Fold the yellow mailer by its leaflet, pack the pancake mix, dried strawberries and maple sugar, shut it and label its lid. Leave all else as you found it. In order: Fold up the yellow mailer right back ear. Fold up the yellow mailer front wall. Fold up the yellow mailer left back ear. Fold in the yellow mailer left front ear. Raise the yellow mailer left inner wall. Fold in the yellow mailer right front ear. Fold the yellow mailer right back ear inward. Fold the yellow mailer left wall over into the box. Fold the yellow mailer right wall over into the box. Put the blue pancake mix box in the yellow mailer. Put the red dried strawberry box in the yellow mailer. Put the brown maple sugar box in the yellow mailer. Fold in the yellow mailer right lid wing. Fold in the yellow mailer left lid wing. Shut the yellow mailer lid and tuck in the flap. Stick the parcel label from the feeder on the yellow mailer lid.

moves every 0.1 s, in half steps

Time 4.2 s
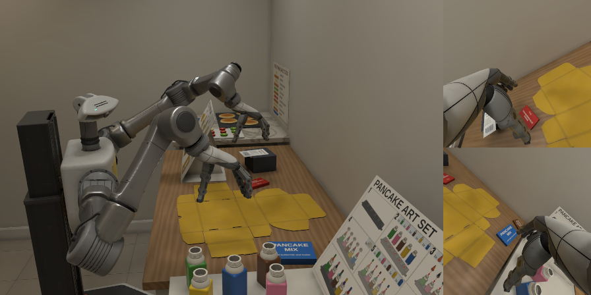C519 R498614492500600500597500526103t509490633i525612635m507613635r489613631e425628452 L525614614500600500403500474104t509510633i525388635m507387635r489387631e454583679

R496498501 L496498501
R496496501 L496496501
R498490501e500492500 L498492501e503496495
R499482502e500484500 L498484501e503488497
R497476503e500476500 L497476503e503480497
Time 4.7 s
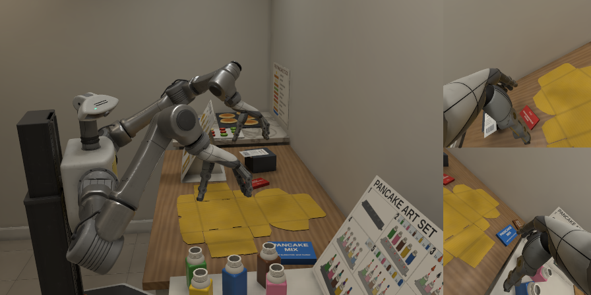C519 R499612492500600500597500526103t509490633i525612635m507613635r489613631e425626453 L525612614500600500403500474104t509510633i525388635m507387635r489387631e454582678

R497470503e500472500 L497470503e501474498
R496462501e500466500 L496462501e501466496
R498454501e500458500 L498456501e503460495
R496450501e500452500 L496450501e503456495
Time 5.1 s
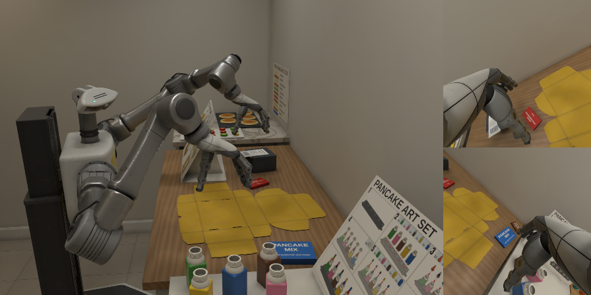C519 R498605492500600500597500526103t509490633i525612635m507613635r489613631e425619453 L525605614500600500403500474104t509510633i525388635m507387635r489387631e454575678

R496444501e501448502 L496446501e500454494
R496446501e501450502 L496448501e500456494
R499450502e501452502 L499450502e502458493
R499454502e500456500 L499454502e503460495
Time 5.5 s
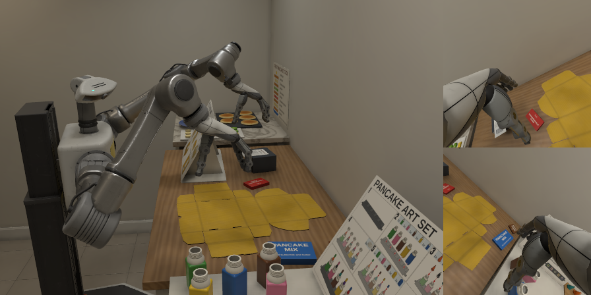C519 R498594492500600500597500526103t509490633i525612635m507613635r489613631e425609453 L525595614500600500403500474104t509510633i525388635m507387635r489387631e453565678

R496458501e500460500 L498458501e503460497
R496456501e500458500 L496456501e503458497
R496452501e500454500 L496452501e503456497
R496450501e500452500 L497450503e501456498
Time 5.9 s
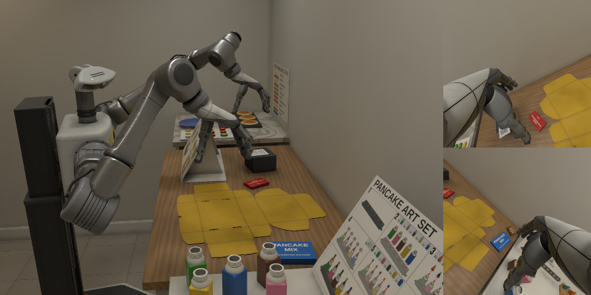C519 R498586492500600500597500526103t509490633i525612635m507613635r489613631e425600453 L525585614500600500403500474104t509510633i525388635m507387635r489387631e453556678

R496450501e500452500 L497452503e501456496
R499454502e500456500 L496454501e501458496
R499456502e500458500 L496456501e503460495
R496458501e500460500 L498458501e503462497
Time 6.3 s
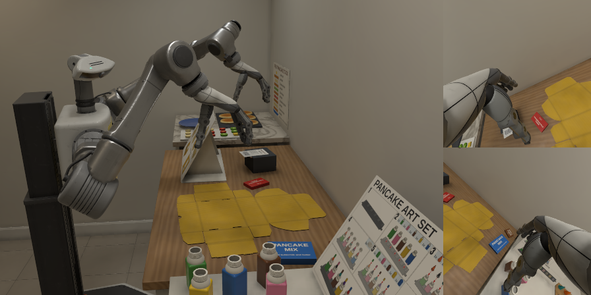C519 R499576492500600500597500526103t509490633i525612635m507613635r489613631e425590453 L525576614500600500403500474104t509510633i525388635m507387635r489387631e453547678

R496454501e500456500 L497454503e503460495
R496456501e500458500 L496458501e503462497
R497454503e500456500 L496454501e503458495
R497456503e500456500 L496456501e503458495
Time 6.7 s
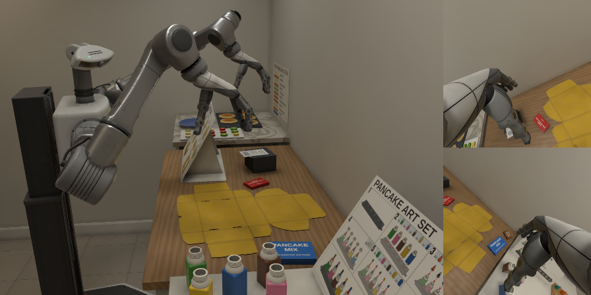C519 R498568492500600500597500526103t509490633i525612635m507613635r489613631e425582453 L525568614500600500403500474104t509510633i525388635m507387635r489387631e453538678

R496456501e500456500 L496454501e503458495
R496452501e500454500 L497454503e503458495
R496452501e500454500 L497454503e503458495
R497456503e500456500 L497456503e503460495
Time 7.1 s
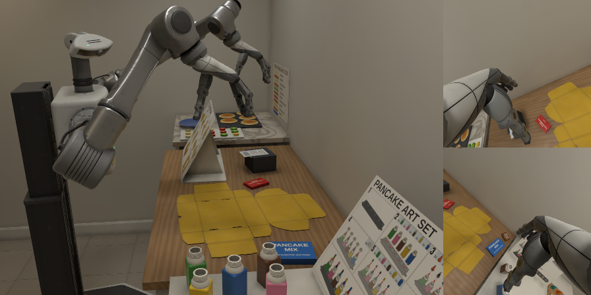C519 R499558492500600500597500526103t509490633i525612635m507613635r489613631e425572453 L525558614500600500403500474104t509510633i525388635m507387635r489387631e453529678

R497454503e500456500 L496454501e503460495
R496454501e500456500 L496456501e503458495
R496454501e500456500 L496456501e503458495
R496454501e500456500 L497454503e503458495
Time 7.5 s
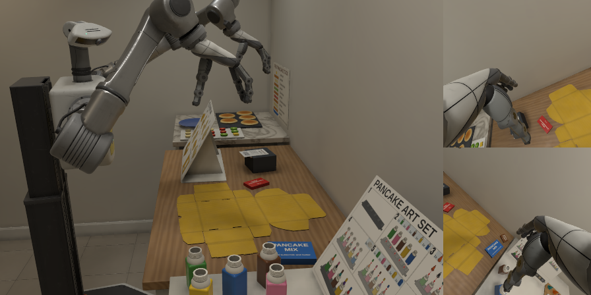C519 R498550492500600500597500526103t509490633i525612635m507613635r489613631e425564453 L525550614500600500403500474104t509510633i525388635m507387635r489387631e453520678

R497452503e500454500 L496452501e503458495
R497454503e500456500 L496454501e503458495
R496454501e500454500 L496454501e503458495
R496452501e500454500 L497452503e503458495
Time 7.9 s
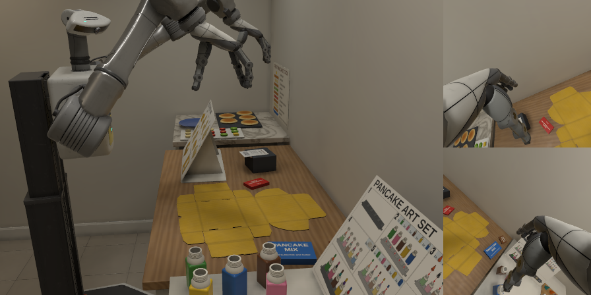C519 R499540492500600500597500526103t509490633i525612635m507613635r489613631e425554453 L525540614500600500403500474104t509510633i525388635m507387635r489387631e453511678

R496452501e500454500 L497452503e503458495
R497456503e500456500 L497456503e503460495
R497456503e500456500 L496456501e503460495
R496454501e500456500 L496456501e503460495
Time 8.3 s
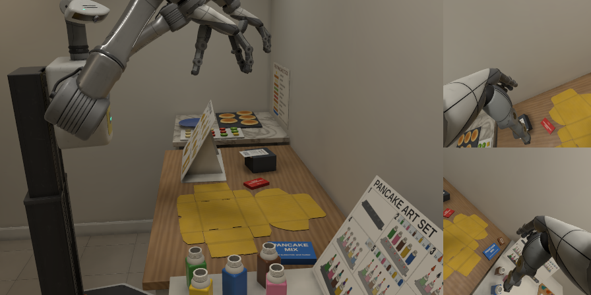C519 R499531492500600500597500526103t509490633i525612635m507613635r489613631e425545453 L525531614500600500403500474104t509510633i525388635m507387635r489387631e453502678

R496454501e500456500 L496456501e503460495
R496458501e500460500 L496458501e503460497
R497464503e499464498 L496464501e506462498
R497470503e499470498 L497472503e504470499
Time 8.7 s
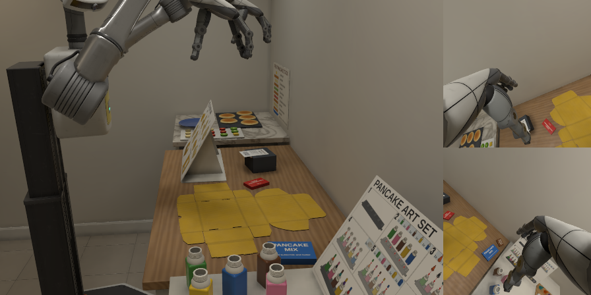C519 R499523492500600500597500526103t509490633i525612635m507613635r489613631e425537453 L525523614500600500403500474104t509510633i525388635m507387635r489387631e454493678

R497478503e500478500 L497480503e503480497
R496486501e500488500 L497486503
hold
L496496501
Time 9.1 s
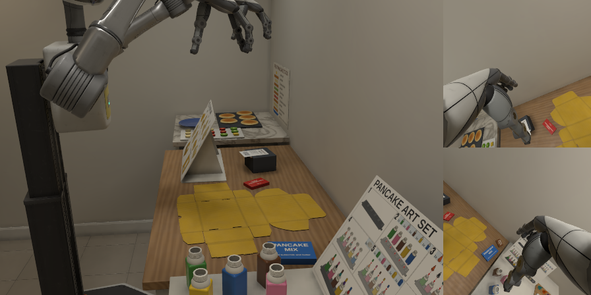C519 R499521492500600500597500526103t509490633i525612635m507613635r489613631e425534452 L525521614500600500403500474104t509510633i525388635m507387635r489387631e454490679

hold
hold
hold
B497497499
B491490497
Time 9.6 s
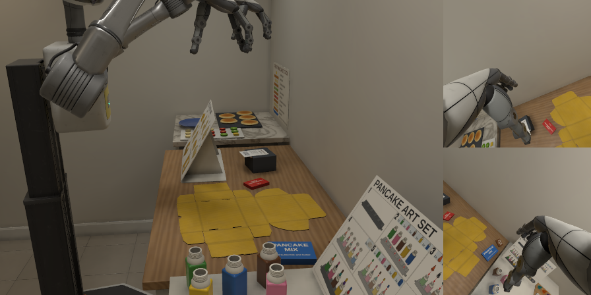C519 R498520492500600500597500526103t509490633i525612635m507613635r489613631e424534452 L525521613500600500403500474104t509510633i525388635m507387635r489387631e454490678

B483480493
B475471490
B468462487
B462456485
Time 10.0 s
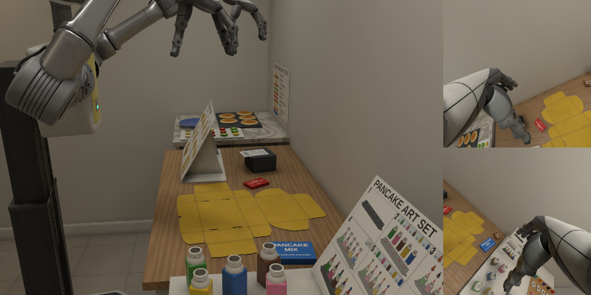C519 R487520472500600500597500523103t509490633i525612635m507613635r489613631e414535437 L518520593500600500403500477104t509510633i525388635m507387635r489387631e449489663

B458452483
B456450483
B455448482
B456450483
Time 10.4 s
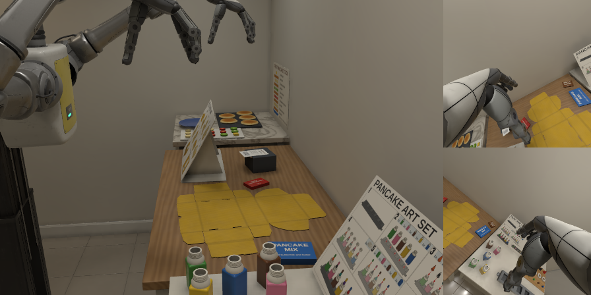C519 R468520441500600500598500518103t509490633i525612635m507613635r489613631e394534411 L505520560500600500402500482104t509510633i525388635m507387635r489387631e440490634

B459453484
B463458485
B469464487
B477473490
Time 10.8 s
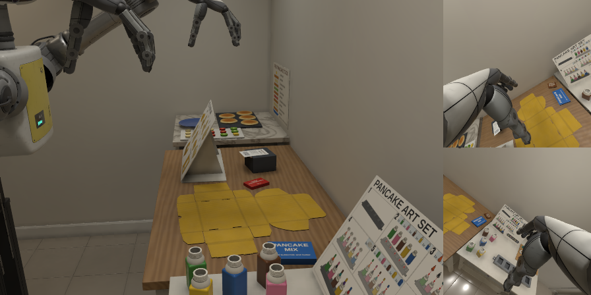C519 R453521419500600501599500514103t509490633i525612635m507613635r489613631e376534389 L494520536500600501401500486104t509510633i525388635m507387635r489387631e431490611

B485482494
B493492497
hold
hold
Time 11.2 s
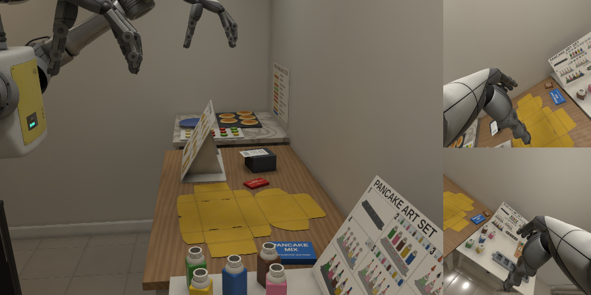C519 R450520414500600500599500513103t509490633i525612635m507613635r489613631e371533383 L492521531500600500401500487104t509510633i525388635m507387635r489387631e429490605

hold
hold
hold
hold
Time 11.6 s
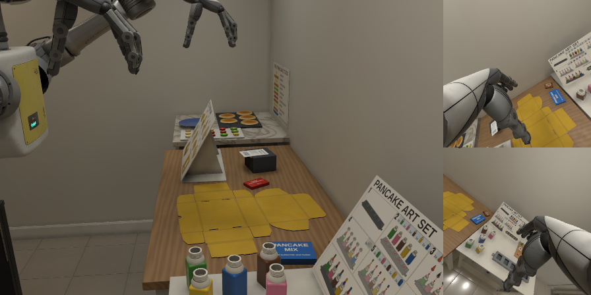C519 R449521413500600500599500513103t509490633i525612635m507613635r489613631e371535383 L491520530500600500401500487104t509510633i525388635m507387635r489387631e429490604

hold
hold
hold
hold
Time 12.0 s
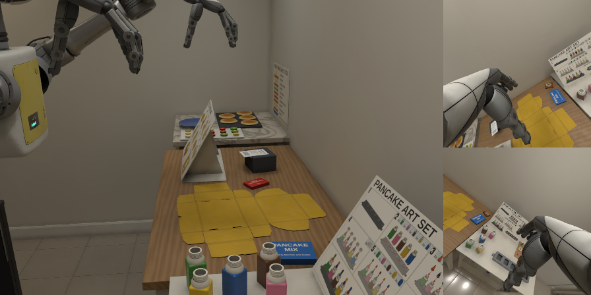C519 R449520414500600500599500513103t509490633i525612635m507613635r489613631e371534384 L492520531500600500401500487104t509510633i525388635m507387635r489387631e429490604

E507503
E529511
E562522
E592533
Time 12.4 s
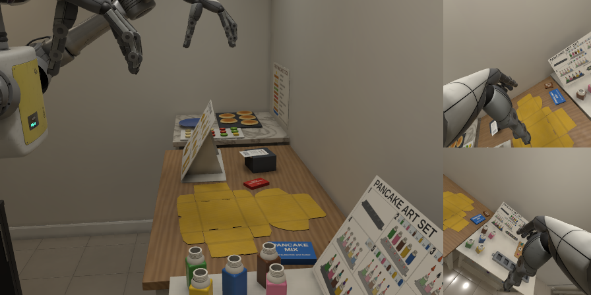C519 R449520413500600500599500513103t509490633i525612635m507613635r489613631e371534384 L492520530500600500401500487104t509510633i525388635m507387635r489387631e429490604

E608539
E601537
E574527
hold
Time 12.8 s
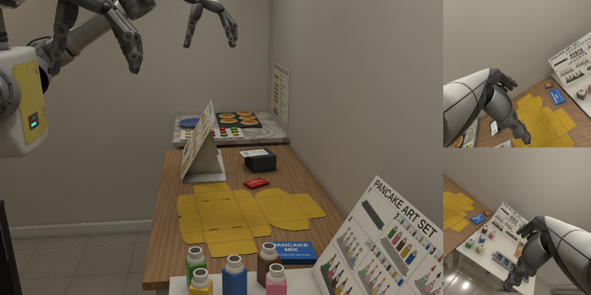C519 R449520413500600500599500513103t509490633i525612635m507613635r489613631e371534384 L492520530500600500401500487104t509510633i525388635m507387635r489387631e429490604

hold
hold
hold
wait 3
Lt501495501i500497499m500499500
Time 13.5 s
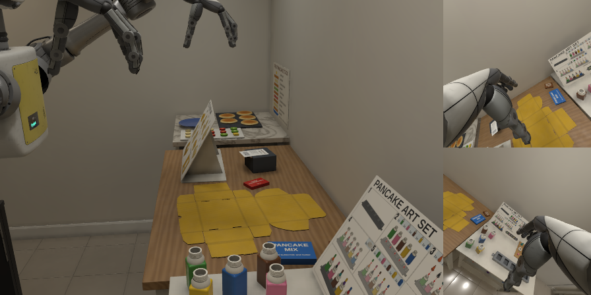C519 R449520413500600500599500513103t509490633i525612635m507613635r489613631e371534384 L492520530500600500401500487104t509510633i525388635m507387635r489387631e429490604

Lt504473505i501484493m500490499r500496499
Lt511435500i503468481m499475495r498487496
Lt517407480i503464474m499462487r495468484
Lt517414466i503474478m498461478r494468482
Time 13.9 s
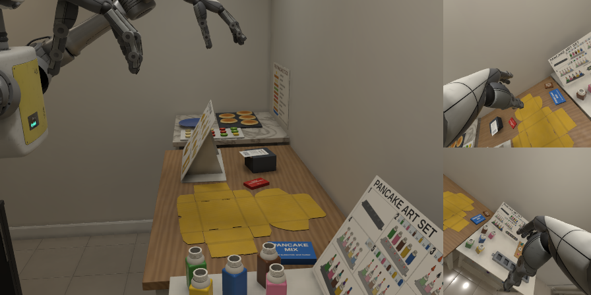C519 R449520413500600500599500513103t509490633i525612635m507613635r489613631e371534384 L492520530500600500401500487063t522434629i528354615m506354627r485364622e429490604

Li501488488m499478485r494472479
Lm499489490r497490492
Lt502493493i501498498
Lt500500499i502506505m500522515r501512510
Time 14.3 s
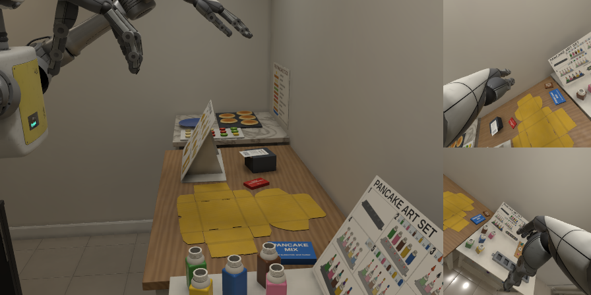C519 R449520413500600500599500513103t509490633i525612635m507613635r489613631e371534384 L492520530500600500401500487038t530398604i529349609m505338614r481347610e429490604

Lt499505499i503515512m500585518r504566521
Lt498512500i503521516m501615477r507606489
Lt498514499i501524515m501588439r507594445
Li500517510m501535440r504547438
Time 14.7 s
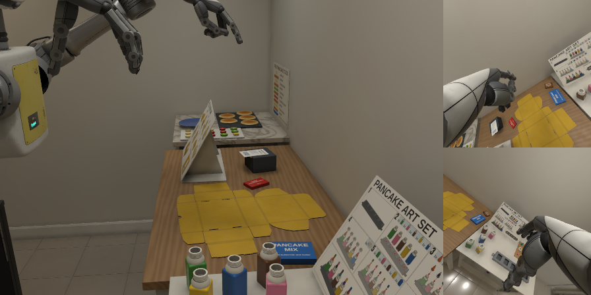C519 R449520413500600500599500513103t509490633i525612635m507613635r489613631e371534384 L492520530500600500401500487000t528409602i531374628m506457585r489460586e429490604

Lt499507500i499511505
Lt500503499
Lt500503501r500499495
Rt501505501i500504499m500501500 Lm500500497
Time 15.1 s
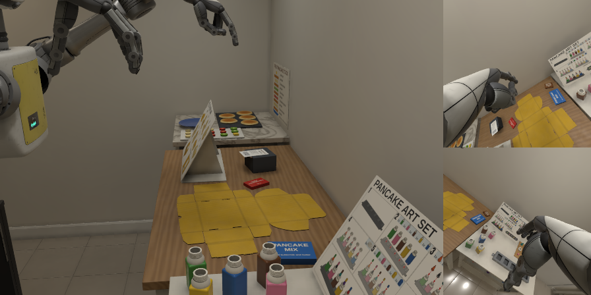C519 R449520413500600500599500513103t509490633i525612635m507613635r489613631e371534384 L492520530500600500401500487000t527414602i531381631m506457572r489460565e429490604

Rt504527505i501516493m500510499r500504499 Lr500499497
Rt511565500i503531482m499525495r498513496 Lt500501500
Rt517593480i504536474m499537487r495532484
Rt517586466i503526478m498539478r494532482
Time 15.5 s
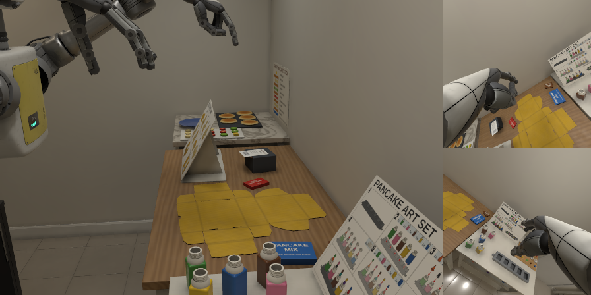C519 R449520413500600500599500513062t522566629i528645616m506645627r485636622e371534384 L492520530500600500401500487000t527414602i531381631m505457570r489460564e429490604

Ri501512488m499522485r494528479
Ri500506494m499510491r497510492
Rt502508492i501503496m500502499
Rt500500499i502494505m500475516r501488510
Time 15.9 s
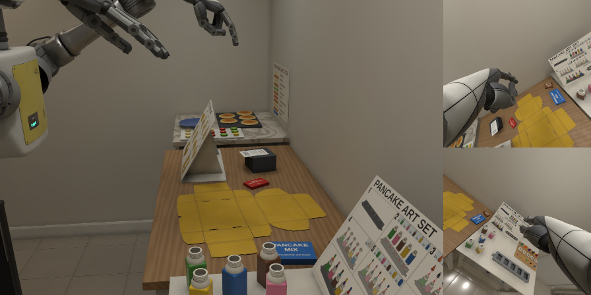C519 R449520413500600500599500513037t530603603i529651610m505661615r481653610e371534384 L492520530500600500401500487000t527414602i531381631m505457570r489460564e429490604

Rt499494499i503485513m500413515r504434521
Rt498487500i503478515m501386473r507394489
Rt497483502i501479512m501416440r507406445
Rt498487502i500486507m501467445r504453438
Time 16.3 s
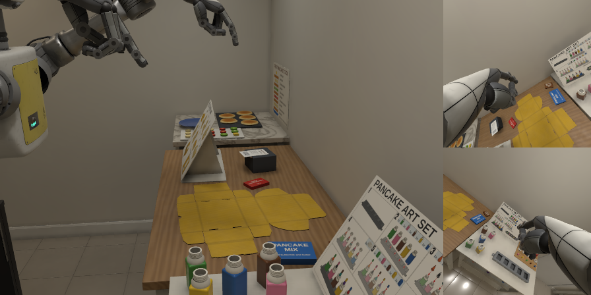C519 R449520413500600500599500513000t528589604i531622631m506544585r489540586e371534384 L492520530500600500401500487000t527414602i531381631m505457570r489460564e429490604

Rt499495499i500495502m500496477
Rt500498498i501500499m500500494
Rt500500498i501502498m500500497r500501495
Rt500499500i500503498 L496500501498500500500
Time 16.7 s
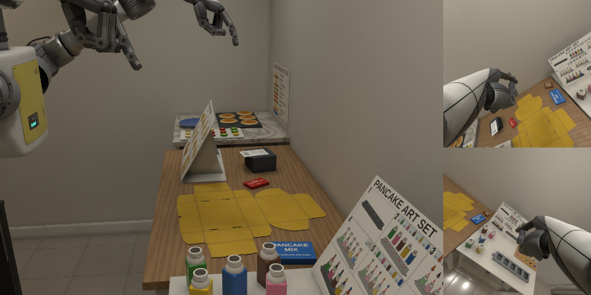C519 R449520413500600500599500513000t527585603i531615634m505543575r489540565e371534384 L492520530500600500401500487000t527414602i531381631m505457570r489460564e429490604

Ri500503498m500500497r500501497 L495504493494500501500
Rt500500499i500504497 L491514478483502506500e508514499
Ri501504497 L485522461470502510500e512520504
Ri501504497m501500497 L479528446457500516500e515530510
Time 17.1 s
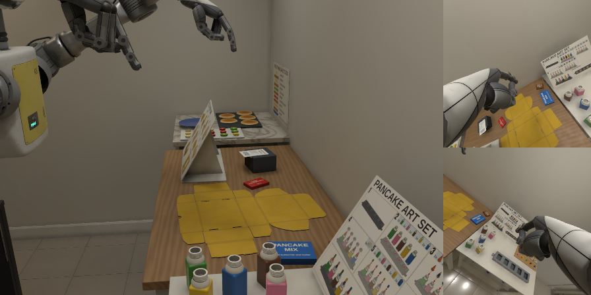C519 R449520413500600500599500513000t527585602i531615634m505543573r489540564e371534384 L490524524495599486401493488000t527414602i531381631m505457570r489459564e430492605

Ri501504497 L474528431444498522500e518540515
Ri500504497 L465522420431494530500e519548521
Ri500504497m500500497 L460510415420488539500e520558527
Ri500504497 L456492415408482551500e522566531
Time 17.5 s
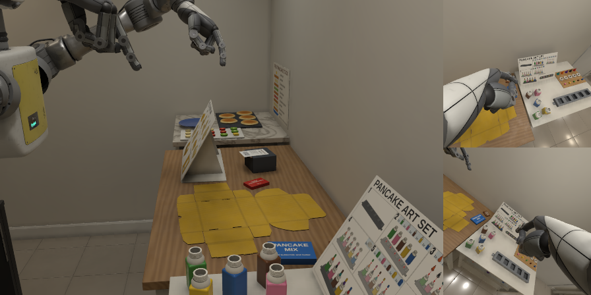C519 R449520413500600500599500513000t527585602i530615634m506544572r489540564e371534384 L482527505476577441407465493000t527414602i531381631m505457570r489459564e434500609

Ri501504497 L461470422400474564500e521574533
Ri501504497 L475446438393466579500e521582535
Ri501504497m500500498 L499428464391458593500e519592537
Ri500504497 L533420495389452609500e514598540
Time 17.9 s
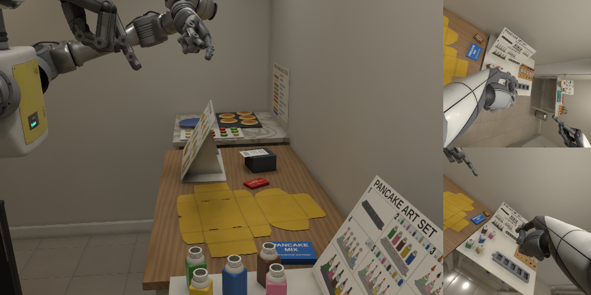C519 R449520413500600500599500513000t527585602i531615634m506544571r489540564e371534384 L479512491474501403441420515000t527414602i531381631m505457570r489459564e437515617

Ri500504497 L570428530389448623500e508602544
L609452568391444636500e504608539
Ri501504497 L638496605394442644500e498612542
Ri501504497 L653554631395440650500e492610543
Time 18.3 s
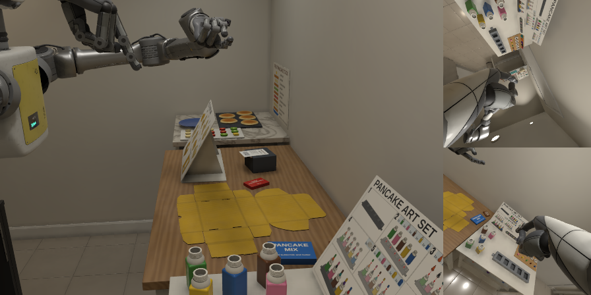C519 R449520413500600500599500513000t527585602i530615634m505544570r489540564e371534384 L506504507546443432508427567000t527414602i531381631m505457570r489459564e438533626

Ri501504497 L654618648398438657500
Ri501504497 L635680653405436656500
L601730652411434653500
Ri500504497 L557760650422430648500
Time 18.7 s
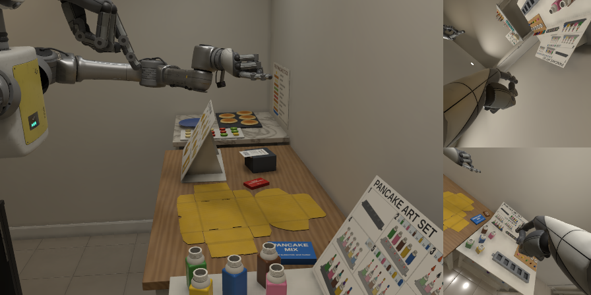C519 R449520413500600500599500513000t527585602i531615634m506544570r489540564e371534384 L535545539599506489511501599000t527414602i531381631m505457570r489459564e434554634

Ri500504497 L517762646436428636500e467578534
Ri500504497 L486744650450428622500e467564534
Ri501504497 L466714651462432608500e467546536
Ri501504497 L452678651474436593500e470526536
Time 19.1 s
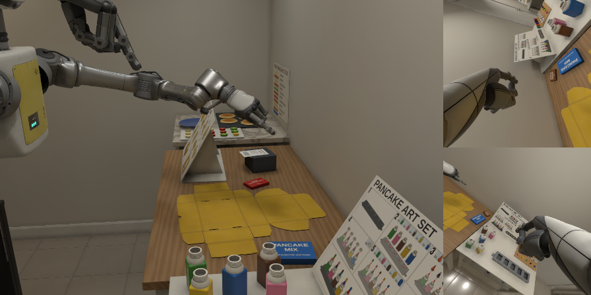C519 R449520413500600500599500513000t527585602i531615634m506544570r489540564e371535384 L531595570560578516453519586000t527414602i531381631m505457570r489459564e426567643

Ri501504497 L439646639482444582500e473516534
Ri500504497 L432616619487452573500e478508529
Ri500504497 L431592601491460563500e480506523
Ri500504497 L436568578493468551500
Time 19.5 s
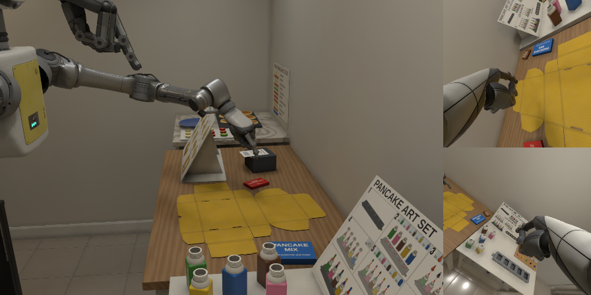C519 R449520413500600500599500513000t527585602i530615634m505544570r489540564e371535383 L516619594511597520425495566000t527414602i531381631m505457570r489459564e420571650

Ri501504497 L445550559494476540500
Ri501504497 L458534540496482530500
Ri501504497 L472518526497488520500
Ri500504497 L484506510
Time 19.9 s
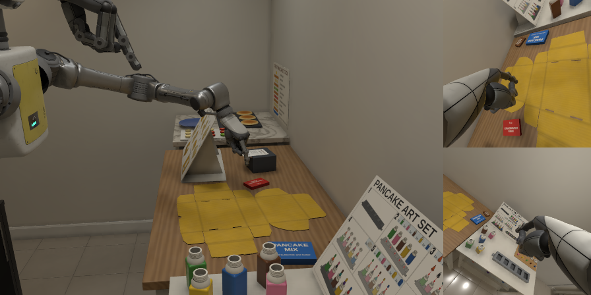C519 R449520413500600500599500513000t527585602i531615634m505544570r489540564e371535383 L509626601491598517420483557000t527414602i531381631m505457570r489459564e418571653

Ri500504497 L493500503
Ri500504497
Ri501504497
Ri501504497
Ri501504497
Ri501504497
Ri500504497 L495496503
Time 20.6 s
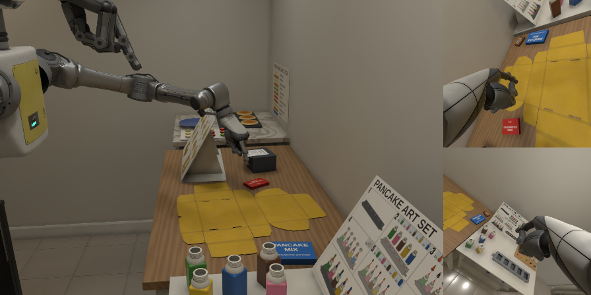C519 R449520413500600500599500513000t527585602i531615634m505544570r489540564e371535383 L508626601491598517420483557000t527414602i531381631m505457570r489459564e418571653

Ri500504497
Ri500504497
Ri501504497
Ri501504497
Ri501504497
R500502500i500504497
R507510497502500500500i500504497
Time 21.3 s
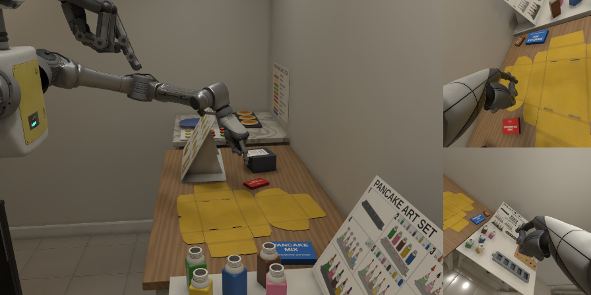C519 R450521413500600500599500513000t527585602i531615634m505544570r489540564e371535383 L508626601491598517420483557000t527414602i531381631m505457570r489459564e418571653

R517522494504500501500e506518499
R526532490506500501500i501504497e514526500
R536544489508498501500i501504497e516536500
R546558489508498501500i501504497e524540501
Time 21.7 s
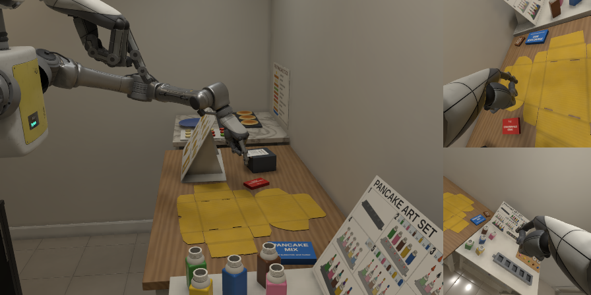C519 R455527411499600504599501514000t527585602i531615634m505544570r489540564e373540383 L508626601491598517420483557000t527414602i531381631m505457570r489459564e418571653

R556570492510496501500i501504497e530546504 Le503502496
R563582499510496501500i500504497e533552507
R572596508508494503500i500504497e543560512 L496502501e502508498
R582602522508490503500i500504497e552560518
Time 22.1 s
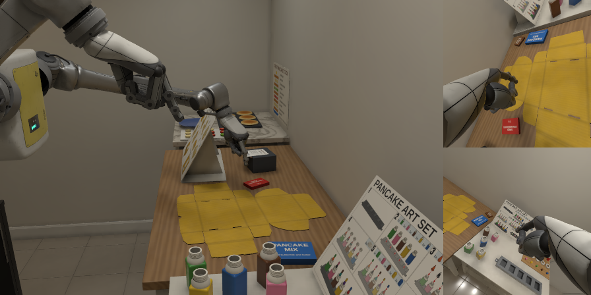C519 R468544410496599511599502517000t527585602i530615634m506544570r489540564e380550385 L508626601491598517420483557000t527414602i531381631m505457570r489459564e418572654

R588612537506488501500i501504497e561564525
R589626553504486501500i501504497e564568530
R592626574502482502500i501504497e575566539
R593626594498478502500i501504497e582558546
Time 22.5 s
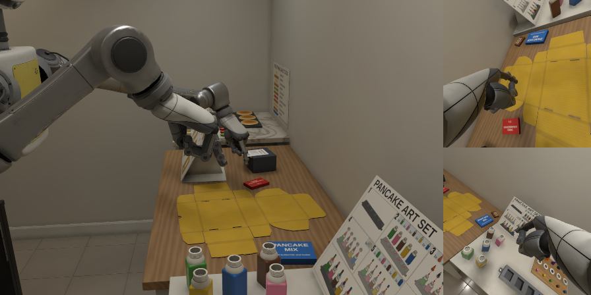C519 R487569420491599514596505528000t527585602i531615634m505544570r489540564e393562390 L508626601491598517420483557000t527414602i531381631m505457570r489459564e418571653

R590624614494474499500i500504497e587554555
R584620629490470497500i500504497e586548561
R574612642489468494500i500504497e587540567 L496498501
R565602651485466492500i501504497e586532573
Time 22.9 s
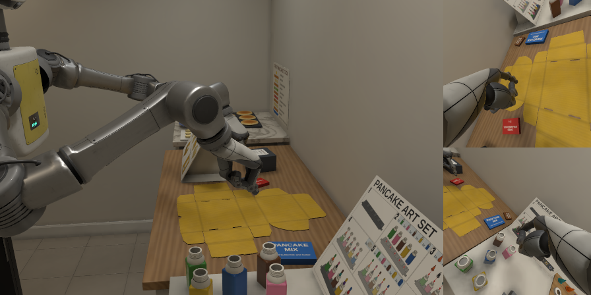C519 R506595444487599506588509546000t527585602i530615634m505544570r489540564e411571402 L508626601491598517420482557000t527414602i531381631m505457570r489459564e418571653

R554594655483464491500i501504497e586522577
R544584654481462489500i501504497e582512579
R535572649480460487500i500504497e575506580
R526560639478460485500i500504497e569498579
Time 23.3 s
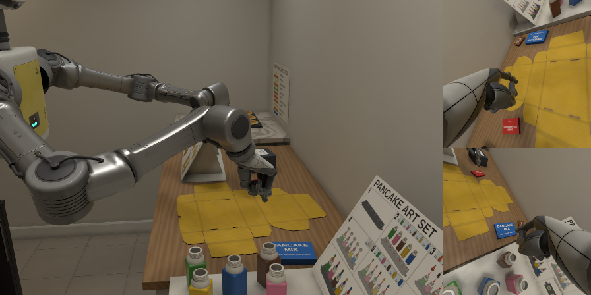C519 R517613474493599489573513567000t527585602i531615634m505544570r489540564e428573417 L508626601491598517420483557000t527414602i531381631m505457570r489459564e418571654

R518552628478462485500i500504497e562494576
R514544615478466485500i501504497e556490573
R510534600480468485500i501504497e547486565
R506526584482472487500i501504497e538486558
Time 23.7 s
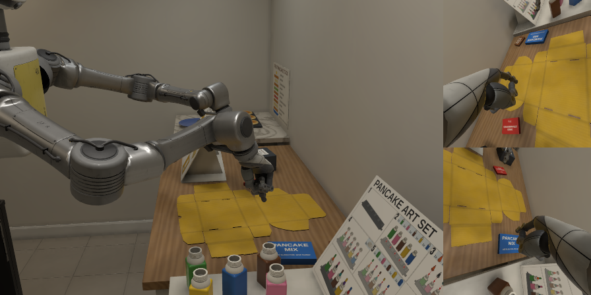C519 R521623497506596473556519581000t527585602i531615634m505544570r489540564e440571431 L508626601491598517420483557000t527414602i531381631m505457570r489459564e417571654

R502520567486476488500i501504497e531490551
R501516551489480490500i500504497e523492540
R499510536491484493500i500504497e517496533
R499504520495490495500i500504497e511498522
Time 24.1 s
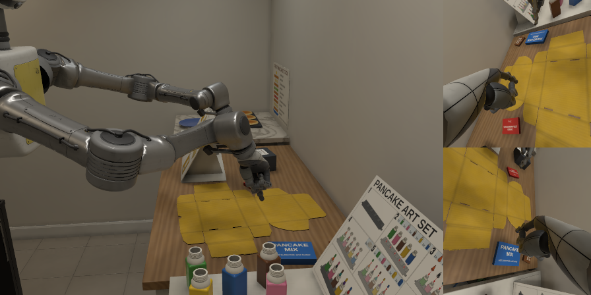C519 R523626508517592466545524586000t527585602i530615634m505544570r489540564e445569439 L508626601491598517420483557000t527414602i531381631m505457570r489459564e417571654

R499500510i501504497e506498513
R498498502500500498500i501504497
Ri501504497
Ri500504497
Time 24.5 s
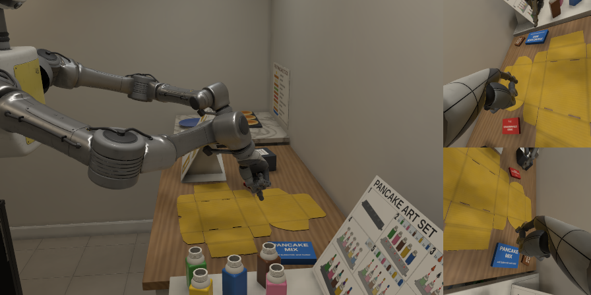C519 R523627509519592465544524586000t527585602i531615634m505544570r489540564e445568440 L508626601491598517420483557000t527414602i531381631m505457570r489459564e417571654

Ri500504497
Ri500504497
Ri501504497
R496496499i501504497
Ri501504497
R496496499i501504497
Ri500504497
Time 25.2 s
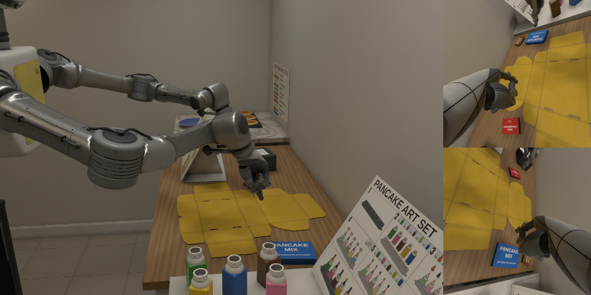C519 R523626509519592465544524586000t527585602i531615634m505544570r489540564e445568439 L508626601491598517420483557000t527414602i531381631m505457570r489459564e417571654

Ri500504497
R498512500i500504497 L498514500
R498556502i501504497 L498560502
R500598502498498500500i501504497 L498604502
R502610502i501504497 L498618502
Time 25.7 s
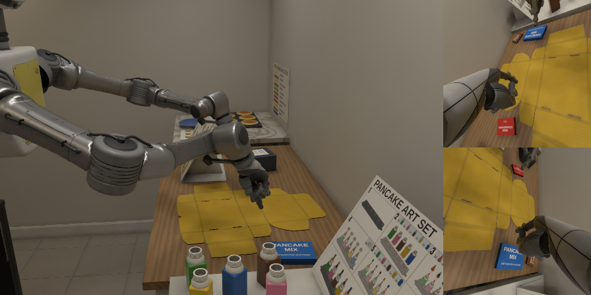C519 R523637510518592465544524586000t527585602i531615634m505544570r489540564e444574442 L508637601490598517420482557000t527414602i531381631m505457570r489459564e417577651

R502600502i500504497 L498608500
R498582502498500498500i500504497 L496590499
R496568499 L496574499
R496552499i501504497 L496560499
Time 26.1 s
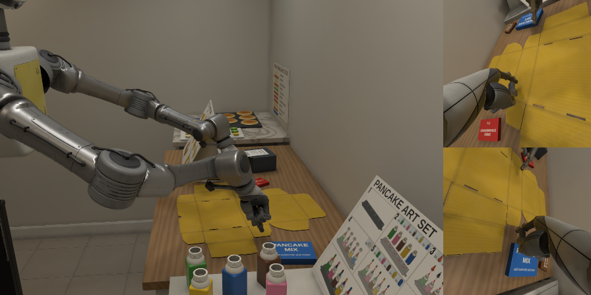C519 R524655510519591464544526586000t527585602i530615634m505544570r489540564e442583447 L508657601490598517420482557000t527414602i531381631m505457570r489459564e415586646

R496544499i501504497 L496550501
R498532500i501504497 L498538500
R498524500i501504497 L498526500
hold
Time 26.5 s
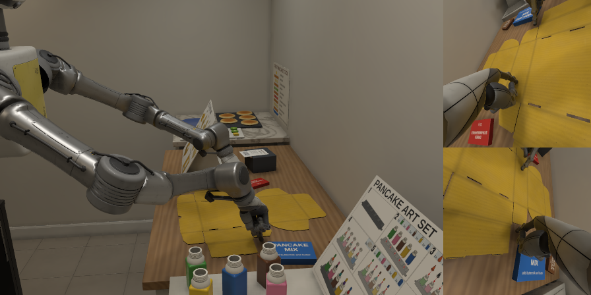C519 R523661510519591464544525586000t527585602i530614634m505544570r489540564e441587449 L508663601492598516420484558000t527414602i531382631m505457570r489459564e415590644

Ri501505497
Ri503505496
L498516500i501500501
Ri503506495 L498518500
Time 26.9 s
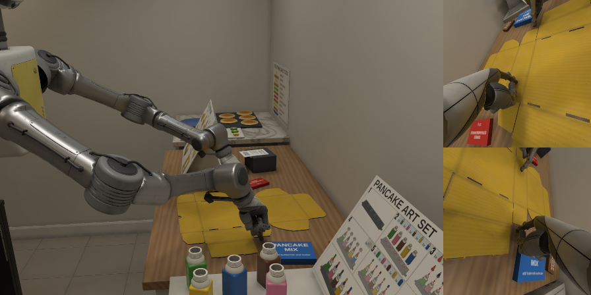C519 R523662510520592465544524587000t527585602i530616632m505544570r489540564e441587449 L508664601494599515420486558000t527414602i530382631m505457570r489459564e414591644

R502506498496500501500i503504496 L498520500
R502504502i503505497 L496522499i501498499
R501504508i503506497 L496522499i501499499
R498504514i503508497 Li501498499
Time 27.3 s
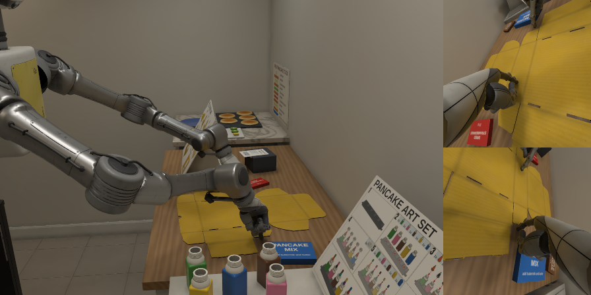C519 R524662511520591464544524587000t527585602i531619629m505544570r489540564e441587450 L508664601495599514420488558000t527414602i531383632m505457570r489459564e414591644

R496504516i503507497 Li501498499
R496506514500500502500i502500500 Li500497499
R497512508506500503500i502499501
R498520502512500504500i503500501
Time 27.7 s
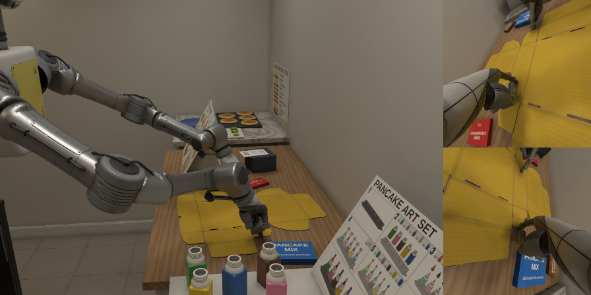C519 R523662513520592466544523587000t527585602i530618629m505544570r489540564e441588451 L508664601495599513420488558000t527414602i531383632m505457570r489459564e414591644

R499526494521500507500i504506499 Li500496499
R499530492529498508500i504505499e492506485
R499532492531498509500i505503500
R499532494531498509500i505502500 Li501496498
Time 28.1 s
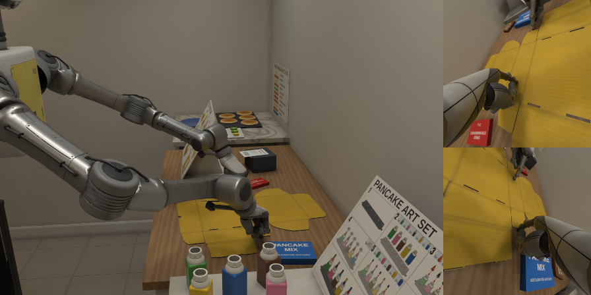C519 R523665512517598486543505590000t527585602i529618631m505544570r489540564e439589446 L508664601495599514420488558000t527414602i530383632m505457570r489459564e414591644

R498532498531500511500i505501500
R498528500529500508500i506501499
R498514502523500507500i506502499
R498502502519498507500
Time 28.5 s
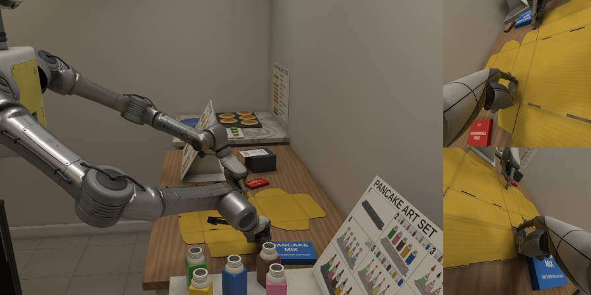C519 R523669512513599509544486589000t527585602i531618631m505544570r489540564e436592445 L508664601495599514420488558000t527414602i531383631m505457570r489459564e414591644

R497496504517498507500
R497494506518498505500
R497492508520498505500i503505498
R497490510520498505500
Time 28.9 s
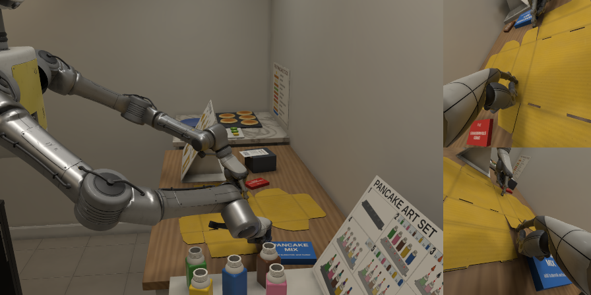C519 R523668512510597522544476586000t527585602i532615632m505544570r489540564e435594445 L508664601495599514420488558000t527414602i531383631m505457570r489459564e414591644

R496486512i503507497
R496480516i503508497
R495476521
R494476525i503509496
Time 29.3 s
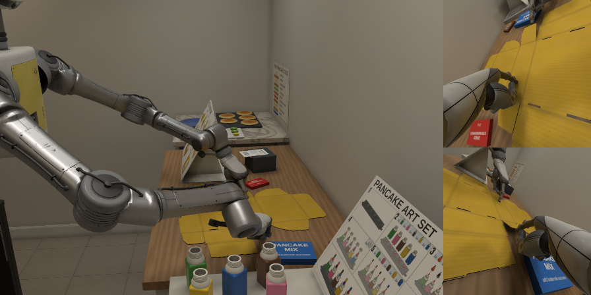C519 R523665514509596527545472585000t527585602i531615632m505544570r489540564e435594444 L508664601495599514420488558000t527414602i531383631m505457570r489459564e414591644

R495478534e512486504 Li501495499
R495484534i504510496e511488508
R494494527e508494511 Li502494498
Ri503511496e506500513
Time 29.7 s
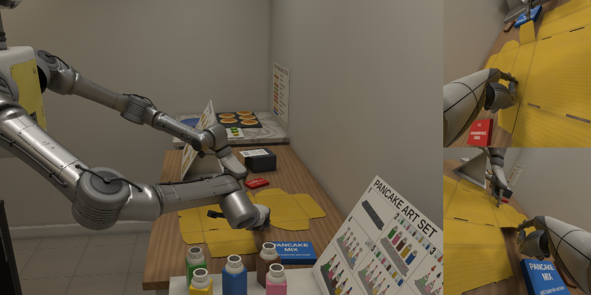C519 R522660517510595528544470585000t527585602i533620631m505544570r489540564e435592443 L508664601495599514420487558000t527414602i530383632m505457570r489459564e414591644

Ri502507497 Li502493497
Ri500503498
R501510506i498499501
R496504526498500502500i497496502 Li501494498
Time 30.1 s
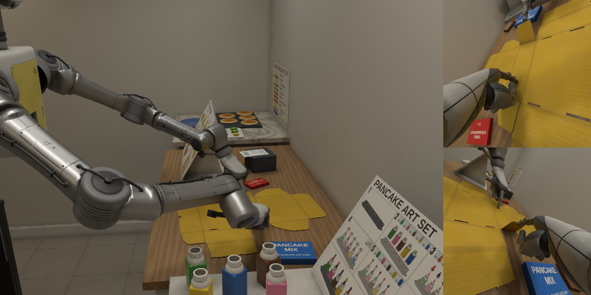C519 R522660519509595529544470585000t527585602i537633624m505544570r489540564e435593444 L508664601495599514420488558000t527414602i532382631m505457570r489459564e414591644

R492498551i496493504
R487498573492500501500i496492504
R486502579480500499500i495489506 Li501494498
R487516577474500498500i495487507 Li501494497
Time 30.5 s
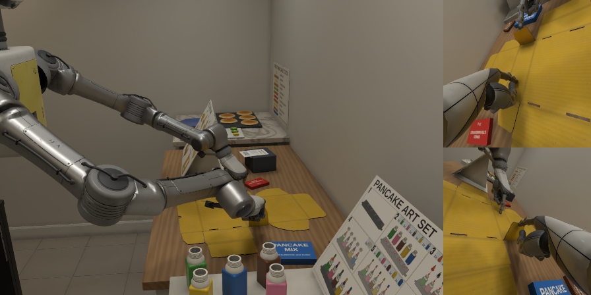C519 R520659531510596526543472586000t527585602i535633624m505544570r489540564e438592448 L508664602495599514420487558000t527414602i532380631m505457570r489459564e414591644

R490530569472500498500i495485507e524496560 Li501493497
R493542549478500497500i495484507e514506557
R495536536484500498500i498488504 Li500496498
R493524517i499491503 Li499500500
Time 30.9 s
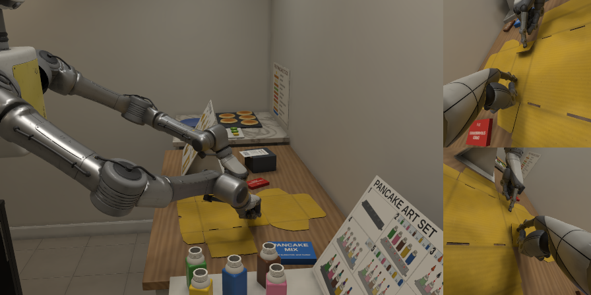C519 R518666542511599512543485589000t527585602i529616632m505544570r489540564e441593458 L509665601494599514420487558000t527414602i533374629m505457570r489459564e414591644

R497510506 Li499501500
Ri501496501 Li499502501
R498504498498500500500i502497500 Li500504501
Ri502498500
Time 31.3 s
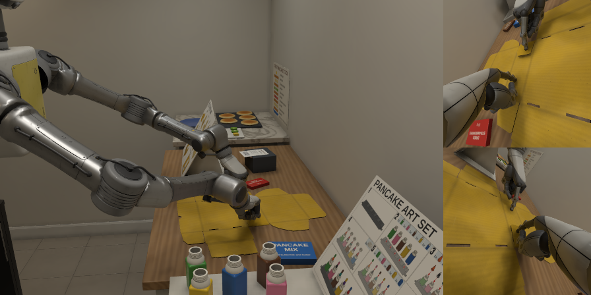C519 R518667543512599511543485589000t527585602i528614632m505544570r489540564e440593459 L508665601494599514420487558000t527414602i531374628m505457570r489459564e414591644

R498504500i503498500 Li500505502
Li500506502
R498508500 L496508499
R496514499i503499501 L494500499i500508503
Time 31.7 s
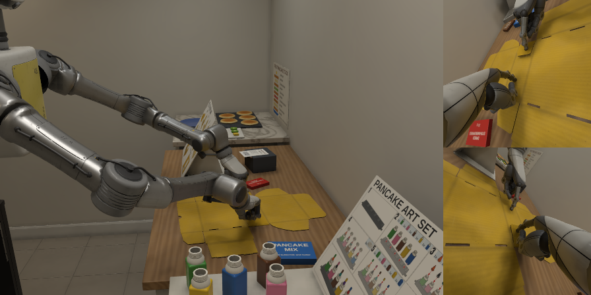C519 R518667543512599511543485589000t527585602i530614632m505544570r489540564e440594459 L508664601494599514420486558000t527414602i531375628m505457570r489459564e414591644

R483516491 L481498491
R466514481496498501500i502500501 L462500482505498505500i500509504e495500509
R455510477496496501500i503499501 L451502477i501508503
R451506475 L447502474503498505500i501509504
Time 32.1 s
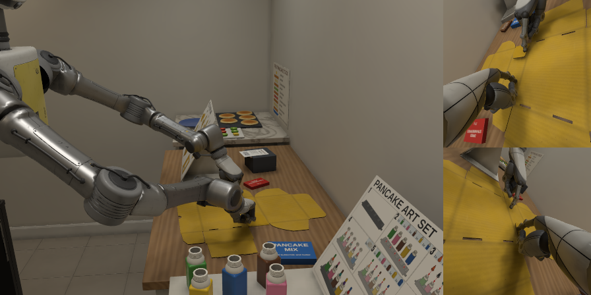C519 R513668539512599512542484589000t527585602i531622630m505544570r489540564e437596453 L502664598493598516419485556000t527414602i530379630m505457570r489459564e411591647

R451506473496496501500i503495502 L447504472503498505500i501509504
R455504473496496501500i501497501 L447504472503498505500i501509504
R457500474498496502500i499500500 L447506472501498504500i502508503
R455500473 L449508472501498504500
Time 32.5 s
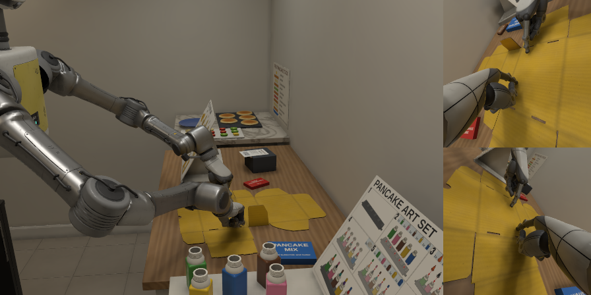C519 R504669534511599511541486590000t527585602i532619631m506544570r489540564e432598445 L492663592492599515417485554000t527414602i530383632m505457570r489459564e406595650

R455500473500496500500 L449508474
R457500474500496500500i499499500 L447508472503498505500
R459500474 L445508472i503506501
R457500476500496502500i499498500 L447508472
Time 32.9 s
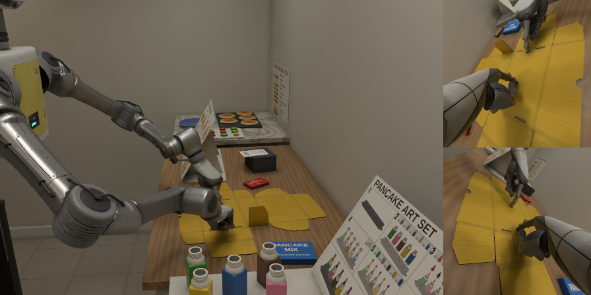C519 R496669529511599511539485591000t527585602i531619631m505544570r489540564e427599437 L483663587492599515416486553000t527414602i530384632m505457570r489459564e401599651

R457500474 L447508474503500507500i503505501
R459500474 L449506474503498507500i503503501
R470500482500498500500 L462506482
Ri501498501 L479508491i503503500
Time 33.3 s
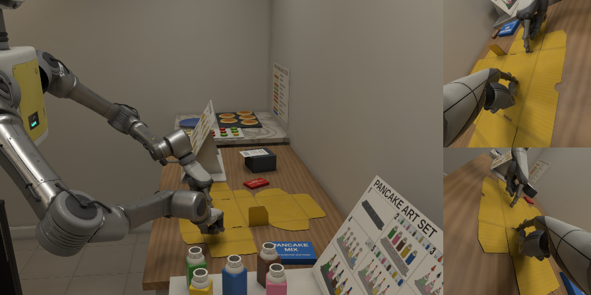C519 R489668525511599511537485592000t527585602i530618631m505544570r489540564e422599430 L475663582491598515416485552000t527414602i531383632m505457570r489459564e398602652

Ri501499501 Li502503500
hold
Ri500501500 Li502504501
Li502505502
R501490506498498502500 L488496500502500502500
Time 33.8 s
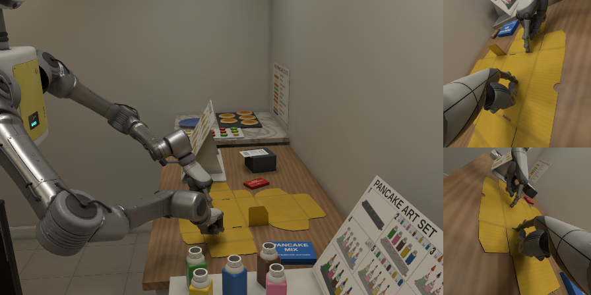C519 R489669525511599511537485592000t527585602i531618631m505544570r489540564e422599430 L475663582491598515416485552000t527414602i531383631m505457570r489459564e397602652

R509466522494492501500i500501499 L471472504500496502500
R520450543490484501500 L449452507496490501500i500502501e477488531
R530456561482472499500 L422458507490482499500i499495499
R537472576476462500500 L401476502484474496500i498494498
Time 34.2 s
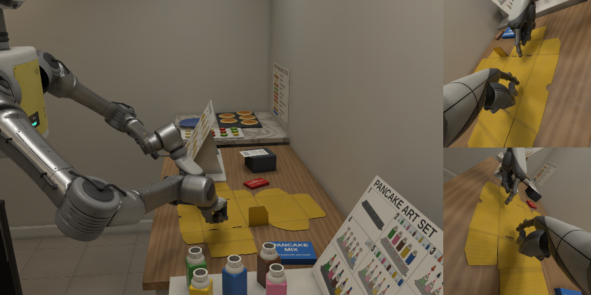C519 R493662532510599505527492596000t527585602i531619631m505544570r489540564e432591436 L466657583491599511412487546000t527414602i533386632m505457570r489459564e391602657

R543478593472458500500 L389490496480472495500
R545478610472456500500 L391502488484476496500
R546478626472456500500 L402518480492486499500
R538482615478464501500 L423526477
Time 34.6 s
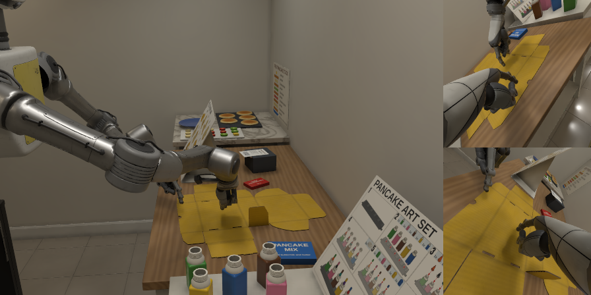C519 R503658553510599489496512599000t527585602i531619631m505544570r489540564e449580468 L445657581493600499406494532000t527414602i531382631m505457570r489459564e371611660

R519488567488480500500 L458516486
R505494519
L497498493
L497498493500500500500
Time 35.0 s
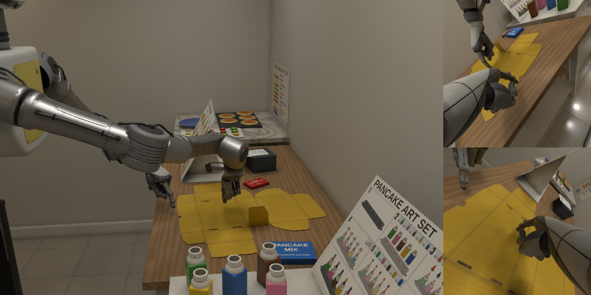C519 R506657561511598484487517598000t527585602i531619630m505544570r489540564e451577482 L440659579493600499406494532000t527414602i531382631m505457570r489459564e367613659

hold
hold
R496512499 L500514500
R498526498 L500528498e501504496
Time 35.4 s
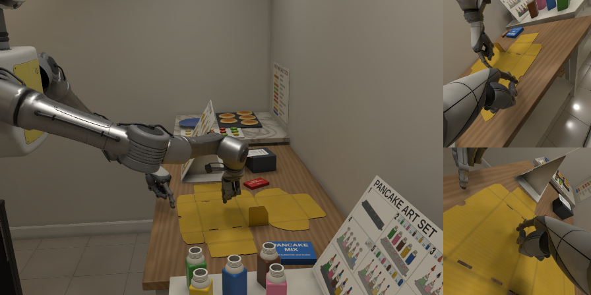C519 R506658561511598484487517598000t527585602i531619630m505544570r489540564e451578482 L440660579493600499405494532000t527414602i531382631m505457570r489459564e367613659

R499534496 L499534496
R499532496 L500530498
R497530495 L498520498
R497528495i500499501 L498508498
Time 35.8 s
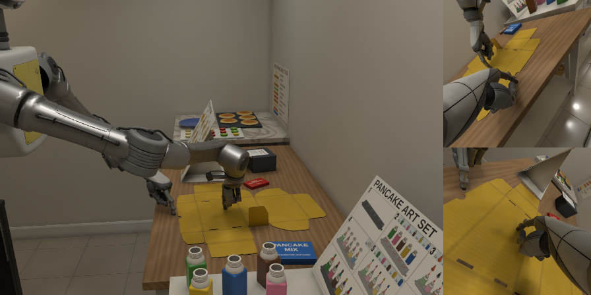C519 R506663561511598485487516598000t527585602i532619630m505544570r489540564e449581485 L440666579493600499405494532000t527414602i531381631m505457570r489459564e366615658

R496530497 L504502499
L514502502i500501501
L520504505
L518504505
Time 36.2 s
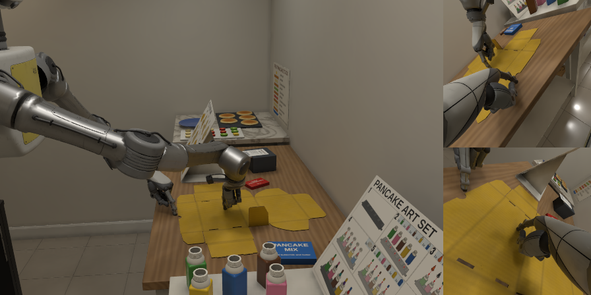C519 R506664561510599489487512598000t527585602i532619631m505544570r489540564e448583485 L442667578494600498405495532000t527414602i532381631m505457570r489459564e367615658

L509512505503500496500
L503520505504500488500
L497526504505498480500i498497499
Ri499499501 L498528502508498473500i497496499
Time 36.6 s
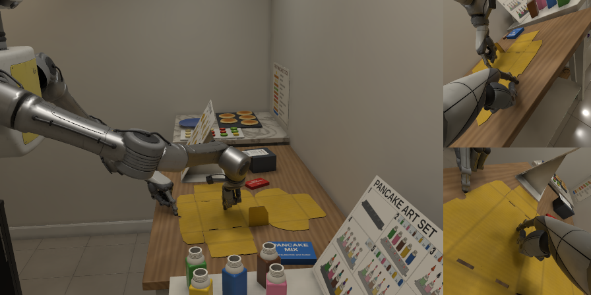C519 R506664561510599490487511598000t527585602i531619631m505544570r489540564e448583485 L443668579504600498406504533000t527414602i533384632m505457570r489459564e362617657

L500530502511498469500
L502530502511498469500i496496499
L503530505511496469500i496495498
Ri500499500 L505528505510496471500e449528464
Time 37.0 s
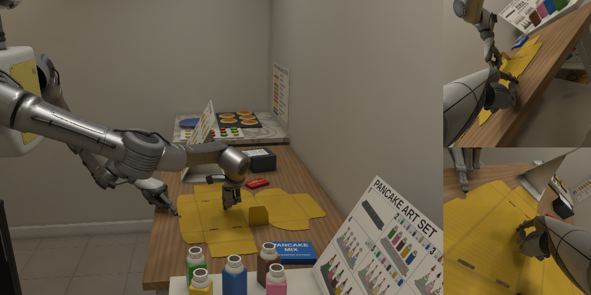C519 R506664561510599490487511598000t527585602i530620631m505544570r489540564e448583486 L443671579529596502409526533000t527414602i532383632m505457570r489459564e348624651

Ri501499500 L505516505510498475500i496495498
Ri501498501 L507502505507498481500i496495498
Ri501497501 L510496503506496485500
L510494503504496486500
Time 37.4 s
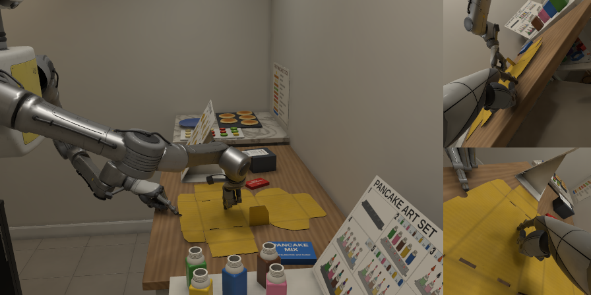C519 R506664561510599490487511598000t527585602i530622630m505544570r489540564e448583486 L444672579544590506415539535000t527414602i531384632m505457570r489459564e340627647

Ri501495502 L508494503502496486500
Ri502494502 L508494503502496484500
Ri502493503 L510494503502496484500i497492497
Ri502492503 L510494503502498486500i497491497
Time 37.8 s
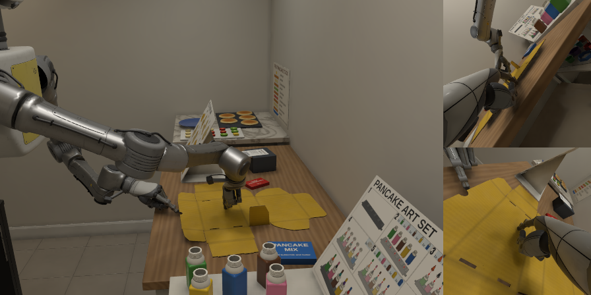C519 R506664561510599490487512598000t527585602i530622630m505544570r489540564e448583486 L445671579552585508419547535000t527414602i531385632m505457570r489459564e335629643

Ri502491503 L511492506501498490500
Ri502491503 L512490504501498494500i497490497
Ri503490503 L514486504i498489496
Ri503490504 L516484504i498487495
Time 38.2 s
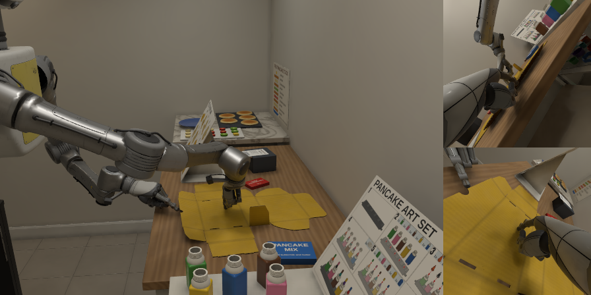C519 R506664562510599490487512599000t527585602i530621630m505544570r489540564e448583486 L446670579557582508422550536000t527414602i531386633m505457570r489459564e334629642

L518484505
Ri503490504 L518484505i498487495
Ri503489504 L518482503
L520482503i498491496e523498505
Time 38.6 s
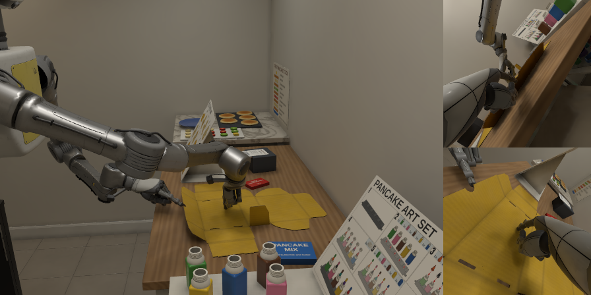C519 R506664562510599490488511599000t527585602i531621631m506544570r489540564e448583486 L449667580557582509421550536000t527414602i530377630m505457570r489459564e337629643

Ri503490503 L522484503i499492496e525498506
Ri502489503 L520486503i500493496e523498505
Ri502488503 L514490502i500495497
Li501496498
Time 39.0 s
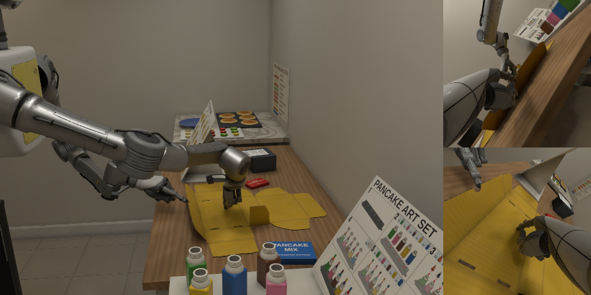C519 R506664562510599490488511599000t527585602i531620630m505544570r489540564e448583485 L452665581557582509421550536000t527414602i530375629m505457570r489459564e340628645

L504496501i501498499
Li501499499
Ri502488504 L506496501500498502500
Ri502487504 L519488509494500511500i499499499
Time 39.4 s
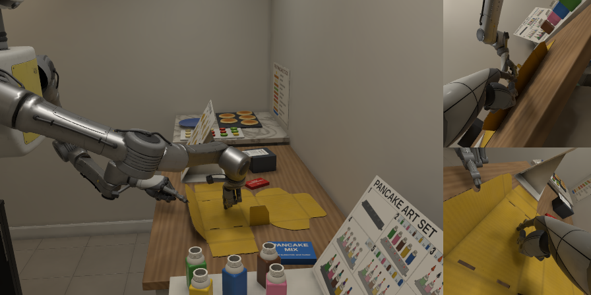C519 R506664562510599490488511599000t527585602i531620630m505544570r489540564e448583485 L452664581556583509421550535000t527414602i532378629m505457570r489459564e341628645

L536480517486502524500i499501500
L548478519475510533500
Ri503486505 L554480518469518536500i497500500
L564474519482520542500i497499500e642386591
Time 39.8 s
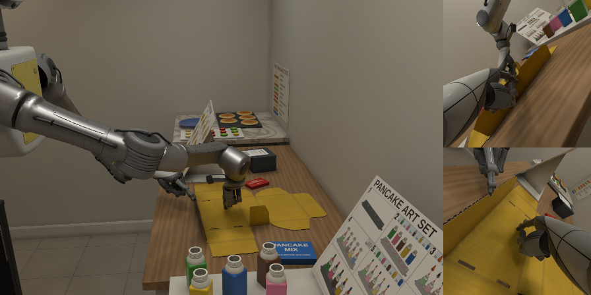C519 R506664562510599490488511599000t527585602i531620631m505544570r489540564e448583485 L461661583536593489415537536000t527414602i532383631m505457570r489459564e356619657

Ri503485505 L573470525503522549500i497497499
Ri503486504 L575474525519520551500i497495499
L568484522523516550500
L544498515517508533500
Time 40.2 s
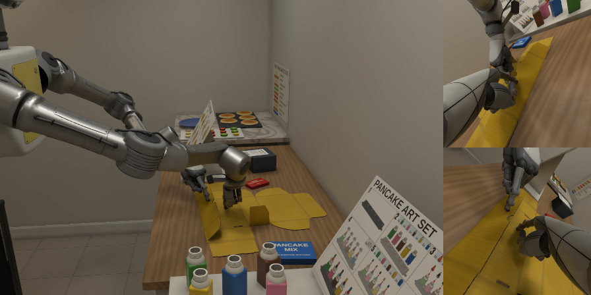C519 R507664562510599490488511599000t527585602i532620631m505544570r489540564e448583485 L473658587503600498414504551000t527414602i532384632m505457570r489459564e391590667

L521512507i497496498
L509530505i496493497
Ri502485504 L507538505i495492497
L506536503
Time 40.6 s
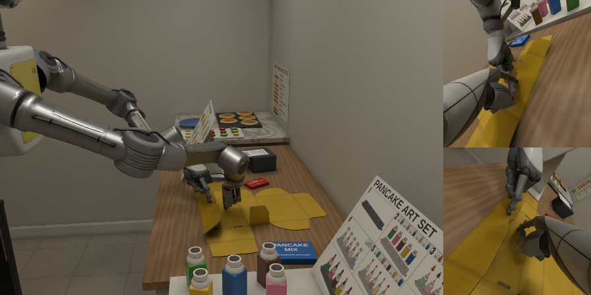C519 R506664562510599489488512599000t527585602i530618631m505544570r489540564e448583486 L474660588504600497415505552000t527414602i533382631m505457570r489459564e395588666

Li494494498
Ri504486503 L506526501507496509500i494495499
Li494495499
Li494494498
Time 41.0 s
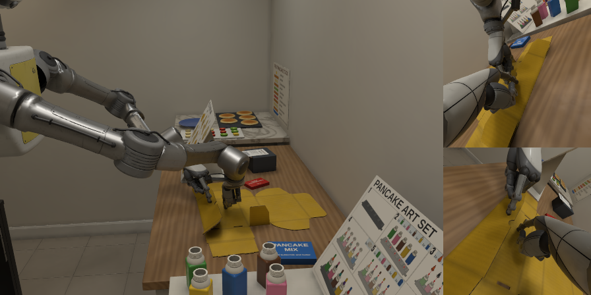C519 R506664562510599490488512599000t527585602i530619631m505544570r489540564e448583486 L474660588505600496415507552000t527414602i532383631m505457570r489459564e393589666

Ri505486504 Li494493498
Ri505485504
hold
Li494493497
Ri505485505 Li494492497
Li493492497
Li493492497
Li493491496
Ri505486504
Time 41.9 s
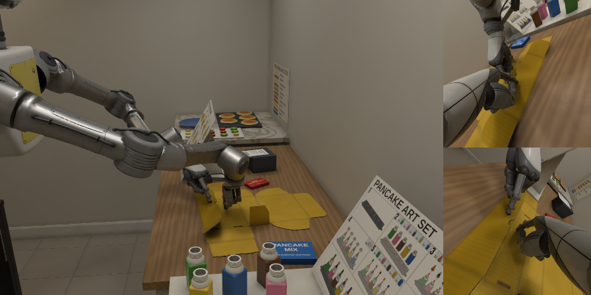C519 R506664562510599489489512599000t527585602i531619631m505544570r489540564e448583486 L474660588505600495415507553000t527414602i531382632m505457570r489459564e393589666

hold
hold
Ri506486503 Li494491496
Ri506487503
hold
Ri505486504
hold
Ri505485504 Li494491496
hold
hold
Li494492497
hold
Ri505485503 Li493493498
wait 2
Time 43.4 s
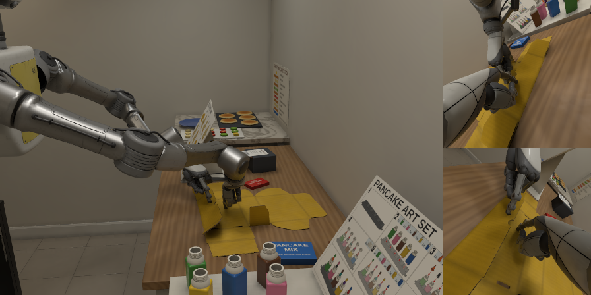C519 R506664562510599489489512599000t527585602i531619631m505544570r489540564e448583486 L474660588505600496415507553000t527414602i531382631m505457570r489459564e393589666

Ri505485504 Li494491497
Ri505484504
Li494490497
hold
Ri505483505 Li494489495
Li494490495
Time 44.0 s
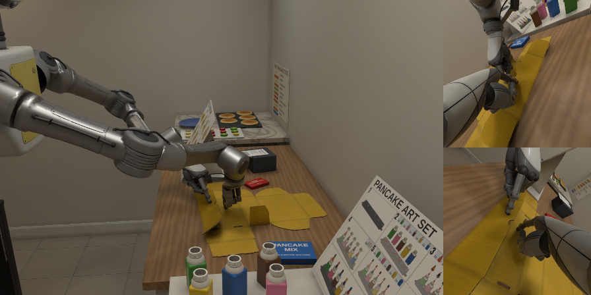C519 R506664562510599489489512599000t527585602i531618631m505544570r489540564e448583486 L474660588505600496415507553000t527414602i531382633m505457570r489459564e393589666

hold
Ri505485504 Li493490494
Li493489494
Li494489493
Li494489493
Li494489492
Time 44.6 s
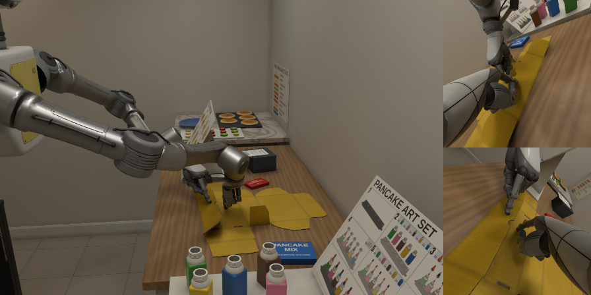C519 R506664562510599489489512599000t527585602i531618631m505544570r489540564e448583486 L474660588505600496415506553000t527414602i531382633m505457570r489459564e393589666

hold
Ri506485504 Li493490492
Li493492494
hold
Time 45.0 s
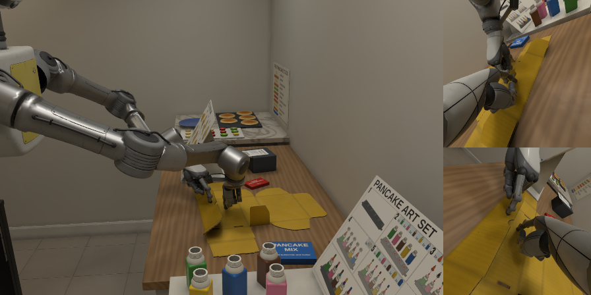C519 R506664562510599490489512599000t527585602i531619631m505544570r489540564e448583486 L474661588505600496415506553000t527414602i531380627m505457570r489459564e394589666

hold
hold
Li493492499
hold
Li493493500
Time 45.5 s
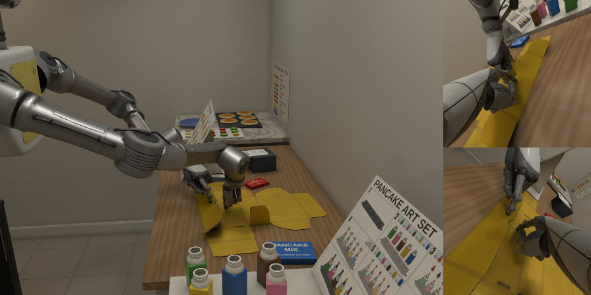C519 R506664562510599489489512599000t527585602i531618631m506544570r489540564e448583486 L474660588505600496415506553000t527414602i531381628m505457570r489459564e394589666

hold
Ri505485503
Li493493499
hold
Li493494499
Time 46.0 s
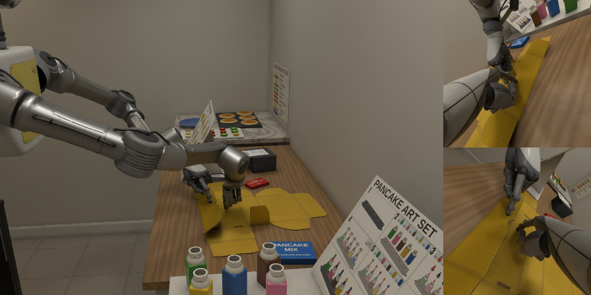C519 R506664562510599489489512599000t527585602i531618631m505544570r489540564e448583486 L474660588505600496415506553000t527414602i531381630m505457570r489459564e394589666

hold
Ri504485504
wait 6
Ri505485505
Li494493498
hold
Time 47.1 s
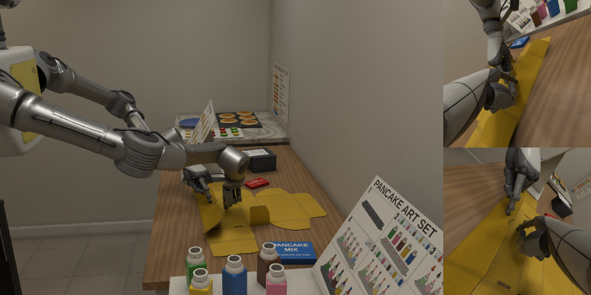C519 R506664562510599489489512599000t527585602i531618632m505544570r489540564e448583486 L474660588505600496415507553000t527414602i531381631m505457570r489459564e393589666

Ri505486504
Ri505487504 Li494492497
Li493494498
Ri505487503 Li493495498
Ri505486503 Li493498499
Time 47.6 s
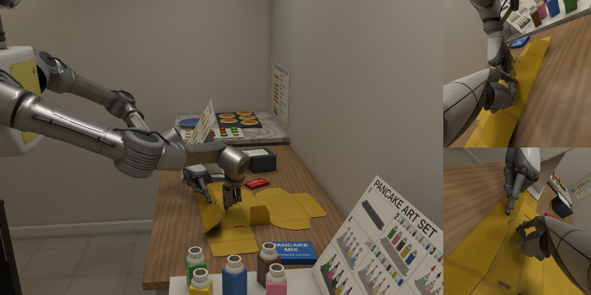C519 R506664562510599489489512599000t527585602i531619632m505544570r489540564e448583486 L474660588505600496415507553000t527414602i531381632m505457570r489459564e393589666

Li494493496
Li493496498
Ri505486503 Li494494497
Li494492496
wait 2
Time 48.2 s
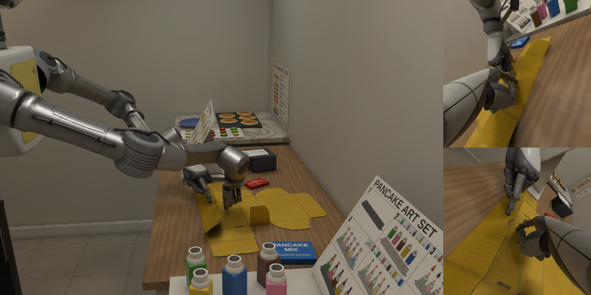C519 R506664562510599489489512599000t527585602i531618631m505544570r489540564e448583486 L474660588505600496415507553000t527414602i531381630m505457570r489459564e393589666

hold
hold
hold
hold
Li493494497
hold
Li493494498
Li494493498
hold
Ri505486504 Li494494498
hold
hold
hold
hold
hold
hold
hold
Li493494498
hold
hold
hold
Li494493497
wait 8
Li493493497
hold
hold
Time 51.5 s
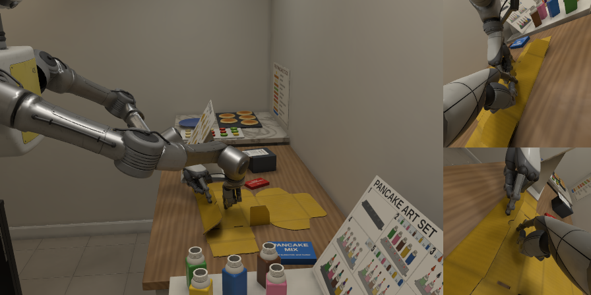C519 R506664562510599489489512599000t527585602i531619631m505544570r489540564e448583486 L474660588505600496415507553000t527414602i531381631m505457570r489459564e393589666

L506504501i494493496
L504488501508496511500
L498478502505504505500i493495497
L483476506502514498500i495495498
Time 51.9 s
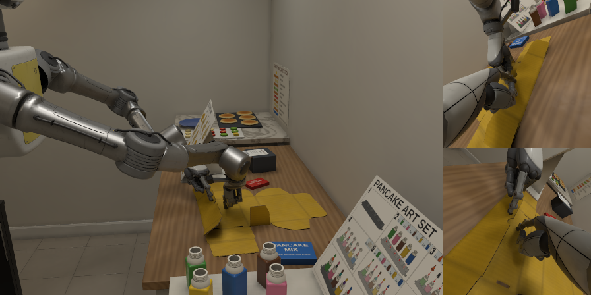C519 R507664562510599490489511599000t527585602i533619631m505544570r489540564e448583485 L474658588503600497416504554000t527414602i527377629m505457570r489459564e394586667

Ri502486505 L469478508500522498500i496496498
Ri501485505 L467480507502526502500i500498499
L468480510505530507500i502500500
L472478512509534509500i503500500e538408514
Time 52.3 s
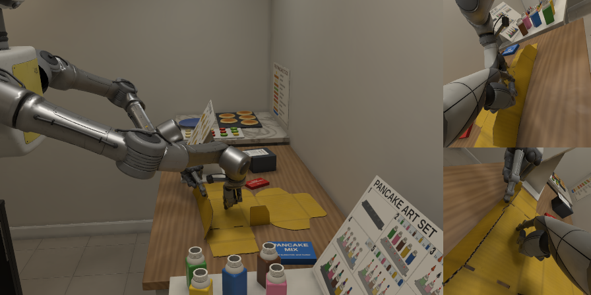C519 R507664562510599490489511599000t527585602i532619632m505544570r489540564e449583485 L468654590503600498428504569000t527414602i526373627m505457570r489459564e394576672

Ri502486504 L491464519508538513500i503501501
L513448524508544515500i502507503
R491512491 L536450529508546513500i502504502e582364463
R490490488i501486503 L554468530510546514500i502506503e569426453
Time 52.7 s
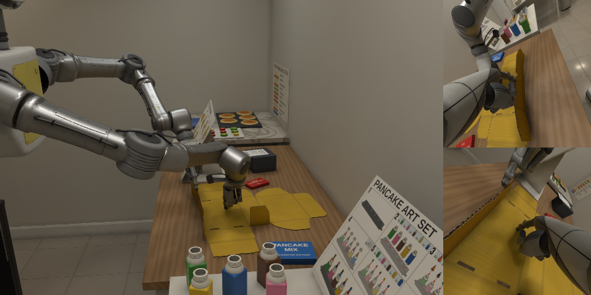C519 R506664562510599489488512599000t527585602i532618632m505544570r489540564e449583485 L470646596496600504451495587000t527414602i529378629m505457570r489459564e407551670

R490470486e514472488 L561486527510546514500e562486446
R489466478490496501500i500493501 L552502518508544513500e555520443
R486470472493496509500i499508498 L539520512507538509500e551538443
R475486448496496516500i498512497 L520550505505528507500e540552447
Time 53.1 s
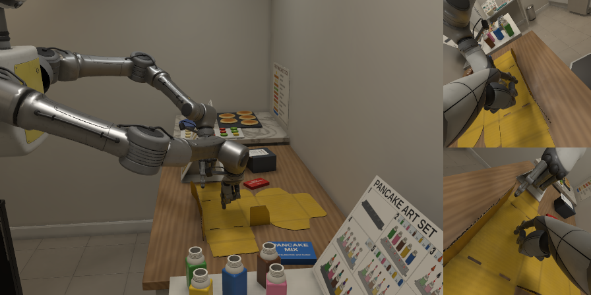C519 R505659558508598484486517598000t527585602i533607634m506544570r489540564e451578479 L481647601491599511479487597000t527414602i531381631m505457570r489459564e417552660

R468494427497494520500i498511497 L508570501505516505500
R464500412497494520500 L498572498504508503500
R464506414500496516500 L492564497
R463516422499498510500 L492538499
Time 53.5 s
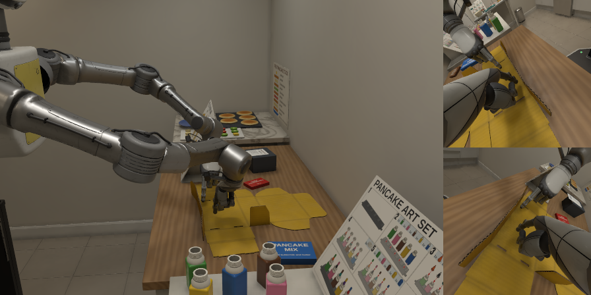C519 R498659542497599483480516597000t527585602i531618631m505544570r489540564e450578466 L481661601489598514488485598000t527414602i531381631m505457570r489459564e420562654

R462526430i500501500 L492514499
R455520447 L477502493
R452508467e488502456 L458500486500498500500
R451500475500498502500 L449498478e492484515
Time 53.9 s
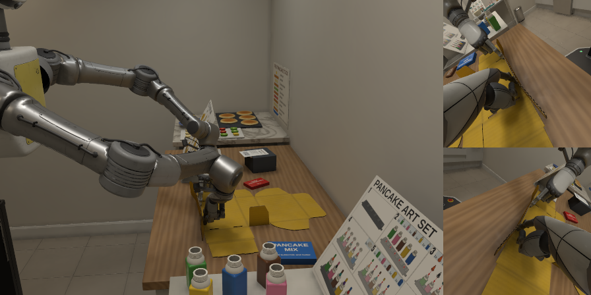C519 R489663531495598483480516597000t527585602i531619631m505544570r489540564e446580453 L477663600489598514487484598000t527414602i531381631m505457570r489459564e419562656

R453498475 L448498470500498500500
R454500467502496500500 L450498466500496500500
R457502463 L451498463
R457500461500498502500 L449498460500498500500
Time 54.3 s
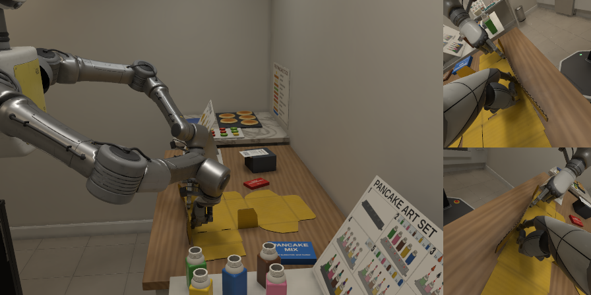C519 R480662525496599483478515596000t527585602i531619631m505544570r489540564e443579443 L467663594489598514485484598000t527414602i531381631m505457570r489459564e417559658

R457500463500498502500 L449500462500498500500
R456500467500496502500 L448500466500496500500
R456498469 L450498466e497496504
R456498467500496500500 L448500466498498500500e498502502
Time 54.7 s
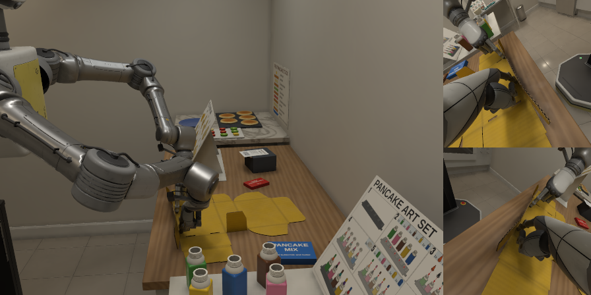C519 R471662519495598483476515596000t527585602i531619631m505544570r489540564e438578434 L457663587488598514483484597000t527414602i531381631m505457570r489459564e417558660

R456500467 L449500464498498500500
R454500467500498500500 L446498466
R456500469500498502500 L450498468500496500500
R471498480 L467498479
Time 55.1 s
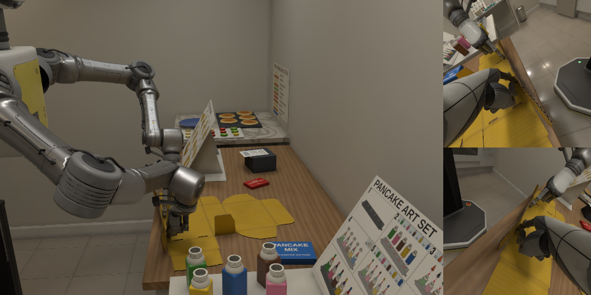C519 R463662512496598483474515595000t527585602i531619631m505544570r489540564e434577426 L447662580488598514481484597000t527414602i531381631m505457570r489459564e414560661

hold
hold
L500500500
hold
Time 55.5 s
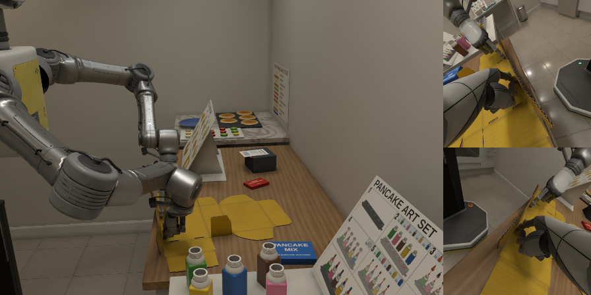C519 R461663511495598483474515595000t527585602i531619631m505544570r489540564e433577425 L446663579488598514480484597000t527414602i531381631m505457570r489459564e414562661

hold
L496498499
L496500499
hold
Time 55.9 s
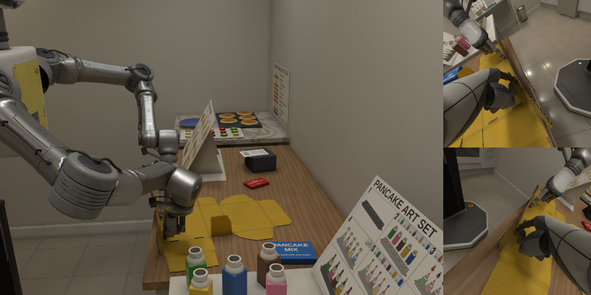C519 R461662511495598483474515595000t527585602i531619631m505544570r489540564e433577425 L445663578488598514480484597000t527414602i531381631m505457570r489459564e414562662

hold
hold
R510480514499508494500 L516478512503492494500
R524464528497520490500 L534458527506482489500
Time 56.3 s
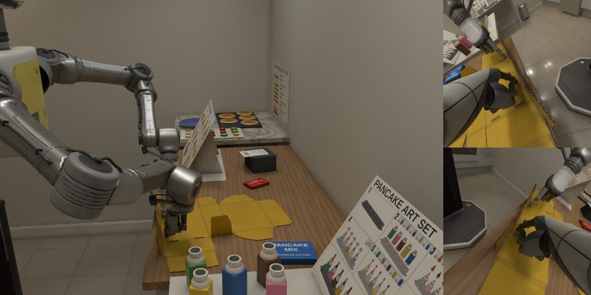C519 R463660513497598483478516596000t527585602i531619631m505544570r489540564e433577425 L448660580490598515476483596000t527414602i531381631m505457570r489459564e413561662

R532462543497532490500 L541456550508470485500
R533476553499538492500e516508529 L537470568510462485500
R537484568501542494500 L536480588511456483500
R541488577501546494500 L536484598511456481500
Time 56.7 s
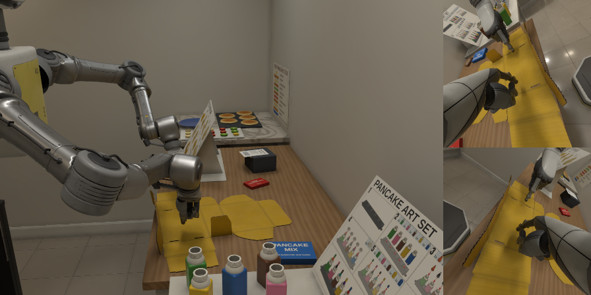C519 R471656524497598482506518598000t527585602i531619631m505544570r489540564e436578430 L457654595496598519449481584000t527414602i531381631m505457570r489459564e404560671

R545492577501548496500 L536490602515460482500
R548498570501546496500 L535496596521468483500
R556512561501546496500 L535506592529474482500
R556524548501542496500 L535514582533480485500e496514499
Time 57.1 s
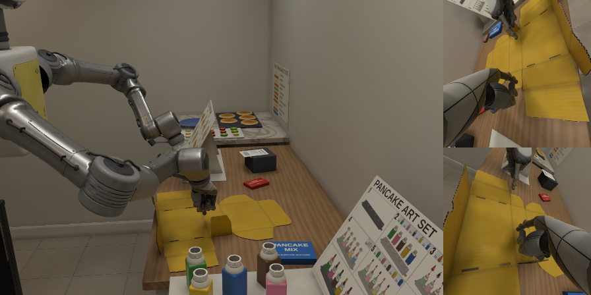C519 R482657538492598484538518591000t527585602i531619631m505544570r489540564e439585443 L465654615502594534430477568000t527414602i531381631m505457570r489459564e395563676

R536520528501526496500 L521512552524488489500
R513506508501510496500 L508504517
R500500498
hold
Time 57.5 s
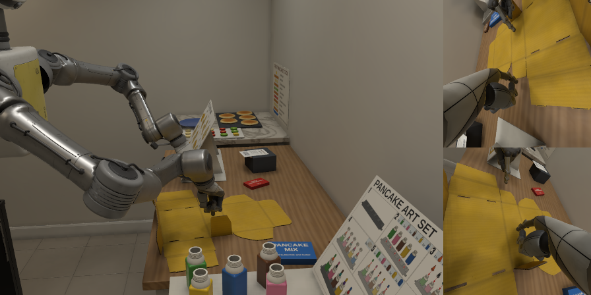C519 R485658540492598484545517587000t527585602i531619631m505544570r489540564e440589448 L467655620504591541427475563000t527414602i531381631m505457570r489459564e395564676

L498498498
hold
L502500498
R500500498
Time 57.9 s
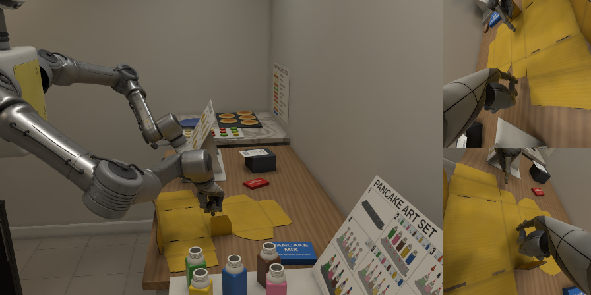C519 R486659540492598484545517588000t527585602i531619631m505544570r489540564e439589448 L467655620504591541427475564000t527414602i531381631m505457570r489459564e395564676

hold
hold
hold
R498514498 L498512498
R500532498 L498526498
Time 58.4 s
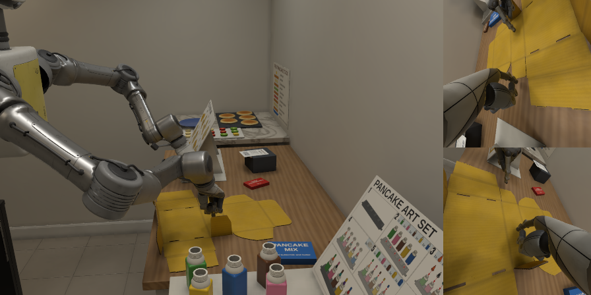C519 R486661540492598484545517587000t527585602i531619631m506544570r489540564e439590448 L467657620504591541427475564000t527414602i531381631m505457570r489459564e395565676

R500542498 L498534498
R500538498 L499532496
R497530495 L499520490500502500500
L502510488
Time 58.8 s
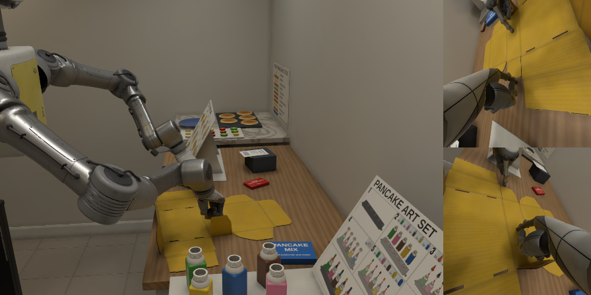C519 R486664540494599488545513588000t527585602i531619631m505544570r489540564e437593449 L467661619505591541427475564000t527414602i529383632m505457570r489459564e396569674

L504508486
L504510484i503498499
L503516490496500501500i504496498
L498524500490500501500
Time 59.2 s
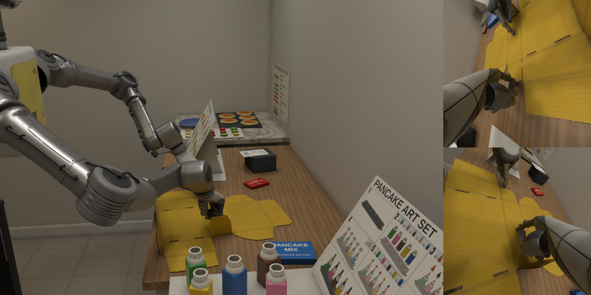C519 R486664540495599490545511588000t527585602i532618631m505544570r489540564e437593448 L468662616506593537427479565000t527414602i527388633m505457570r489459564e396571673

Ri499501499 L495530507480500497500i505494498
L495534509472500496500i506493497
L497534510470500498500i507492497
Ri499500500 L497534508470502498500i507492497
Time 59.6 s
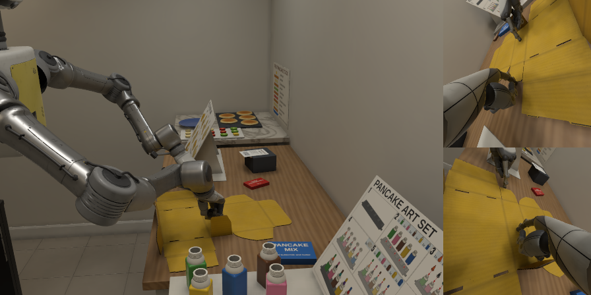C519 R486665541495599490545511588000t527585602i531618631m505544570r489540564e437593448 L468666618511598516426497567000t527414602i528385631m505457570r489459564e387574677

Ri499499501 L497534504470502498500i508494498
L498532502470500498500i508493498
Ri499499501 L498520498476500499500i509494498
Ri499500500 L499506494482502499500i508493497
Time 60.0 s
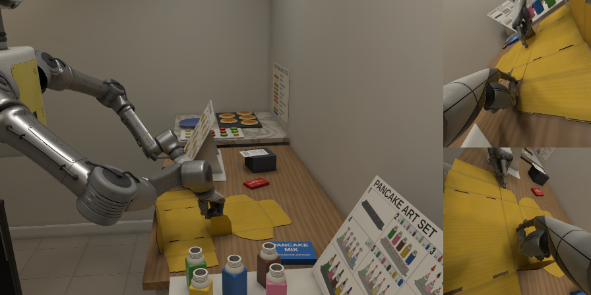C519 R486664541495599490545511588000t527585602i531616631m505544570r489540564e437593448 L468670619515599494426515566000t527414602i530383632m505457570r489459564e380579679

Ri499501500 L499498492484502500500i508492497
L499494490484502498500i508491496
L500492488482504495500
L500492486480504495500i507491496
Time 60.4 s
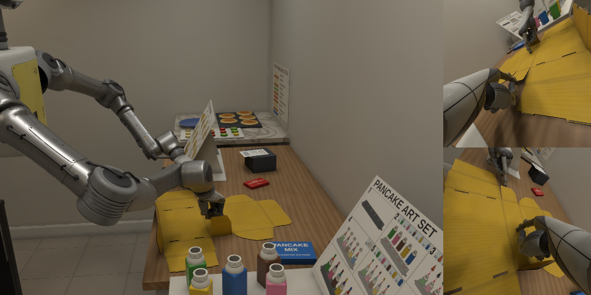C519 R486664541495599490545511589000t527585602i531617631m505544570r489540564e437593448 L468668618518597483427525563000t527414602i531384632m505457570r489459564e377580679

Ri499502500 L500488484486504498500i507490495
L501482478
L504476472i508490495
Ri500504500 L502478470500504500500i508488494
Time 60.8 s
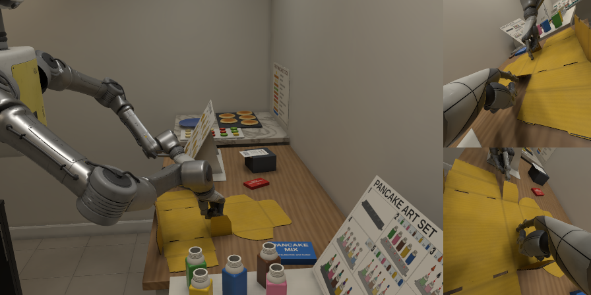C519 R486664541495599490545511588000t527585602i531617631m505544570r489540564e437593448 L468665615518596478427528562000t527414602i537377629m505457570r489459564e377579680

L506478473i504494497
Ri499504499 L506478475i501495498
Ri498501500 L504486484i500496498
Ri498500500 Li498497499
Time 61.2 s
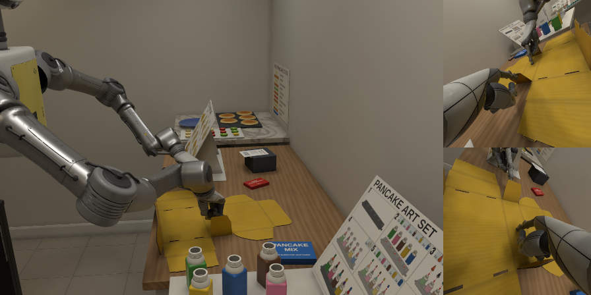C519 R486664540495599490545511589000t527585602i532618632m505544570r489540564e437593448 L469662610518596478428528563000t527414602i538372627m505457570r489459564e379579679

Li498499500
Ri498499500 Li499500500
Ri498501499 Li498503502
Ri498502499 Li497504502
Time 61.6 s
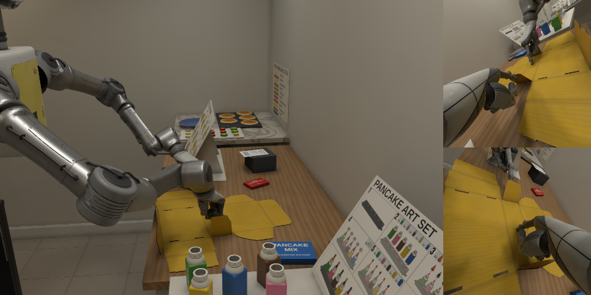C519 R486664540495599490545511589000t527585602i531617632m505544570r489540564e437593448 L469661611518596478428528563000t527414602i535374628m505457570r489459564e379578679

Ri499504498 Li497505502
Ri499506497 Li497504501
Li498503501
Li498505501
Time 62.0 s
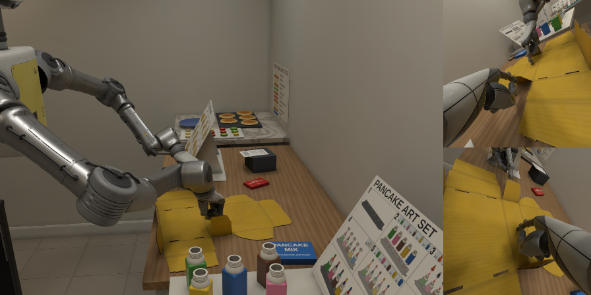C519 R486665540494599490545511589000t527585602i531619631m505544570r489540564e437593448 L469661611518596478428528563000t527414602i531380630m505457570r489459564e379578679

hold
Ri499504499 Li499503501
Ri499503499
hold
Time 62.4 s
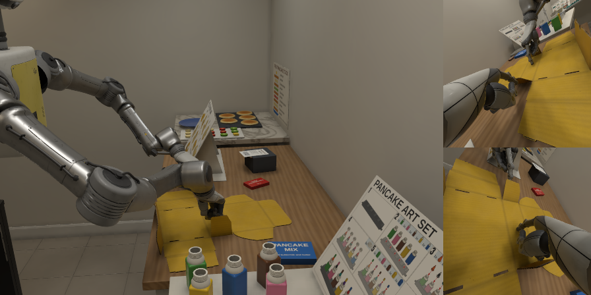C519 R486665540494599490545511589000t527585602i531619631m505544570r489540564e437593448 L469661611518596478428528563000t527414602i530384632m505457570r489459564e379578679

Ri499504499
Ri499503499 L504498488i501499500
L507494465498500500500i501499499
Ri499504499 L513490439i502498499
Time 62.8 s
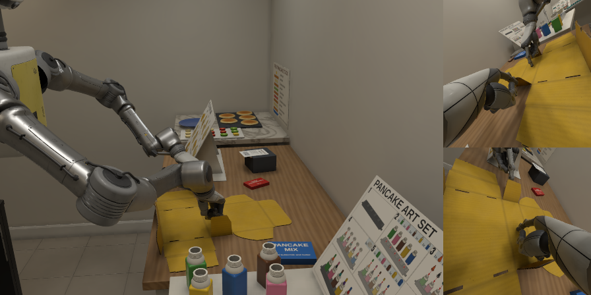C519 R486665540494599490545512589000t527585602i531619631m505544570r489540564e437593448 L470661606518596477428529563000t527414602i530385632m505457570r489459564e379580679

Ri499503500 L517492426508500501500i501497499
L517500422518500505500i501497499
L517516426523500505500
Ri499504498 L515530438521500505500i501498499
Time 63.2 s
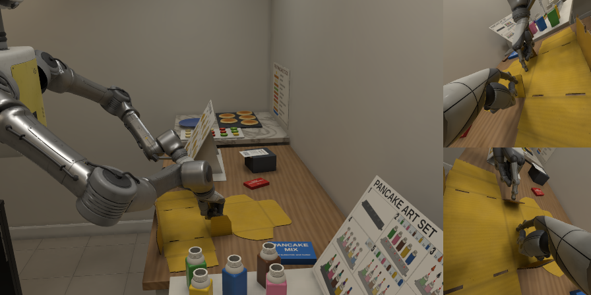C519 R486664540495599490545511589000t527585602i531619632m505544570r489540564e437593448 L473662591515598489427519566000t527414602i531382631m505457570r489459564e386587672

Ri499505498 L510538457516500502500e534530460
L505532477510500501500i501499500
Ri498504499 L503518492
Ri498504498 L499490508
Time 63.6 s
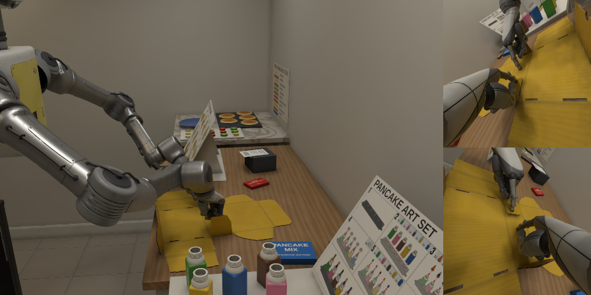C519 R486665540495599490545511589000t527585602i531620631m505544570r489540564e437593448 L474667587514599494427514567000t527414602i532381631m505457570r489459564e391591666

Ri498504498 L493444531
L487408549
Ri498502499 L476404557502504502500
R494510499 L450420549503508505500i499500500
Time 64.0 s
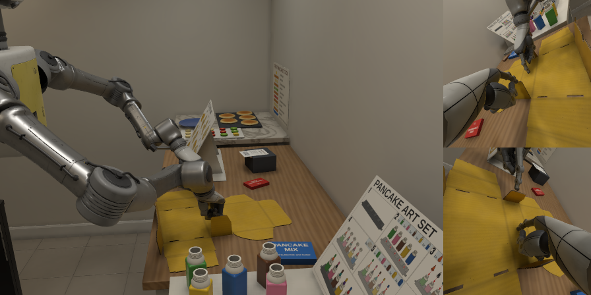C519 R486665540494599490545512589000t527585602i531620630m505544570r489540564e437593448 L470650596514599495428514568000t527414602i532381631m505457570r489459564e389578675

R492480497 L413438532505512509500
R492460497488494502500 L379454513505512509500
R494460499492470499500i500499501 L361476500501512506500
R486476500495450495500i501497501 L353494495497510504500
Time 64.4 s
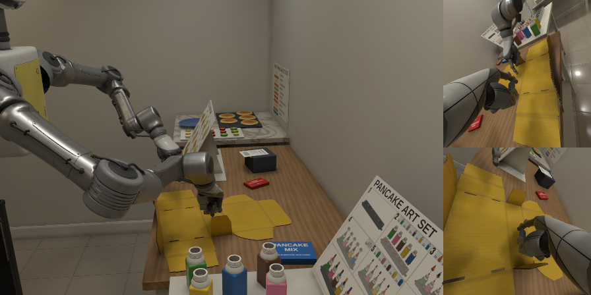C519 R485659540496599484533516593000t527585602i529621630m506544570r489540564e440588447 L447643600510599496433510573000t527414602i531381631m505457570r489459564e376566685

R475488504497438492500i502497501 L352508492492508503500e405496527
R460494514497436492500 L366518492490506503500
R444496522497436492500 L396528495490504501500
R442502524499444496500 L428548498488504496500
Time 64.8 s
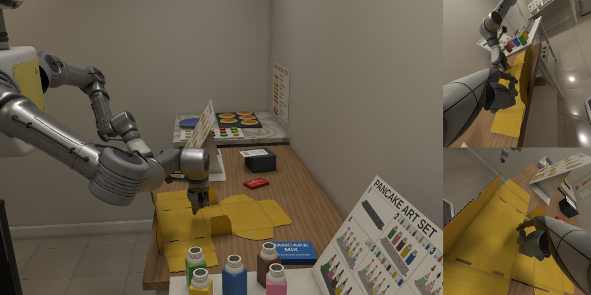C519 R479658543509598483496517598000t527585602i531619631m505544570r489540564e443582449 L424646599510599491435513575000t527414602i531381631m505457570r489459564e356567689

R464514513500468498500 L456582500489502494500
R487526504 L472592500491502495500
R498532500 L486560498494500497500
R498532498
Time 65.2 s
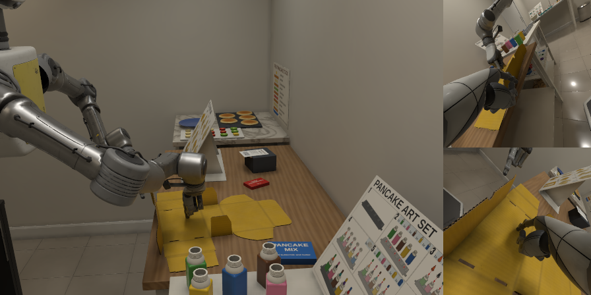C519 R475663545512598485482517597000t527585602i531619631m505544570r489540564e443584451 L418661599513598484437521575000t527414602i531381631m505457570r489459564e346580686

R499530496 L498500498
R497532495498500500500
R497532495i499499501
hold
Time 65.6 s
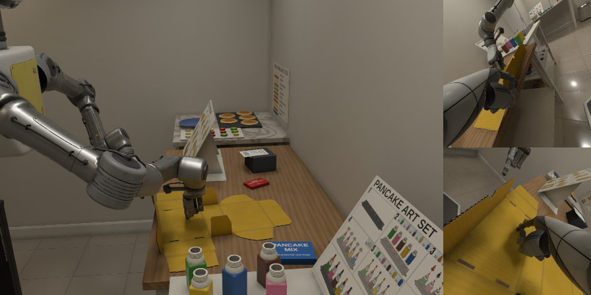C519 R474664545511599490481512598000t527585602i531618631m505544570r489540564e442585451 L417661598513598484437521575000t527414602i531381631m505457570r489459564e345580686

Ri500499501
Ri500500501
hold
L502500502
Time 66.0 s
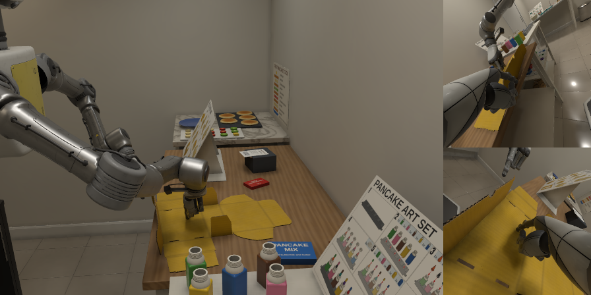C519 R475664545510599491481511598000t527585602i531618632m506544570r489540564e442585450 L418661599513598484437521575000t527414602i531381631m505457570r489459564e345580686

Ri499501500 L524508518500510500500
Ri499500500 L555520540500522500500
L578512548500522500500
Ri500500499 L584498536500512500500
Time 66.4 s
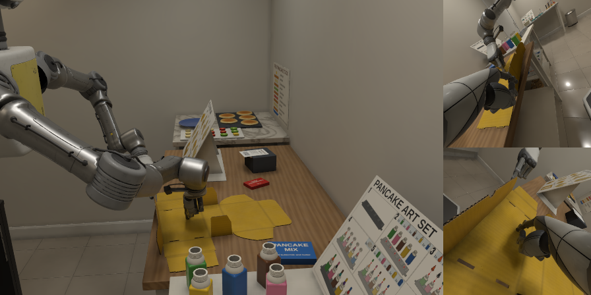C519 R475664545510599491481511598000t527585602i532618632m505544570r489540564e442585450 L429663605512598483446521582000t527414602i531381631m505457570r489459564e358573687

Ri500502499 L581490512500506500500i500501500
R494526497i499502499 L579490487500506500500
L570490464500510500500
L559490444500514500500i499499500
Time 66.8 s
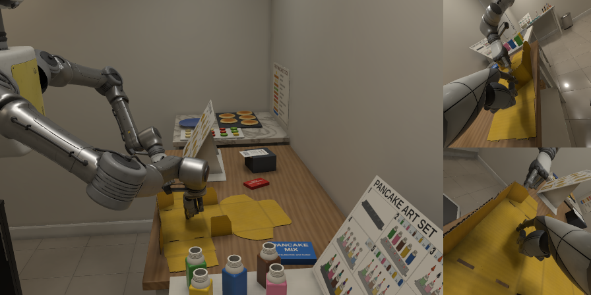C519 R475664545510599491481511598000t527585602i531618631m505544570r489540564e442585450 L444662601511598482451521585000t527414602i531384631m505457570r489459564e377568684

L542494431500522500500
Ri499502500 L527496425500530500500
L508498432500530500500i500496499
L490500444500526502500
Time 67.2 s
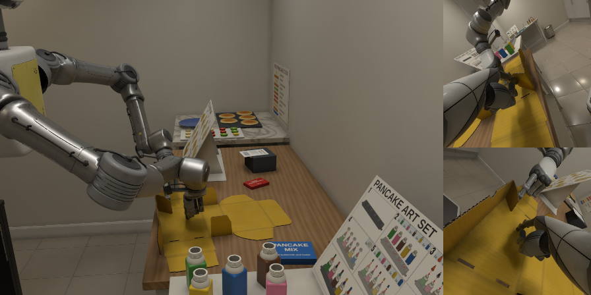C519 R475664545510599491481511598000t527585602i532619631m505544570r489540564e442585450 L448661587507598480469521593000t527414602i530382632m505457570r489459564e396564675

L478504458500522502500i501496499
L476506470500518500500
L482506483500512500500i501498499
Ri498501499 Li501498499
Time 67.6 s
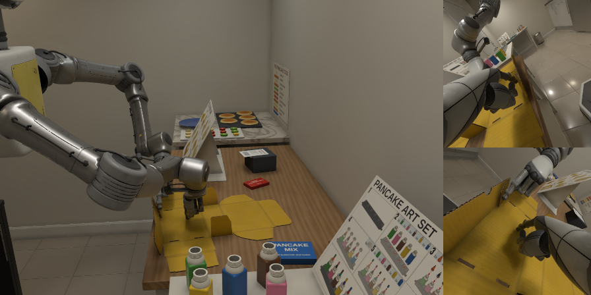C519 R475664545510599491481511598000t527585602i531619631m505544570r489540564e442585450 L444662581505598480479521595000t527414602i531380631m505457570r489459564e402563671

hold
L502498502i501500500
Ri499500500 L520472517500488500500
Ri499500501 L543438535500474500500
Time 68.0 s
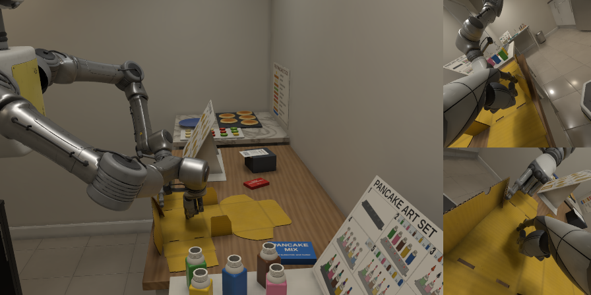C519 R475664545510599491481511598000t527585602i531619630m505544570r489540564e442585450 L447659583506598480474521594000t527414602i531379631m505457570r489459564e402561672

L536416558506460499500i501502500
L509414574515454496500i500502500
Ri499501500 L489432589529454494500
L486456599541458498500e449444531
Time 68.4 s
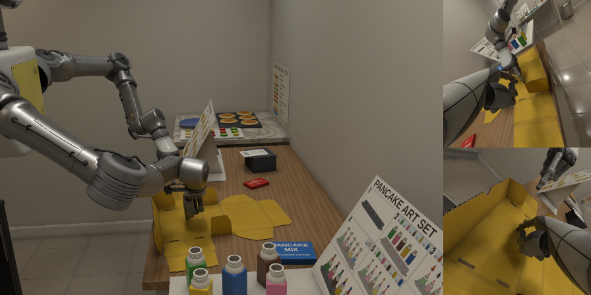C519 R474664545510599491481511598000t527585602i531618631m505544570r489540564e442585450 L449643599512599497446509584000t527414602i531381631m505457570r489459564e387553682

Re505504521 L491482602550464501500
L498498599556466506500
Ri500502500 L492516596549472507500
L485532593538480505500
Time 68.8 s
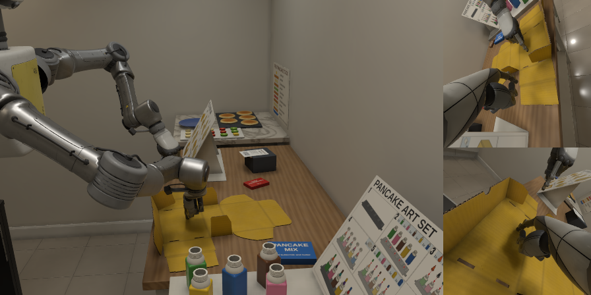C519 R475664545510599491481511598000t527585602i531619631m506544570r489540564e443585450 L447644621506594532429481568000t527414602i531381631m505457570r489459564e386543684

L478556594524490503500
L476574594
Ri499502500 L482560568
Ri499502499 L492528529
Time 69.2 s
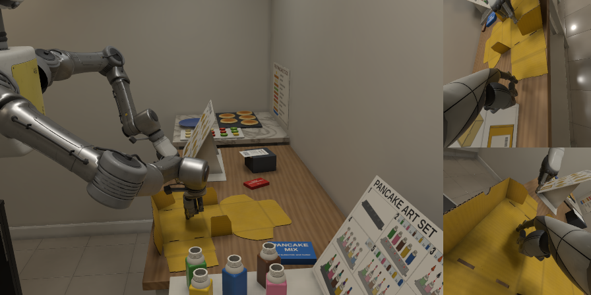C519 R475664545510599491481511598000t527585602i531618632m505544570r489540564e443585450 L444655637504592539428476565000t527414602i531381631m505457570r489459564e380547686

Ri499502499 L499506504
Ri499500500
Ri499502499
Ri499502499 L500512500
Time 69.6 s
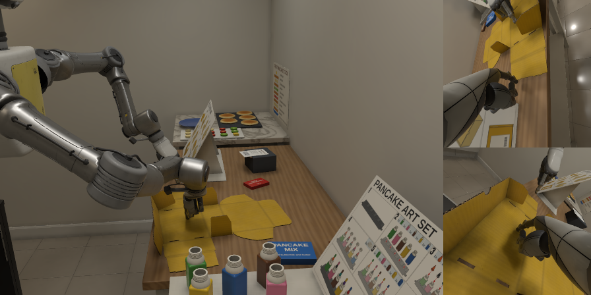C519 R475664545510599491481511598000t527585602i531618631m505544570r489540564e443585450 L444655637504592539428476565000t527414602i531381631m505457570r489459564e379548686

Ri499503498 L500526500
Ri499502499 L500534500500498500500
L500534500
Ri499501500 L501524494
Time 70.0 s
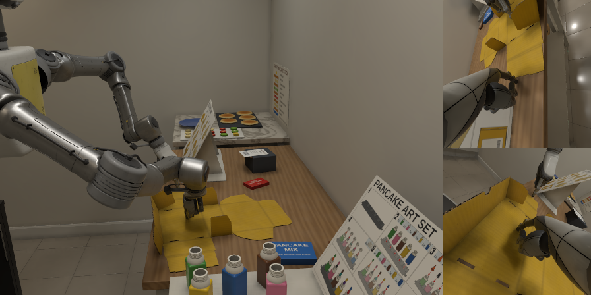C519 R475664545510599491481511598000t527585602i531619630m505544570r489540564e443585450 L444662636504592539427476564000t527414602i531382631m505457570r489459564e381553685

L501512490e513510494
L502508486i501500500e517506492
L504508484i502499500
Ri500501501 L501514490496500499500
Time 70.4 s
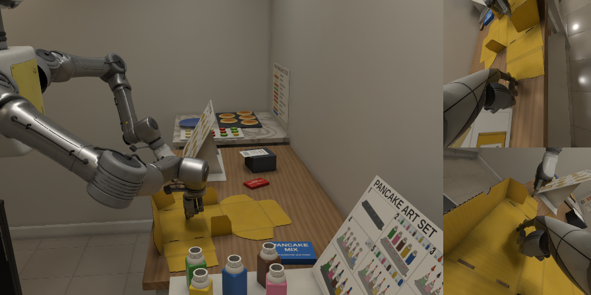C519 R474664545510599491481511598000t527585602i531618631m505544570r489540564e443585450 L445662633505592538427478564000t527414602i528387632m505457570r489459564e382554684

L500522500492500499500i503497499
L497528508482500497500i505494498
Ri500502499 L497532510474502498500i505493498
Ri500500499 L497536510470502498500i506491498
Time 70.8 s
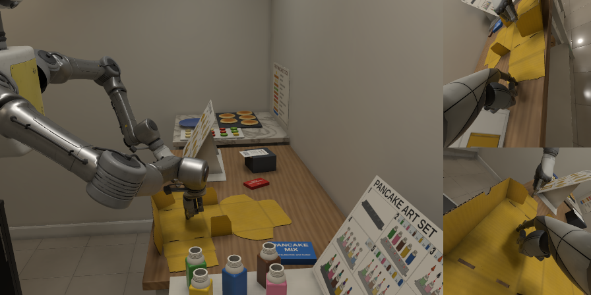C519 R474664545510599491481511598000t527585602i531618632m505544570r489540564e443585450 L445665634510597522426492567000t527414602i528386632m505457570r489459564e375558687

Ri500501499 L497536508468500495500i506492498
Ri500502499 L497536506468500495500i507491497
L498536502470500498500i507490496
L498524498476500499500i507490496
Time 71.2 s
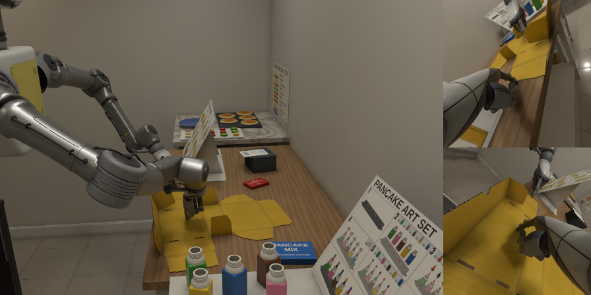C519 R474664545510599491481511598000t527585602i531617631m505544570r489540564e443585450 L444669635515599497426513566000t527414602i530383632m505457570r489459564e361569688

L499510494482500499500i507490496
L501500492486502498500
L501496490486502498500
L499494490482502497500i506492496
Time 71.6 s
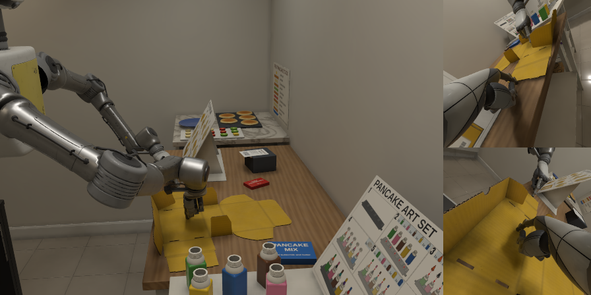C519 R475664545510599491481511598000t527585602i532618631m505544570r489540564e443585450 L444669635516598486426522564000t527414602i531384633m505457570r489459564e355575687

L499494490479502495500i507489494
L499496490477502495500
L501496492477502495500i502494497
Ri499502500 L503496494473502494500i502497498
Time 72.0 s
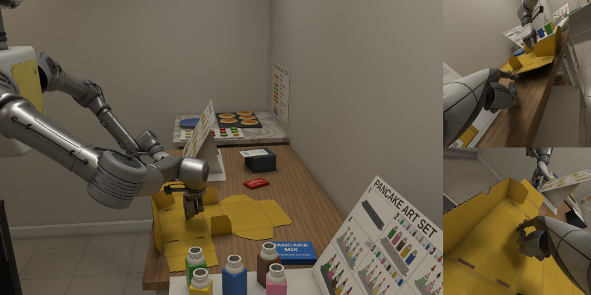C519 R475664545510599491481511598000t527585602i531619631m506544570r489540564e443585450 L444668632520593469428535560000t527414602i536374628m505457570r489459564e351580685

L503496492469500491500i501498499
L503490492475500492500i500500499
Ri499502500 L501482490484500496500i499502501
L502474488492500499500i498504502
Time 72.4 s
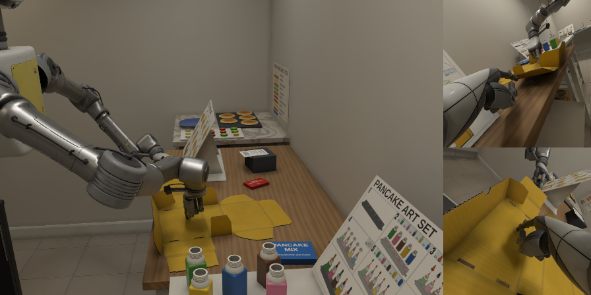C519 R475664545510599491481511598000t527585602i531618631m505544570r489540564e443585450 L445665630523586455429546553000t527414602i536376628m505457570r489459564e349585683

L502468486i498503502
Ri499503499 L504464484i498501501
L505464480i497501501
L505464477i497501500
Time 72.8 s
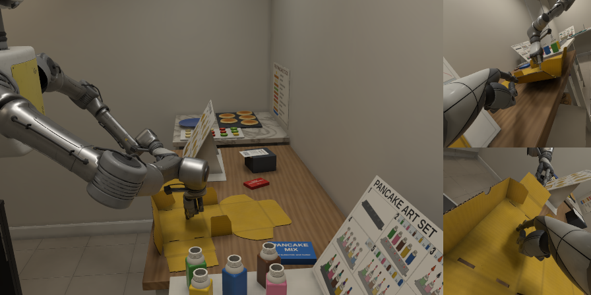C519 R475664545510599491481511598000t527585602i531619632m505544570r489540564e443585450 L446658626523586455429547553000t527414602i532381631m505457570r489459564e349582685

L506464473i497501500
L505476479
L503490490
hold
Ri499503498 Li500498499
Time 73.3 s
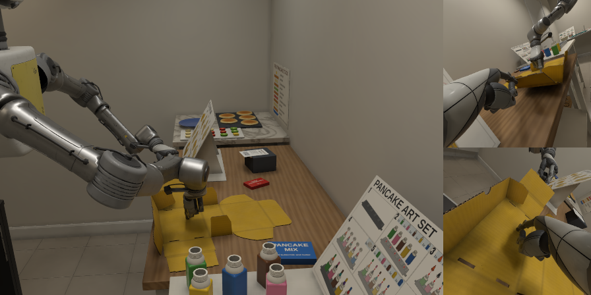C519 R475664545510599491481511598000t527585602i531619632m505544570r489540564e443585450 L447654623523586455429547553000t527414602i530383631m505457570r489459564e349580686

Li501498499
hold
L501498496500506498500i501498500
Ri499502500 L503494490505522495500
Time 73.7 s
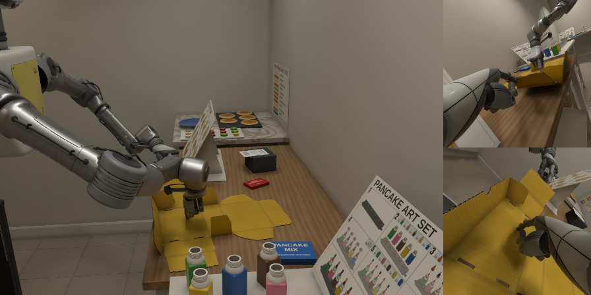C519 R475664545510599491481511598000t527585602i531619630m505544570r489540564e443585450 L447654623523586454430547554000t527414602i530382631m505457570r489459564e350580686

Ri499501500 L507490483509536491500i501498500
L509488477510544489500
Ri500502500 L510486471510546489500
L513484466512546490500i502498499
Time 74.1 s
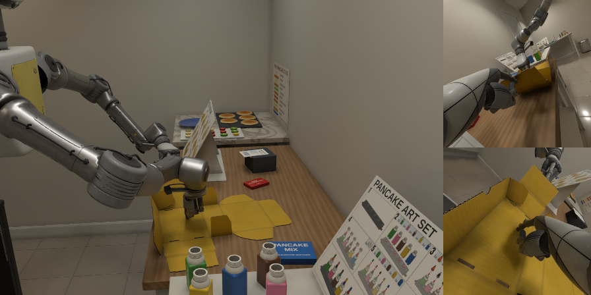C519 R475664545510599491481511598000t527585602i531619631m505544570r489540564e443585450 L448652618517587454452548574000t527414602i531381631m505457570r489459564e362575686

L512480459511544492500
L514476447507536493500
L515478440505528495500
L517484436505520497500
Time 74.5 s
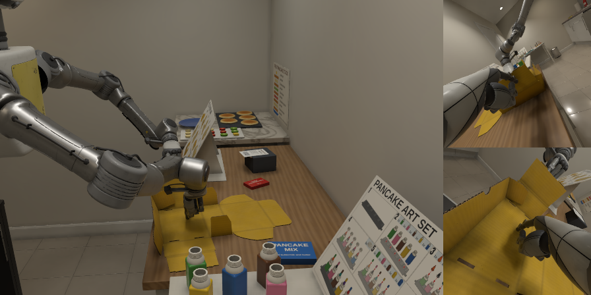C519 R475664545510599491481511598000t527585602i531619631m505544570r489540564e443585450 L450648610511589456474545585000t527414602i532380631m505457570r489459564e375572683

Ri499502499 L517490438502512498500
L515494440i500499499
L507500467500502500500
L491506533i500500499
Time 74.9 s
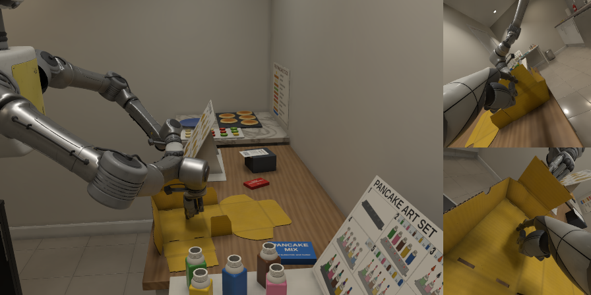C519 R475664545510599491481511598000t527585602i531619631m505544570r489540564e443585450 L453646597509590457481544588000t527414602i532380630m505457570r489459564e382573680

L480514594
L472522625i499501500
R496508497i499501500 L472516621504498501500i499501501
R498466488i499501500 L476490594518494505500i499500501
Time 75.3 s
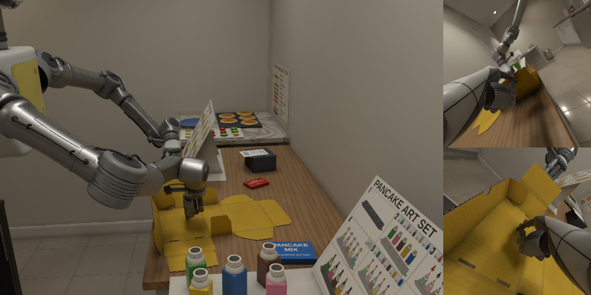C519 R474664545510599490481512598000t527585602i530620631m505544570r489540564e443585450 L448650619509590458481543588000t527414602i531381630m505457570r489459564e373570684

R498426471490506497500 L482452552531488509500
R492410446504518501500i500499501 L490408503543480510500
R477426420513528506500i501498501 L498396459545474509500
R470446403519530507500 L509420425538474505500
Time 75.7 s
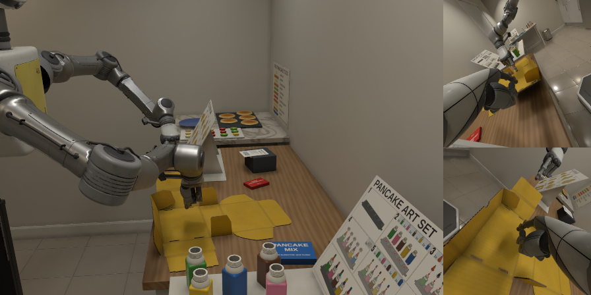C519 R473650536508599491492510599000t527585602i530620631m505544570r489540564e440578436 L447636624508598484467517593000t527414602i531381631m505457570r489459564e371548689

R468458400519528507500i501499500 L519454408530478502500e587420470
R461472403519528509500 L529484401524482501500e620426451
R455484407519528509500 L535504396520486503500
R450494414515524506500 L530514403516488502500
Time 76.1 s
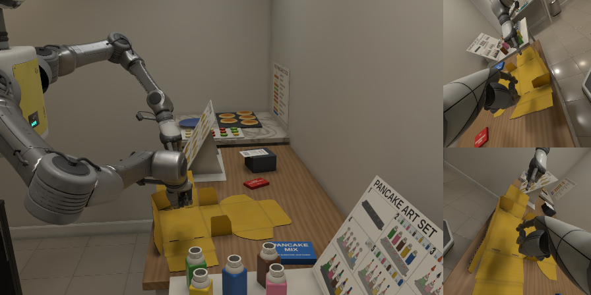C519 R465643517503600504512496599000t527585602i531619631m505544570r489540564e424574413 L452632605507600503454500589000t527414602i531381631m505457570r489459564e394530679

R449500432512516504500 L521514424514490502500
R449504448506510501500 L512514445512492502500
R451506459504506499500 L511516455510494499500e595438372
R451506461504506499500 L510518457510494499500e569476401
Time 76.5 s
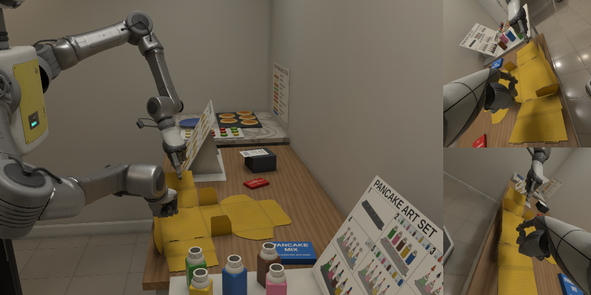C519 R455644505503600509520490597000t527585602i531619631m505544570r489540564e410572402 L456635591506599512449493586000t527414602i531381631m505457570r489459564e420512652

R444512455506508499500 L515538454510494499500e558516424
R433524448508510499500 L520562448512494500500e559548428
R442562451512508498500 L520590446512496500500e562576424
R461598464515504496500 L517608452512496500500e555594427
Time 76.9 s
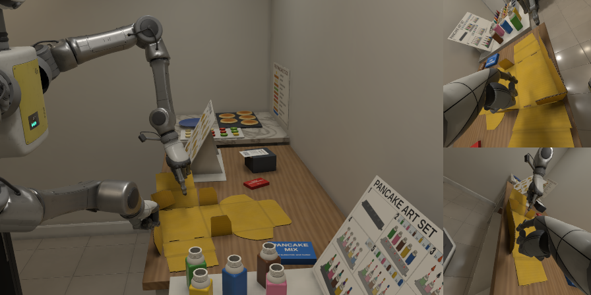C519 R443650495505599515526484595000t527585602i531619631m505544570r489540564e395572393 L460646582505598521446485583000t527414602i531381631m505457570r489459564e432519635

R481584481510502497500 L511592469508496499500e538584447
R493540495504500499500 L502560488502498500500e515560482
L496536499e504540503
R495498503 L493532503
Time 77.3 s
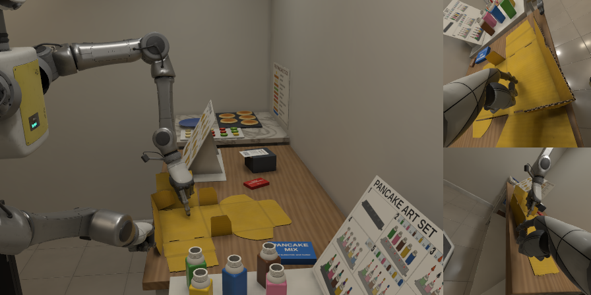C519 R441661493506598520526479594000t527585602i531619631m505544570r489540564e391577394 L462661578504597524445482581000t527414602i531381631m505457570r489459564e436531628

L496528499
L496532499
L498528502i501500500
L497528504i503499499
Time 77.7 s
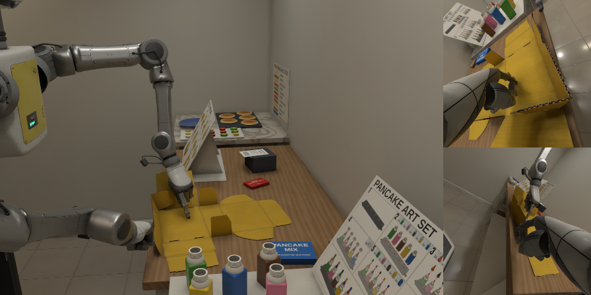C519 R441661493506598520526479594000t527585602i531619631m505544570r489540564e391576394 L461663577506598521444486582000t527414602i529383632m505457570r489459564e435537632

hold
Li504498499
Li503500500
Li503500501
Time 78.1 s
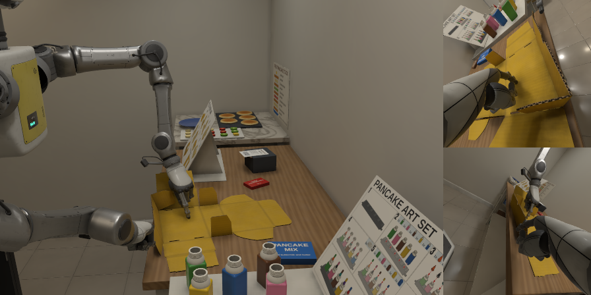C519 R441661493506598520526479594000t527585602i531619631m505544570r489540564e392577394 L462664577507598519444489582000t527414602i530383631m505457570r489459564e434539635

R508504499500496500500 L496522501
R529514494500488500500e562468517
R548522491500480502500e601440529 Li504497499
R564514493500482502500e611434540
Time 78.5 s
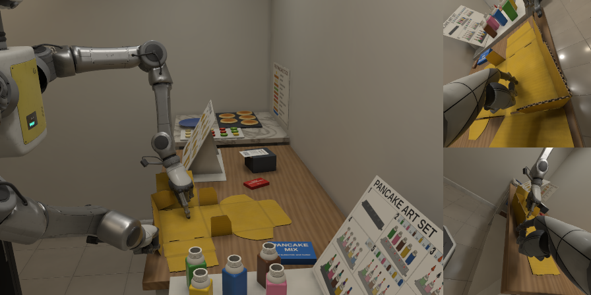C519 R446664492504598521519479596000t527585602i531619631m505544570r489540564e402571397 L462664577507598519444489582000t527414602i530383632m505457570r489459564e434539635

R576492503500490500500e585454539
R575478523498492500500e560484535 Li503496499
R567476542498492502500e549506537
R550480560500490502500e550516544 Li502496499
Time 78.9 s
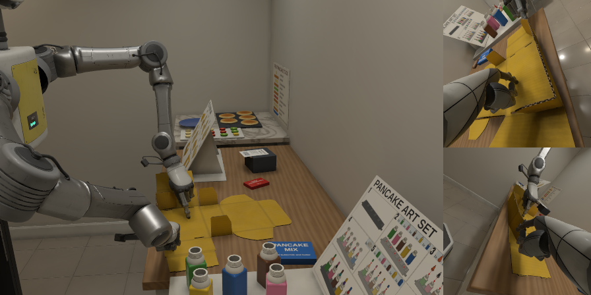C519 R460662496503598520512479597000t527585602i532617632m505544570r489540564e416566404 L462664577507598518444489582000t527414602i531383632m505457570r489459564e434539635

R534484574500488500500i499502499e552514548 Li503496498
R513492581500482500500i499503499 Li503495498
R496496582500472500500
R480500570500470500500i500504498
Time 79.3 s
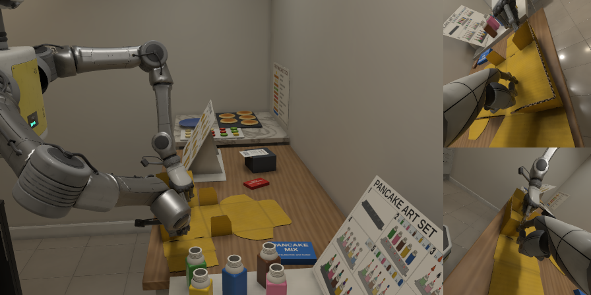C519 R464660511500598521499479598000t527585602i530617632m505544570r489540564e426570414 L462664578507598518444489582000t527414602i531383632m505457570r489459564e434539635

R470506552500472500500i500504498 Li503495498
R465510533500476500500 Li503495498
R465514521500480500500i501502499
R474512510500486500500 Li503495498
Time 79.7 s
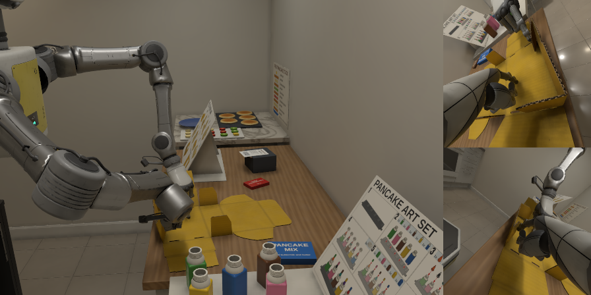C519 R457661520497598520481480596000t527585602i530620630m505544570r489540564e429575420 L462664578507598518444489582000t527414602i531382632m505457570r489459564e434539635

R487506504
Ri502500500
Ri502500501 Li502494497
R521484493500506500500i502499501
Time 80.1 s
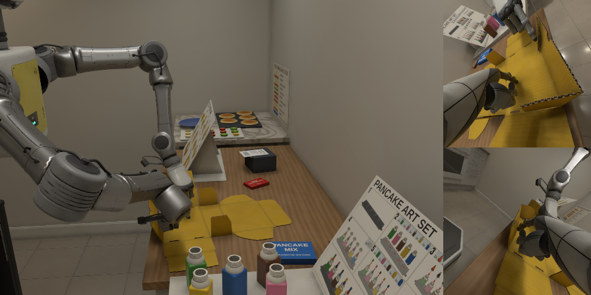C519 R456662521496598520479479596000t527585602i531620630m505544570r489540564e429576420 L462664578507598518444489582000t527414602i531382631m505457570r489459564e434539635

R559452486500518500500e509466493
R563434481498532500500e509442483
R531438482496542499500 Li503495498
R484454488496542501500i499500500e474466458
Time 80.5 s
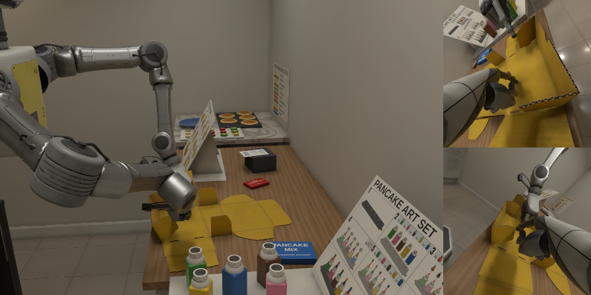C519 R465652517500598519498481598000t527585602i532619631m505544570r489540564e430566416 L462664578507598518444489582000t527414602i531382631m505457570r489459564e434539635

R454466497496536501500e444526451 Li503496499
R441478500496534499500
R442482498496534499500
R423490499498542500500 Li503495498
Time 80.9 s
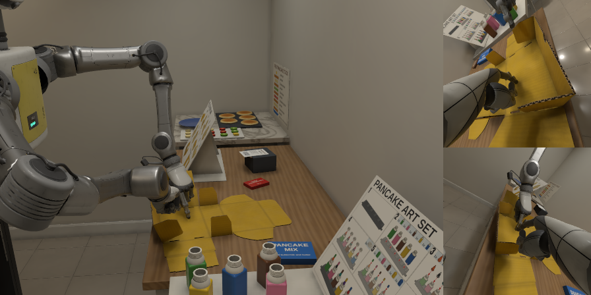C519 R455645516503599514523485596000t527585602i531619631m505544570r489540564e417575407 L462664578507598518444489582000t527414602i531382631m505457570r489459564e434539635

R396500505500552498500
R383508513503560496500
R392516523505562495500 Li502494498
R421536531503550496500
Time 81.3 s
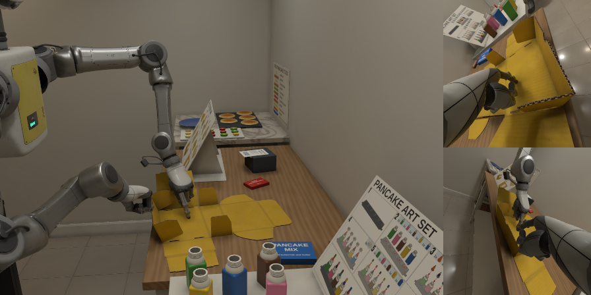C519 R434646519510599513558483580000t527585602i531619631m505544570r489540564e388604408 L462664578507598519444489582000t527414602i531382631m505457570r489459564e434539635

R457562534500526498500
R491566531
R513544522 Li504495498
R528516514
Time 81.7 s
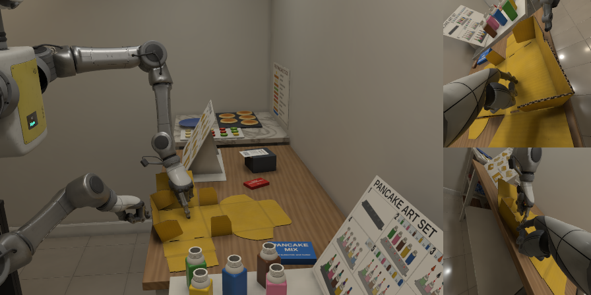C519 R430657525512599512566483573000t527585602i531619631m506544570r489540564e378617418 L462664578507598518444489582000t527414602i531381631m505457570r489459564e434539635

R541504512
R537482497500496500500 Li503495498
R516448472498486502500
R520422456493472505500
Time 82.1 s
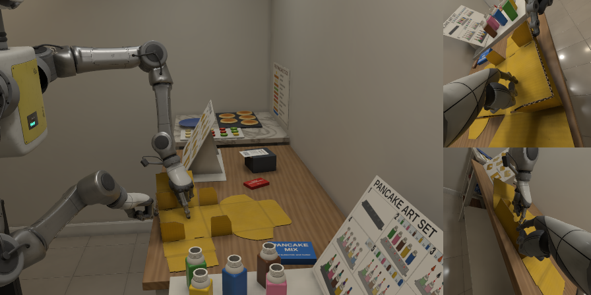C519 R436653524511599512563484576000t527585602i531619631m505544570r489540564e385613416 L462664578507598518444489582000t527414602i531381631m505457570r489459564e434539635

R554412459489456508500
R589426475488448512500
R604452495492448515500
R612472510495452518500
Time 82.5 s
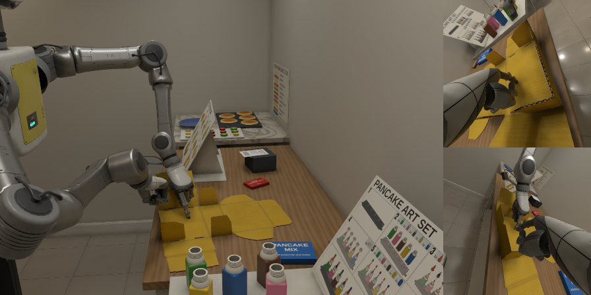C519 R448640519503600507539492592000t527585602i531619631m505544570r489540564e414583409 L462664578507598519444489582000t527414602i531382631m505457570r489459564e434539635

R620480520495454518500
R633484528495454518500
R644488539496454516500
R639488546498458516500
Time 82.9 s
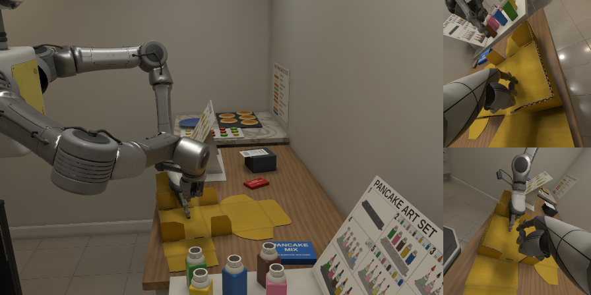C519 R477637524489599501503499600000t527585602i531619631m505544570r489540564e439564427 L462664578507598518444489582000t527414602i531382631m505457570r489459564e434539635

R620492550498464514500 Li503494497
R610496546497468510500
R586498537497474508500
R542500518497486504500
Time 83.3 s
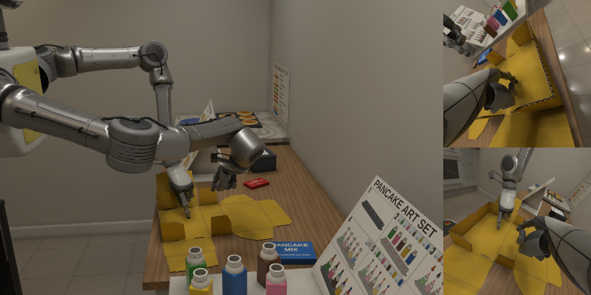C519 R499636533480598497480499598000t527585602i531619631m505544570r489540564e452567457 L462664578507598518444489582000t527414602i532381631m505457570r489459564e434539635

R512500504 Li502495498
hold
hold
Li502496499
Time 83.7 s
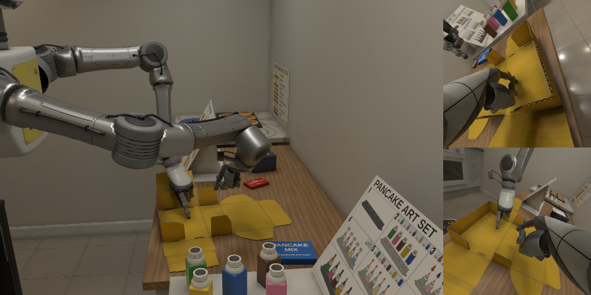C519 R500636533480598496478500598000t527585602i531619631m505544570r489540564e453566460 L462664578507598518444489582000t527414602i531381630m505457570r489459564e434539635

Li502496499
R500504498
Li503495499
hold
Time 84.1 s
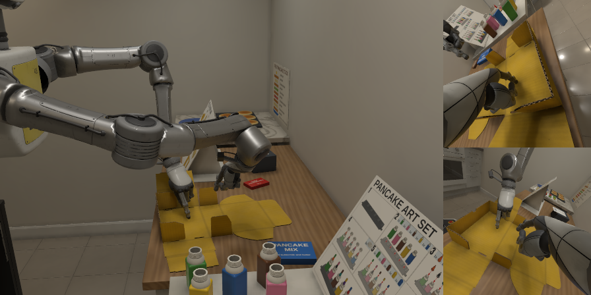C519 R500636533480598495478500598000t527585602i531619631m505544570r489540564e453567460 L462664578507598518444489582000t527414602i531381631m505457570r489459564e434539635

hold
hold
Rt500499502i500499500 Li503495497
Rt497488513i498498501m500498508r500499504
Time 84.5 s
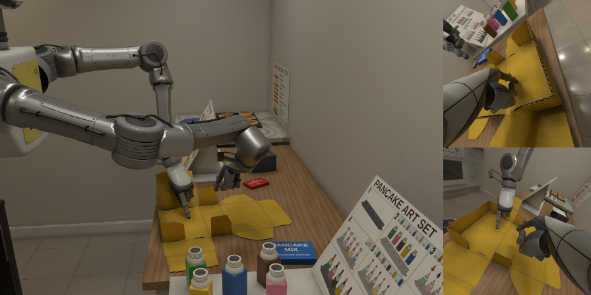C519 R500636533480598495478500598000t527585603i531618631m505544570r489540564e453567460 L462664578507598518444489582000t527414602i531380631m505457570r489459564e434539635

Rt490458531i496496503m500508539r500498525
Rt485428532i495493504m500538560r499524559
Rt486422518i496495503m501561554r498564562 Li502496498
Rt491444502m501554526r499568541 Li502497498
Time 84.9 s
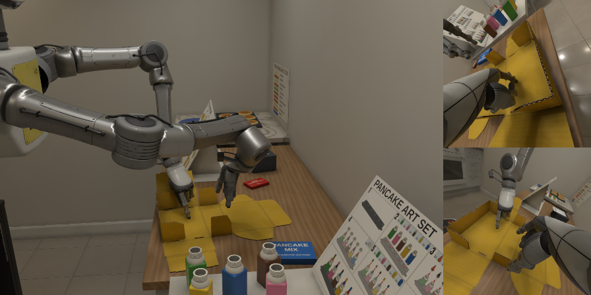C519 R500636533480598495478500598074t512509637i526613635m506587634r488578631e453567460 L462664578507598518444489582000t527414602i531380631m505457570r489459564e434539635

Rt496471496m501530505r501550509
Rt498488497m500517500r501520498
Rr501509498 Li502498499
hold
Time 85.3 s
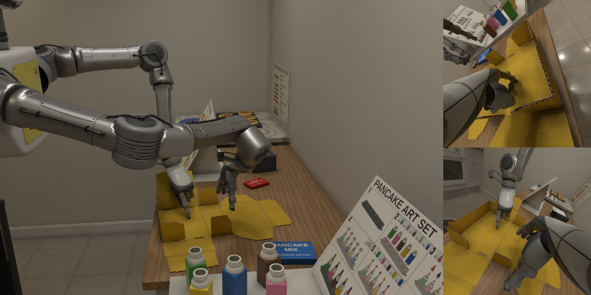C519 R500636533480598495478500598103t509490633i525611635m506612635r489612631e452567460 L462664578507598518444489582000t527414602i531380630m505457570r489459564e434539635

Rt501504501i500499500m500496500r500498500 L496514497
R500504498t501506501i500497500r500495500 L496490499i502499500
R500504500t501507501i500498500 L495468493i502499500
R496504499t501505500i500501499m500495500r500496500 L493458477i500501501
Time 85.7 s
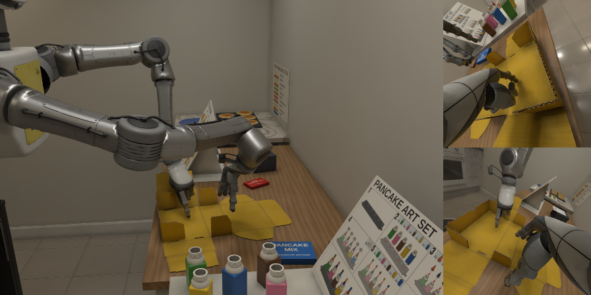C519 R501637533480598495478500598092t510497634i525604637m506607635r489608631e452567460 L462660577505597522445485582000t527414602i533379630m505457570r489459564e436534632

R492502499t501504500i500502498m500495500r500495500 L488462460i499502501
R492504499t501504500i500499498m500495500 L483474439i498502501
R494506501t501504500i500506498m500495500r500495500 L482486427500504500500
R496510501t500501500i500508498m501500500r500498500 L488500430492516503500
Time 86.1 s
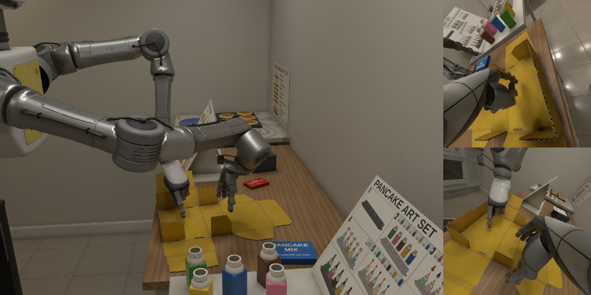C519 R500638533480598496478500598084t511501634i524603637m506601635r489603631e452568460 L459656566505597523445483582000t527414602i531381631m505457570r489459564e439527619

R496510501t500510500i500502500m500497500r500497500 L496510441485528506500
R495508503t500501500i500499500r500499500 L499520449480534509500
R495508503t501504500i500494500m500495500r500495500 L498528455478534509500
R496508501t500502500i500493499m500495500r500495500 L498536475485522504500
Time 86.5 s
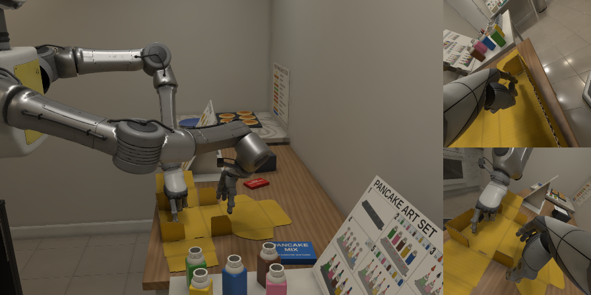C519 R500641534480598495478500598078t511506634i524604636m506597635r489599631e452569460 L459661553502600510467492594000t527414602i531381631m505457570r489459564e438540626

R494510499i500491499m500495500r500495500 L499540494
R494510499t501504500i501490500m500495500r500495500 L498542500498500500500
R494512499i501490500m500495500r500495500 L498538500
R494512499t501503500i500495500m500495500r500495500 L497530504
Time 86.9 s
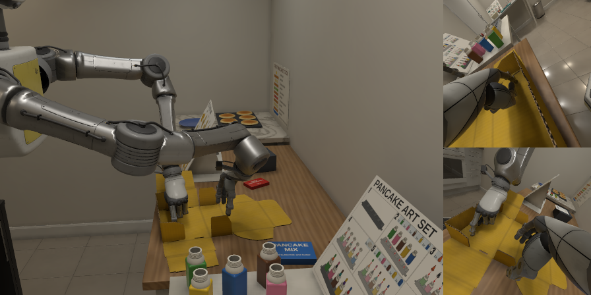C519 R499643534480598496478500598065t512510634i525591636m506591635r489592631e452570461 L459666552504600505469496595000t527414602i531381630m505457570r489459564e436551630

R496516499t501504500i500496500m500495500r500495500 L497528504i500501501
R499518496t501504500i500495500m500495500r500495500 Li500502501
R499518494t501504500m500495500r500495500
R497516495t501504500i500495500m500496500r500495500 Li499504502
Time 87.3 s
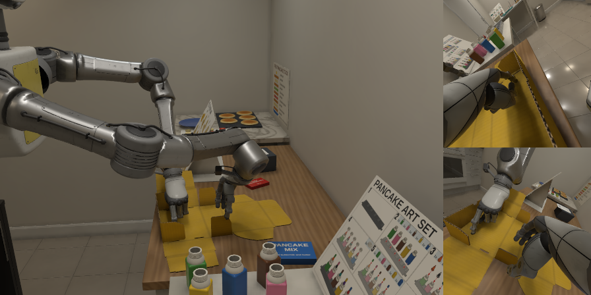C519 R499646534480598495478500598054t513515634i525586636m506585635r489586631e451572462 L459667553504600503469499595000t527414602i532379630m505457570r489459564e433555634

R494514497t501504500i500495500m500495500r500495500
R494514497t501504500i500495500m500496500r500495500 Li499504502
R496516497t501504500i500495500m500495500r500495500
R497516495t501504500i500495500m500496500r500496500 Li498504502
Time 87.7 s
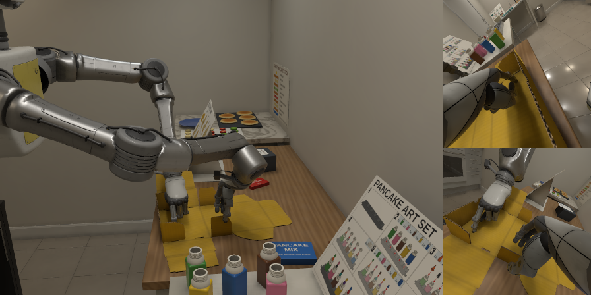C519 R498650533480598495478500598044t513519634i525580636m506579635r489580631e450574462 L459666553504600502469499595000t527414602i532380630m505457570r489459564e433555634

R497516495t501504500i500494500m500495500r500495500e501504510 Li498505502
R496514497t501504500
R496514497t501504500i500495500m500496500r499495500 Li498505502
R496514497t501504500m500497500
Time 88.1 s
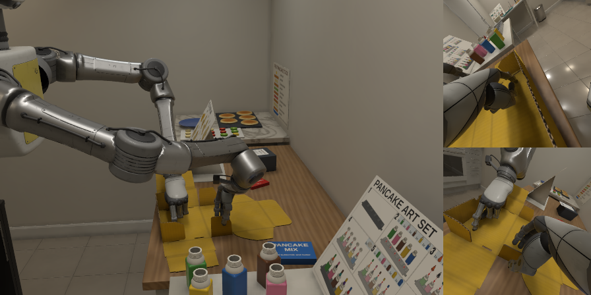C519 R497653533480598495478500598033t514524634i525574636m506574635r489575631e450575462 L459666553504600502469499595000t527414602i532380630m505457570r489459564e433555634

R496514497t501504500i500495500m500495500r500495500 Li498505503
R496514497t501504500 Li498506503
R497514495t501504500i500495500m500495500r500495500
Rt501504500i500494500m500495500r500495500 Li497506502
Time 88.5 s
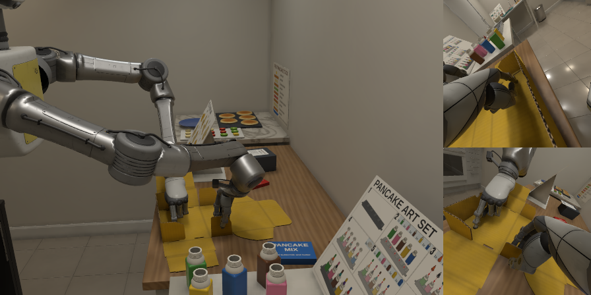C519 R496656533480598495478500598023t515529634i525569636m506569635r489569631e450577463 L459666553504600502469499595000t527414602i532380631m505457570r489459564e433555635

Ri500494500m500495500r500495500
Rt501504501i500494500m500495500r500495500
Ri500494500m500495500r500495500 Li498504502
Rt501504500i500494500m500495500r500495500 Li498505502
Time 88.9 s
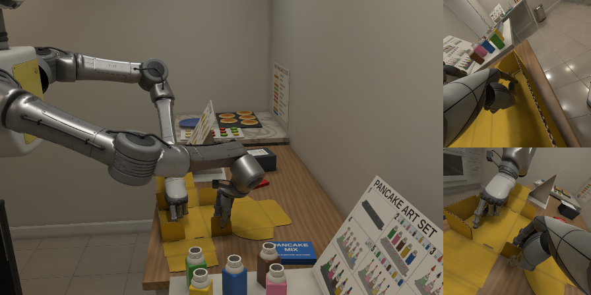C519 R496656533480598495478500598012t516533635i525561636m506562636r489563632e449577463 L459666553504600502469499595000t527414602i531380631m505457570r489459564e433555635

Rt501506500i500494500m500495500r500495500 Li498504501
Rt501506500i500494500m500494500r500495500 Li497506501
Rt501505500m500494500r500495500 Li498505501
Rt501506500r500496500 Li497506502
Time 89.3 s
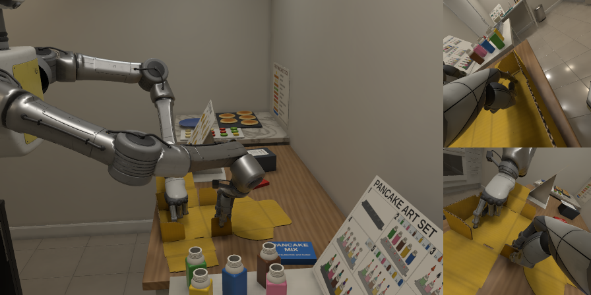C519 R497656533480598495478500598001t516538635i525556636m506556636r489557632e449577463 L459666553504600502469499595000t527414602i531380630m505457570r489459564e433555634

Rt501505499i499495499m500499499r500497500 Li498507503
Rt502518494i497489496m500496497r500495500
Rt503529487i496483493m500492495
Rt504534484i495480491m499490495r500493497
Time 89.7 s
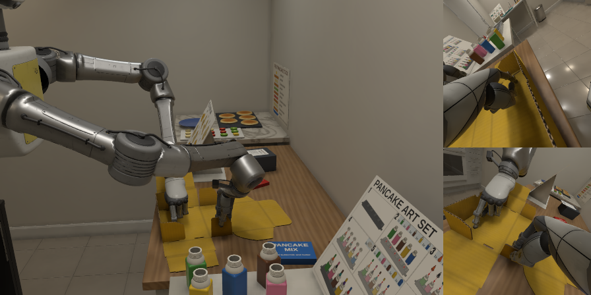C519 R496656533480598495478500598000t517541635i523554636m507555635r489555633e449577463 L459666553504600502469499595000t527414602i531380630m505457570r489459564e433555634

Rt504533484m499491495r500492496 Li497507503
R500500498t504534483i497480490m499490495
Rt504534484i496481491 Li497508503
R500498498t504534484m500491496
Rt504534484
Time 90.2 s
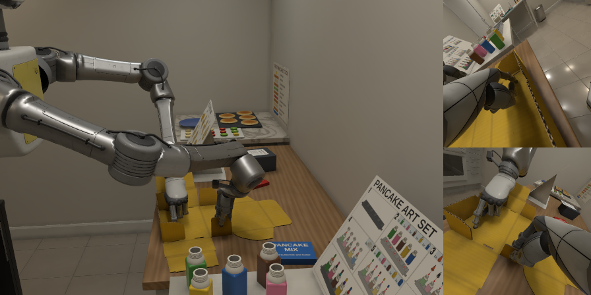C519 R496656533480598496478500598000t517541635i525553636m506554635r488554632e450577463 L459666553504600502469499595000t527414602i531381631m505457570r489459564e433555634

Rt503534483
Rt503534483
Rt503534483
Rt503534484
R493494495501500494500t503534484 Li498508503
R479488491502500486500t503534484
R468486487505500479500t503534483 Li497509503
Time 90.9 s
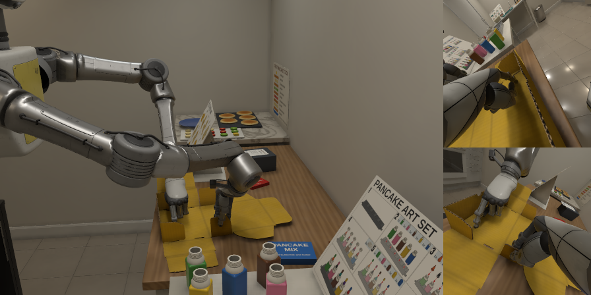C519 R495655533485599496478501598000t517540634i525554636m506554635r488554632e449577458 L459666553504600502469499595000t527414602i532380631m505457570r489459564e433555634

R461486488507500479500t503534483
R457490490507500479500t503534484m500492496e482490433
R455494491505502479500t503534483r501495498 Li496511504
R455498491505502479500t503534483 Li495512504
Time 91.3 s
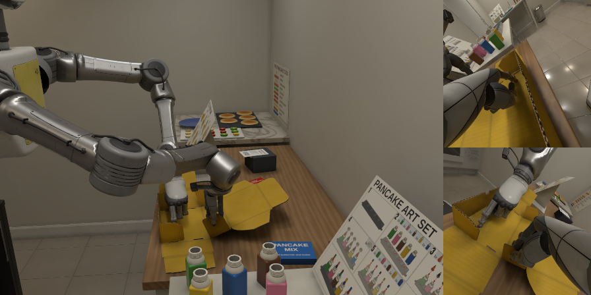C519 R489653531502600500478501598000t517540634i525554636m507553635r488552631e444574443 L459667552504600502469499595000t527414602i533379630m505457570r489459564e433555634

R453504491507500481500t503535483m499493496
R455510489507500481500t503535483r500496498 Li495513504
R455514489505500480500t503534484 Li495514505
R457520490505500480500t503534484m499494497
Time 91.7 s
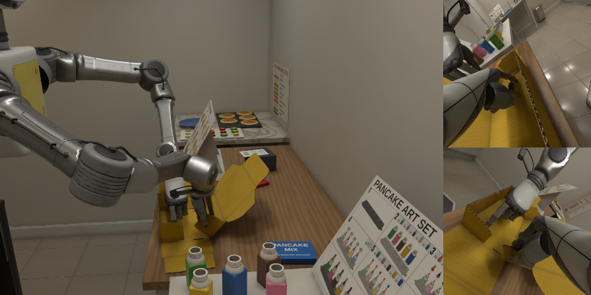C519 R483654529519598503478501598000t517540634i525554636m507553634r489552631e439576432 L459667552504600502469499595000t527414602i532379630m505457570r489459564e434555634

R459526492507500481500t503535483 Li495515505
R463530493507500481500t503534483 Li494515505
R465534493505500480500t503534484
R471534492506500475500t503534484 Li494516505
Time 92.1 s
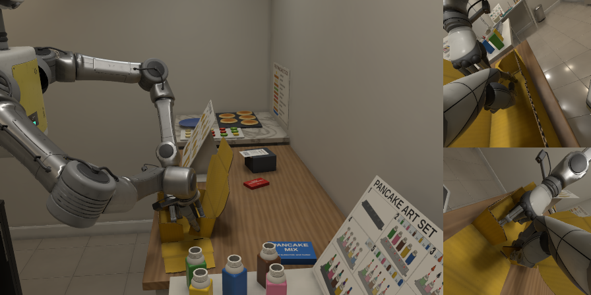C519 R477658528534594507478501598000t517541634i526554636m507553634r488552631e430583426 L458667552504600502469499595000t527414602i532379630m505457570r489459564e433555634

R475534494509500467500t503534484
R480528495508500473500t503534484 L499504508i495516505
R488518496504502486500t503534484 L498476514i495517505
Rt503534484 L498446526510498501500
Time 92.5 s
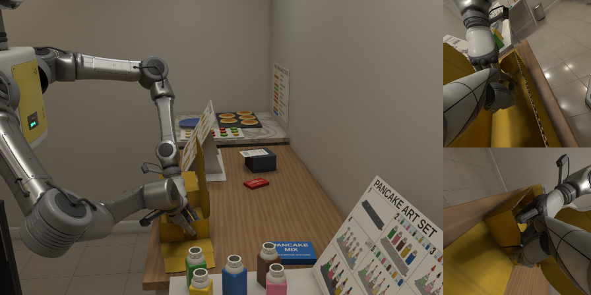C519 R474661527551585511478500598000t517541634i526554636m507554634r488553631e419595422 L458665553503600505469497595000t527414602i527390634m505457570r489459564e434552633

Rt502534484 L495426538504498501500i501502500
R496510499500500502500t502534484 L489418563498500498500i503492498
Rt502534484 L487418589494500497500i504489497
Rt502534484 L484422607490502499500i503490497
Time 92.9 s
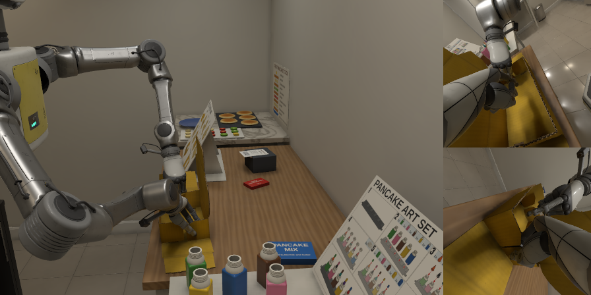C519 R474661527551585512478500598000t517541634i526554636m507554634r488553631e418596422 L457649565505600504468498595000t527414602i529388633m505457570r489459564e429537645

Rt502534484 L482432611486502498500
Rt502534484 L478442612482504497500i501497499
Rt502534484 L475448614480504497500
Rt502534484 L475464618478504497500
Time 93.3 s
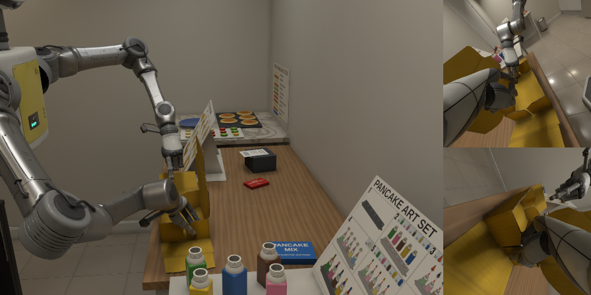C519 R474661527551585511478500598000t517541634i526554636m507554634r488553631e418596422 L453636586507599492471510595000t527414602i531382631m505457570r489459564e405538672

Rt502534484 L476486622478506497500
Rt502534484 L475508628478506497500
Rt502534484 L476522638476508497500
Rt502534484m499494498 L476532634476508497500
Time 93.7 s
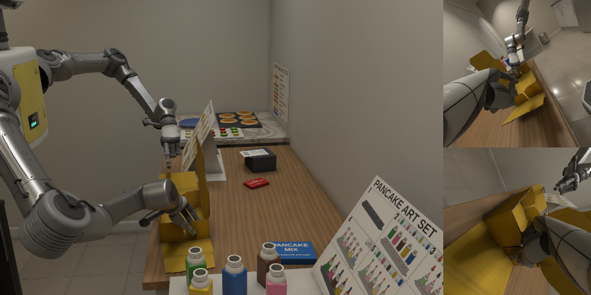C519 R474661528551585511478500598000t517541634i526554636m507554634r488553631e418596422 L449636611508597476476525594000t527414602i531382631m505457570r489459564e380549686

Rt502534484r501495497 L480540620476508499500
Rt502534484 L485562591482506499500
Rt502534484 L487588563490504499500
Rt502534484m500494497r500496498 L489588517
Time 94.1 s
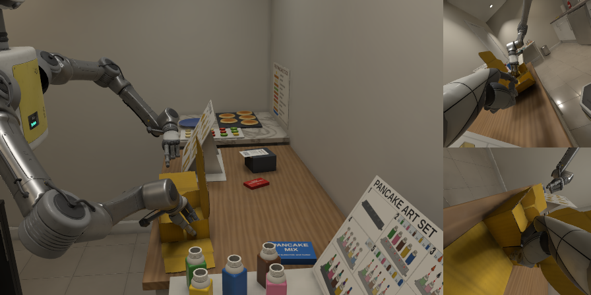C519 R474661528551585511478500598000t517541634i526554636m506554635r489553631e418596422 L446648630508592463480538590000t527414602i531382631m505457570r489459564e373561687

Rt502534484 L494560469
Rt502534484 L498528455
Rt502534484 L498510473
Rt502534484
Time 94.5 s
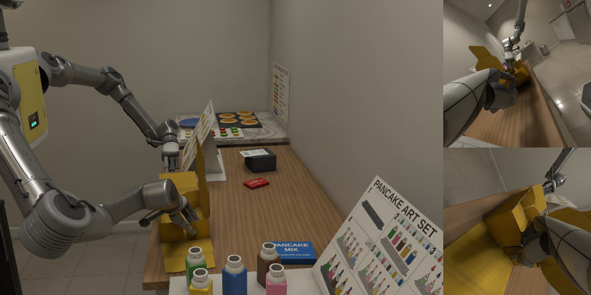C519 R474661528551585511478500598000t517541634i526554636m506554635r489553631e418596422 L446656625508593463480538590000t527414602i531382631m505457570r489459564e375567685

Rt502534484
Rt502534484 L500498500
Rt502534484 Lt499503504i499500500m501500500
Rt502534484 Lt495518519i498502501m500501514r500502506
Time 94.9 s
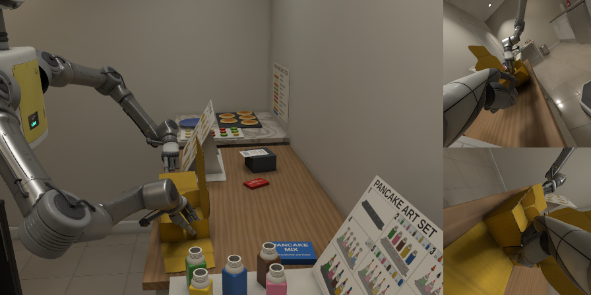C519 R474661528551585511478500598000t517541634i526554636m506554635r489553631e418596422 L446656625508593463480538590000t527415602i531382631m505457570r489459564e375567685

Rt502534484 Lt490543532i496504503m500486545r499500533
Rt502534484 Lt485574530i495508504m500450562r499474560
Rt502534484 Lt487570516i496505503m501439549r499435559
Rt502534484r500497498 Lt492551501m501451520r500430534
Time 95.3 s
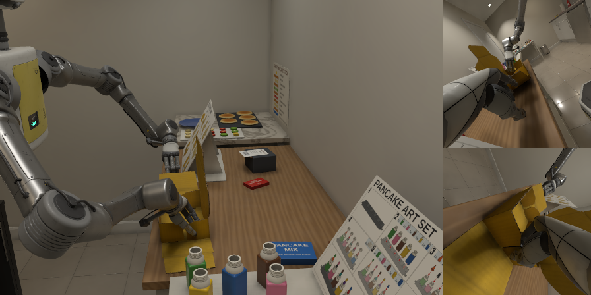C519 R474661528551585511478500598000t517541634i526554636m506554635r489553631e418596422 L446656625508593463480538590063t513482638i526388635m506417633r488437624e375567685

Rt502534484 Lt496529495m501477502r501453508
Rt502534484 Lm500486500r501481498
Rt502534484 Lr500493499
Rt502534484r500497499 Lm500494500
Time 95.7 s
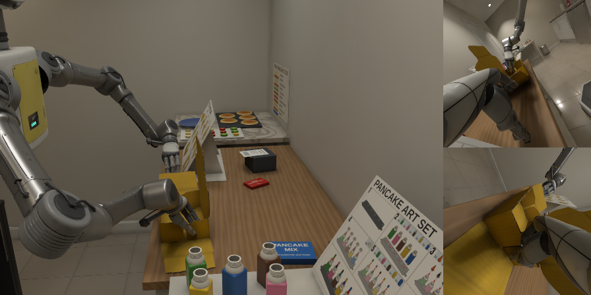C519 R474661528551585511478500598000t517541634i526554636m506554635r489553630e418596422 L446656625508593463481538590104t509510633i525390636m506389635r489388632e375567685

Rt502534484
R496508497t501534484 L503494492t501494501i500501500m500504500r500503500
R498504498t501534484 L509482477496502499500i500503500m500505500r500505500
R498502498t501534484 L518474462494502499500t501493501i500502500m500505500
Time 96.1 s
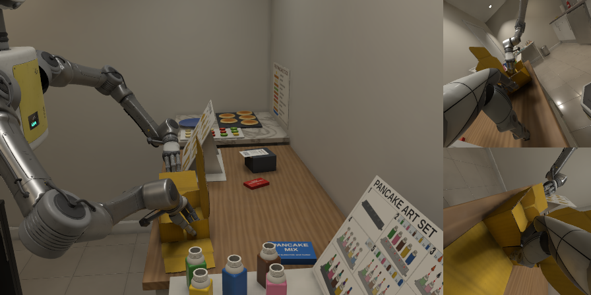C519 R474661528551585511478500598000t517541634i526554636m506554635r489553631e418595422 L447654622508592461481539590095t510505634i525396637m506392635r489390632e376567684

R500500498t501534484 L520472458494502499500t501495500i500498499m500505500r500504500
R500498498t501534484 L518472456494504497500t501495500i500499498m500505500r500504500
Rt501534484r500496498 L516474458492504497500i500502498m500505500r500504500
Rt501534484 L514478458492504499500t501495500i500492498m500505500r500504500
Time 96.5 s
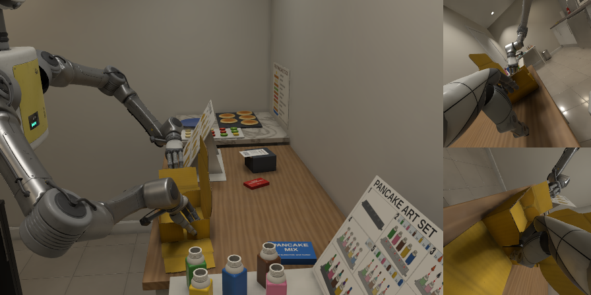C519 R475660527551585511478500598000t517541634i526554636m506554635r489554631e419595422 L451649614508590457484544588085t510499634i525398636m506398635r489395632e379567683

Rt501534484 L512480457492502499500t500497500i500495499m500501500r500505500
Rt501534484 L510482457492502499500t500488501i500503501m500503500r500505500
Rt501534484 L508484459492502497500t501478500i499516502m500506500r500504500
Rt501534484 L506486458492500497500t501478499i500511500
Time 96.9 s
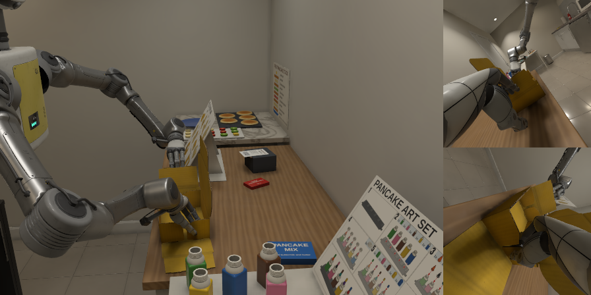C519 R475660527551585511478500598000t517541634i526554636m506554635r489554631e419595422 L453645605508587452486549586062t513483635i524406639m506404635r489401632e382569681

Rt501534484 L506488458490500499500t501472495i500513498m500509499r500503500
Rt501534484 L506488458490500499500t500482496i500511497m500510499r500506500
Rt501534484 L506490458490500499500t499490497i500509497m500510499r500508500
Rt501534484 L504494456490500499500t497516503i501502499m500506501r500513500
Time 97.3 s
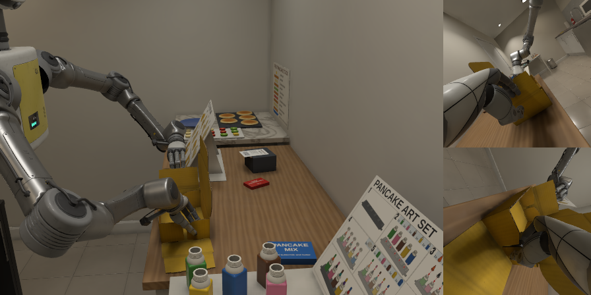C519 R475660527551585511478500598000t517541634i526554636m506554635r489554631e419595422 L455643597509584446486555583030t517463631i524418636m506416634r489408632e384573680

Rt501534484 L505498452488500498500t496522503i501496499m500500501r500507500
Rt501534484 L507506449482500495500t497516503i501498500m500500502r500506500
Rt501534484 L509518441475500494500t498509500i500496500m500496501r500498500
Rt501534484 L509526439472500496500t500502500i500499500m500498500r500500499
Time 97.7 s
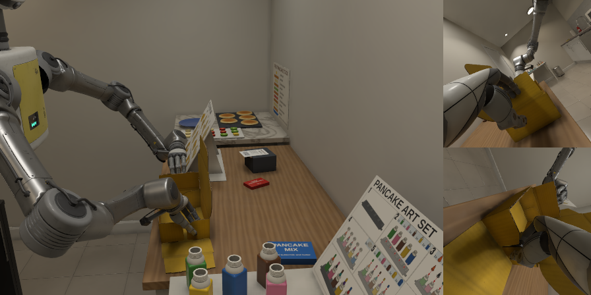C519 R475660527551585511478500598000t517541634i526554636m506554635r489553631e419595422 L456645585510575434488566574052t513483634i525416635m506415636r489414632e385582675

Rt501534484 L508530443478500499500t500503500i500497500m500497500r500498500
Rt501534484r500497499 L509528453494500501500m500497500
R496502501t501534483r500498499 L505524464516502504500t500501500
Rt501534483 L504518474533502507500i500501500
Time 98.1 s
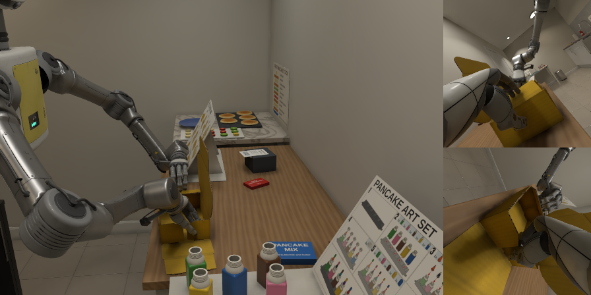C519 R475660527551585511479500598000t517541634i526554636m506554635r489552631e419595422 L458651577508575435487566574056t513485634i525413635m506413635r489413632e389590668

Rt501534483 L503516480539502508500i500501500m500498501r500501500
Rt501534483 L500514486539502510500t500498500m501500500r500503500
Rt501534483i494479490 L499512490539502510500t500493500i500503500m500502500r500506500
Rt501534483 L501510494537502507500t500492499m500503499
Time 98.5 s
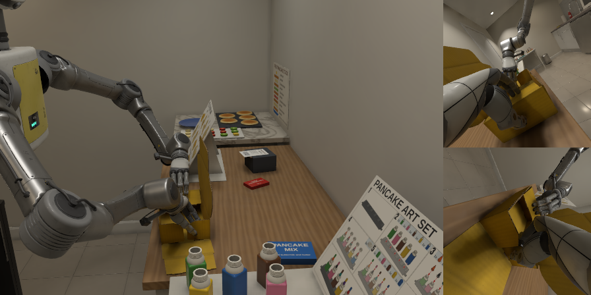C519 R475660527551585511479500598000t517541634i525555636m506554635r489553631e419595422 L458655575502590457485542589051t513481634i525415635m507413635r489417632e398579668

Rt501534484 L501512496534502505500t500493499i500504499m500504499
Rt501534484 L500514498530500502500t500495500i499504500m500504500r500503500
Rt501534484 L498516500528500502500t500496500r500501500
Rt500534484 L498516500528502502500t500496500i500504500m500503500r500501500
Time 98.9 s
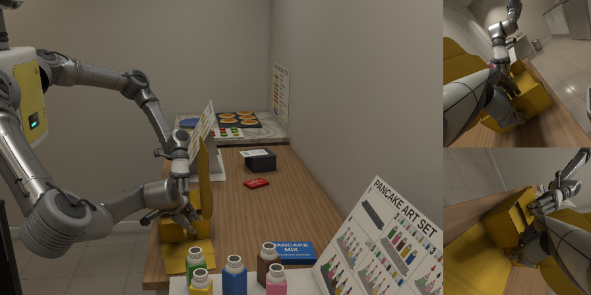C519 R475660527551585511479500598000t517541634i525555636m506554635r489553631e419595422 L458658575501597477485523596042t514475634i524418635m507417635r489419632e408568665

Rt500534484 L498514500526502504500t500496500i500505500m500503500r500501500
Rt500534484 L498512500524502503500t500497500m500504500
Rt500534484 L498510502522500501500t500497499i500505500
Rt500534484 L498510502518500501500t500497499i500505499m500504500r500501500
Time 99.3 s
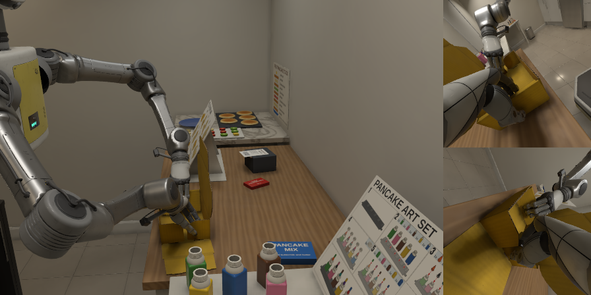C519 R475660527551585511479500598000t517541634i525555636m506554635r489553631e419595422 L458660576499600491485508598035t515472634i525421635m507420635r489420632e417559659

Rt500534483 L497508504518498501500t500497500r500501500
Rt500534483r500498499 L497508504518498501500t500498500
Rt500534483 L499504504516498500500t500498500i500503500m500502500r500501500
Rt500534483 L499504506512500500500t500498500i500504500m500502500r500501500
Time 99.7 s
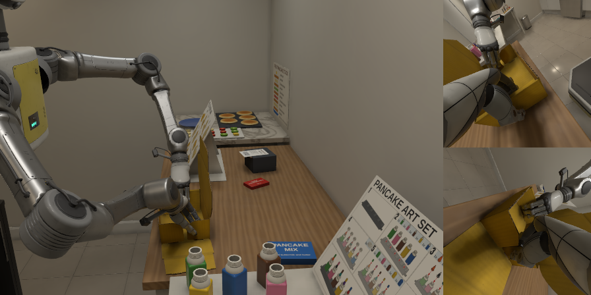C519 R475660527551585511478500598000t517541634i525555636m506554635r489553631e419595422 L458662577499600504483496598029t515469633i525424635m507423635r489421632e423552653

Rt500533484 L499502508t500498500r500501500
Rt500533484m500493496 L497500510500500500500t500498500m500502500r500501500
Rt500533484 L497500510496500499500t500497500i499504500m500503500r500502500
Rt500533484 L497502508494500499500t500496499i499505499
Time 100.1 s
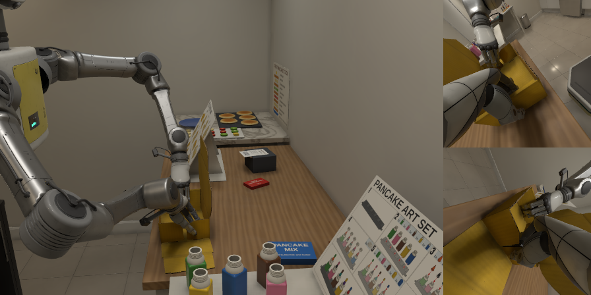C519 R475660527551585511478500598000t517541634i525555636m507555635r489554631e419595422 L458662578499600504483496599026t516467633i525425635m507424635r489423631e423551653

Rt500533484 L497500506492500499500t500495499i499506499m500504499
Rt500533484 L497500506490500499500t500494498i500508499m500505499r500502500
Rt500533484 L497500506488500498500t500493498
Rt500533484 L497500506488500498500t500492498i500509499m500505499r500502499
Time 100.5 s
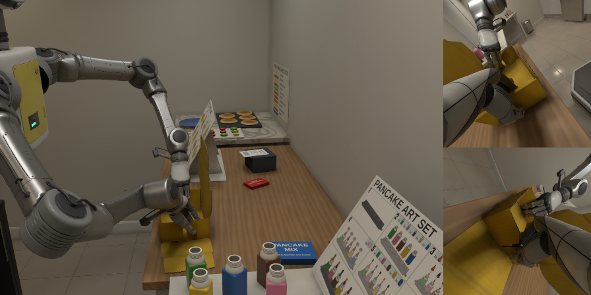C519 R475660527551585511478500598000t517541634i525554636m507555635r489554631e419595422 L458662579500600497483503599023t516465633i525426636m507426636r489425631e419556657

Rt500533484 L495500503488500496500t500491498i499509498m500506499r500502499
Rt500533484 L497498504488500496500t500490497i499510497m499506498
Rt499533484 L497498504488500498500t500488497i499511497m499507498
Rt499533484 L497498504486500498500t500487496i499512497
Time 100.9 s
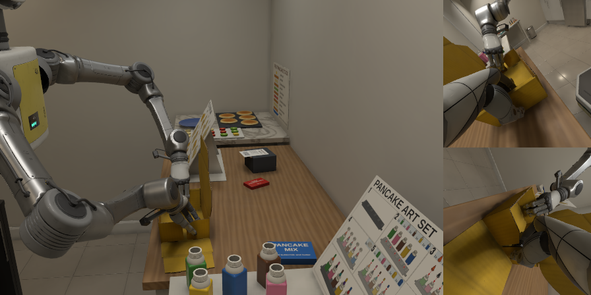C519 R475660527551585511478500598000t517541634i525554636m507555635r489554631e419595422 L458662579502599489484511598021t516465633i525428635m506427636r489427631e414562661

Rt499533484i495480491 L497498504486500498500t500486496m500507498r500501500
Rt499533484 L497498504488500498500t501485495i498512497
Rt499533484m499492496 L498498502488500496500t501484494i498513496m500508497
Rt499533484 L498498502490500497500t501483494i498514496r500502500
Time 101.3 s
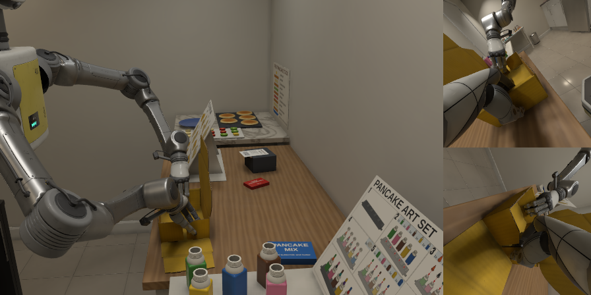C519 R475660527551585511478500598000t517541634i525554636m507555635r489554631e419595422 L458662579503598481484519597020t516464633i525428636m506427636r489427631e408567665

Rt499533484 Lt501482494i499515496m500508497
Rt499533484 Lt501482494i499515495m500509497
Rt499533484 Lt501481493i499516495r500503499
Rt499533484 Lt501479493i498516495m500509497
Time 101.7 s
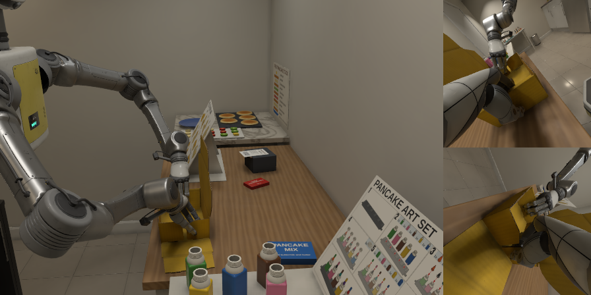C519 R475660527551585511478500598000t517541634i525554636m507555635r489554631e419595422 L458662579504598480484520597018t516463633i525429635m507429635r489428631e407569665

Rt499533484 Lt501478492i498516495
Rt499533484 Lt501477491i498516495m500508497r500502500
Rt499533484 Lt501476491i498517495m499509497
Rt499533484 Lt501476490i498517494r500502500
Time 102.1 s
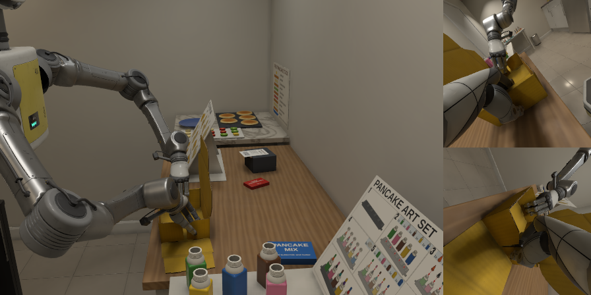C519 R475660527551585511478500598000t517541634i525554636m507554635r489554631e419595422 L458662579504598480484520597013t517461633i525432635m506432635r489430630e407569666

Rt499533484 Lt501474489i498517494m499509497r500502500
Rt499533484 Lt501473489i498517494m500509497r500503500
Rt499533484 Lt501474489
Rt499533484 L498498498498500500500t501474488i497516494r500503500
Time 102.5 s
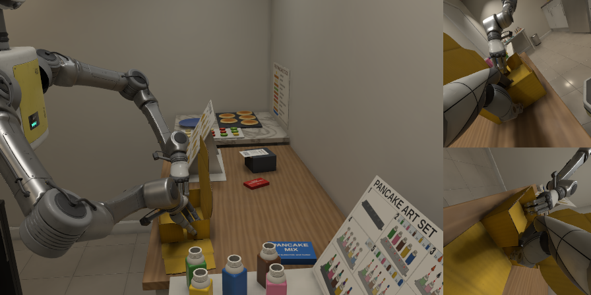C519 R475660527551585511479500598000t517541634i525554636m507554635r489553631e419595422 L458662579504598480484521597004t518456632i525436634m506436634r489433630e407569666

Rt499533484r500498499 Lt500477490i497516494m500507498
Rt499533484 L498498500496500499500t500477490r500503499
Rt499533484 L500496500496500499500t500477489
Rt499533484 L498498500496500499500t500476489
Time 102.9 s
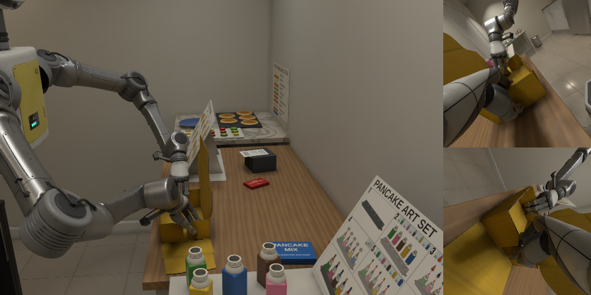C519 R475660527551585511479500598000t517541634i525554636m507554635r489553631e419595422 L458662579504597477484523596004t518456632i524436635m507436635r489434630e406570666

Rt499533484 Lt499477489m499507497
Rt499533484 L498498500498500500500t499477489
Rt499533484 Lt499477489
Rt499533484r500499500 Lt499477489
Rt499533484 Lt498477489
Rt499533484i495481491 Lt498477489
Rt499533484r500498499 Lt498477489
Rt498533484 Lt498477489
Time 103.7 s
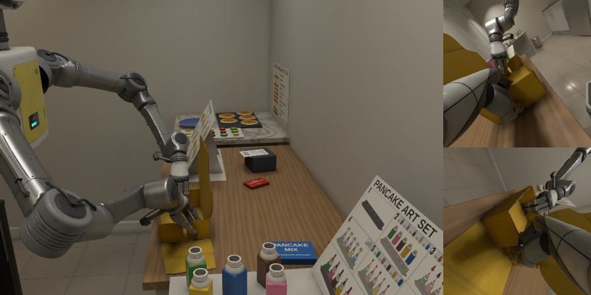C519 R475660527551585511479500598000t517541634i527554636m507554635r489553631e419595422 L458662579504597476484524596004t518456632i524436635m506436635r489434630e405571666

Rt498533484i494482492 Lt497477489
Rt499533484 Lt497477489
Rt499533484 L499498496512500502500t497477489
Rt498533484i495480491 L499500492528500504500t497478490
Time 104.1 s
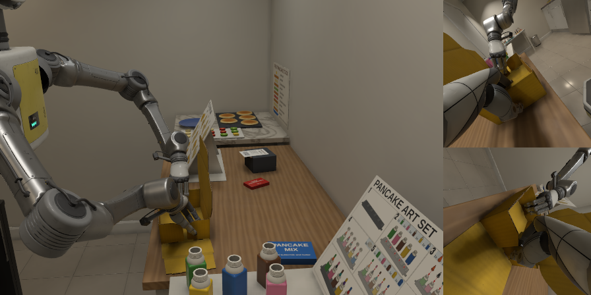C519 R475660527551585511479500598000t517541634i525555636m507554635r489553631e419595422 L458662579503598482484519597004t518456632i524436635m506436635r489435630e407569666

Rt498533484 L501500490537500507500t496477489i498517493m500508496
Rt498533484 L501502490541500508500t496476489m500508497
Rt498533484 L499504490541500508500t496475489r500501500
Rt498533484 L499506492542500506500t496475488m500506498
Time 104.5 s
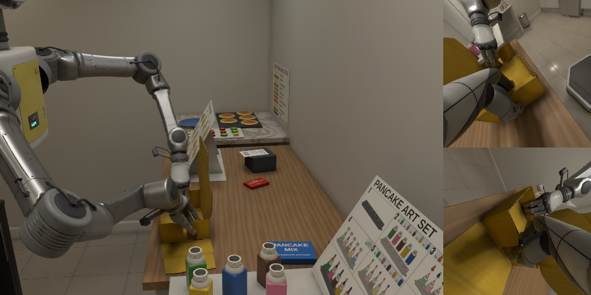C519 R475660527551585511478500598000t517541634i525555636m507554635r489553631e419595422 L458663579498600509484491598004t517458633i524438634m506438634r489436630e424551652

Rt498533484 L500506498530500504500t496474488i499514495r500501500
Rt498533484 Lt496473487m500504499
Rt498533484 Lt496472487
Rt498533484 L497506506502500500500t496472487r500501500
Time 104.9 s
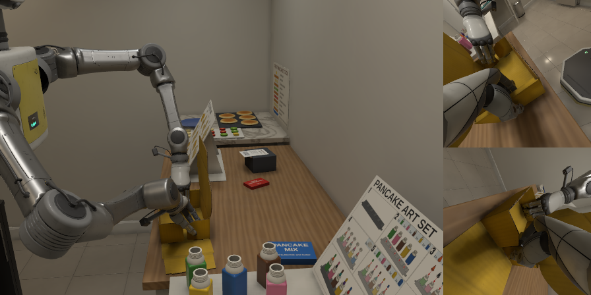C519 R475660527551585511478500598000t517541634i525555636m507554635r489553631e419595422 L458663578497598518484482597004t517458633i525438634m506438634r489437630e431542642

Rt498533484 Lt496472487
Rt499531486 Lt496473487
Rt498516494i498491496m499496498r500499500 Lt495473487
Rt500499500i500501500m500499500r500500499 Lt495473487
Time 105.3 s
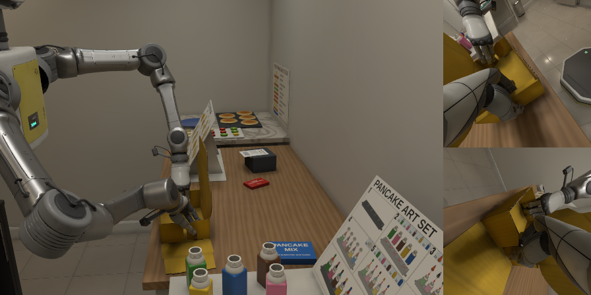C519 R475660527551585511478500598000t517541634i525555636m506554635r489553631e419595422 L458663578497598518484482597004t517458633i525438634m506438634r489437630e431542641

Rm500501500r500501500 Lt495473487
Ri500501500 Lt495473487r500501500
Rt500500499m500501500r500502500 Lt495473487
Rt500499500i500501500m500502500r500502500 Lt495473487
Rt499496499i500507500m500507499r500506500 Lt495473487m500504499r500502500
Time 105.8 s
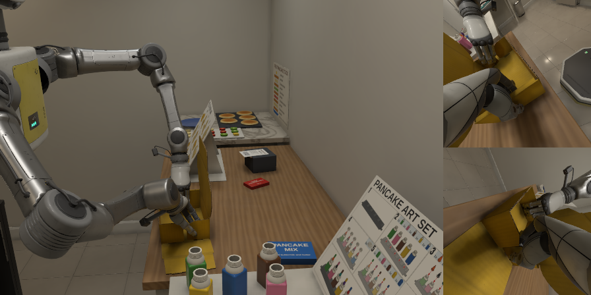C519 R475660527550586511478500598002t517538634i525557636m507556636r489555631e419595422 L458663578497598518484482597004t517458633i525438634m506438634r489437630e431542641

Rt499492500i500512500m500511500r500509500 Lt494473487
Ri500510499m500510500r500509500 Lt494473487
Rt499496500r500508501 Lt494473487r500502499
Rt500501501 Lt494473487i498513495r500503499
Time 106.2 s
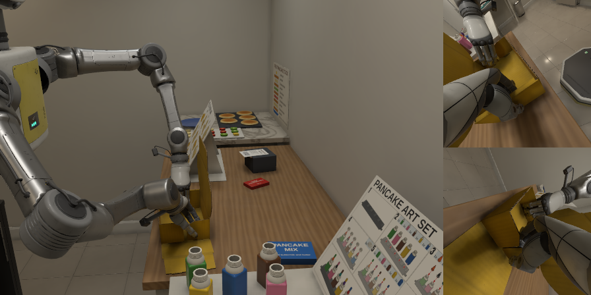C519 R475660527550586511478500598020t515531634i525568635m507567635r489565631e419595422 L458663578497598518484482597004t517458633i525438634m506438634r489438630e431542641

Rt500502500 Lt494473487
R488482498t500502500 Lt494473487r500502499
R470454496 L497506504t494473487
R463436491501504506500 Lt493473487
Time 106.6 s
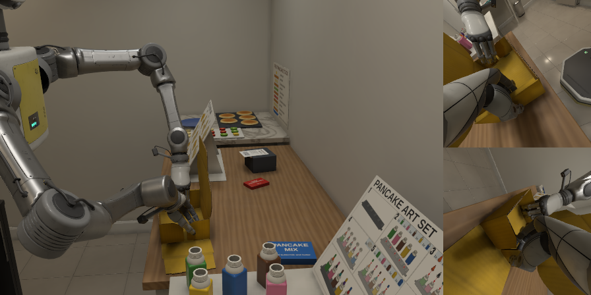C519 R472656527550586511478500598018t516533634i525568635m507568635r489568632e418594420 L458663578497598518484482597004t517458633i525438634m506438634r489438630e431542641

R468436487502512514500 Lt493473487m500503499
R479440475504522529500 L497504518t493473487
R491444454506532541500 L496504540502502500500t493473487
R502446428507540550500 L494502558t493473487
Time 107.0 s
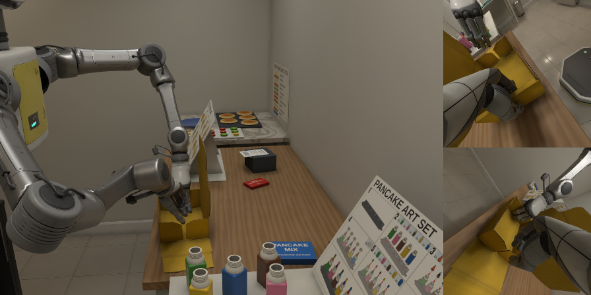C519 R467645521536593508493494600018t516533634i525568635m507568635r489568632e417585413 L458662582497598518484481597004t517458633i526439634m507437634r489438630e430542644

R510450406506542553500 L491502563500504500500t493473487
R509464423506532541500i500499500 L491504563t493473487
R504480460503516521500 L493504564502504500500t493473487
L495504562t492473487i497512495
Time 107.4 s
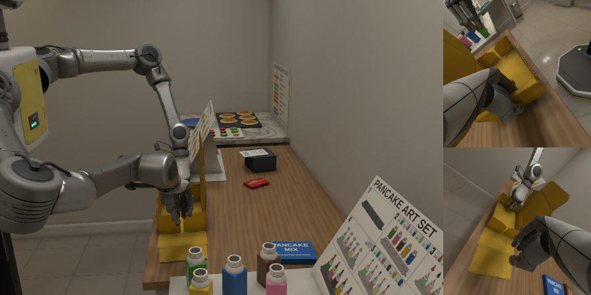C519 R467638507511599507516491598018t516533634i525568635m507568635r489568632e415571405 L457662594498598518486481597004t517458633i526439634m507437634r489437630e424542653

L493504562502504500500t492473487
R500500502 L493502562t492473486
L493502562500502502500t492473486r500503499
L493502547500502502500t492473487
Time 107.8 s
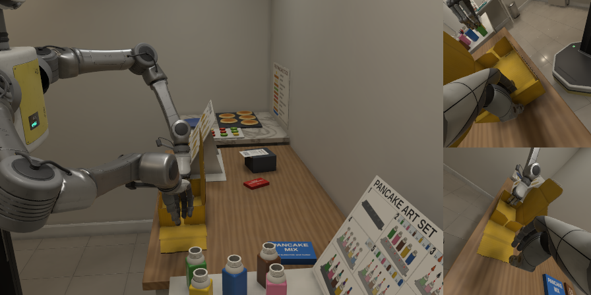C519 R467638507510599507517491598018t516533634i525567635m507568635r489568632e415571405 L457663606498598518489482598004t517458633i524438634m507437634r489438630e418543660

R498498500 L495502523t492473487
Lt492473487r500503499
Lt491473487
Lt491473487
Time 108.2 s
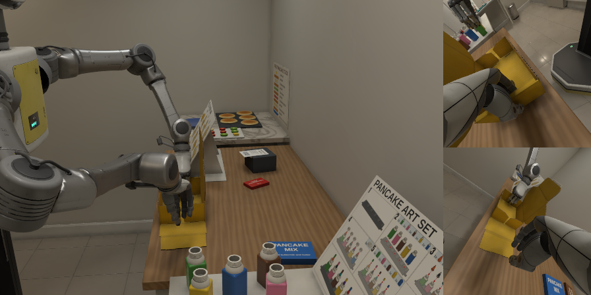C519 R467638506510599507517492598018t516533634i525567635m507568635r489568632e415571405 L457663609497598518489482598005t517459633i524438634m507437634r489438630e416543662

L498502502t491473487m500503500
R498498502 Lt491473487
R495498503 Lt491473487
Lt491473487m500503499
Lt491473487r500503499
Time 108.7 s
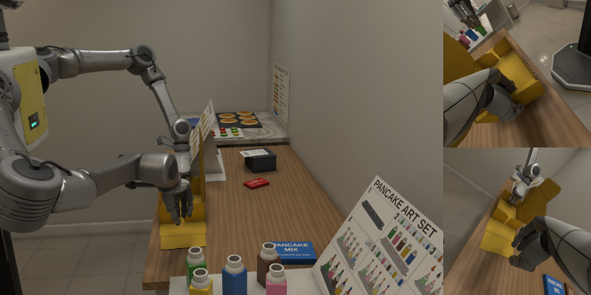C519 R467638507511599507517492598018t516533634i525567635m507568635r489568632e415571405 L457663609497598518489482598005t517459633i524438634m507437635r489438630e416543662

R498498502 Lt491473487
Lt491473487
Ri500501500 Lt491473487i499512496r500504498
Rt501507500i501515502m500506502r500502500 Lt491473487
Rt506531494i503544498m500530506r499517503 Lt491473487
Rt511555481i503564486m499563499r497539502 Lt491473487r500503499
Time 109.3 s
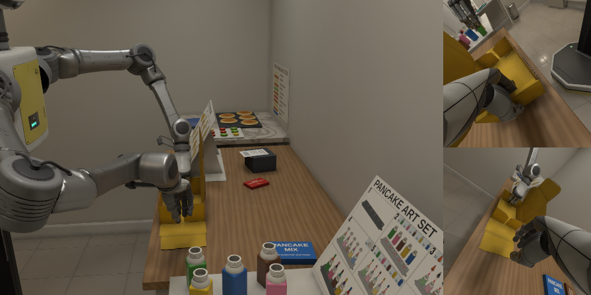C519 R467638507511599507517492598024t519550632i527596636m507586641r489578634e415571405 L457663609497598518489482598005t517459633i525438634m507437635r489438630e416543662

Rt513560470i503567471m498576484r494570486 Lt491473487i498511496
Rt510544472i501542475m498559476r494564477 Lt491473487
Rt505521483i500521483m499536475 Lt491473487
Rt501504496i500505496m499512491r498515488 Lt491473487
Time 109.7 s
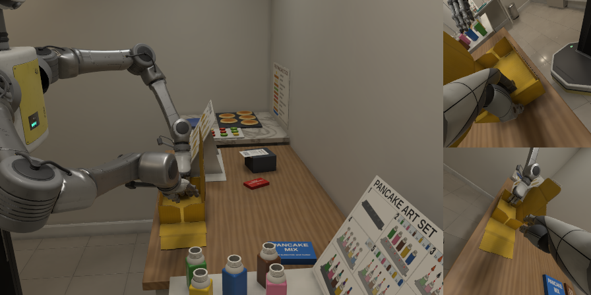C519 R467638507511599507517491598037t530603604i529652608m505660616r482648613e415571405 L457663609497598518489482598005t517459633i525438634m507437635r489438630e416543662

Rt499498502i500497504m500494505r499506495 Lt491473487
Rt499496502i502487511m500444524r501475515 Lt491473487r500504498
Rt498490500i503479516m501396499r505416512 Lt491473487
Rt498488498i503480514m501398448r507392471 Lt491473487
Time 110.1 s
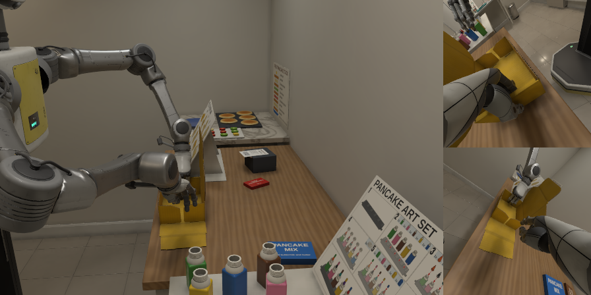C519 R467638507510599507517492598000t529597604i531636622m506577631r485592630e415571405 L457663609497598518489482598005t517459633i525438634m507437635r489438629e416543662

Rt498487497i501485509m500439436r506423439 Lt491473487r500503499
Rt499492499i500490505m500485458r503473441 Lt491473487
Rt499495501i499491504 Lt491473487
Rt500498500m500500496 Lt491473487
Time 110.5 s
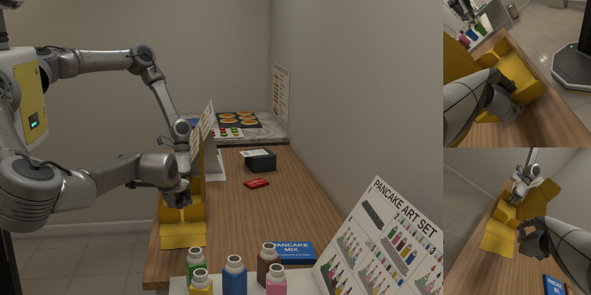C519 R467638507511599507517492598000t527586603i531621630m505542576r490541564e415571405 L457663609497598518489482598005t517459633i525438634m507437635r489438630e416543662

R496500499496504499500t500499500i500496502 Lt491473487r500504498
R485504490479518495500 L498504502t491473487
R475512480459534488500t500499500m501500497 L498508502t491473487
R471526478448542482500 L498510502t491473487r500503499
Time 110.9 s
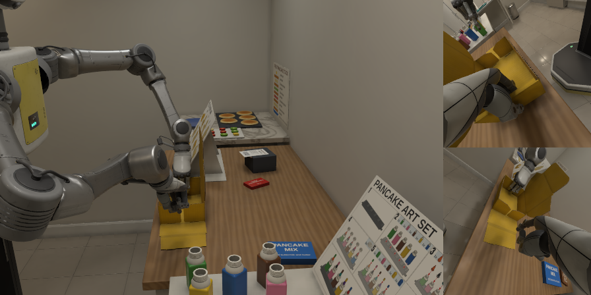C519 R464639503515598486532508594000t527586602i531619631m506542574r490541563e414576406 L457663609497598518489482598005t517459633i525439634m507437635r489438629e416543662

R475542480450542483500 L498510502t491473487
R485568478466530487500 L498512502t491473487
R494588473483514493500m500500497 Lt491473487
R499566478 Lt491473487
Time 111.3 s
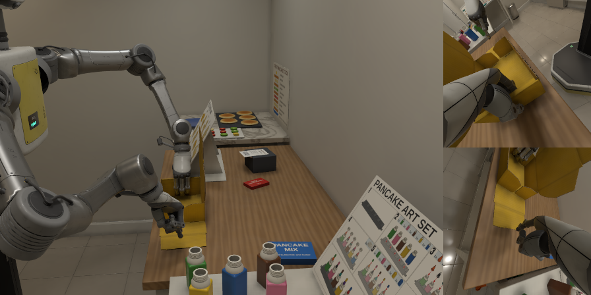C519 R462654497516592464548524584000t527586602i531619631m506543573r490541563e413589412 L457663609498598518489482598005t517459632i525439634m507437635r489438629e417544661

R499528490 Lt491473487
L498510502t491472487
Rm500500497 Lt491472487
Lt491473487
Lt491473487
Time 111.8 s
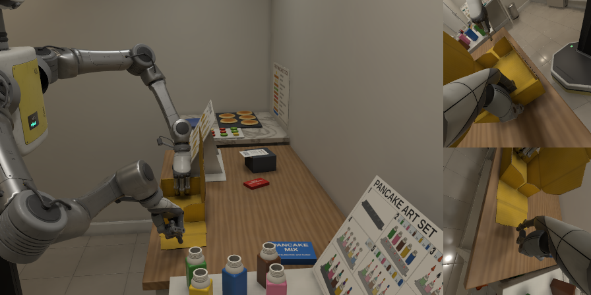C519 R462655497517592464548524584000t527585602i531619631m505543571r490541563e411591412 L457663609498598518489482598005t517459632i525439634m507437635r489438629e417544661

Lt491473487
R500500500m501500498 Lt491473487
Lt491473487
R500498500 Lt491473487
R500498500 Lt491473487
Rm500501498 Lt491473487
R500506500 Lt491473487
R500520500 Lt491473487r500503498
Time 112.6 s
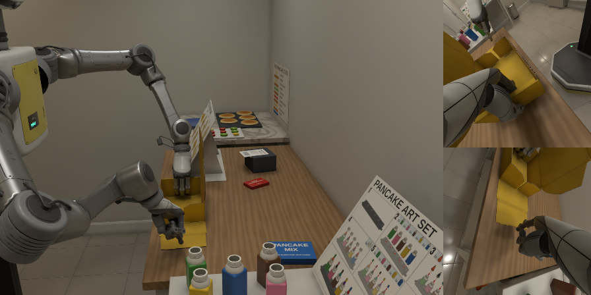C519 R462656497517592464548524584000t527585602i531619631m506544570r490541563e411591412 L457663609498598518489482598005t517459632i525439634m507437635r489438629e417544661

R500532500m500500499 Lt491473487
R500534500 Lt491473487
R499526504 Lt491473487r500502499
R496514512 Lt491473487
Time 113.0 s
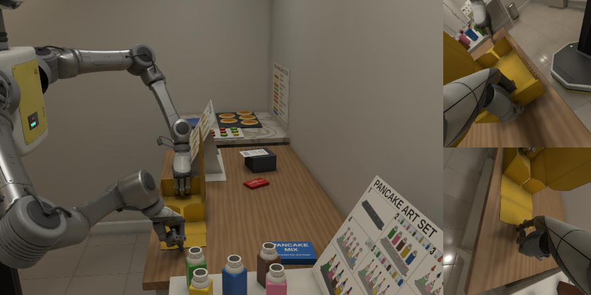C519 R462662497517592465548524584000t527585602i530617632m505544570r490541563e410594414 L457663609498598518489482598005t517459632i525439634m507437635r489438629e417544661

R496506514 Lt491473487
R496506516 Lt491473487
R498510512500500502500i503504499 Lt491473487
R497518504506500503500 Lt491473487
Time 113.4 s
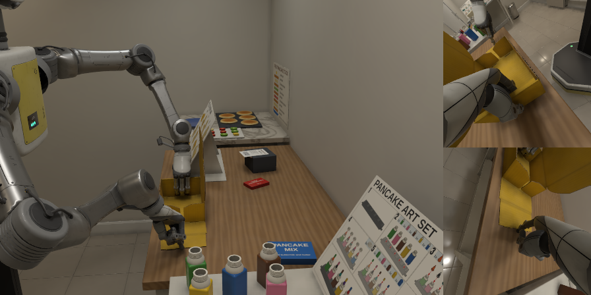C519 R462662500517593466548522585000t527585602i528614633m505544570r490541563e410596415 L457663609498598518489482598005t517459632i525439634m507437635r489438629e417544661

R499526496516500504500i504506498 Lt491473487
R499530492523500505500i505506498 Lt491473487
R499534490527500506500i506507497 Lt491473487
R499534492529500506500i506508497 Lt491473487
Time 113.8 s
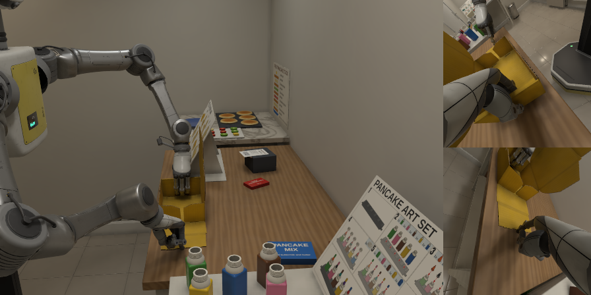C519 R462665499516598487548504588000t527585602i528614633m505544570r490541563e403596410 L457663609498598518489482598005t517459632i525439634m507437635r489438629e417544661

R497534493529500508500i507509497 Lt491473487
R498534498529500508500i508509496 Lt491473487
R498526502525500508500i508509496 Lt491473487
R497512504517500507500i508509496 Lt491472487
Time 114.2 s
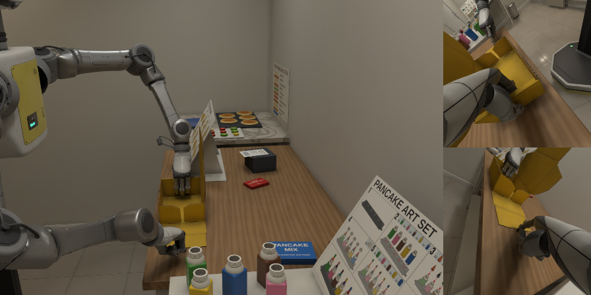C519 R462670498513599510549485586000t527585602i529617632m505544570r490541563e396595405 L457663609497598518489481598005t517459632i525439634m507437635r489438629e417544661

R497500506514498504500i509509496 Lt491472487
R497496508514498504500 Lt491472487
R497494508516498502500i507511495 Lt491472487m500503499
R497492510520498503500 Lt491472487
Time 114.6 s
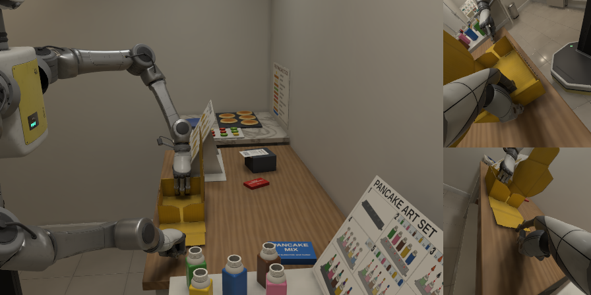C519 R462669498511597521549476584000t527585602i532615632m505544570r490541563e395594404 L457663609497598518489481598005t517459632i525439634m507437635r489438629e417544662

R496492512524498503500 Lt491472487
R496494514526498504500i505513494 Lt491472487
R498494512526498504500i504509495 Lt491472487
R499494508530498504500 Lt491472487
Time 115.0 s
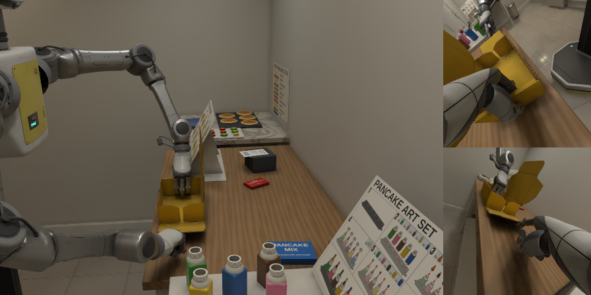C519 R462668501509592539549462579000t527585602i537626627m505544570r490541563e396591403 L457663609498598518489481598005t517459632i525439634m507437635r489438629e417544661

R499490508528500502500i502505497 Lt491472487
R499484508520500501500i499503499 Lt491472487
R496476512512500502500i498501500 Lt491472487
R496468514i497499501 Lt491472487
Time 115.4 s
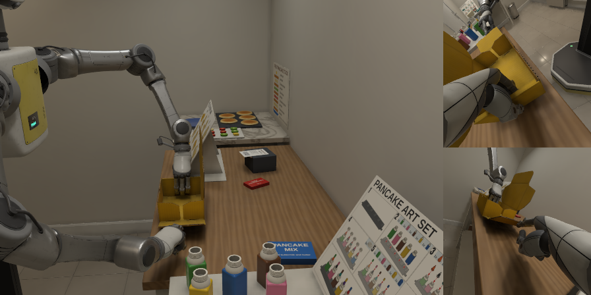C519 R461664503508586550550453573000t527585602i536628627m505544570r490541563e399587402 L457663609498598518489481598005t517459633i525439634m507438634r489438628e417544662

R498464516i498497501 Lt491472487
R497464520i497497501 Lt491472487
R497464524i497497501 Lt491472487
R494462527i497498501 Lt491472487
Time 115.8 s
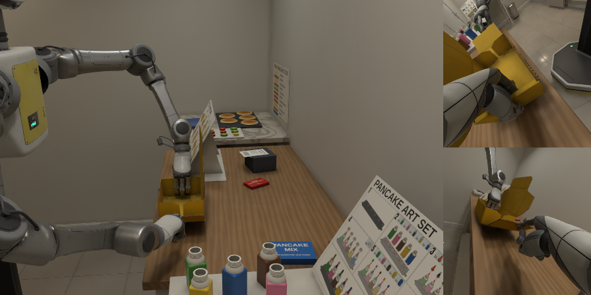C519 R461657507508586550550453573000t527585602i532622629m505544570r490541563e398588402 L457663609498598518489482598005t517459633i525439634m507438634r489438628e417544662

R497468524i498498501 Lt491472487
R498484514i499498501 Lt491472487
Ri499497502 Lt491472487
Lt491472487
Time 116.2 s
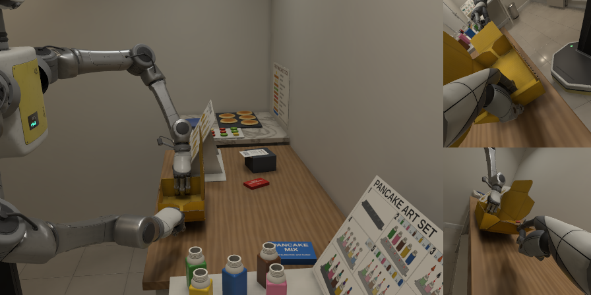C519 R461654510508586550550453573000t527585602i530618632m505544570r490541563e397589402 L457663609498598518489482598005t517459633i525439634m507438634r489438628e417544662

Ri500499501 Lt491472487
R499496508498492498500 Lt491472487
R503492521497476492500i501501499 Lt491472487
R510488530496464487500i502501499 Lt491472487
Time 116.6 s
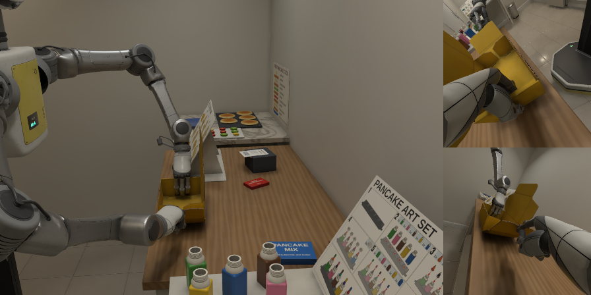C519 R461653512506587550540452578000t527585602i530616632m505544570r490541563e404584403 L457663609498598518489481598005t517459632i525439634m507438634r489438629e417544661

R513486532494458487500i502502499 Lt491472487
R513482536494456487500i502503499 Lt491472487
R514478542492452487500i501504499 Lt491472487
R511476550492454489500 Lt491472487
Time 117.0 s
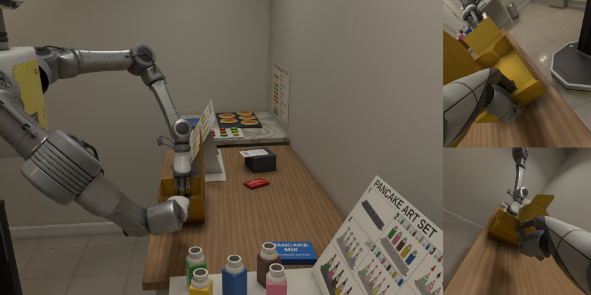C519 R464650520500588547509453588000t527585602i531618631m505544570r490541563e429564414 L457663609497598519489481598005t517459632i525439634m507438634r489438629e417544661

R508474558493464491500i501503499 Lt491472487
R501478565495474493500 Lt491472487
R496486566497482495500i501502499 Lt491472487
R495492564498490498500 Lt491472487
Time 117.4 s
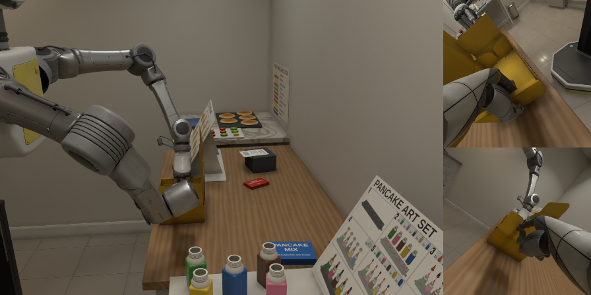C519 R465646533496590544492456589000t527585602i532619631m505544570r490541563e442556428 L457663609497598518489481598005t517459632i525439634m507437634r489438629e417544661

R493496560 Lt491472487
R497498524 Lt491472487
R504504460 Lt491472487m500504499
R509508410496500499500i500501499 Lt491472487
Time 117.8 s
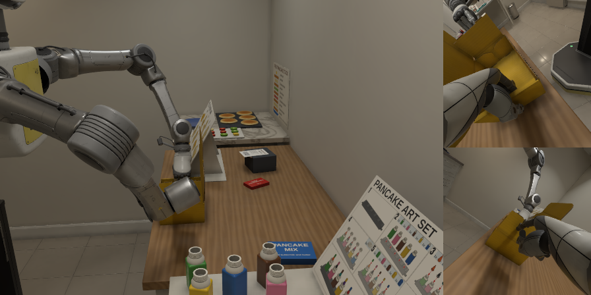C519 R465647532496590543491456590000t527585602i532620631m505544570r490541563e443557431 L457663609498598518489482598005t517459632i525439634m507437635r489438629e417544661

R509512396486500498500 Lt491472487
R506520402476500497500i499500500 Lt491472487
R499532407470500498500 Lt491472487
R499532427472500498500i499499501 Lt491472487
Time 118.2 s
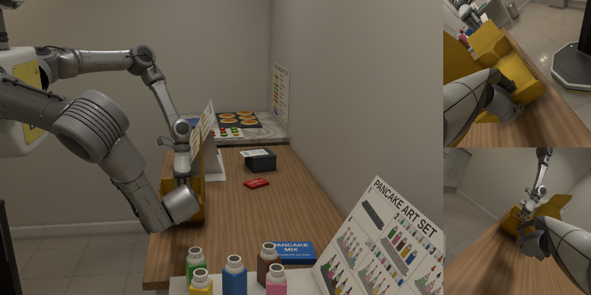C519 R466652512498596528490472595000t527585602i531620631m505544570r490541563e440548425 L457663609498598518489482598005t517459632i525439634m507438635r489438629e417544662

R497518463 Lt491472487
R499504490 Lt491472487
Lt491472487
Lt491472487m499504498
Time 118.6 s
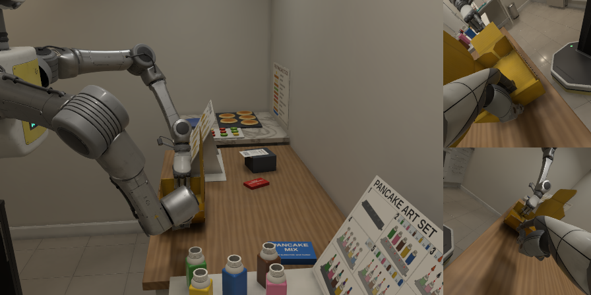C519 R466654509498597525490475596000t527585602i531619631m505544570r490541563e440546425 L457663609498598518489482598004t517459632i525439634m507438635r489438629e417544661

Rt499498503 Lt491472487
Rt496486515i499498501m500498512r500498505 Lt491472487
Rt489451533i496496503m500510542r499498529 Lt491472487
Rt484422530i495495503m500544561r498521559 Lt491472487
Rt487429517i496495502m501568551r498559561 Lt491472487
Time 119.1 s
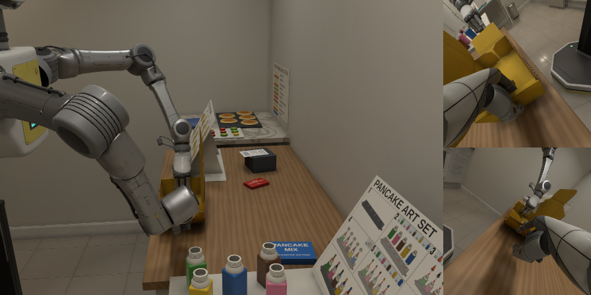C519 R466654509498597524490475596025t517543633i527616634m505552612r489538595e441546425 L457663609498598518489481598005t517459632i525439634m507438634r489438629e417544661

Rt492448500m501558523r500565538 Lt491472487
Rt496474496r501546510 Lt491472487
Rm501512499r501519499 Lt491472487
Rm500505500r500513498 Lt491472487
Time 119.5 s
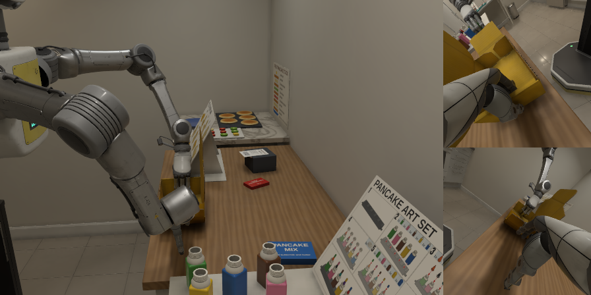C519 R466654509498597524490475596103t509491633i525612634m506610635r489604632e441546425 L457663609497598518489481598005t517459632i525439634m507438634r489438629e417544661

Lt491472487
Lt491472487
R497494506502500500500t501505501i499494501m500496500r500496500 Lt491472487
R495486520508500501500t501506501m500495500 Lt491472487
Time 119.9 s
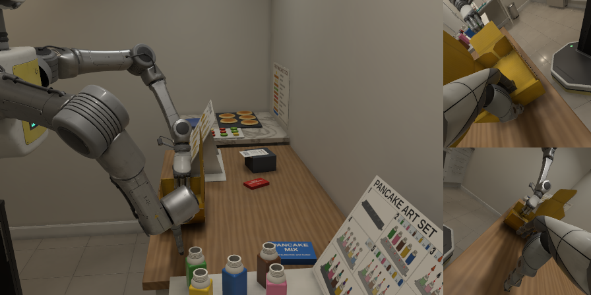C519 R466654509498597525490475596103t509490633i525612634m506613635r488613631e441546425 L457663609497598518489481598005t517459632i525439634m507438634r489438629e417544661

R494480529514500502500t501506501i500493501m500495500r500494500 Lt491472487
R493480535516500502500t501504500m500495500r500496500 Lt491472487
R493482535516500500500t501503500i500495500m500495500r500495500 Lt491472487
R495482536516500500500t500503500m500495500r500496500 Lt491472487
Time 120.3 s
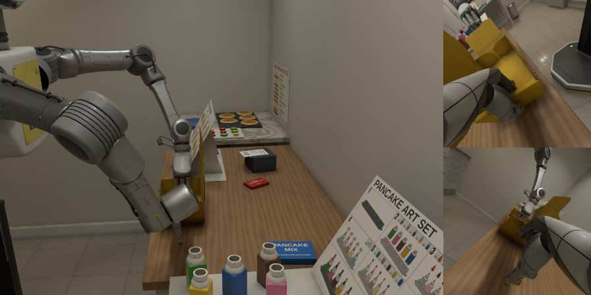C519 R465649517497594535491465593090t510498634i525603636m506605635r489605631e440549424 L457663609497598518489481598005t517459632i525439634m507438634r489438629e417544661

R495484536518500503500t501503500i500496500m500495500r500495500 Lt491472487
R495486538518500503500t501503500i500497500m500495500r500496500 Lt491472487
R493488537516500500500t501503500i500495500m500495500r500495500 Lt491472487r500502500
R494488540512500500500t501503500m500496500r500496500e506518513 Lt491472487
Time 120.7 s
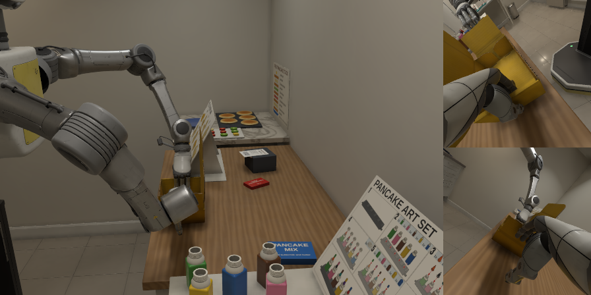C519 R464646524496589545491454589080t511502634i525598636m506598635r489599631e439555424 L457663609497598518489481598005t517459632i525439634m507438634r489438629e417544661

R494488540510500501500t501503500i500496500m500495500r500495500 Lt491472487
R494488540510500501500t501503500i500496500 Lt491472487
R494490540510500501500t501503500i500495500m500495500r500495500 Lt491472487
R494490540510500499500t501504500i500496500 Lt491472487
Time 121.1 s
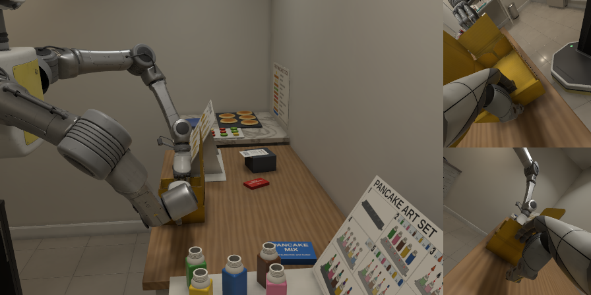C519 R463644533495586551491448585071t511506634i525593636m506592635r489594631e441558427 L457663609498598518489482598005t517459632i525439634m507438634r489438629e417544661

R494492542510500499500t501504500i500495500m500495500r500495500 Lt491472487r500503499
R494496544510500501500t501504500 Lt491472487
R493504549514500502500t501504500i500497500r500497500 Lt491472487
R492514557524500503500t501504500 Lt491472487
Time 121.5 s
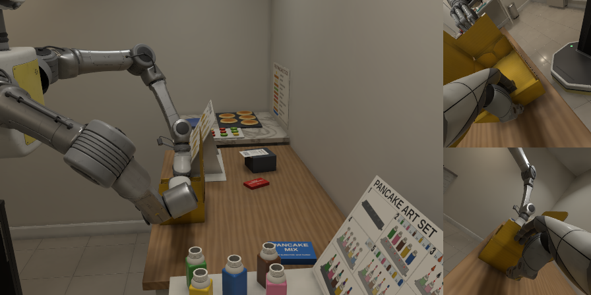C519 R462643542494581558492442581061t512510634i525588636m506587635r489589631e441565430 L457663609498598518489482598005t517459632i525439634m507438634r489438629e417544661

R491526561530500504500t501504500i500499500 Lt491472487
R491532559530500504500t500504500i500498500m500499500r500499500 Lt491472487
R493530551516500502500t500508500i500496500m500497500 Lt491472487
R494524540488500500500t500501500i500501500m500502501 Lt491472487
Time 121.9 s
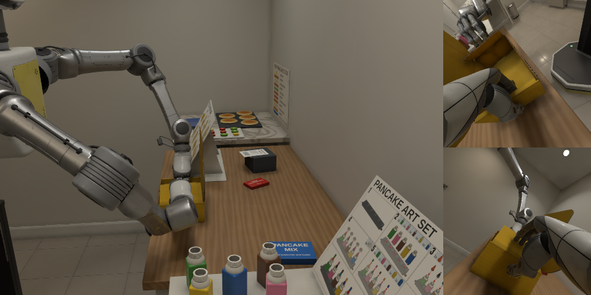C519 R461648554491569572493428569052t513516634i525585635m506584635r489588631e440580439 L457663609498598518489481598005t517459632i525439634m507438634r489438629e417544661

R496518528466498497500r500499500 Lt491472487
R497516518460498496500m501503501 Lt491472487
R498516514460498498500t500501500i501500500r500499500 Lt491472487
R498514514460500498500t500501500i500499500m501499500 Lt491472487
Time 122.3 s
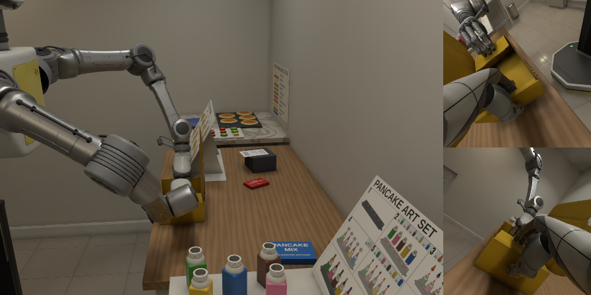C519 R460653558491585553491447584056t513515634i525586635m507588636r489587631e446573444 L457663609498598518489482598005t517459632i525439634m507438634r489438629e417544661

R499512510460498496500i500497500m500499500r500497500 Lt491472487
R499514506464498495500t500508499i499496499m499497499r500495500 Lt491472487
R500514502468498495500t500508499r500495500 Lt491472487
R498516500472500496500t500508500i500497500m500497500r500496500 Lt491472487
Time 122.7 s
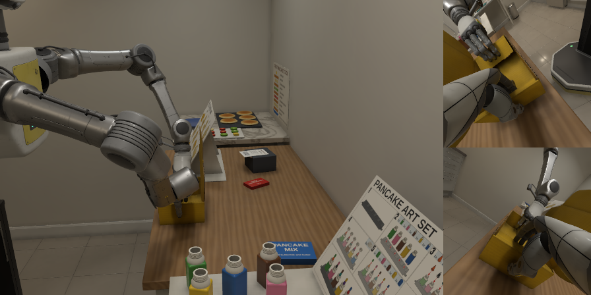C519 R460656558493595529490470595049t513519634i524583635m506586635r489582631e452563453 L457663609498598518489482598005t517459632i525439634m507438634r489438629e417544661

R500516500473498494500t500505500i500497500m500497500r500497500 Lt491472487
R500514502473498494500t499504500i500496500m500497500r500497500 Lt491472487
R500512500475500494500t499504500i500495500m500496500r500496500 Lt491472487
R498512498480500495500t499504499i500495500 Lt491472487
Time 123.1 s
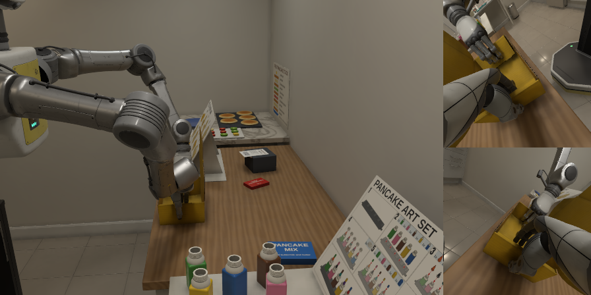C519 R461659558497599511488488599042t514523634i525580635m506582635r489579631e455555462 L457663609498598518489482598005t517459632i525439634m507438634r489438629e417544661

R499512496482502495500t499505499r500497500 Lt491472487
R499510496482502495500t500505499i500497500m500498500r500497500 Lt491472487
R499510496482502495500t500504500i500497500m500498500 Lt491472487
R501508496484500496500t500503500m500498500r500499500 Lt491472487
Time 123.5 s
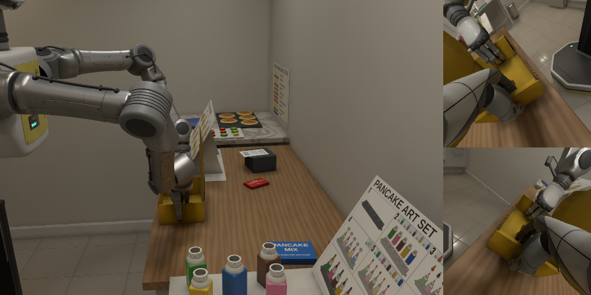C519 R461661557500600499489501599034t515528633i525577635m506579635r489575631e457551469 L457663609498598518489482598005t517459632i525439634m507438634r489438629e417544661

R501504494488500496500t500503500i500497500m500498500r500499500 Lt491472487
R501500494t500503500i500496500m500497500 Lt491472487
R499500492500502500500t500503500 Lt491472487
R499500490504500501500t500503500i499495500m500497500 Lt491472487
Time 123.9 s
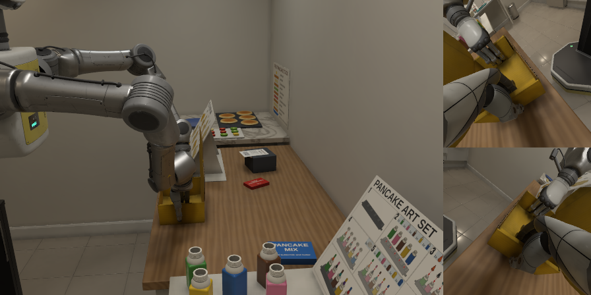C519 R461662556501600494490506599028t515531633i525576635m506576635r489575631e457549471 L457663609498598518489482598005t517459632i525439634m507438634r489438629e417544661

R499500492506500501500t500503499i499495499m500497499 Lt491472487
R499500494506500501500t500502499r500499500 Lt491472487
Rt500502499i500494498m500496499 Lt491472487
Rt500503500i500493499 Lt491472487
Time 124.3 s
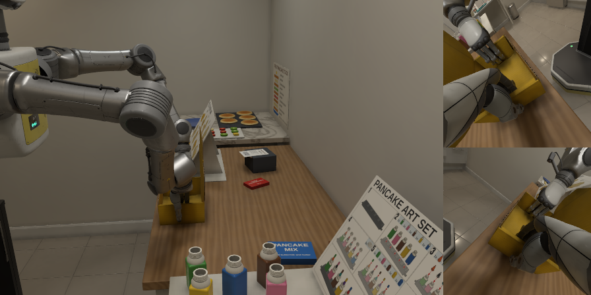C519 R461662555500600498490502599025t516534633i525575635m506576635r489575631e457551468 L457663609498598518489482598005t517459632i525439634m507437634r489438629e417544661

R498498498t500504500m500496500r500498500 L498498498500500500500t491472487
Rt500505499i499493499m500496499 Lt491472487
Rt500508498i499492498m500495499 Lt491473487
Rt500510497i499491498r500498499 L498500500t491473487
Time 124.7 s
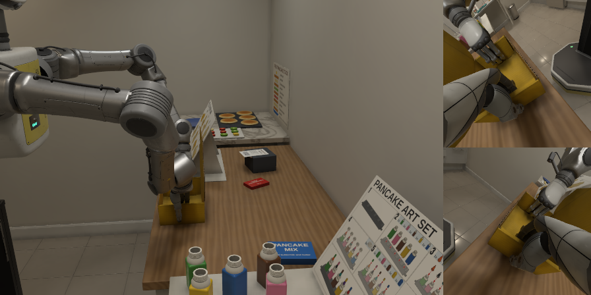C519 R461662555500600498490502599023t516534633i525573635m507574635r489573631e457551468 L457663609497598518489482598005t517458632i525438634m507437635r489438629e417544662

Rt500511497m500495499 Lt491473487
R498500498502500500500t501512497i499491498 Lt491473487
R499500496508500501500t501513496i499490497m500495498r500499500 Lt491473487
R497500492514500502500t501514495i499489497m500494498 Lt491472487i498512496m500506498
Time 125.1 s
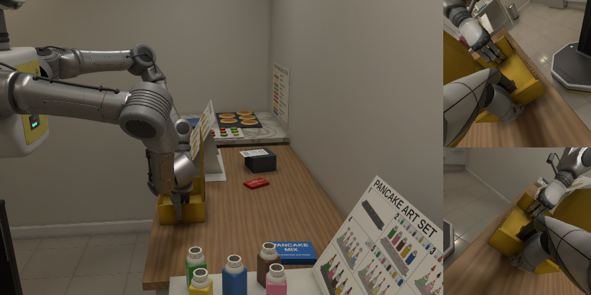C519 R461662555500600500490500599022t516535633i525573635m507573635r489572631e456553466 L457663609498598518489482598005t517458632i525438634m507437635r489438629e416544662

R497500492516500502500t501515495i499488497 Lt491472487
R499500494514500500500t501516495i499487497m499493498r500498500 Lt491472487
R499498496512500500500t501516495 Lt491472487i497513495
R497498495512500502500t501517494i498486496r500497499 Lt491472487
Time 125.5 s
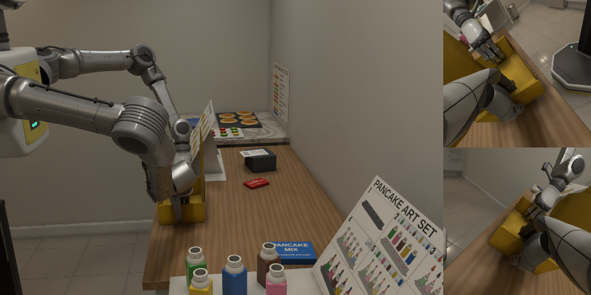C519 R461662554499600510490490599020t516536633i525573636m506573635r489573631e454558459 L457663609498598518489482598005t517458632i525438635m507437635r489437629e416544662

R499498496512500502500t501518494i498485496m500492498r500496499 Lt491472487
R499498496512500502500t501519493i498484495m500491497 Lt491472487
R499498496512502502500t501520493 Lt491472487
R499498496512502502500t501521492i499484495 Lt491472487
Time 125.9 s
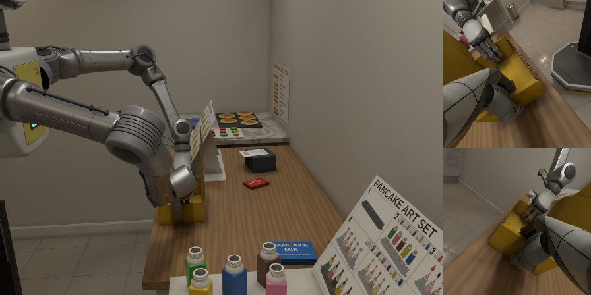C519 R461662554498598517490483598016t517538632i524570635m506570635r489571631e452563454 L457663609498598518489482598005t517458633i525438635m507437635r489438629e416544662

Rt501522492i499485495m500492497r500497499 Lt491472487
Rt501522491i498485495r500497499 Lt491472487
Rt501523491i498485495m500493498 Lt491472487
Rt501523490i498485495m500493498r500498500 Lt491472486
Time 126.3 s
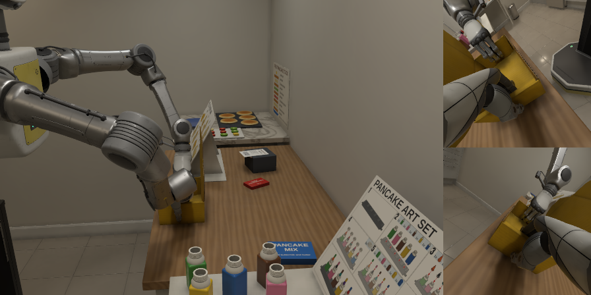C519 R461662554498598520491480597010t517540632i524567635m506567634r489568630e451564452 L457663609498598518489482598005t517459633i524438635m507437635r489438629e416544662

Rt501524490i498485495m500493498r500498500 Lt491472486
Rt501526488i498484494m500493497r500498500 Lt491472487
Rt501525489r500498500 Lt491472487
Rt501524489m499495498r500498500 Lt491471487
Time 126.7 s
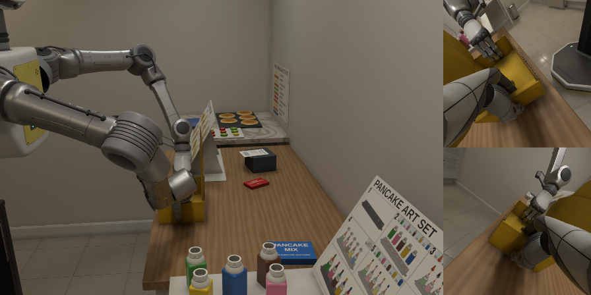C519 R461662554498598520491480597004t518543631i524563634m507564633r489566630e451564452 L457663609498598518489482598005t517459633i524439634m507438635r489438629e416544662

Rt501524489r500498500 Lt491471487
Rt500524489r500498500 Lt491471487
R495498503498500500500t500524489m500495498r500498499 Lt491471486
R495500505484498498500t500524489r500497499 Lt491471486
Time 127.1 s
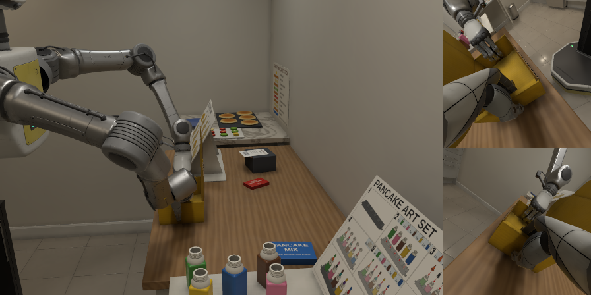C519 R461662554498598519491481598004t518543632i524563634m506564634r489565630e451564452 L457663609498598518489482598005t517459633i524439634m507438635r489438629e416544662

R495500509472498496500t500524489i499487495 Lt491471486
R496500512464500495500t500524489r500498500 Lt491471486
R497502510462500496500t500525488 Lt491471486
R497504510460500496500t499525488m500496499 Lt491471486
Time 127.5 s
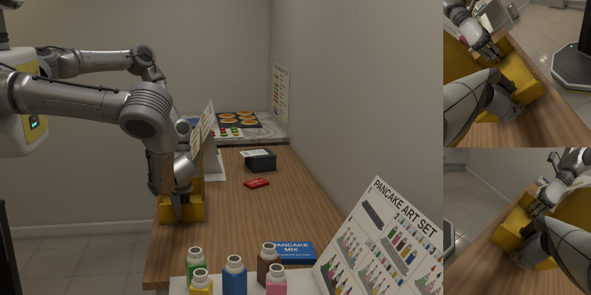C519 R461662554500600495490505599004t517542632i525562634m506563633r489563630e457552467 L457663609498598518489482598005t517459633i524439634m507438635r489438629e416544662

R497506508464500495500t499525488r500498500 Lt491471486
R497504504476500497500t499526488m500497499 Lt491471486
Rt499527487i498490496 Lt491471487
Rt499527487r500498499 Lt491471487
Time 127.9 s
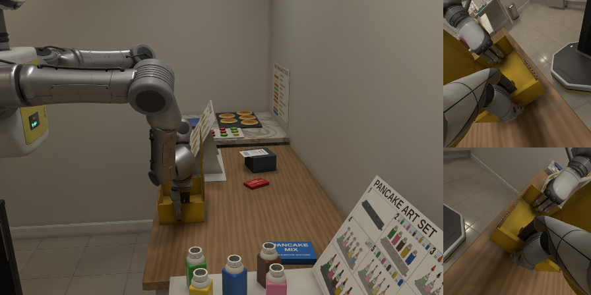C519 R461663555502598482490519598004t517541632i524562633m506562633r489562630e458541483 L457663609498598518489482598005t517459633i524439634m507438635r489438629e416544662

Rt499527487m500498500 Lt491471487
R499502494t499527487 L497498492t491471486i499511496
R505494479498496500500t499527487 L498492475500496500500t491471486
R509488463498494500500t499527487m500497499 L498484457500494500500t491471486
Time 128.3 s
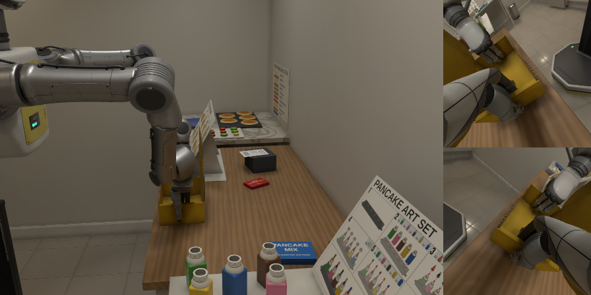C519 R462662552502598481488519597004t517542632i524562633m506563634r489562630e458540483 L457662607497598518488482598005t517459633i525439635m507437635r489438629e417543661

R513486451500492500500t498527487 L500482445500492500500t491471486
R513488449500492500500t498527487i499489497 L500484441502492500500t491471486
R514492447500492500500t498527487 L499490439500492500500t491471486
R513494449500490500500t498527487i499490497 L500492441500490498500t491471486
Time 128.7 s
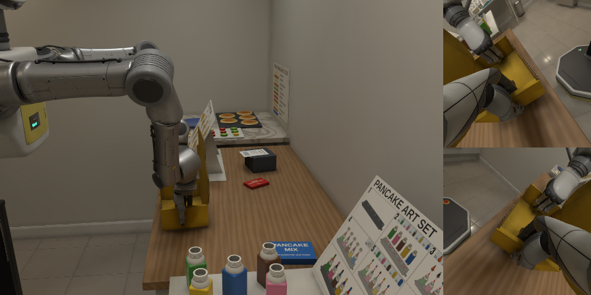C519 R465660542503598482483518597004t517541632i524562634m507563634r489562630e458535478 L457660596496598518482482597005t517459633i525439635m507437635r489438629e422540655

R513496451498490500500t498527487i499490496 L500494443500490498500t491471486
R513496451498490500500t498527487 L500496441500492500500t491471486
R513498449498492500500t498527487m500498499 L498498441500492500500t491471486
R516500448500492500500t498527486 L501498439500492500500t491471486
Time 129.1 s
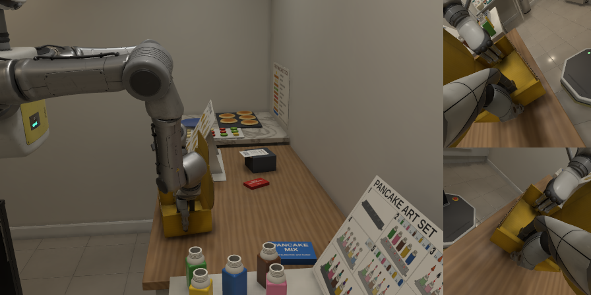C519 R469660532505598482477519596004t517541632i525562634m507563634r489562630e458531475 L457660585495598518476482595005t517459633i525439635m507438635r489438629e427539648

R515502450500492500500t498527487e499496492 L500498441500492500500t491471486
R515504452498490500500t497527487e499506480 L500502443500492498500t491471486
R513508453498490500500t497527487e500520474 L500506443500492498500t491471486
R510512457498492500500t497527487e499522476 L499510449500492500500t491471486
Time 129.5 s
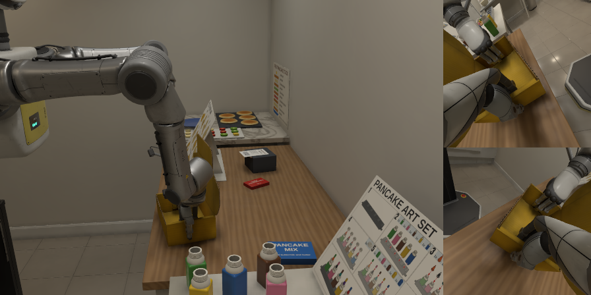C519 R473662522506598482471519594005t517541632i525562634m507563634r489562630e457532469 L457662574494598517470481594005t517459633i525439635m507438635r489438629e433539639

R504508474t497527487 L499506467t491471486
R499502492t497527487 Lt491471486
Rt497527487i499491497r500497499 Lt491471486
Rt497527487 Lt491471486
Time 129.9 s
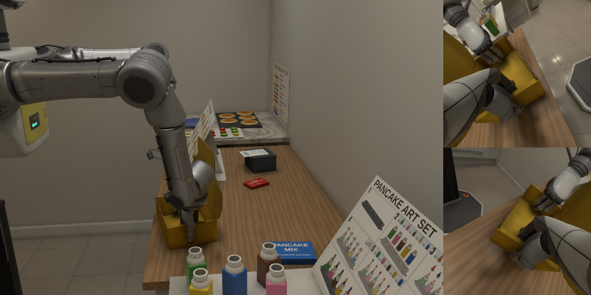C519 R473662519506598482470519594004t517541632i525562634m507563634r489562630e457534467 L457662571493598517469481593005t517459633i525439635m507438635r489438629e434539635

Rt497520492i499494498m500498500r500498499 Lt496480492i498508497m500504498r500502499
Rt499506498i499498499m500499500r500499500 Lt498494498i500502499m500501499r500501500
Rt500499500i499500500m500501500r500501500 Lt500501500i500499500m500499500r500499500
Ri500501500
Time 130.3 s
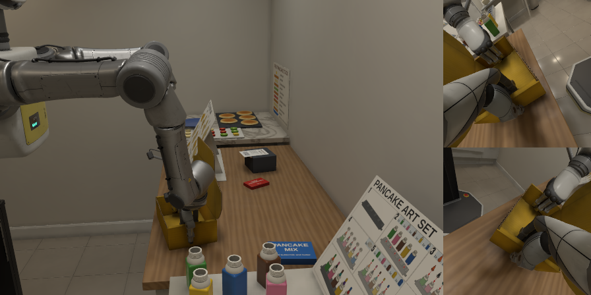C519 R473662519506598482470519594008t517539633i524562634m507563634r489562630e457533467 L457662571493598517469482593008t517461633i526438635m507437635r489438629e434539635

Rt500500499m500502500r500502500 Lt500500499i500499500m500499500r500498500
Ri501502500m500502500r500502500 Li500499500m500498500
Rt500498499i500504500m500504500r500504500 Lt500502499i500496500m500496500r500496500
Rt499493501i500508501m500506501r500507500 Lt499507500i500491500m500493500r500492501
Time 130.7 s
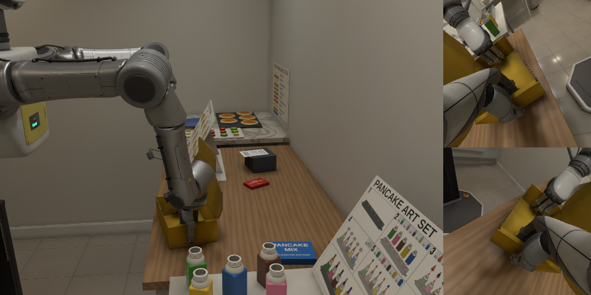C519 R473662519506598482470519593013t517537632i525566634m507567634r489566630e457533467 L457662571493598517469482593013t516463633i525435635m507434635r489435629e434539635

Rt498491501r500506501 Lt498509501r500492501
Rt499493502r500505501 Lt499507501i500495500m499496500r500495501
R498492498t499497501m500502501 L498492500t499503501i499499501r500498501
R498464498 L498466500t500500501
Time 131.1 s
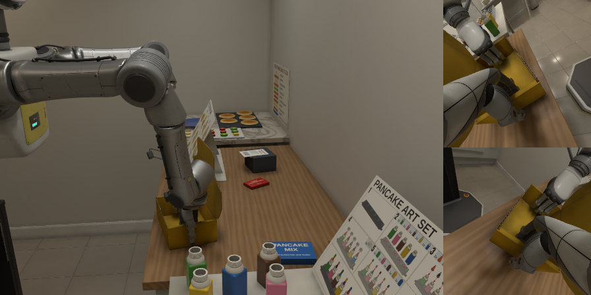C519 R473661519506598482470519593026t515529634i525571635m507571635r489572631e457533467 L457661571493598517469481593026t515471634i525428635m506429635r489428631e434539635

R498432498e494452489 L498434502
R495404491e486430472 L493406505
R494396473502508500500e479426452 L484394514498494498500
R498412445506532501500e467444408 L464402539495478495500
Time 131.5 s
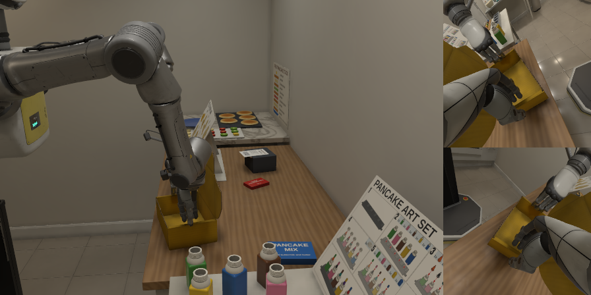C519 R473643516506598483474518595026t515529634i525571635m507572635r489572631e454519461 L456642573495599516466483592026t515470635i525429636m506429635r489428631e431523637

R499436421512556500500t500498500i500503501m500502500r500503500e453474366 L446424565491462493500t500501500i500498500m500498501r500499500
R495448406514568500500t499495500i500506501m500506500r500506500 L435448586489454492500t499505500i500495500m500495501r500495500
R484448405514566500500t499491500i500509500m500509500r500509500 L430466593489454494500t499508500i500492500m500492501r500492500
R467444404514564498500t498489500i500510500m500511500r500510500 L427478600489456494500t498510500i500490500m500490500r500490500
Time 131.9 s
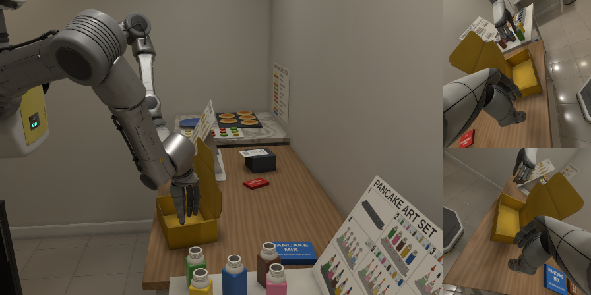C519 R471632498501600491519509598039t514523634i525579635m507579635r489579631e441514431 L443632590496600507438493578038t514476635i525422636m506422636r489421631e415514658

R449440406512564498500t498489500i500511500m500511500r500511500 L426484604489460492500t498511500i500489500m500489500r500489500
R431436407512562498500t498489500i500511500m500511500r500511500 L426490606491462493500t498511499i500489499m500489499r500489500e344536615
R427440417510556497500t498490500i500510500m500509500r500510500 L431494599493466495500t498511499i500489499m500489499r500489500e336544597
R451462448506534499500 L456498566496478497500i500493500
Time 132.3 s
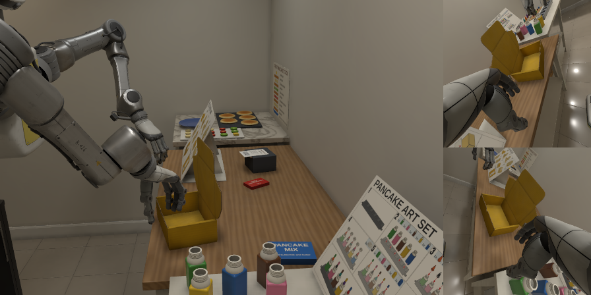C519 R458619480501600499557500582066t512510634i525592636m507592636r489593631e412515402 L429630610500600500420501560065t512489634i525408635m506408635r489408631e384520682

R481488481 L484502528498490500500m500496500
hold
R508504501500500502500
hold
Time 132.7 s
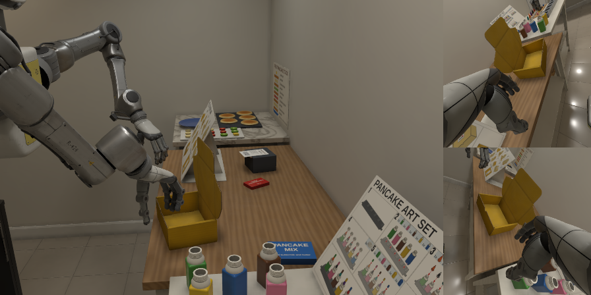C519 R458619480500600500559500581069t512508634i525594636m507593636r489594631e408514400 L430631612500600499419500559069t512492634i525406636m506406635r489406631e379522684

hold
hold
R494498499 L492496501
R496498499 L494498501
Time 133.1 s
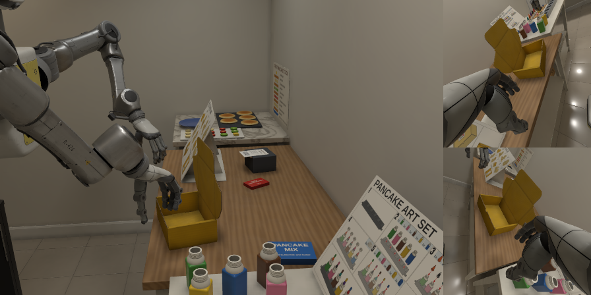C519 R456619480500600500559500581069t512508634i525594636m507593636r489594631e407514400 L428630611500600499419501559069t512492634i525406636m506406635r489406631e378522684

R494498499 L494498501
hold
hold
L496498499
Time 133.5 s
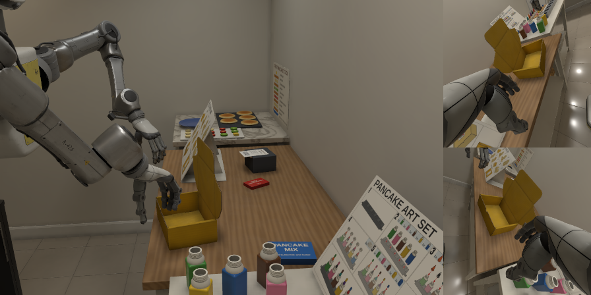C519 R456619480500600500559500581069t512508634i525594636m507593636r489594631e407514399 L428630612500600499419501559069t512492634i525406636m506406635r489406631e377522685

hold
B501499501
B507493506
B519484514
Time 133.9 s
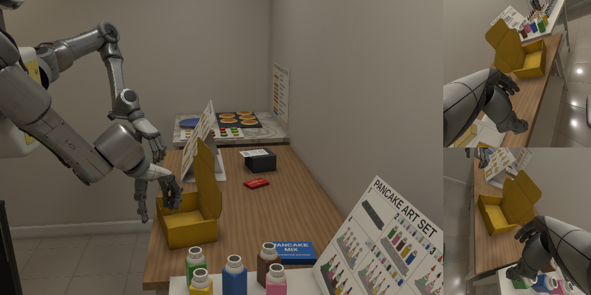C519 R458618480501600499558500581069t512508634i525594636m507593636r489594631e409514399 L428630612501600499419501558069t512492634i525406636m506406635r489406631e378522684

B531474523
B540467530
B544463533
B543463533
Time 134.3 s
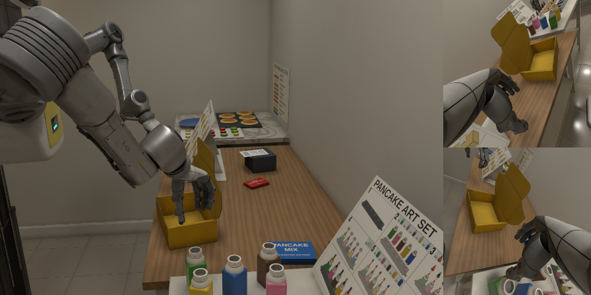C519 R482619479500600500551500586069t512508634i525594636m507593636r489594631e436514395 L441630608500600499414500551069t512492634i525406636m506406635r489406631e383522677

B537468529
B527477521
B515487512
hold
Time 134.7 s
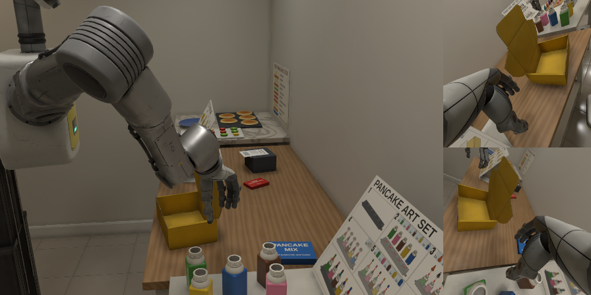C519 R495619480500600500546500589069t512508634i525594636m507593636r489594631e457514393 L448630607500600499411500546069t512492634i525406636m506406635r489406631e386522672

hold
hold
hold
hold
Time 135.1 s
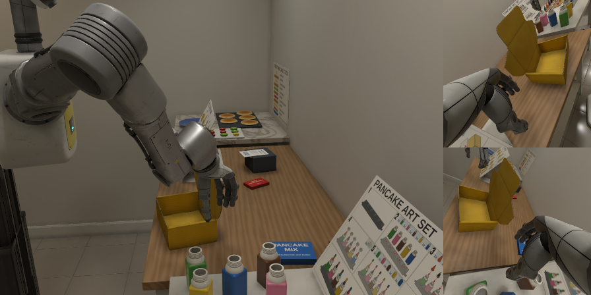C519 R494618481500600500546500589069t512508634i525594636m507593636r489594631e458514394 L447630607500600499411501546069t512492634i525406636m506406635r489406631e386522672

hold
hold
hold
R544502526500524500500
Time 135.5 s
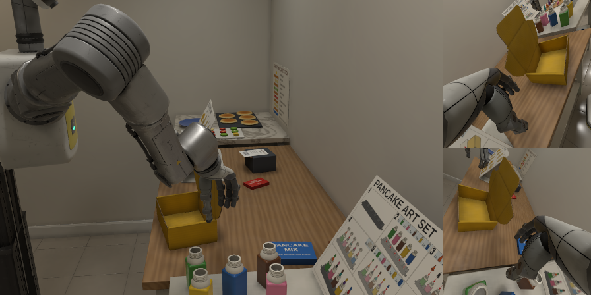C519 R495619481500600500547500588069t512508634i525594636m507593636r489594631e458514394 L447630607500600499411501546069t512492634i525406636m506406635r489406631e386522672

R596512550500550500500
R619524561500562500500
R616530560501564498500
R607536555501564496500
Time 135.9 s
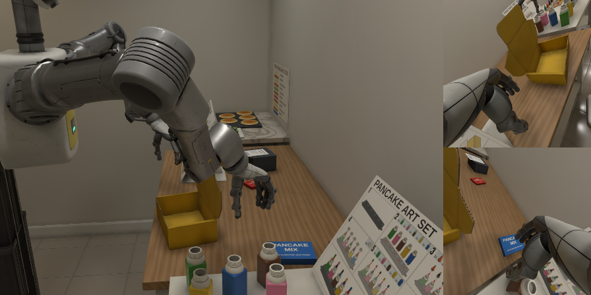C519 R519624492499600500580501560069t512508634i525594636m507593636r489594631e473522405 L448630607500600499411501546069t512492634i525406636m506406635r489406631e386522672

R598542548499564496500
R593558545499564496500
R590574542499564496500e564578601
R588594539501564496500e557588609
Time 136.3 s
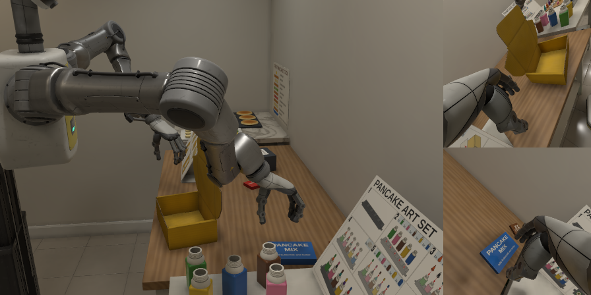C519 R538638501499600500598501519069t512508634i525594636m507593636r489594631e487535423 L447630607500600499411501546069t512492634i525406636m506406635r489406631e386522672

R579596534501560496500e545590608
R546564520499538498500
R515524507499516498500
hold
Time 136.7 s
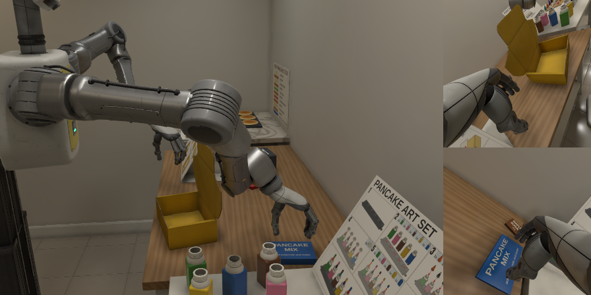C519 R547649505499600500600501496069t512508634i525594636m507593636r489594631e493547437 L447630607500600499411501546069t512492634i525406636m506406635r489406631e386522672

hold
hold
R500500500
R502500501
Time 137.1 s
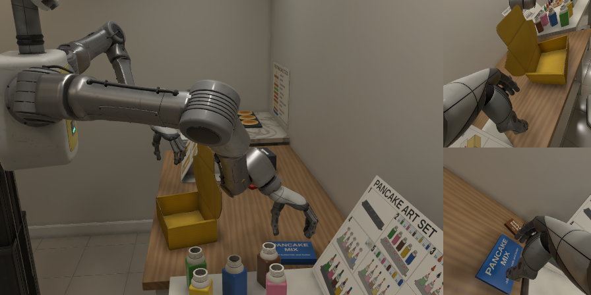C519 R547649505500600500600500496069t512508634i525594636m507593636r489594631e493547438 L447630607500600499411501546069t512492634i525406636m506406635r489406631e386522672

R504500499
R506502500
hold
hold
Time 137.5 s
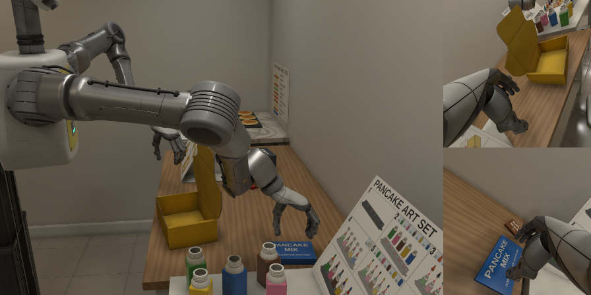C519 R548649505500600500600500496069t512508634i525594636m507593636r489594631e493547438 L447630607500600499411501546069t512492634i525406636m506406635r489406631e386522672

hold
Ri500501500
Rt499494500i500510498m500505499r500501500
Rt497477497i500522494m500519495r500511498
Rt495465490i500538483m500536487r500527492
Rt496464484i500535481m500541480r500537485
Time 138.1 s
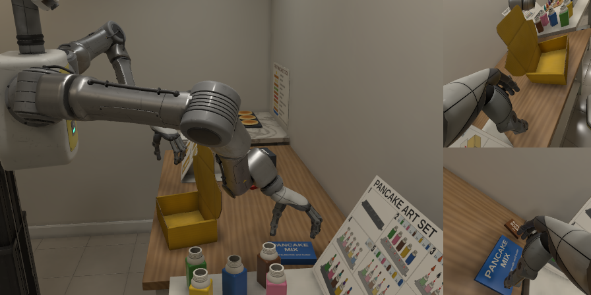C519 R548649505500600500600500496103t508487632i525616629m507612631r489606629e493547438 L447630607500600499411501546069t512492634i525406636m506406635r489406631e386522672

Rt497475484m500528484r500534482
Ri500512491
Ri500506495m500506495r500510492
Rt500496496r500505495
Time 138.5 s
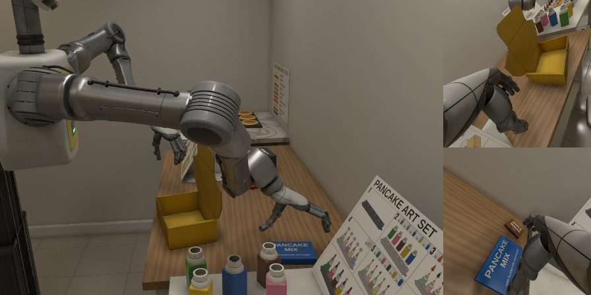C519 R548649505500600500600500496103t506462616i525641613m507641614r489640611e493547438 L447630607500600499411501546069t512492634i525406636m506406635r489406631e386522672

hold
R498514499t500503502i500496504m500496504r500497504
R496544499i500495505m500495505r500496505
R494566498t500504503i500495505m500495505r500496505
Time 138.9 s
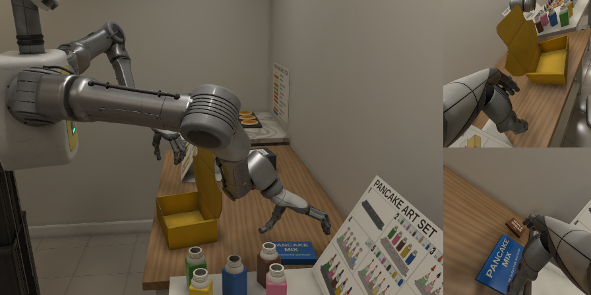C519 R548653505499600499600501496103t506463617i525639615m507640616r489640612e493551439 L447630607500600499411501546069t512492634i525406636m506406635r489406631e386522672

R496564499t501505503i500495505m500494505r500495505e499552518
R496554499t500504503i500495505m500494505r500494505e499542518
R497542497t500503504i500495505e498536514
R496530499t500502502i500498501m500499500e497528510
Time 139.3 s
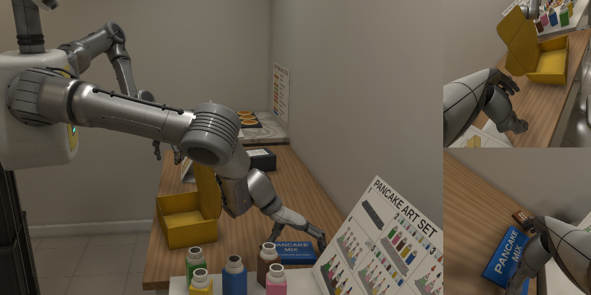C519 R547665505499600499600501496103t506468621i525633621m507633622r489633618e493559442 L447630607500600499411501546069t512492634i525406636m506406635r489406631e386522672

R498514499t499507504i500495503m500497501e498516506
R501502498501500498500t500501502i500499501m499500500e500506506
R499500498t500504502i500497502m500499501r500496504
Rt499504501i500497501r500494505
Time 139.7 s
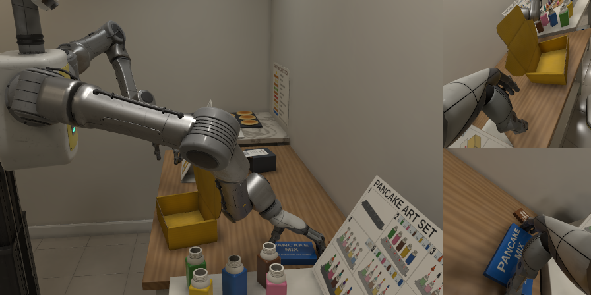C519 R547667505500600500600500496103t506470624i525631623m506632622r489632619e492561442 L447630607500600499411501546069t512492634i525406636m506406635r489406631e386522672

Rt499505502i500496502m500498501r500494504
Rt499505503
Rt499504503
Rt499503502
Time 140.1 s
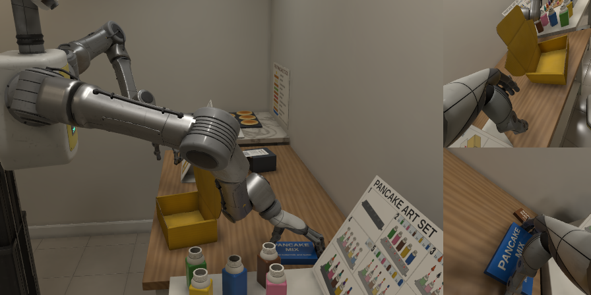C519 R547667505500600500600500496103t507474625i525627625m506630623r489626623e492561442 L447630607500600499411501546069t512492634i525406636m506406635r489406631e386522672

Rt499502501r500499501
Rt499503502i500498502m500498502r500498502
Rt499505502i500497502m500497502r500498502
Rt500500499i500501500m500500501
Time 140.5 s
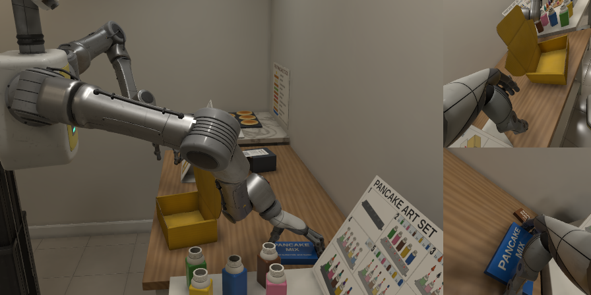C519 R547667505500600500600500496103t507476627i525626626m506628624r489625625e492561442 L447630607500600499411501546069t512492634i525406636m506406635r489406631e386522672

Rt499495497m500497503r500498501
Rm500494505r500499500
Rm500490507
Rt500498499m500489507
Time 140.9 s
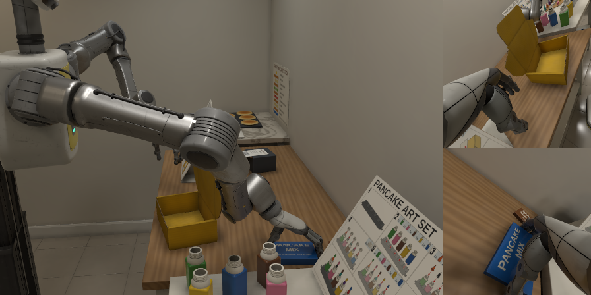C519 R548667505500600500600500496103t507472625i525627625m506624629r489624625e492561442 L447630607500600499411501546069t512492634i525406636m506406635r489406631e386522672

Rt500511505i500495503m500498500r500499501
Rt499524509i500488505m500495499r500497501
Rt499534510i500483506m500492499r500496502
Rt498530508m500490501r500495502
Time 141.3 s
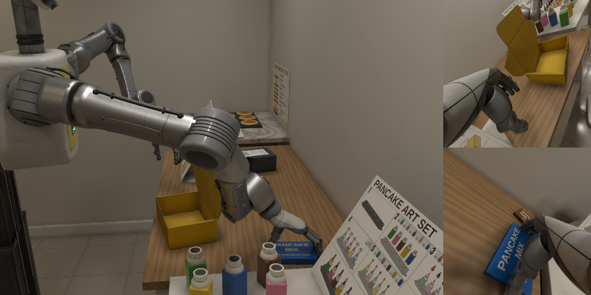C519 R547667505500600500600500497103t507478628i525622628m506622629r489623625e492561442 L447630607500600499411501546069t512492634i525406636m506406635r489406631e386522672

Rt498529507i499485505m500489502
Rt498528507m500489502r500495502
Rt497527506
Rt497526506i499485504m500488502r500495502
Rt497526506r500494502
Rt497525506
R499486498t496525506
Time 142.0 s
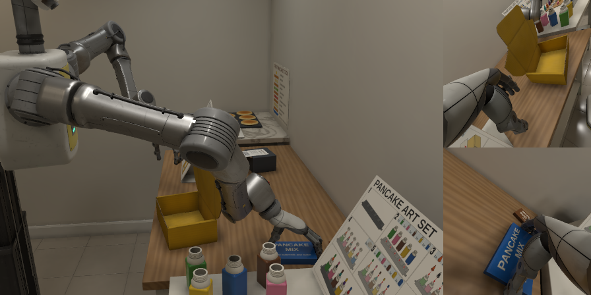C519 R547667505500600499600500496103t508480628i525621628m507621629r489622626e492561442 L447630607500600499411501546069t512492634i525406636m506406635r489406631e386522672

R498460499t496526506
R499432498500496500500t496526506 L499498498
R495414496500488500500t496526506e504434480
R481402486500478500500t496525506e496422459
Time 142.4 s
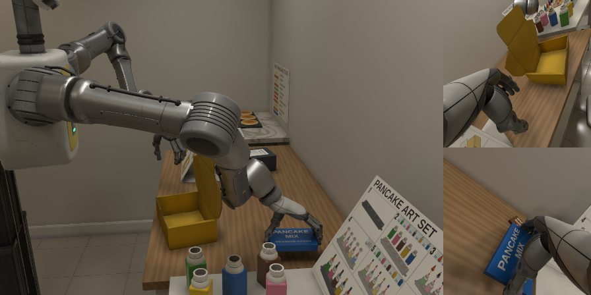C519 R547654505501600499600499502103t508480628i525621628m507621629r489621626e492553438 L447630607500600499411501546069t512492634i525406636m506406635r489406631e386522672

R460386473500464500500t496525506i500487504e480406429
R433384459499452502500t495525506e462404405
R414392451499448502500t495525506r500496501e448408401
R398420450501448502500t495525506i499487504e440428402
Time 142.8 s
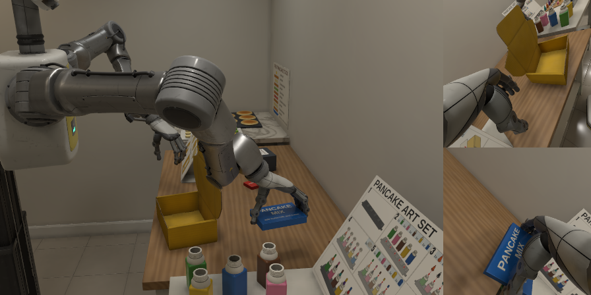C519 R533632497502600499594499534103t508480628i525621628m507621630r489621626e485534421 L447630607500600499411501546069t512492634i525406636m506406635r489406631e386522672

R387452453501448504500t495525506m500488502e437454410
R377474457499448504500t495525506e437472418
R369486456499448502500t495525506e435480426
R368492460501448502500t495525506
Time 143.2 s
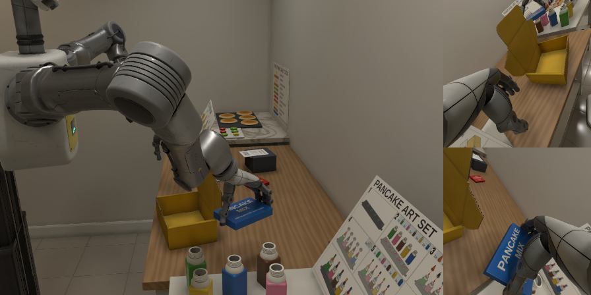C519 R508626489502600500576499565103t508480628i525621628m507621630r489621626e471527403 L447630607500600499411501546069t512492634i525406636m506406635r489406631e386522672

R378498469501448504500t494525506
R386508497499448504500t494525506i499488504
R383520540499448504500t494525506
R390528580499448502500t494524506e556532548
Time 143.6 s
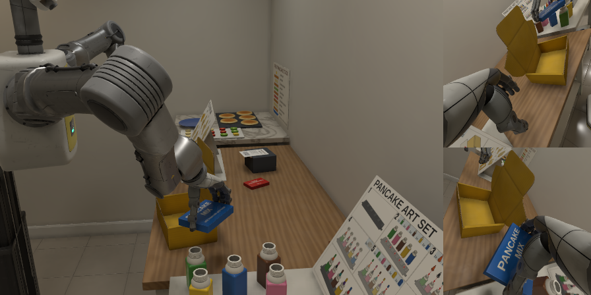C519 R484629492501600500547500588103t508480628i525621628m507620630r489621626e465528396 L447630606500600499411501546069t512492634i525406636m506406635r489406631e386522672

R408532604501448502500t494524506r500497501e584534582
R430530615501448502500t494524505
R451526621499448502500t494524505
R462524624499448502500t494524505m500488502
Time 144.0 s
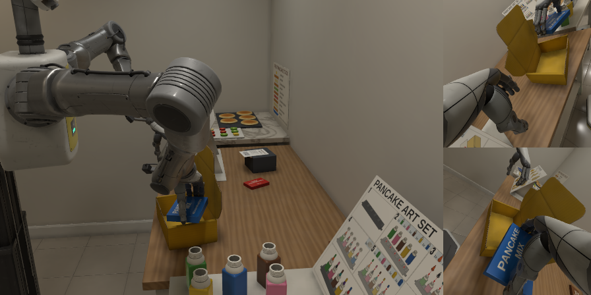C519 R472635516501600499512500599103t508480628i525621628m507620630r489621626e483534417 L447630607500600499411501546069t512492634i525406636m506406635r489406631e386522671

R468524628502448501500t493524505
R470524627502448501500t493523505
R469526624502448501500t493524506
R472524600502458501500t493523505
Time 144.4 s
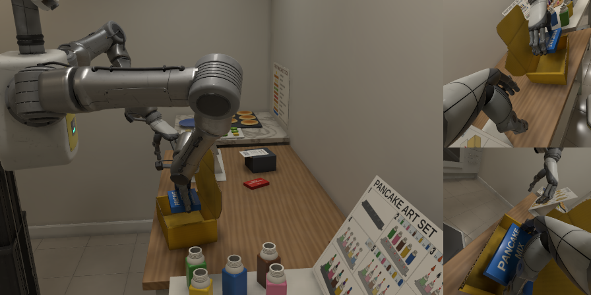C519 R466641541500600500475500597103t508480627i525620629m507620630r489621626e496536449 L447630607500600499411501546069t512492634i525406636m506406635r489406631e386522671

R484512554502478499500t493523505i500489503
Rt493524506
R500496494t493523505m500488502
Rt492523505
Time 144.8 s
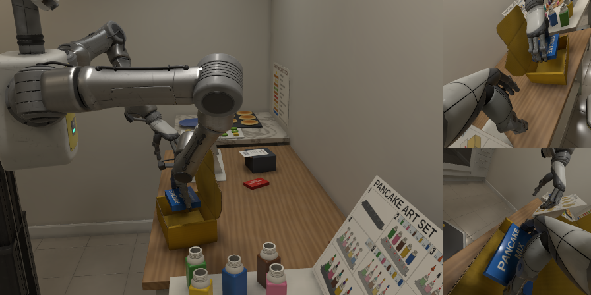C519 R465642545501600500470500595103t508479627i525620628m507620630r489621626e497537458 L447630607500600499411501546069t512492634i525406636m506406635r489406631e386522671

Rt492524505
R500504500t492523505
R498534499t492523505m499487502
R499568498t492523505r501497501
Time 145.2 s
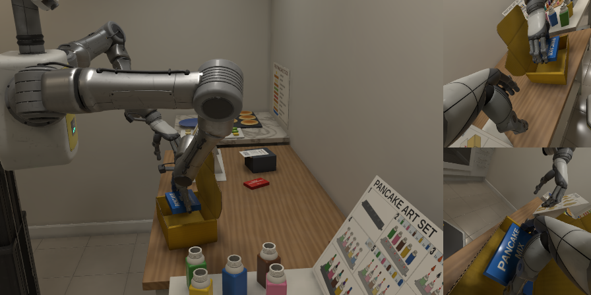C519 R465647546500600500470500595103t508480627i525620628m507620630r489621626e497540458 L447630607500600499411501546069t512492634i525406636m506406635r489406631e386522672

R499582498t492523505
R499574498t492523505i499490503
R499558498t492523505m500487503r500497501
R497548497t492522505
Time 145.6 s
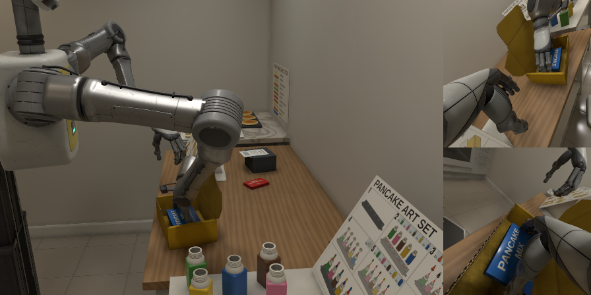C519 R465662546500600500470500595103t508480627i525620628m507620631r490621626e496555458 L447630607500600499411501546069t512492634i525406636m506406635r489406631e386522672

R497536497t492522505
R499528498500500500500t493518505i499492503m500489502
R499514498t497507502i500497501m500496501r500499500
Rt500501500i500501500m500500499r500501500
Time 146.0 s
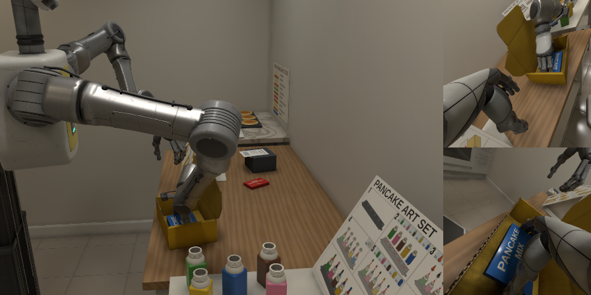C519 R465666546500600501470499595103t507479627i525621628m507620630r490621626e495561458 L447630607500600499411501546069t512492634i525406636m506406635r489406631e386522672

R499502498t500500499i500501499m500501499r500501499
Ri500500499r500501499
Rt500499500i500500499m500500499r500501499
Rt500497499i500502498m500502499r500503498
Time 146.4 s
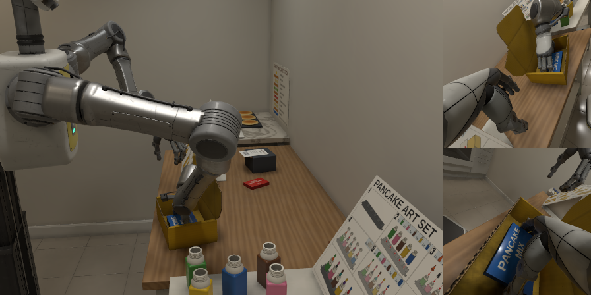C519 R465667546500600501470499595103t507478626i525623626m507623629r490623625e495562457 L447630607500600499411501546069t512492634i525406636m506406635r489406631e386522672

Rt499492497i500508494m500508494r500507495
Rt499489492i500514490m499509493r500508494
Rt499492492i500511493m499509493r499508494
Rt500495494i500505497m500505497
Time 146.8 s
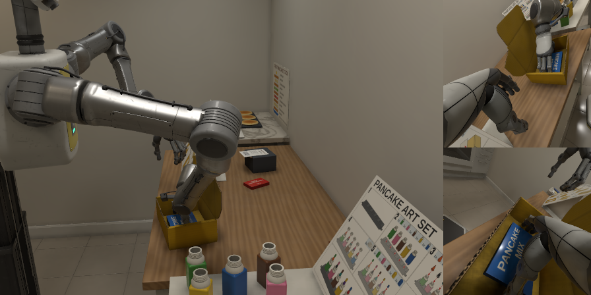C519 R465667546500600500470500595103t507474626i525636618m506633621r489632618e495561458 L447630607500600499411501546069t512492634i525406636m506406635r489406631e386522672

Ri500499501m500502499
Ri499498502
Rt500499497i500498502
hold
Ri500499501
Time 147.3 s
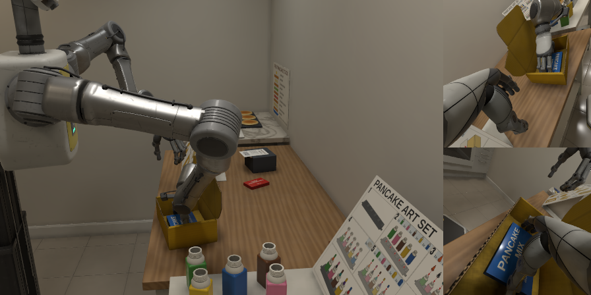C519 R465666546500600500470500595103t507471621i525634620m506634621r489634617e495561458 L447630607500600499411501546069t512492634i525406636m506406635r489406631e386522672

Rt500498497
R499498498t500497496 L502494501500498500500t500501500i500499500m500499500r500499500
R498478499 L534468519500484500500t500503500i500497500m500497500r500497500e497484497
R499450498t500496496e509450505 L572442538500470500500t500501500i500499500m500499500r500499500e495474494
R501410490t500496497 L599460545502460501500t499503500i500497500m500497500r500497500e522498496
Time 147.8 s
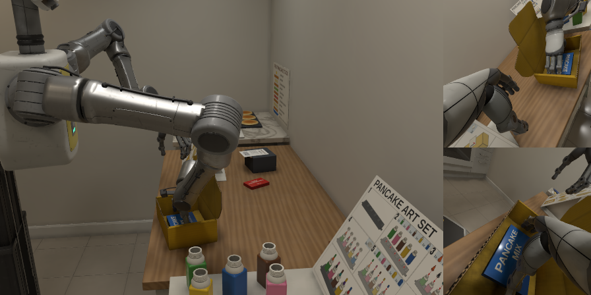C519 R465662546500600500470500595103t507472622i525633620m506634621r489634617e496556459 L454624611500600499407501537073t511494634i525405636m506404635r489404631e385519671

R503384478t499496500i500499501m500499501r500499501 L609500541502458501500t500501500i500499500m500499500r500499500e556532496
R505386464500508500500t499500500i500498501m500499500 L616536537502458499500t499504500i500496500m500496500r500496500e584550492
R507410450499516502500t500499501i500499501m500499501 L621550536502458499500t500501500i500499500m500499500r500499500e599554482
R511438428499526502500t500503504i500497503m500497503r500497502 L624546531503456497500t499504500i500496500m500496500r500496500e607546472
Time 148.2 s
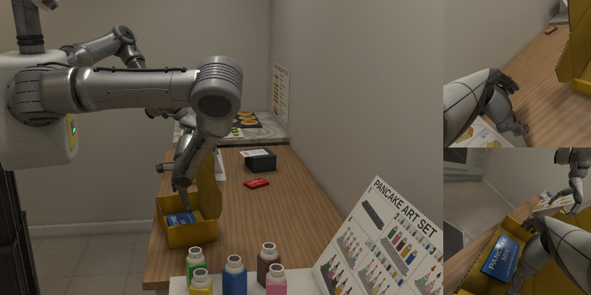C519 R466641539501600501475500597103t507469621i525632621m506633621r489633618e496536451 L478629620499600499400499508079t511496634i525402636m506401635r489401631e399526669

R516456407499536502500t499504503i500498501m500499500r500495504 L629532524503456497500t500501500i500499500m500499500r500499500
R519470389500540500500t500499500i500499501m500499501r500499501 L632522519503456497500t499504500i500496500m500496500r500496500
R524476378500540500500t500502501i500497503m500497503r500498502 L633518515503458497500t500501500i500499500m500499500r500499500e612530440
R527480376498540499500t500503502i500496504m500496504r500496503 L630526520503458497500t499504500i500496500m500496500r500496500
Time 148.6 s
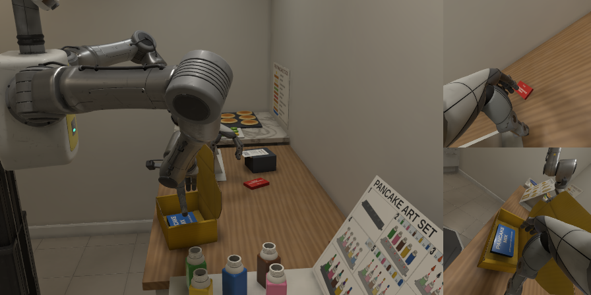C519 R470633518501600501502499600103t507471624i525630623m506631623r489630620e487532424 L505636624499600499402499478085t510500634i525399636m507398635r489398631e420532660

R528480381498542501500t501506502i500494504m500495504r500495504 L624534527503456497500t500501500i500499500m500499500r500499500
R529478396498542501500t500503501i500493504m500494504r500495504 L614554532502456499500t499504500i500496500m500495500r500496500e593564426
R534474408500542500500t500503500i500494504m500495504r500495503 L603568533502458499500t499506500i500493500m500493500r500493500e590576416
R556468425500540500500t501504501i500495503m500495503r500495503 L567552520503472497500t499509499i500491499m500491500r500492500
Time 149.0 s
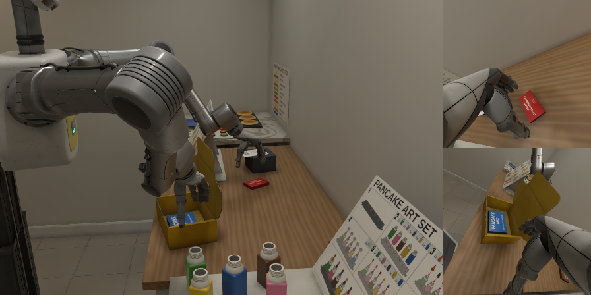C519 R477629496500600501531499595103t507477626i525622629m506624629r489624625e469528400 L529646630498600499413498450095t510504634i525393636m507394635r489393631e439542645

R583464439498540499500i500495503m500495503r500495503 L527520508r500493500
R601464464498540499500t501504502i500496502m500494503r500496503
R607472486498542499500t500504503i500496503m500495503r500496503e513474519
R608488510498542499500t500504503i500496503m500495503r500496502e540488539
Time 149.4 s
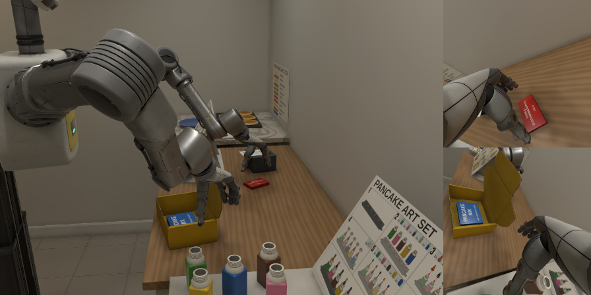C519 R496622487500600501557500582103t508482629i525617632m506617633r489618629e463522396 L532648631500600500416500446104t509510633i525390636m507388635r489386631e442546642

R605502525499540498500t501505503i500495503m500496503r500495502e557506555
R604512536499540498500t501506503i500495502m500495502r500495502
R604516538499540498500t501506503i500496502m500495501r500495501
R604518537499542498500t501505502i500496501m500496500r500496500
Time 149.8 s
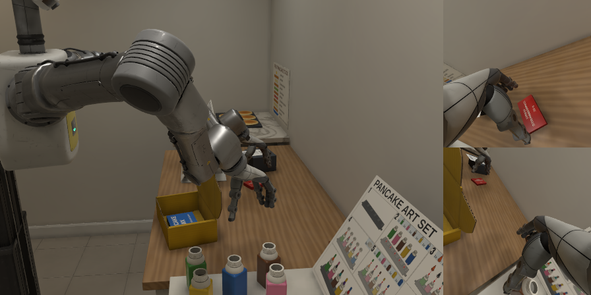C519 R518625492499600500578501562103t508488632i525612635m506612635r489612631e474523407 L533649631500600500416500446104t509510633i525390636m507388635r489386631e442546642

R600520534499542498500t501506501i500496500m500496500r500496500e558526572
R602522529499542496500t501505501i500496500m500496500r500497500e554526577
R603524525499540496500t500502500i500496500m500496500r500496500e550528578
R604526521501540496500t501503500i500497500m500496500r500496500e547532581
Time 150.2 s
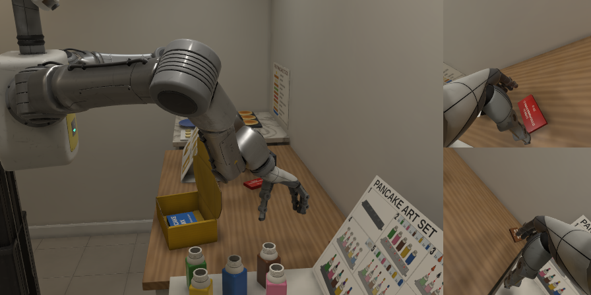C519 R539630497499600500593501536096t509494634i525606636m506607635r489607631e484528421 L533649631500600500416500446104t509510633i525390636m507388635r489386631e442546642

R603528519501540498500t500505501m500499500r500495500
R602532520499542498500t500516502i500492501m500496500
R599534526499542498500t500502500i500498500m500498500
R594540528499542496500t500500499i500496500m500495500r500496500
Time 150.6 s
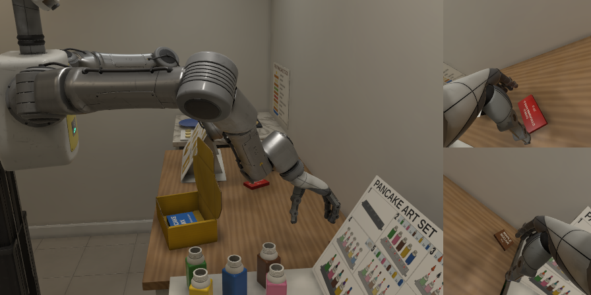C519 R561636500498600500600502508080t511504635i525600636m506603635r489603631e492535437 L533649631500600500416500446104t509510633i525390636m507388635r489386631e441546642

R589546531499540496500t500497498m500495500r500495500e530564614
R586554532499540498500t500502499i500497499m500495500r500495500
R581556535497540497500t501504500i500497500m500496500
R551540526497526495500t500506501
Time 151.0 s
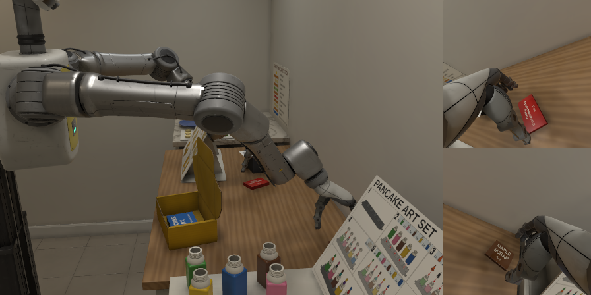C519 R580647505498600500598502479078t511503634i525597635m506597635r489597631e497548459 L533649631500600500416500446104t509510633i525390636m507388635r489386631e441546642

R516516515499510496500t501512501i500494501m500496500
Rt500501500i501500500m501500500
R494498500t500503500i500498500m500499500
Rt499495499i500502499m500501500
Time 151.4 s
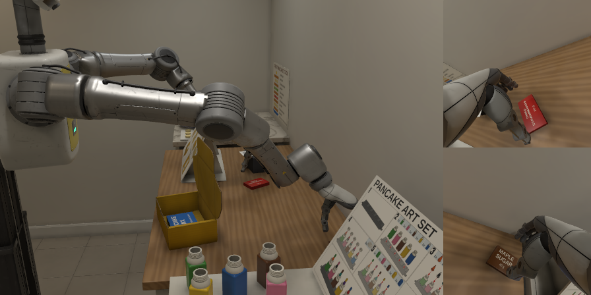C519 R582649507500600500597500474070t512509634i525595636m507595635r489597631e497552463 L532649631500600500416500446104t509510633i525390636m507388635r489386631e441546642

hold
L500502500
R496498501i500501500 L504502501
L504500501
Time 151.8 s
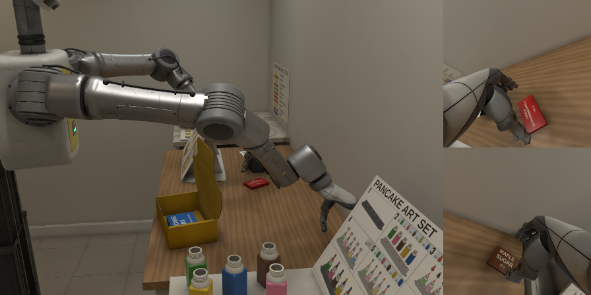C519 R582649507500600500597500475074t511506634i525596635m506596635r489597631e497552464 L533649631500600500416500446104t509510633i525390636m507388635r489386631e442546642

L502498501
hold
R496498501
hold
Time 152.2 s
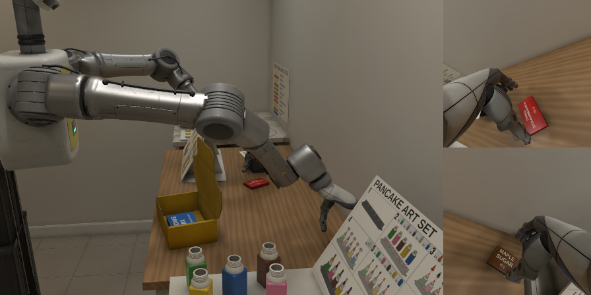C519 R582649507500600500597500474074t511506634i525596635m506596635r489597631e497552464 L534649631500600500416500446104t509510633i525390636m507388635r489386631e442547641

R496502499 L498502499
R492524498500502500500 L498526499
R489550497500504500500t500501500i500499500r500499500 L500554500500502500500t500499500i500498499m500501500r500501500
R490562499500504500500m500499500 L498564499
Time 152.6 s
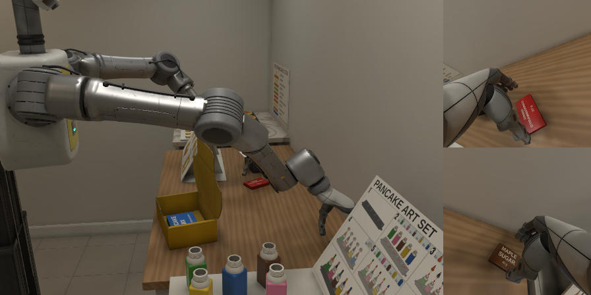C519 R581654507500600500596500473074t511506634i525596635m506596635r489597631e496557465 L534655632500600500416500446104t509510633i525391636m507388635r489387631e443551640

R494556498t500502500i500498500e491552531 L499556502t500498501i500499500m500502500r500502500e509552476
R494542498m500498500r500498500 L498544501m500501500
R494532498m500499500 L496534499
R494518498 L496518499
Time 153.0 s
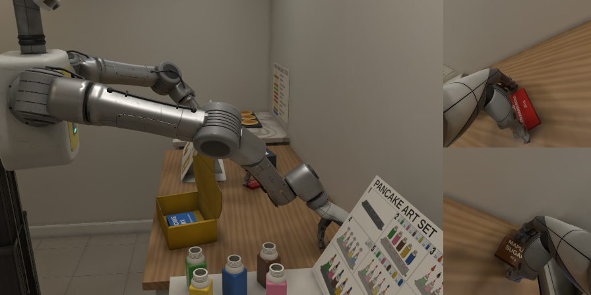C519 R581665507499600500596501472070t512507634i525594635m506594635r489595631e495564468 L534665632500600500416500447103t509509633i525390636m507389635r489388631e443560637

L496506499i500499500
hold
Rt500502500i500498500m500499500r500499500 Lt500499500m500502500r500501500
Rt501506500i500494500m500495500r500495500 Lt501495500i500503500m500506500r500504500
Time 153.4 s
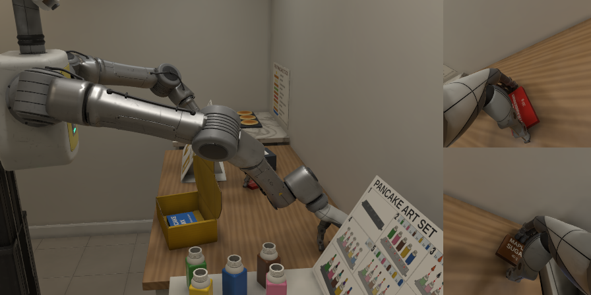C519 R581665507500600500596500472070t512508634i525594635m506594635r489594631e495566469 L534666632500600500416500446102t509508634i525391636m507389635r489389631e443561637

Rt501509500i500491500m500492500r500492500 Lt501492500i500506499m500509500r500508500
R496498499t502510500i500490500m500489500r499489500 Lt502490500i500508499m500512500r500510500
Rt502511500i500489500m500489500r499489500 Lt502490500m500512501r500511500
Rt500502500i500499500m500500499r500495500 Lt500501500i500495500m500506501r500505500
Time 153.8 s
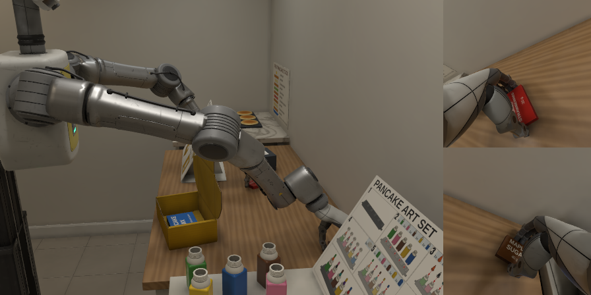C519 R581665507500600500596500472052t513516634i525584635m506584635r488584631e495566469 L534666632500600501416501446087t510501633i524398635m507398635r489398631e443561637

Rt501515498i499494499m500499499 Lt500487501i500504501m500503500r500501500
Rt502529494i499488497m500497498r500497499 Lt501472500i500513501m500506500r500503500
Rt503535492i499483497m500492499r500496499 Lt503459497i499522501m500510500r500504500
Rt502532492i499482497 Lt502462497m500511500r500506501
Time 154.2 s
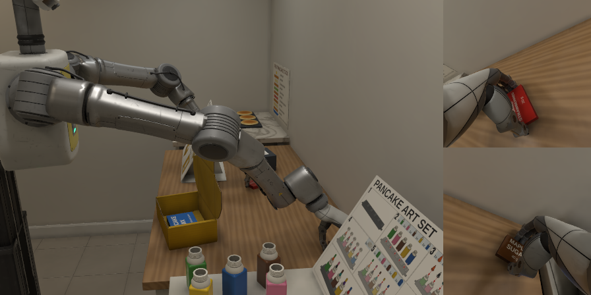C519 R581666507500600500596500472049t513518634i525584635m506585635r489584631e495566469 L534666632500600501416501446084t511498634i525398636m507398635r489398631e443561637

Rt503534491i499479496m500489498 Lt502463497i499520501m500513500
Rt503534491 Lt502464496i499520500
Rt503534491 Lt502464496
Rt503534491 Lt502464496r500505500
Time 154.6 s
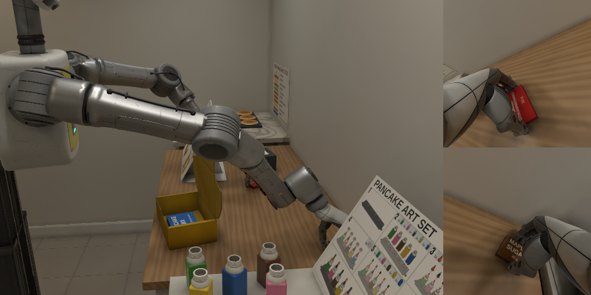C519 R581666507500600500596500472049t513518634i525583635m507584635r489584631e495566469 L534666632500600501416501446083t511497634i525399636m507398635r489398632e443561637

Rt503534491i498480496 Lt502464496
Rt503534491 Lt501464497
R495496496t502533491 Lt501464497r500506500
Rt502533491 Lt501464497
Rt502533491 Lt501463497
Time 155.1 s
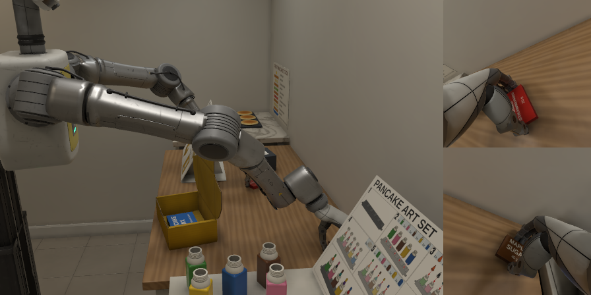C519 R581665507500600500596500472049t513518634i525583635m507584635r489584631e495565468 L534666632500600501416501446083t511498634i525399636m507398635r489398631e443561637

Rt502533491 Lt501463497
Rt502533491i498481496 Lt501463497
R496484499t502533491 L496486499t501463496
R496456499t502533492 L496458499t501463496
R497430497501498498500t502532492 L496430499500504500500t501463496e500448513
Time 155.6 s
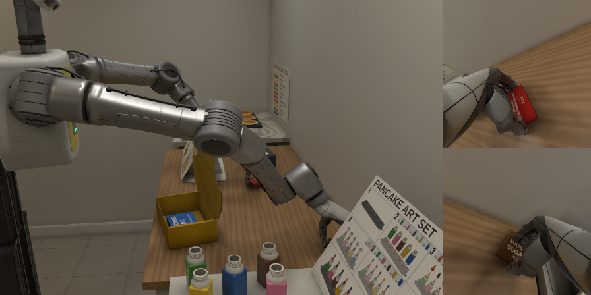C519 R581660507500600500596500472049t513518634i524583635m507584635r489584631e495562467 L534661632500600500415501447083t511498634i525399636m507399635r489398631e443558638

R491422495500492500500t502532492 L489418497500510500500t501463496e494434519
R474424490500480500500t502532492m499491498 L464416489500520500500t501463496e474426536
R443428481499466502500t502532492 L424416475499532502500t501463496e449420560
R414432472501456502500t502531492i499482497 L389424466499542502500t501463496e424426571
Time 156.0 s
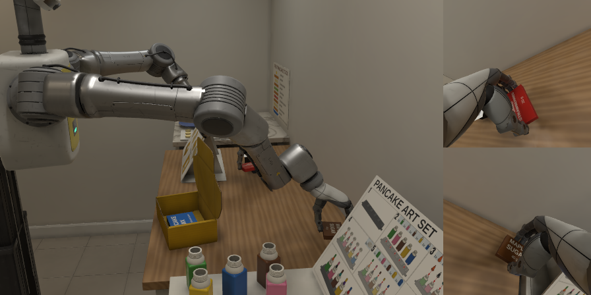C519 R574645504501600499599499489049t513518634i524584635m506584635r489584631e496547454 L524644629501600501408501462083t511498634i525399636m507399635r489398631e436543648

R399438467501454502500t502531492 L375446464498544501500t501463496e420448566
R394448470501452502500t502531492m500491498 L372468466498546501500t501463496
R396456479501452502500t501531492 L372482468497546503500t501463496
R396462485501452504500t501531492e468458426 L367488468499546504500t501463496
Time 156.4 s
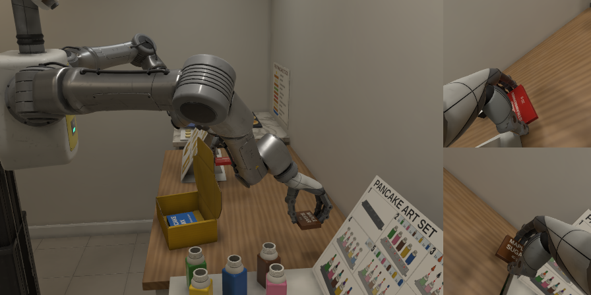C519 R553635500502600500597498523049t513518634i525584635m506584635r489584631e491535432 L498637622501600501400501493083t511498634i525399636m507399635r489398631e418534662

R394466491501452504500t501531492e468460438 L366490466499546504500t501463496
R390470490499450504500t501531492e466466440 L365488461498546501500t501463496
R388474485499450502500t501531492e464474441 L365488457498546501500t500463496r501506500
R391480480501452502500t501531492e462478440 L369490456499546504500t500463496
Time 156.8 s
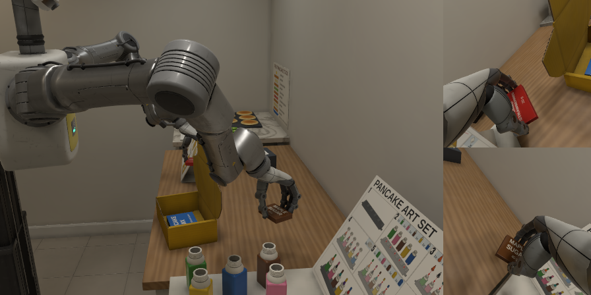C519 R531628498502600499584499554049t513518634i525584635m506584635r489584631e483527418 L471635614501600501403501525083t511498634i525399636m507399635r489398631e399532670

R393484474501452504500t501531492e460480446 L379494457499546504500t500463496
R396488471501452504500t501531492e458480446 L396506444497546503500t500463496
R395492468501452502500t501531492e457482449 L413524415498546501500t500463496
R395492468499452502500t501531492e458480454 L440530388499546502500t500463496
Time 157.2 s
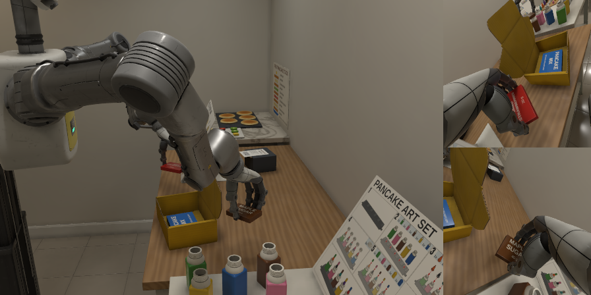C519 R509626492502600500561499579049t513518634i525584635m506584635r489584631e473524406 L451637600501600500416501554083t511498634i525399636m507399635r489398631e390533672

R393496466499452504500t501531492e458482460 L472528370499546502500t500463496
R413498470501460504500t500531492e467482471 L504516368499546502500t500463496
R451502481501478502500t500531492 L529504371499544502500t500463496
R483500493499492502500t500531492 L546494376499544502500t500463496e648486417
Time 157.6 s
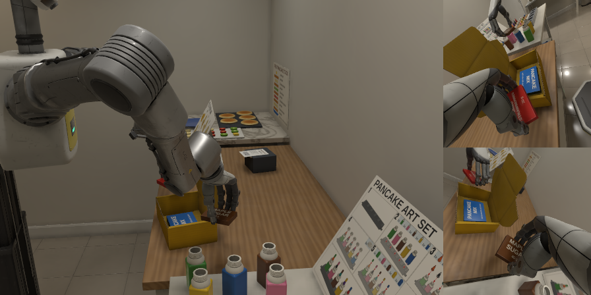C519 R495625488501600500543499590049t513518634i525584635m506584635r489584631e466521399 L453640574500600500437500578083t511498634i525399636m507399635r489398631e414538664

Rt500531492 L552490378499546502500t500463496e640480402
Rt500531492 L550496382498544499500t500463496e626484394
Rt500531492 L546512382498544499500t500463496e613500390
R496498501t500531492 L535518404499536498500t500463496r500507501e585510405
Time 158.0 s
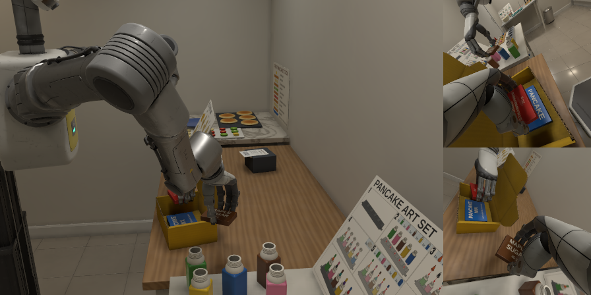C519 R495625488500600500542500591049t513518634i525584635m506584635r489584631e466520399 L463641549499600501465499594083t511498634i525399636m507399635r489398631e441535642

Rt500531492 L518510447499520498500t500463496e543510448
Rt500531492 Lt500463496e507510490
Rt500531492 Lt500463496r500506500
Rt500531492 Lt500463496
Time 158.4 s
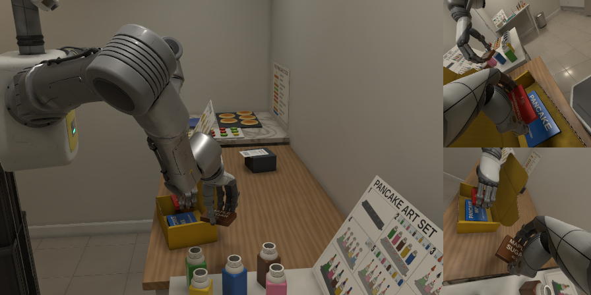C519 R495626488500600500542500591049t513518634i525584635m506584635r489584631e466521399 L465642545500600500470500595083t511498634i525399636m507399635r489399631e447536635

Rt500531492 Lt500463496
Rt500531492m500491498 L498500499t500463496
Rt499531492 Lt500463496
R500500500t499531492 Lt500463496
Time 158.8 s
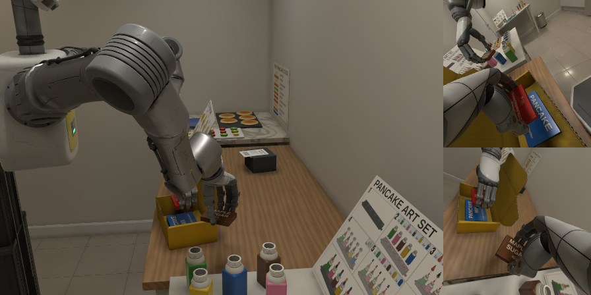C519 R495626487500600500542500591049t513518634i525584635m506584635r489584631e466521399 L465642545500600500470500595083t511498634i525399636m507399635r489399631e447536635

Rt499531492 Lt500463496
Rt499531492 Lt500463496m499512499
Rt499530492 Lt500463496
Rt499530492 Lt500463496
Rt499531492 L498502501t500463496
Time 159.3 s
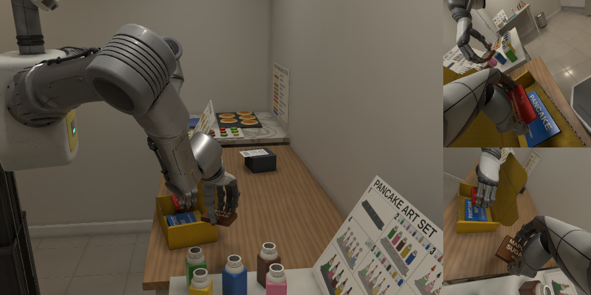C519 R495626488500600500542500591049t513518634i525583635m506584635r489584631e466521399 L465642545500600500470500595083t511498634i525399636m507399635r489399631e446536636

Rt499531492 L498532499t500463496
Rt499531492 L498568499t500463496
Rt499531492 L500576500t500463496
Rt499531492 L500562500t500463496
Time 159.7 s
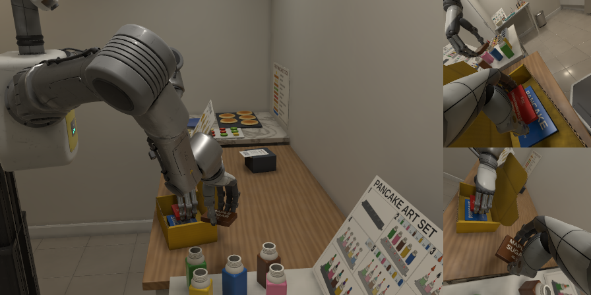C519 R495626487500600500542500591049t513518634i525583635m506584635r489584631e466521399 L465653545500600500470500595083t511498634i525399636m507399635r489399631e447547635

Rt499531492 L498542501t500463496
Rt499531492 L496530501t500470499i499516501m500509500r500505501
Rt499531492 L496516501t500489501i500506501m500504500r500502500
Rt499531492 Lt500501500i500499500m500499500r500499500
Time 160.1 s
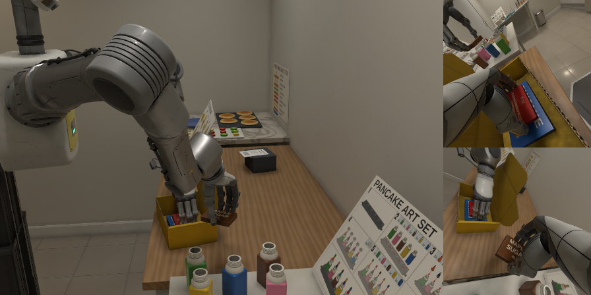C519 R495626487500600500542500591049t513518634i525583635m506584635r489584631e466521399 L465660545500600500470500595084t511499634i525399636m507399635r489399631e446554635

Rt498531492
Rt498531492 Lt500499500i500499500r500499500
Rt498531492 Lt500499500i500499500m500498500r500499500
Rt498531492 Lt500501500i500497500m500497500r500497500
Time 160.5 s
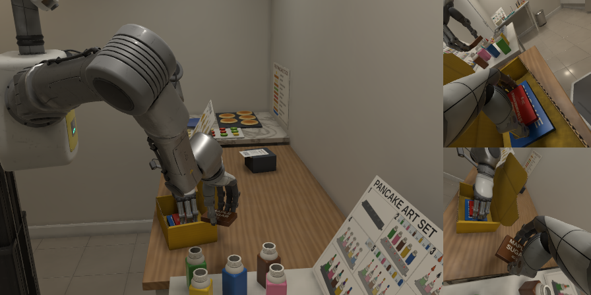C519 R495626488500600500542500591049t513518634i525583635m506584635r489584631e466521399 L465660545501600500470501595088t510501633i525397636m507398635r489397631e446555635

Rt498531492 Lt499506500i500495500m500492500r500494500
Rt498531492 Lt499509500i500492500m500489501r500492500
Rt498531492 Lt499506500i500494499m500489501r500495500
Rt498531492 Lt500501500m500492500
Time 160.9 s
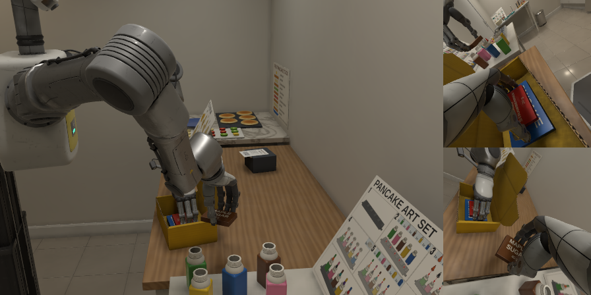C519 R495626487500600500542500591049t513518634i525583635m506584635r489584631e466521399 L465660545501600500470501595104t509509633i525389635m507388635r489389631e446555636

Rt498531492r501496500 Li500499500m500498500
Rt498531492 Li500501501m500502500
Rt498531492 Lm500504500
Rt498531492 Lm500504500
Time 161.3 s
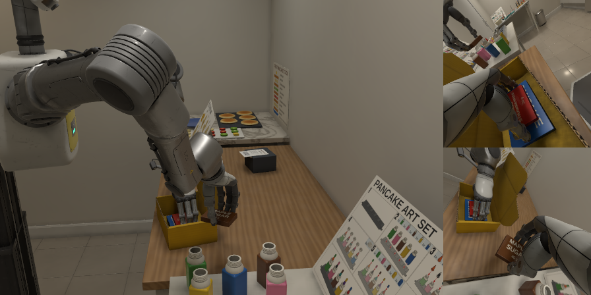C519 R495626487500600500542500591049t513518634i525583635m506584635r489584632e466521399 L465660545500600500470500595104t509508633i525389635m507387635r489389631e446555635

Rt498531492i499482497
Rt498531492
Rt498531492
Rt498530492 Li500498499
Rt498530492
Rt497530492i499483497 L498498501
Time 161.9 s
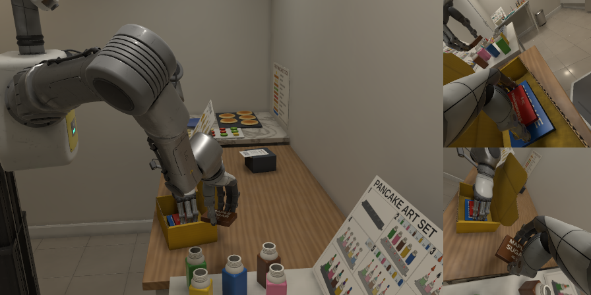C519 R495626487500600500542500591049t513518634i525583636m507584635r489584632e466521399 L465660545500600500470500595101t509508633i525392636m507389635r489389631e446555635

Rt497530492
Rt497530492 Li500496498
Rt497530492 Li500495497
Rt497530492 Li501494497
Rt498530492 L497486503t500502499i501491496m500498500r500497500
Rt498530492 L498462501i501490496
Rt498530492 L494432507t500502500i500494498
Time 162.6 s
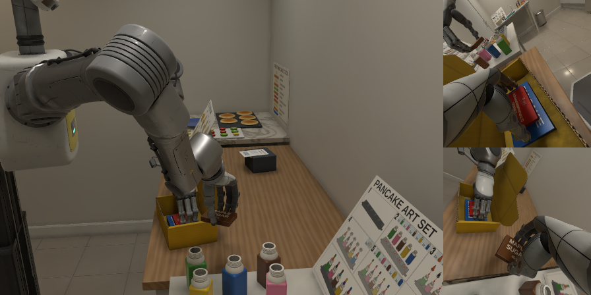C519 R495626488500600500542500591049t513518634i525583636m507584635r489584632e466521399 L465657545501600500470500595104t509509633i525388635m507388635r489387631e446551636

Rt498530493 L485404521i500498499
R476500510500494500500t498530493 L478402539498496499500i500501500
R431510529500480500500t498530492 L473424555490488497500
R400518549500470500500t498530492 L472450573485482493500t501494501i500501500m500504500r500503500e404494596
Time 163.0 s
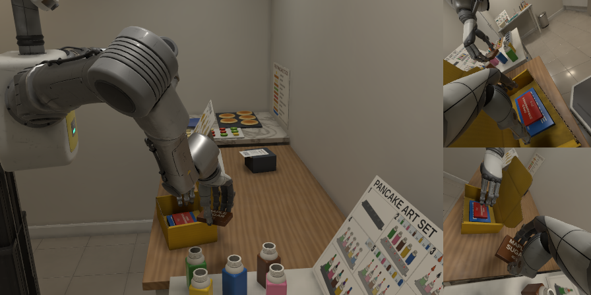C519 R490627490500600500537500593049t513518634i525583636m507584635r489584632e467522399 L462639551502600498467503594104t509510633i525392636m507387635r489386631e439537645

R399520564500466500500t498530492 L468466593483480493500t501491501i500502499m500507500r500507500e373518608
R421520576500466500500t498531492i498482497 L466474607481478492500t502489500i500504499m500510500r500510500e344530609
R444524588500466500500t498531492 L464482619481478492500t502490500i500506499m500511500r500511500
R463522593500466500500t498531492 L463486629482478490500t502490500i500507499m500511500r500511500
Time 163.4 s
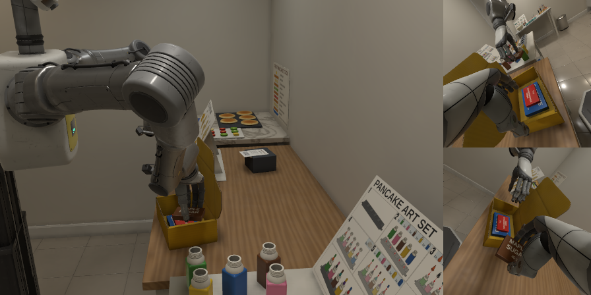C519 R474632505500600500513500599049t513518634i525583636m507584635r489584632e478529411 L456633572509599486453517587084t511498634i524398636m507397635r489397631e408541667

R474520594500468500500t498531492i499482496 L463492635483480493500t502490500i500509500m500511500r500511500
R476518593502470501500t498531492 L463498631485482493500t501495500i500510500m500510500r500510500
R476522599502470501500t498531492 L475500584491488495500t501496500i500505500m500505500r500505500
R475524603502468501500t498531492m500491498 L488502534t500497500i500504500m500504500r500503500
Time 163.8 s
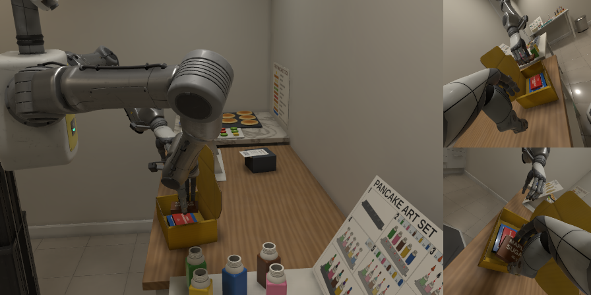C519 R469636525500600500491500600049t513518634i525583635m507584635r489584632e491533433 L450631595516596477444528578064t512490634i524409636m507410635r489409631e374546675

R475528605500468500500t498531492r499495499 Li500501500m500501500
R477526597500470500500t498531492 Lt500491500i500505500m500503500
R482516561502480501500t498531492 Lt500499500i500502500m500501500r500501500
Rt498531492 Lt500496500i500503500m500502500
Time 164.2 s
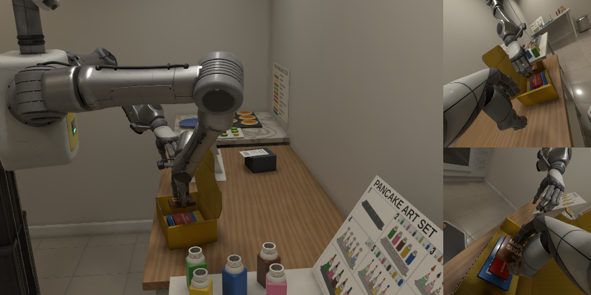C519 R465642545500600499471501596049t513518634i525583635m507584635r489584631e497536458 L451632596516596477444528578055t513483634i524412636m507412635r489410631e373547675

R497496497t498531492 Lt499504500i500499500m500499500
Rt498531492
Rt498531492 Lm500499500
Rt498531492
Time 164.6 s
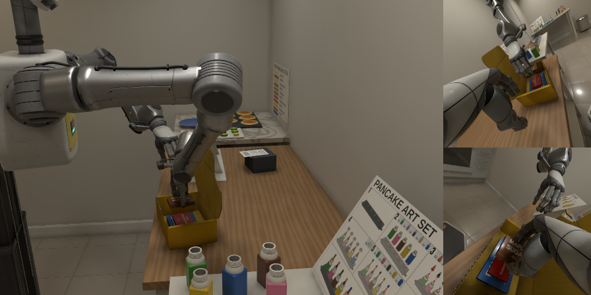C519 R464642544500600500470500595049t513518634i525583635m507584635r489584631e497537458 L450632596516596477444528578059t512487634i524411636m507411635r489411631e373547675

Rt498531492 L501500498
R499498498t498531492
R499498496t498531492 L499498496
Rt498531492
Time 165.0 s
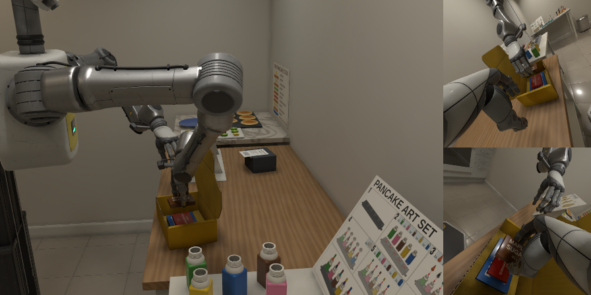C519 R464642545500600500470500596049t513518634i525583635m507584635r489584631e497537457 L451632596516596477444528578060t512487634i524411636m507411635r489411631e373547675

Rt498531492r500496499
Rt498531492
R498516501t498531492
R497546503t498531492
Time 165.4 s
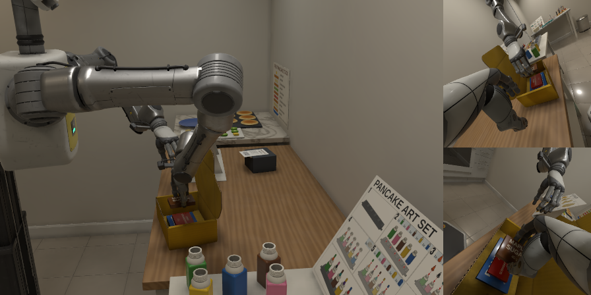C519 R464643545500600500470500596049t513518634i526583635m507584635r489584631e497538458 L451632596516596477444528578060t512487634i524411636m507411635r489411631e373547675

R497562503t498531492
R498554501t498531492e500552508
R498538499501500498500t498531492e499534510
R499526498t498531492 L499498498
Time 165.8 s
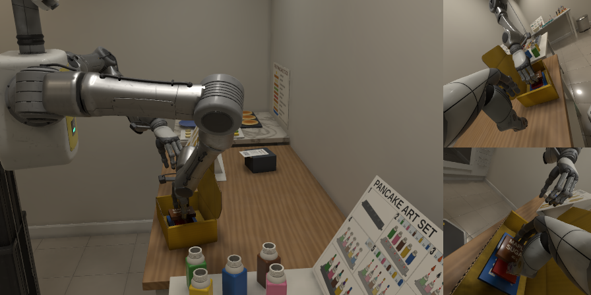C519 R464654546500600500470500595049t513518634i526583635m507584635r489584631e497548460 L451632596516596477444528578060t512487634i524411636m507411635r489411631e373547675

R497518497t498516497i499491499m500495499r500498500
Rt500501500i500499500m500499500r500499500
Rt500499500i500501500m500501500r500501500
Ri500501500
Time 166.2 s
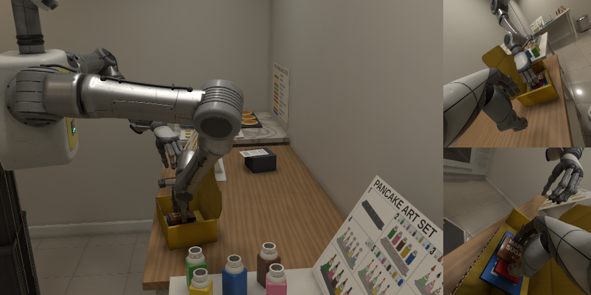C519 R464656546500600500470500596053t513515634i525584636m507585635r489585631e497550460 L451632596516596477444528578060t512487634i524411636m507411635r489411631e373547675

Ri500501500m500502500r500502500
Rt500500499i500501500r500502500
Rt499496500i500505500m500505500r500505500
Rt499492500i500509500m500508500r500508500
Rr500507500
Rt499496500i499504500r500504500
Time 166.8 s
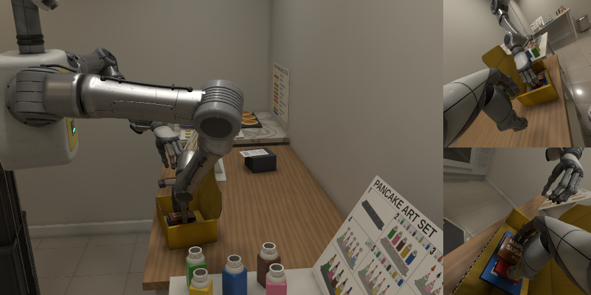C519 R464656546500600500470500596067t512509634i526593636m507593635r489593631e497550459 L451632596516596477444528578060t512487634i524411636m507411635r489411631e373547675

Rt500499500i499500500m499500500r500501500
hold
Rt500501500
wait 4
R497498497
hold
hold
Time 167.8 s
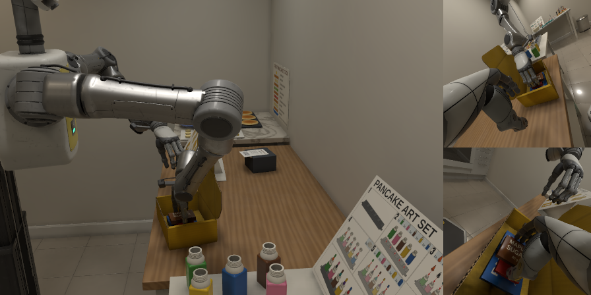C519 R464656546500600500470500596068t512509634i525593636m506593635r489594631e497550459 L451632596516596477444528578060t512487634i524411636m507411635r489411631e373547675

hold
R501498498 L501498498
R502498499 L502498499 B498500500
R506498500 L506498500 B496500500
R510498501 L510498501 B494500500
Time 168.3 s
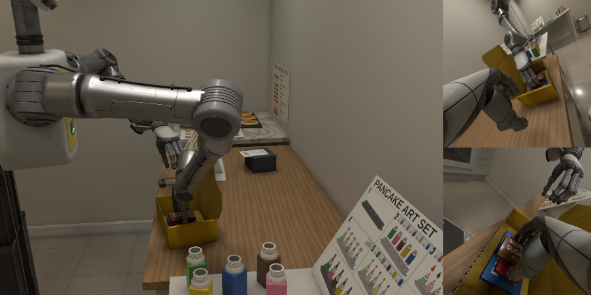C519 R464656546500600500470500596068t512509634i525593636m506593635r489594631e496550459 L451632596516596477444528578060t512487634i524411636m507411635r489411631e373547675

R514498502 L514498502 B492500500
R520498504 L518498503 B490500500
R522498504 L522498504 B488500500
R524498505 L524498505 B486500500
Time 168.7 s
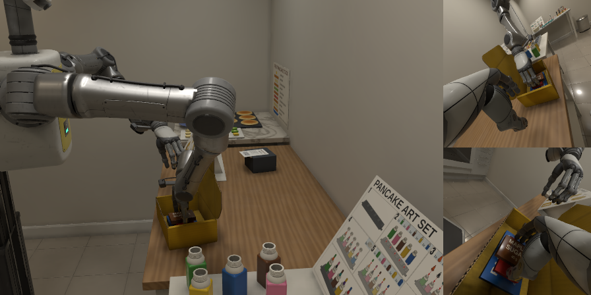C519 R464656546500600500470500596068t512509634i525593636m506593635r489594631e493549459 L451632596516596477444528578060t512487634i524411636m507411635r489411631e372547674

R525500506 L525498506 B485500500
R529498507 L527498506 B484500500
R531498507 L531498507 B484500500
R531498507 L531498509 B483500499
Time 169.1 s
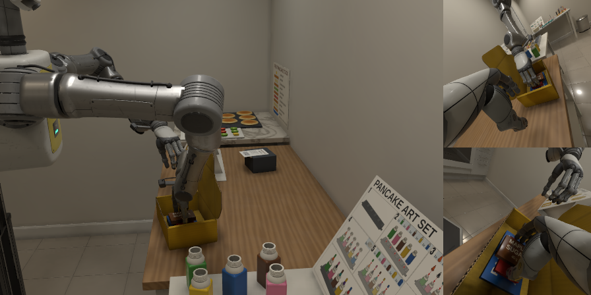C519 R464656546500600500470500596068t512509634i525593636m506593635r489594631e487548459 L451632596516596477444528578060t512487634i524411636m507411635r489411631e371547672

R531500507 L531498509 B483500499
R529498507 L529498507 B483500500
R529498507 L527498506 B484500500
R527498508 L527498506 B485500500
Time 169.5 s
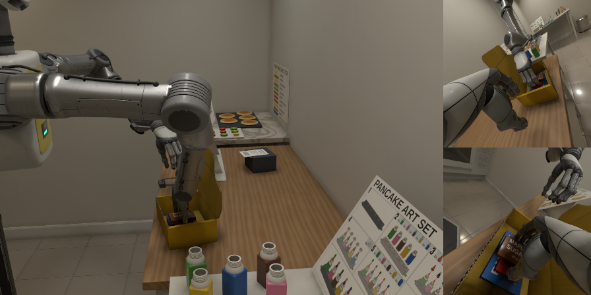C519 R464656545500600500470500596068t512509634i525593636m506593635r489594631e480546459 L451632596516596477444528578060t512487634i524411636m507411635r489411631e368547669

R525498507 L526498504 B486500500
R524498505 L524498505 B487500500
R520498502 L520496504 B489500500
R516498503 L516498503 B491500500
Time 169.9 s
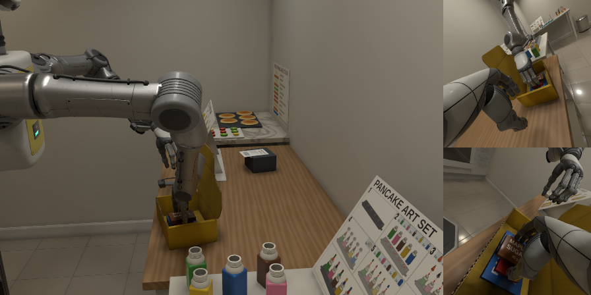C519 R464656545500600500471500596068t512509634i525593636m506593635r489594631e475546459 L451632596516596477444528578060t512487634i524411636m507411635r489411631e367547667

R514498502 L512498502 B492500500
R510500503 L510500501 B494500500
L504498499
R501498498 L501498498
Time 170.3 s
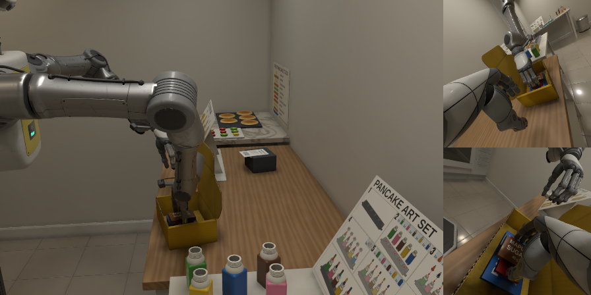C519 R464656546500600500470500596068t512509634i525593636m506593635r489594631e473546460 L451632596516596477444528578060t512487634i524411636m507411635r489411631e366548666

hold
hold
hold
R497472497
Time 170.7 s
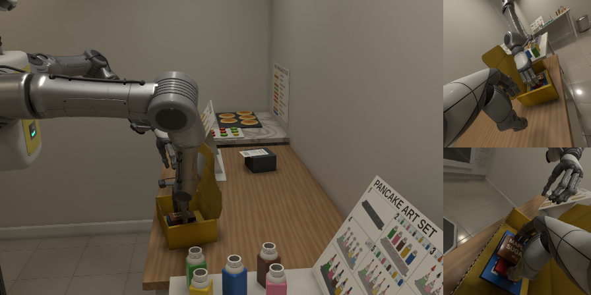C519 R464656545500600500471500596068t512509634i525593636m506593635r489594631e473545459 L451632596516596477444528578060t512487634i524411636m507411635r489411631e366547666

R497446495
R502422480
R505410456502504501500t500502500i500499500m500498500r500498500 Lt500498500i500501500m500502500r500502500
R515392417509520498500t500503500m500499500 L495498494498502499500m500501500r500503500
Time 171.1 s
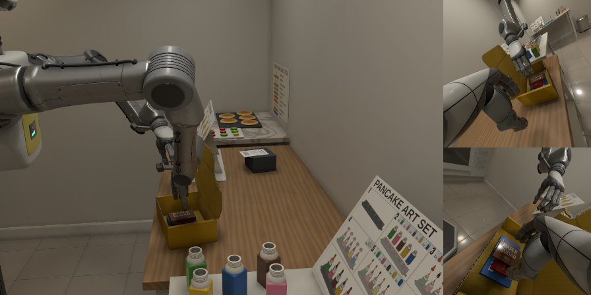C519 R465642542501600501471500596067t512509634i525593636m506593635r489594631e472532454 L451632596516596477444528578059t512487634i524411636m507412635r489411631e366547666

R520380385518538497500t500508500i500496500m500498500r500496500 L492498493496504499500t501491500i500504500m500502500r500505500
R519376380524550497500t500502500i500498500m500498500r500498500 L488498490496504499500t500498500i500502500m500502500r500502500
R513382393526552497500t500504500r500496500 L489498488497502497500t501496500i500505500m500505500r500504500
R508396417526552497500t500510500i500495500m500496500 L492500491495504496500t500498500i500505500m500505500r500504500
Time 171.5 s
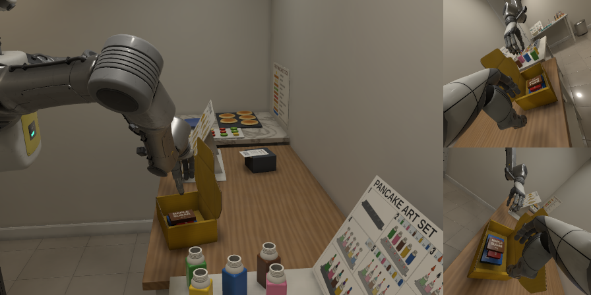C519 R469615518507598517506483598059t513514634i525590636m506590635r489589631e460525415 L449632594517595474447531579050t513482634i524416636m507416635r489416631e365549666

R506408437524552497500t500502500i500497500m500497500 L493502494494504498500t501496500m500505500r500505500
R503424455524552497500t500501500i500499500m500499500r500498500 L496502493494504498500t501496500i500505500m500505500r500504500
R501438469524550497500t500504500i500496500m500497500r500496500e445540431 L497502489496504499500t500495499i500504499m500502500r500505500
R497456482525550495500t500500501i500499500m500499500r500499500e468544459 L498502487496504499500t501484497i500510498m500504499
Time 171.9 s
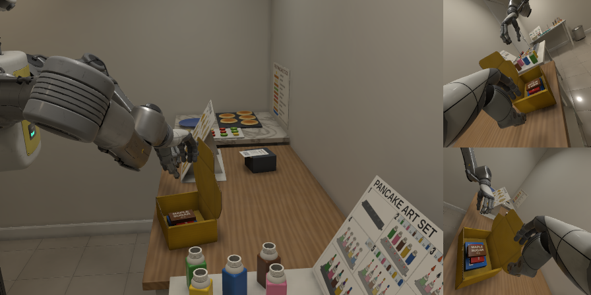C519 R470600510518594528540467586050t514520634i525586636m506587635r489586631e445530393 L449632592517594470450534579039t514476634i524422635m507421635r489422631e364552666

R497468497525550495500t500499500r500498500 L498502485494504498500t500499500i500502500m500502500
R514478523518538497500i500499500m500498500 L498502485494504498500t500499501i500503501m500504500r500504500
R535486550509524498500 L501502484494504498500t500501502i500502501m500504501r500505500
R562492585502516499500 L503504484i500504500m500504500r500505500
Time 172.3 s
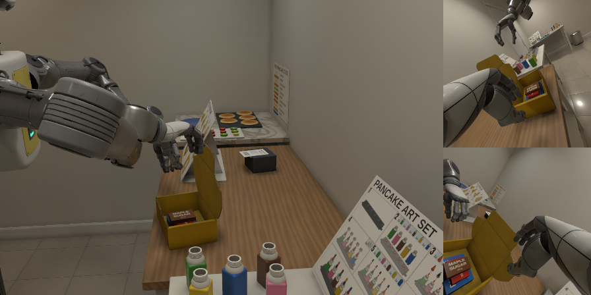C519 R475595517526591533558458570051t513517634i525584636m506585635r489585631e448538395 L449633589517592466452538579029t515472634i524427635m507425635r489427631e365555665

R576494608501514498500e585512620 L503506482496502499500t501496500i500505500m500505500r500505500
R564494615501512498500 L504504480494504498500t501496500i500505500m500505500
R536496603501512498500 L503502478495504496500t501495500i500505500m500505500r500504500
R505508581 L501502475495504496500t501495500i500504500m500505500r500504500
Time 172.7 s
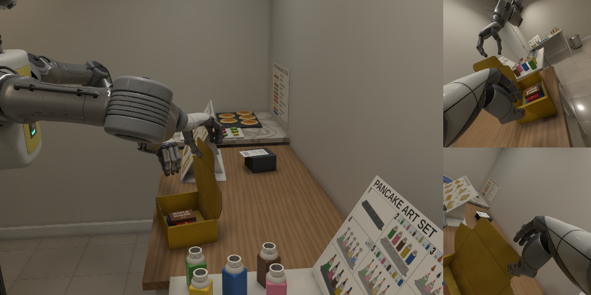C519 R487595538529591530564458565051t513517634i525584636m506584635r489585631e463540417 L450634585517591462455541579018t516467634i524433635m506431635r489432631e367559664

R485520562e533528577 L502502471495504496500t500496499m500501500r500505500
R476538551 L505504470496504499500t501486496i499508498m500504499r500504500
R476546545 L509504469496504499500t500498500i500503500m500502500
R483534528 L511504470494504498500t500499501i501504500m500505500r499504500
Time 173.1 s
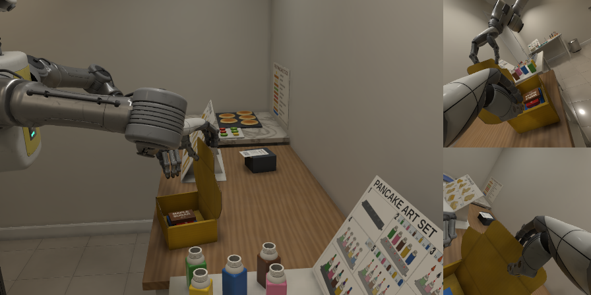C519 R483603549529591530564458565050t513517634i525584636m506584635r489585631e468548431 L452635579517589459457544579006t517459633i524438635m506435635r489436631e370563663

L509508469494504498500t499502502i501502501m500504501r499505500
L510506461t500498501i500504500m500505500r500505500
R495498494500500500500 L514506452499502498500t501496500i500505500m500505500r500506500
R497498497 L529514431t501495500i500505500m500506500
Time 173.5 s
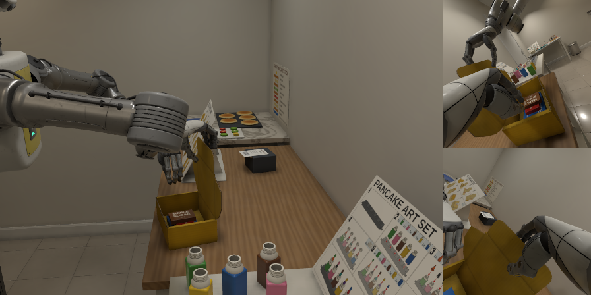C519 R482604550530591530563458565050t513517634i525584636m506584635r489585631e469550433 L455637571517588456459547579000t517458634i525443636m506441635r489443632e374568660

L543524413t501495500m500505500
L554530395t501491497i499505498m500502499
L555532393t502479492i497512495m500506497
L537542419t502478491i497513495
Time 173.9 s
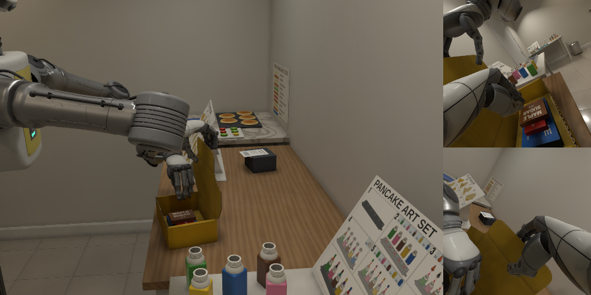C519 R483604550530591530564458565050t513517634i525584636m506584635r489585631e469550433 L465644550517588456460547579000t518453634i525444636m507445635r488445632e390578650

R497498497 L515550457t501486495i498509497m500504499
L503550484t501497499i499504499m499500500
L499544496t500500499i500503499
L498538499t500500499i500503499
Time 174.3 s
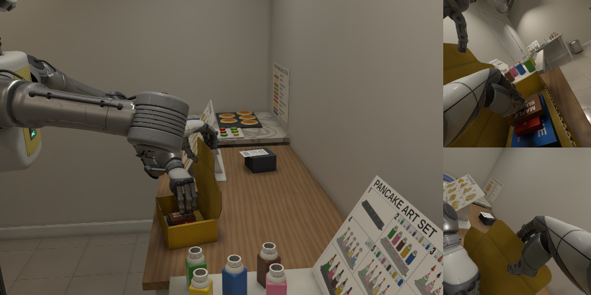C519 R482604550530591530563458565050t513517634i525584636m506584635r489585631e469550433 L466653547517588456460547578000t518451633i526442637m506445635r488445632e392587644

L498532499t500499499m500501500
L499528498t502491496i497511496m500504498
L499526498t504481491i495518492m500508496
Lt505475487i494522490m500511495
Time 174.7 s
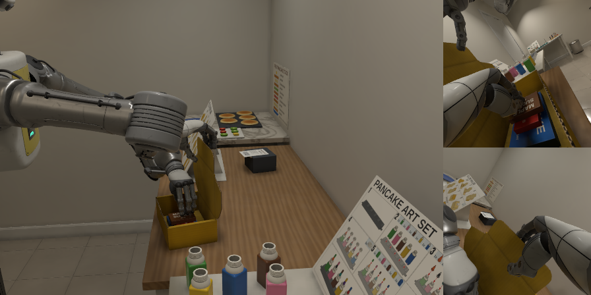C519 R482604550530591530563458565050t513517634i525584636m506584635r489585631e469550433 L467654547518588455460548578000t519447631i526442637m506444634r488445632e392588643

Lm500510496
hold
Li494522490
Lt502476488
R499498502 Lt502476488
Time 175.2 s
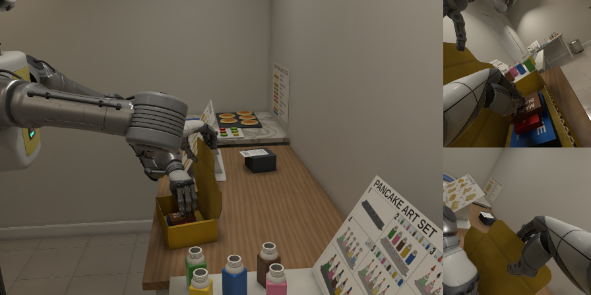C519 R482604549530591530563458565050t513517634i525584636m506584635r489585631e469550433 L467654546519588456461548578000t519446631i527441637m507445633r488445632e392589643

Lt502476488
Lt502477487
Lt502477487
Lt502477487
R485498493 Lt502477487
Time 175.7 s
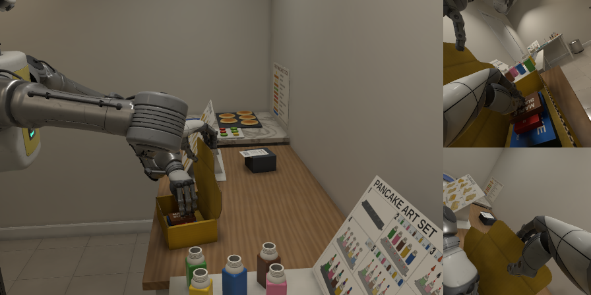C519 R482604550530591530563458565050t513517634i525584636m506584635r489585631e469550433 L467654546519588456461548578000t519445631i527441637m507445633r488445632e391589643

R460500482 Lt502477487
R439502473e496508493 Lt502477487
R431506473e497512495 Lt502477487
R430510475e498518501 Lt502477487
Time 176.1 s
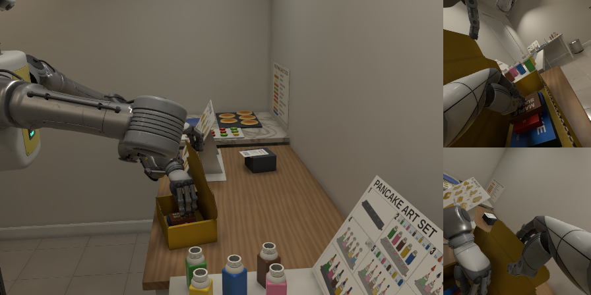C519 R470604545530590530563457564051t513517634i525585636m506584635r489585631e468552431 L467654546519588456461548578000t519445631i527441637m507445633r488445632e391589643

R430516477 Lt502477487
R434524478i501498499 Lt502477487
R437536479 Lt502477487
R450548485i501496499e493548508 Lt502477487
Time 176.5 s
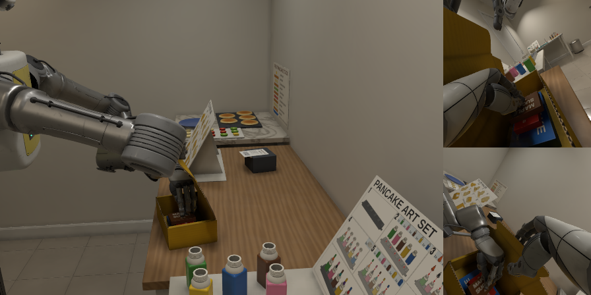C519 R457610541530590530564457564053t513517634i525590635m506584635r489585631e467560432 L467654546519588456461548578000t520445631i527441637m507445633r488445632e391589643

R469562491i500493500 Lt502477487
R498566501i500491500 Lt502477487
R528562511i500492500m501498500 Lt502477487
R540546512i500497500e498506499 Lt502477487
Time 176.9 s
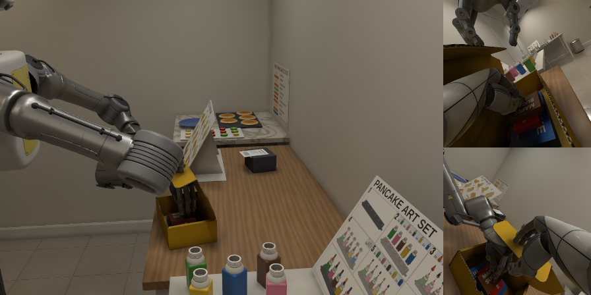C519 R458621541531590531563457564048t513517634i525580635m507583635r489585631e465569432 L467654546519588456461548578000t520445631i527441637m507445633r488445632e391589642

R529526507i500502500 Lt502477487
R518494482497488503500i500504500 Lt502477487
R519456445497466503500 Lt502477487
R532438414497450503500t500501500i500499500r500498500e457372349 Lt502477487
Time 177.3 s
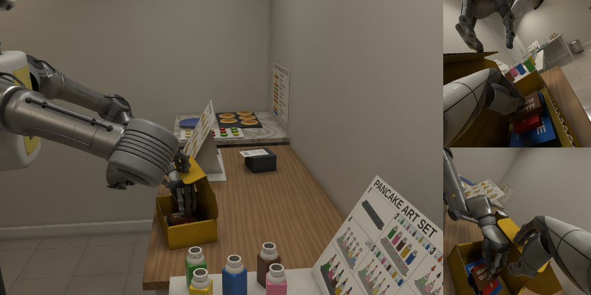C519 R461617535526591533553458574050t513517634i525584635m507584635r489585631e464561423 L467654546519587455461548578000t520445631i527441637m507445633r488445632e391589642

R546446397499444502500t500505500i500496500m499499500r500498500e430384343 Lt502477487
R563460396501444504500t501513498i499492499m499496499r500496500 Lt502477487
R578472394499446504500t502521496i499488498m500493499 Lt502477487
R588484401499448502500t501519496i499489498m500493499r500497500 Lt502477487
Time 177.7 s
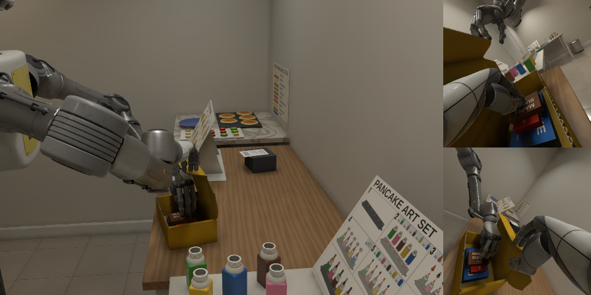C519 R473610515511591539521459589027t516533632i524573634m507579634r489581631e448545395 L467654546519588456461548578000t520445631i527441637m507445633r488445632e391589643

R591494413501450502500t500512498i500492499m500494500r500498500 Lt502477487
R592510430506456502500t498487503i501507502m500501501 Lt502477487
R596530445510460501500 Lt502477487
R601556462512464502500 Lt502477487
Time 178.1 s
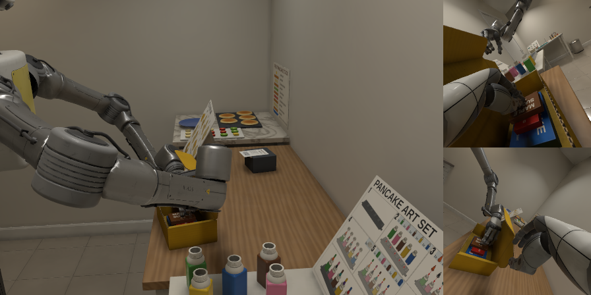C519 R491614501497589545494455589035t515526634i525577635m507578635r489579631e444555392 L467654546519588456461548578000t520445631i527441637m507445633r488445632e391589643

R606576473512466502500 Lt502477487
R586580499510474503500 Lt502477487
R547566533504486501500t500499500 Lt502477487
R518552560 Lt502477487
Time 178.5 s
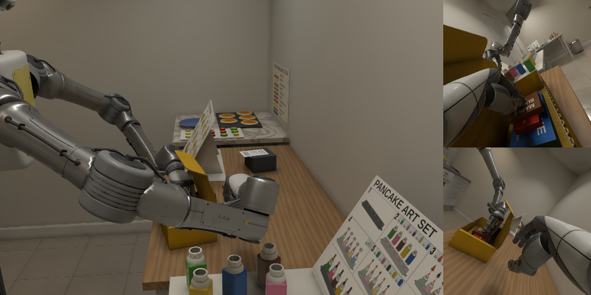C519 R505629503488586549481449584039t514523634i525578635m507578635r489579631e453570408 L467654546518588456461548578000t520445631i527441637m507445632r488445632e391589643

R505546568 Lt502477487
R503536553 Lt502477487
R502520528 Lt502477487
Lt502477487
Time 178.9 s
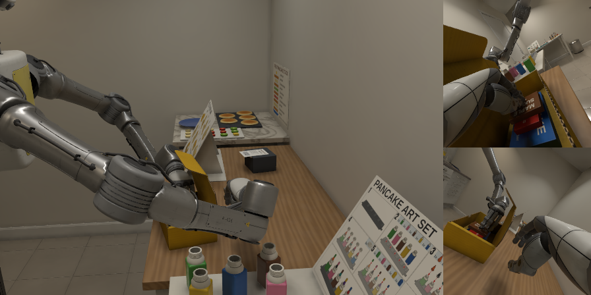C519 R506635512489587549481450584039t514523634i525578635m507578635r489579631e456576417 L467654546519588456461548578000t520445631i527441637m507445632r488445632e391589642

Lt502477487
Lt502477487
R488502492 Lt502477487
R465506477 Lt502477487
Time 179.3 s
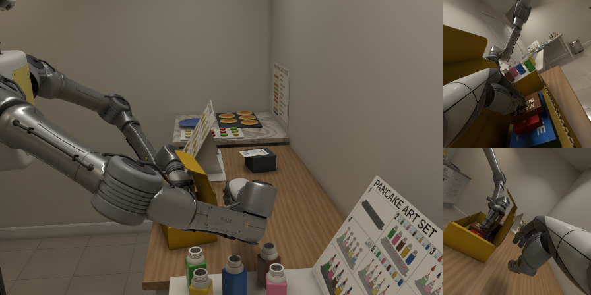C519 R504635511489587549481450585039t514523634i525578635m507578635r489579631e456576416 L467654546519588456461548578000t520445631i527441637m507445632r488445632e391589643

R445508469490504497500 Lt502477487
R431506473475512494500 Lt502477487
R425504486468526497500 Lt502477487
R421504499470542497500 Lt502477487
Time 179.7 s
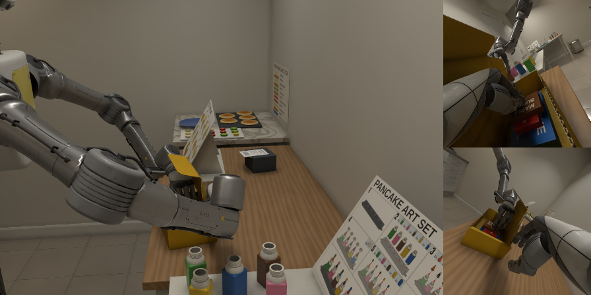C519 R491637506497594534492466594039t514523634i524579635m507578635r489579631e451568404 L467654546519588456461548578000t520445631i527441637m507445632r488445632e391589643

R423504512484554499500 Lt502477487
R432502524502560499500 Lt502477487
R442504535520558496500 Lt502477487
R453504544534552489500i501502500 Lt502477487
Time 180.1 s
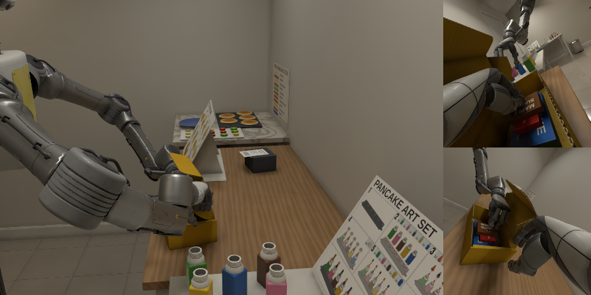C519 R479638511513593535530462588038t514523634i524577635m507578635r489579631e445565395 L467654546519588456461548578000t520445631i527441637m507445632r488445632e391589643

R466502550539548480500i501503500 Lt502477487
R478504552538546472500e393688514 Lt502477487
R493502558530544463500 Lt502477487
R508502565522544461500i501503500 Lt502477487
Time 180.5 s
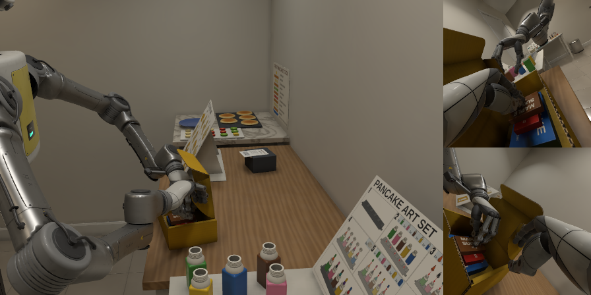C519 R477637522544577547543436564039t514523634i525578635m507578635r489579631e426599397 L467654546519588456461548578000t520445631i527441637m507445632r488445632e391589643

R522500567512540468500 Lt502477487
R533500562501534477500 Lt502477487
R532502547494524486500 Lt502477487
R517502526 Lt502477487
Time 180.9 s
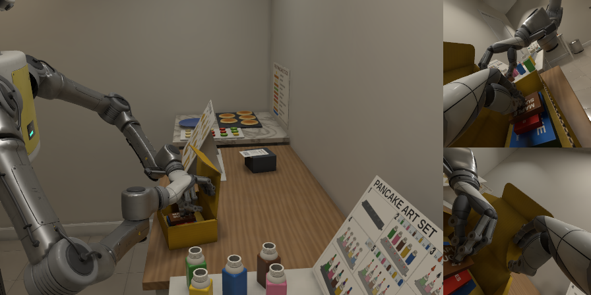C519 R483637532563568536546429554039t514523634i525580635m506577635r489579631e422616413 L467654546519588456461548578000t520445631i527441637m507445632r488445632e392589642

Ri500500501m500502501 Lt502477487
L496522501t502477487
R483502493498490508500i499499500m500503500 Lt502477487
R450506479494472525500m500503500e519446443 Lt502477487
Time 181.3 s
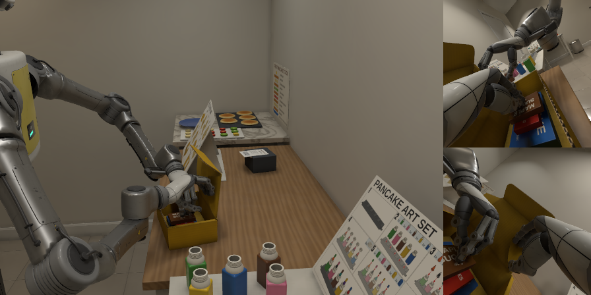C519 R481637531559571538546431557040t514523634i525579636m506579635r489579631e423616414 L467654546519588456461548578000t520445631i527441637m507445632r488445632e392589643

R425504465490456539500e539406418 L491496503t502480489i494521490m499507498r500499500
R420498455484452545500e558374417 L483450509t500493496i496512495m499502500r500497500
R434492478477460541500t500502500i500497500m500497500r500498500e589364460 L474418517t498508501i499502498m500497501r500496500
R458492521469472533500t500505500i500498500m500499500e621374528 L470416531498500499500t497514503i501497500m500492502r500494500
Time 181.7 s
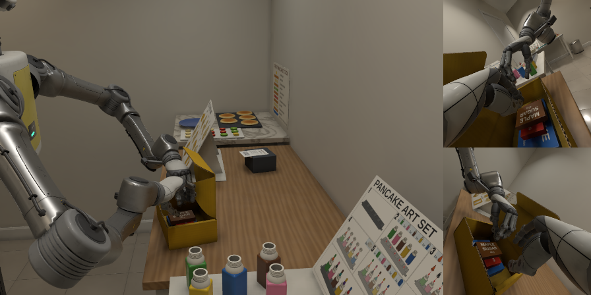C519 R465638526525588541543452577038t514524634i524578635m506579635r489578631e433594400 L463644549518588457459547579000t519449631i526440636m507445634r488442631e390581647

R479500554463478524500t501513498i500493499m500496499r500496500e634386582 L462442551499502498500t498511503i499500499m500495502r500497500
R491508564458480521500t502524494i499487497m500493498 L459460573497504495500t498512502i499498499m500493501r500495500
R501524565454484520500t502527491i499484496m500491498 L453472594497504495500m499497500r500498500
R508550563449490522500t499492502i501503501m500500501 L447482614497502495500t499506500i500495500m500494500r500495500
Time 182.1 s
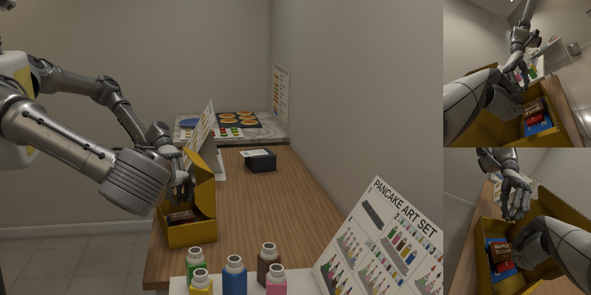C519 R464643538507599516538483591002t519548628i524563632m506571633r489575631e458574419 L455636565520587455462549579008t517461634i524438635m506437635r488437631e379572657

R511560547457496518500m500502502 L455488630499502496500t500502500i500498500m500498500r500498500
R506554523474500509500 L477492639499504498500t499504500i500496500m500496500r500496500
R499542502i500503501 L504494633500506500500r500497500
R498532493 L526496614t499506500i500494500m500494500r500494500
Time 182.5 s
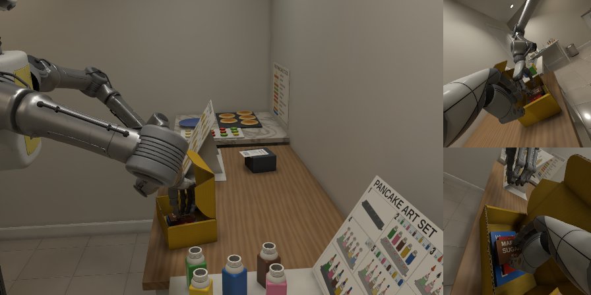C519 R465653542500600500538500593029t515528634i525574635m506574635r489574631e467568437 L453634592521586454465550579017t516466634i524433635m506433635r488432631e365565664

R500520494 L548496590502504501500t500503500i500497500m500498500r500497500
L568500566t499505500i500495500m500495500r500495500
L587502543t500502500i500498500m500498500r500498500
L601504526t499505500i500495500m500494500r500495500
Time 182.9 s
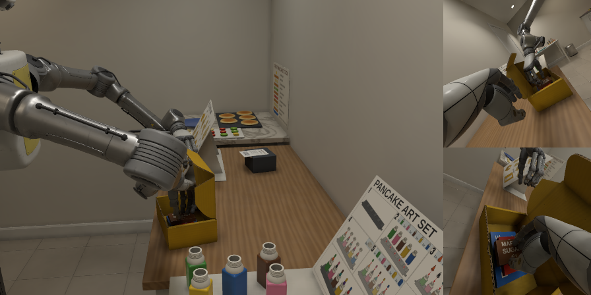C519 R465653543501600501538499593028t515528634i525572635m506572635r489574631e466570437 L467634605520586454467550580026t515470634i524428635m507428635r488428631e374564661

L593502490t500503500i500497500m500498500r500498500
L567502445502500501500t499505500i500495500m500495500r500495500
Ri500503501m501503501 L535502431t499505500i500495500m500496500r500495500
L513498456m500496500
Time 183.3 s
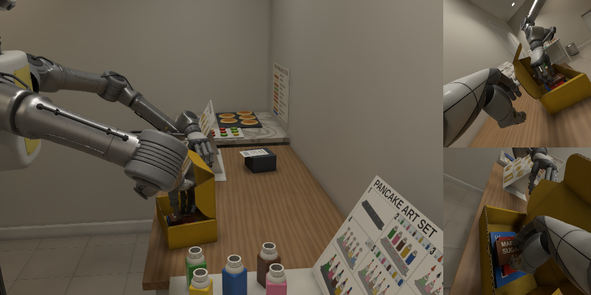C519 R465653543500600501537499593029t515528634i525572635m506573635r489574631e466570437 L479635596519587454466550580037t514476634i525422635m507423635r488422632e387568654

Ri500503501
Ri500503502
Rm500503502
Ri500504502
hold
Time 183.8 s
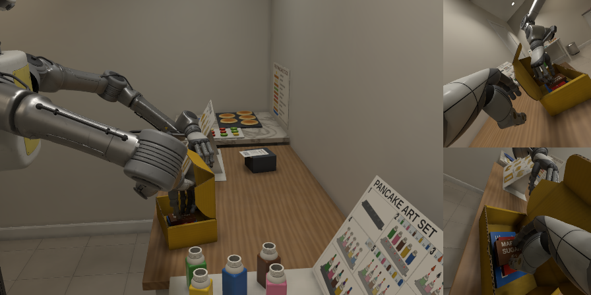C519 R465653543501600501538499593029t515527634i525572635m507574635r489574631e466570437 L479635596520587454466550580040t514477634i525421635m507421635r488421631e388568654

Ri500505501 L499500496
hold
Ri500505501
hold
Ri500506501
L494498498
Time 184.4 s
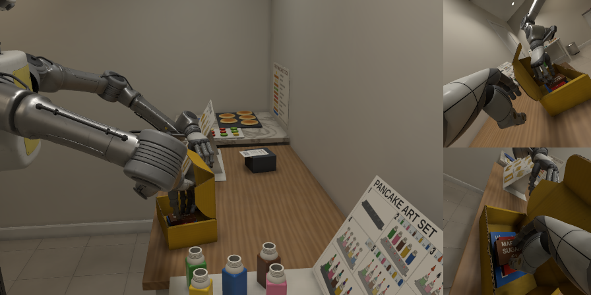C519 R465653543501600501537499593029t515527634i525572635m507574635r489574631e466570437 L479635595520587454466550580040t514477634i525421635m507421635r488421632e388568654

L471502498
Ri500506502 L445506494502500501500
Ri500507502 L431508488514494508500
Rm499502501 L428504474525484514500
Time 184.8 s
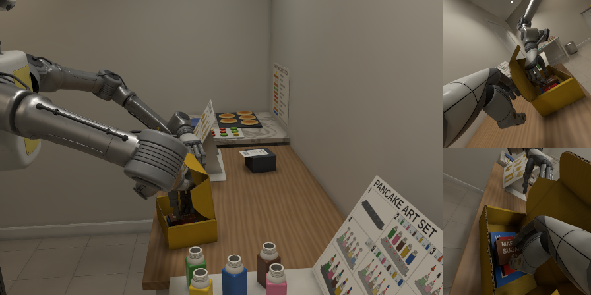C519 R465653543501600501537499593029t515527634i525573635m507574635r489574631e466570437 L470636595519589458464546581040t514477634i524421635m507421635r488421631e381566658

L432504461528468517500
Ri501507501 L438504448523454513500i501501500
Rm500502501 L451506441509444505500i501501500
Ri501507501 L465504437493440494500i502501500
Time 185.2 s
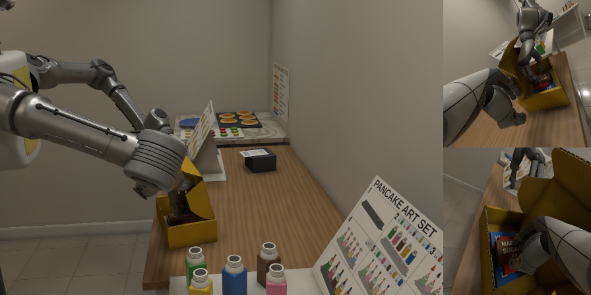C519 R465653542501600501537499593030t515527634i525573635m506575635r489574631e466570437 L458638587520595478437530572040t514477634i524422635m507421635r488421631e372558663

Ri501507502 L479504437483444480500
Rm500501501 L494502442479450466500e406684459
Ri501508502 L508502444484452457500i501498500e409702429
L520504448492454452500e419704394
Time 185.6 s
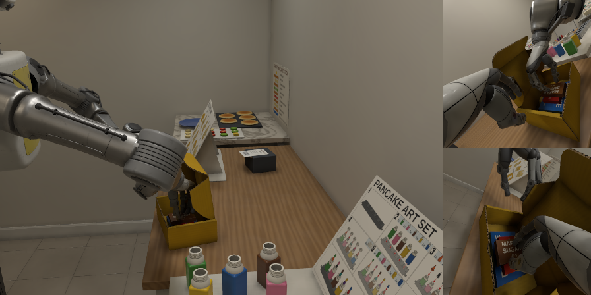C519 R465653542501600501538499593030t515527634i525573635m506575635r489574631e466570437 L457637575546586478424550541039t514478634i525423635m507421635r488420631e355590657

L536504450500454452500e448684374
L549502456506454458500i500497501e483652368
Ri501508501 L561500464512460472500
Rm501500500 L564500473515468486500
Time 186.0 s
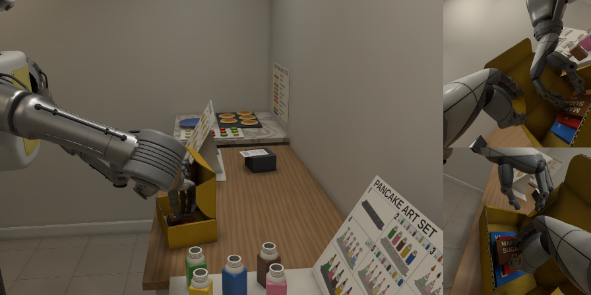C519 R465653542501600501537499593030t515527634i525574636m506575636r489574631e466570437 L467637567571570498431570520040t514478634i525422636m506422635r488421631e350620633

L546500485512482495500
hold
Rm500499501 Lm500498501
L496502499500502500500i499501499
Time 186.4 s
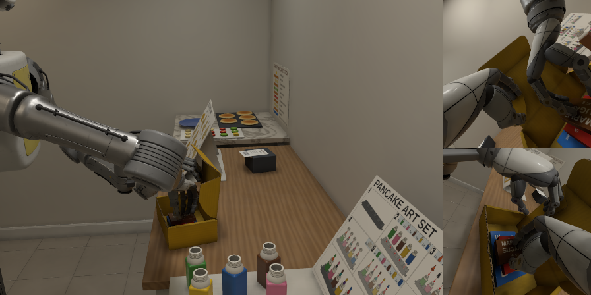C519 R465653542501600501537499593030t515527634i525574635m507575635r489574631e466570437 L472637566572569508431570518040t514478634i525420636m506422635r488420631e356623627

Ri500508502 L469504493494518513500
L433506486485536529500e482436580
L411500484483546541500e494398609
Rm500498501 L409494489486544546500e513378610
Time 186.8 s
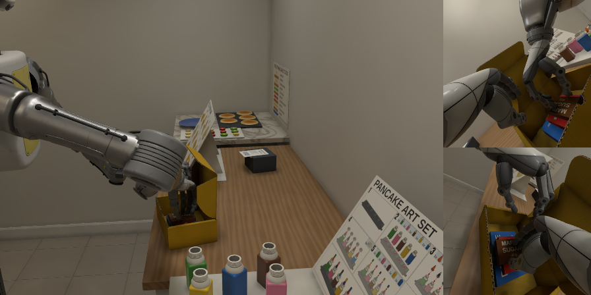C519 R465653542501600501537499593030t515527634i525574635m507575636r489574631e466570437 L461638563560579489425560528040t514478634i524422635m506421636r488420631e353612640

L439494494492530533500e517408574
L473496498
hold
Lm500501499
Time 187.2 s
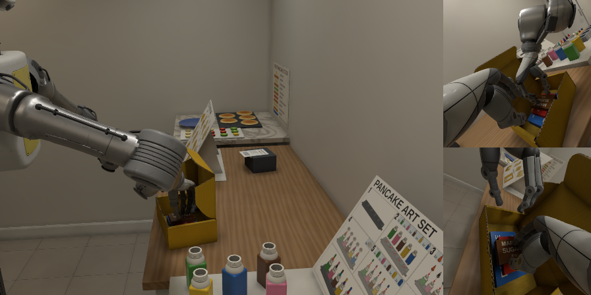C519 R465653542501600501537499593030t515527634i525573635m507574636r489574631e466570437 L452637562546586479422550536040t514478634i524422635m506421636r488421631e355601650

hold
Ri500508501
Rm499499500
hold
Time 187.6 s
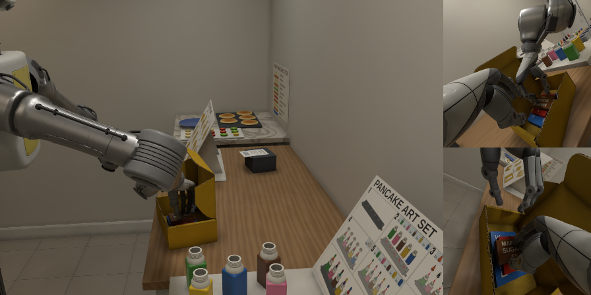C519 R465653543501600501537499593030t515527634i524574635m506573635r489574631e466570437 L452637562546586479421550536040t514477634i524422635m506422635r488421631e355601650

hold
hold
L477498514505506510500i500499500m500499500r500502500
Rm501500500 L457496533509510519500t500495499i500501500m500501500r500503500
L462496551509514519500t500499500i500500501m500501500r500502500
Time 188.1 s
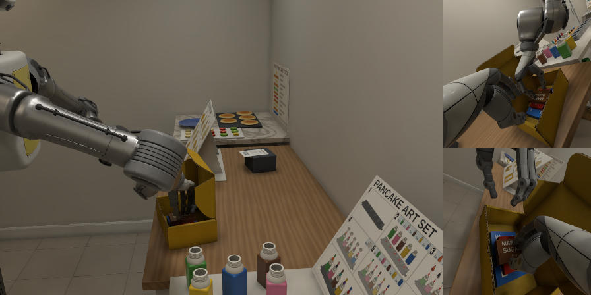C519 R465653542501600501537499593030t515527634i525574635m506573635r489574631e466570437 L447637566538591481419542541038t514475634i524422635m506422635r488423631e355594655

R495512494t500498500i500510502m501502501r500502500 L482498559507514517500t501496500i500504500m500504500r500503500
R483486487498508501500m500503501e502490494 L507502567508514515500t500501500i500501500m500501500
R470456476498514501500i501510502m500503501e503476484 L524506568507514512500t500493499i500504499m500501500r500503500
R462428474498518499500t499496500i501504500m500505500r500504500e504466480 L537508557505516510500t500501500i500501500
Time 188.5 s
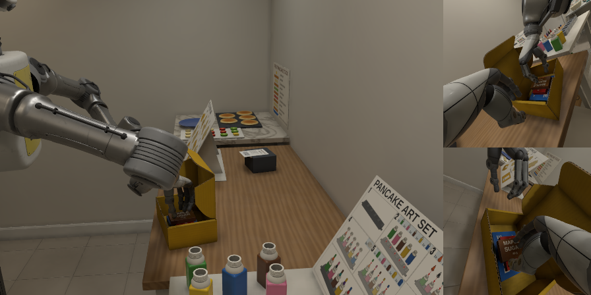C519 R462648539500600500543500590038t514526634i525584637m507576636r489576631e466568435 L449639580528594482421533552032t515472633i524425635m506424635r488426631e357576662

R460414473498518499500t500499500i500495499m500501500r500501500e505458483 L544510540502516507500t500498501i500504501m500504501r500502500
R462408474500516500500t499496500i500496498m500503499r500504500e505454485 L553514531500514506500t500499501i500503501
R464406473500516500500t500499500i500496499m500501499r500501500e505450485 L560518529499514504500t500497500i500504500m500504500r500502500
R466402473500518500500t499496500i500502500m500504500r500504500e506444487 L565520526499516504500t500496499i500504499
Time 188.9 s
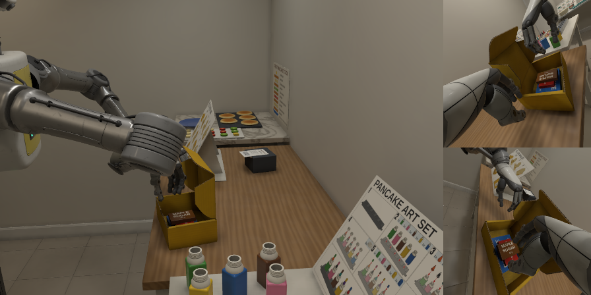C519 R454629534501600501554499584041t514522634i525580636m507579635r489580631e467559430 L460642587522595479426530560027t515471634i524429636m506428635r488428631e367567663

R468402474498518501500t500499500i500501500m500501500r500501500 L562522523499516504500t501491498i500506498m500503499r500503500
R477426480498512501500t499496500i500504500m500504500r500504500 L546516514499512502500t500498500i500501500m500502500
R484454489500506500500t499494500i500505500m500506500r500506500e504462501 L527510506498508499500t500499500i500501500m500501500
R487472502i500505500e514408531 L516506501498504499500t500494498i500504499m500502499
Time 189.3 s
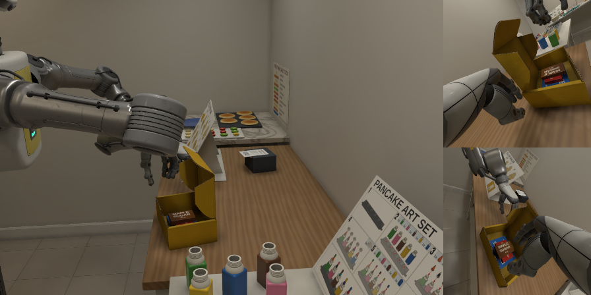C519 R450617531500600500561500580051t513517634i525585636m507585635r489585631e468550429 L469646589519595476431530566020t516467633i524431635m506430635r488430631e378564660

R491476502500504500500e514330565 L513506500498504499500t499503501i500499500m500499500
R497474495e498308575 L515506500500506500500t500498500i500501500m500501500
R498476491499506502500e485342564 L516508503499506502500t500495499i500502500m500502500
R497476491e476376558 L515506498498506501500t500501500i500499500m500499500
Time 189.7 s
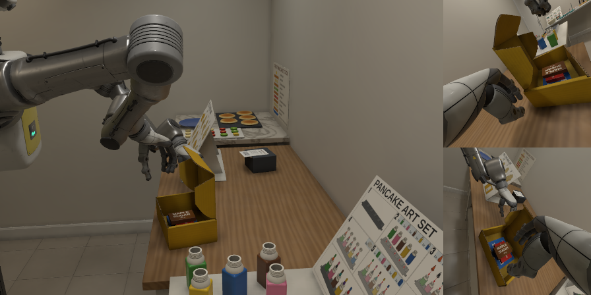C519 R450612531500600501563499578055t513515634i525586636m507587635r489587631e468518442 L472647590517595474433531568013t517463633i524434634m506432635r488430631e383564658

R496476493499504502500e473392556 L515504498498504499500t499504501i500497501m500499501
R501466496498506499500t500498500i500502500m500502500r500502500e467398553 L520510496498508499500t499505502i500497501m500500501
R518446510498512499500t500497500i500503500m500503500r500503500e462404537 L533518489496516501500
R540430527498514499500t500499500i500501500m500501500r500501500e457410525 L540522477492524500500
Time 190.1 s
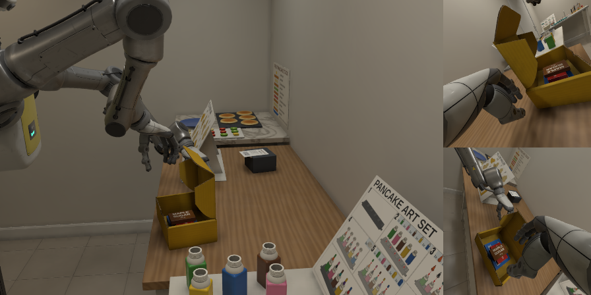C519 R452604532500600500568500574059t512513634i525589636m507589635r489589631e462497451 L478650588514594470439533573020t516468634i525431635m506431636r488430631e389564654

R568426545499516502500t499496500i500504500m500504500r500504500e454416528 L541524460489532501500
R579440557500514500500t500498500i500502500m500502500r500502500e465438540 L537518446488534498500
R569472554t499497500i500503500m500503500r500503500e487478542 L534514437486532498500
R557500546501504498500e514522529 L527512437486528498500
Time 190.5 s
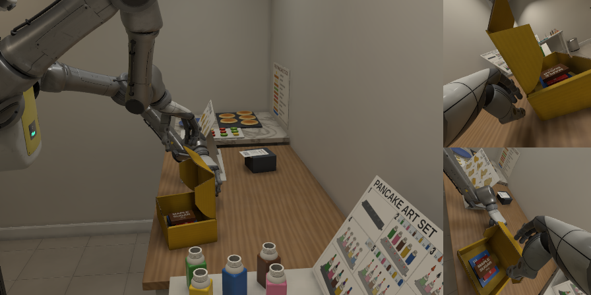C519 R467595543500600500573501568064t512511634i525591636m507591635r489592631e455484458 L485654577507590458458541581020t516467635i524431635m506431636r488430631e404569642

R550512542t500498500i500502500m500502500r500502500e530546517 L520508441487522496500
R551514540t500498500e527544521 L513506443487516494500
R549516540 L506506445485512493500
R548516542i500501500m500501500r500501500 L503506449485510493500
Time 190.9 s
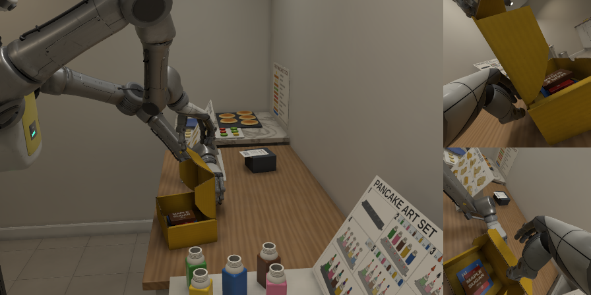C519 R478598552500600500574501568067t512509634i525593636m507593635r489593631e459491463 L488656565505585448469550581020t516467635i524431635m506431636r488430631e411577632

R550514542 L497504453485510493500
R543512536 L496504459487510494500
R523506520 L497500476
L497500491496502499500
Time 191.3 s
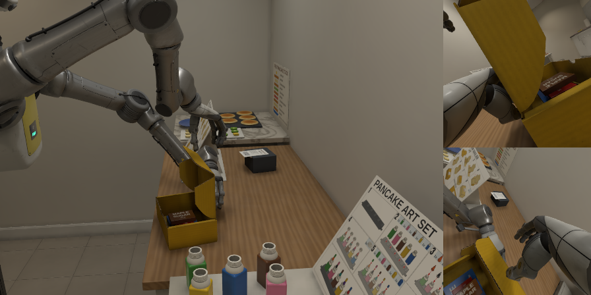C519 R485600558500600500574501568068t512509634i525593636m507593635r489594631e461494470 L488656558504581442475557578020t516467635i524431635m506431636r488430631e413583626

R497498497
L497498497
hold
hold
Li501500500
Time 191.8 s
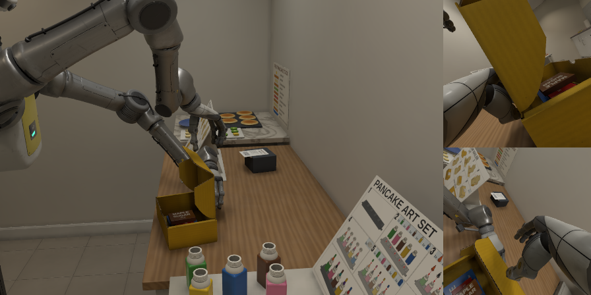C519 R485600558500600500574500568068t512509634i525593636m507593635r489594631e461495469 L488656558504581441475558578020t516467635i524431635m506431636r488430631e413583626

R497500495 L496496499
hold
hold
hold
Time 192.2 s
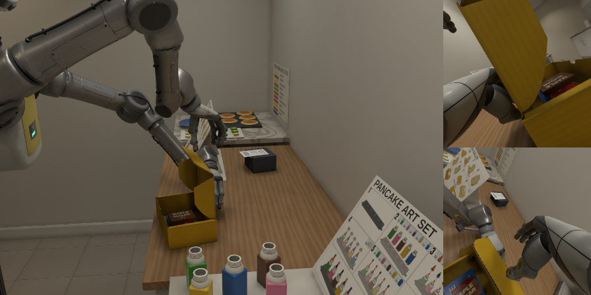C519 R485600558500600500574500568068t512509634i525593636m507593635r489594631e461495469 L487656558504581441475558578020t516467635i525432635m506431636r488430631e413583626

R478514491
R457528485500502500500e511522499 Li499500500
R449540481
R455544482
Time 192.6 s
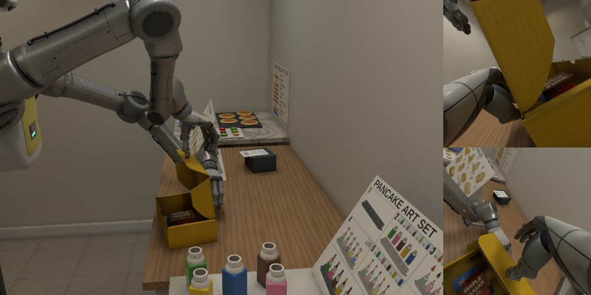C519 R478606555500600500574500567068t512509634i525593636m507593635r489594631e463499468 L487656558504581441475558578020t516467635i524432635m506431636r488430631e413583626

R457548485t500499500 L498498499
R458550485500500500500
R455548484503500497500e521554500 Li501500500
R453544484507500492500e522562496
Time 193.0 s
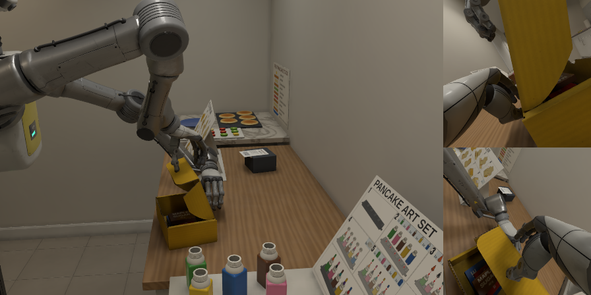C519 R469616553502600501574498567069t512508634i525593636m507593635r489594631e467508468 L488656558504581441475558578020t516467635i525432635m506431636r488430631e413583626

R453542482512500489500e521572494
R455546482514500488500
R461550484515500486500t500500499
R467552486512500487500
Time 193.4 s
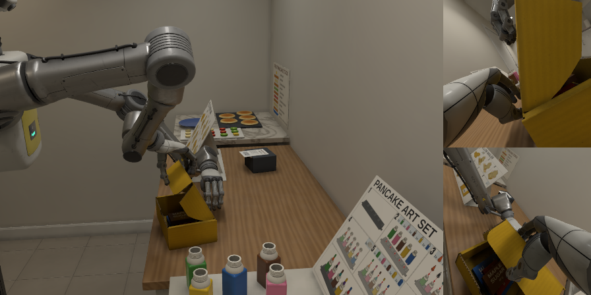C519 R461625550512599510574484566071t512508634i525598635m507593635r489594631e471523466 L487656558504581441475558578020t516467635i525432635m506431636r488430631e413583626

R478538491507500492500i500498500r500499500
R489518495t500506501i500495501m500498500r500496500
Rt501508501
Rt500507501r500497500
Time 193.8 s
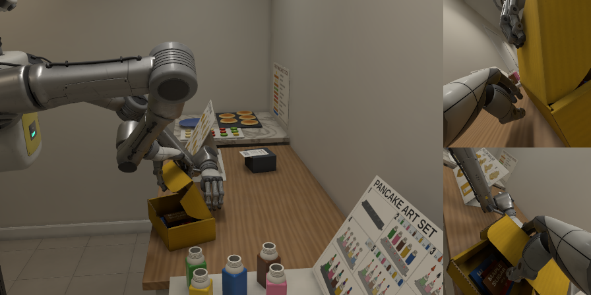C519 R460628549515598513573481565072t512508634i525599636m507594635r489591631e472531467 L487656558504581441475558578020t516467635i525432635m506431636r488430631e413583626

Rt500507500i500493500m500496500
R500494500t500509500i499490500m500495499 L493498508504496501500t500499500r500501500
R506478500t500510500e497474497 L484494533511488503500
R513456500499496502500t500511500i499490500m500494499e494450486 L475490555517482507500t500499500i500501500m500501500r500502500
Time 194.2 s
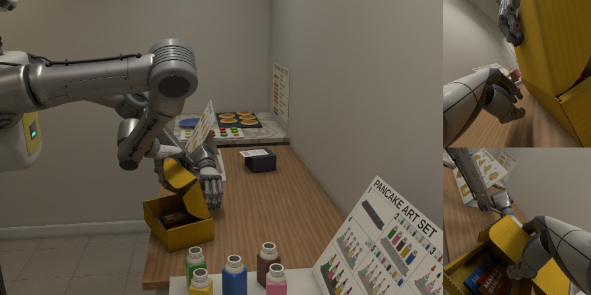C519 R461625550514598512573481565062t513514634i524594636m507591635r489590631e472529466 L486656563506584446470553579019t516467635i525432635m506431636r488431631e411581630

R520436498500492500500t499504500i500495500m500498500e490436472 L470488566519480508500
R530422492500486500500t499501500m500499500r500499500e485422452 L466488563519480508500t500499500i499500500r500502500
R544408480498478501500t499497500i500503500m500502500r500499500 L465486561517478507500i500501500m500501500r500501500
R550410465499474502500t500499500i500501500m500499500r500498500 L462486557515474507500t500498500i500502500m500502500r500502500
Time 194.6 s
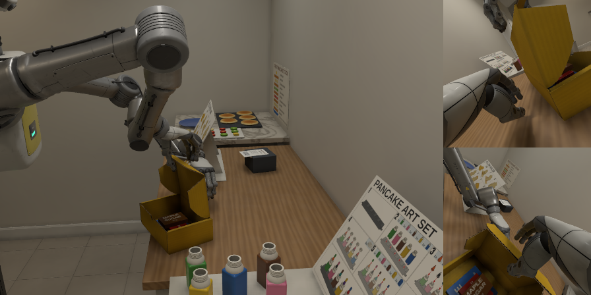C519 R468609547512598513565482574059t513516634i524592635m507590635r489589631e469513457 L480654577509590458455541579017t516466635i525433635m506433636r488433631e402571644

R546438443502472501500m500499500 L456484558513470504500t500495498m500502499r500501500
R539472420505472497500t500499500i500497500m500498501e477502368 L450482554514470502500t500499500i500501500m500501500
R537492396507472496500t500501500i500499500m500500501r500498500e470528349 L451480546512470502500t500499500r500501500
R536498388509472497500t500507499i500496500m500499500r500498500e459544344 L450476529510468501500t500496499i499503499m500502499r500502500
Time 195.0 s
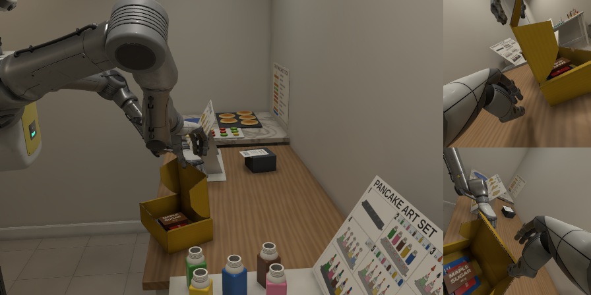C519 R476603531511598519549478585058t513515634i524591635m507589636r489587631e463510430 L471651588515594469437533571013t516464634i525434635m506434636r488434631e386566656

R529502390509472497500t501515498i500493500m500496499 L442470512509470498500t500499500i500502500m500502500
R521512404509472497500t502522496i500488499m500493499r500498500 L432468496509472498500t500497499r500502500
R512538420509474498500t499497501i501500500m500500501r500499500 L429468485509474498500t499503501i500499501m500499501r500501500
R507568435507474498500t498492502i501500500m500499501r500496500 L431474479505476497500t500499501i500502500m500503500r500502500
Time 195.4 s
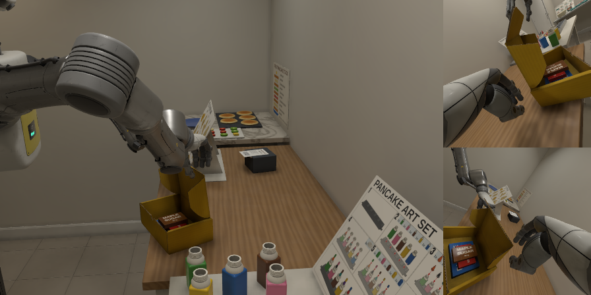C519 R479607513509596527531471591040t515528633i525584635m507585635r489585631e452524404 L457644588521595479424530559010t516462634i525435636m506436636r488437631e367568662

R501596448507474498500t498490502i500501500 L437480475503482497500t500498499i500503499m500502499
R498608460507476498500i500498500m500498500r500499500 L442486472501486496500t500499500i500502500m500502500
R499598477506484500500i500496500m500495500r500497500 L442486470500488494500t500498500i500503500m500502500r500502500
R502582494504490501500t500504499i500499500m500498499r500497500 L436488468500488494500t500495499i499503499m500501500r500505500
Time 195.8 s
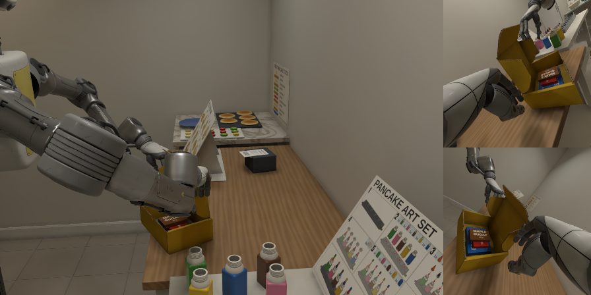C519 R479627507506595532517467593043t514522634i525581635m507582636r489582631e446551394 L446641583526595482420532550005t517460634i525439635m506439635r488439631e353576663

R504570507502494501500t500501500m500499500r500499500 L430492469500488494500t500501500i500501500r500501500e442538491
R503564511500494500500i500497500m500497500r500498500 L434496470499488496500t500499500i500503500m500504500r500503500
R502542507t500505500m500497500 L458498479499492498500t500499501m500504500r500504500
Rt500499500i500499500m500499500 Li500505500m500505500
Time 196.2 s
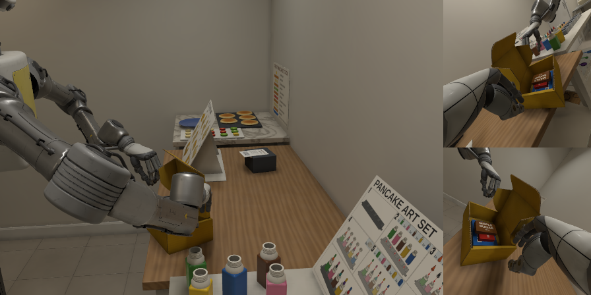C519 R480638508504595532514467594037t514525634i525579635m507579635r489579631e446564396 L435640578530594484417534544000t517458634i525442635m506442635r488443632e342583661

Rt500501500i499500500m500499500 L497500497t501496500m500504500
Rt500497500i499500500 Lt500497499i500501500m500501500
Ri500499500 Lt502485495i498508497m500504498
Lt503473488i497515493m500507496
Lt503472486i497517492m500508496
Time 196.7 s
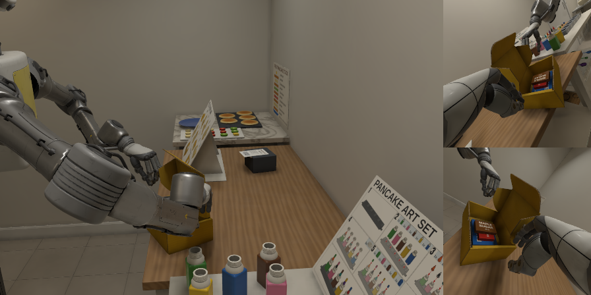C519 R480638508505595532514467594039t514523634i525579635m507579635r489579631e446564396 L435640578530594484417534544000t518453633i525444635m506446634r488445631e342583661

R498496501 Lt502482492i497512495m500505498
Lt502492497i496506498m499502500
Lt499503501i496500500m499499501
Li499502499
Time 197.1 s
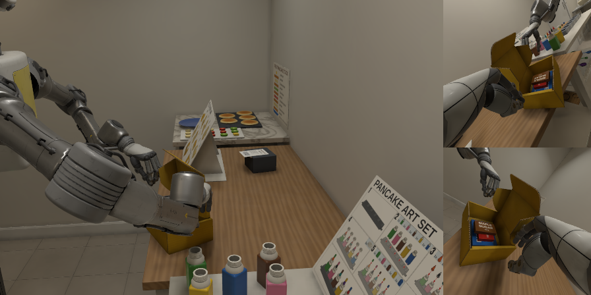C519 R480638509505595532514467594039t514523634i525579635m507579635r489579631e446563396 L435640578530594484417534544000t518453633i526443636m506446635r488445631e342583661

Lt500502500
L475502484498496499500
L437510458494488498500
L412516438492484498500
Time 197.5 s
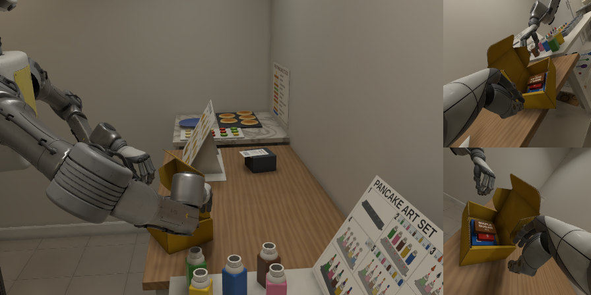C519 R480638509504595532514467594039t514523634i525579635m507579635r489579631e446563396 L428642573531594483415535539000t518454633i526444635m506446635r488445631e337587659

L413522436492482498500e424582446
L433530432494484498500e443584439
L457540422e473588431
L483548411e503592426
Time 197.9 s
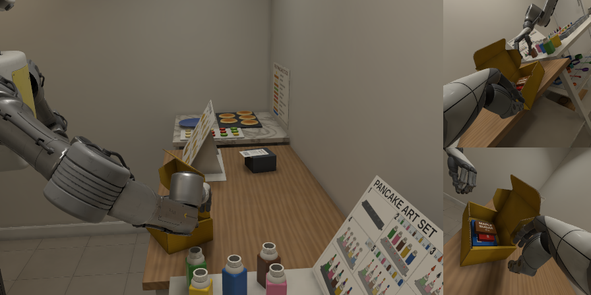C519 R480638508505595532514467594039t514523634i525579635m507579635r489579631e446564396 L415648558534593483412537530000t518454633i526444635m506446635r488445631e325605647

L504550403500500500500e528592421
R501498498 L521544410e541580425
R502496499500502500500 L531534424e549562435
R504494499500504500500 L538526436e554548445
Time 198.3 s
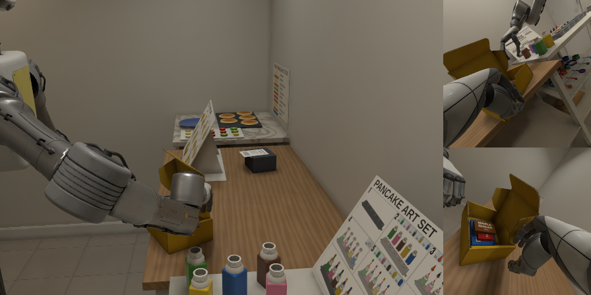C519 R481638508505595532515467593039t514523634i525579635m507579635r489579631e446563396 L420657540534593483412537530000t518454633i526444635m506446635r488445631e331622631

R504494499500506500500 L543520446e556538452
R504496499 L540514464e550526467
R505496497501504498500 L530504490
R504494499501504498500 L520500510
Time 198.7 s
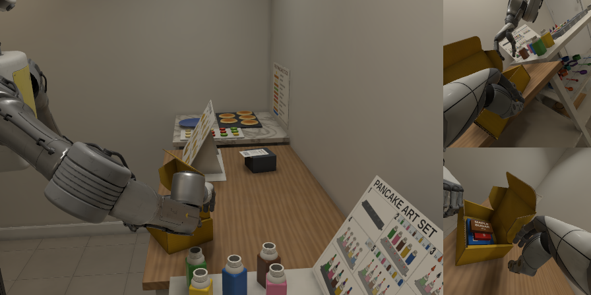C519 R483637508506594532518467593039t514523634i525579635m507579635r489579631e446563396 L428660535533593483412537530000t518454633i526444635m506446635r488445631e340627624

R504492499500506500500 L518498518
R504492501500506500500 L518498518
R506496500 L518498518
R504498499498504499500 L518498518
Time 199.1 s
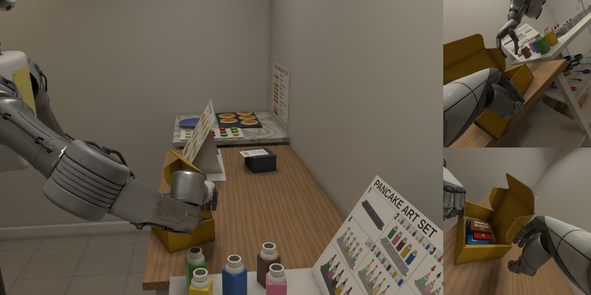C519 R484636507507594532521467592039t514523634i525579635m507579635r489579631e446562396 L432660538534593483412537530000t518454633i526444635m506446635r488445631e343626626

L518498518
R498496501 L518498516
L518498516
L511488512
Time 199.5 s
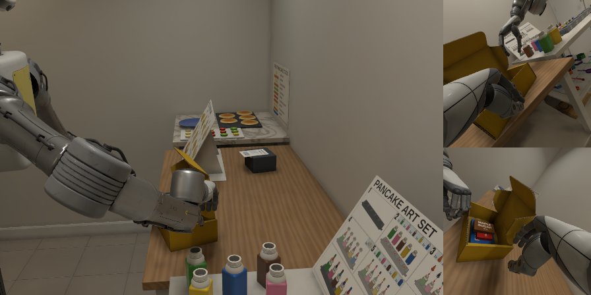C519 R484636507508595531522468592039t514523634i525579635m507579635r489579631e447561396 L436660541534593483412537530000t518454633i526444635m506446635r488445631e345624628

L499470504e517488513
L496452499500504500500e529480523
L508442500500514500500
L529438507500524500500
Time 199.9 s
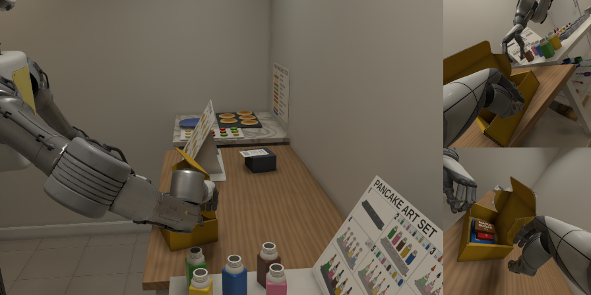C519 R484636507508595531522468592039t514523634i525579635m507579635r489579631e447561396 L437650541533593481414537536000t518454633i526444635m506446635r488445631e351620633

L554436516500528500500
L556446517500522500500
L531470509500512500500
L506490502
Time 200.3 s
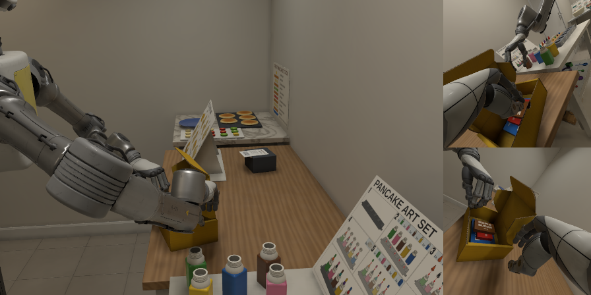C519 R485636508507595531522468592039t514523634i525579635m507579635r489579631e447561396 L446642543529593477420537547000t518454633i526444635m506446635r488445631e365608642

L496496501
hold
hold
hold
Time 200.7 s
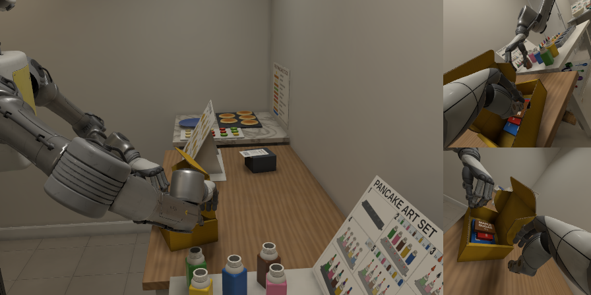C519 R484636507508595531522468592039t514523634i525579635m507579635r489579631e447561396 L446641543530593477420537547000t518454633i526444635m506446635r488445631e365608642

R499500502 L499502502
R499500502
hold
hold
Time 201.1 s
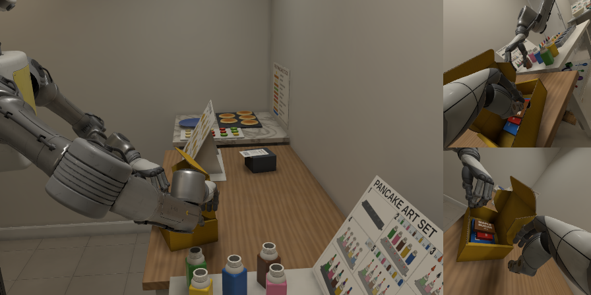C519 R485637508508595531522468592039t514523634i525579635m507579635r489579631e447561396 L446642543530593477420537547000t518454633i526444635m506446635r488445631e365608642

L556508500500498500500e545494489
L607518499500496500500e578494476
L599528496500496500500e564502469
L553538497500496500500e523516473
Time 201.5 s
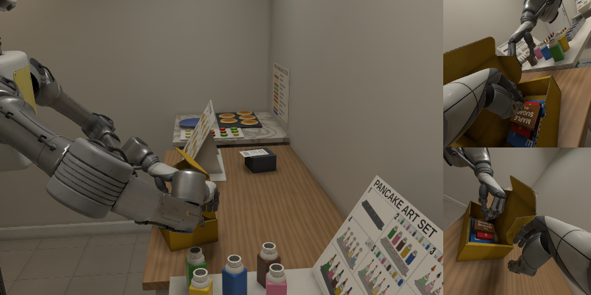C519 R485637508507595531522468592039t514523634i525579635m507579635r489579631e447561396 L463647543530593478419537545000t518454633i526444635m506446635r488445631e375608638

L515544500e496524478
R489496503502500499500 L498546501
R476500518509506497500 L496540501
R462506530519516493500 L499532502
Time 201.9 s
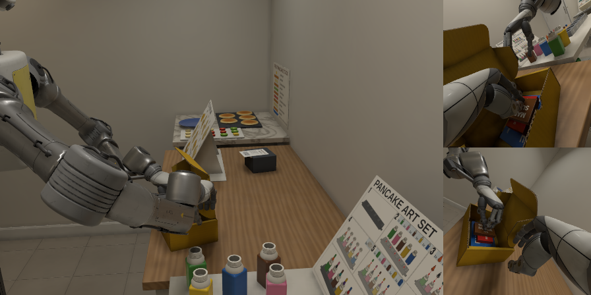C519 R482636510510593535524464590039t514523634i525579635m507578635r489579631e445564395 L463653543531592478419538544000t518451632i526442636m506445635r488445631e373612634

R459510540528528490500 L499530502t502491497i498509497m500504498
R465512542534536483500 Lt504480491i496516493m500508496
R478510546535540475500 Lt505475487i495520491m500510495
R488506547530542469500
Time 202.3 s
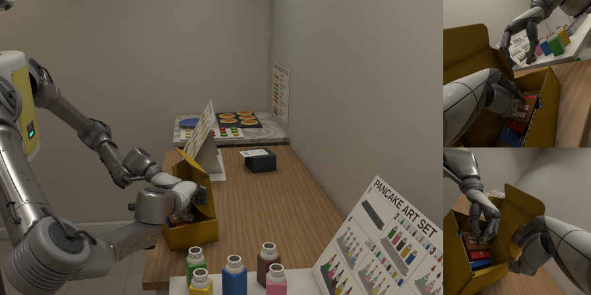C519 R477638519532581550537441572039t514523634i525578635m507578635r489579631e427595394 L464654542532592478419539545000t519447631i522440636m507446632r488445631e373613634

R503500553522540467500e391658572
R514498558513538471500e425622588 Lt502477488i501524489m499508498
R526498560503534476500e474580588 Lt502477488
R530500553495526482500m500502500e506546577 Lt502477488
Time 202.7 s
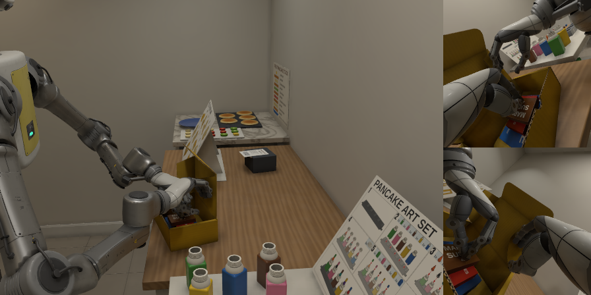C519 R481637530558569543541429557038t514523634i525578635m506577635r489579631e412620410 L464654542532592478419539545000t519447631i524440636m507446632r488445631e373613633

R521498535495516490500m500503500 Lt502477488
R508498515 Lt502477488
Rm500504501 Lt502477488i496523490
Lt502477488
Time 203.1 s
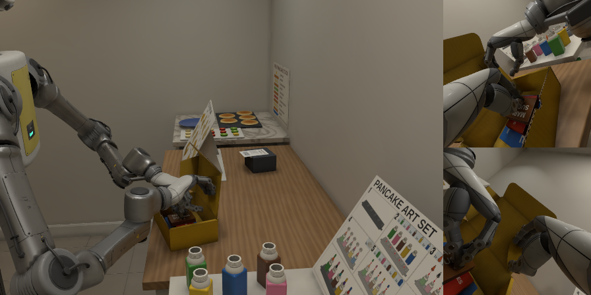C519 R483637532561568540542429557039t514523634i525578635m506578635r489579631e413623416 L464654543532592478419539545000t519446631i527441636m507446632r488445631e373613633

Lt502477488
Lt502478488
Rm500503501 Lt502478488i492520491
Lt502478488
Lt502478488
Lt502478488
Lt502478488i491518491
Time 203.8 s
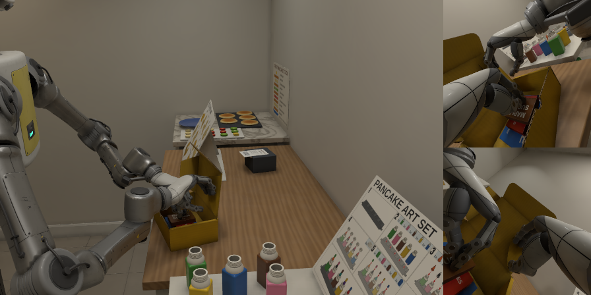C519 R483637532561568540542429557039t514523634i525578635m506578635r489579631e413623416 L464654542532592478419539545000t519446631i530444636m507446632r488445631e373613633

Lt502478488
Rm500503501 Lt502479488i491517492
Lt501481488
Lt501481488
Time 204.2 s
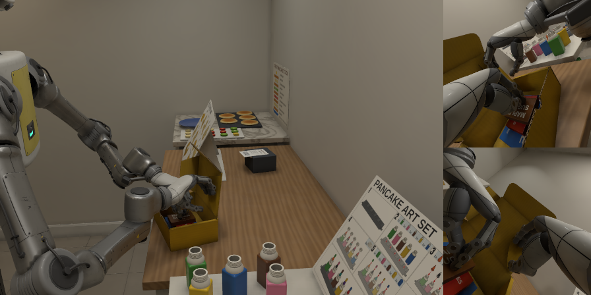C519 R483637532561568540542429557039t514523634i525578635m506579635r489579631e413623416 L464654542532592478419539545000t520444630i529444636m507446632r488445631e373613633

Lt501481489
Lt501481489i492518491
Lt500487493i493515493m499506499
Lt501496497i495510496m499503501
Lt499505500i497505498m499501502
Lt498510502i498503500m500499503
Rm501503500 Li498502500
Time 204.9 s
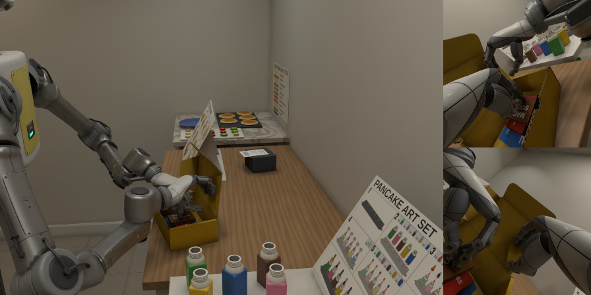C519 R483637532561568540542429557039t514523634i525578635m506579635r489579631e413623416 L464654542532592478419539545000t519448630i528443636m506446632r488445631e373613633

Lt499507502m500500503
Lt500501500i498506498m500501502
Rm500503501 Lt502488495i496512495m500504500
Lt505477489i494518491m499507498
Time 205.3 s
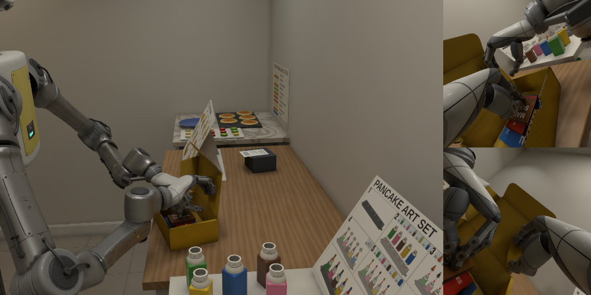C519 R483637532561568540542429557040t514523634i525578635m507579635r489579631e413623416 L464654542532592478419539545000t519449630i527444636m506446632r488445631e373613633

Li494518491
Lt505477488i496520490
hold
Lt505478489i502524489m501507499
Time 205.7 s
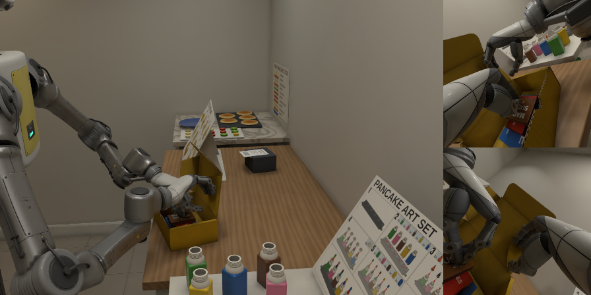C519 R483637532561568540542429557040t514523634i525578635m507579635r489579631e413623416 L464654542532592478419539545000t519447630i517439637m505448631r488445631e373613633

Lt502477489i503525489
Lt502478489
R499500502m499502501 Lt502478489
Lt502479489i497525489
Lt502479488
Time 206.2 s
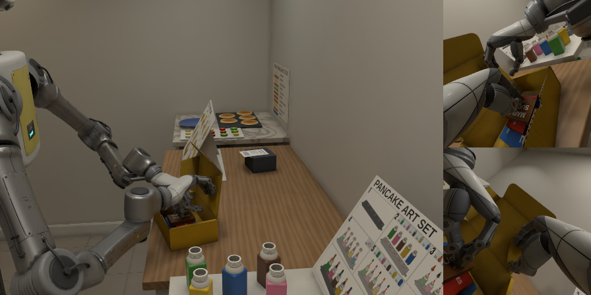C519 R483637532561568540542429557040t514523634i525578635m506579636r489579631e413623416 L464654543532592478419538545000t520445630i525439637m507448631r488445631e373613633

Lt502479488
Lt502479488
Rm501501500 Lt502479488
Lt502479488
Lt502479488
Lt502479488
Lt502479488
Lt502479488
Lt502479488
Lt502479488
Lt502479488
Lt502479488
Lt502479489
Lt502479489
Lt502479489
Lt502479488
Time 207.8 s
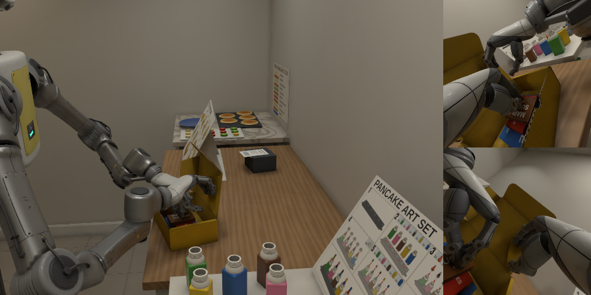C519 R483637532562568540542429557039t514523634i525578635m507579635r489579631e413623416 L464654543532592478419538544000t520445630i524438637m507449632r488445631e373613633

Lt502480488
Lt502479488
Lt502479488
R489502495498492506500 L495506503t501481490i497524490m499505499
R459506477494474521500m499501500 L489470503t500491496i498517494m500500501r500498500
R430504460490458534500e562394404 L481438507t498506502i500507497m500495502r500496500
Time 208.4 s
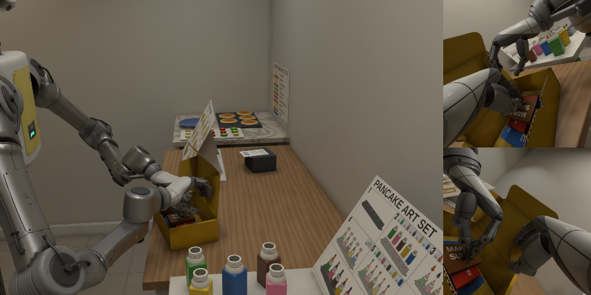C519 R478638530550574544541435563040t514523634i525578635m506579635r489579631e416619411 L463651543531593478418537544000t519446631i524438637m506449633r488444631e373612635

R417494448483452543500m499500500 L469424512t497515503i501500498m500490502r500493500
R426490463477458543500t500502500i500498500m500498500r500498500 L453440524t498512503i500503498m500493502r500497500
R452494508469468534500t500504500m501499500 L438456546t497514503i500499499m500491502r500496500e453458553
R475500547461476524500t501512498i499494499m501497499r500496500 L432470565t499506501i500499500m500496501e436450560
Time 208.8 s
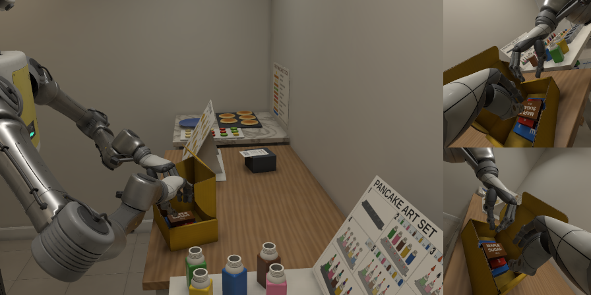C519 R464638527517590539536457583036t514525634i525577635m506578635r489577631e436590399 L453639550531593478418537544004t517459634i525439635m506439635r488439631e369604644

R489506564457480518500t502522494i499489497m500494498 L446482576502502501500t499507501i500495500m500494501r500495500e438446559
R496520563453484517500t500498500i500501500m500499500r500499500 L461492574504504501500t500503500i500498500m500498500r500498500e446444553
R502546561449490518500t499493502i501502501m500498501r500499500 L472496571504506501500t499505500i500495500m500495500r500495500e455438547
R507560552452494515500t498496502i500502501m500501501 L478496573506506502500t500501500i500498500m500498500r500498500
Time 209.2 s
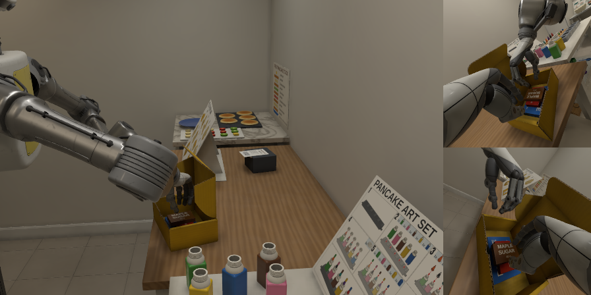C519 R464646539503600509531491595029t515529633i525574635m506575635r489575631e462569424 L446638565530593480420536547014t516465634i525435635m506434635r488434631e357593655

R504556528470498510500t499496502i500502501 L485498577506504502500t499504500i500495500m500495500r500495500
R500544508t499500500i500501500m500499500 L496496570504504501500t500502500i500498500m500498500r500498500
R497532495t499497500i500500501 L511494547504504499500t499505500i500495500m500495500r500495500
R497520495t500499500 L525492526502504499500t500502500i500498500m500499500r500499500
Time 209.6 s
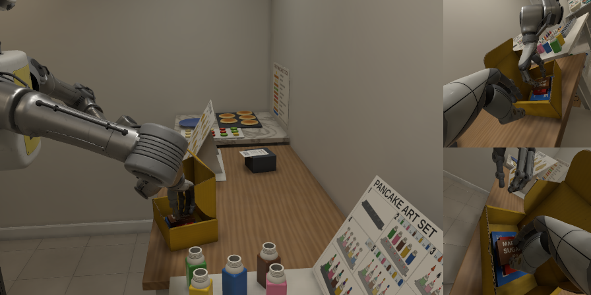C519 R464653541500600500531500595029t515529634i524574635m506574635r489574631e467567436 L446637578529594482421535551022t515468634i525430635m506430635r488430631e351581661

R499518496i500501500m500501500 L532494520500504500500t499504500i500496500m500496500r500496500
Rt500504500i500499500m500499500 L532496524t500502500i500498500m500498500r500498500
Rt500506499i500498499 L532496526500502500500t499505500i500495500m500495500r500495500
Rt500507499i500497500m500498500 L525494520500502500500t499507500i500493500m500493500r500493500
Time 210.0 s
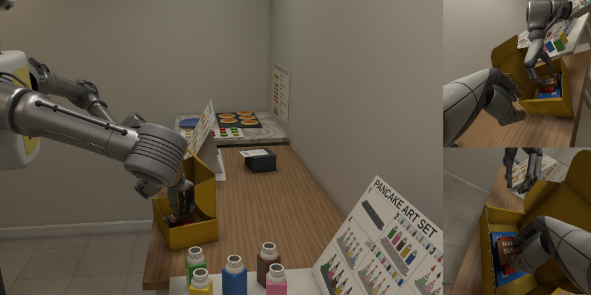C519 R464653541500600500531500595029t515528634i524574635m506574635r489574631e467567436 L453636583529594481422535552030t515472634i525426635m506426635r488426631e355577662

R497518495t500507499 L516494511
Rt500507499
R497518495t500504499
Rt500502500i500499500
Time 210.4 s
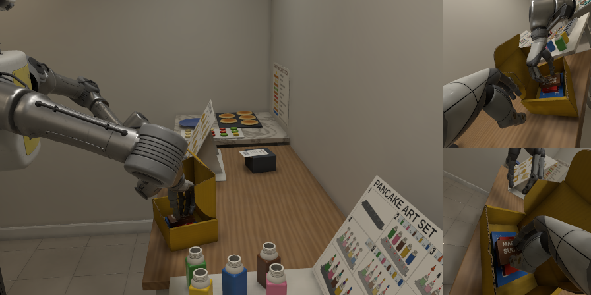C519 R464653541500600500531500595023t516532633i525572635m506572635r489574631e467567436 L454635584529594481422535552040t514477634i525421635m506421635r488421631e356575663

Rt499499500
Ri500501501
Rt499497501m500501501 L500498494
hold
Rm500502501
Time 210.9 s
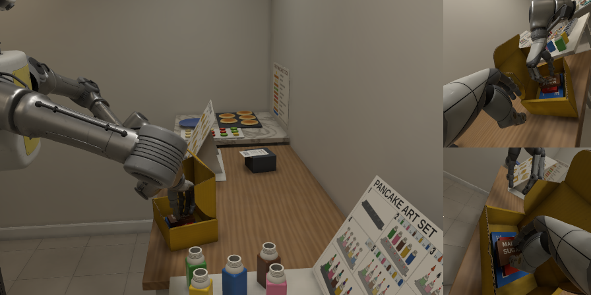C519 R464653541500600501531499595023t516532633i524571635m506571635r489574631e466568436 L454635583529594481422535552040t514477634i525421635m506421635r488421631e357575663

Rt499497501
hold
L501500496
L503500478498492493500
L504502457492480485500
L504506445489470474500
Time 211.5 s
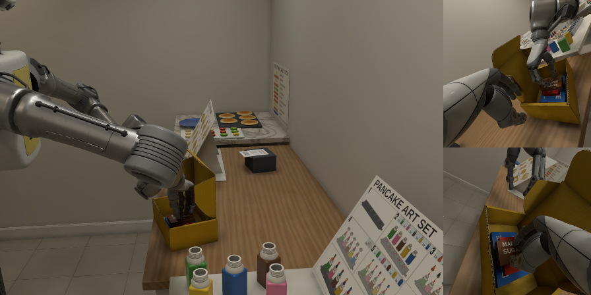C519 R464653541500600501531499595023t516532633i524571635m506572635r489574631e466567436 L455635579534592480421539547040t514477634i525421635m506421635r488421631e354585659

L504508445489464466500e427680397
L507512450494460458500e419684361
L512514453500460458500e420674328
Rt499496501 L527512460507460464500e447644321
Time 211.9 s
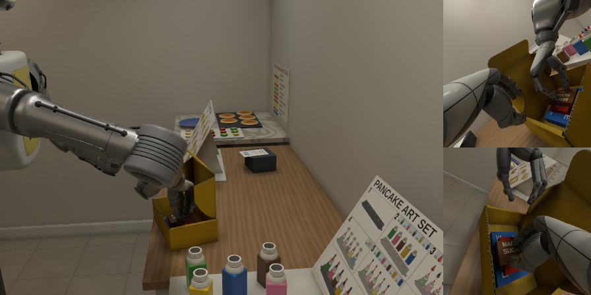C519 R464653541500600501531499595023t516532633i524571635m506572635r489574631e467567436 L457637570560579488425561524040t514477634i524422635m506421635r488421631e339620634

L543504467511462470500e485608333
L557500475515468479500
L561500485516474490500i501499500
L542500492511482497500
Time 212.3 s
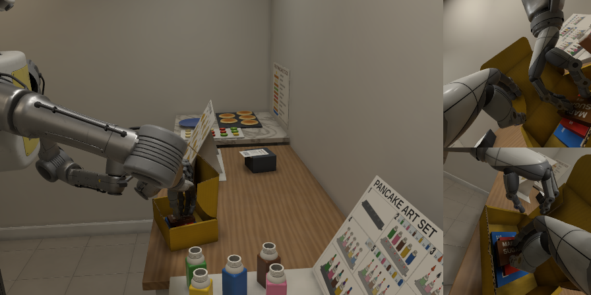C519 R464653541500600501531499595023t516532633i524572635m506572635r489574631e467567436 L468637566572569509430571513039t514477634i525421635m506422635r488421631e340636608

L518498495
hold
Li499500500
hold
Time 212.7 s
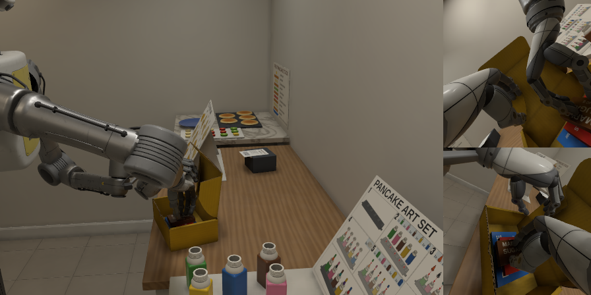C519 R464653541500600501531499595023t516532633i524572635m506572635r489574631e467567436 L470637565572568514430571512039t514477634i525421635m506422635r488421631e343637605

L500500500m501498501
hold
hold
Lm500498501
hold
Lm500497501
hold
Lm500497500
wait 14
Lm499497501
hold
hold
Lm500498501
hold
hold
hold
Lm501498500
hold
Lm501499500
hold
hold
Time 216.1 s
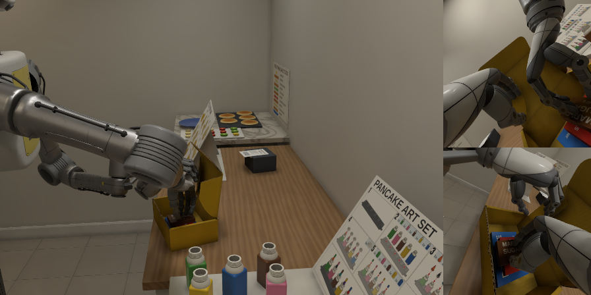C519 R464653541500600501531499595023t516532633i524572635m506572635r489574631e467567436 L470637565572568514430571512040t514477634i524421635m507421635r488421631e343637605

hold
hold
hold
Lm500499500
hold
hold
hold
Lm499499501
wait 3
Lm500499500
hold
hold
L464504489492520514500m501499500e488476559
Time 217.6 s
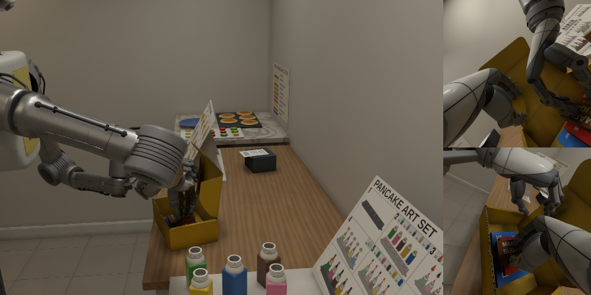C519 R464653541500600501531499595023t516532633i524572635m506572635r489574631e467567436 L469637565571569513430570513040t514477634i524421635m506421635r488421631e343637605

L425506479483540528500e483444620
L406500478480548540500e496412658
L408494485482544545500t500498500i500501500m500501500r500502500e520394656
L419492507492534539500t500496500
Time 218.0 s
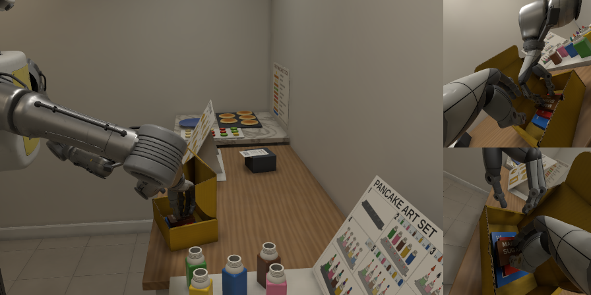C519 R464653541500600501531499595023t516532633i524571635m506572635r489574631e467567436 L450638560550585484420552529039t514477634i524422635m507421635r488421631e342622631

R496512493498502499500 L433494530502524528500t501492499i500504500m500503500r500503500
R482486482498508499500t499496501i500503501m500502501r500501500 L455496551504520516500t500499500i500501500m500501500r500501500
R468456474500514500500i500503500m500502500e497484476 L480502567502518509500t500499500i500503500m500504500r500503500
R462426472500516500500t499494500i500505500m500505500r500504500 L505506573501518502500t500498500m500501500
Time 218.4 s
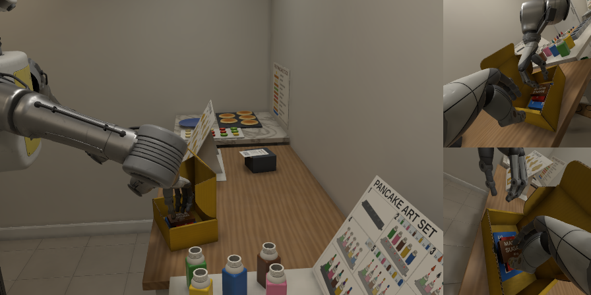C519 R461648538500600500537500593030t515528634i524574635m506574635r489575631e466566433 L443638572539590480420543541032t515473634i524424635m507424635r488424631e339603650

R462412472500516500500t500499500i500501500m500501500r500499500 L523510570500518500500t501491498i500505499m500503499r500503500
R465408471500518500500t499496500i500503500m500503500r500503500 L539516558498520501500t500499500i500502500m500502500
R467404471500518500500t500499500i500501500m500501500r500501500 L553518545497520503500t500499500m500501500r500503500
R469400470500518500500t499495500i500504500m500505500r500505500e503436482 L564520538499518504500t500494499i500504500m500503500
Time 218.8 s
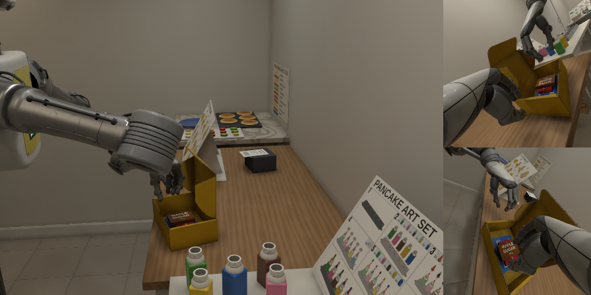C519 R454629532500600500548500587036t514525634i525577635m506577635r489578631e466558427 L452642583535590474426543551026t515469634i524427635m507426635r488427631e346589658

R469398472500518500500t500499500i500501500m500501500r500501500e506418493 L565520534499516504500t500500501i500501500m500502500r500503500
R477418480498514499500t499496500i500503500m500503500r500504500e513374521 L551516524499514504500t500501500m500501500
R484444491500508500500t499494500i500506500m500505500r500506500e512318558 L535512515499512502500t500497499i500503499m500502499
R493458496499506502500t499492500i500508500m500508500r500508500e498288583 L524510509499510502500t500501500i500499500m500499500
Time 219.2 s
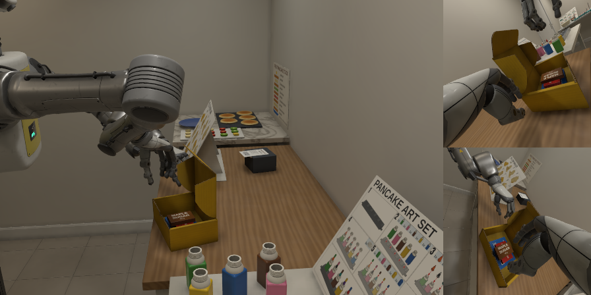C519 R450614529501600501556499583047t513519634i525582636m506582636r489583631e468534431 L462645587530590470430542558020t516466633i524430635m507429635r488430631e360580660

R495458494498506501500e480302588 L524508509499508502500t500496500i500502500m500501500
R496460493498508501500t500501500i500499500m500499500r500499500e465336581 L525510507499508502500t500492498i500503499m500502499r500501500
R506448500498510501500t500499500i500501500m500501500r500501500e456362562 L539516503497512503500t500501501i500501501m500503501
R525428516499512502500t500501500i500499500m500499500r500499500e450382541 L555524498496520505500t499501500i500499500m500500501
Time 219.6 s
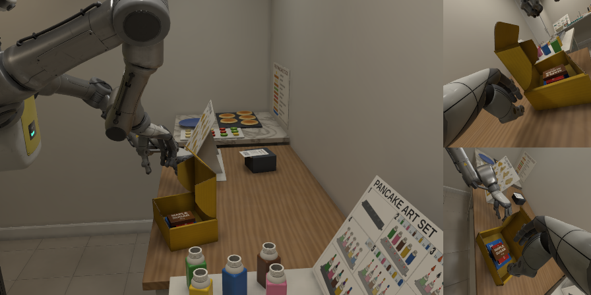C519 R451605529500600500561500579053t513516634i525585636m506585636r489586631e462500446 L469648588526590466435542563016t516463633i525431635m507430635r488431631e370575659

R548416535499514502500t499496500i500504500m500504500r500504500 L561528485494528505500t500498500i500501500m500501500
R569416554500516500500t500499500i500501500m500502500r500501500 L553524468493532502500t499502501i501500500m500501500
R571442561500512500500t500497500i500503500m500503500r500503500 L544520451493534502500t499504501i500500501
R560480558t500500499i501500500m500501500r500501500 L541518439491536502500
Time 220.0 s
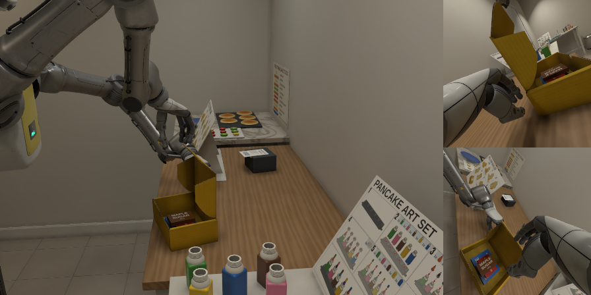C519 R464591540499600500568501573058t513514634i525588636m506588635r489589631e453482453 L480654581515589456450545574019t516466634i525431635m507431635r488431631e393571650

R550510550t499496500i500504500m500503500r500503500e519524541 L537512434490532499500
R547522544501500498500t500499500i500500499m500500499r500499500e532546533 L528508435490522497500
R547524544t499497500i500503500m500503500r500503500e530546532 L518506441491514495500
R547524544t500500499i500501500m500501500r500501500 L511506443491512495500
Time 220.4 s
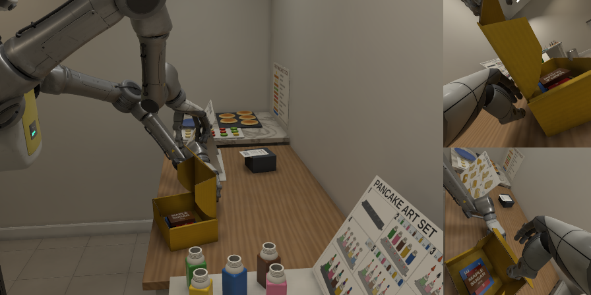C519 R475595550499600500568501573062t512512634i525590635m506590635r489590631e457487461 L485656568510585448463552577021t515468634i525431636m507431635r488431631e406576638

R546522547t499496500i500504500m500504500r500505500 L504504445491510495500
R546522547i500503500m500503500 L502502446489510495500
R536518534 L499502460493508496500
R517508513 L498500479
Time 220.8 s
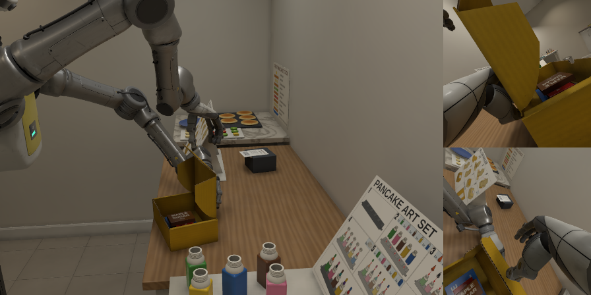C519 R483599558499600500568501573069t512508634i525593635m506594635r489594631e459492470 L486656559508581442469557576021t515468634i525431636m507431635r488431631e410581631

R502502501
hold
hold
L498498499498500499500
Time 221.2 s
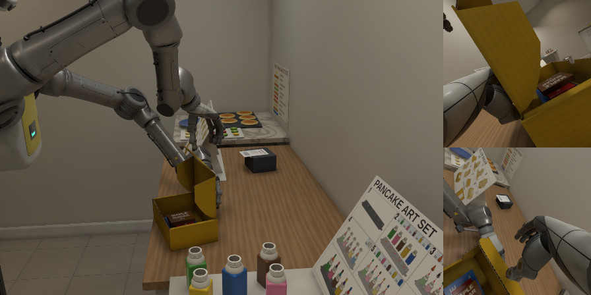C519 R484599558500600500568500573069t512508634i525593635m507594635r489594631e460493470 L486656558508581442470557576021t515468634i524431636m507431635r488431631e410581631

R499500498
R497500495 L498498499500500500500i501500500
hold
R497498495 L497498497
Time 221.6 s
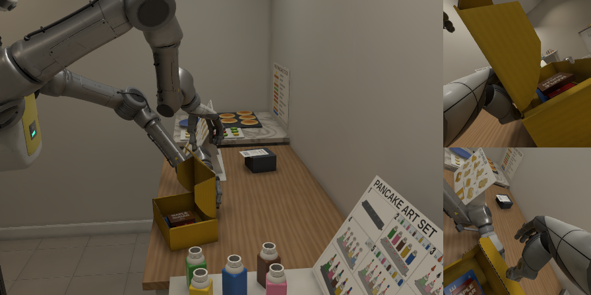C519 R484600558500600500568500573069t512508634i525593635m507594635r489594631e460493469 L486656559508581442469557576020t516468634i525431636m507431635r488431631e410581631

hold
hold
R478514489
R460530482500502500500 Li499500500
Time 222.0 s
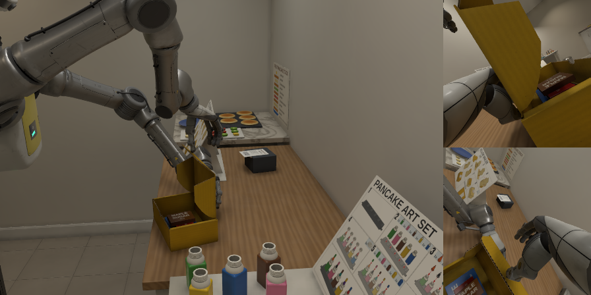C519 R481602557500600500568500573069t512508634i525593635m506594635r489594631e461494469 L486656559508581442469557576020t516468634i525431636m507431635r488431631e410581631

R452542477e519536493
R456544479
R458548481
R459548484
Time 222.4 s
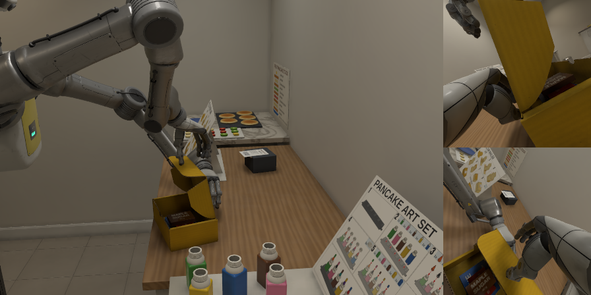C519 R473611553500600500569500572069t512508634i525593635m506594635r489594631e464502467 L485656558508581442470557576020t516468634i524431636m507431635r488431631e410581631

R456548480503500497500 Li501500500
R454544480509500492500
R454544478512500489500t500501500e524578484
R456546479514500488500e524582482
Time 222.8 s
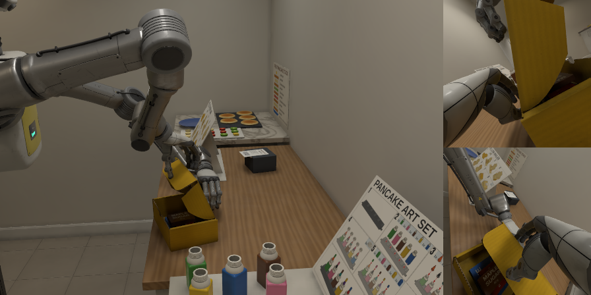C519 R465619550505600504569494572069t512508634i525593635m506594635r489594631e469515464 L485656558508581442470557576020t516468634i525431636m507431635r488431631e410581631

R462550480514500488500e522588484
R465552483514498488500e517594484
R473554486514498488500e511590491
R480550490512500489500e507586492
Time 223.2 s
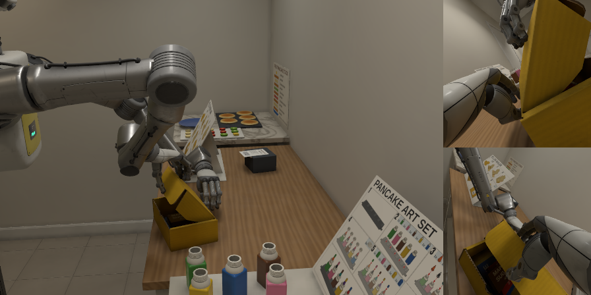C519 R458630547515598515567479571071t511507634i525595635m506594635r489594631e472532462 L485656558508581442470557576020t516468634i525431636m507431635r488431631e410581631

R488542492509500490500
R492532493509500492500 L498498499
R495518496t501503499i500498500e500542487
R499510498t500504500i500497500m500499500r500497500e500518494
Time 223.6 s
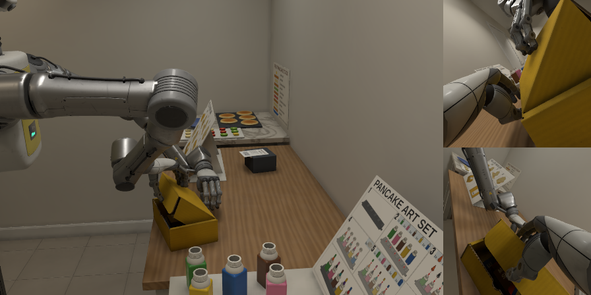C519 R457635547519596520566473570071t511507633i525595635m506594635r489594631e473544460 L486656558508581442470557576020t516468634i525431636m507431635r488431631e410581631

Rt500508500i500495500m500498500r500494500e500508494
Rt500506501i500496501
Rt500504500i500497500m500499500
Rt500502500i500498500
R499504498m500501500
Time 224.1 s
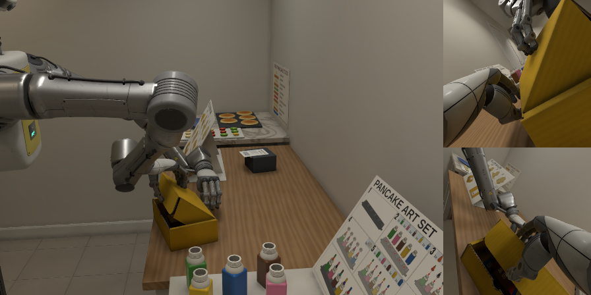C519 R457635547519596520566472570069t512507634i525595635m506592635r489589631e473545459 L485656558508581442470557576020t516468634i525431636m507431635r488431631e410581631

R495510496t500501500i500499500
R493516496
R493520496501500498500t500501500
R495522496
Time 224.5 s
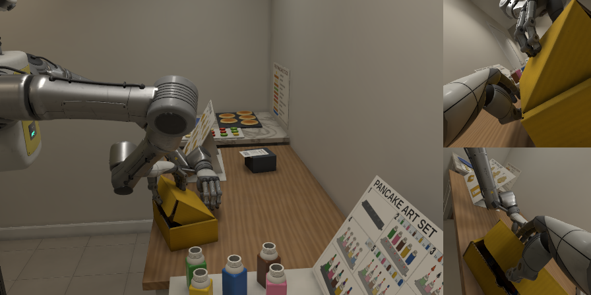C519 R455637546519596521566472569072t511506634i525596635m506593635r489589631e473548459 L485656558508581442470557576020t516468634i525431636m507431635r488431631e410581631

R497522497501500498500
R497522497t500504501e497532491
R497522497i500497501e496534484
R497518497495498503500t500503500i500499500e498516491
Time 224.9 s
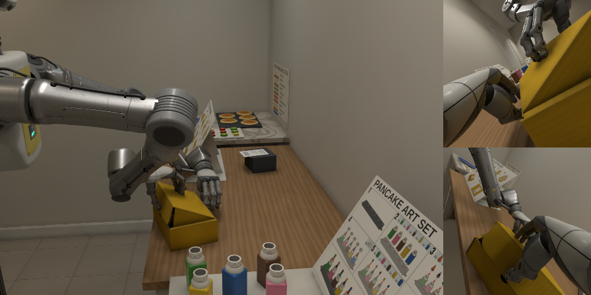C519 R454641546520596522566470569073t511505634i525596635m506594635r489589631e472555457 L485656558508581442470557576020t516468634i525431636m507431635r488431631e410581631

R497514497486498512500t500500499i500501500
R496516499477500520500t500497499i500502500m500501500r500502500
R496518499472500525500t499496500r500503500
R494522498469500526500t500498500i500498500m500497501r500502500
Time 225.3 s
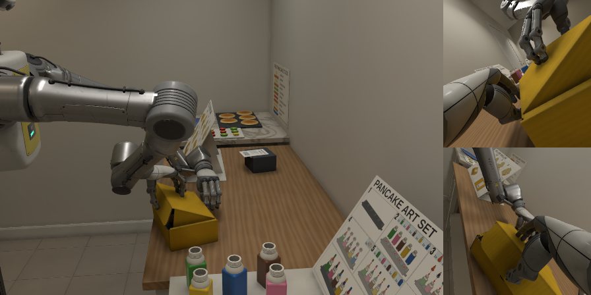C519 R453642545510599511568485572081t511503633i525601635m506599635r489590631e472550459 L485656558508581442470557576020t516468634i525431636m507431635r488431631e410581631

R498516501471500527500r500501500
R498506501474500524500t499497500i500503500m500503500r500506500e499438546
R498506501477498522500t500497500m500504500r500509500
R498506499480500517500i500503501m500504501r500510500
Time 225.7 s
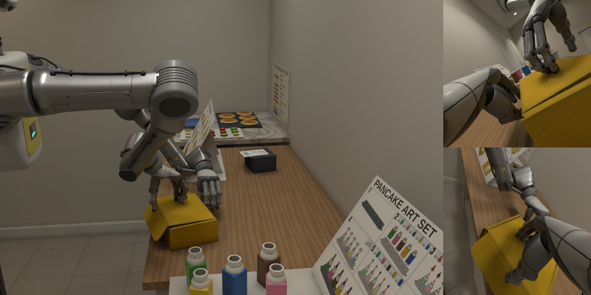C519 R453645545494600493568509572084t510500633i525601635m506600634r489596631e472539468 L485656558508581442470557576020t516468634i525431636m507431635r488431631e410581631

R498506499t500501500m501504501
R499510498
Ri501499500m501503501
hold
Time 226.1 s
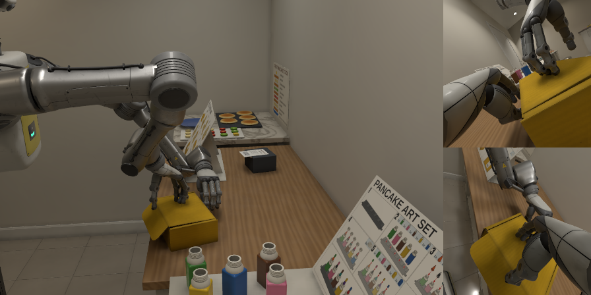C519 R453644545491599490569514572084t510501633i525601635m506600635r488602631e472536470 L485656558508581442470557576020t516468634i525431636m507431635r488431631e410581631

R495508494500498500500
R488494492507498492500
R479484487517498484500i500499500r500499500
R474484488526500476500
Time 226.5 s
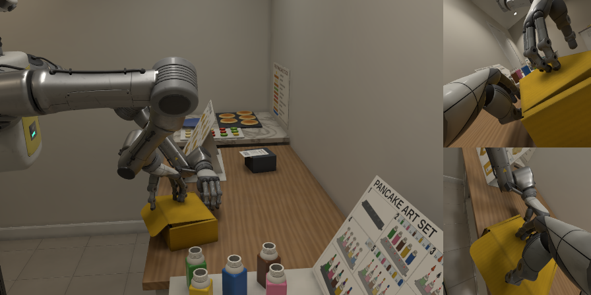C519 R451643545497600496568505573085t511501633i525601635m506604636r488602631e473540466 L486657559508581442469557576020t516468634i525431636m507431635r488431631e410581631

R473494486529500473500t500501500m501499500e498576464
R472502488531500472500m500498500e494584471
R480502492531500472500t500502501i500497501m500499500r500498500e493578475
R491498495529500473500t500502500i500498500m499496499e492570472
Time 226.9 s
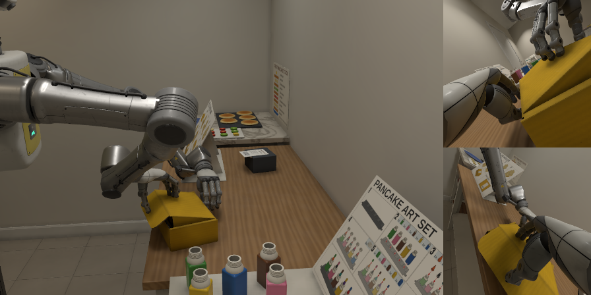C519 R447642543516597517567477571083t511502634i525600635m507603636r489601631e472556460 L485656558508581442469557576020t516468634i525431636m507431635r488431631e410581631

R504492499523500480500t500507501i500496501m500499500r500497500e491552466
R512486502514500489500t501514500i499493500m500498500
R516480503t501517500i499491500m500498500r500498500
R517478505500500500500t501519499i499490500m500495500
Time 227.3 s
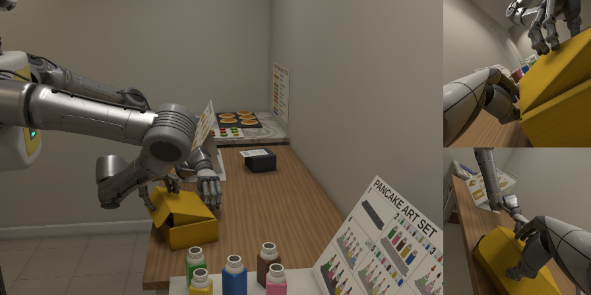C519 R450640544525593526564464568069t512511634i524593636m507600635r489598631e471561455 L486656558508581442469557576020t516468634i525431636m507431635r488431631e410581631

R517478507497500503500t499495500i501503500m500495500r500498500
R517478507495500503500t498490500m500497500
R517478507495500503500i501504500m500497500r500497500
R519480506497500503500t499494499i500501500m500499500r500499500e504464501
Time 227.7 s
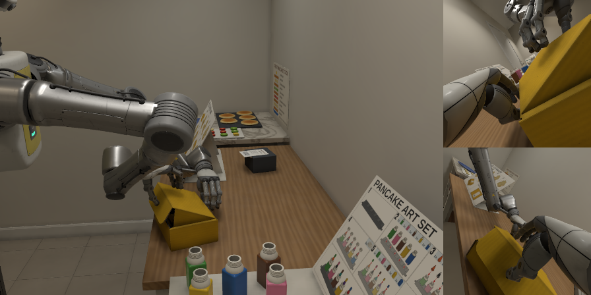C519 R453636545523595523565468569073t511506634i525595636m507595635r489596631e472555455 L486656558508581442469557576020t516468634i525431636m507431635r488431631e410581631

R521484506497500503500i500499500m500499500r500499500
R523494507497500503500t500505500r500496500
R519502506t501510501i500497500m500498500r500495500
R511502503t501510501r500496500
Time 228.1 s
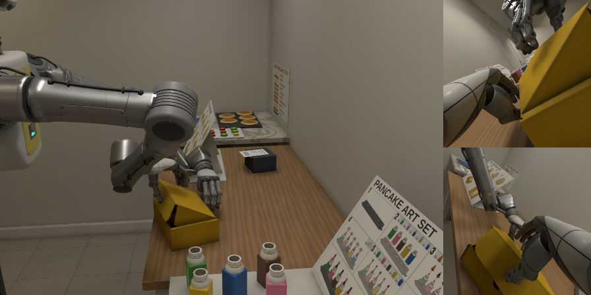C519 R457635547520596521566471569074t511503634i525593636m507594635r489592631e472550455 L486656559508581442469557576020t516468634i525431636m507431635r488431631e410581631

Rt500509501m500499500 Li500500499
Rt500508500
Rt500507500 Li500499500
Rt500507500
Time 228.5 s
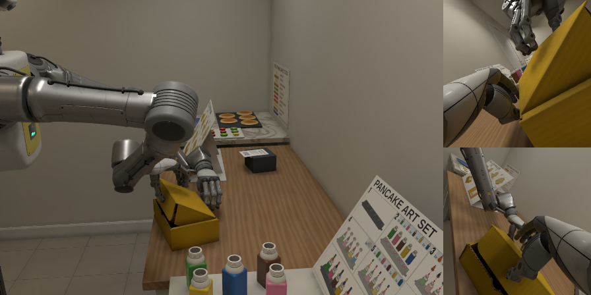C519 R458635547520596521566471569069t511506634i525591636m507593635r489590631e472550455 L486656559508581442469557576020t516468634i524432635m507431635r488431631e410581631

Rt500502500i500502500m500501500r500504500
R502500501
R504502501
R506502502t501504500
R506502502t501505500 Li501499500
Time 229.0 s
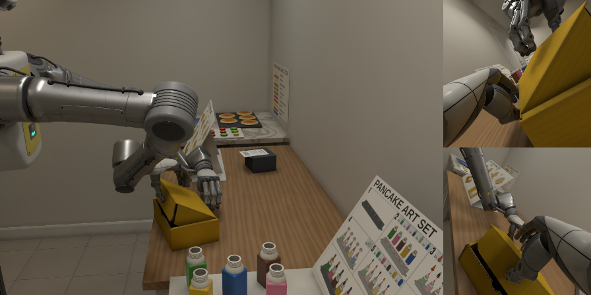C519 R458635547520596521566471569073t511504634i525593636m507594635r489594631e472550454 L486656559508581442469557576020t516468634i524431635m507431635r488431631e410581631

Rt501506501
Rt501507501
Rt501508501 Li501499501
Rt501508500
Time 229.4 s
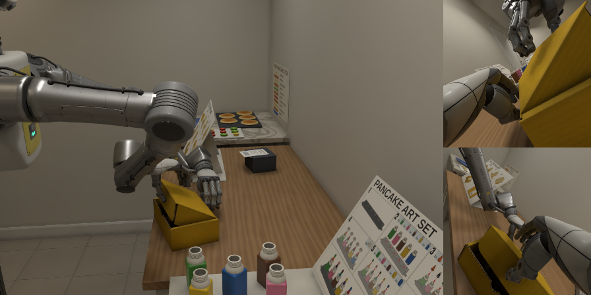C519 R459635547520596521566471569072t511505634i525593636m507594635r489594631e472550454 L486656559508581442469557576020t516468634i525431635m507431635r488431631e410581631

Rt501508500
R500502500t501508500
R500508500498500501500t501508500
R498514499495500503500t501508500
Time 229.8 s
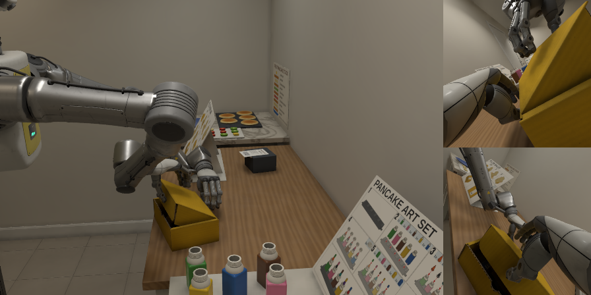C519 R459636547519596520566472569070t511507634i525593636m507594635r489594631e472550455 L486656559508581442469557576020t516468634i525431636m507431635r488431631e410581631

R498516501494500505500t501508500e500498513
R498518501494498505500t501508500e500498515
R499518502494498507500e500494513
R499516502494500507500
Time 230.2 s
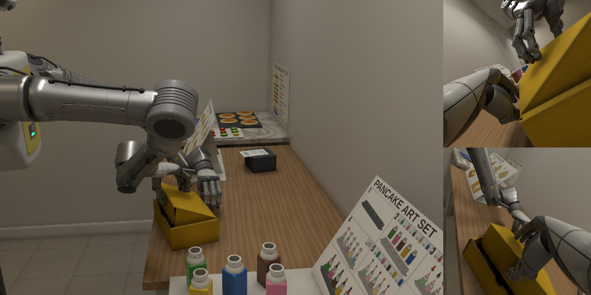C519 R458639547515598516567478571069t512508634i525593636m507594635r489594631e472549457 L486656559508581442469557576020t516468634i525431636m507431635r488431631e410581631

hold
Li501498500
R500500500
hold
R498502499500500500500t501507501i500502500m500501500r500501500
R493504496498500501500
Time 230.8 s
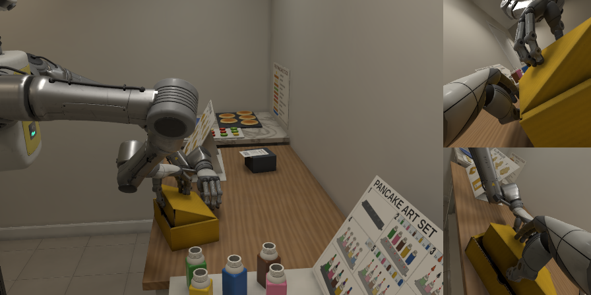C519 R458641547513598514568481571069t512508634i525594636m507594635r489594631e473549458 L486656559508581442469557576021t516468634i525431635m507431635r488431631e410581631

R490508493495500503500t501505501i500502500m500502500r500502500
R490508493494500505500t500503500i500502500m500503500r500503500 Li500499500
R492508493494500507500t500501500i500501500
R492508493489498509500t500498500i500503500m500504500r500504500
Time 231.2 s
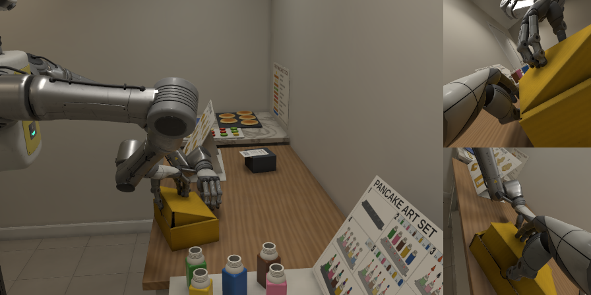C519 R456642546509599510569486571072t512509634i525598636m507597635r489597631e473548459 L486656559508581442469557576021t516468634i525431635m507431635r488431631e410581631

R491510495486498512500i500501500r500502500
R492508498480500517500t499495500i500504500m500505500r500504500
R492510498477500520500t499494499m500503500e501452538
R496510501477500520500t499494499e497454543
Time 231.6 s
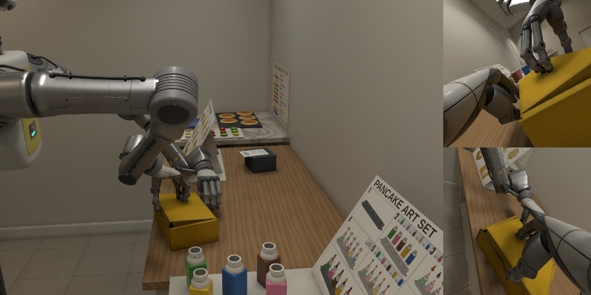C519 R454644545498600498569503572081t511504634i525602636m506602635r489601632e473542464 L486656558508581442469557576021t516468634i525431635m507431635r488431631e410581631

R496512501480500517500i500500499e495462544
R498508499488500511500i500499500
hold
Rm500499501
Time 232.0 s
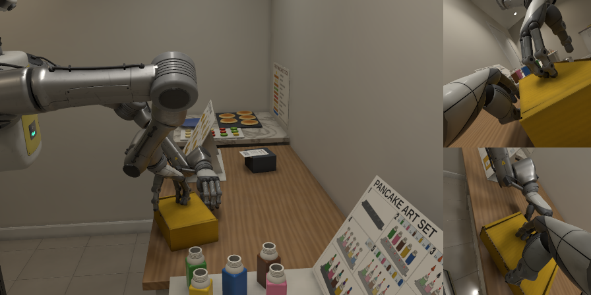C519 R454645545490599489568514572085t510501634i525602635m506603634r488602631e472536469 L485656559508581442470557576021t516468634i525430635m507431635r488431631e410581631

R497504497m500498501 Li500501500
R497498497499500502500i499499500 L500494500502500501500
R498478493505496504500 L507478512513496500500
R500456492513494504500i500499500m501498501 L509460526525488501500
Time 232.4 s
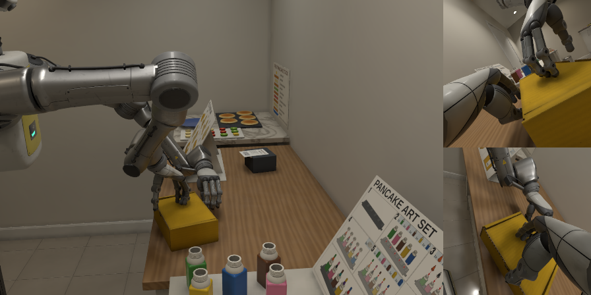C519 R454644545489599490567514573084t510501634i525601636m506601635r489602631e472536467 L486655560509583445469555577021t516468634i525431635m507431635r488431631e410579632

R503446489520490502500 L495446538530482505500
R508452488525488501500 L474440546532476505500
R520458489530488503500e496516403 L455440553531472507500
R533462493532486503500m499501499 L442446556529472507500t500501500i500499500m500499500r500499500
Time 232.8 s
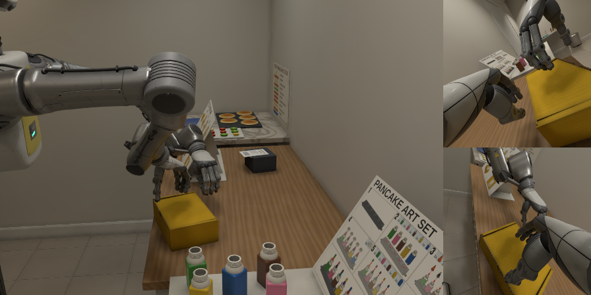C519 R456634544489599506561502579083t510501634i525601636m507601636r489602631e472535450 L483644570513593466454536581021t516468634i525431635m507431635r488431631e403561646

R547466495532486503500 L427460547521482506500
R559470497532486503500 L413472532515492505500t500501500i500498500m500498500r500498500
R571474499533486502500 L399482516513496506500t500501500i500499500
R584478500533486502500 L391488501513498506500t500502500i500498500m500498500r500498500
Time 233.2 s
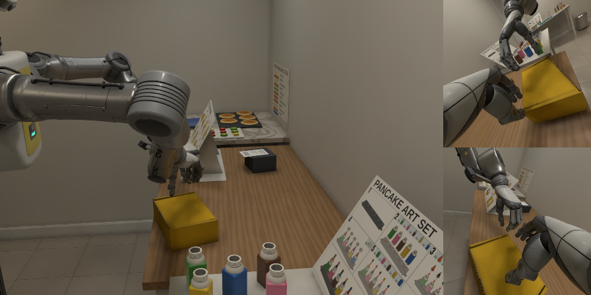C519 R468628544485595526553485584084t510501634i525601636m506602635r489602631e469543432 L466638578512597481445523580023t515469634i525429635m507430635r488429631e391548656

R592484500533486502500 L394492483511500505500i500499500
R590490500530488503500 L402496471510502507500i500499500
R559496497520494502500 L410500460510504507500i500499500m500499500
R524498497 L411502455508506507500t500501500m500499500r500499500
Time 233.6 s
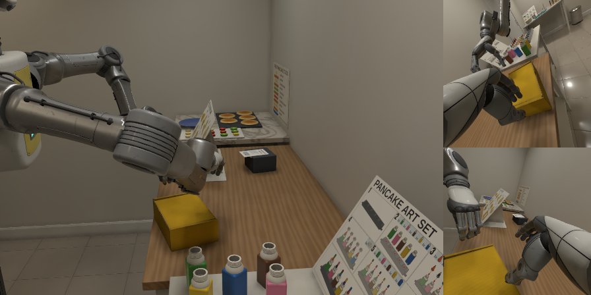C519 R484625545481589542546470584084t510501634i525601636m506602635r489602631e465557423 L445637574509599489444515582026t515471634i525428635m507428635r488428631e384544660

L411506448507506506500i500499500
L413506443507506506500t500502500i500499500m500499500r500498500
L416510431508506507500i500499500
L425510429508506507500
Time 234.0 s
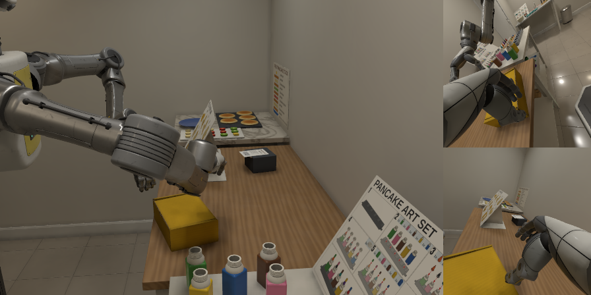C519 R484625545481588543546469583084t510501634i525601636m506602635r489602631e464558423 L427639563505600494447508584029t515472634i525427635m507427635r488426631e386547659

L454506453
L483502480
L497500497
hold
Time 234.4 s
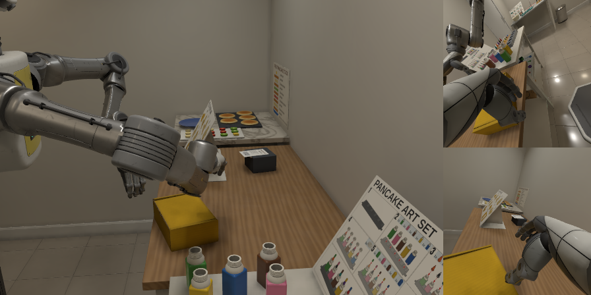C519 R484625545481588543546469583084t510501634i525601636m506602635r489602631e464559423 L422640557503600496448505585030t515472634i525427635m507427635r488426631e389551657

hold
hold
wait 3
Rt500499500i499502500m500492499r500498500 L496500501
Rt499495500i496506500m499468489r499477496
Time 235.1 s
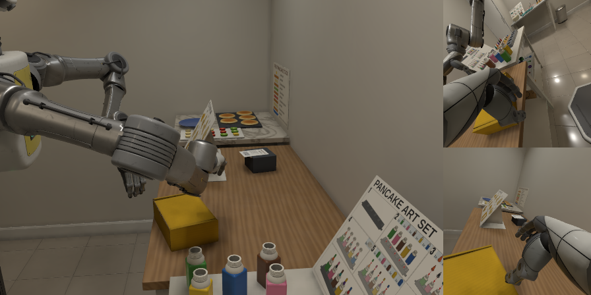C519 R484625545481588543546469583083t510501634i525601636m506600635r489602631e464559423 L422640557503600496448505585030t515472634i525427635m507427635r488426631e389551657

Rt499491500i493509499m499453469r499454479 L498498499
Rt499491500i493508499m501457454r500448454
Rt499494499i497505499m500477462r501466451
Ri498502499m501493477r502488463
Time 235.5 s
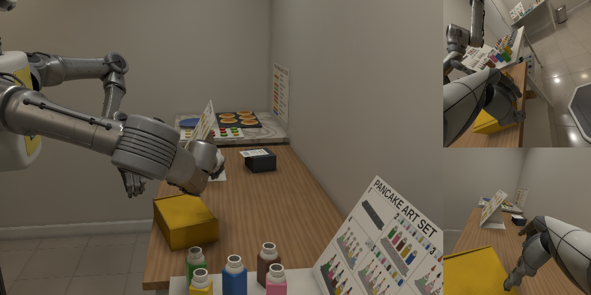C519 R484625545481588543546469583074t509490633i518612634m506548590r488545589e464559423 L422640557503600496448505585030t515472634i525427635m507427635r488426631e389551657

Ri499500500m501499491
Rm501500495
Rm500500498r500500498
R498498501500498500500
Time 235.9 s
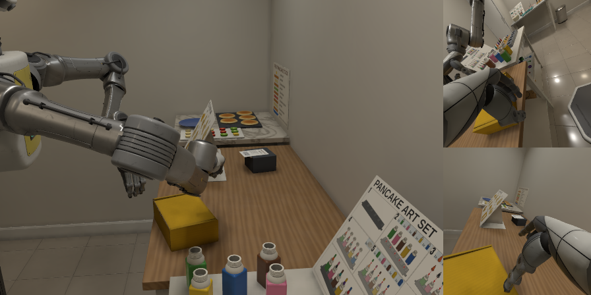C519 R484625545481588543546469583073t509490633i517612635m507547581r490543572e464559423 L422640557503600496448505585030t515472634i525427635m507427635r488426631e389551657

R495498503502496501500r500500499
R492496506504494501500
R489492509507494504500
R488490513509492505500
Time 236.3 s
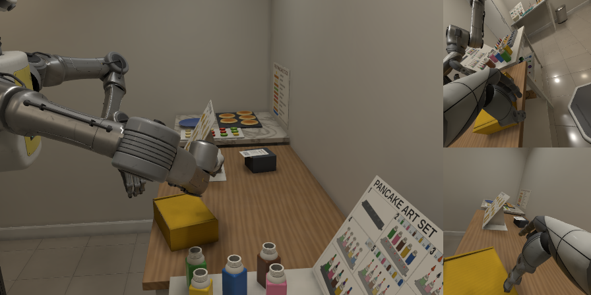C519 R483624546478587545544468584074t509490633i517612634m506547581r489543572e464560423 L422640557503600496448505585030t515472634i525427635m507427635r488426631e389551657

R487486517513490506500e500518508
R486484519517488505500e500518508
R483482522522488504500e498524508
R487476523526490504500e496528507
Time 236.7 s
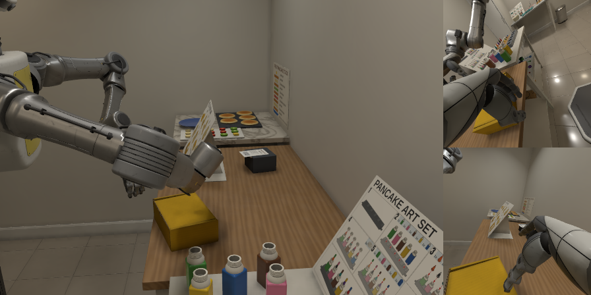C519 R480621551471580552538460583073t509490633i517612634m506547581r489543572e463564424 L422640557503600496448505585030t515472634i525427635m507427635r488426631e389551657

R491472524530492503500e495532509
R494470525535496502500e493536508
R501470525538502499500e493536510
R508470523539508497500e491536508
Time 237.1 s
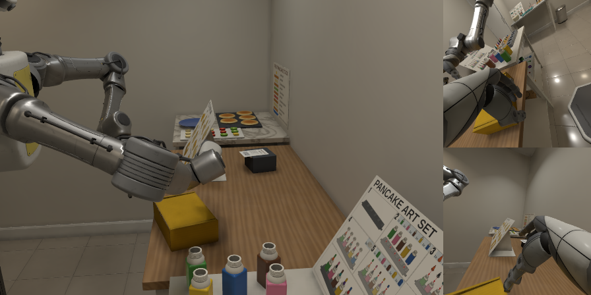C519 R480615557468566568536442573073t509490633i517612634m506547581r489543572e462570425 L422640557503600496448505585030t515472634i525427635m507427635r488426631e389551657

R513472521539516497500e491538510
R520478516537522496500e489538507
R526484510530530497500e491534510
R531492507526534497500e489534509
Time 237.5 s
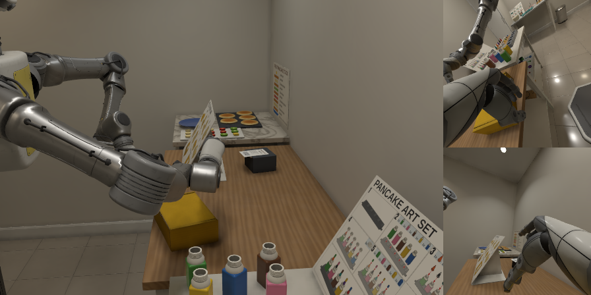C519 R485609561481546586543425550073t509490633i517612634m506547581r489543572e460577426 L422640557503600496448505585030t515472634i525427635m507427635r488426631e389551657

R532502503520538498500e489534509
R532512499513540500500e489534509
R526520497504540501500e488532507
R523524494498536501500e488528507
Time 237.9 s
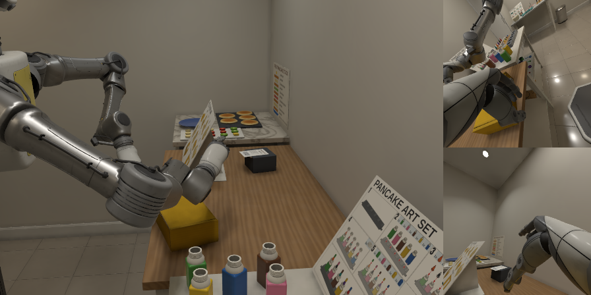C519 R493611562505537593554421529073t509490633i517612634m506547581r489543572e458584427 L422640557503600496448505585030t515472634i525427635m507427635r488426631e389551657

R517528491493534502500e489524507
R511530491492530506500e492522506
R507528492490524505500e494518507
R502526492488518505500e494514505
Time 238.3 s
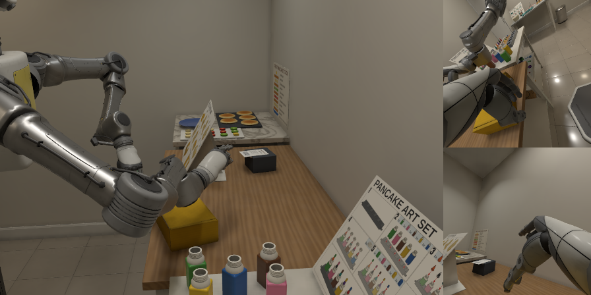C519 R496618560523542588561424521073t509490633i517612634m506547581r489543572e455589428 L422640557503600496448505585030t515472634i525427635m507427635r488426631e389551657

R500522492490514505500e494510505
R497516495493510504500e497508503
R499508498495506503500e499504504
R499502498
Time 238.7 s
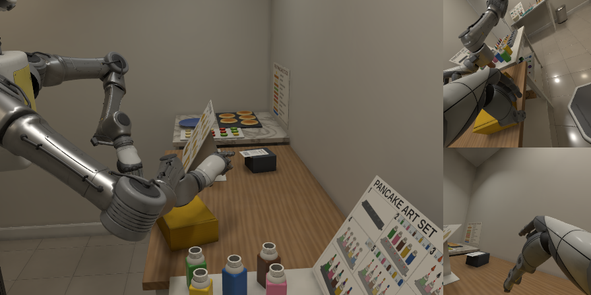C519 R497622559528548583565427520073t509490633i517612634m506547581r489543572e454591428 L422640557503600496448505585030t515472634i525427635m507427635r488426631e389551657

hold
hold
hold
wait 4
B501502500
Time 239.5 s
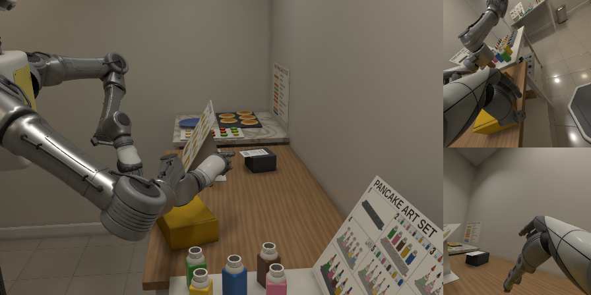C519 R497622559528548583565427520073t509490633i517612634m506547581r489543572e454591428 L422640557503600496448505585030t515472634i525427635m507427635r488426631e389551657

B506509501
R498498501 B514519503
B522530505
B528539507
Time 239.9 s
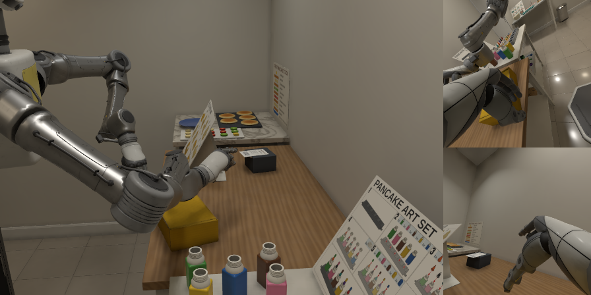C519 R500621570528548583565427520073t509490633i517612634m506547581r489543572e458591438 L425640568503600496447505585030t515472634i525427635m507427635r488426631e391550665

B534547508
B537551509
B539554509
B539554509
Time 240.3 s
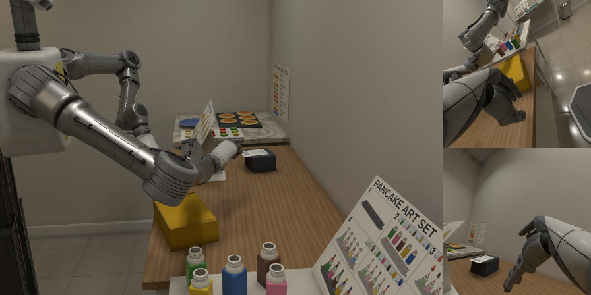C519 R507622599526548584565427522073t509490633i517612634m506547581r489543572e468591464 L432640595503600496445505583030t515472634i525427635m507427635r488426631e395551690

B537552509
B533546508
B528539507
B522530505
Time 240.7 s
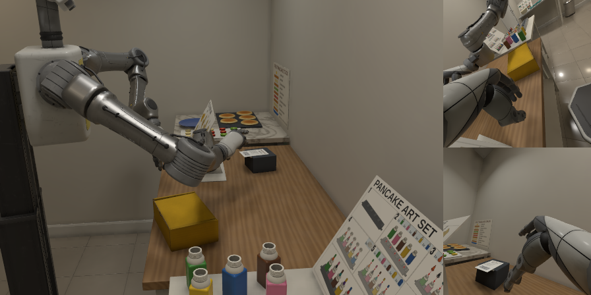C519 R513622625524549584564427524073t509490633i517612634m506547581r489543572e477590489 L438640619503600495443506582030t515472634i525427635m507427635r488426631e399551714

B515520504
hold
hold
hold
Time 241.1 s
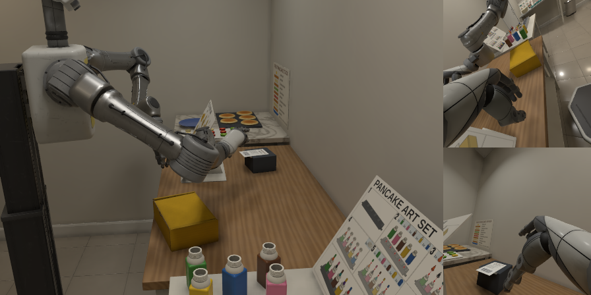C519 R514622629523548585564427524073t509490633i517612634m506547581r489543572e479590496 L439640623503600496443505582030t515472634i525427635m507427635r488426631e400551720

hold
hold
hold
hold
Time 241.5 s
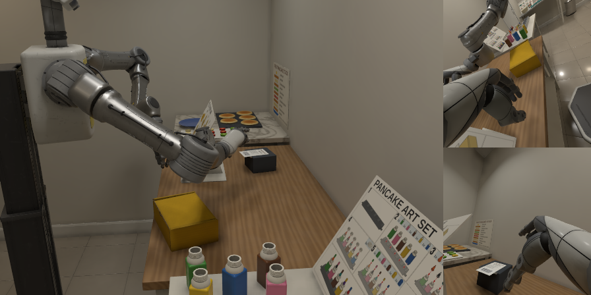C519 R514622629523548584564427524073t509490633i517612634m506547581r489543572e479591496 L439640623503600496443505582030t515472634i525427635m507427635r488426631e400551720

hold
hold
hold
hold
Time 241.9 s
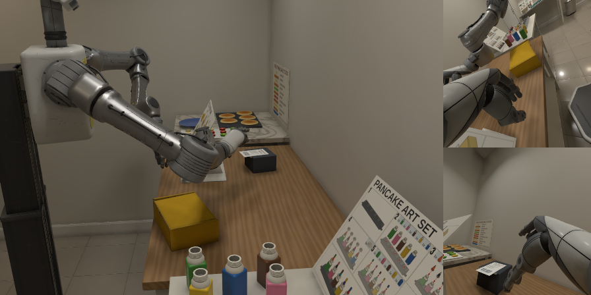C519 R514622629523548584564427524073t509490633i517612634m506547581r489543572e479591496 L439640623503600496443505582030t515472634i525427635m507427635r488426631e400551720

R503504510t500503501i499497501
R505508521t500506502i500494502m500500499r500500499
R506510525500498500500t500501500i500499500m500500499r499500500
R506510524t500502500i500498500m501500500r499500500
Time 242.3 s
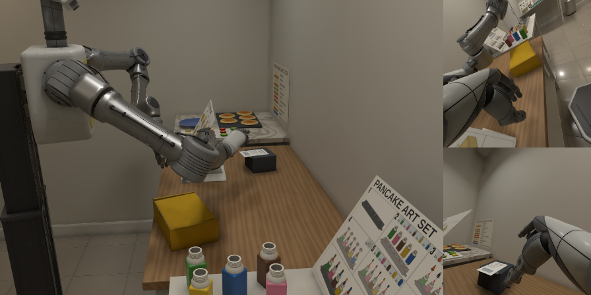C519 R515624633522548585564427525067t509494634i517607636m506547580r489543571e480592500 L439640623503600496443505582030t515472634i525427635m507427635r488426631e400551720

R506510524499498497500t500501499i499498499m500500501r500500501
R508510524t501505500i500500499
R508510524t501505500r501500500
R506510524t501505500i500502498
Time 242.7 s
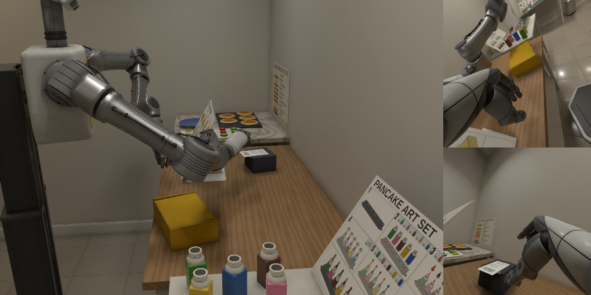C519 R517626638522548585563427525059t510499634i516602637m506547581r489543572e480594505 L439640623503600496443505582030t515472634i525427635m507427635r488426631e400551720

R506510525500498500500t501505500i500499498
R508510524t500507501i500501500m500500499r500500499
R506510524t501520500i500486501m500500496r500500497
R506510524t500502500i500498499m500500499r499500500
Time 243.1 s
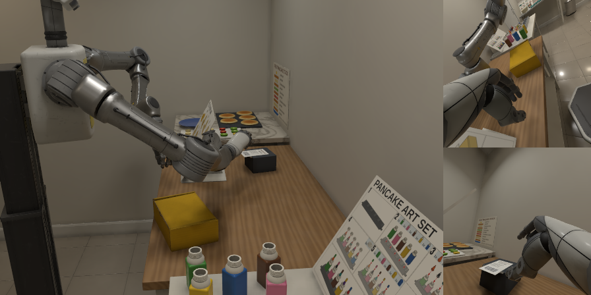C519 R519629644521548585563427526043t512512635i516595638m506547578r490543570e479596511 L439640623503600496443505582030t515472634i525427635m507427635r488426631e400551720

R506510524499498497500t500500499i500497498m500500501r500500501
R506510524t500496499i500500498
R506512524t500502500i500497500
R508510524t501504500i500494500
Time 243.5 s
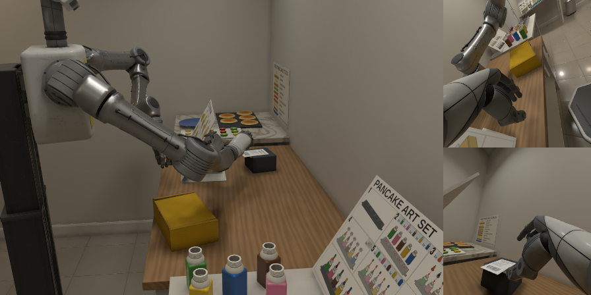C519 R520631649521549585562426527045t512509634i516594635m506547580r490543571e479598517 L439640623503600496443505582030t515472634i525427635m507427635r488426631e400551720

R508510524500498500500t500501500i500498500
R507510522t500508500i500491500m500500498r500500499
R507510522t500500501i500499500m500499500r499500500
R506510524498500499500t500503500i500496500m500500501
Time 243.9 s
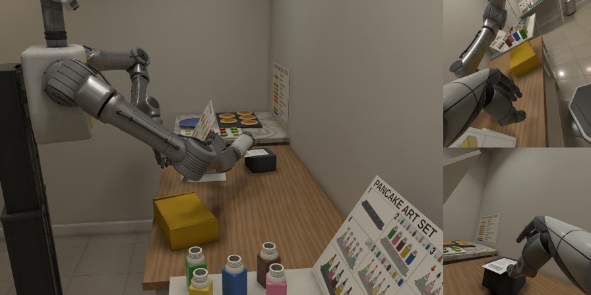C519 R523634655520549585561426528037t512514634i516588635m506547580r489543571e477600523 L439640623503600496443505582030t515472634i525427635m507427635r488426631e400551720

R506510524499500497500t500501500i500496500m500500501r500500501
R505508521t500500499
R504504512t500502500
R500500504500500500500t500502500
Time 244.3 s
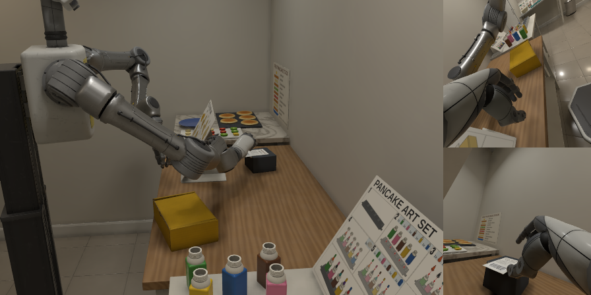C519 R524636659520549585561426529034t513515634i516584636m506547580r489543572e476601529 L439640623503600496443505582030t515472634i525427635m507427635r488426631e400551720

hold
Ri500496500
Rt500507499i501491499m500500497r500500497
Rt500500499i500501500m501500500r500500499
R494508500t500502500i499500500m500500501
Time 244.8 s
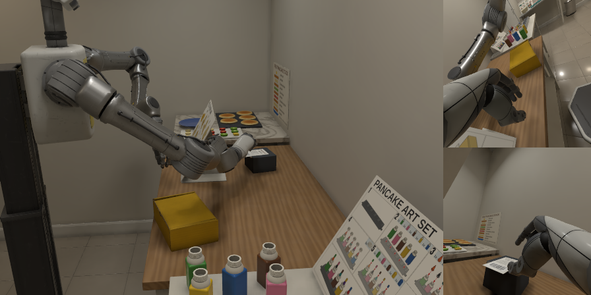C519 R524636659520549585561426529026t514520633i517578635m507547578r489543570e476601529 L439640623503600496443505582030t515472634i525427635m507427635r488426631e400551720

R487526506t500503500i499498500r500500501
R481540512500498500500t501508501r500500501
R482540515t501509501i500495500
R486534516t500503500i500495500
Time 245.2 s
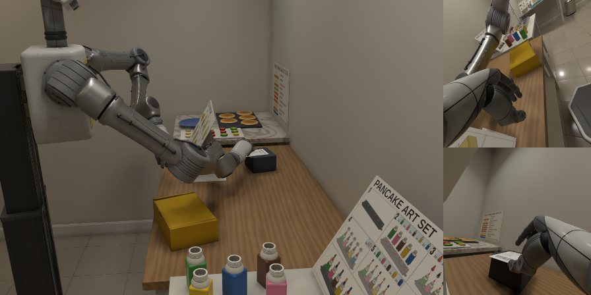C519 R521643661519549585560426529020t514525634i516577635m507547580r489543571e472606533 L439640623503600496443505582030t515472634i525427635m507427635r488426631e400551720

R487528517t501503500
R490520522t501507499i501493499m500500499r500500499
R495512526t500501500i500499500m500501500r500500501
R503506531t500501500i500498500m500500501r500500501
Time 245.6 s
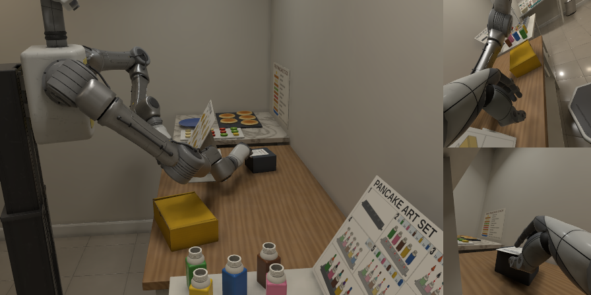C519 R520648666519549585560426529012t515531634i517571635m507547580r489543571e468609539 L439640623503600496443505582030t515472634i525427635m507427635r488426631e400551720

R510504536t500502499i500497499m500500499r500500499
R514504533t500500501i499500500m500500501r500500499
R512502526t500501500i500499500m500501500
R507498515t500506499i500494499m500500499r500500499
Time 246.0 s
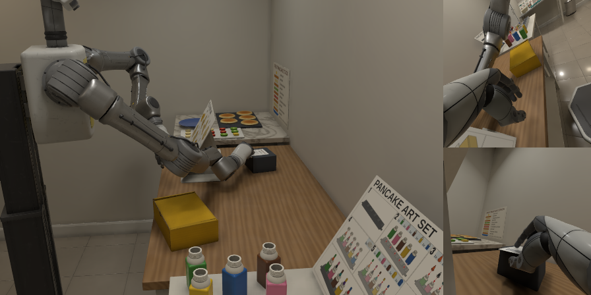C519 R522650673519549585560426530013t515530634i516571635m507547580r489543571e466607550 L439640623503600496443505582030t515472634i525427635m507427635r488426631e400551720

Rt500501500i500499500m500500501r500500501
R499496497t500504499i500497499m500499500r499500500
Rt499497501i499503501m500500501r500500501
Rt500500501i500499501
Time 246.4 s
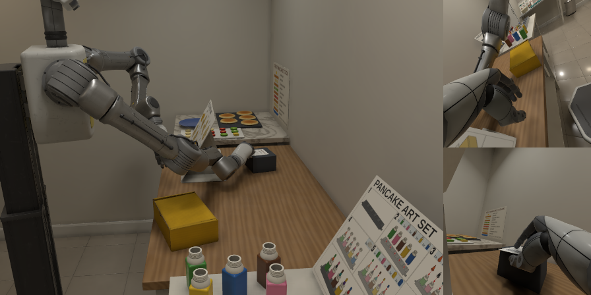C519 R523650674519549585560426529009t516533634i516569635m507547580r489543571e465607552 L439640623503600496443505582030t515472634i525427635m507427635r488426631e400551720

Rt500503500i500498500m500500499
Rt500501500i500499500m499500500
Rm499500500
Rt500501500i500498500m500500501
Rt500505499i500496499m501500500
Rt500501500i500499500
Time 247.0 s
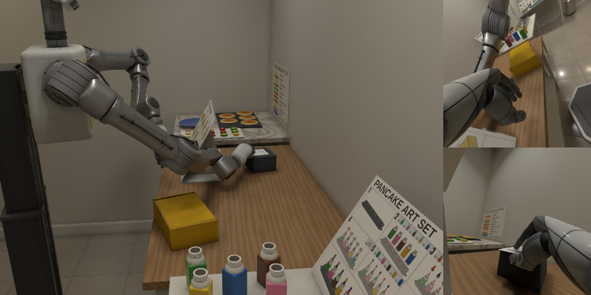C519 R523650674519549585560426529003t516536634i517565635m507547580r489543571e465607552 L439640623503600496443505582030t515472634i525427635m507427635r488426631e400551720

Rt500501500i500499500
Rt500507498i501494498m500500498r500500498
Rt500499500i500501500m499500500r500500501
Rt500501501i500499501r500500501
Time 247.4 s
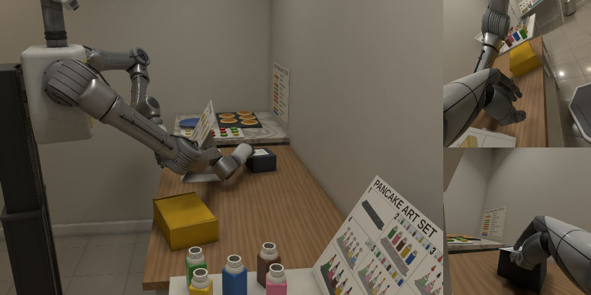C519 R523650674519549585560426529000t517539633i517564634m507547579r489543571e465607552 L439640623503600496443505582030t515472634i525427635m507427635r488426631e400551720

R496496494t500502500i500499500r500500501
Rt501516495i502485495m500500497r500500497
R494496493t500500501i500500501m500500501r500500499
R493496495t499503499i500498499m500500501
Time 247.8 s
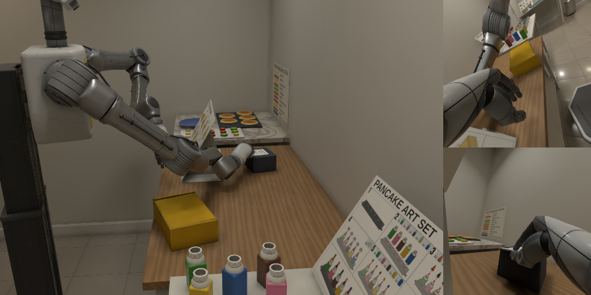C519 R523650674519549585560426529000t517542634i517562635m507547579r489543570e465607551 L439640623503600496443505582030t515472634i525427635m507427635r488426631e400551720

Rt500509497i502488496m500500498r500501498
Rt501514494i502486494r500500497
Rt500512495i502487495r500500497
Rt501520491i504477489m500500497r500500497
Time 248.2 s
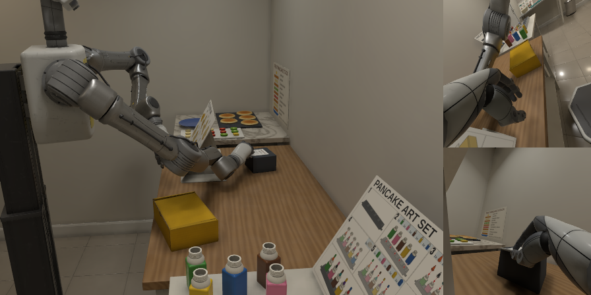C519 R522649674520549585560426529000t518546632i518560634m507547577r489544567e465607551 L439640623503600496443505582030t515472634i525427635m507427635r488426631e400551720

Rt502523489i506473486m500500497r500500497
Rt502524488i505472485m500500497r500500497
Rt502524488m500500497r500501497
Rt502524488m500500497r500501497
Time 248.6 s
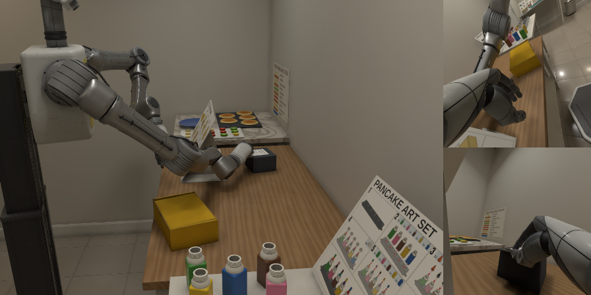C519 R522649674520549585560425529000t518547632i518559634m507547573r489544563e465607551 L439640623503600496443505582030t515472634i525427635m507427635r488426631e400551720

Rt502523489i505472485m500500497
Rt502523489m500500497r500501498
Rt502523489m500500497 Le522476491
Rt502523489m500501498r500501499 Le540456483
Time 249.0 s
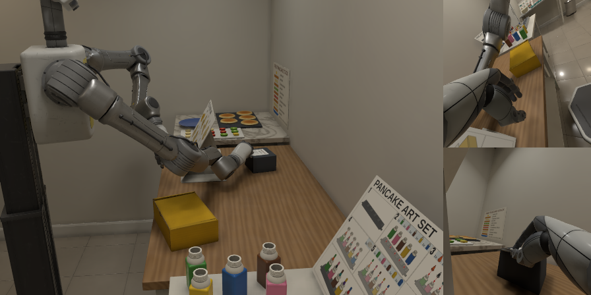C519 R522649674520549585560425529000t518547632i518559634m507547569r489546561e465608551 L439640623504600496443506582030t515472634i525427635m507427635r488426631e401549719

Rt501523489m500501498r500501499 Le551446478
Rt501523489 Le550446476
Rt501523489 Le552446470
Rt501523489 Le551450466
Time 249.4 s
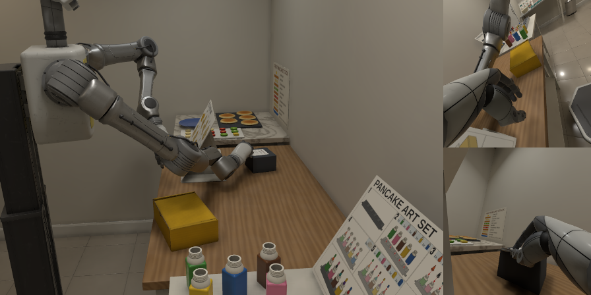C519 R522649674520548585560425529000t518547632i518559634m507548568r489546560e465607551 L439640623504600496443506582030t515472634i525427635m507427635r488426631e411539714

Rt501523489 Le552448462
Rt501523489 Le555448456
Rt501523489 Le557446451
Rt501523489 Le546458455
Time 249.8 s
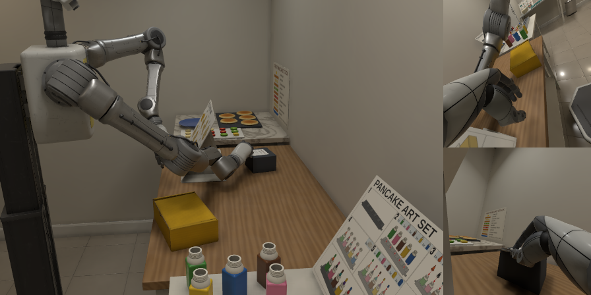C519 R522649674520548585560425529000t518547632i518559634m507548568r489546560e465607551 L439640623504600495443506582030t515472634i525427635m507427635r488426631e422529706

Rt501523489
Rt501523489
Rt501523489i505471484
Rt501522489
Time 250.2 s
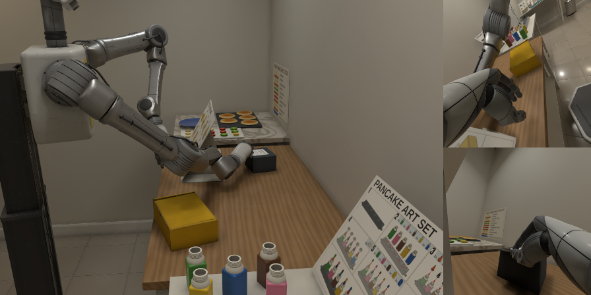C519 R522649674520549585560425529000t518547632i518559634m507548568r489546560e465607551 L439640623503600496443506582030t515472634i525427635m507427635r488426631e425526702

Rt501522489
R497492497t501522489
R500480496t501522489
R503468492t501523489
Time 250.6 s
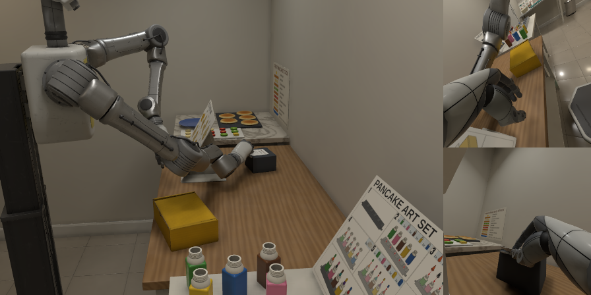C519 R523647674520549585560426529000t518547632i519558634m507548568r489546560e466607550 L439640623503600496443505582030t515472634i525427635m507427635r488426631e425526702

R504460489500498500500t501523489i505473485e525482479
R509450480t502523489
R513446475t502523489
R517442466t501523489
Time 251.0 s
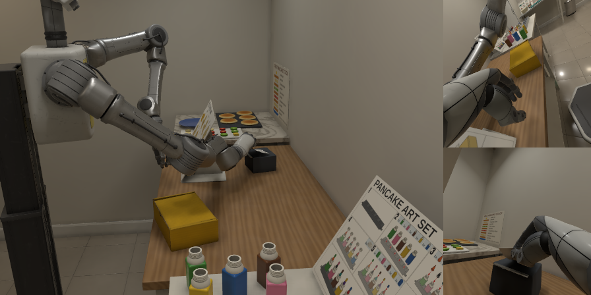C519 R525638670519549585560426529000t518547632i518557633m507548568r489546560e472604543 L439640623503600496443505582030t515472634i525427635m507427635r488426631e425526702

R517440453t501523489
R518438423t501523489
R514438392t501523489
R506456379t501523489
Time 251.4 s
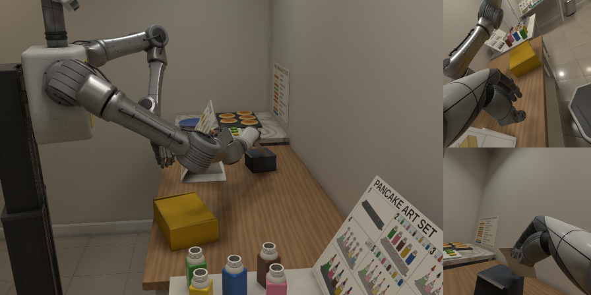C519 R529626653520549585560426529000t518547632i518557633m507548567r489546560e480596525 L439640623503600496443506582030t515472634i525427635m507427635r488426631e425526702

R499476382504498501500t501523489
R490494388t501523489
R485498390504496501500t501523489
R479498390504496501500t501523489
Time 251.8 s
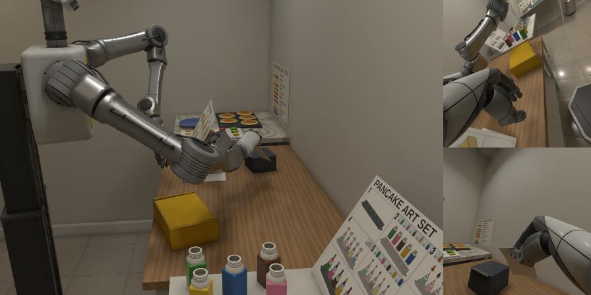C519 R526625630518548586561426529000t518547632i518557633m507548567r489546560e479594502 L439640623503600496443505582030t515472634i525427635m507427635r488426631e425526702

R473498388504496501500t501523489
R465500387506498502500t501523489
R459500387506498502500t501523489
R452500386t501523489
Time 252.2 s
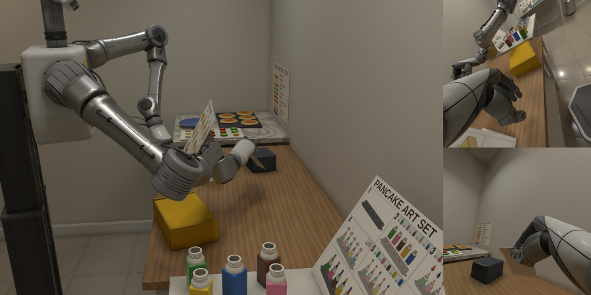C519 R519625607517546587561426527000t518547632i518557633m507548567r489546560e470594480 L439640623503600496443505582030t515472634i525427635m507427635r488426631e425526703

R448498387504496501500t501523489 L500498496
R442500387t501523489 L514488462e525500477
R435500387506498502500t501523489 L533474423498498499500e546502455
R429500386506498500500t501523489e418484410 L544466397e564496430
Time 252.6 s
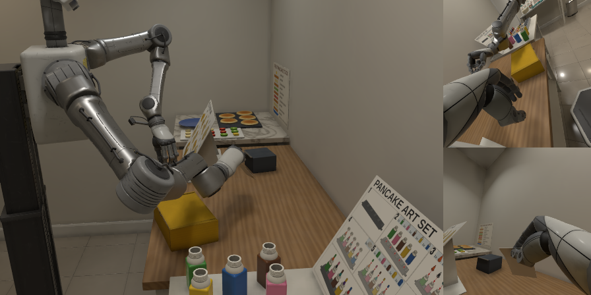C519 R507625584515545588562426527000t518547632i518557633m507548567r489546560e455592459 L443637613503600495442506581030t515473634i525427635m507427635r488426631e430526698

R423502386506498500500t501523489e421468413 L544466393499498497500e570486415
R414500387506496502500t501523489e425450419 L544464393497498497500e568476403
R405500388t501523489e431438426 L543464394e558474400
R397500392504498501500t501523489e435430433 L543466396497498497500e549474401
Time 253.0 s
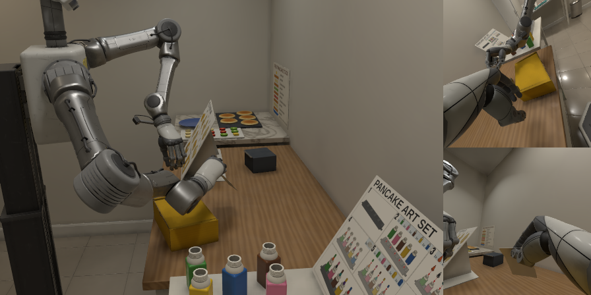C519 R489625561514543589562426526000t518547632i518557633m507548567r489546560e439582442 L453630590504600494441507581030t515473634i525427635m507427635r488426631e443521678

R391502391506498500500t501523489e440426442 L540468402497498497500e539476406
R384502393506496500500t500523489 L526476435e522486440
R384502399506496502500t500523489 L510488474
R417500435504496501500t500523489
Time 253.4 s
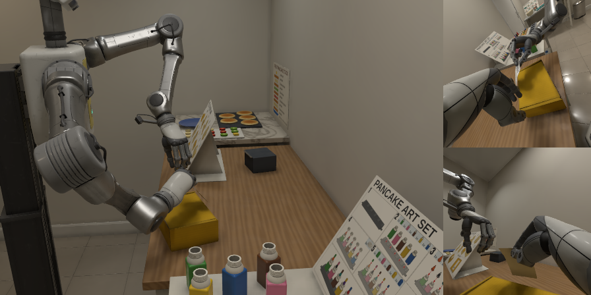C519 R467625539513541590563426525000t518547632i518557633m507548567r489546560e427565431 L458626579505600494441508580030t515473634i525427635m507427635r488426631e448517665

R462498475t500523489
Rt500522489
Rt500520491i505476487
Rt499512495i503483492
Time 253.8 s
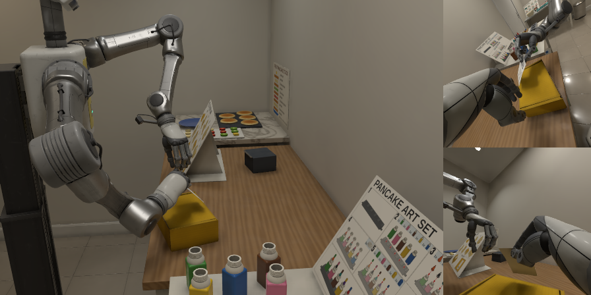C519 R465625538512540591562426525000t518547632i518557633m507548567r489546560e425563430 L458626579505600493441508580030t515473634i525427635m507427635r488426631e448517665

Rt498505499i502490496m500501499
R493498502t498505498
Rt498506498 L494498504
Rt499508497i500491496m500500501
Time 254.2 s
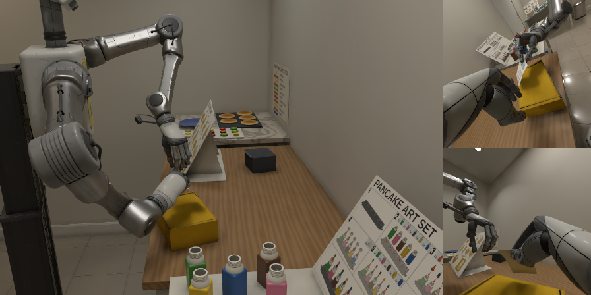C519 R464625538512540591562426525000t518544633i519556633m507549567r489546560e425563430 L457626579505600493441509580030t515473634i525427635m507427635r488426631e448517665

Rt499510496
Rt499510496
Rt499510496
R498506499504504501500t499510497
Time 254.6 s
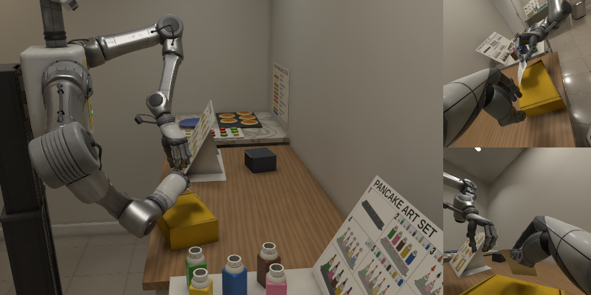C519 R465625538512540591562426525000t518544633i519556633m507549568r489546560e425563430 L457626579505600493441509580030t515473634i525427635m507427635r488426631e448517666

R501522492509512503500t499510497 L497498501
R500534487511514504500t499510497
R495534490509510503500t500512496i502489496
R489530494t500511496i502490496 L507506481
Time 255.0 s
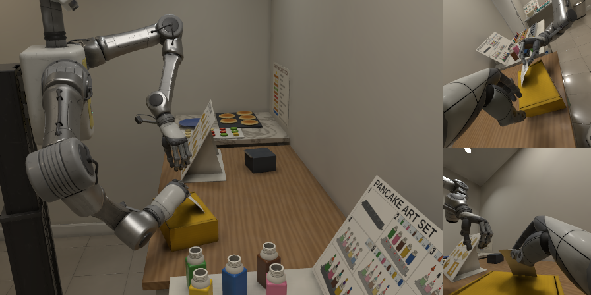C519 R465632536518534592566426514000t518545633i519556633m507549568r489546560e422571431 L457626579505600493441509580030t515473634i525427635m507427635r488426631e448517666

R481528493499502502500t499510496i501490496 L526524441
R477528492t500511496 L538540409e538538409
R477528492t500511496 L540544402e534542402
R481528495t500511496 L535540411e525544415
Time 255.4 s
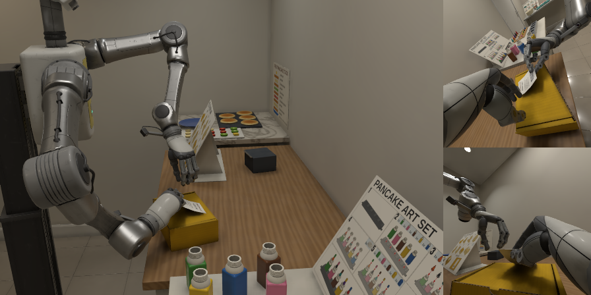C519 R461638534518535592566427514000t518544633i518556633m507549568r489546560e419575431 L465634562504600494441508580030t515473634i525427635m507427635r488426631e454523650

R482530496t500511496 L528538425500502500500e518540423
R485528499t500511496 L522534436506510507500e511524423
R487530500t500511496 L518530440516524521500e505498406
R490526498t500511496 L511526448521530529500
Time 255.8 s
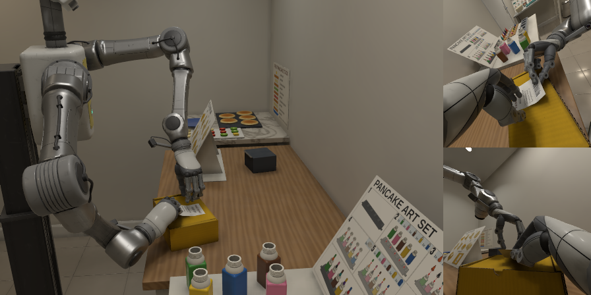C519 R459644534518535592566427515000t518544633i518556633m507549568r489546560e418580432 L469642549494600501450496587030t515473634i525427635m507427635r488426631e456528633

Rt500511496 L506522466518528526500
Rt500511496 L501522485511518517500
Rt500511496 L501522498504508506500
Rt500511496 L499522504502502501500
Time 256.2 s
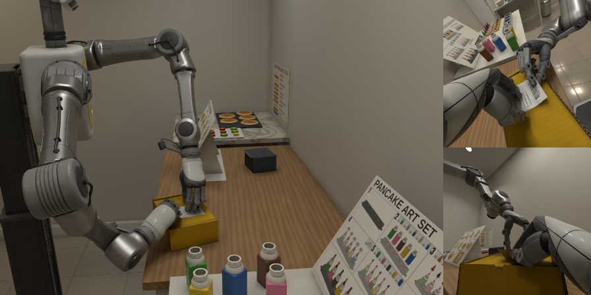C519 R458645533518535592566427515000t518544633i518556633m507549568r489546560e417581433 L470646545484598510461485591029t515473634i525427635m507428634r488426631e455528621

Rt500511496 L496526505
Rt500514494i502487494 L496528505m499497502
Rt501518493i503484493 L495528507i500497501m499495502
Rt501521491i504481491 Li500496502m499493503
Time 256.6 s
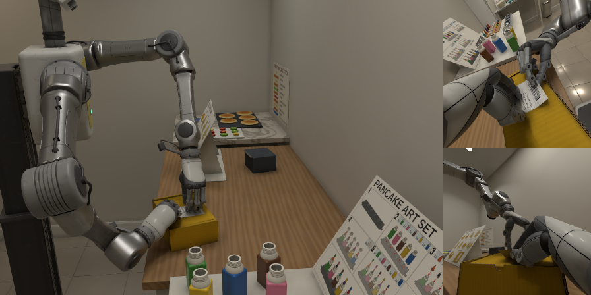C519 R458646533518535592566427515000t518545633i518556633m507549568r489546560e417581433 L470647544485599509461486591026t515473634i525430634m506431633r488429630e456530621

Rt502524489i505478488 Li500495502m500492503r501496502
R500498500t502526487i505475486 Li500494503m500491504r501495502
Rt501515494i503486493 Li500493503m500490504r501494502
R502496501t500501500i500499500 Li500492503m500489505
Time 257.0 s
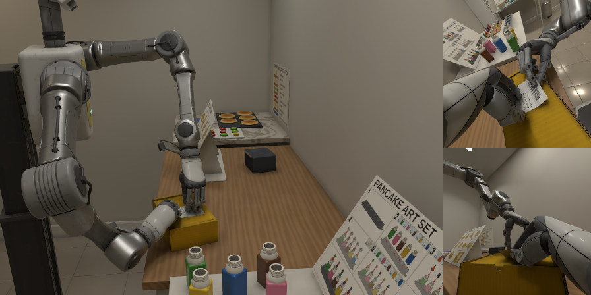C519 R458646533518535592566427515000t518545633i519556633m507549568r489546560e417581433 L470647544485599508461487591026t515472634i525430634m506431634r489428631e456530621

R504494501t500499500i499501500 Lm500488505r500494502
R504492501t500499500i499501500 Li500491503m500488505r500494502
R504494501 Lm500487505r500494502
R504494501 Li500490503m500486505r500493502
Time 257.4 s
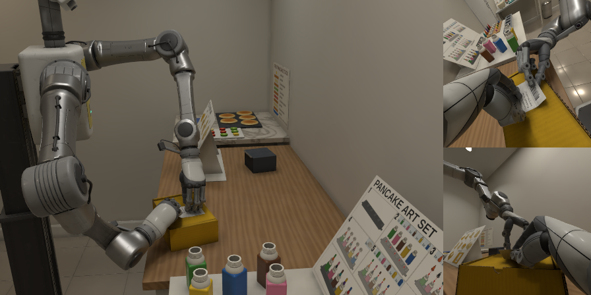C519 R459645534518535592566427515000t517543633i518557634m507549568r489546560e418580433 L470646545486599508461487591027t515472634i525429635m506430634r489427631e456530622

R504494501t500498500i500503500 Li500490502m501486504
R504494501t499492500i499508501m500500502r500499503 Li500489502m501485504
Rt498490500i498509501m500498507r500498506 Lm501484505
R496498499t498489500m500499505r500497507 Li501489502
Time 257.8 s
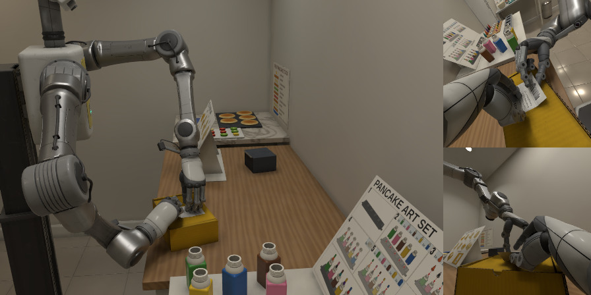C519 R459644534518535592566427515005t516535633i517565635m507548572r489545564e418580432 L470646545486599508461487591028t515472634i525428635m506429634r489426631e456530622

R491498497t499492501i499503501m500499507r500498507 Li501489502m501484505r499494502
R487498495t499495501i499502501m500501504r500499505 Li501488502
R485498494m500500502 Lm501483505
R483498494502500501500t500499500m500500502r500500502 Li500487502m500482505
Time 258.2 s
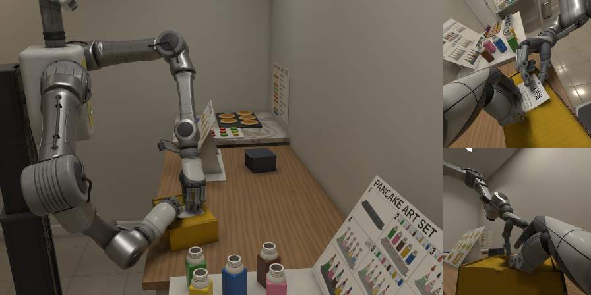C519 R458644533519535592566426515013t515529635i516568636m507548576r489543570e418580432 L470646545486599508461487591028t515472634i525428635m507429634r489426631e456530622

R481496495t500501500m500500502
R477496494t500501499 Li500487502m500481505
R476496491t500501499m500500502 Li500486502
R472496490t500501499 Lm500482505
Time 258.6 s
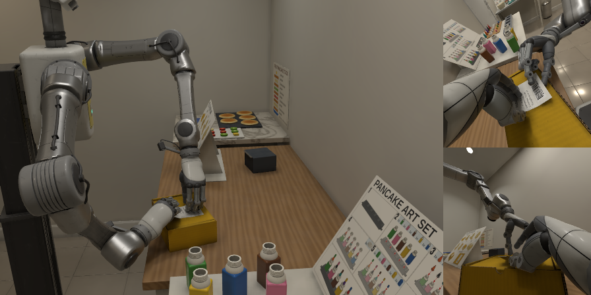C519 R456644532519534592566426514011t515531634i516568636m507548579r489543571e416580432 L470646545486599508461487591032t515472634i524424636m507425635r489424632e456530622

R472496490 Lr499496501
R472496490t500501500 Li501491501r499497501
R484498492t500501500 Li501493501
Lm500486505r500498500
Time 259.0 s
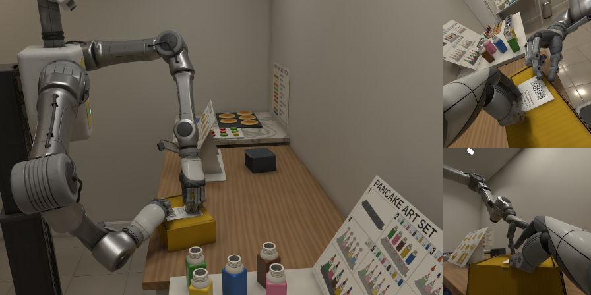C519 R451643530519534592566426514009t516532634i516568636m507548579r489543571e414578431 L470646545487599508461487591033t515473634i524423636m507424635r488424632e456530622

R500500500t500501500 Li502494500
Li502495501m500486506r500499500
Li501495501m499487506
Li501496501
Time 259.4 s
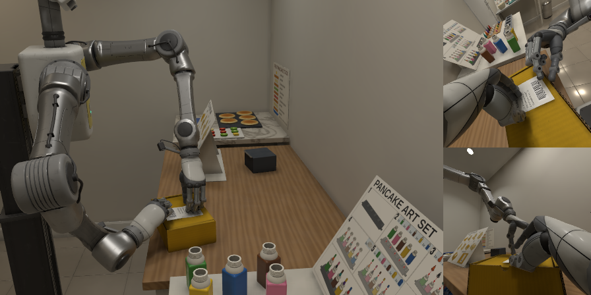C519 R451643530519534592566426514009t516533634i516568636m507548580r489543571e414578431 L470646544487599508461487591032t515473634i525424636m507425634r488424631e456530622

Lr500500501
R504500501 Li501496501
R506502502 Li501497501m499487507
hold
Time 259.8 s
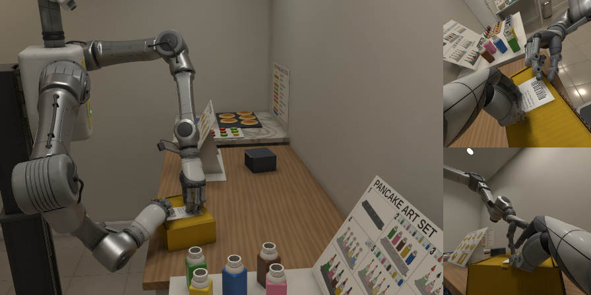C519 R452644531518534592566426514008t516533634i516568636m507548580r489543571e414578431 L470646544487599508461487591031t515473634i525424636m507426635r488425632e456530622

R501500503 Lm498487506
Li501497500r500500499
Li501498500m498487506
R501486485
R500462455
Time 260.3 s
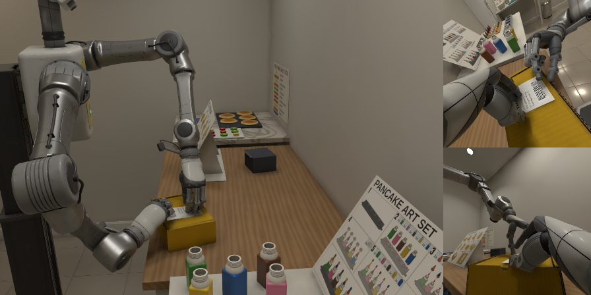C519 R452643530519534592566426514008t516533634i516568636m507548580r489543571e415577430 L470646544487599508461487591031t515473634i525425635m506426634r488425631e456530622

R500448436t500497500i500503500 L495516513
R505448436 L495490513i501499501r500501500
R507462453 L497478509i500501500m499489506
R503480480m500499501 L496484505i499503499
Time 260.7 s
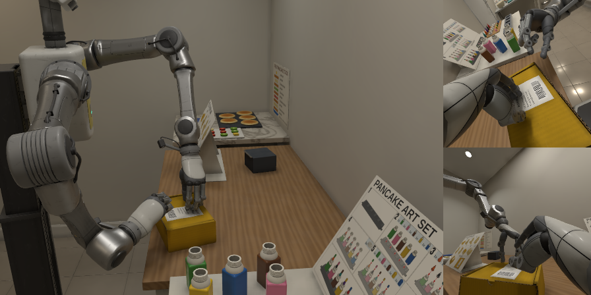C519 R453633517518535592566427515012t515530634i516571636m507548580r489543571e416562427 L470644545485598510461485591037t515473634i526424636m505416640r488426631e455526621

L496492500i499503499m500501500
Lm501509496
L497498501500500500500m501511495e502506511
Le504512518
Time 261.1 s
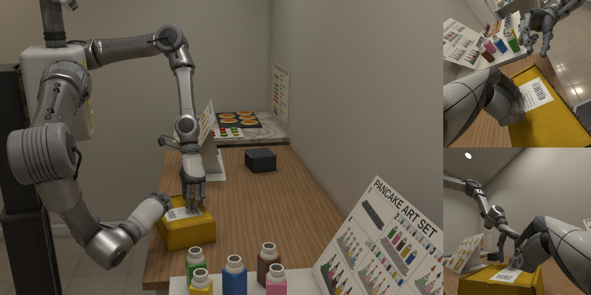C519 R453632517518534592566426514012t515530634i516571636m507547581r489543571e416561427 L470642544485598509461485591032t515473634i525426635m506423637r488426631e455525621

R497500501e508502503
Le504520523
Lm500501499e505528532
Le506538536
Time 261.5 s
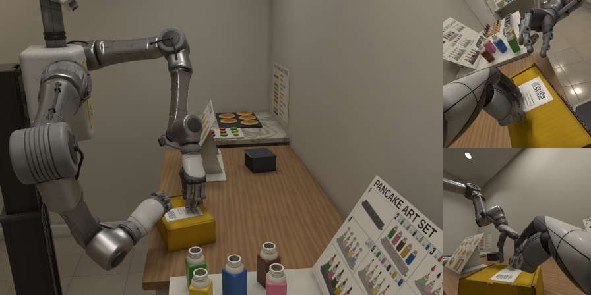C519 R453633517518534592566426514012t515530634i516571636m507547581r489543571e417561427 L470643545484598510461484591030t515473634i525426635m506426636r488426631e456529627

Le504542540
Le504560548
Le500574551
Le495588554
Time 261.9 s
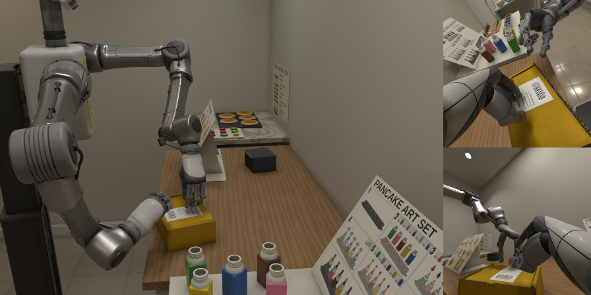C519 R453632517518534592566426514012t515530634i516571636m507547581r489543571e417561427 L470643545484598510461484591030t515473634i525426635m506426635r488426631e457541637

L496500500e489600553
R500492494t500497500i500503500 L482492496e485594539
R503478474 L452476486e490552522
R508466456 L430474476
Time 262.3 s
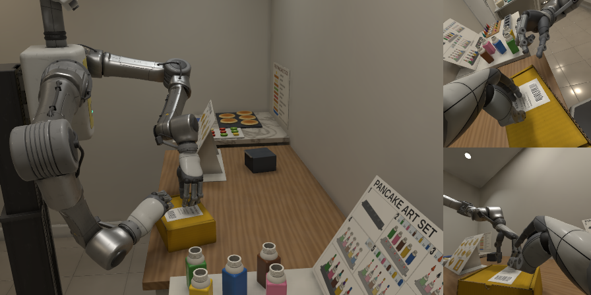C519 R454631515518534592566427514015t515528634i517573636m507547581r489543571e417558427 L466641544484598510461484591030t515473634i525426635m506426635r488426631e455557646

R509464452t500497500i500503500 L428506476500504500500
R510466457 L443534481500506500500
R509472463t499496500i499505500 L471540491
R509478469t500498500i500502500 L490532498500502500500
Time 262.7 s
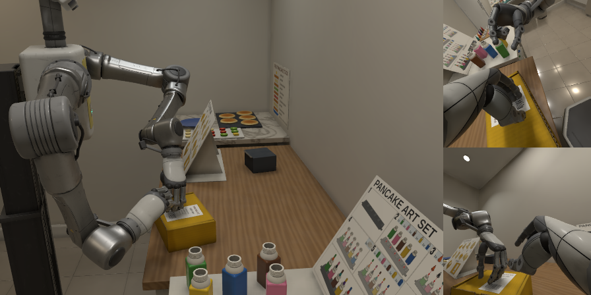C519 R456624505518534592566427514020t514525634i517576636m507547581r489543571e420547427 L455645540485598511464484592030t515473634i525426635m506426635r488426631e453564643

R507484475t499496500i499504500 L497524501
R502490482t499496500i500504500 L495516502
Ri500503500 Lm500498502r500499501
R499498497 L496512505m501496503
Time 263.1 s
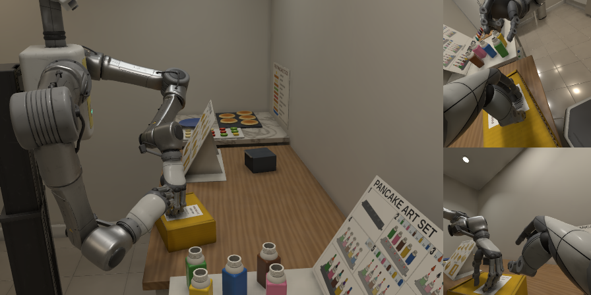C519 R457622501518534592566426514026t514521634i516581636m507547581r489543571e420544427 L455647540486598510464485592028t515473634i525428635m506429633r488427630e453566643

Li500498501r500498501
R499498502 Lm501495503r501497501
Lm501494504
Li500497501m501493504r500496502
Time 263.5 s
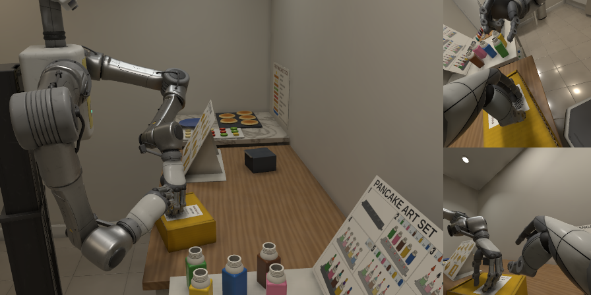C519 R457622501518534592566426514027t514520634i516581636m507547581r489543571e420544427 L455647540486598510464486592028t515472634i525428635m507429634r489427631e453566643

hold
Lm500492504r500496502
Li500497501
R496498499 Lm500491504r500495501
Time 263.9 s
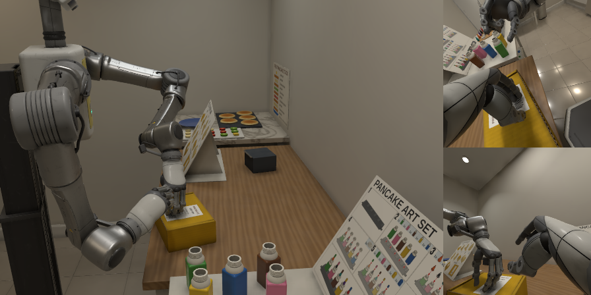C519 R457622501518534592566426514027t514520634i516581636m507547581r489543571e420544427 L455647540486599510464486592028t515472634i525427636m506429634r489427631e453566643

Li500496501
Lm500490505r499495501
hold
L496512505m501489505
L496482505r500496501
L496442505501498503500i501497500m501488504
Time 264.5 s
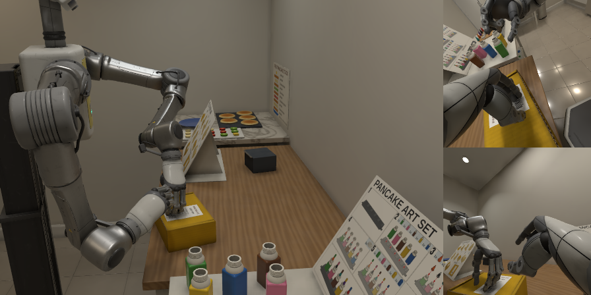C519 R457622500518534592566426514027t514520634i516581636m507547581r489543571e420544427 L455646541486598510464485592032t515472634i525424636m507424637r488423632e453565644

L495422507498496499500t500502500i500498499m500491501r500498500
L494424515494492493500t500499500i500502499m499505497r500503499
L490436526493488491500t500503500i500499500m499505497r500500499e496480539
L490444539493488489500t500502500i500501500m500506498r500501499e493484548
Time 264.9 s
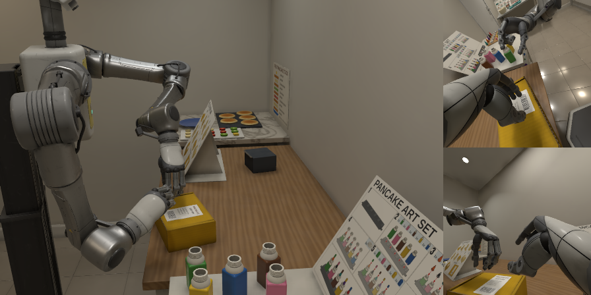C519 R457622500518534592566426514027t514520634i516581636m507547581r489543571e420544427 L455631543489599506458490590034t515473634i525424635m506422636r488423631e454558650

L489450552493488489500t499505500i500496500m500499499r500496500e488486562
R499500502 L488456562493488489500t500501500i500499500m500501500r501500500e481498570
L487464574493488491500t499504500i500496500m500497500r500497500e472502581
L485470586493488491500t500501500i500500499m500500499r500499500
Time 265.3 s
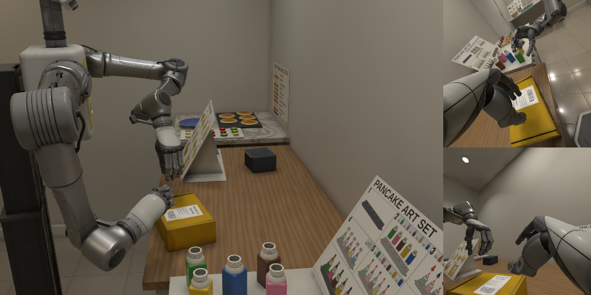C519 R457622501518534592566426514027t514520634i516581636m507547581r489543571e420544427 L453622555496600500450498587039t514476634i525422636m506422636r489421631e450558665

L482480596495488492500t499504500i500497500m500496500r500496500
L482486602495488490500t499506500i500494500m500494500r500494500
L486494574496492492500t499507499i500493500m500493500r500494500
L492498533t499504500
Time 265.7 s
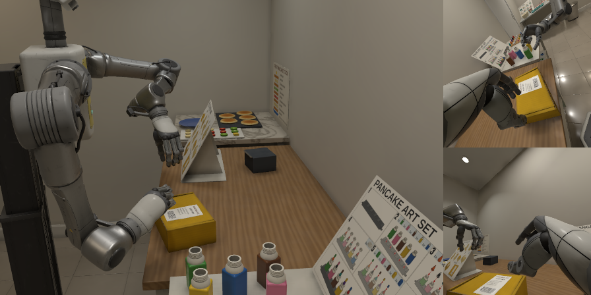C519 R457622501518534592566426514027t514520634i516581636m507547581r489543571e420544427 L451618573503600495443506582051t513483634i525416635m506416636r489415631e439561685

Li500498500r500498500
hold
L497500501
hold
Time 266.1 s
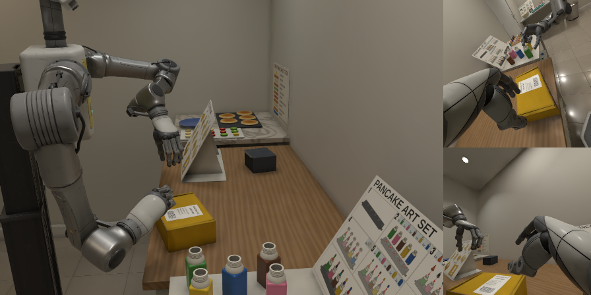C519 R457622500518534592566426514027t514520634i516581636m507547581r489543571e420544427 L451619573503600496443505582054t513484634i525414635m506414635r489413631e439561685

L495500507
L497500508
hold
hold
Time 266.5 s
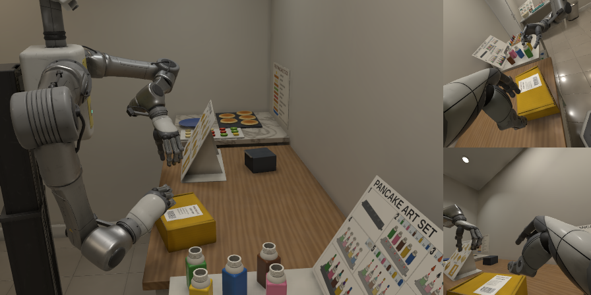C519 R457622501518534592566426514027t514520634i516581636m507547581r489543571e420544427 L451619574503600496444505582054t513484634i525414635m506414635r489413631e438561686

hold
hold
hold
hold
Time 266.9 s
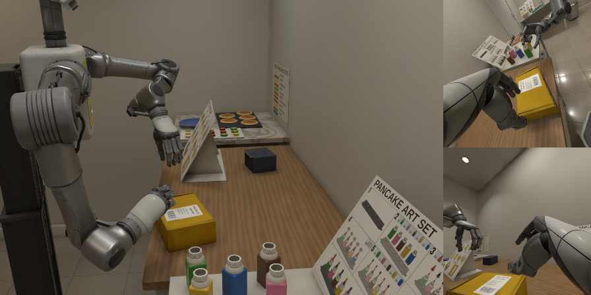C519 R457622501518534592566426514027t514520634i516581636m507547581r489543571e420544427 L451619574503600496444505582054t513484634i525414635m506414635r489413631e438561686

hold
hold
hold
hold
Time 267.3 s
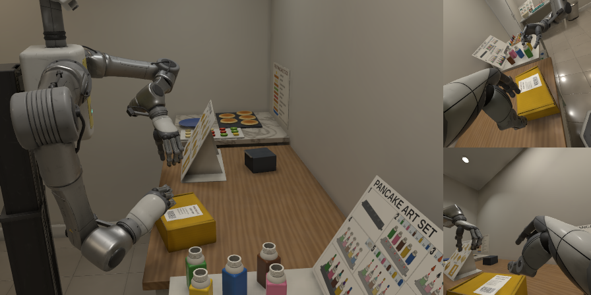C519 R457622501518534592566426514027t514520634i516581636m507547581r489543571e420544427 L451619574503600496444505582054t513484634i525414635m506414635r489413631e438561686

done
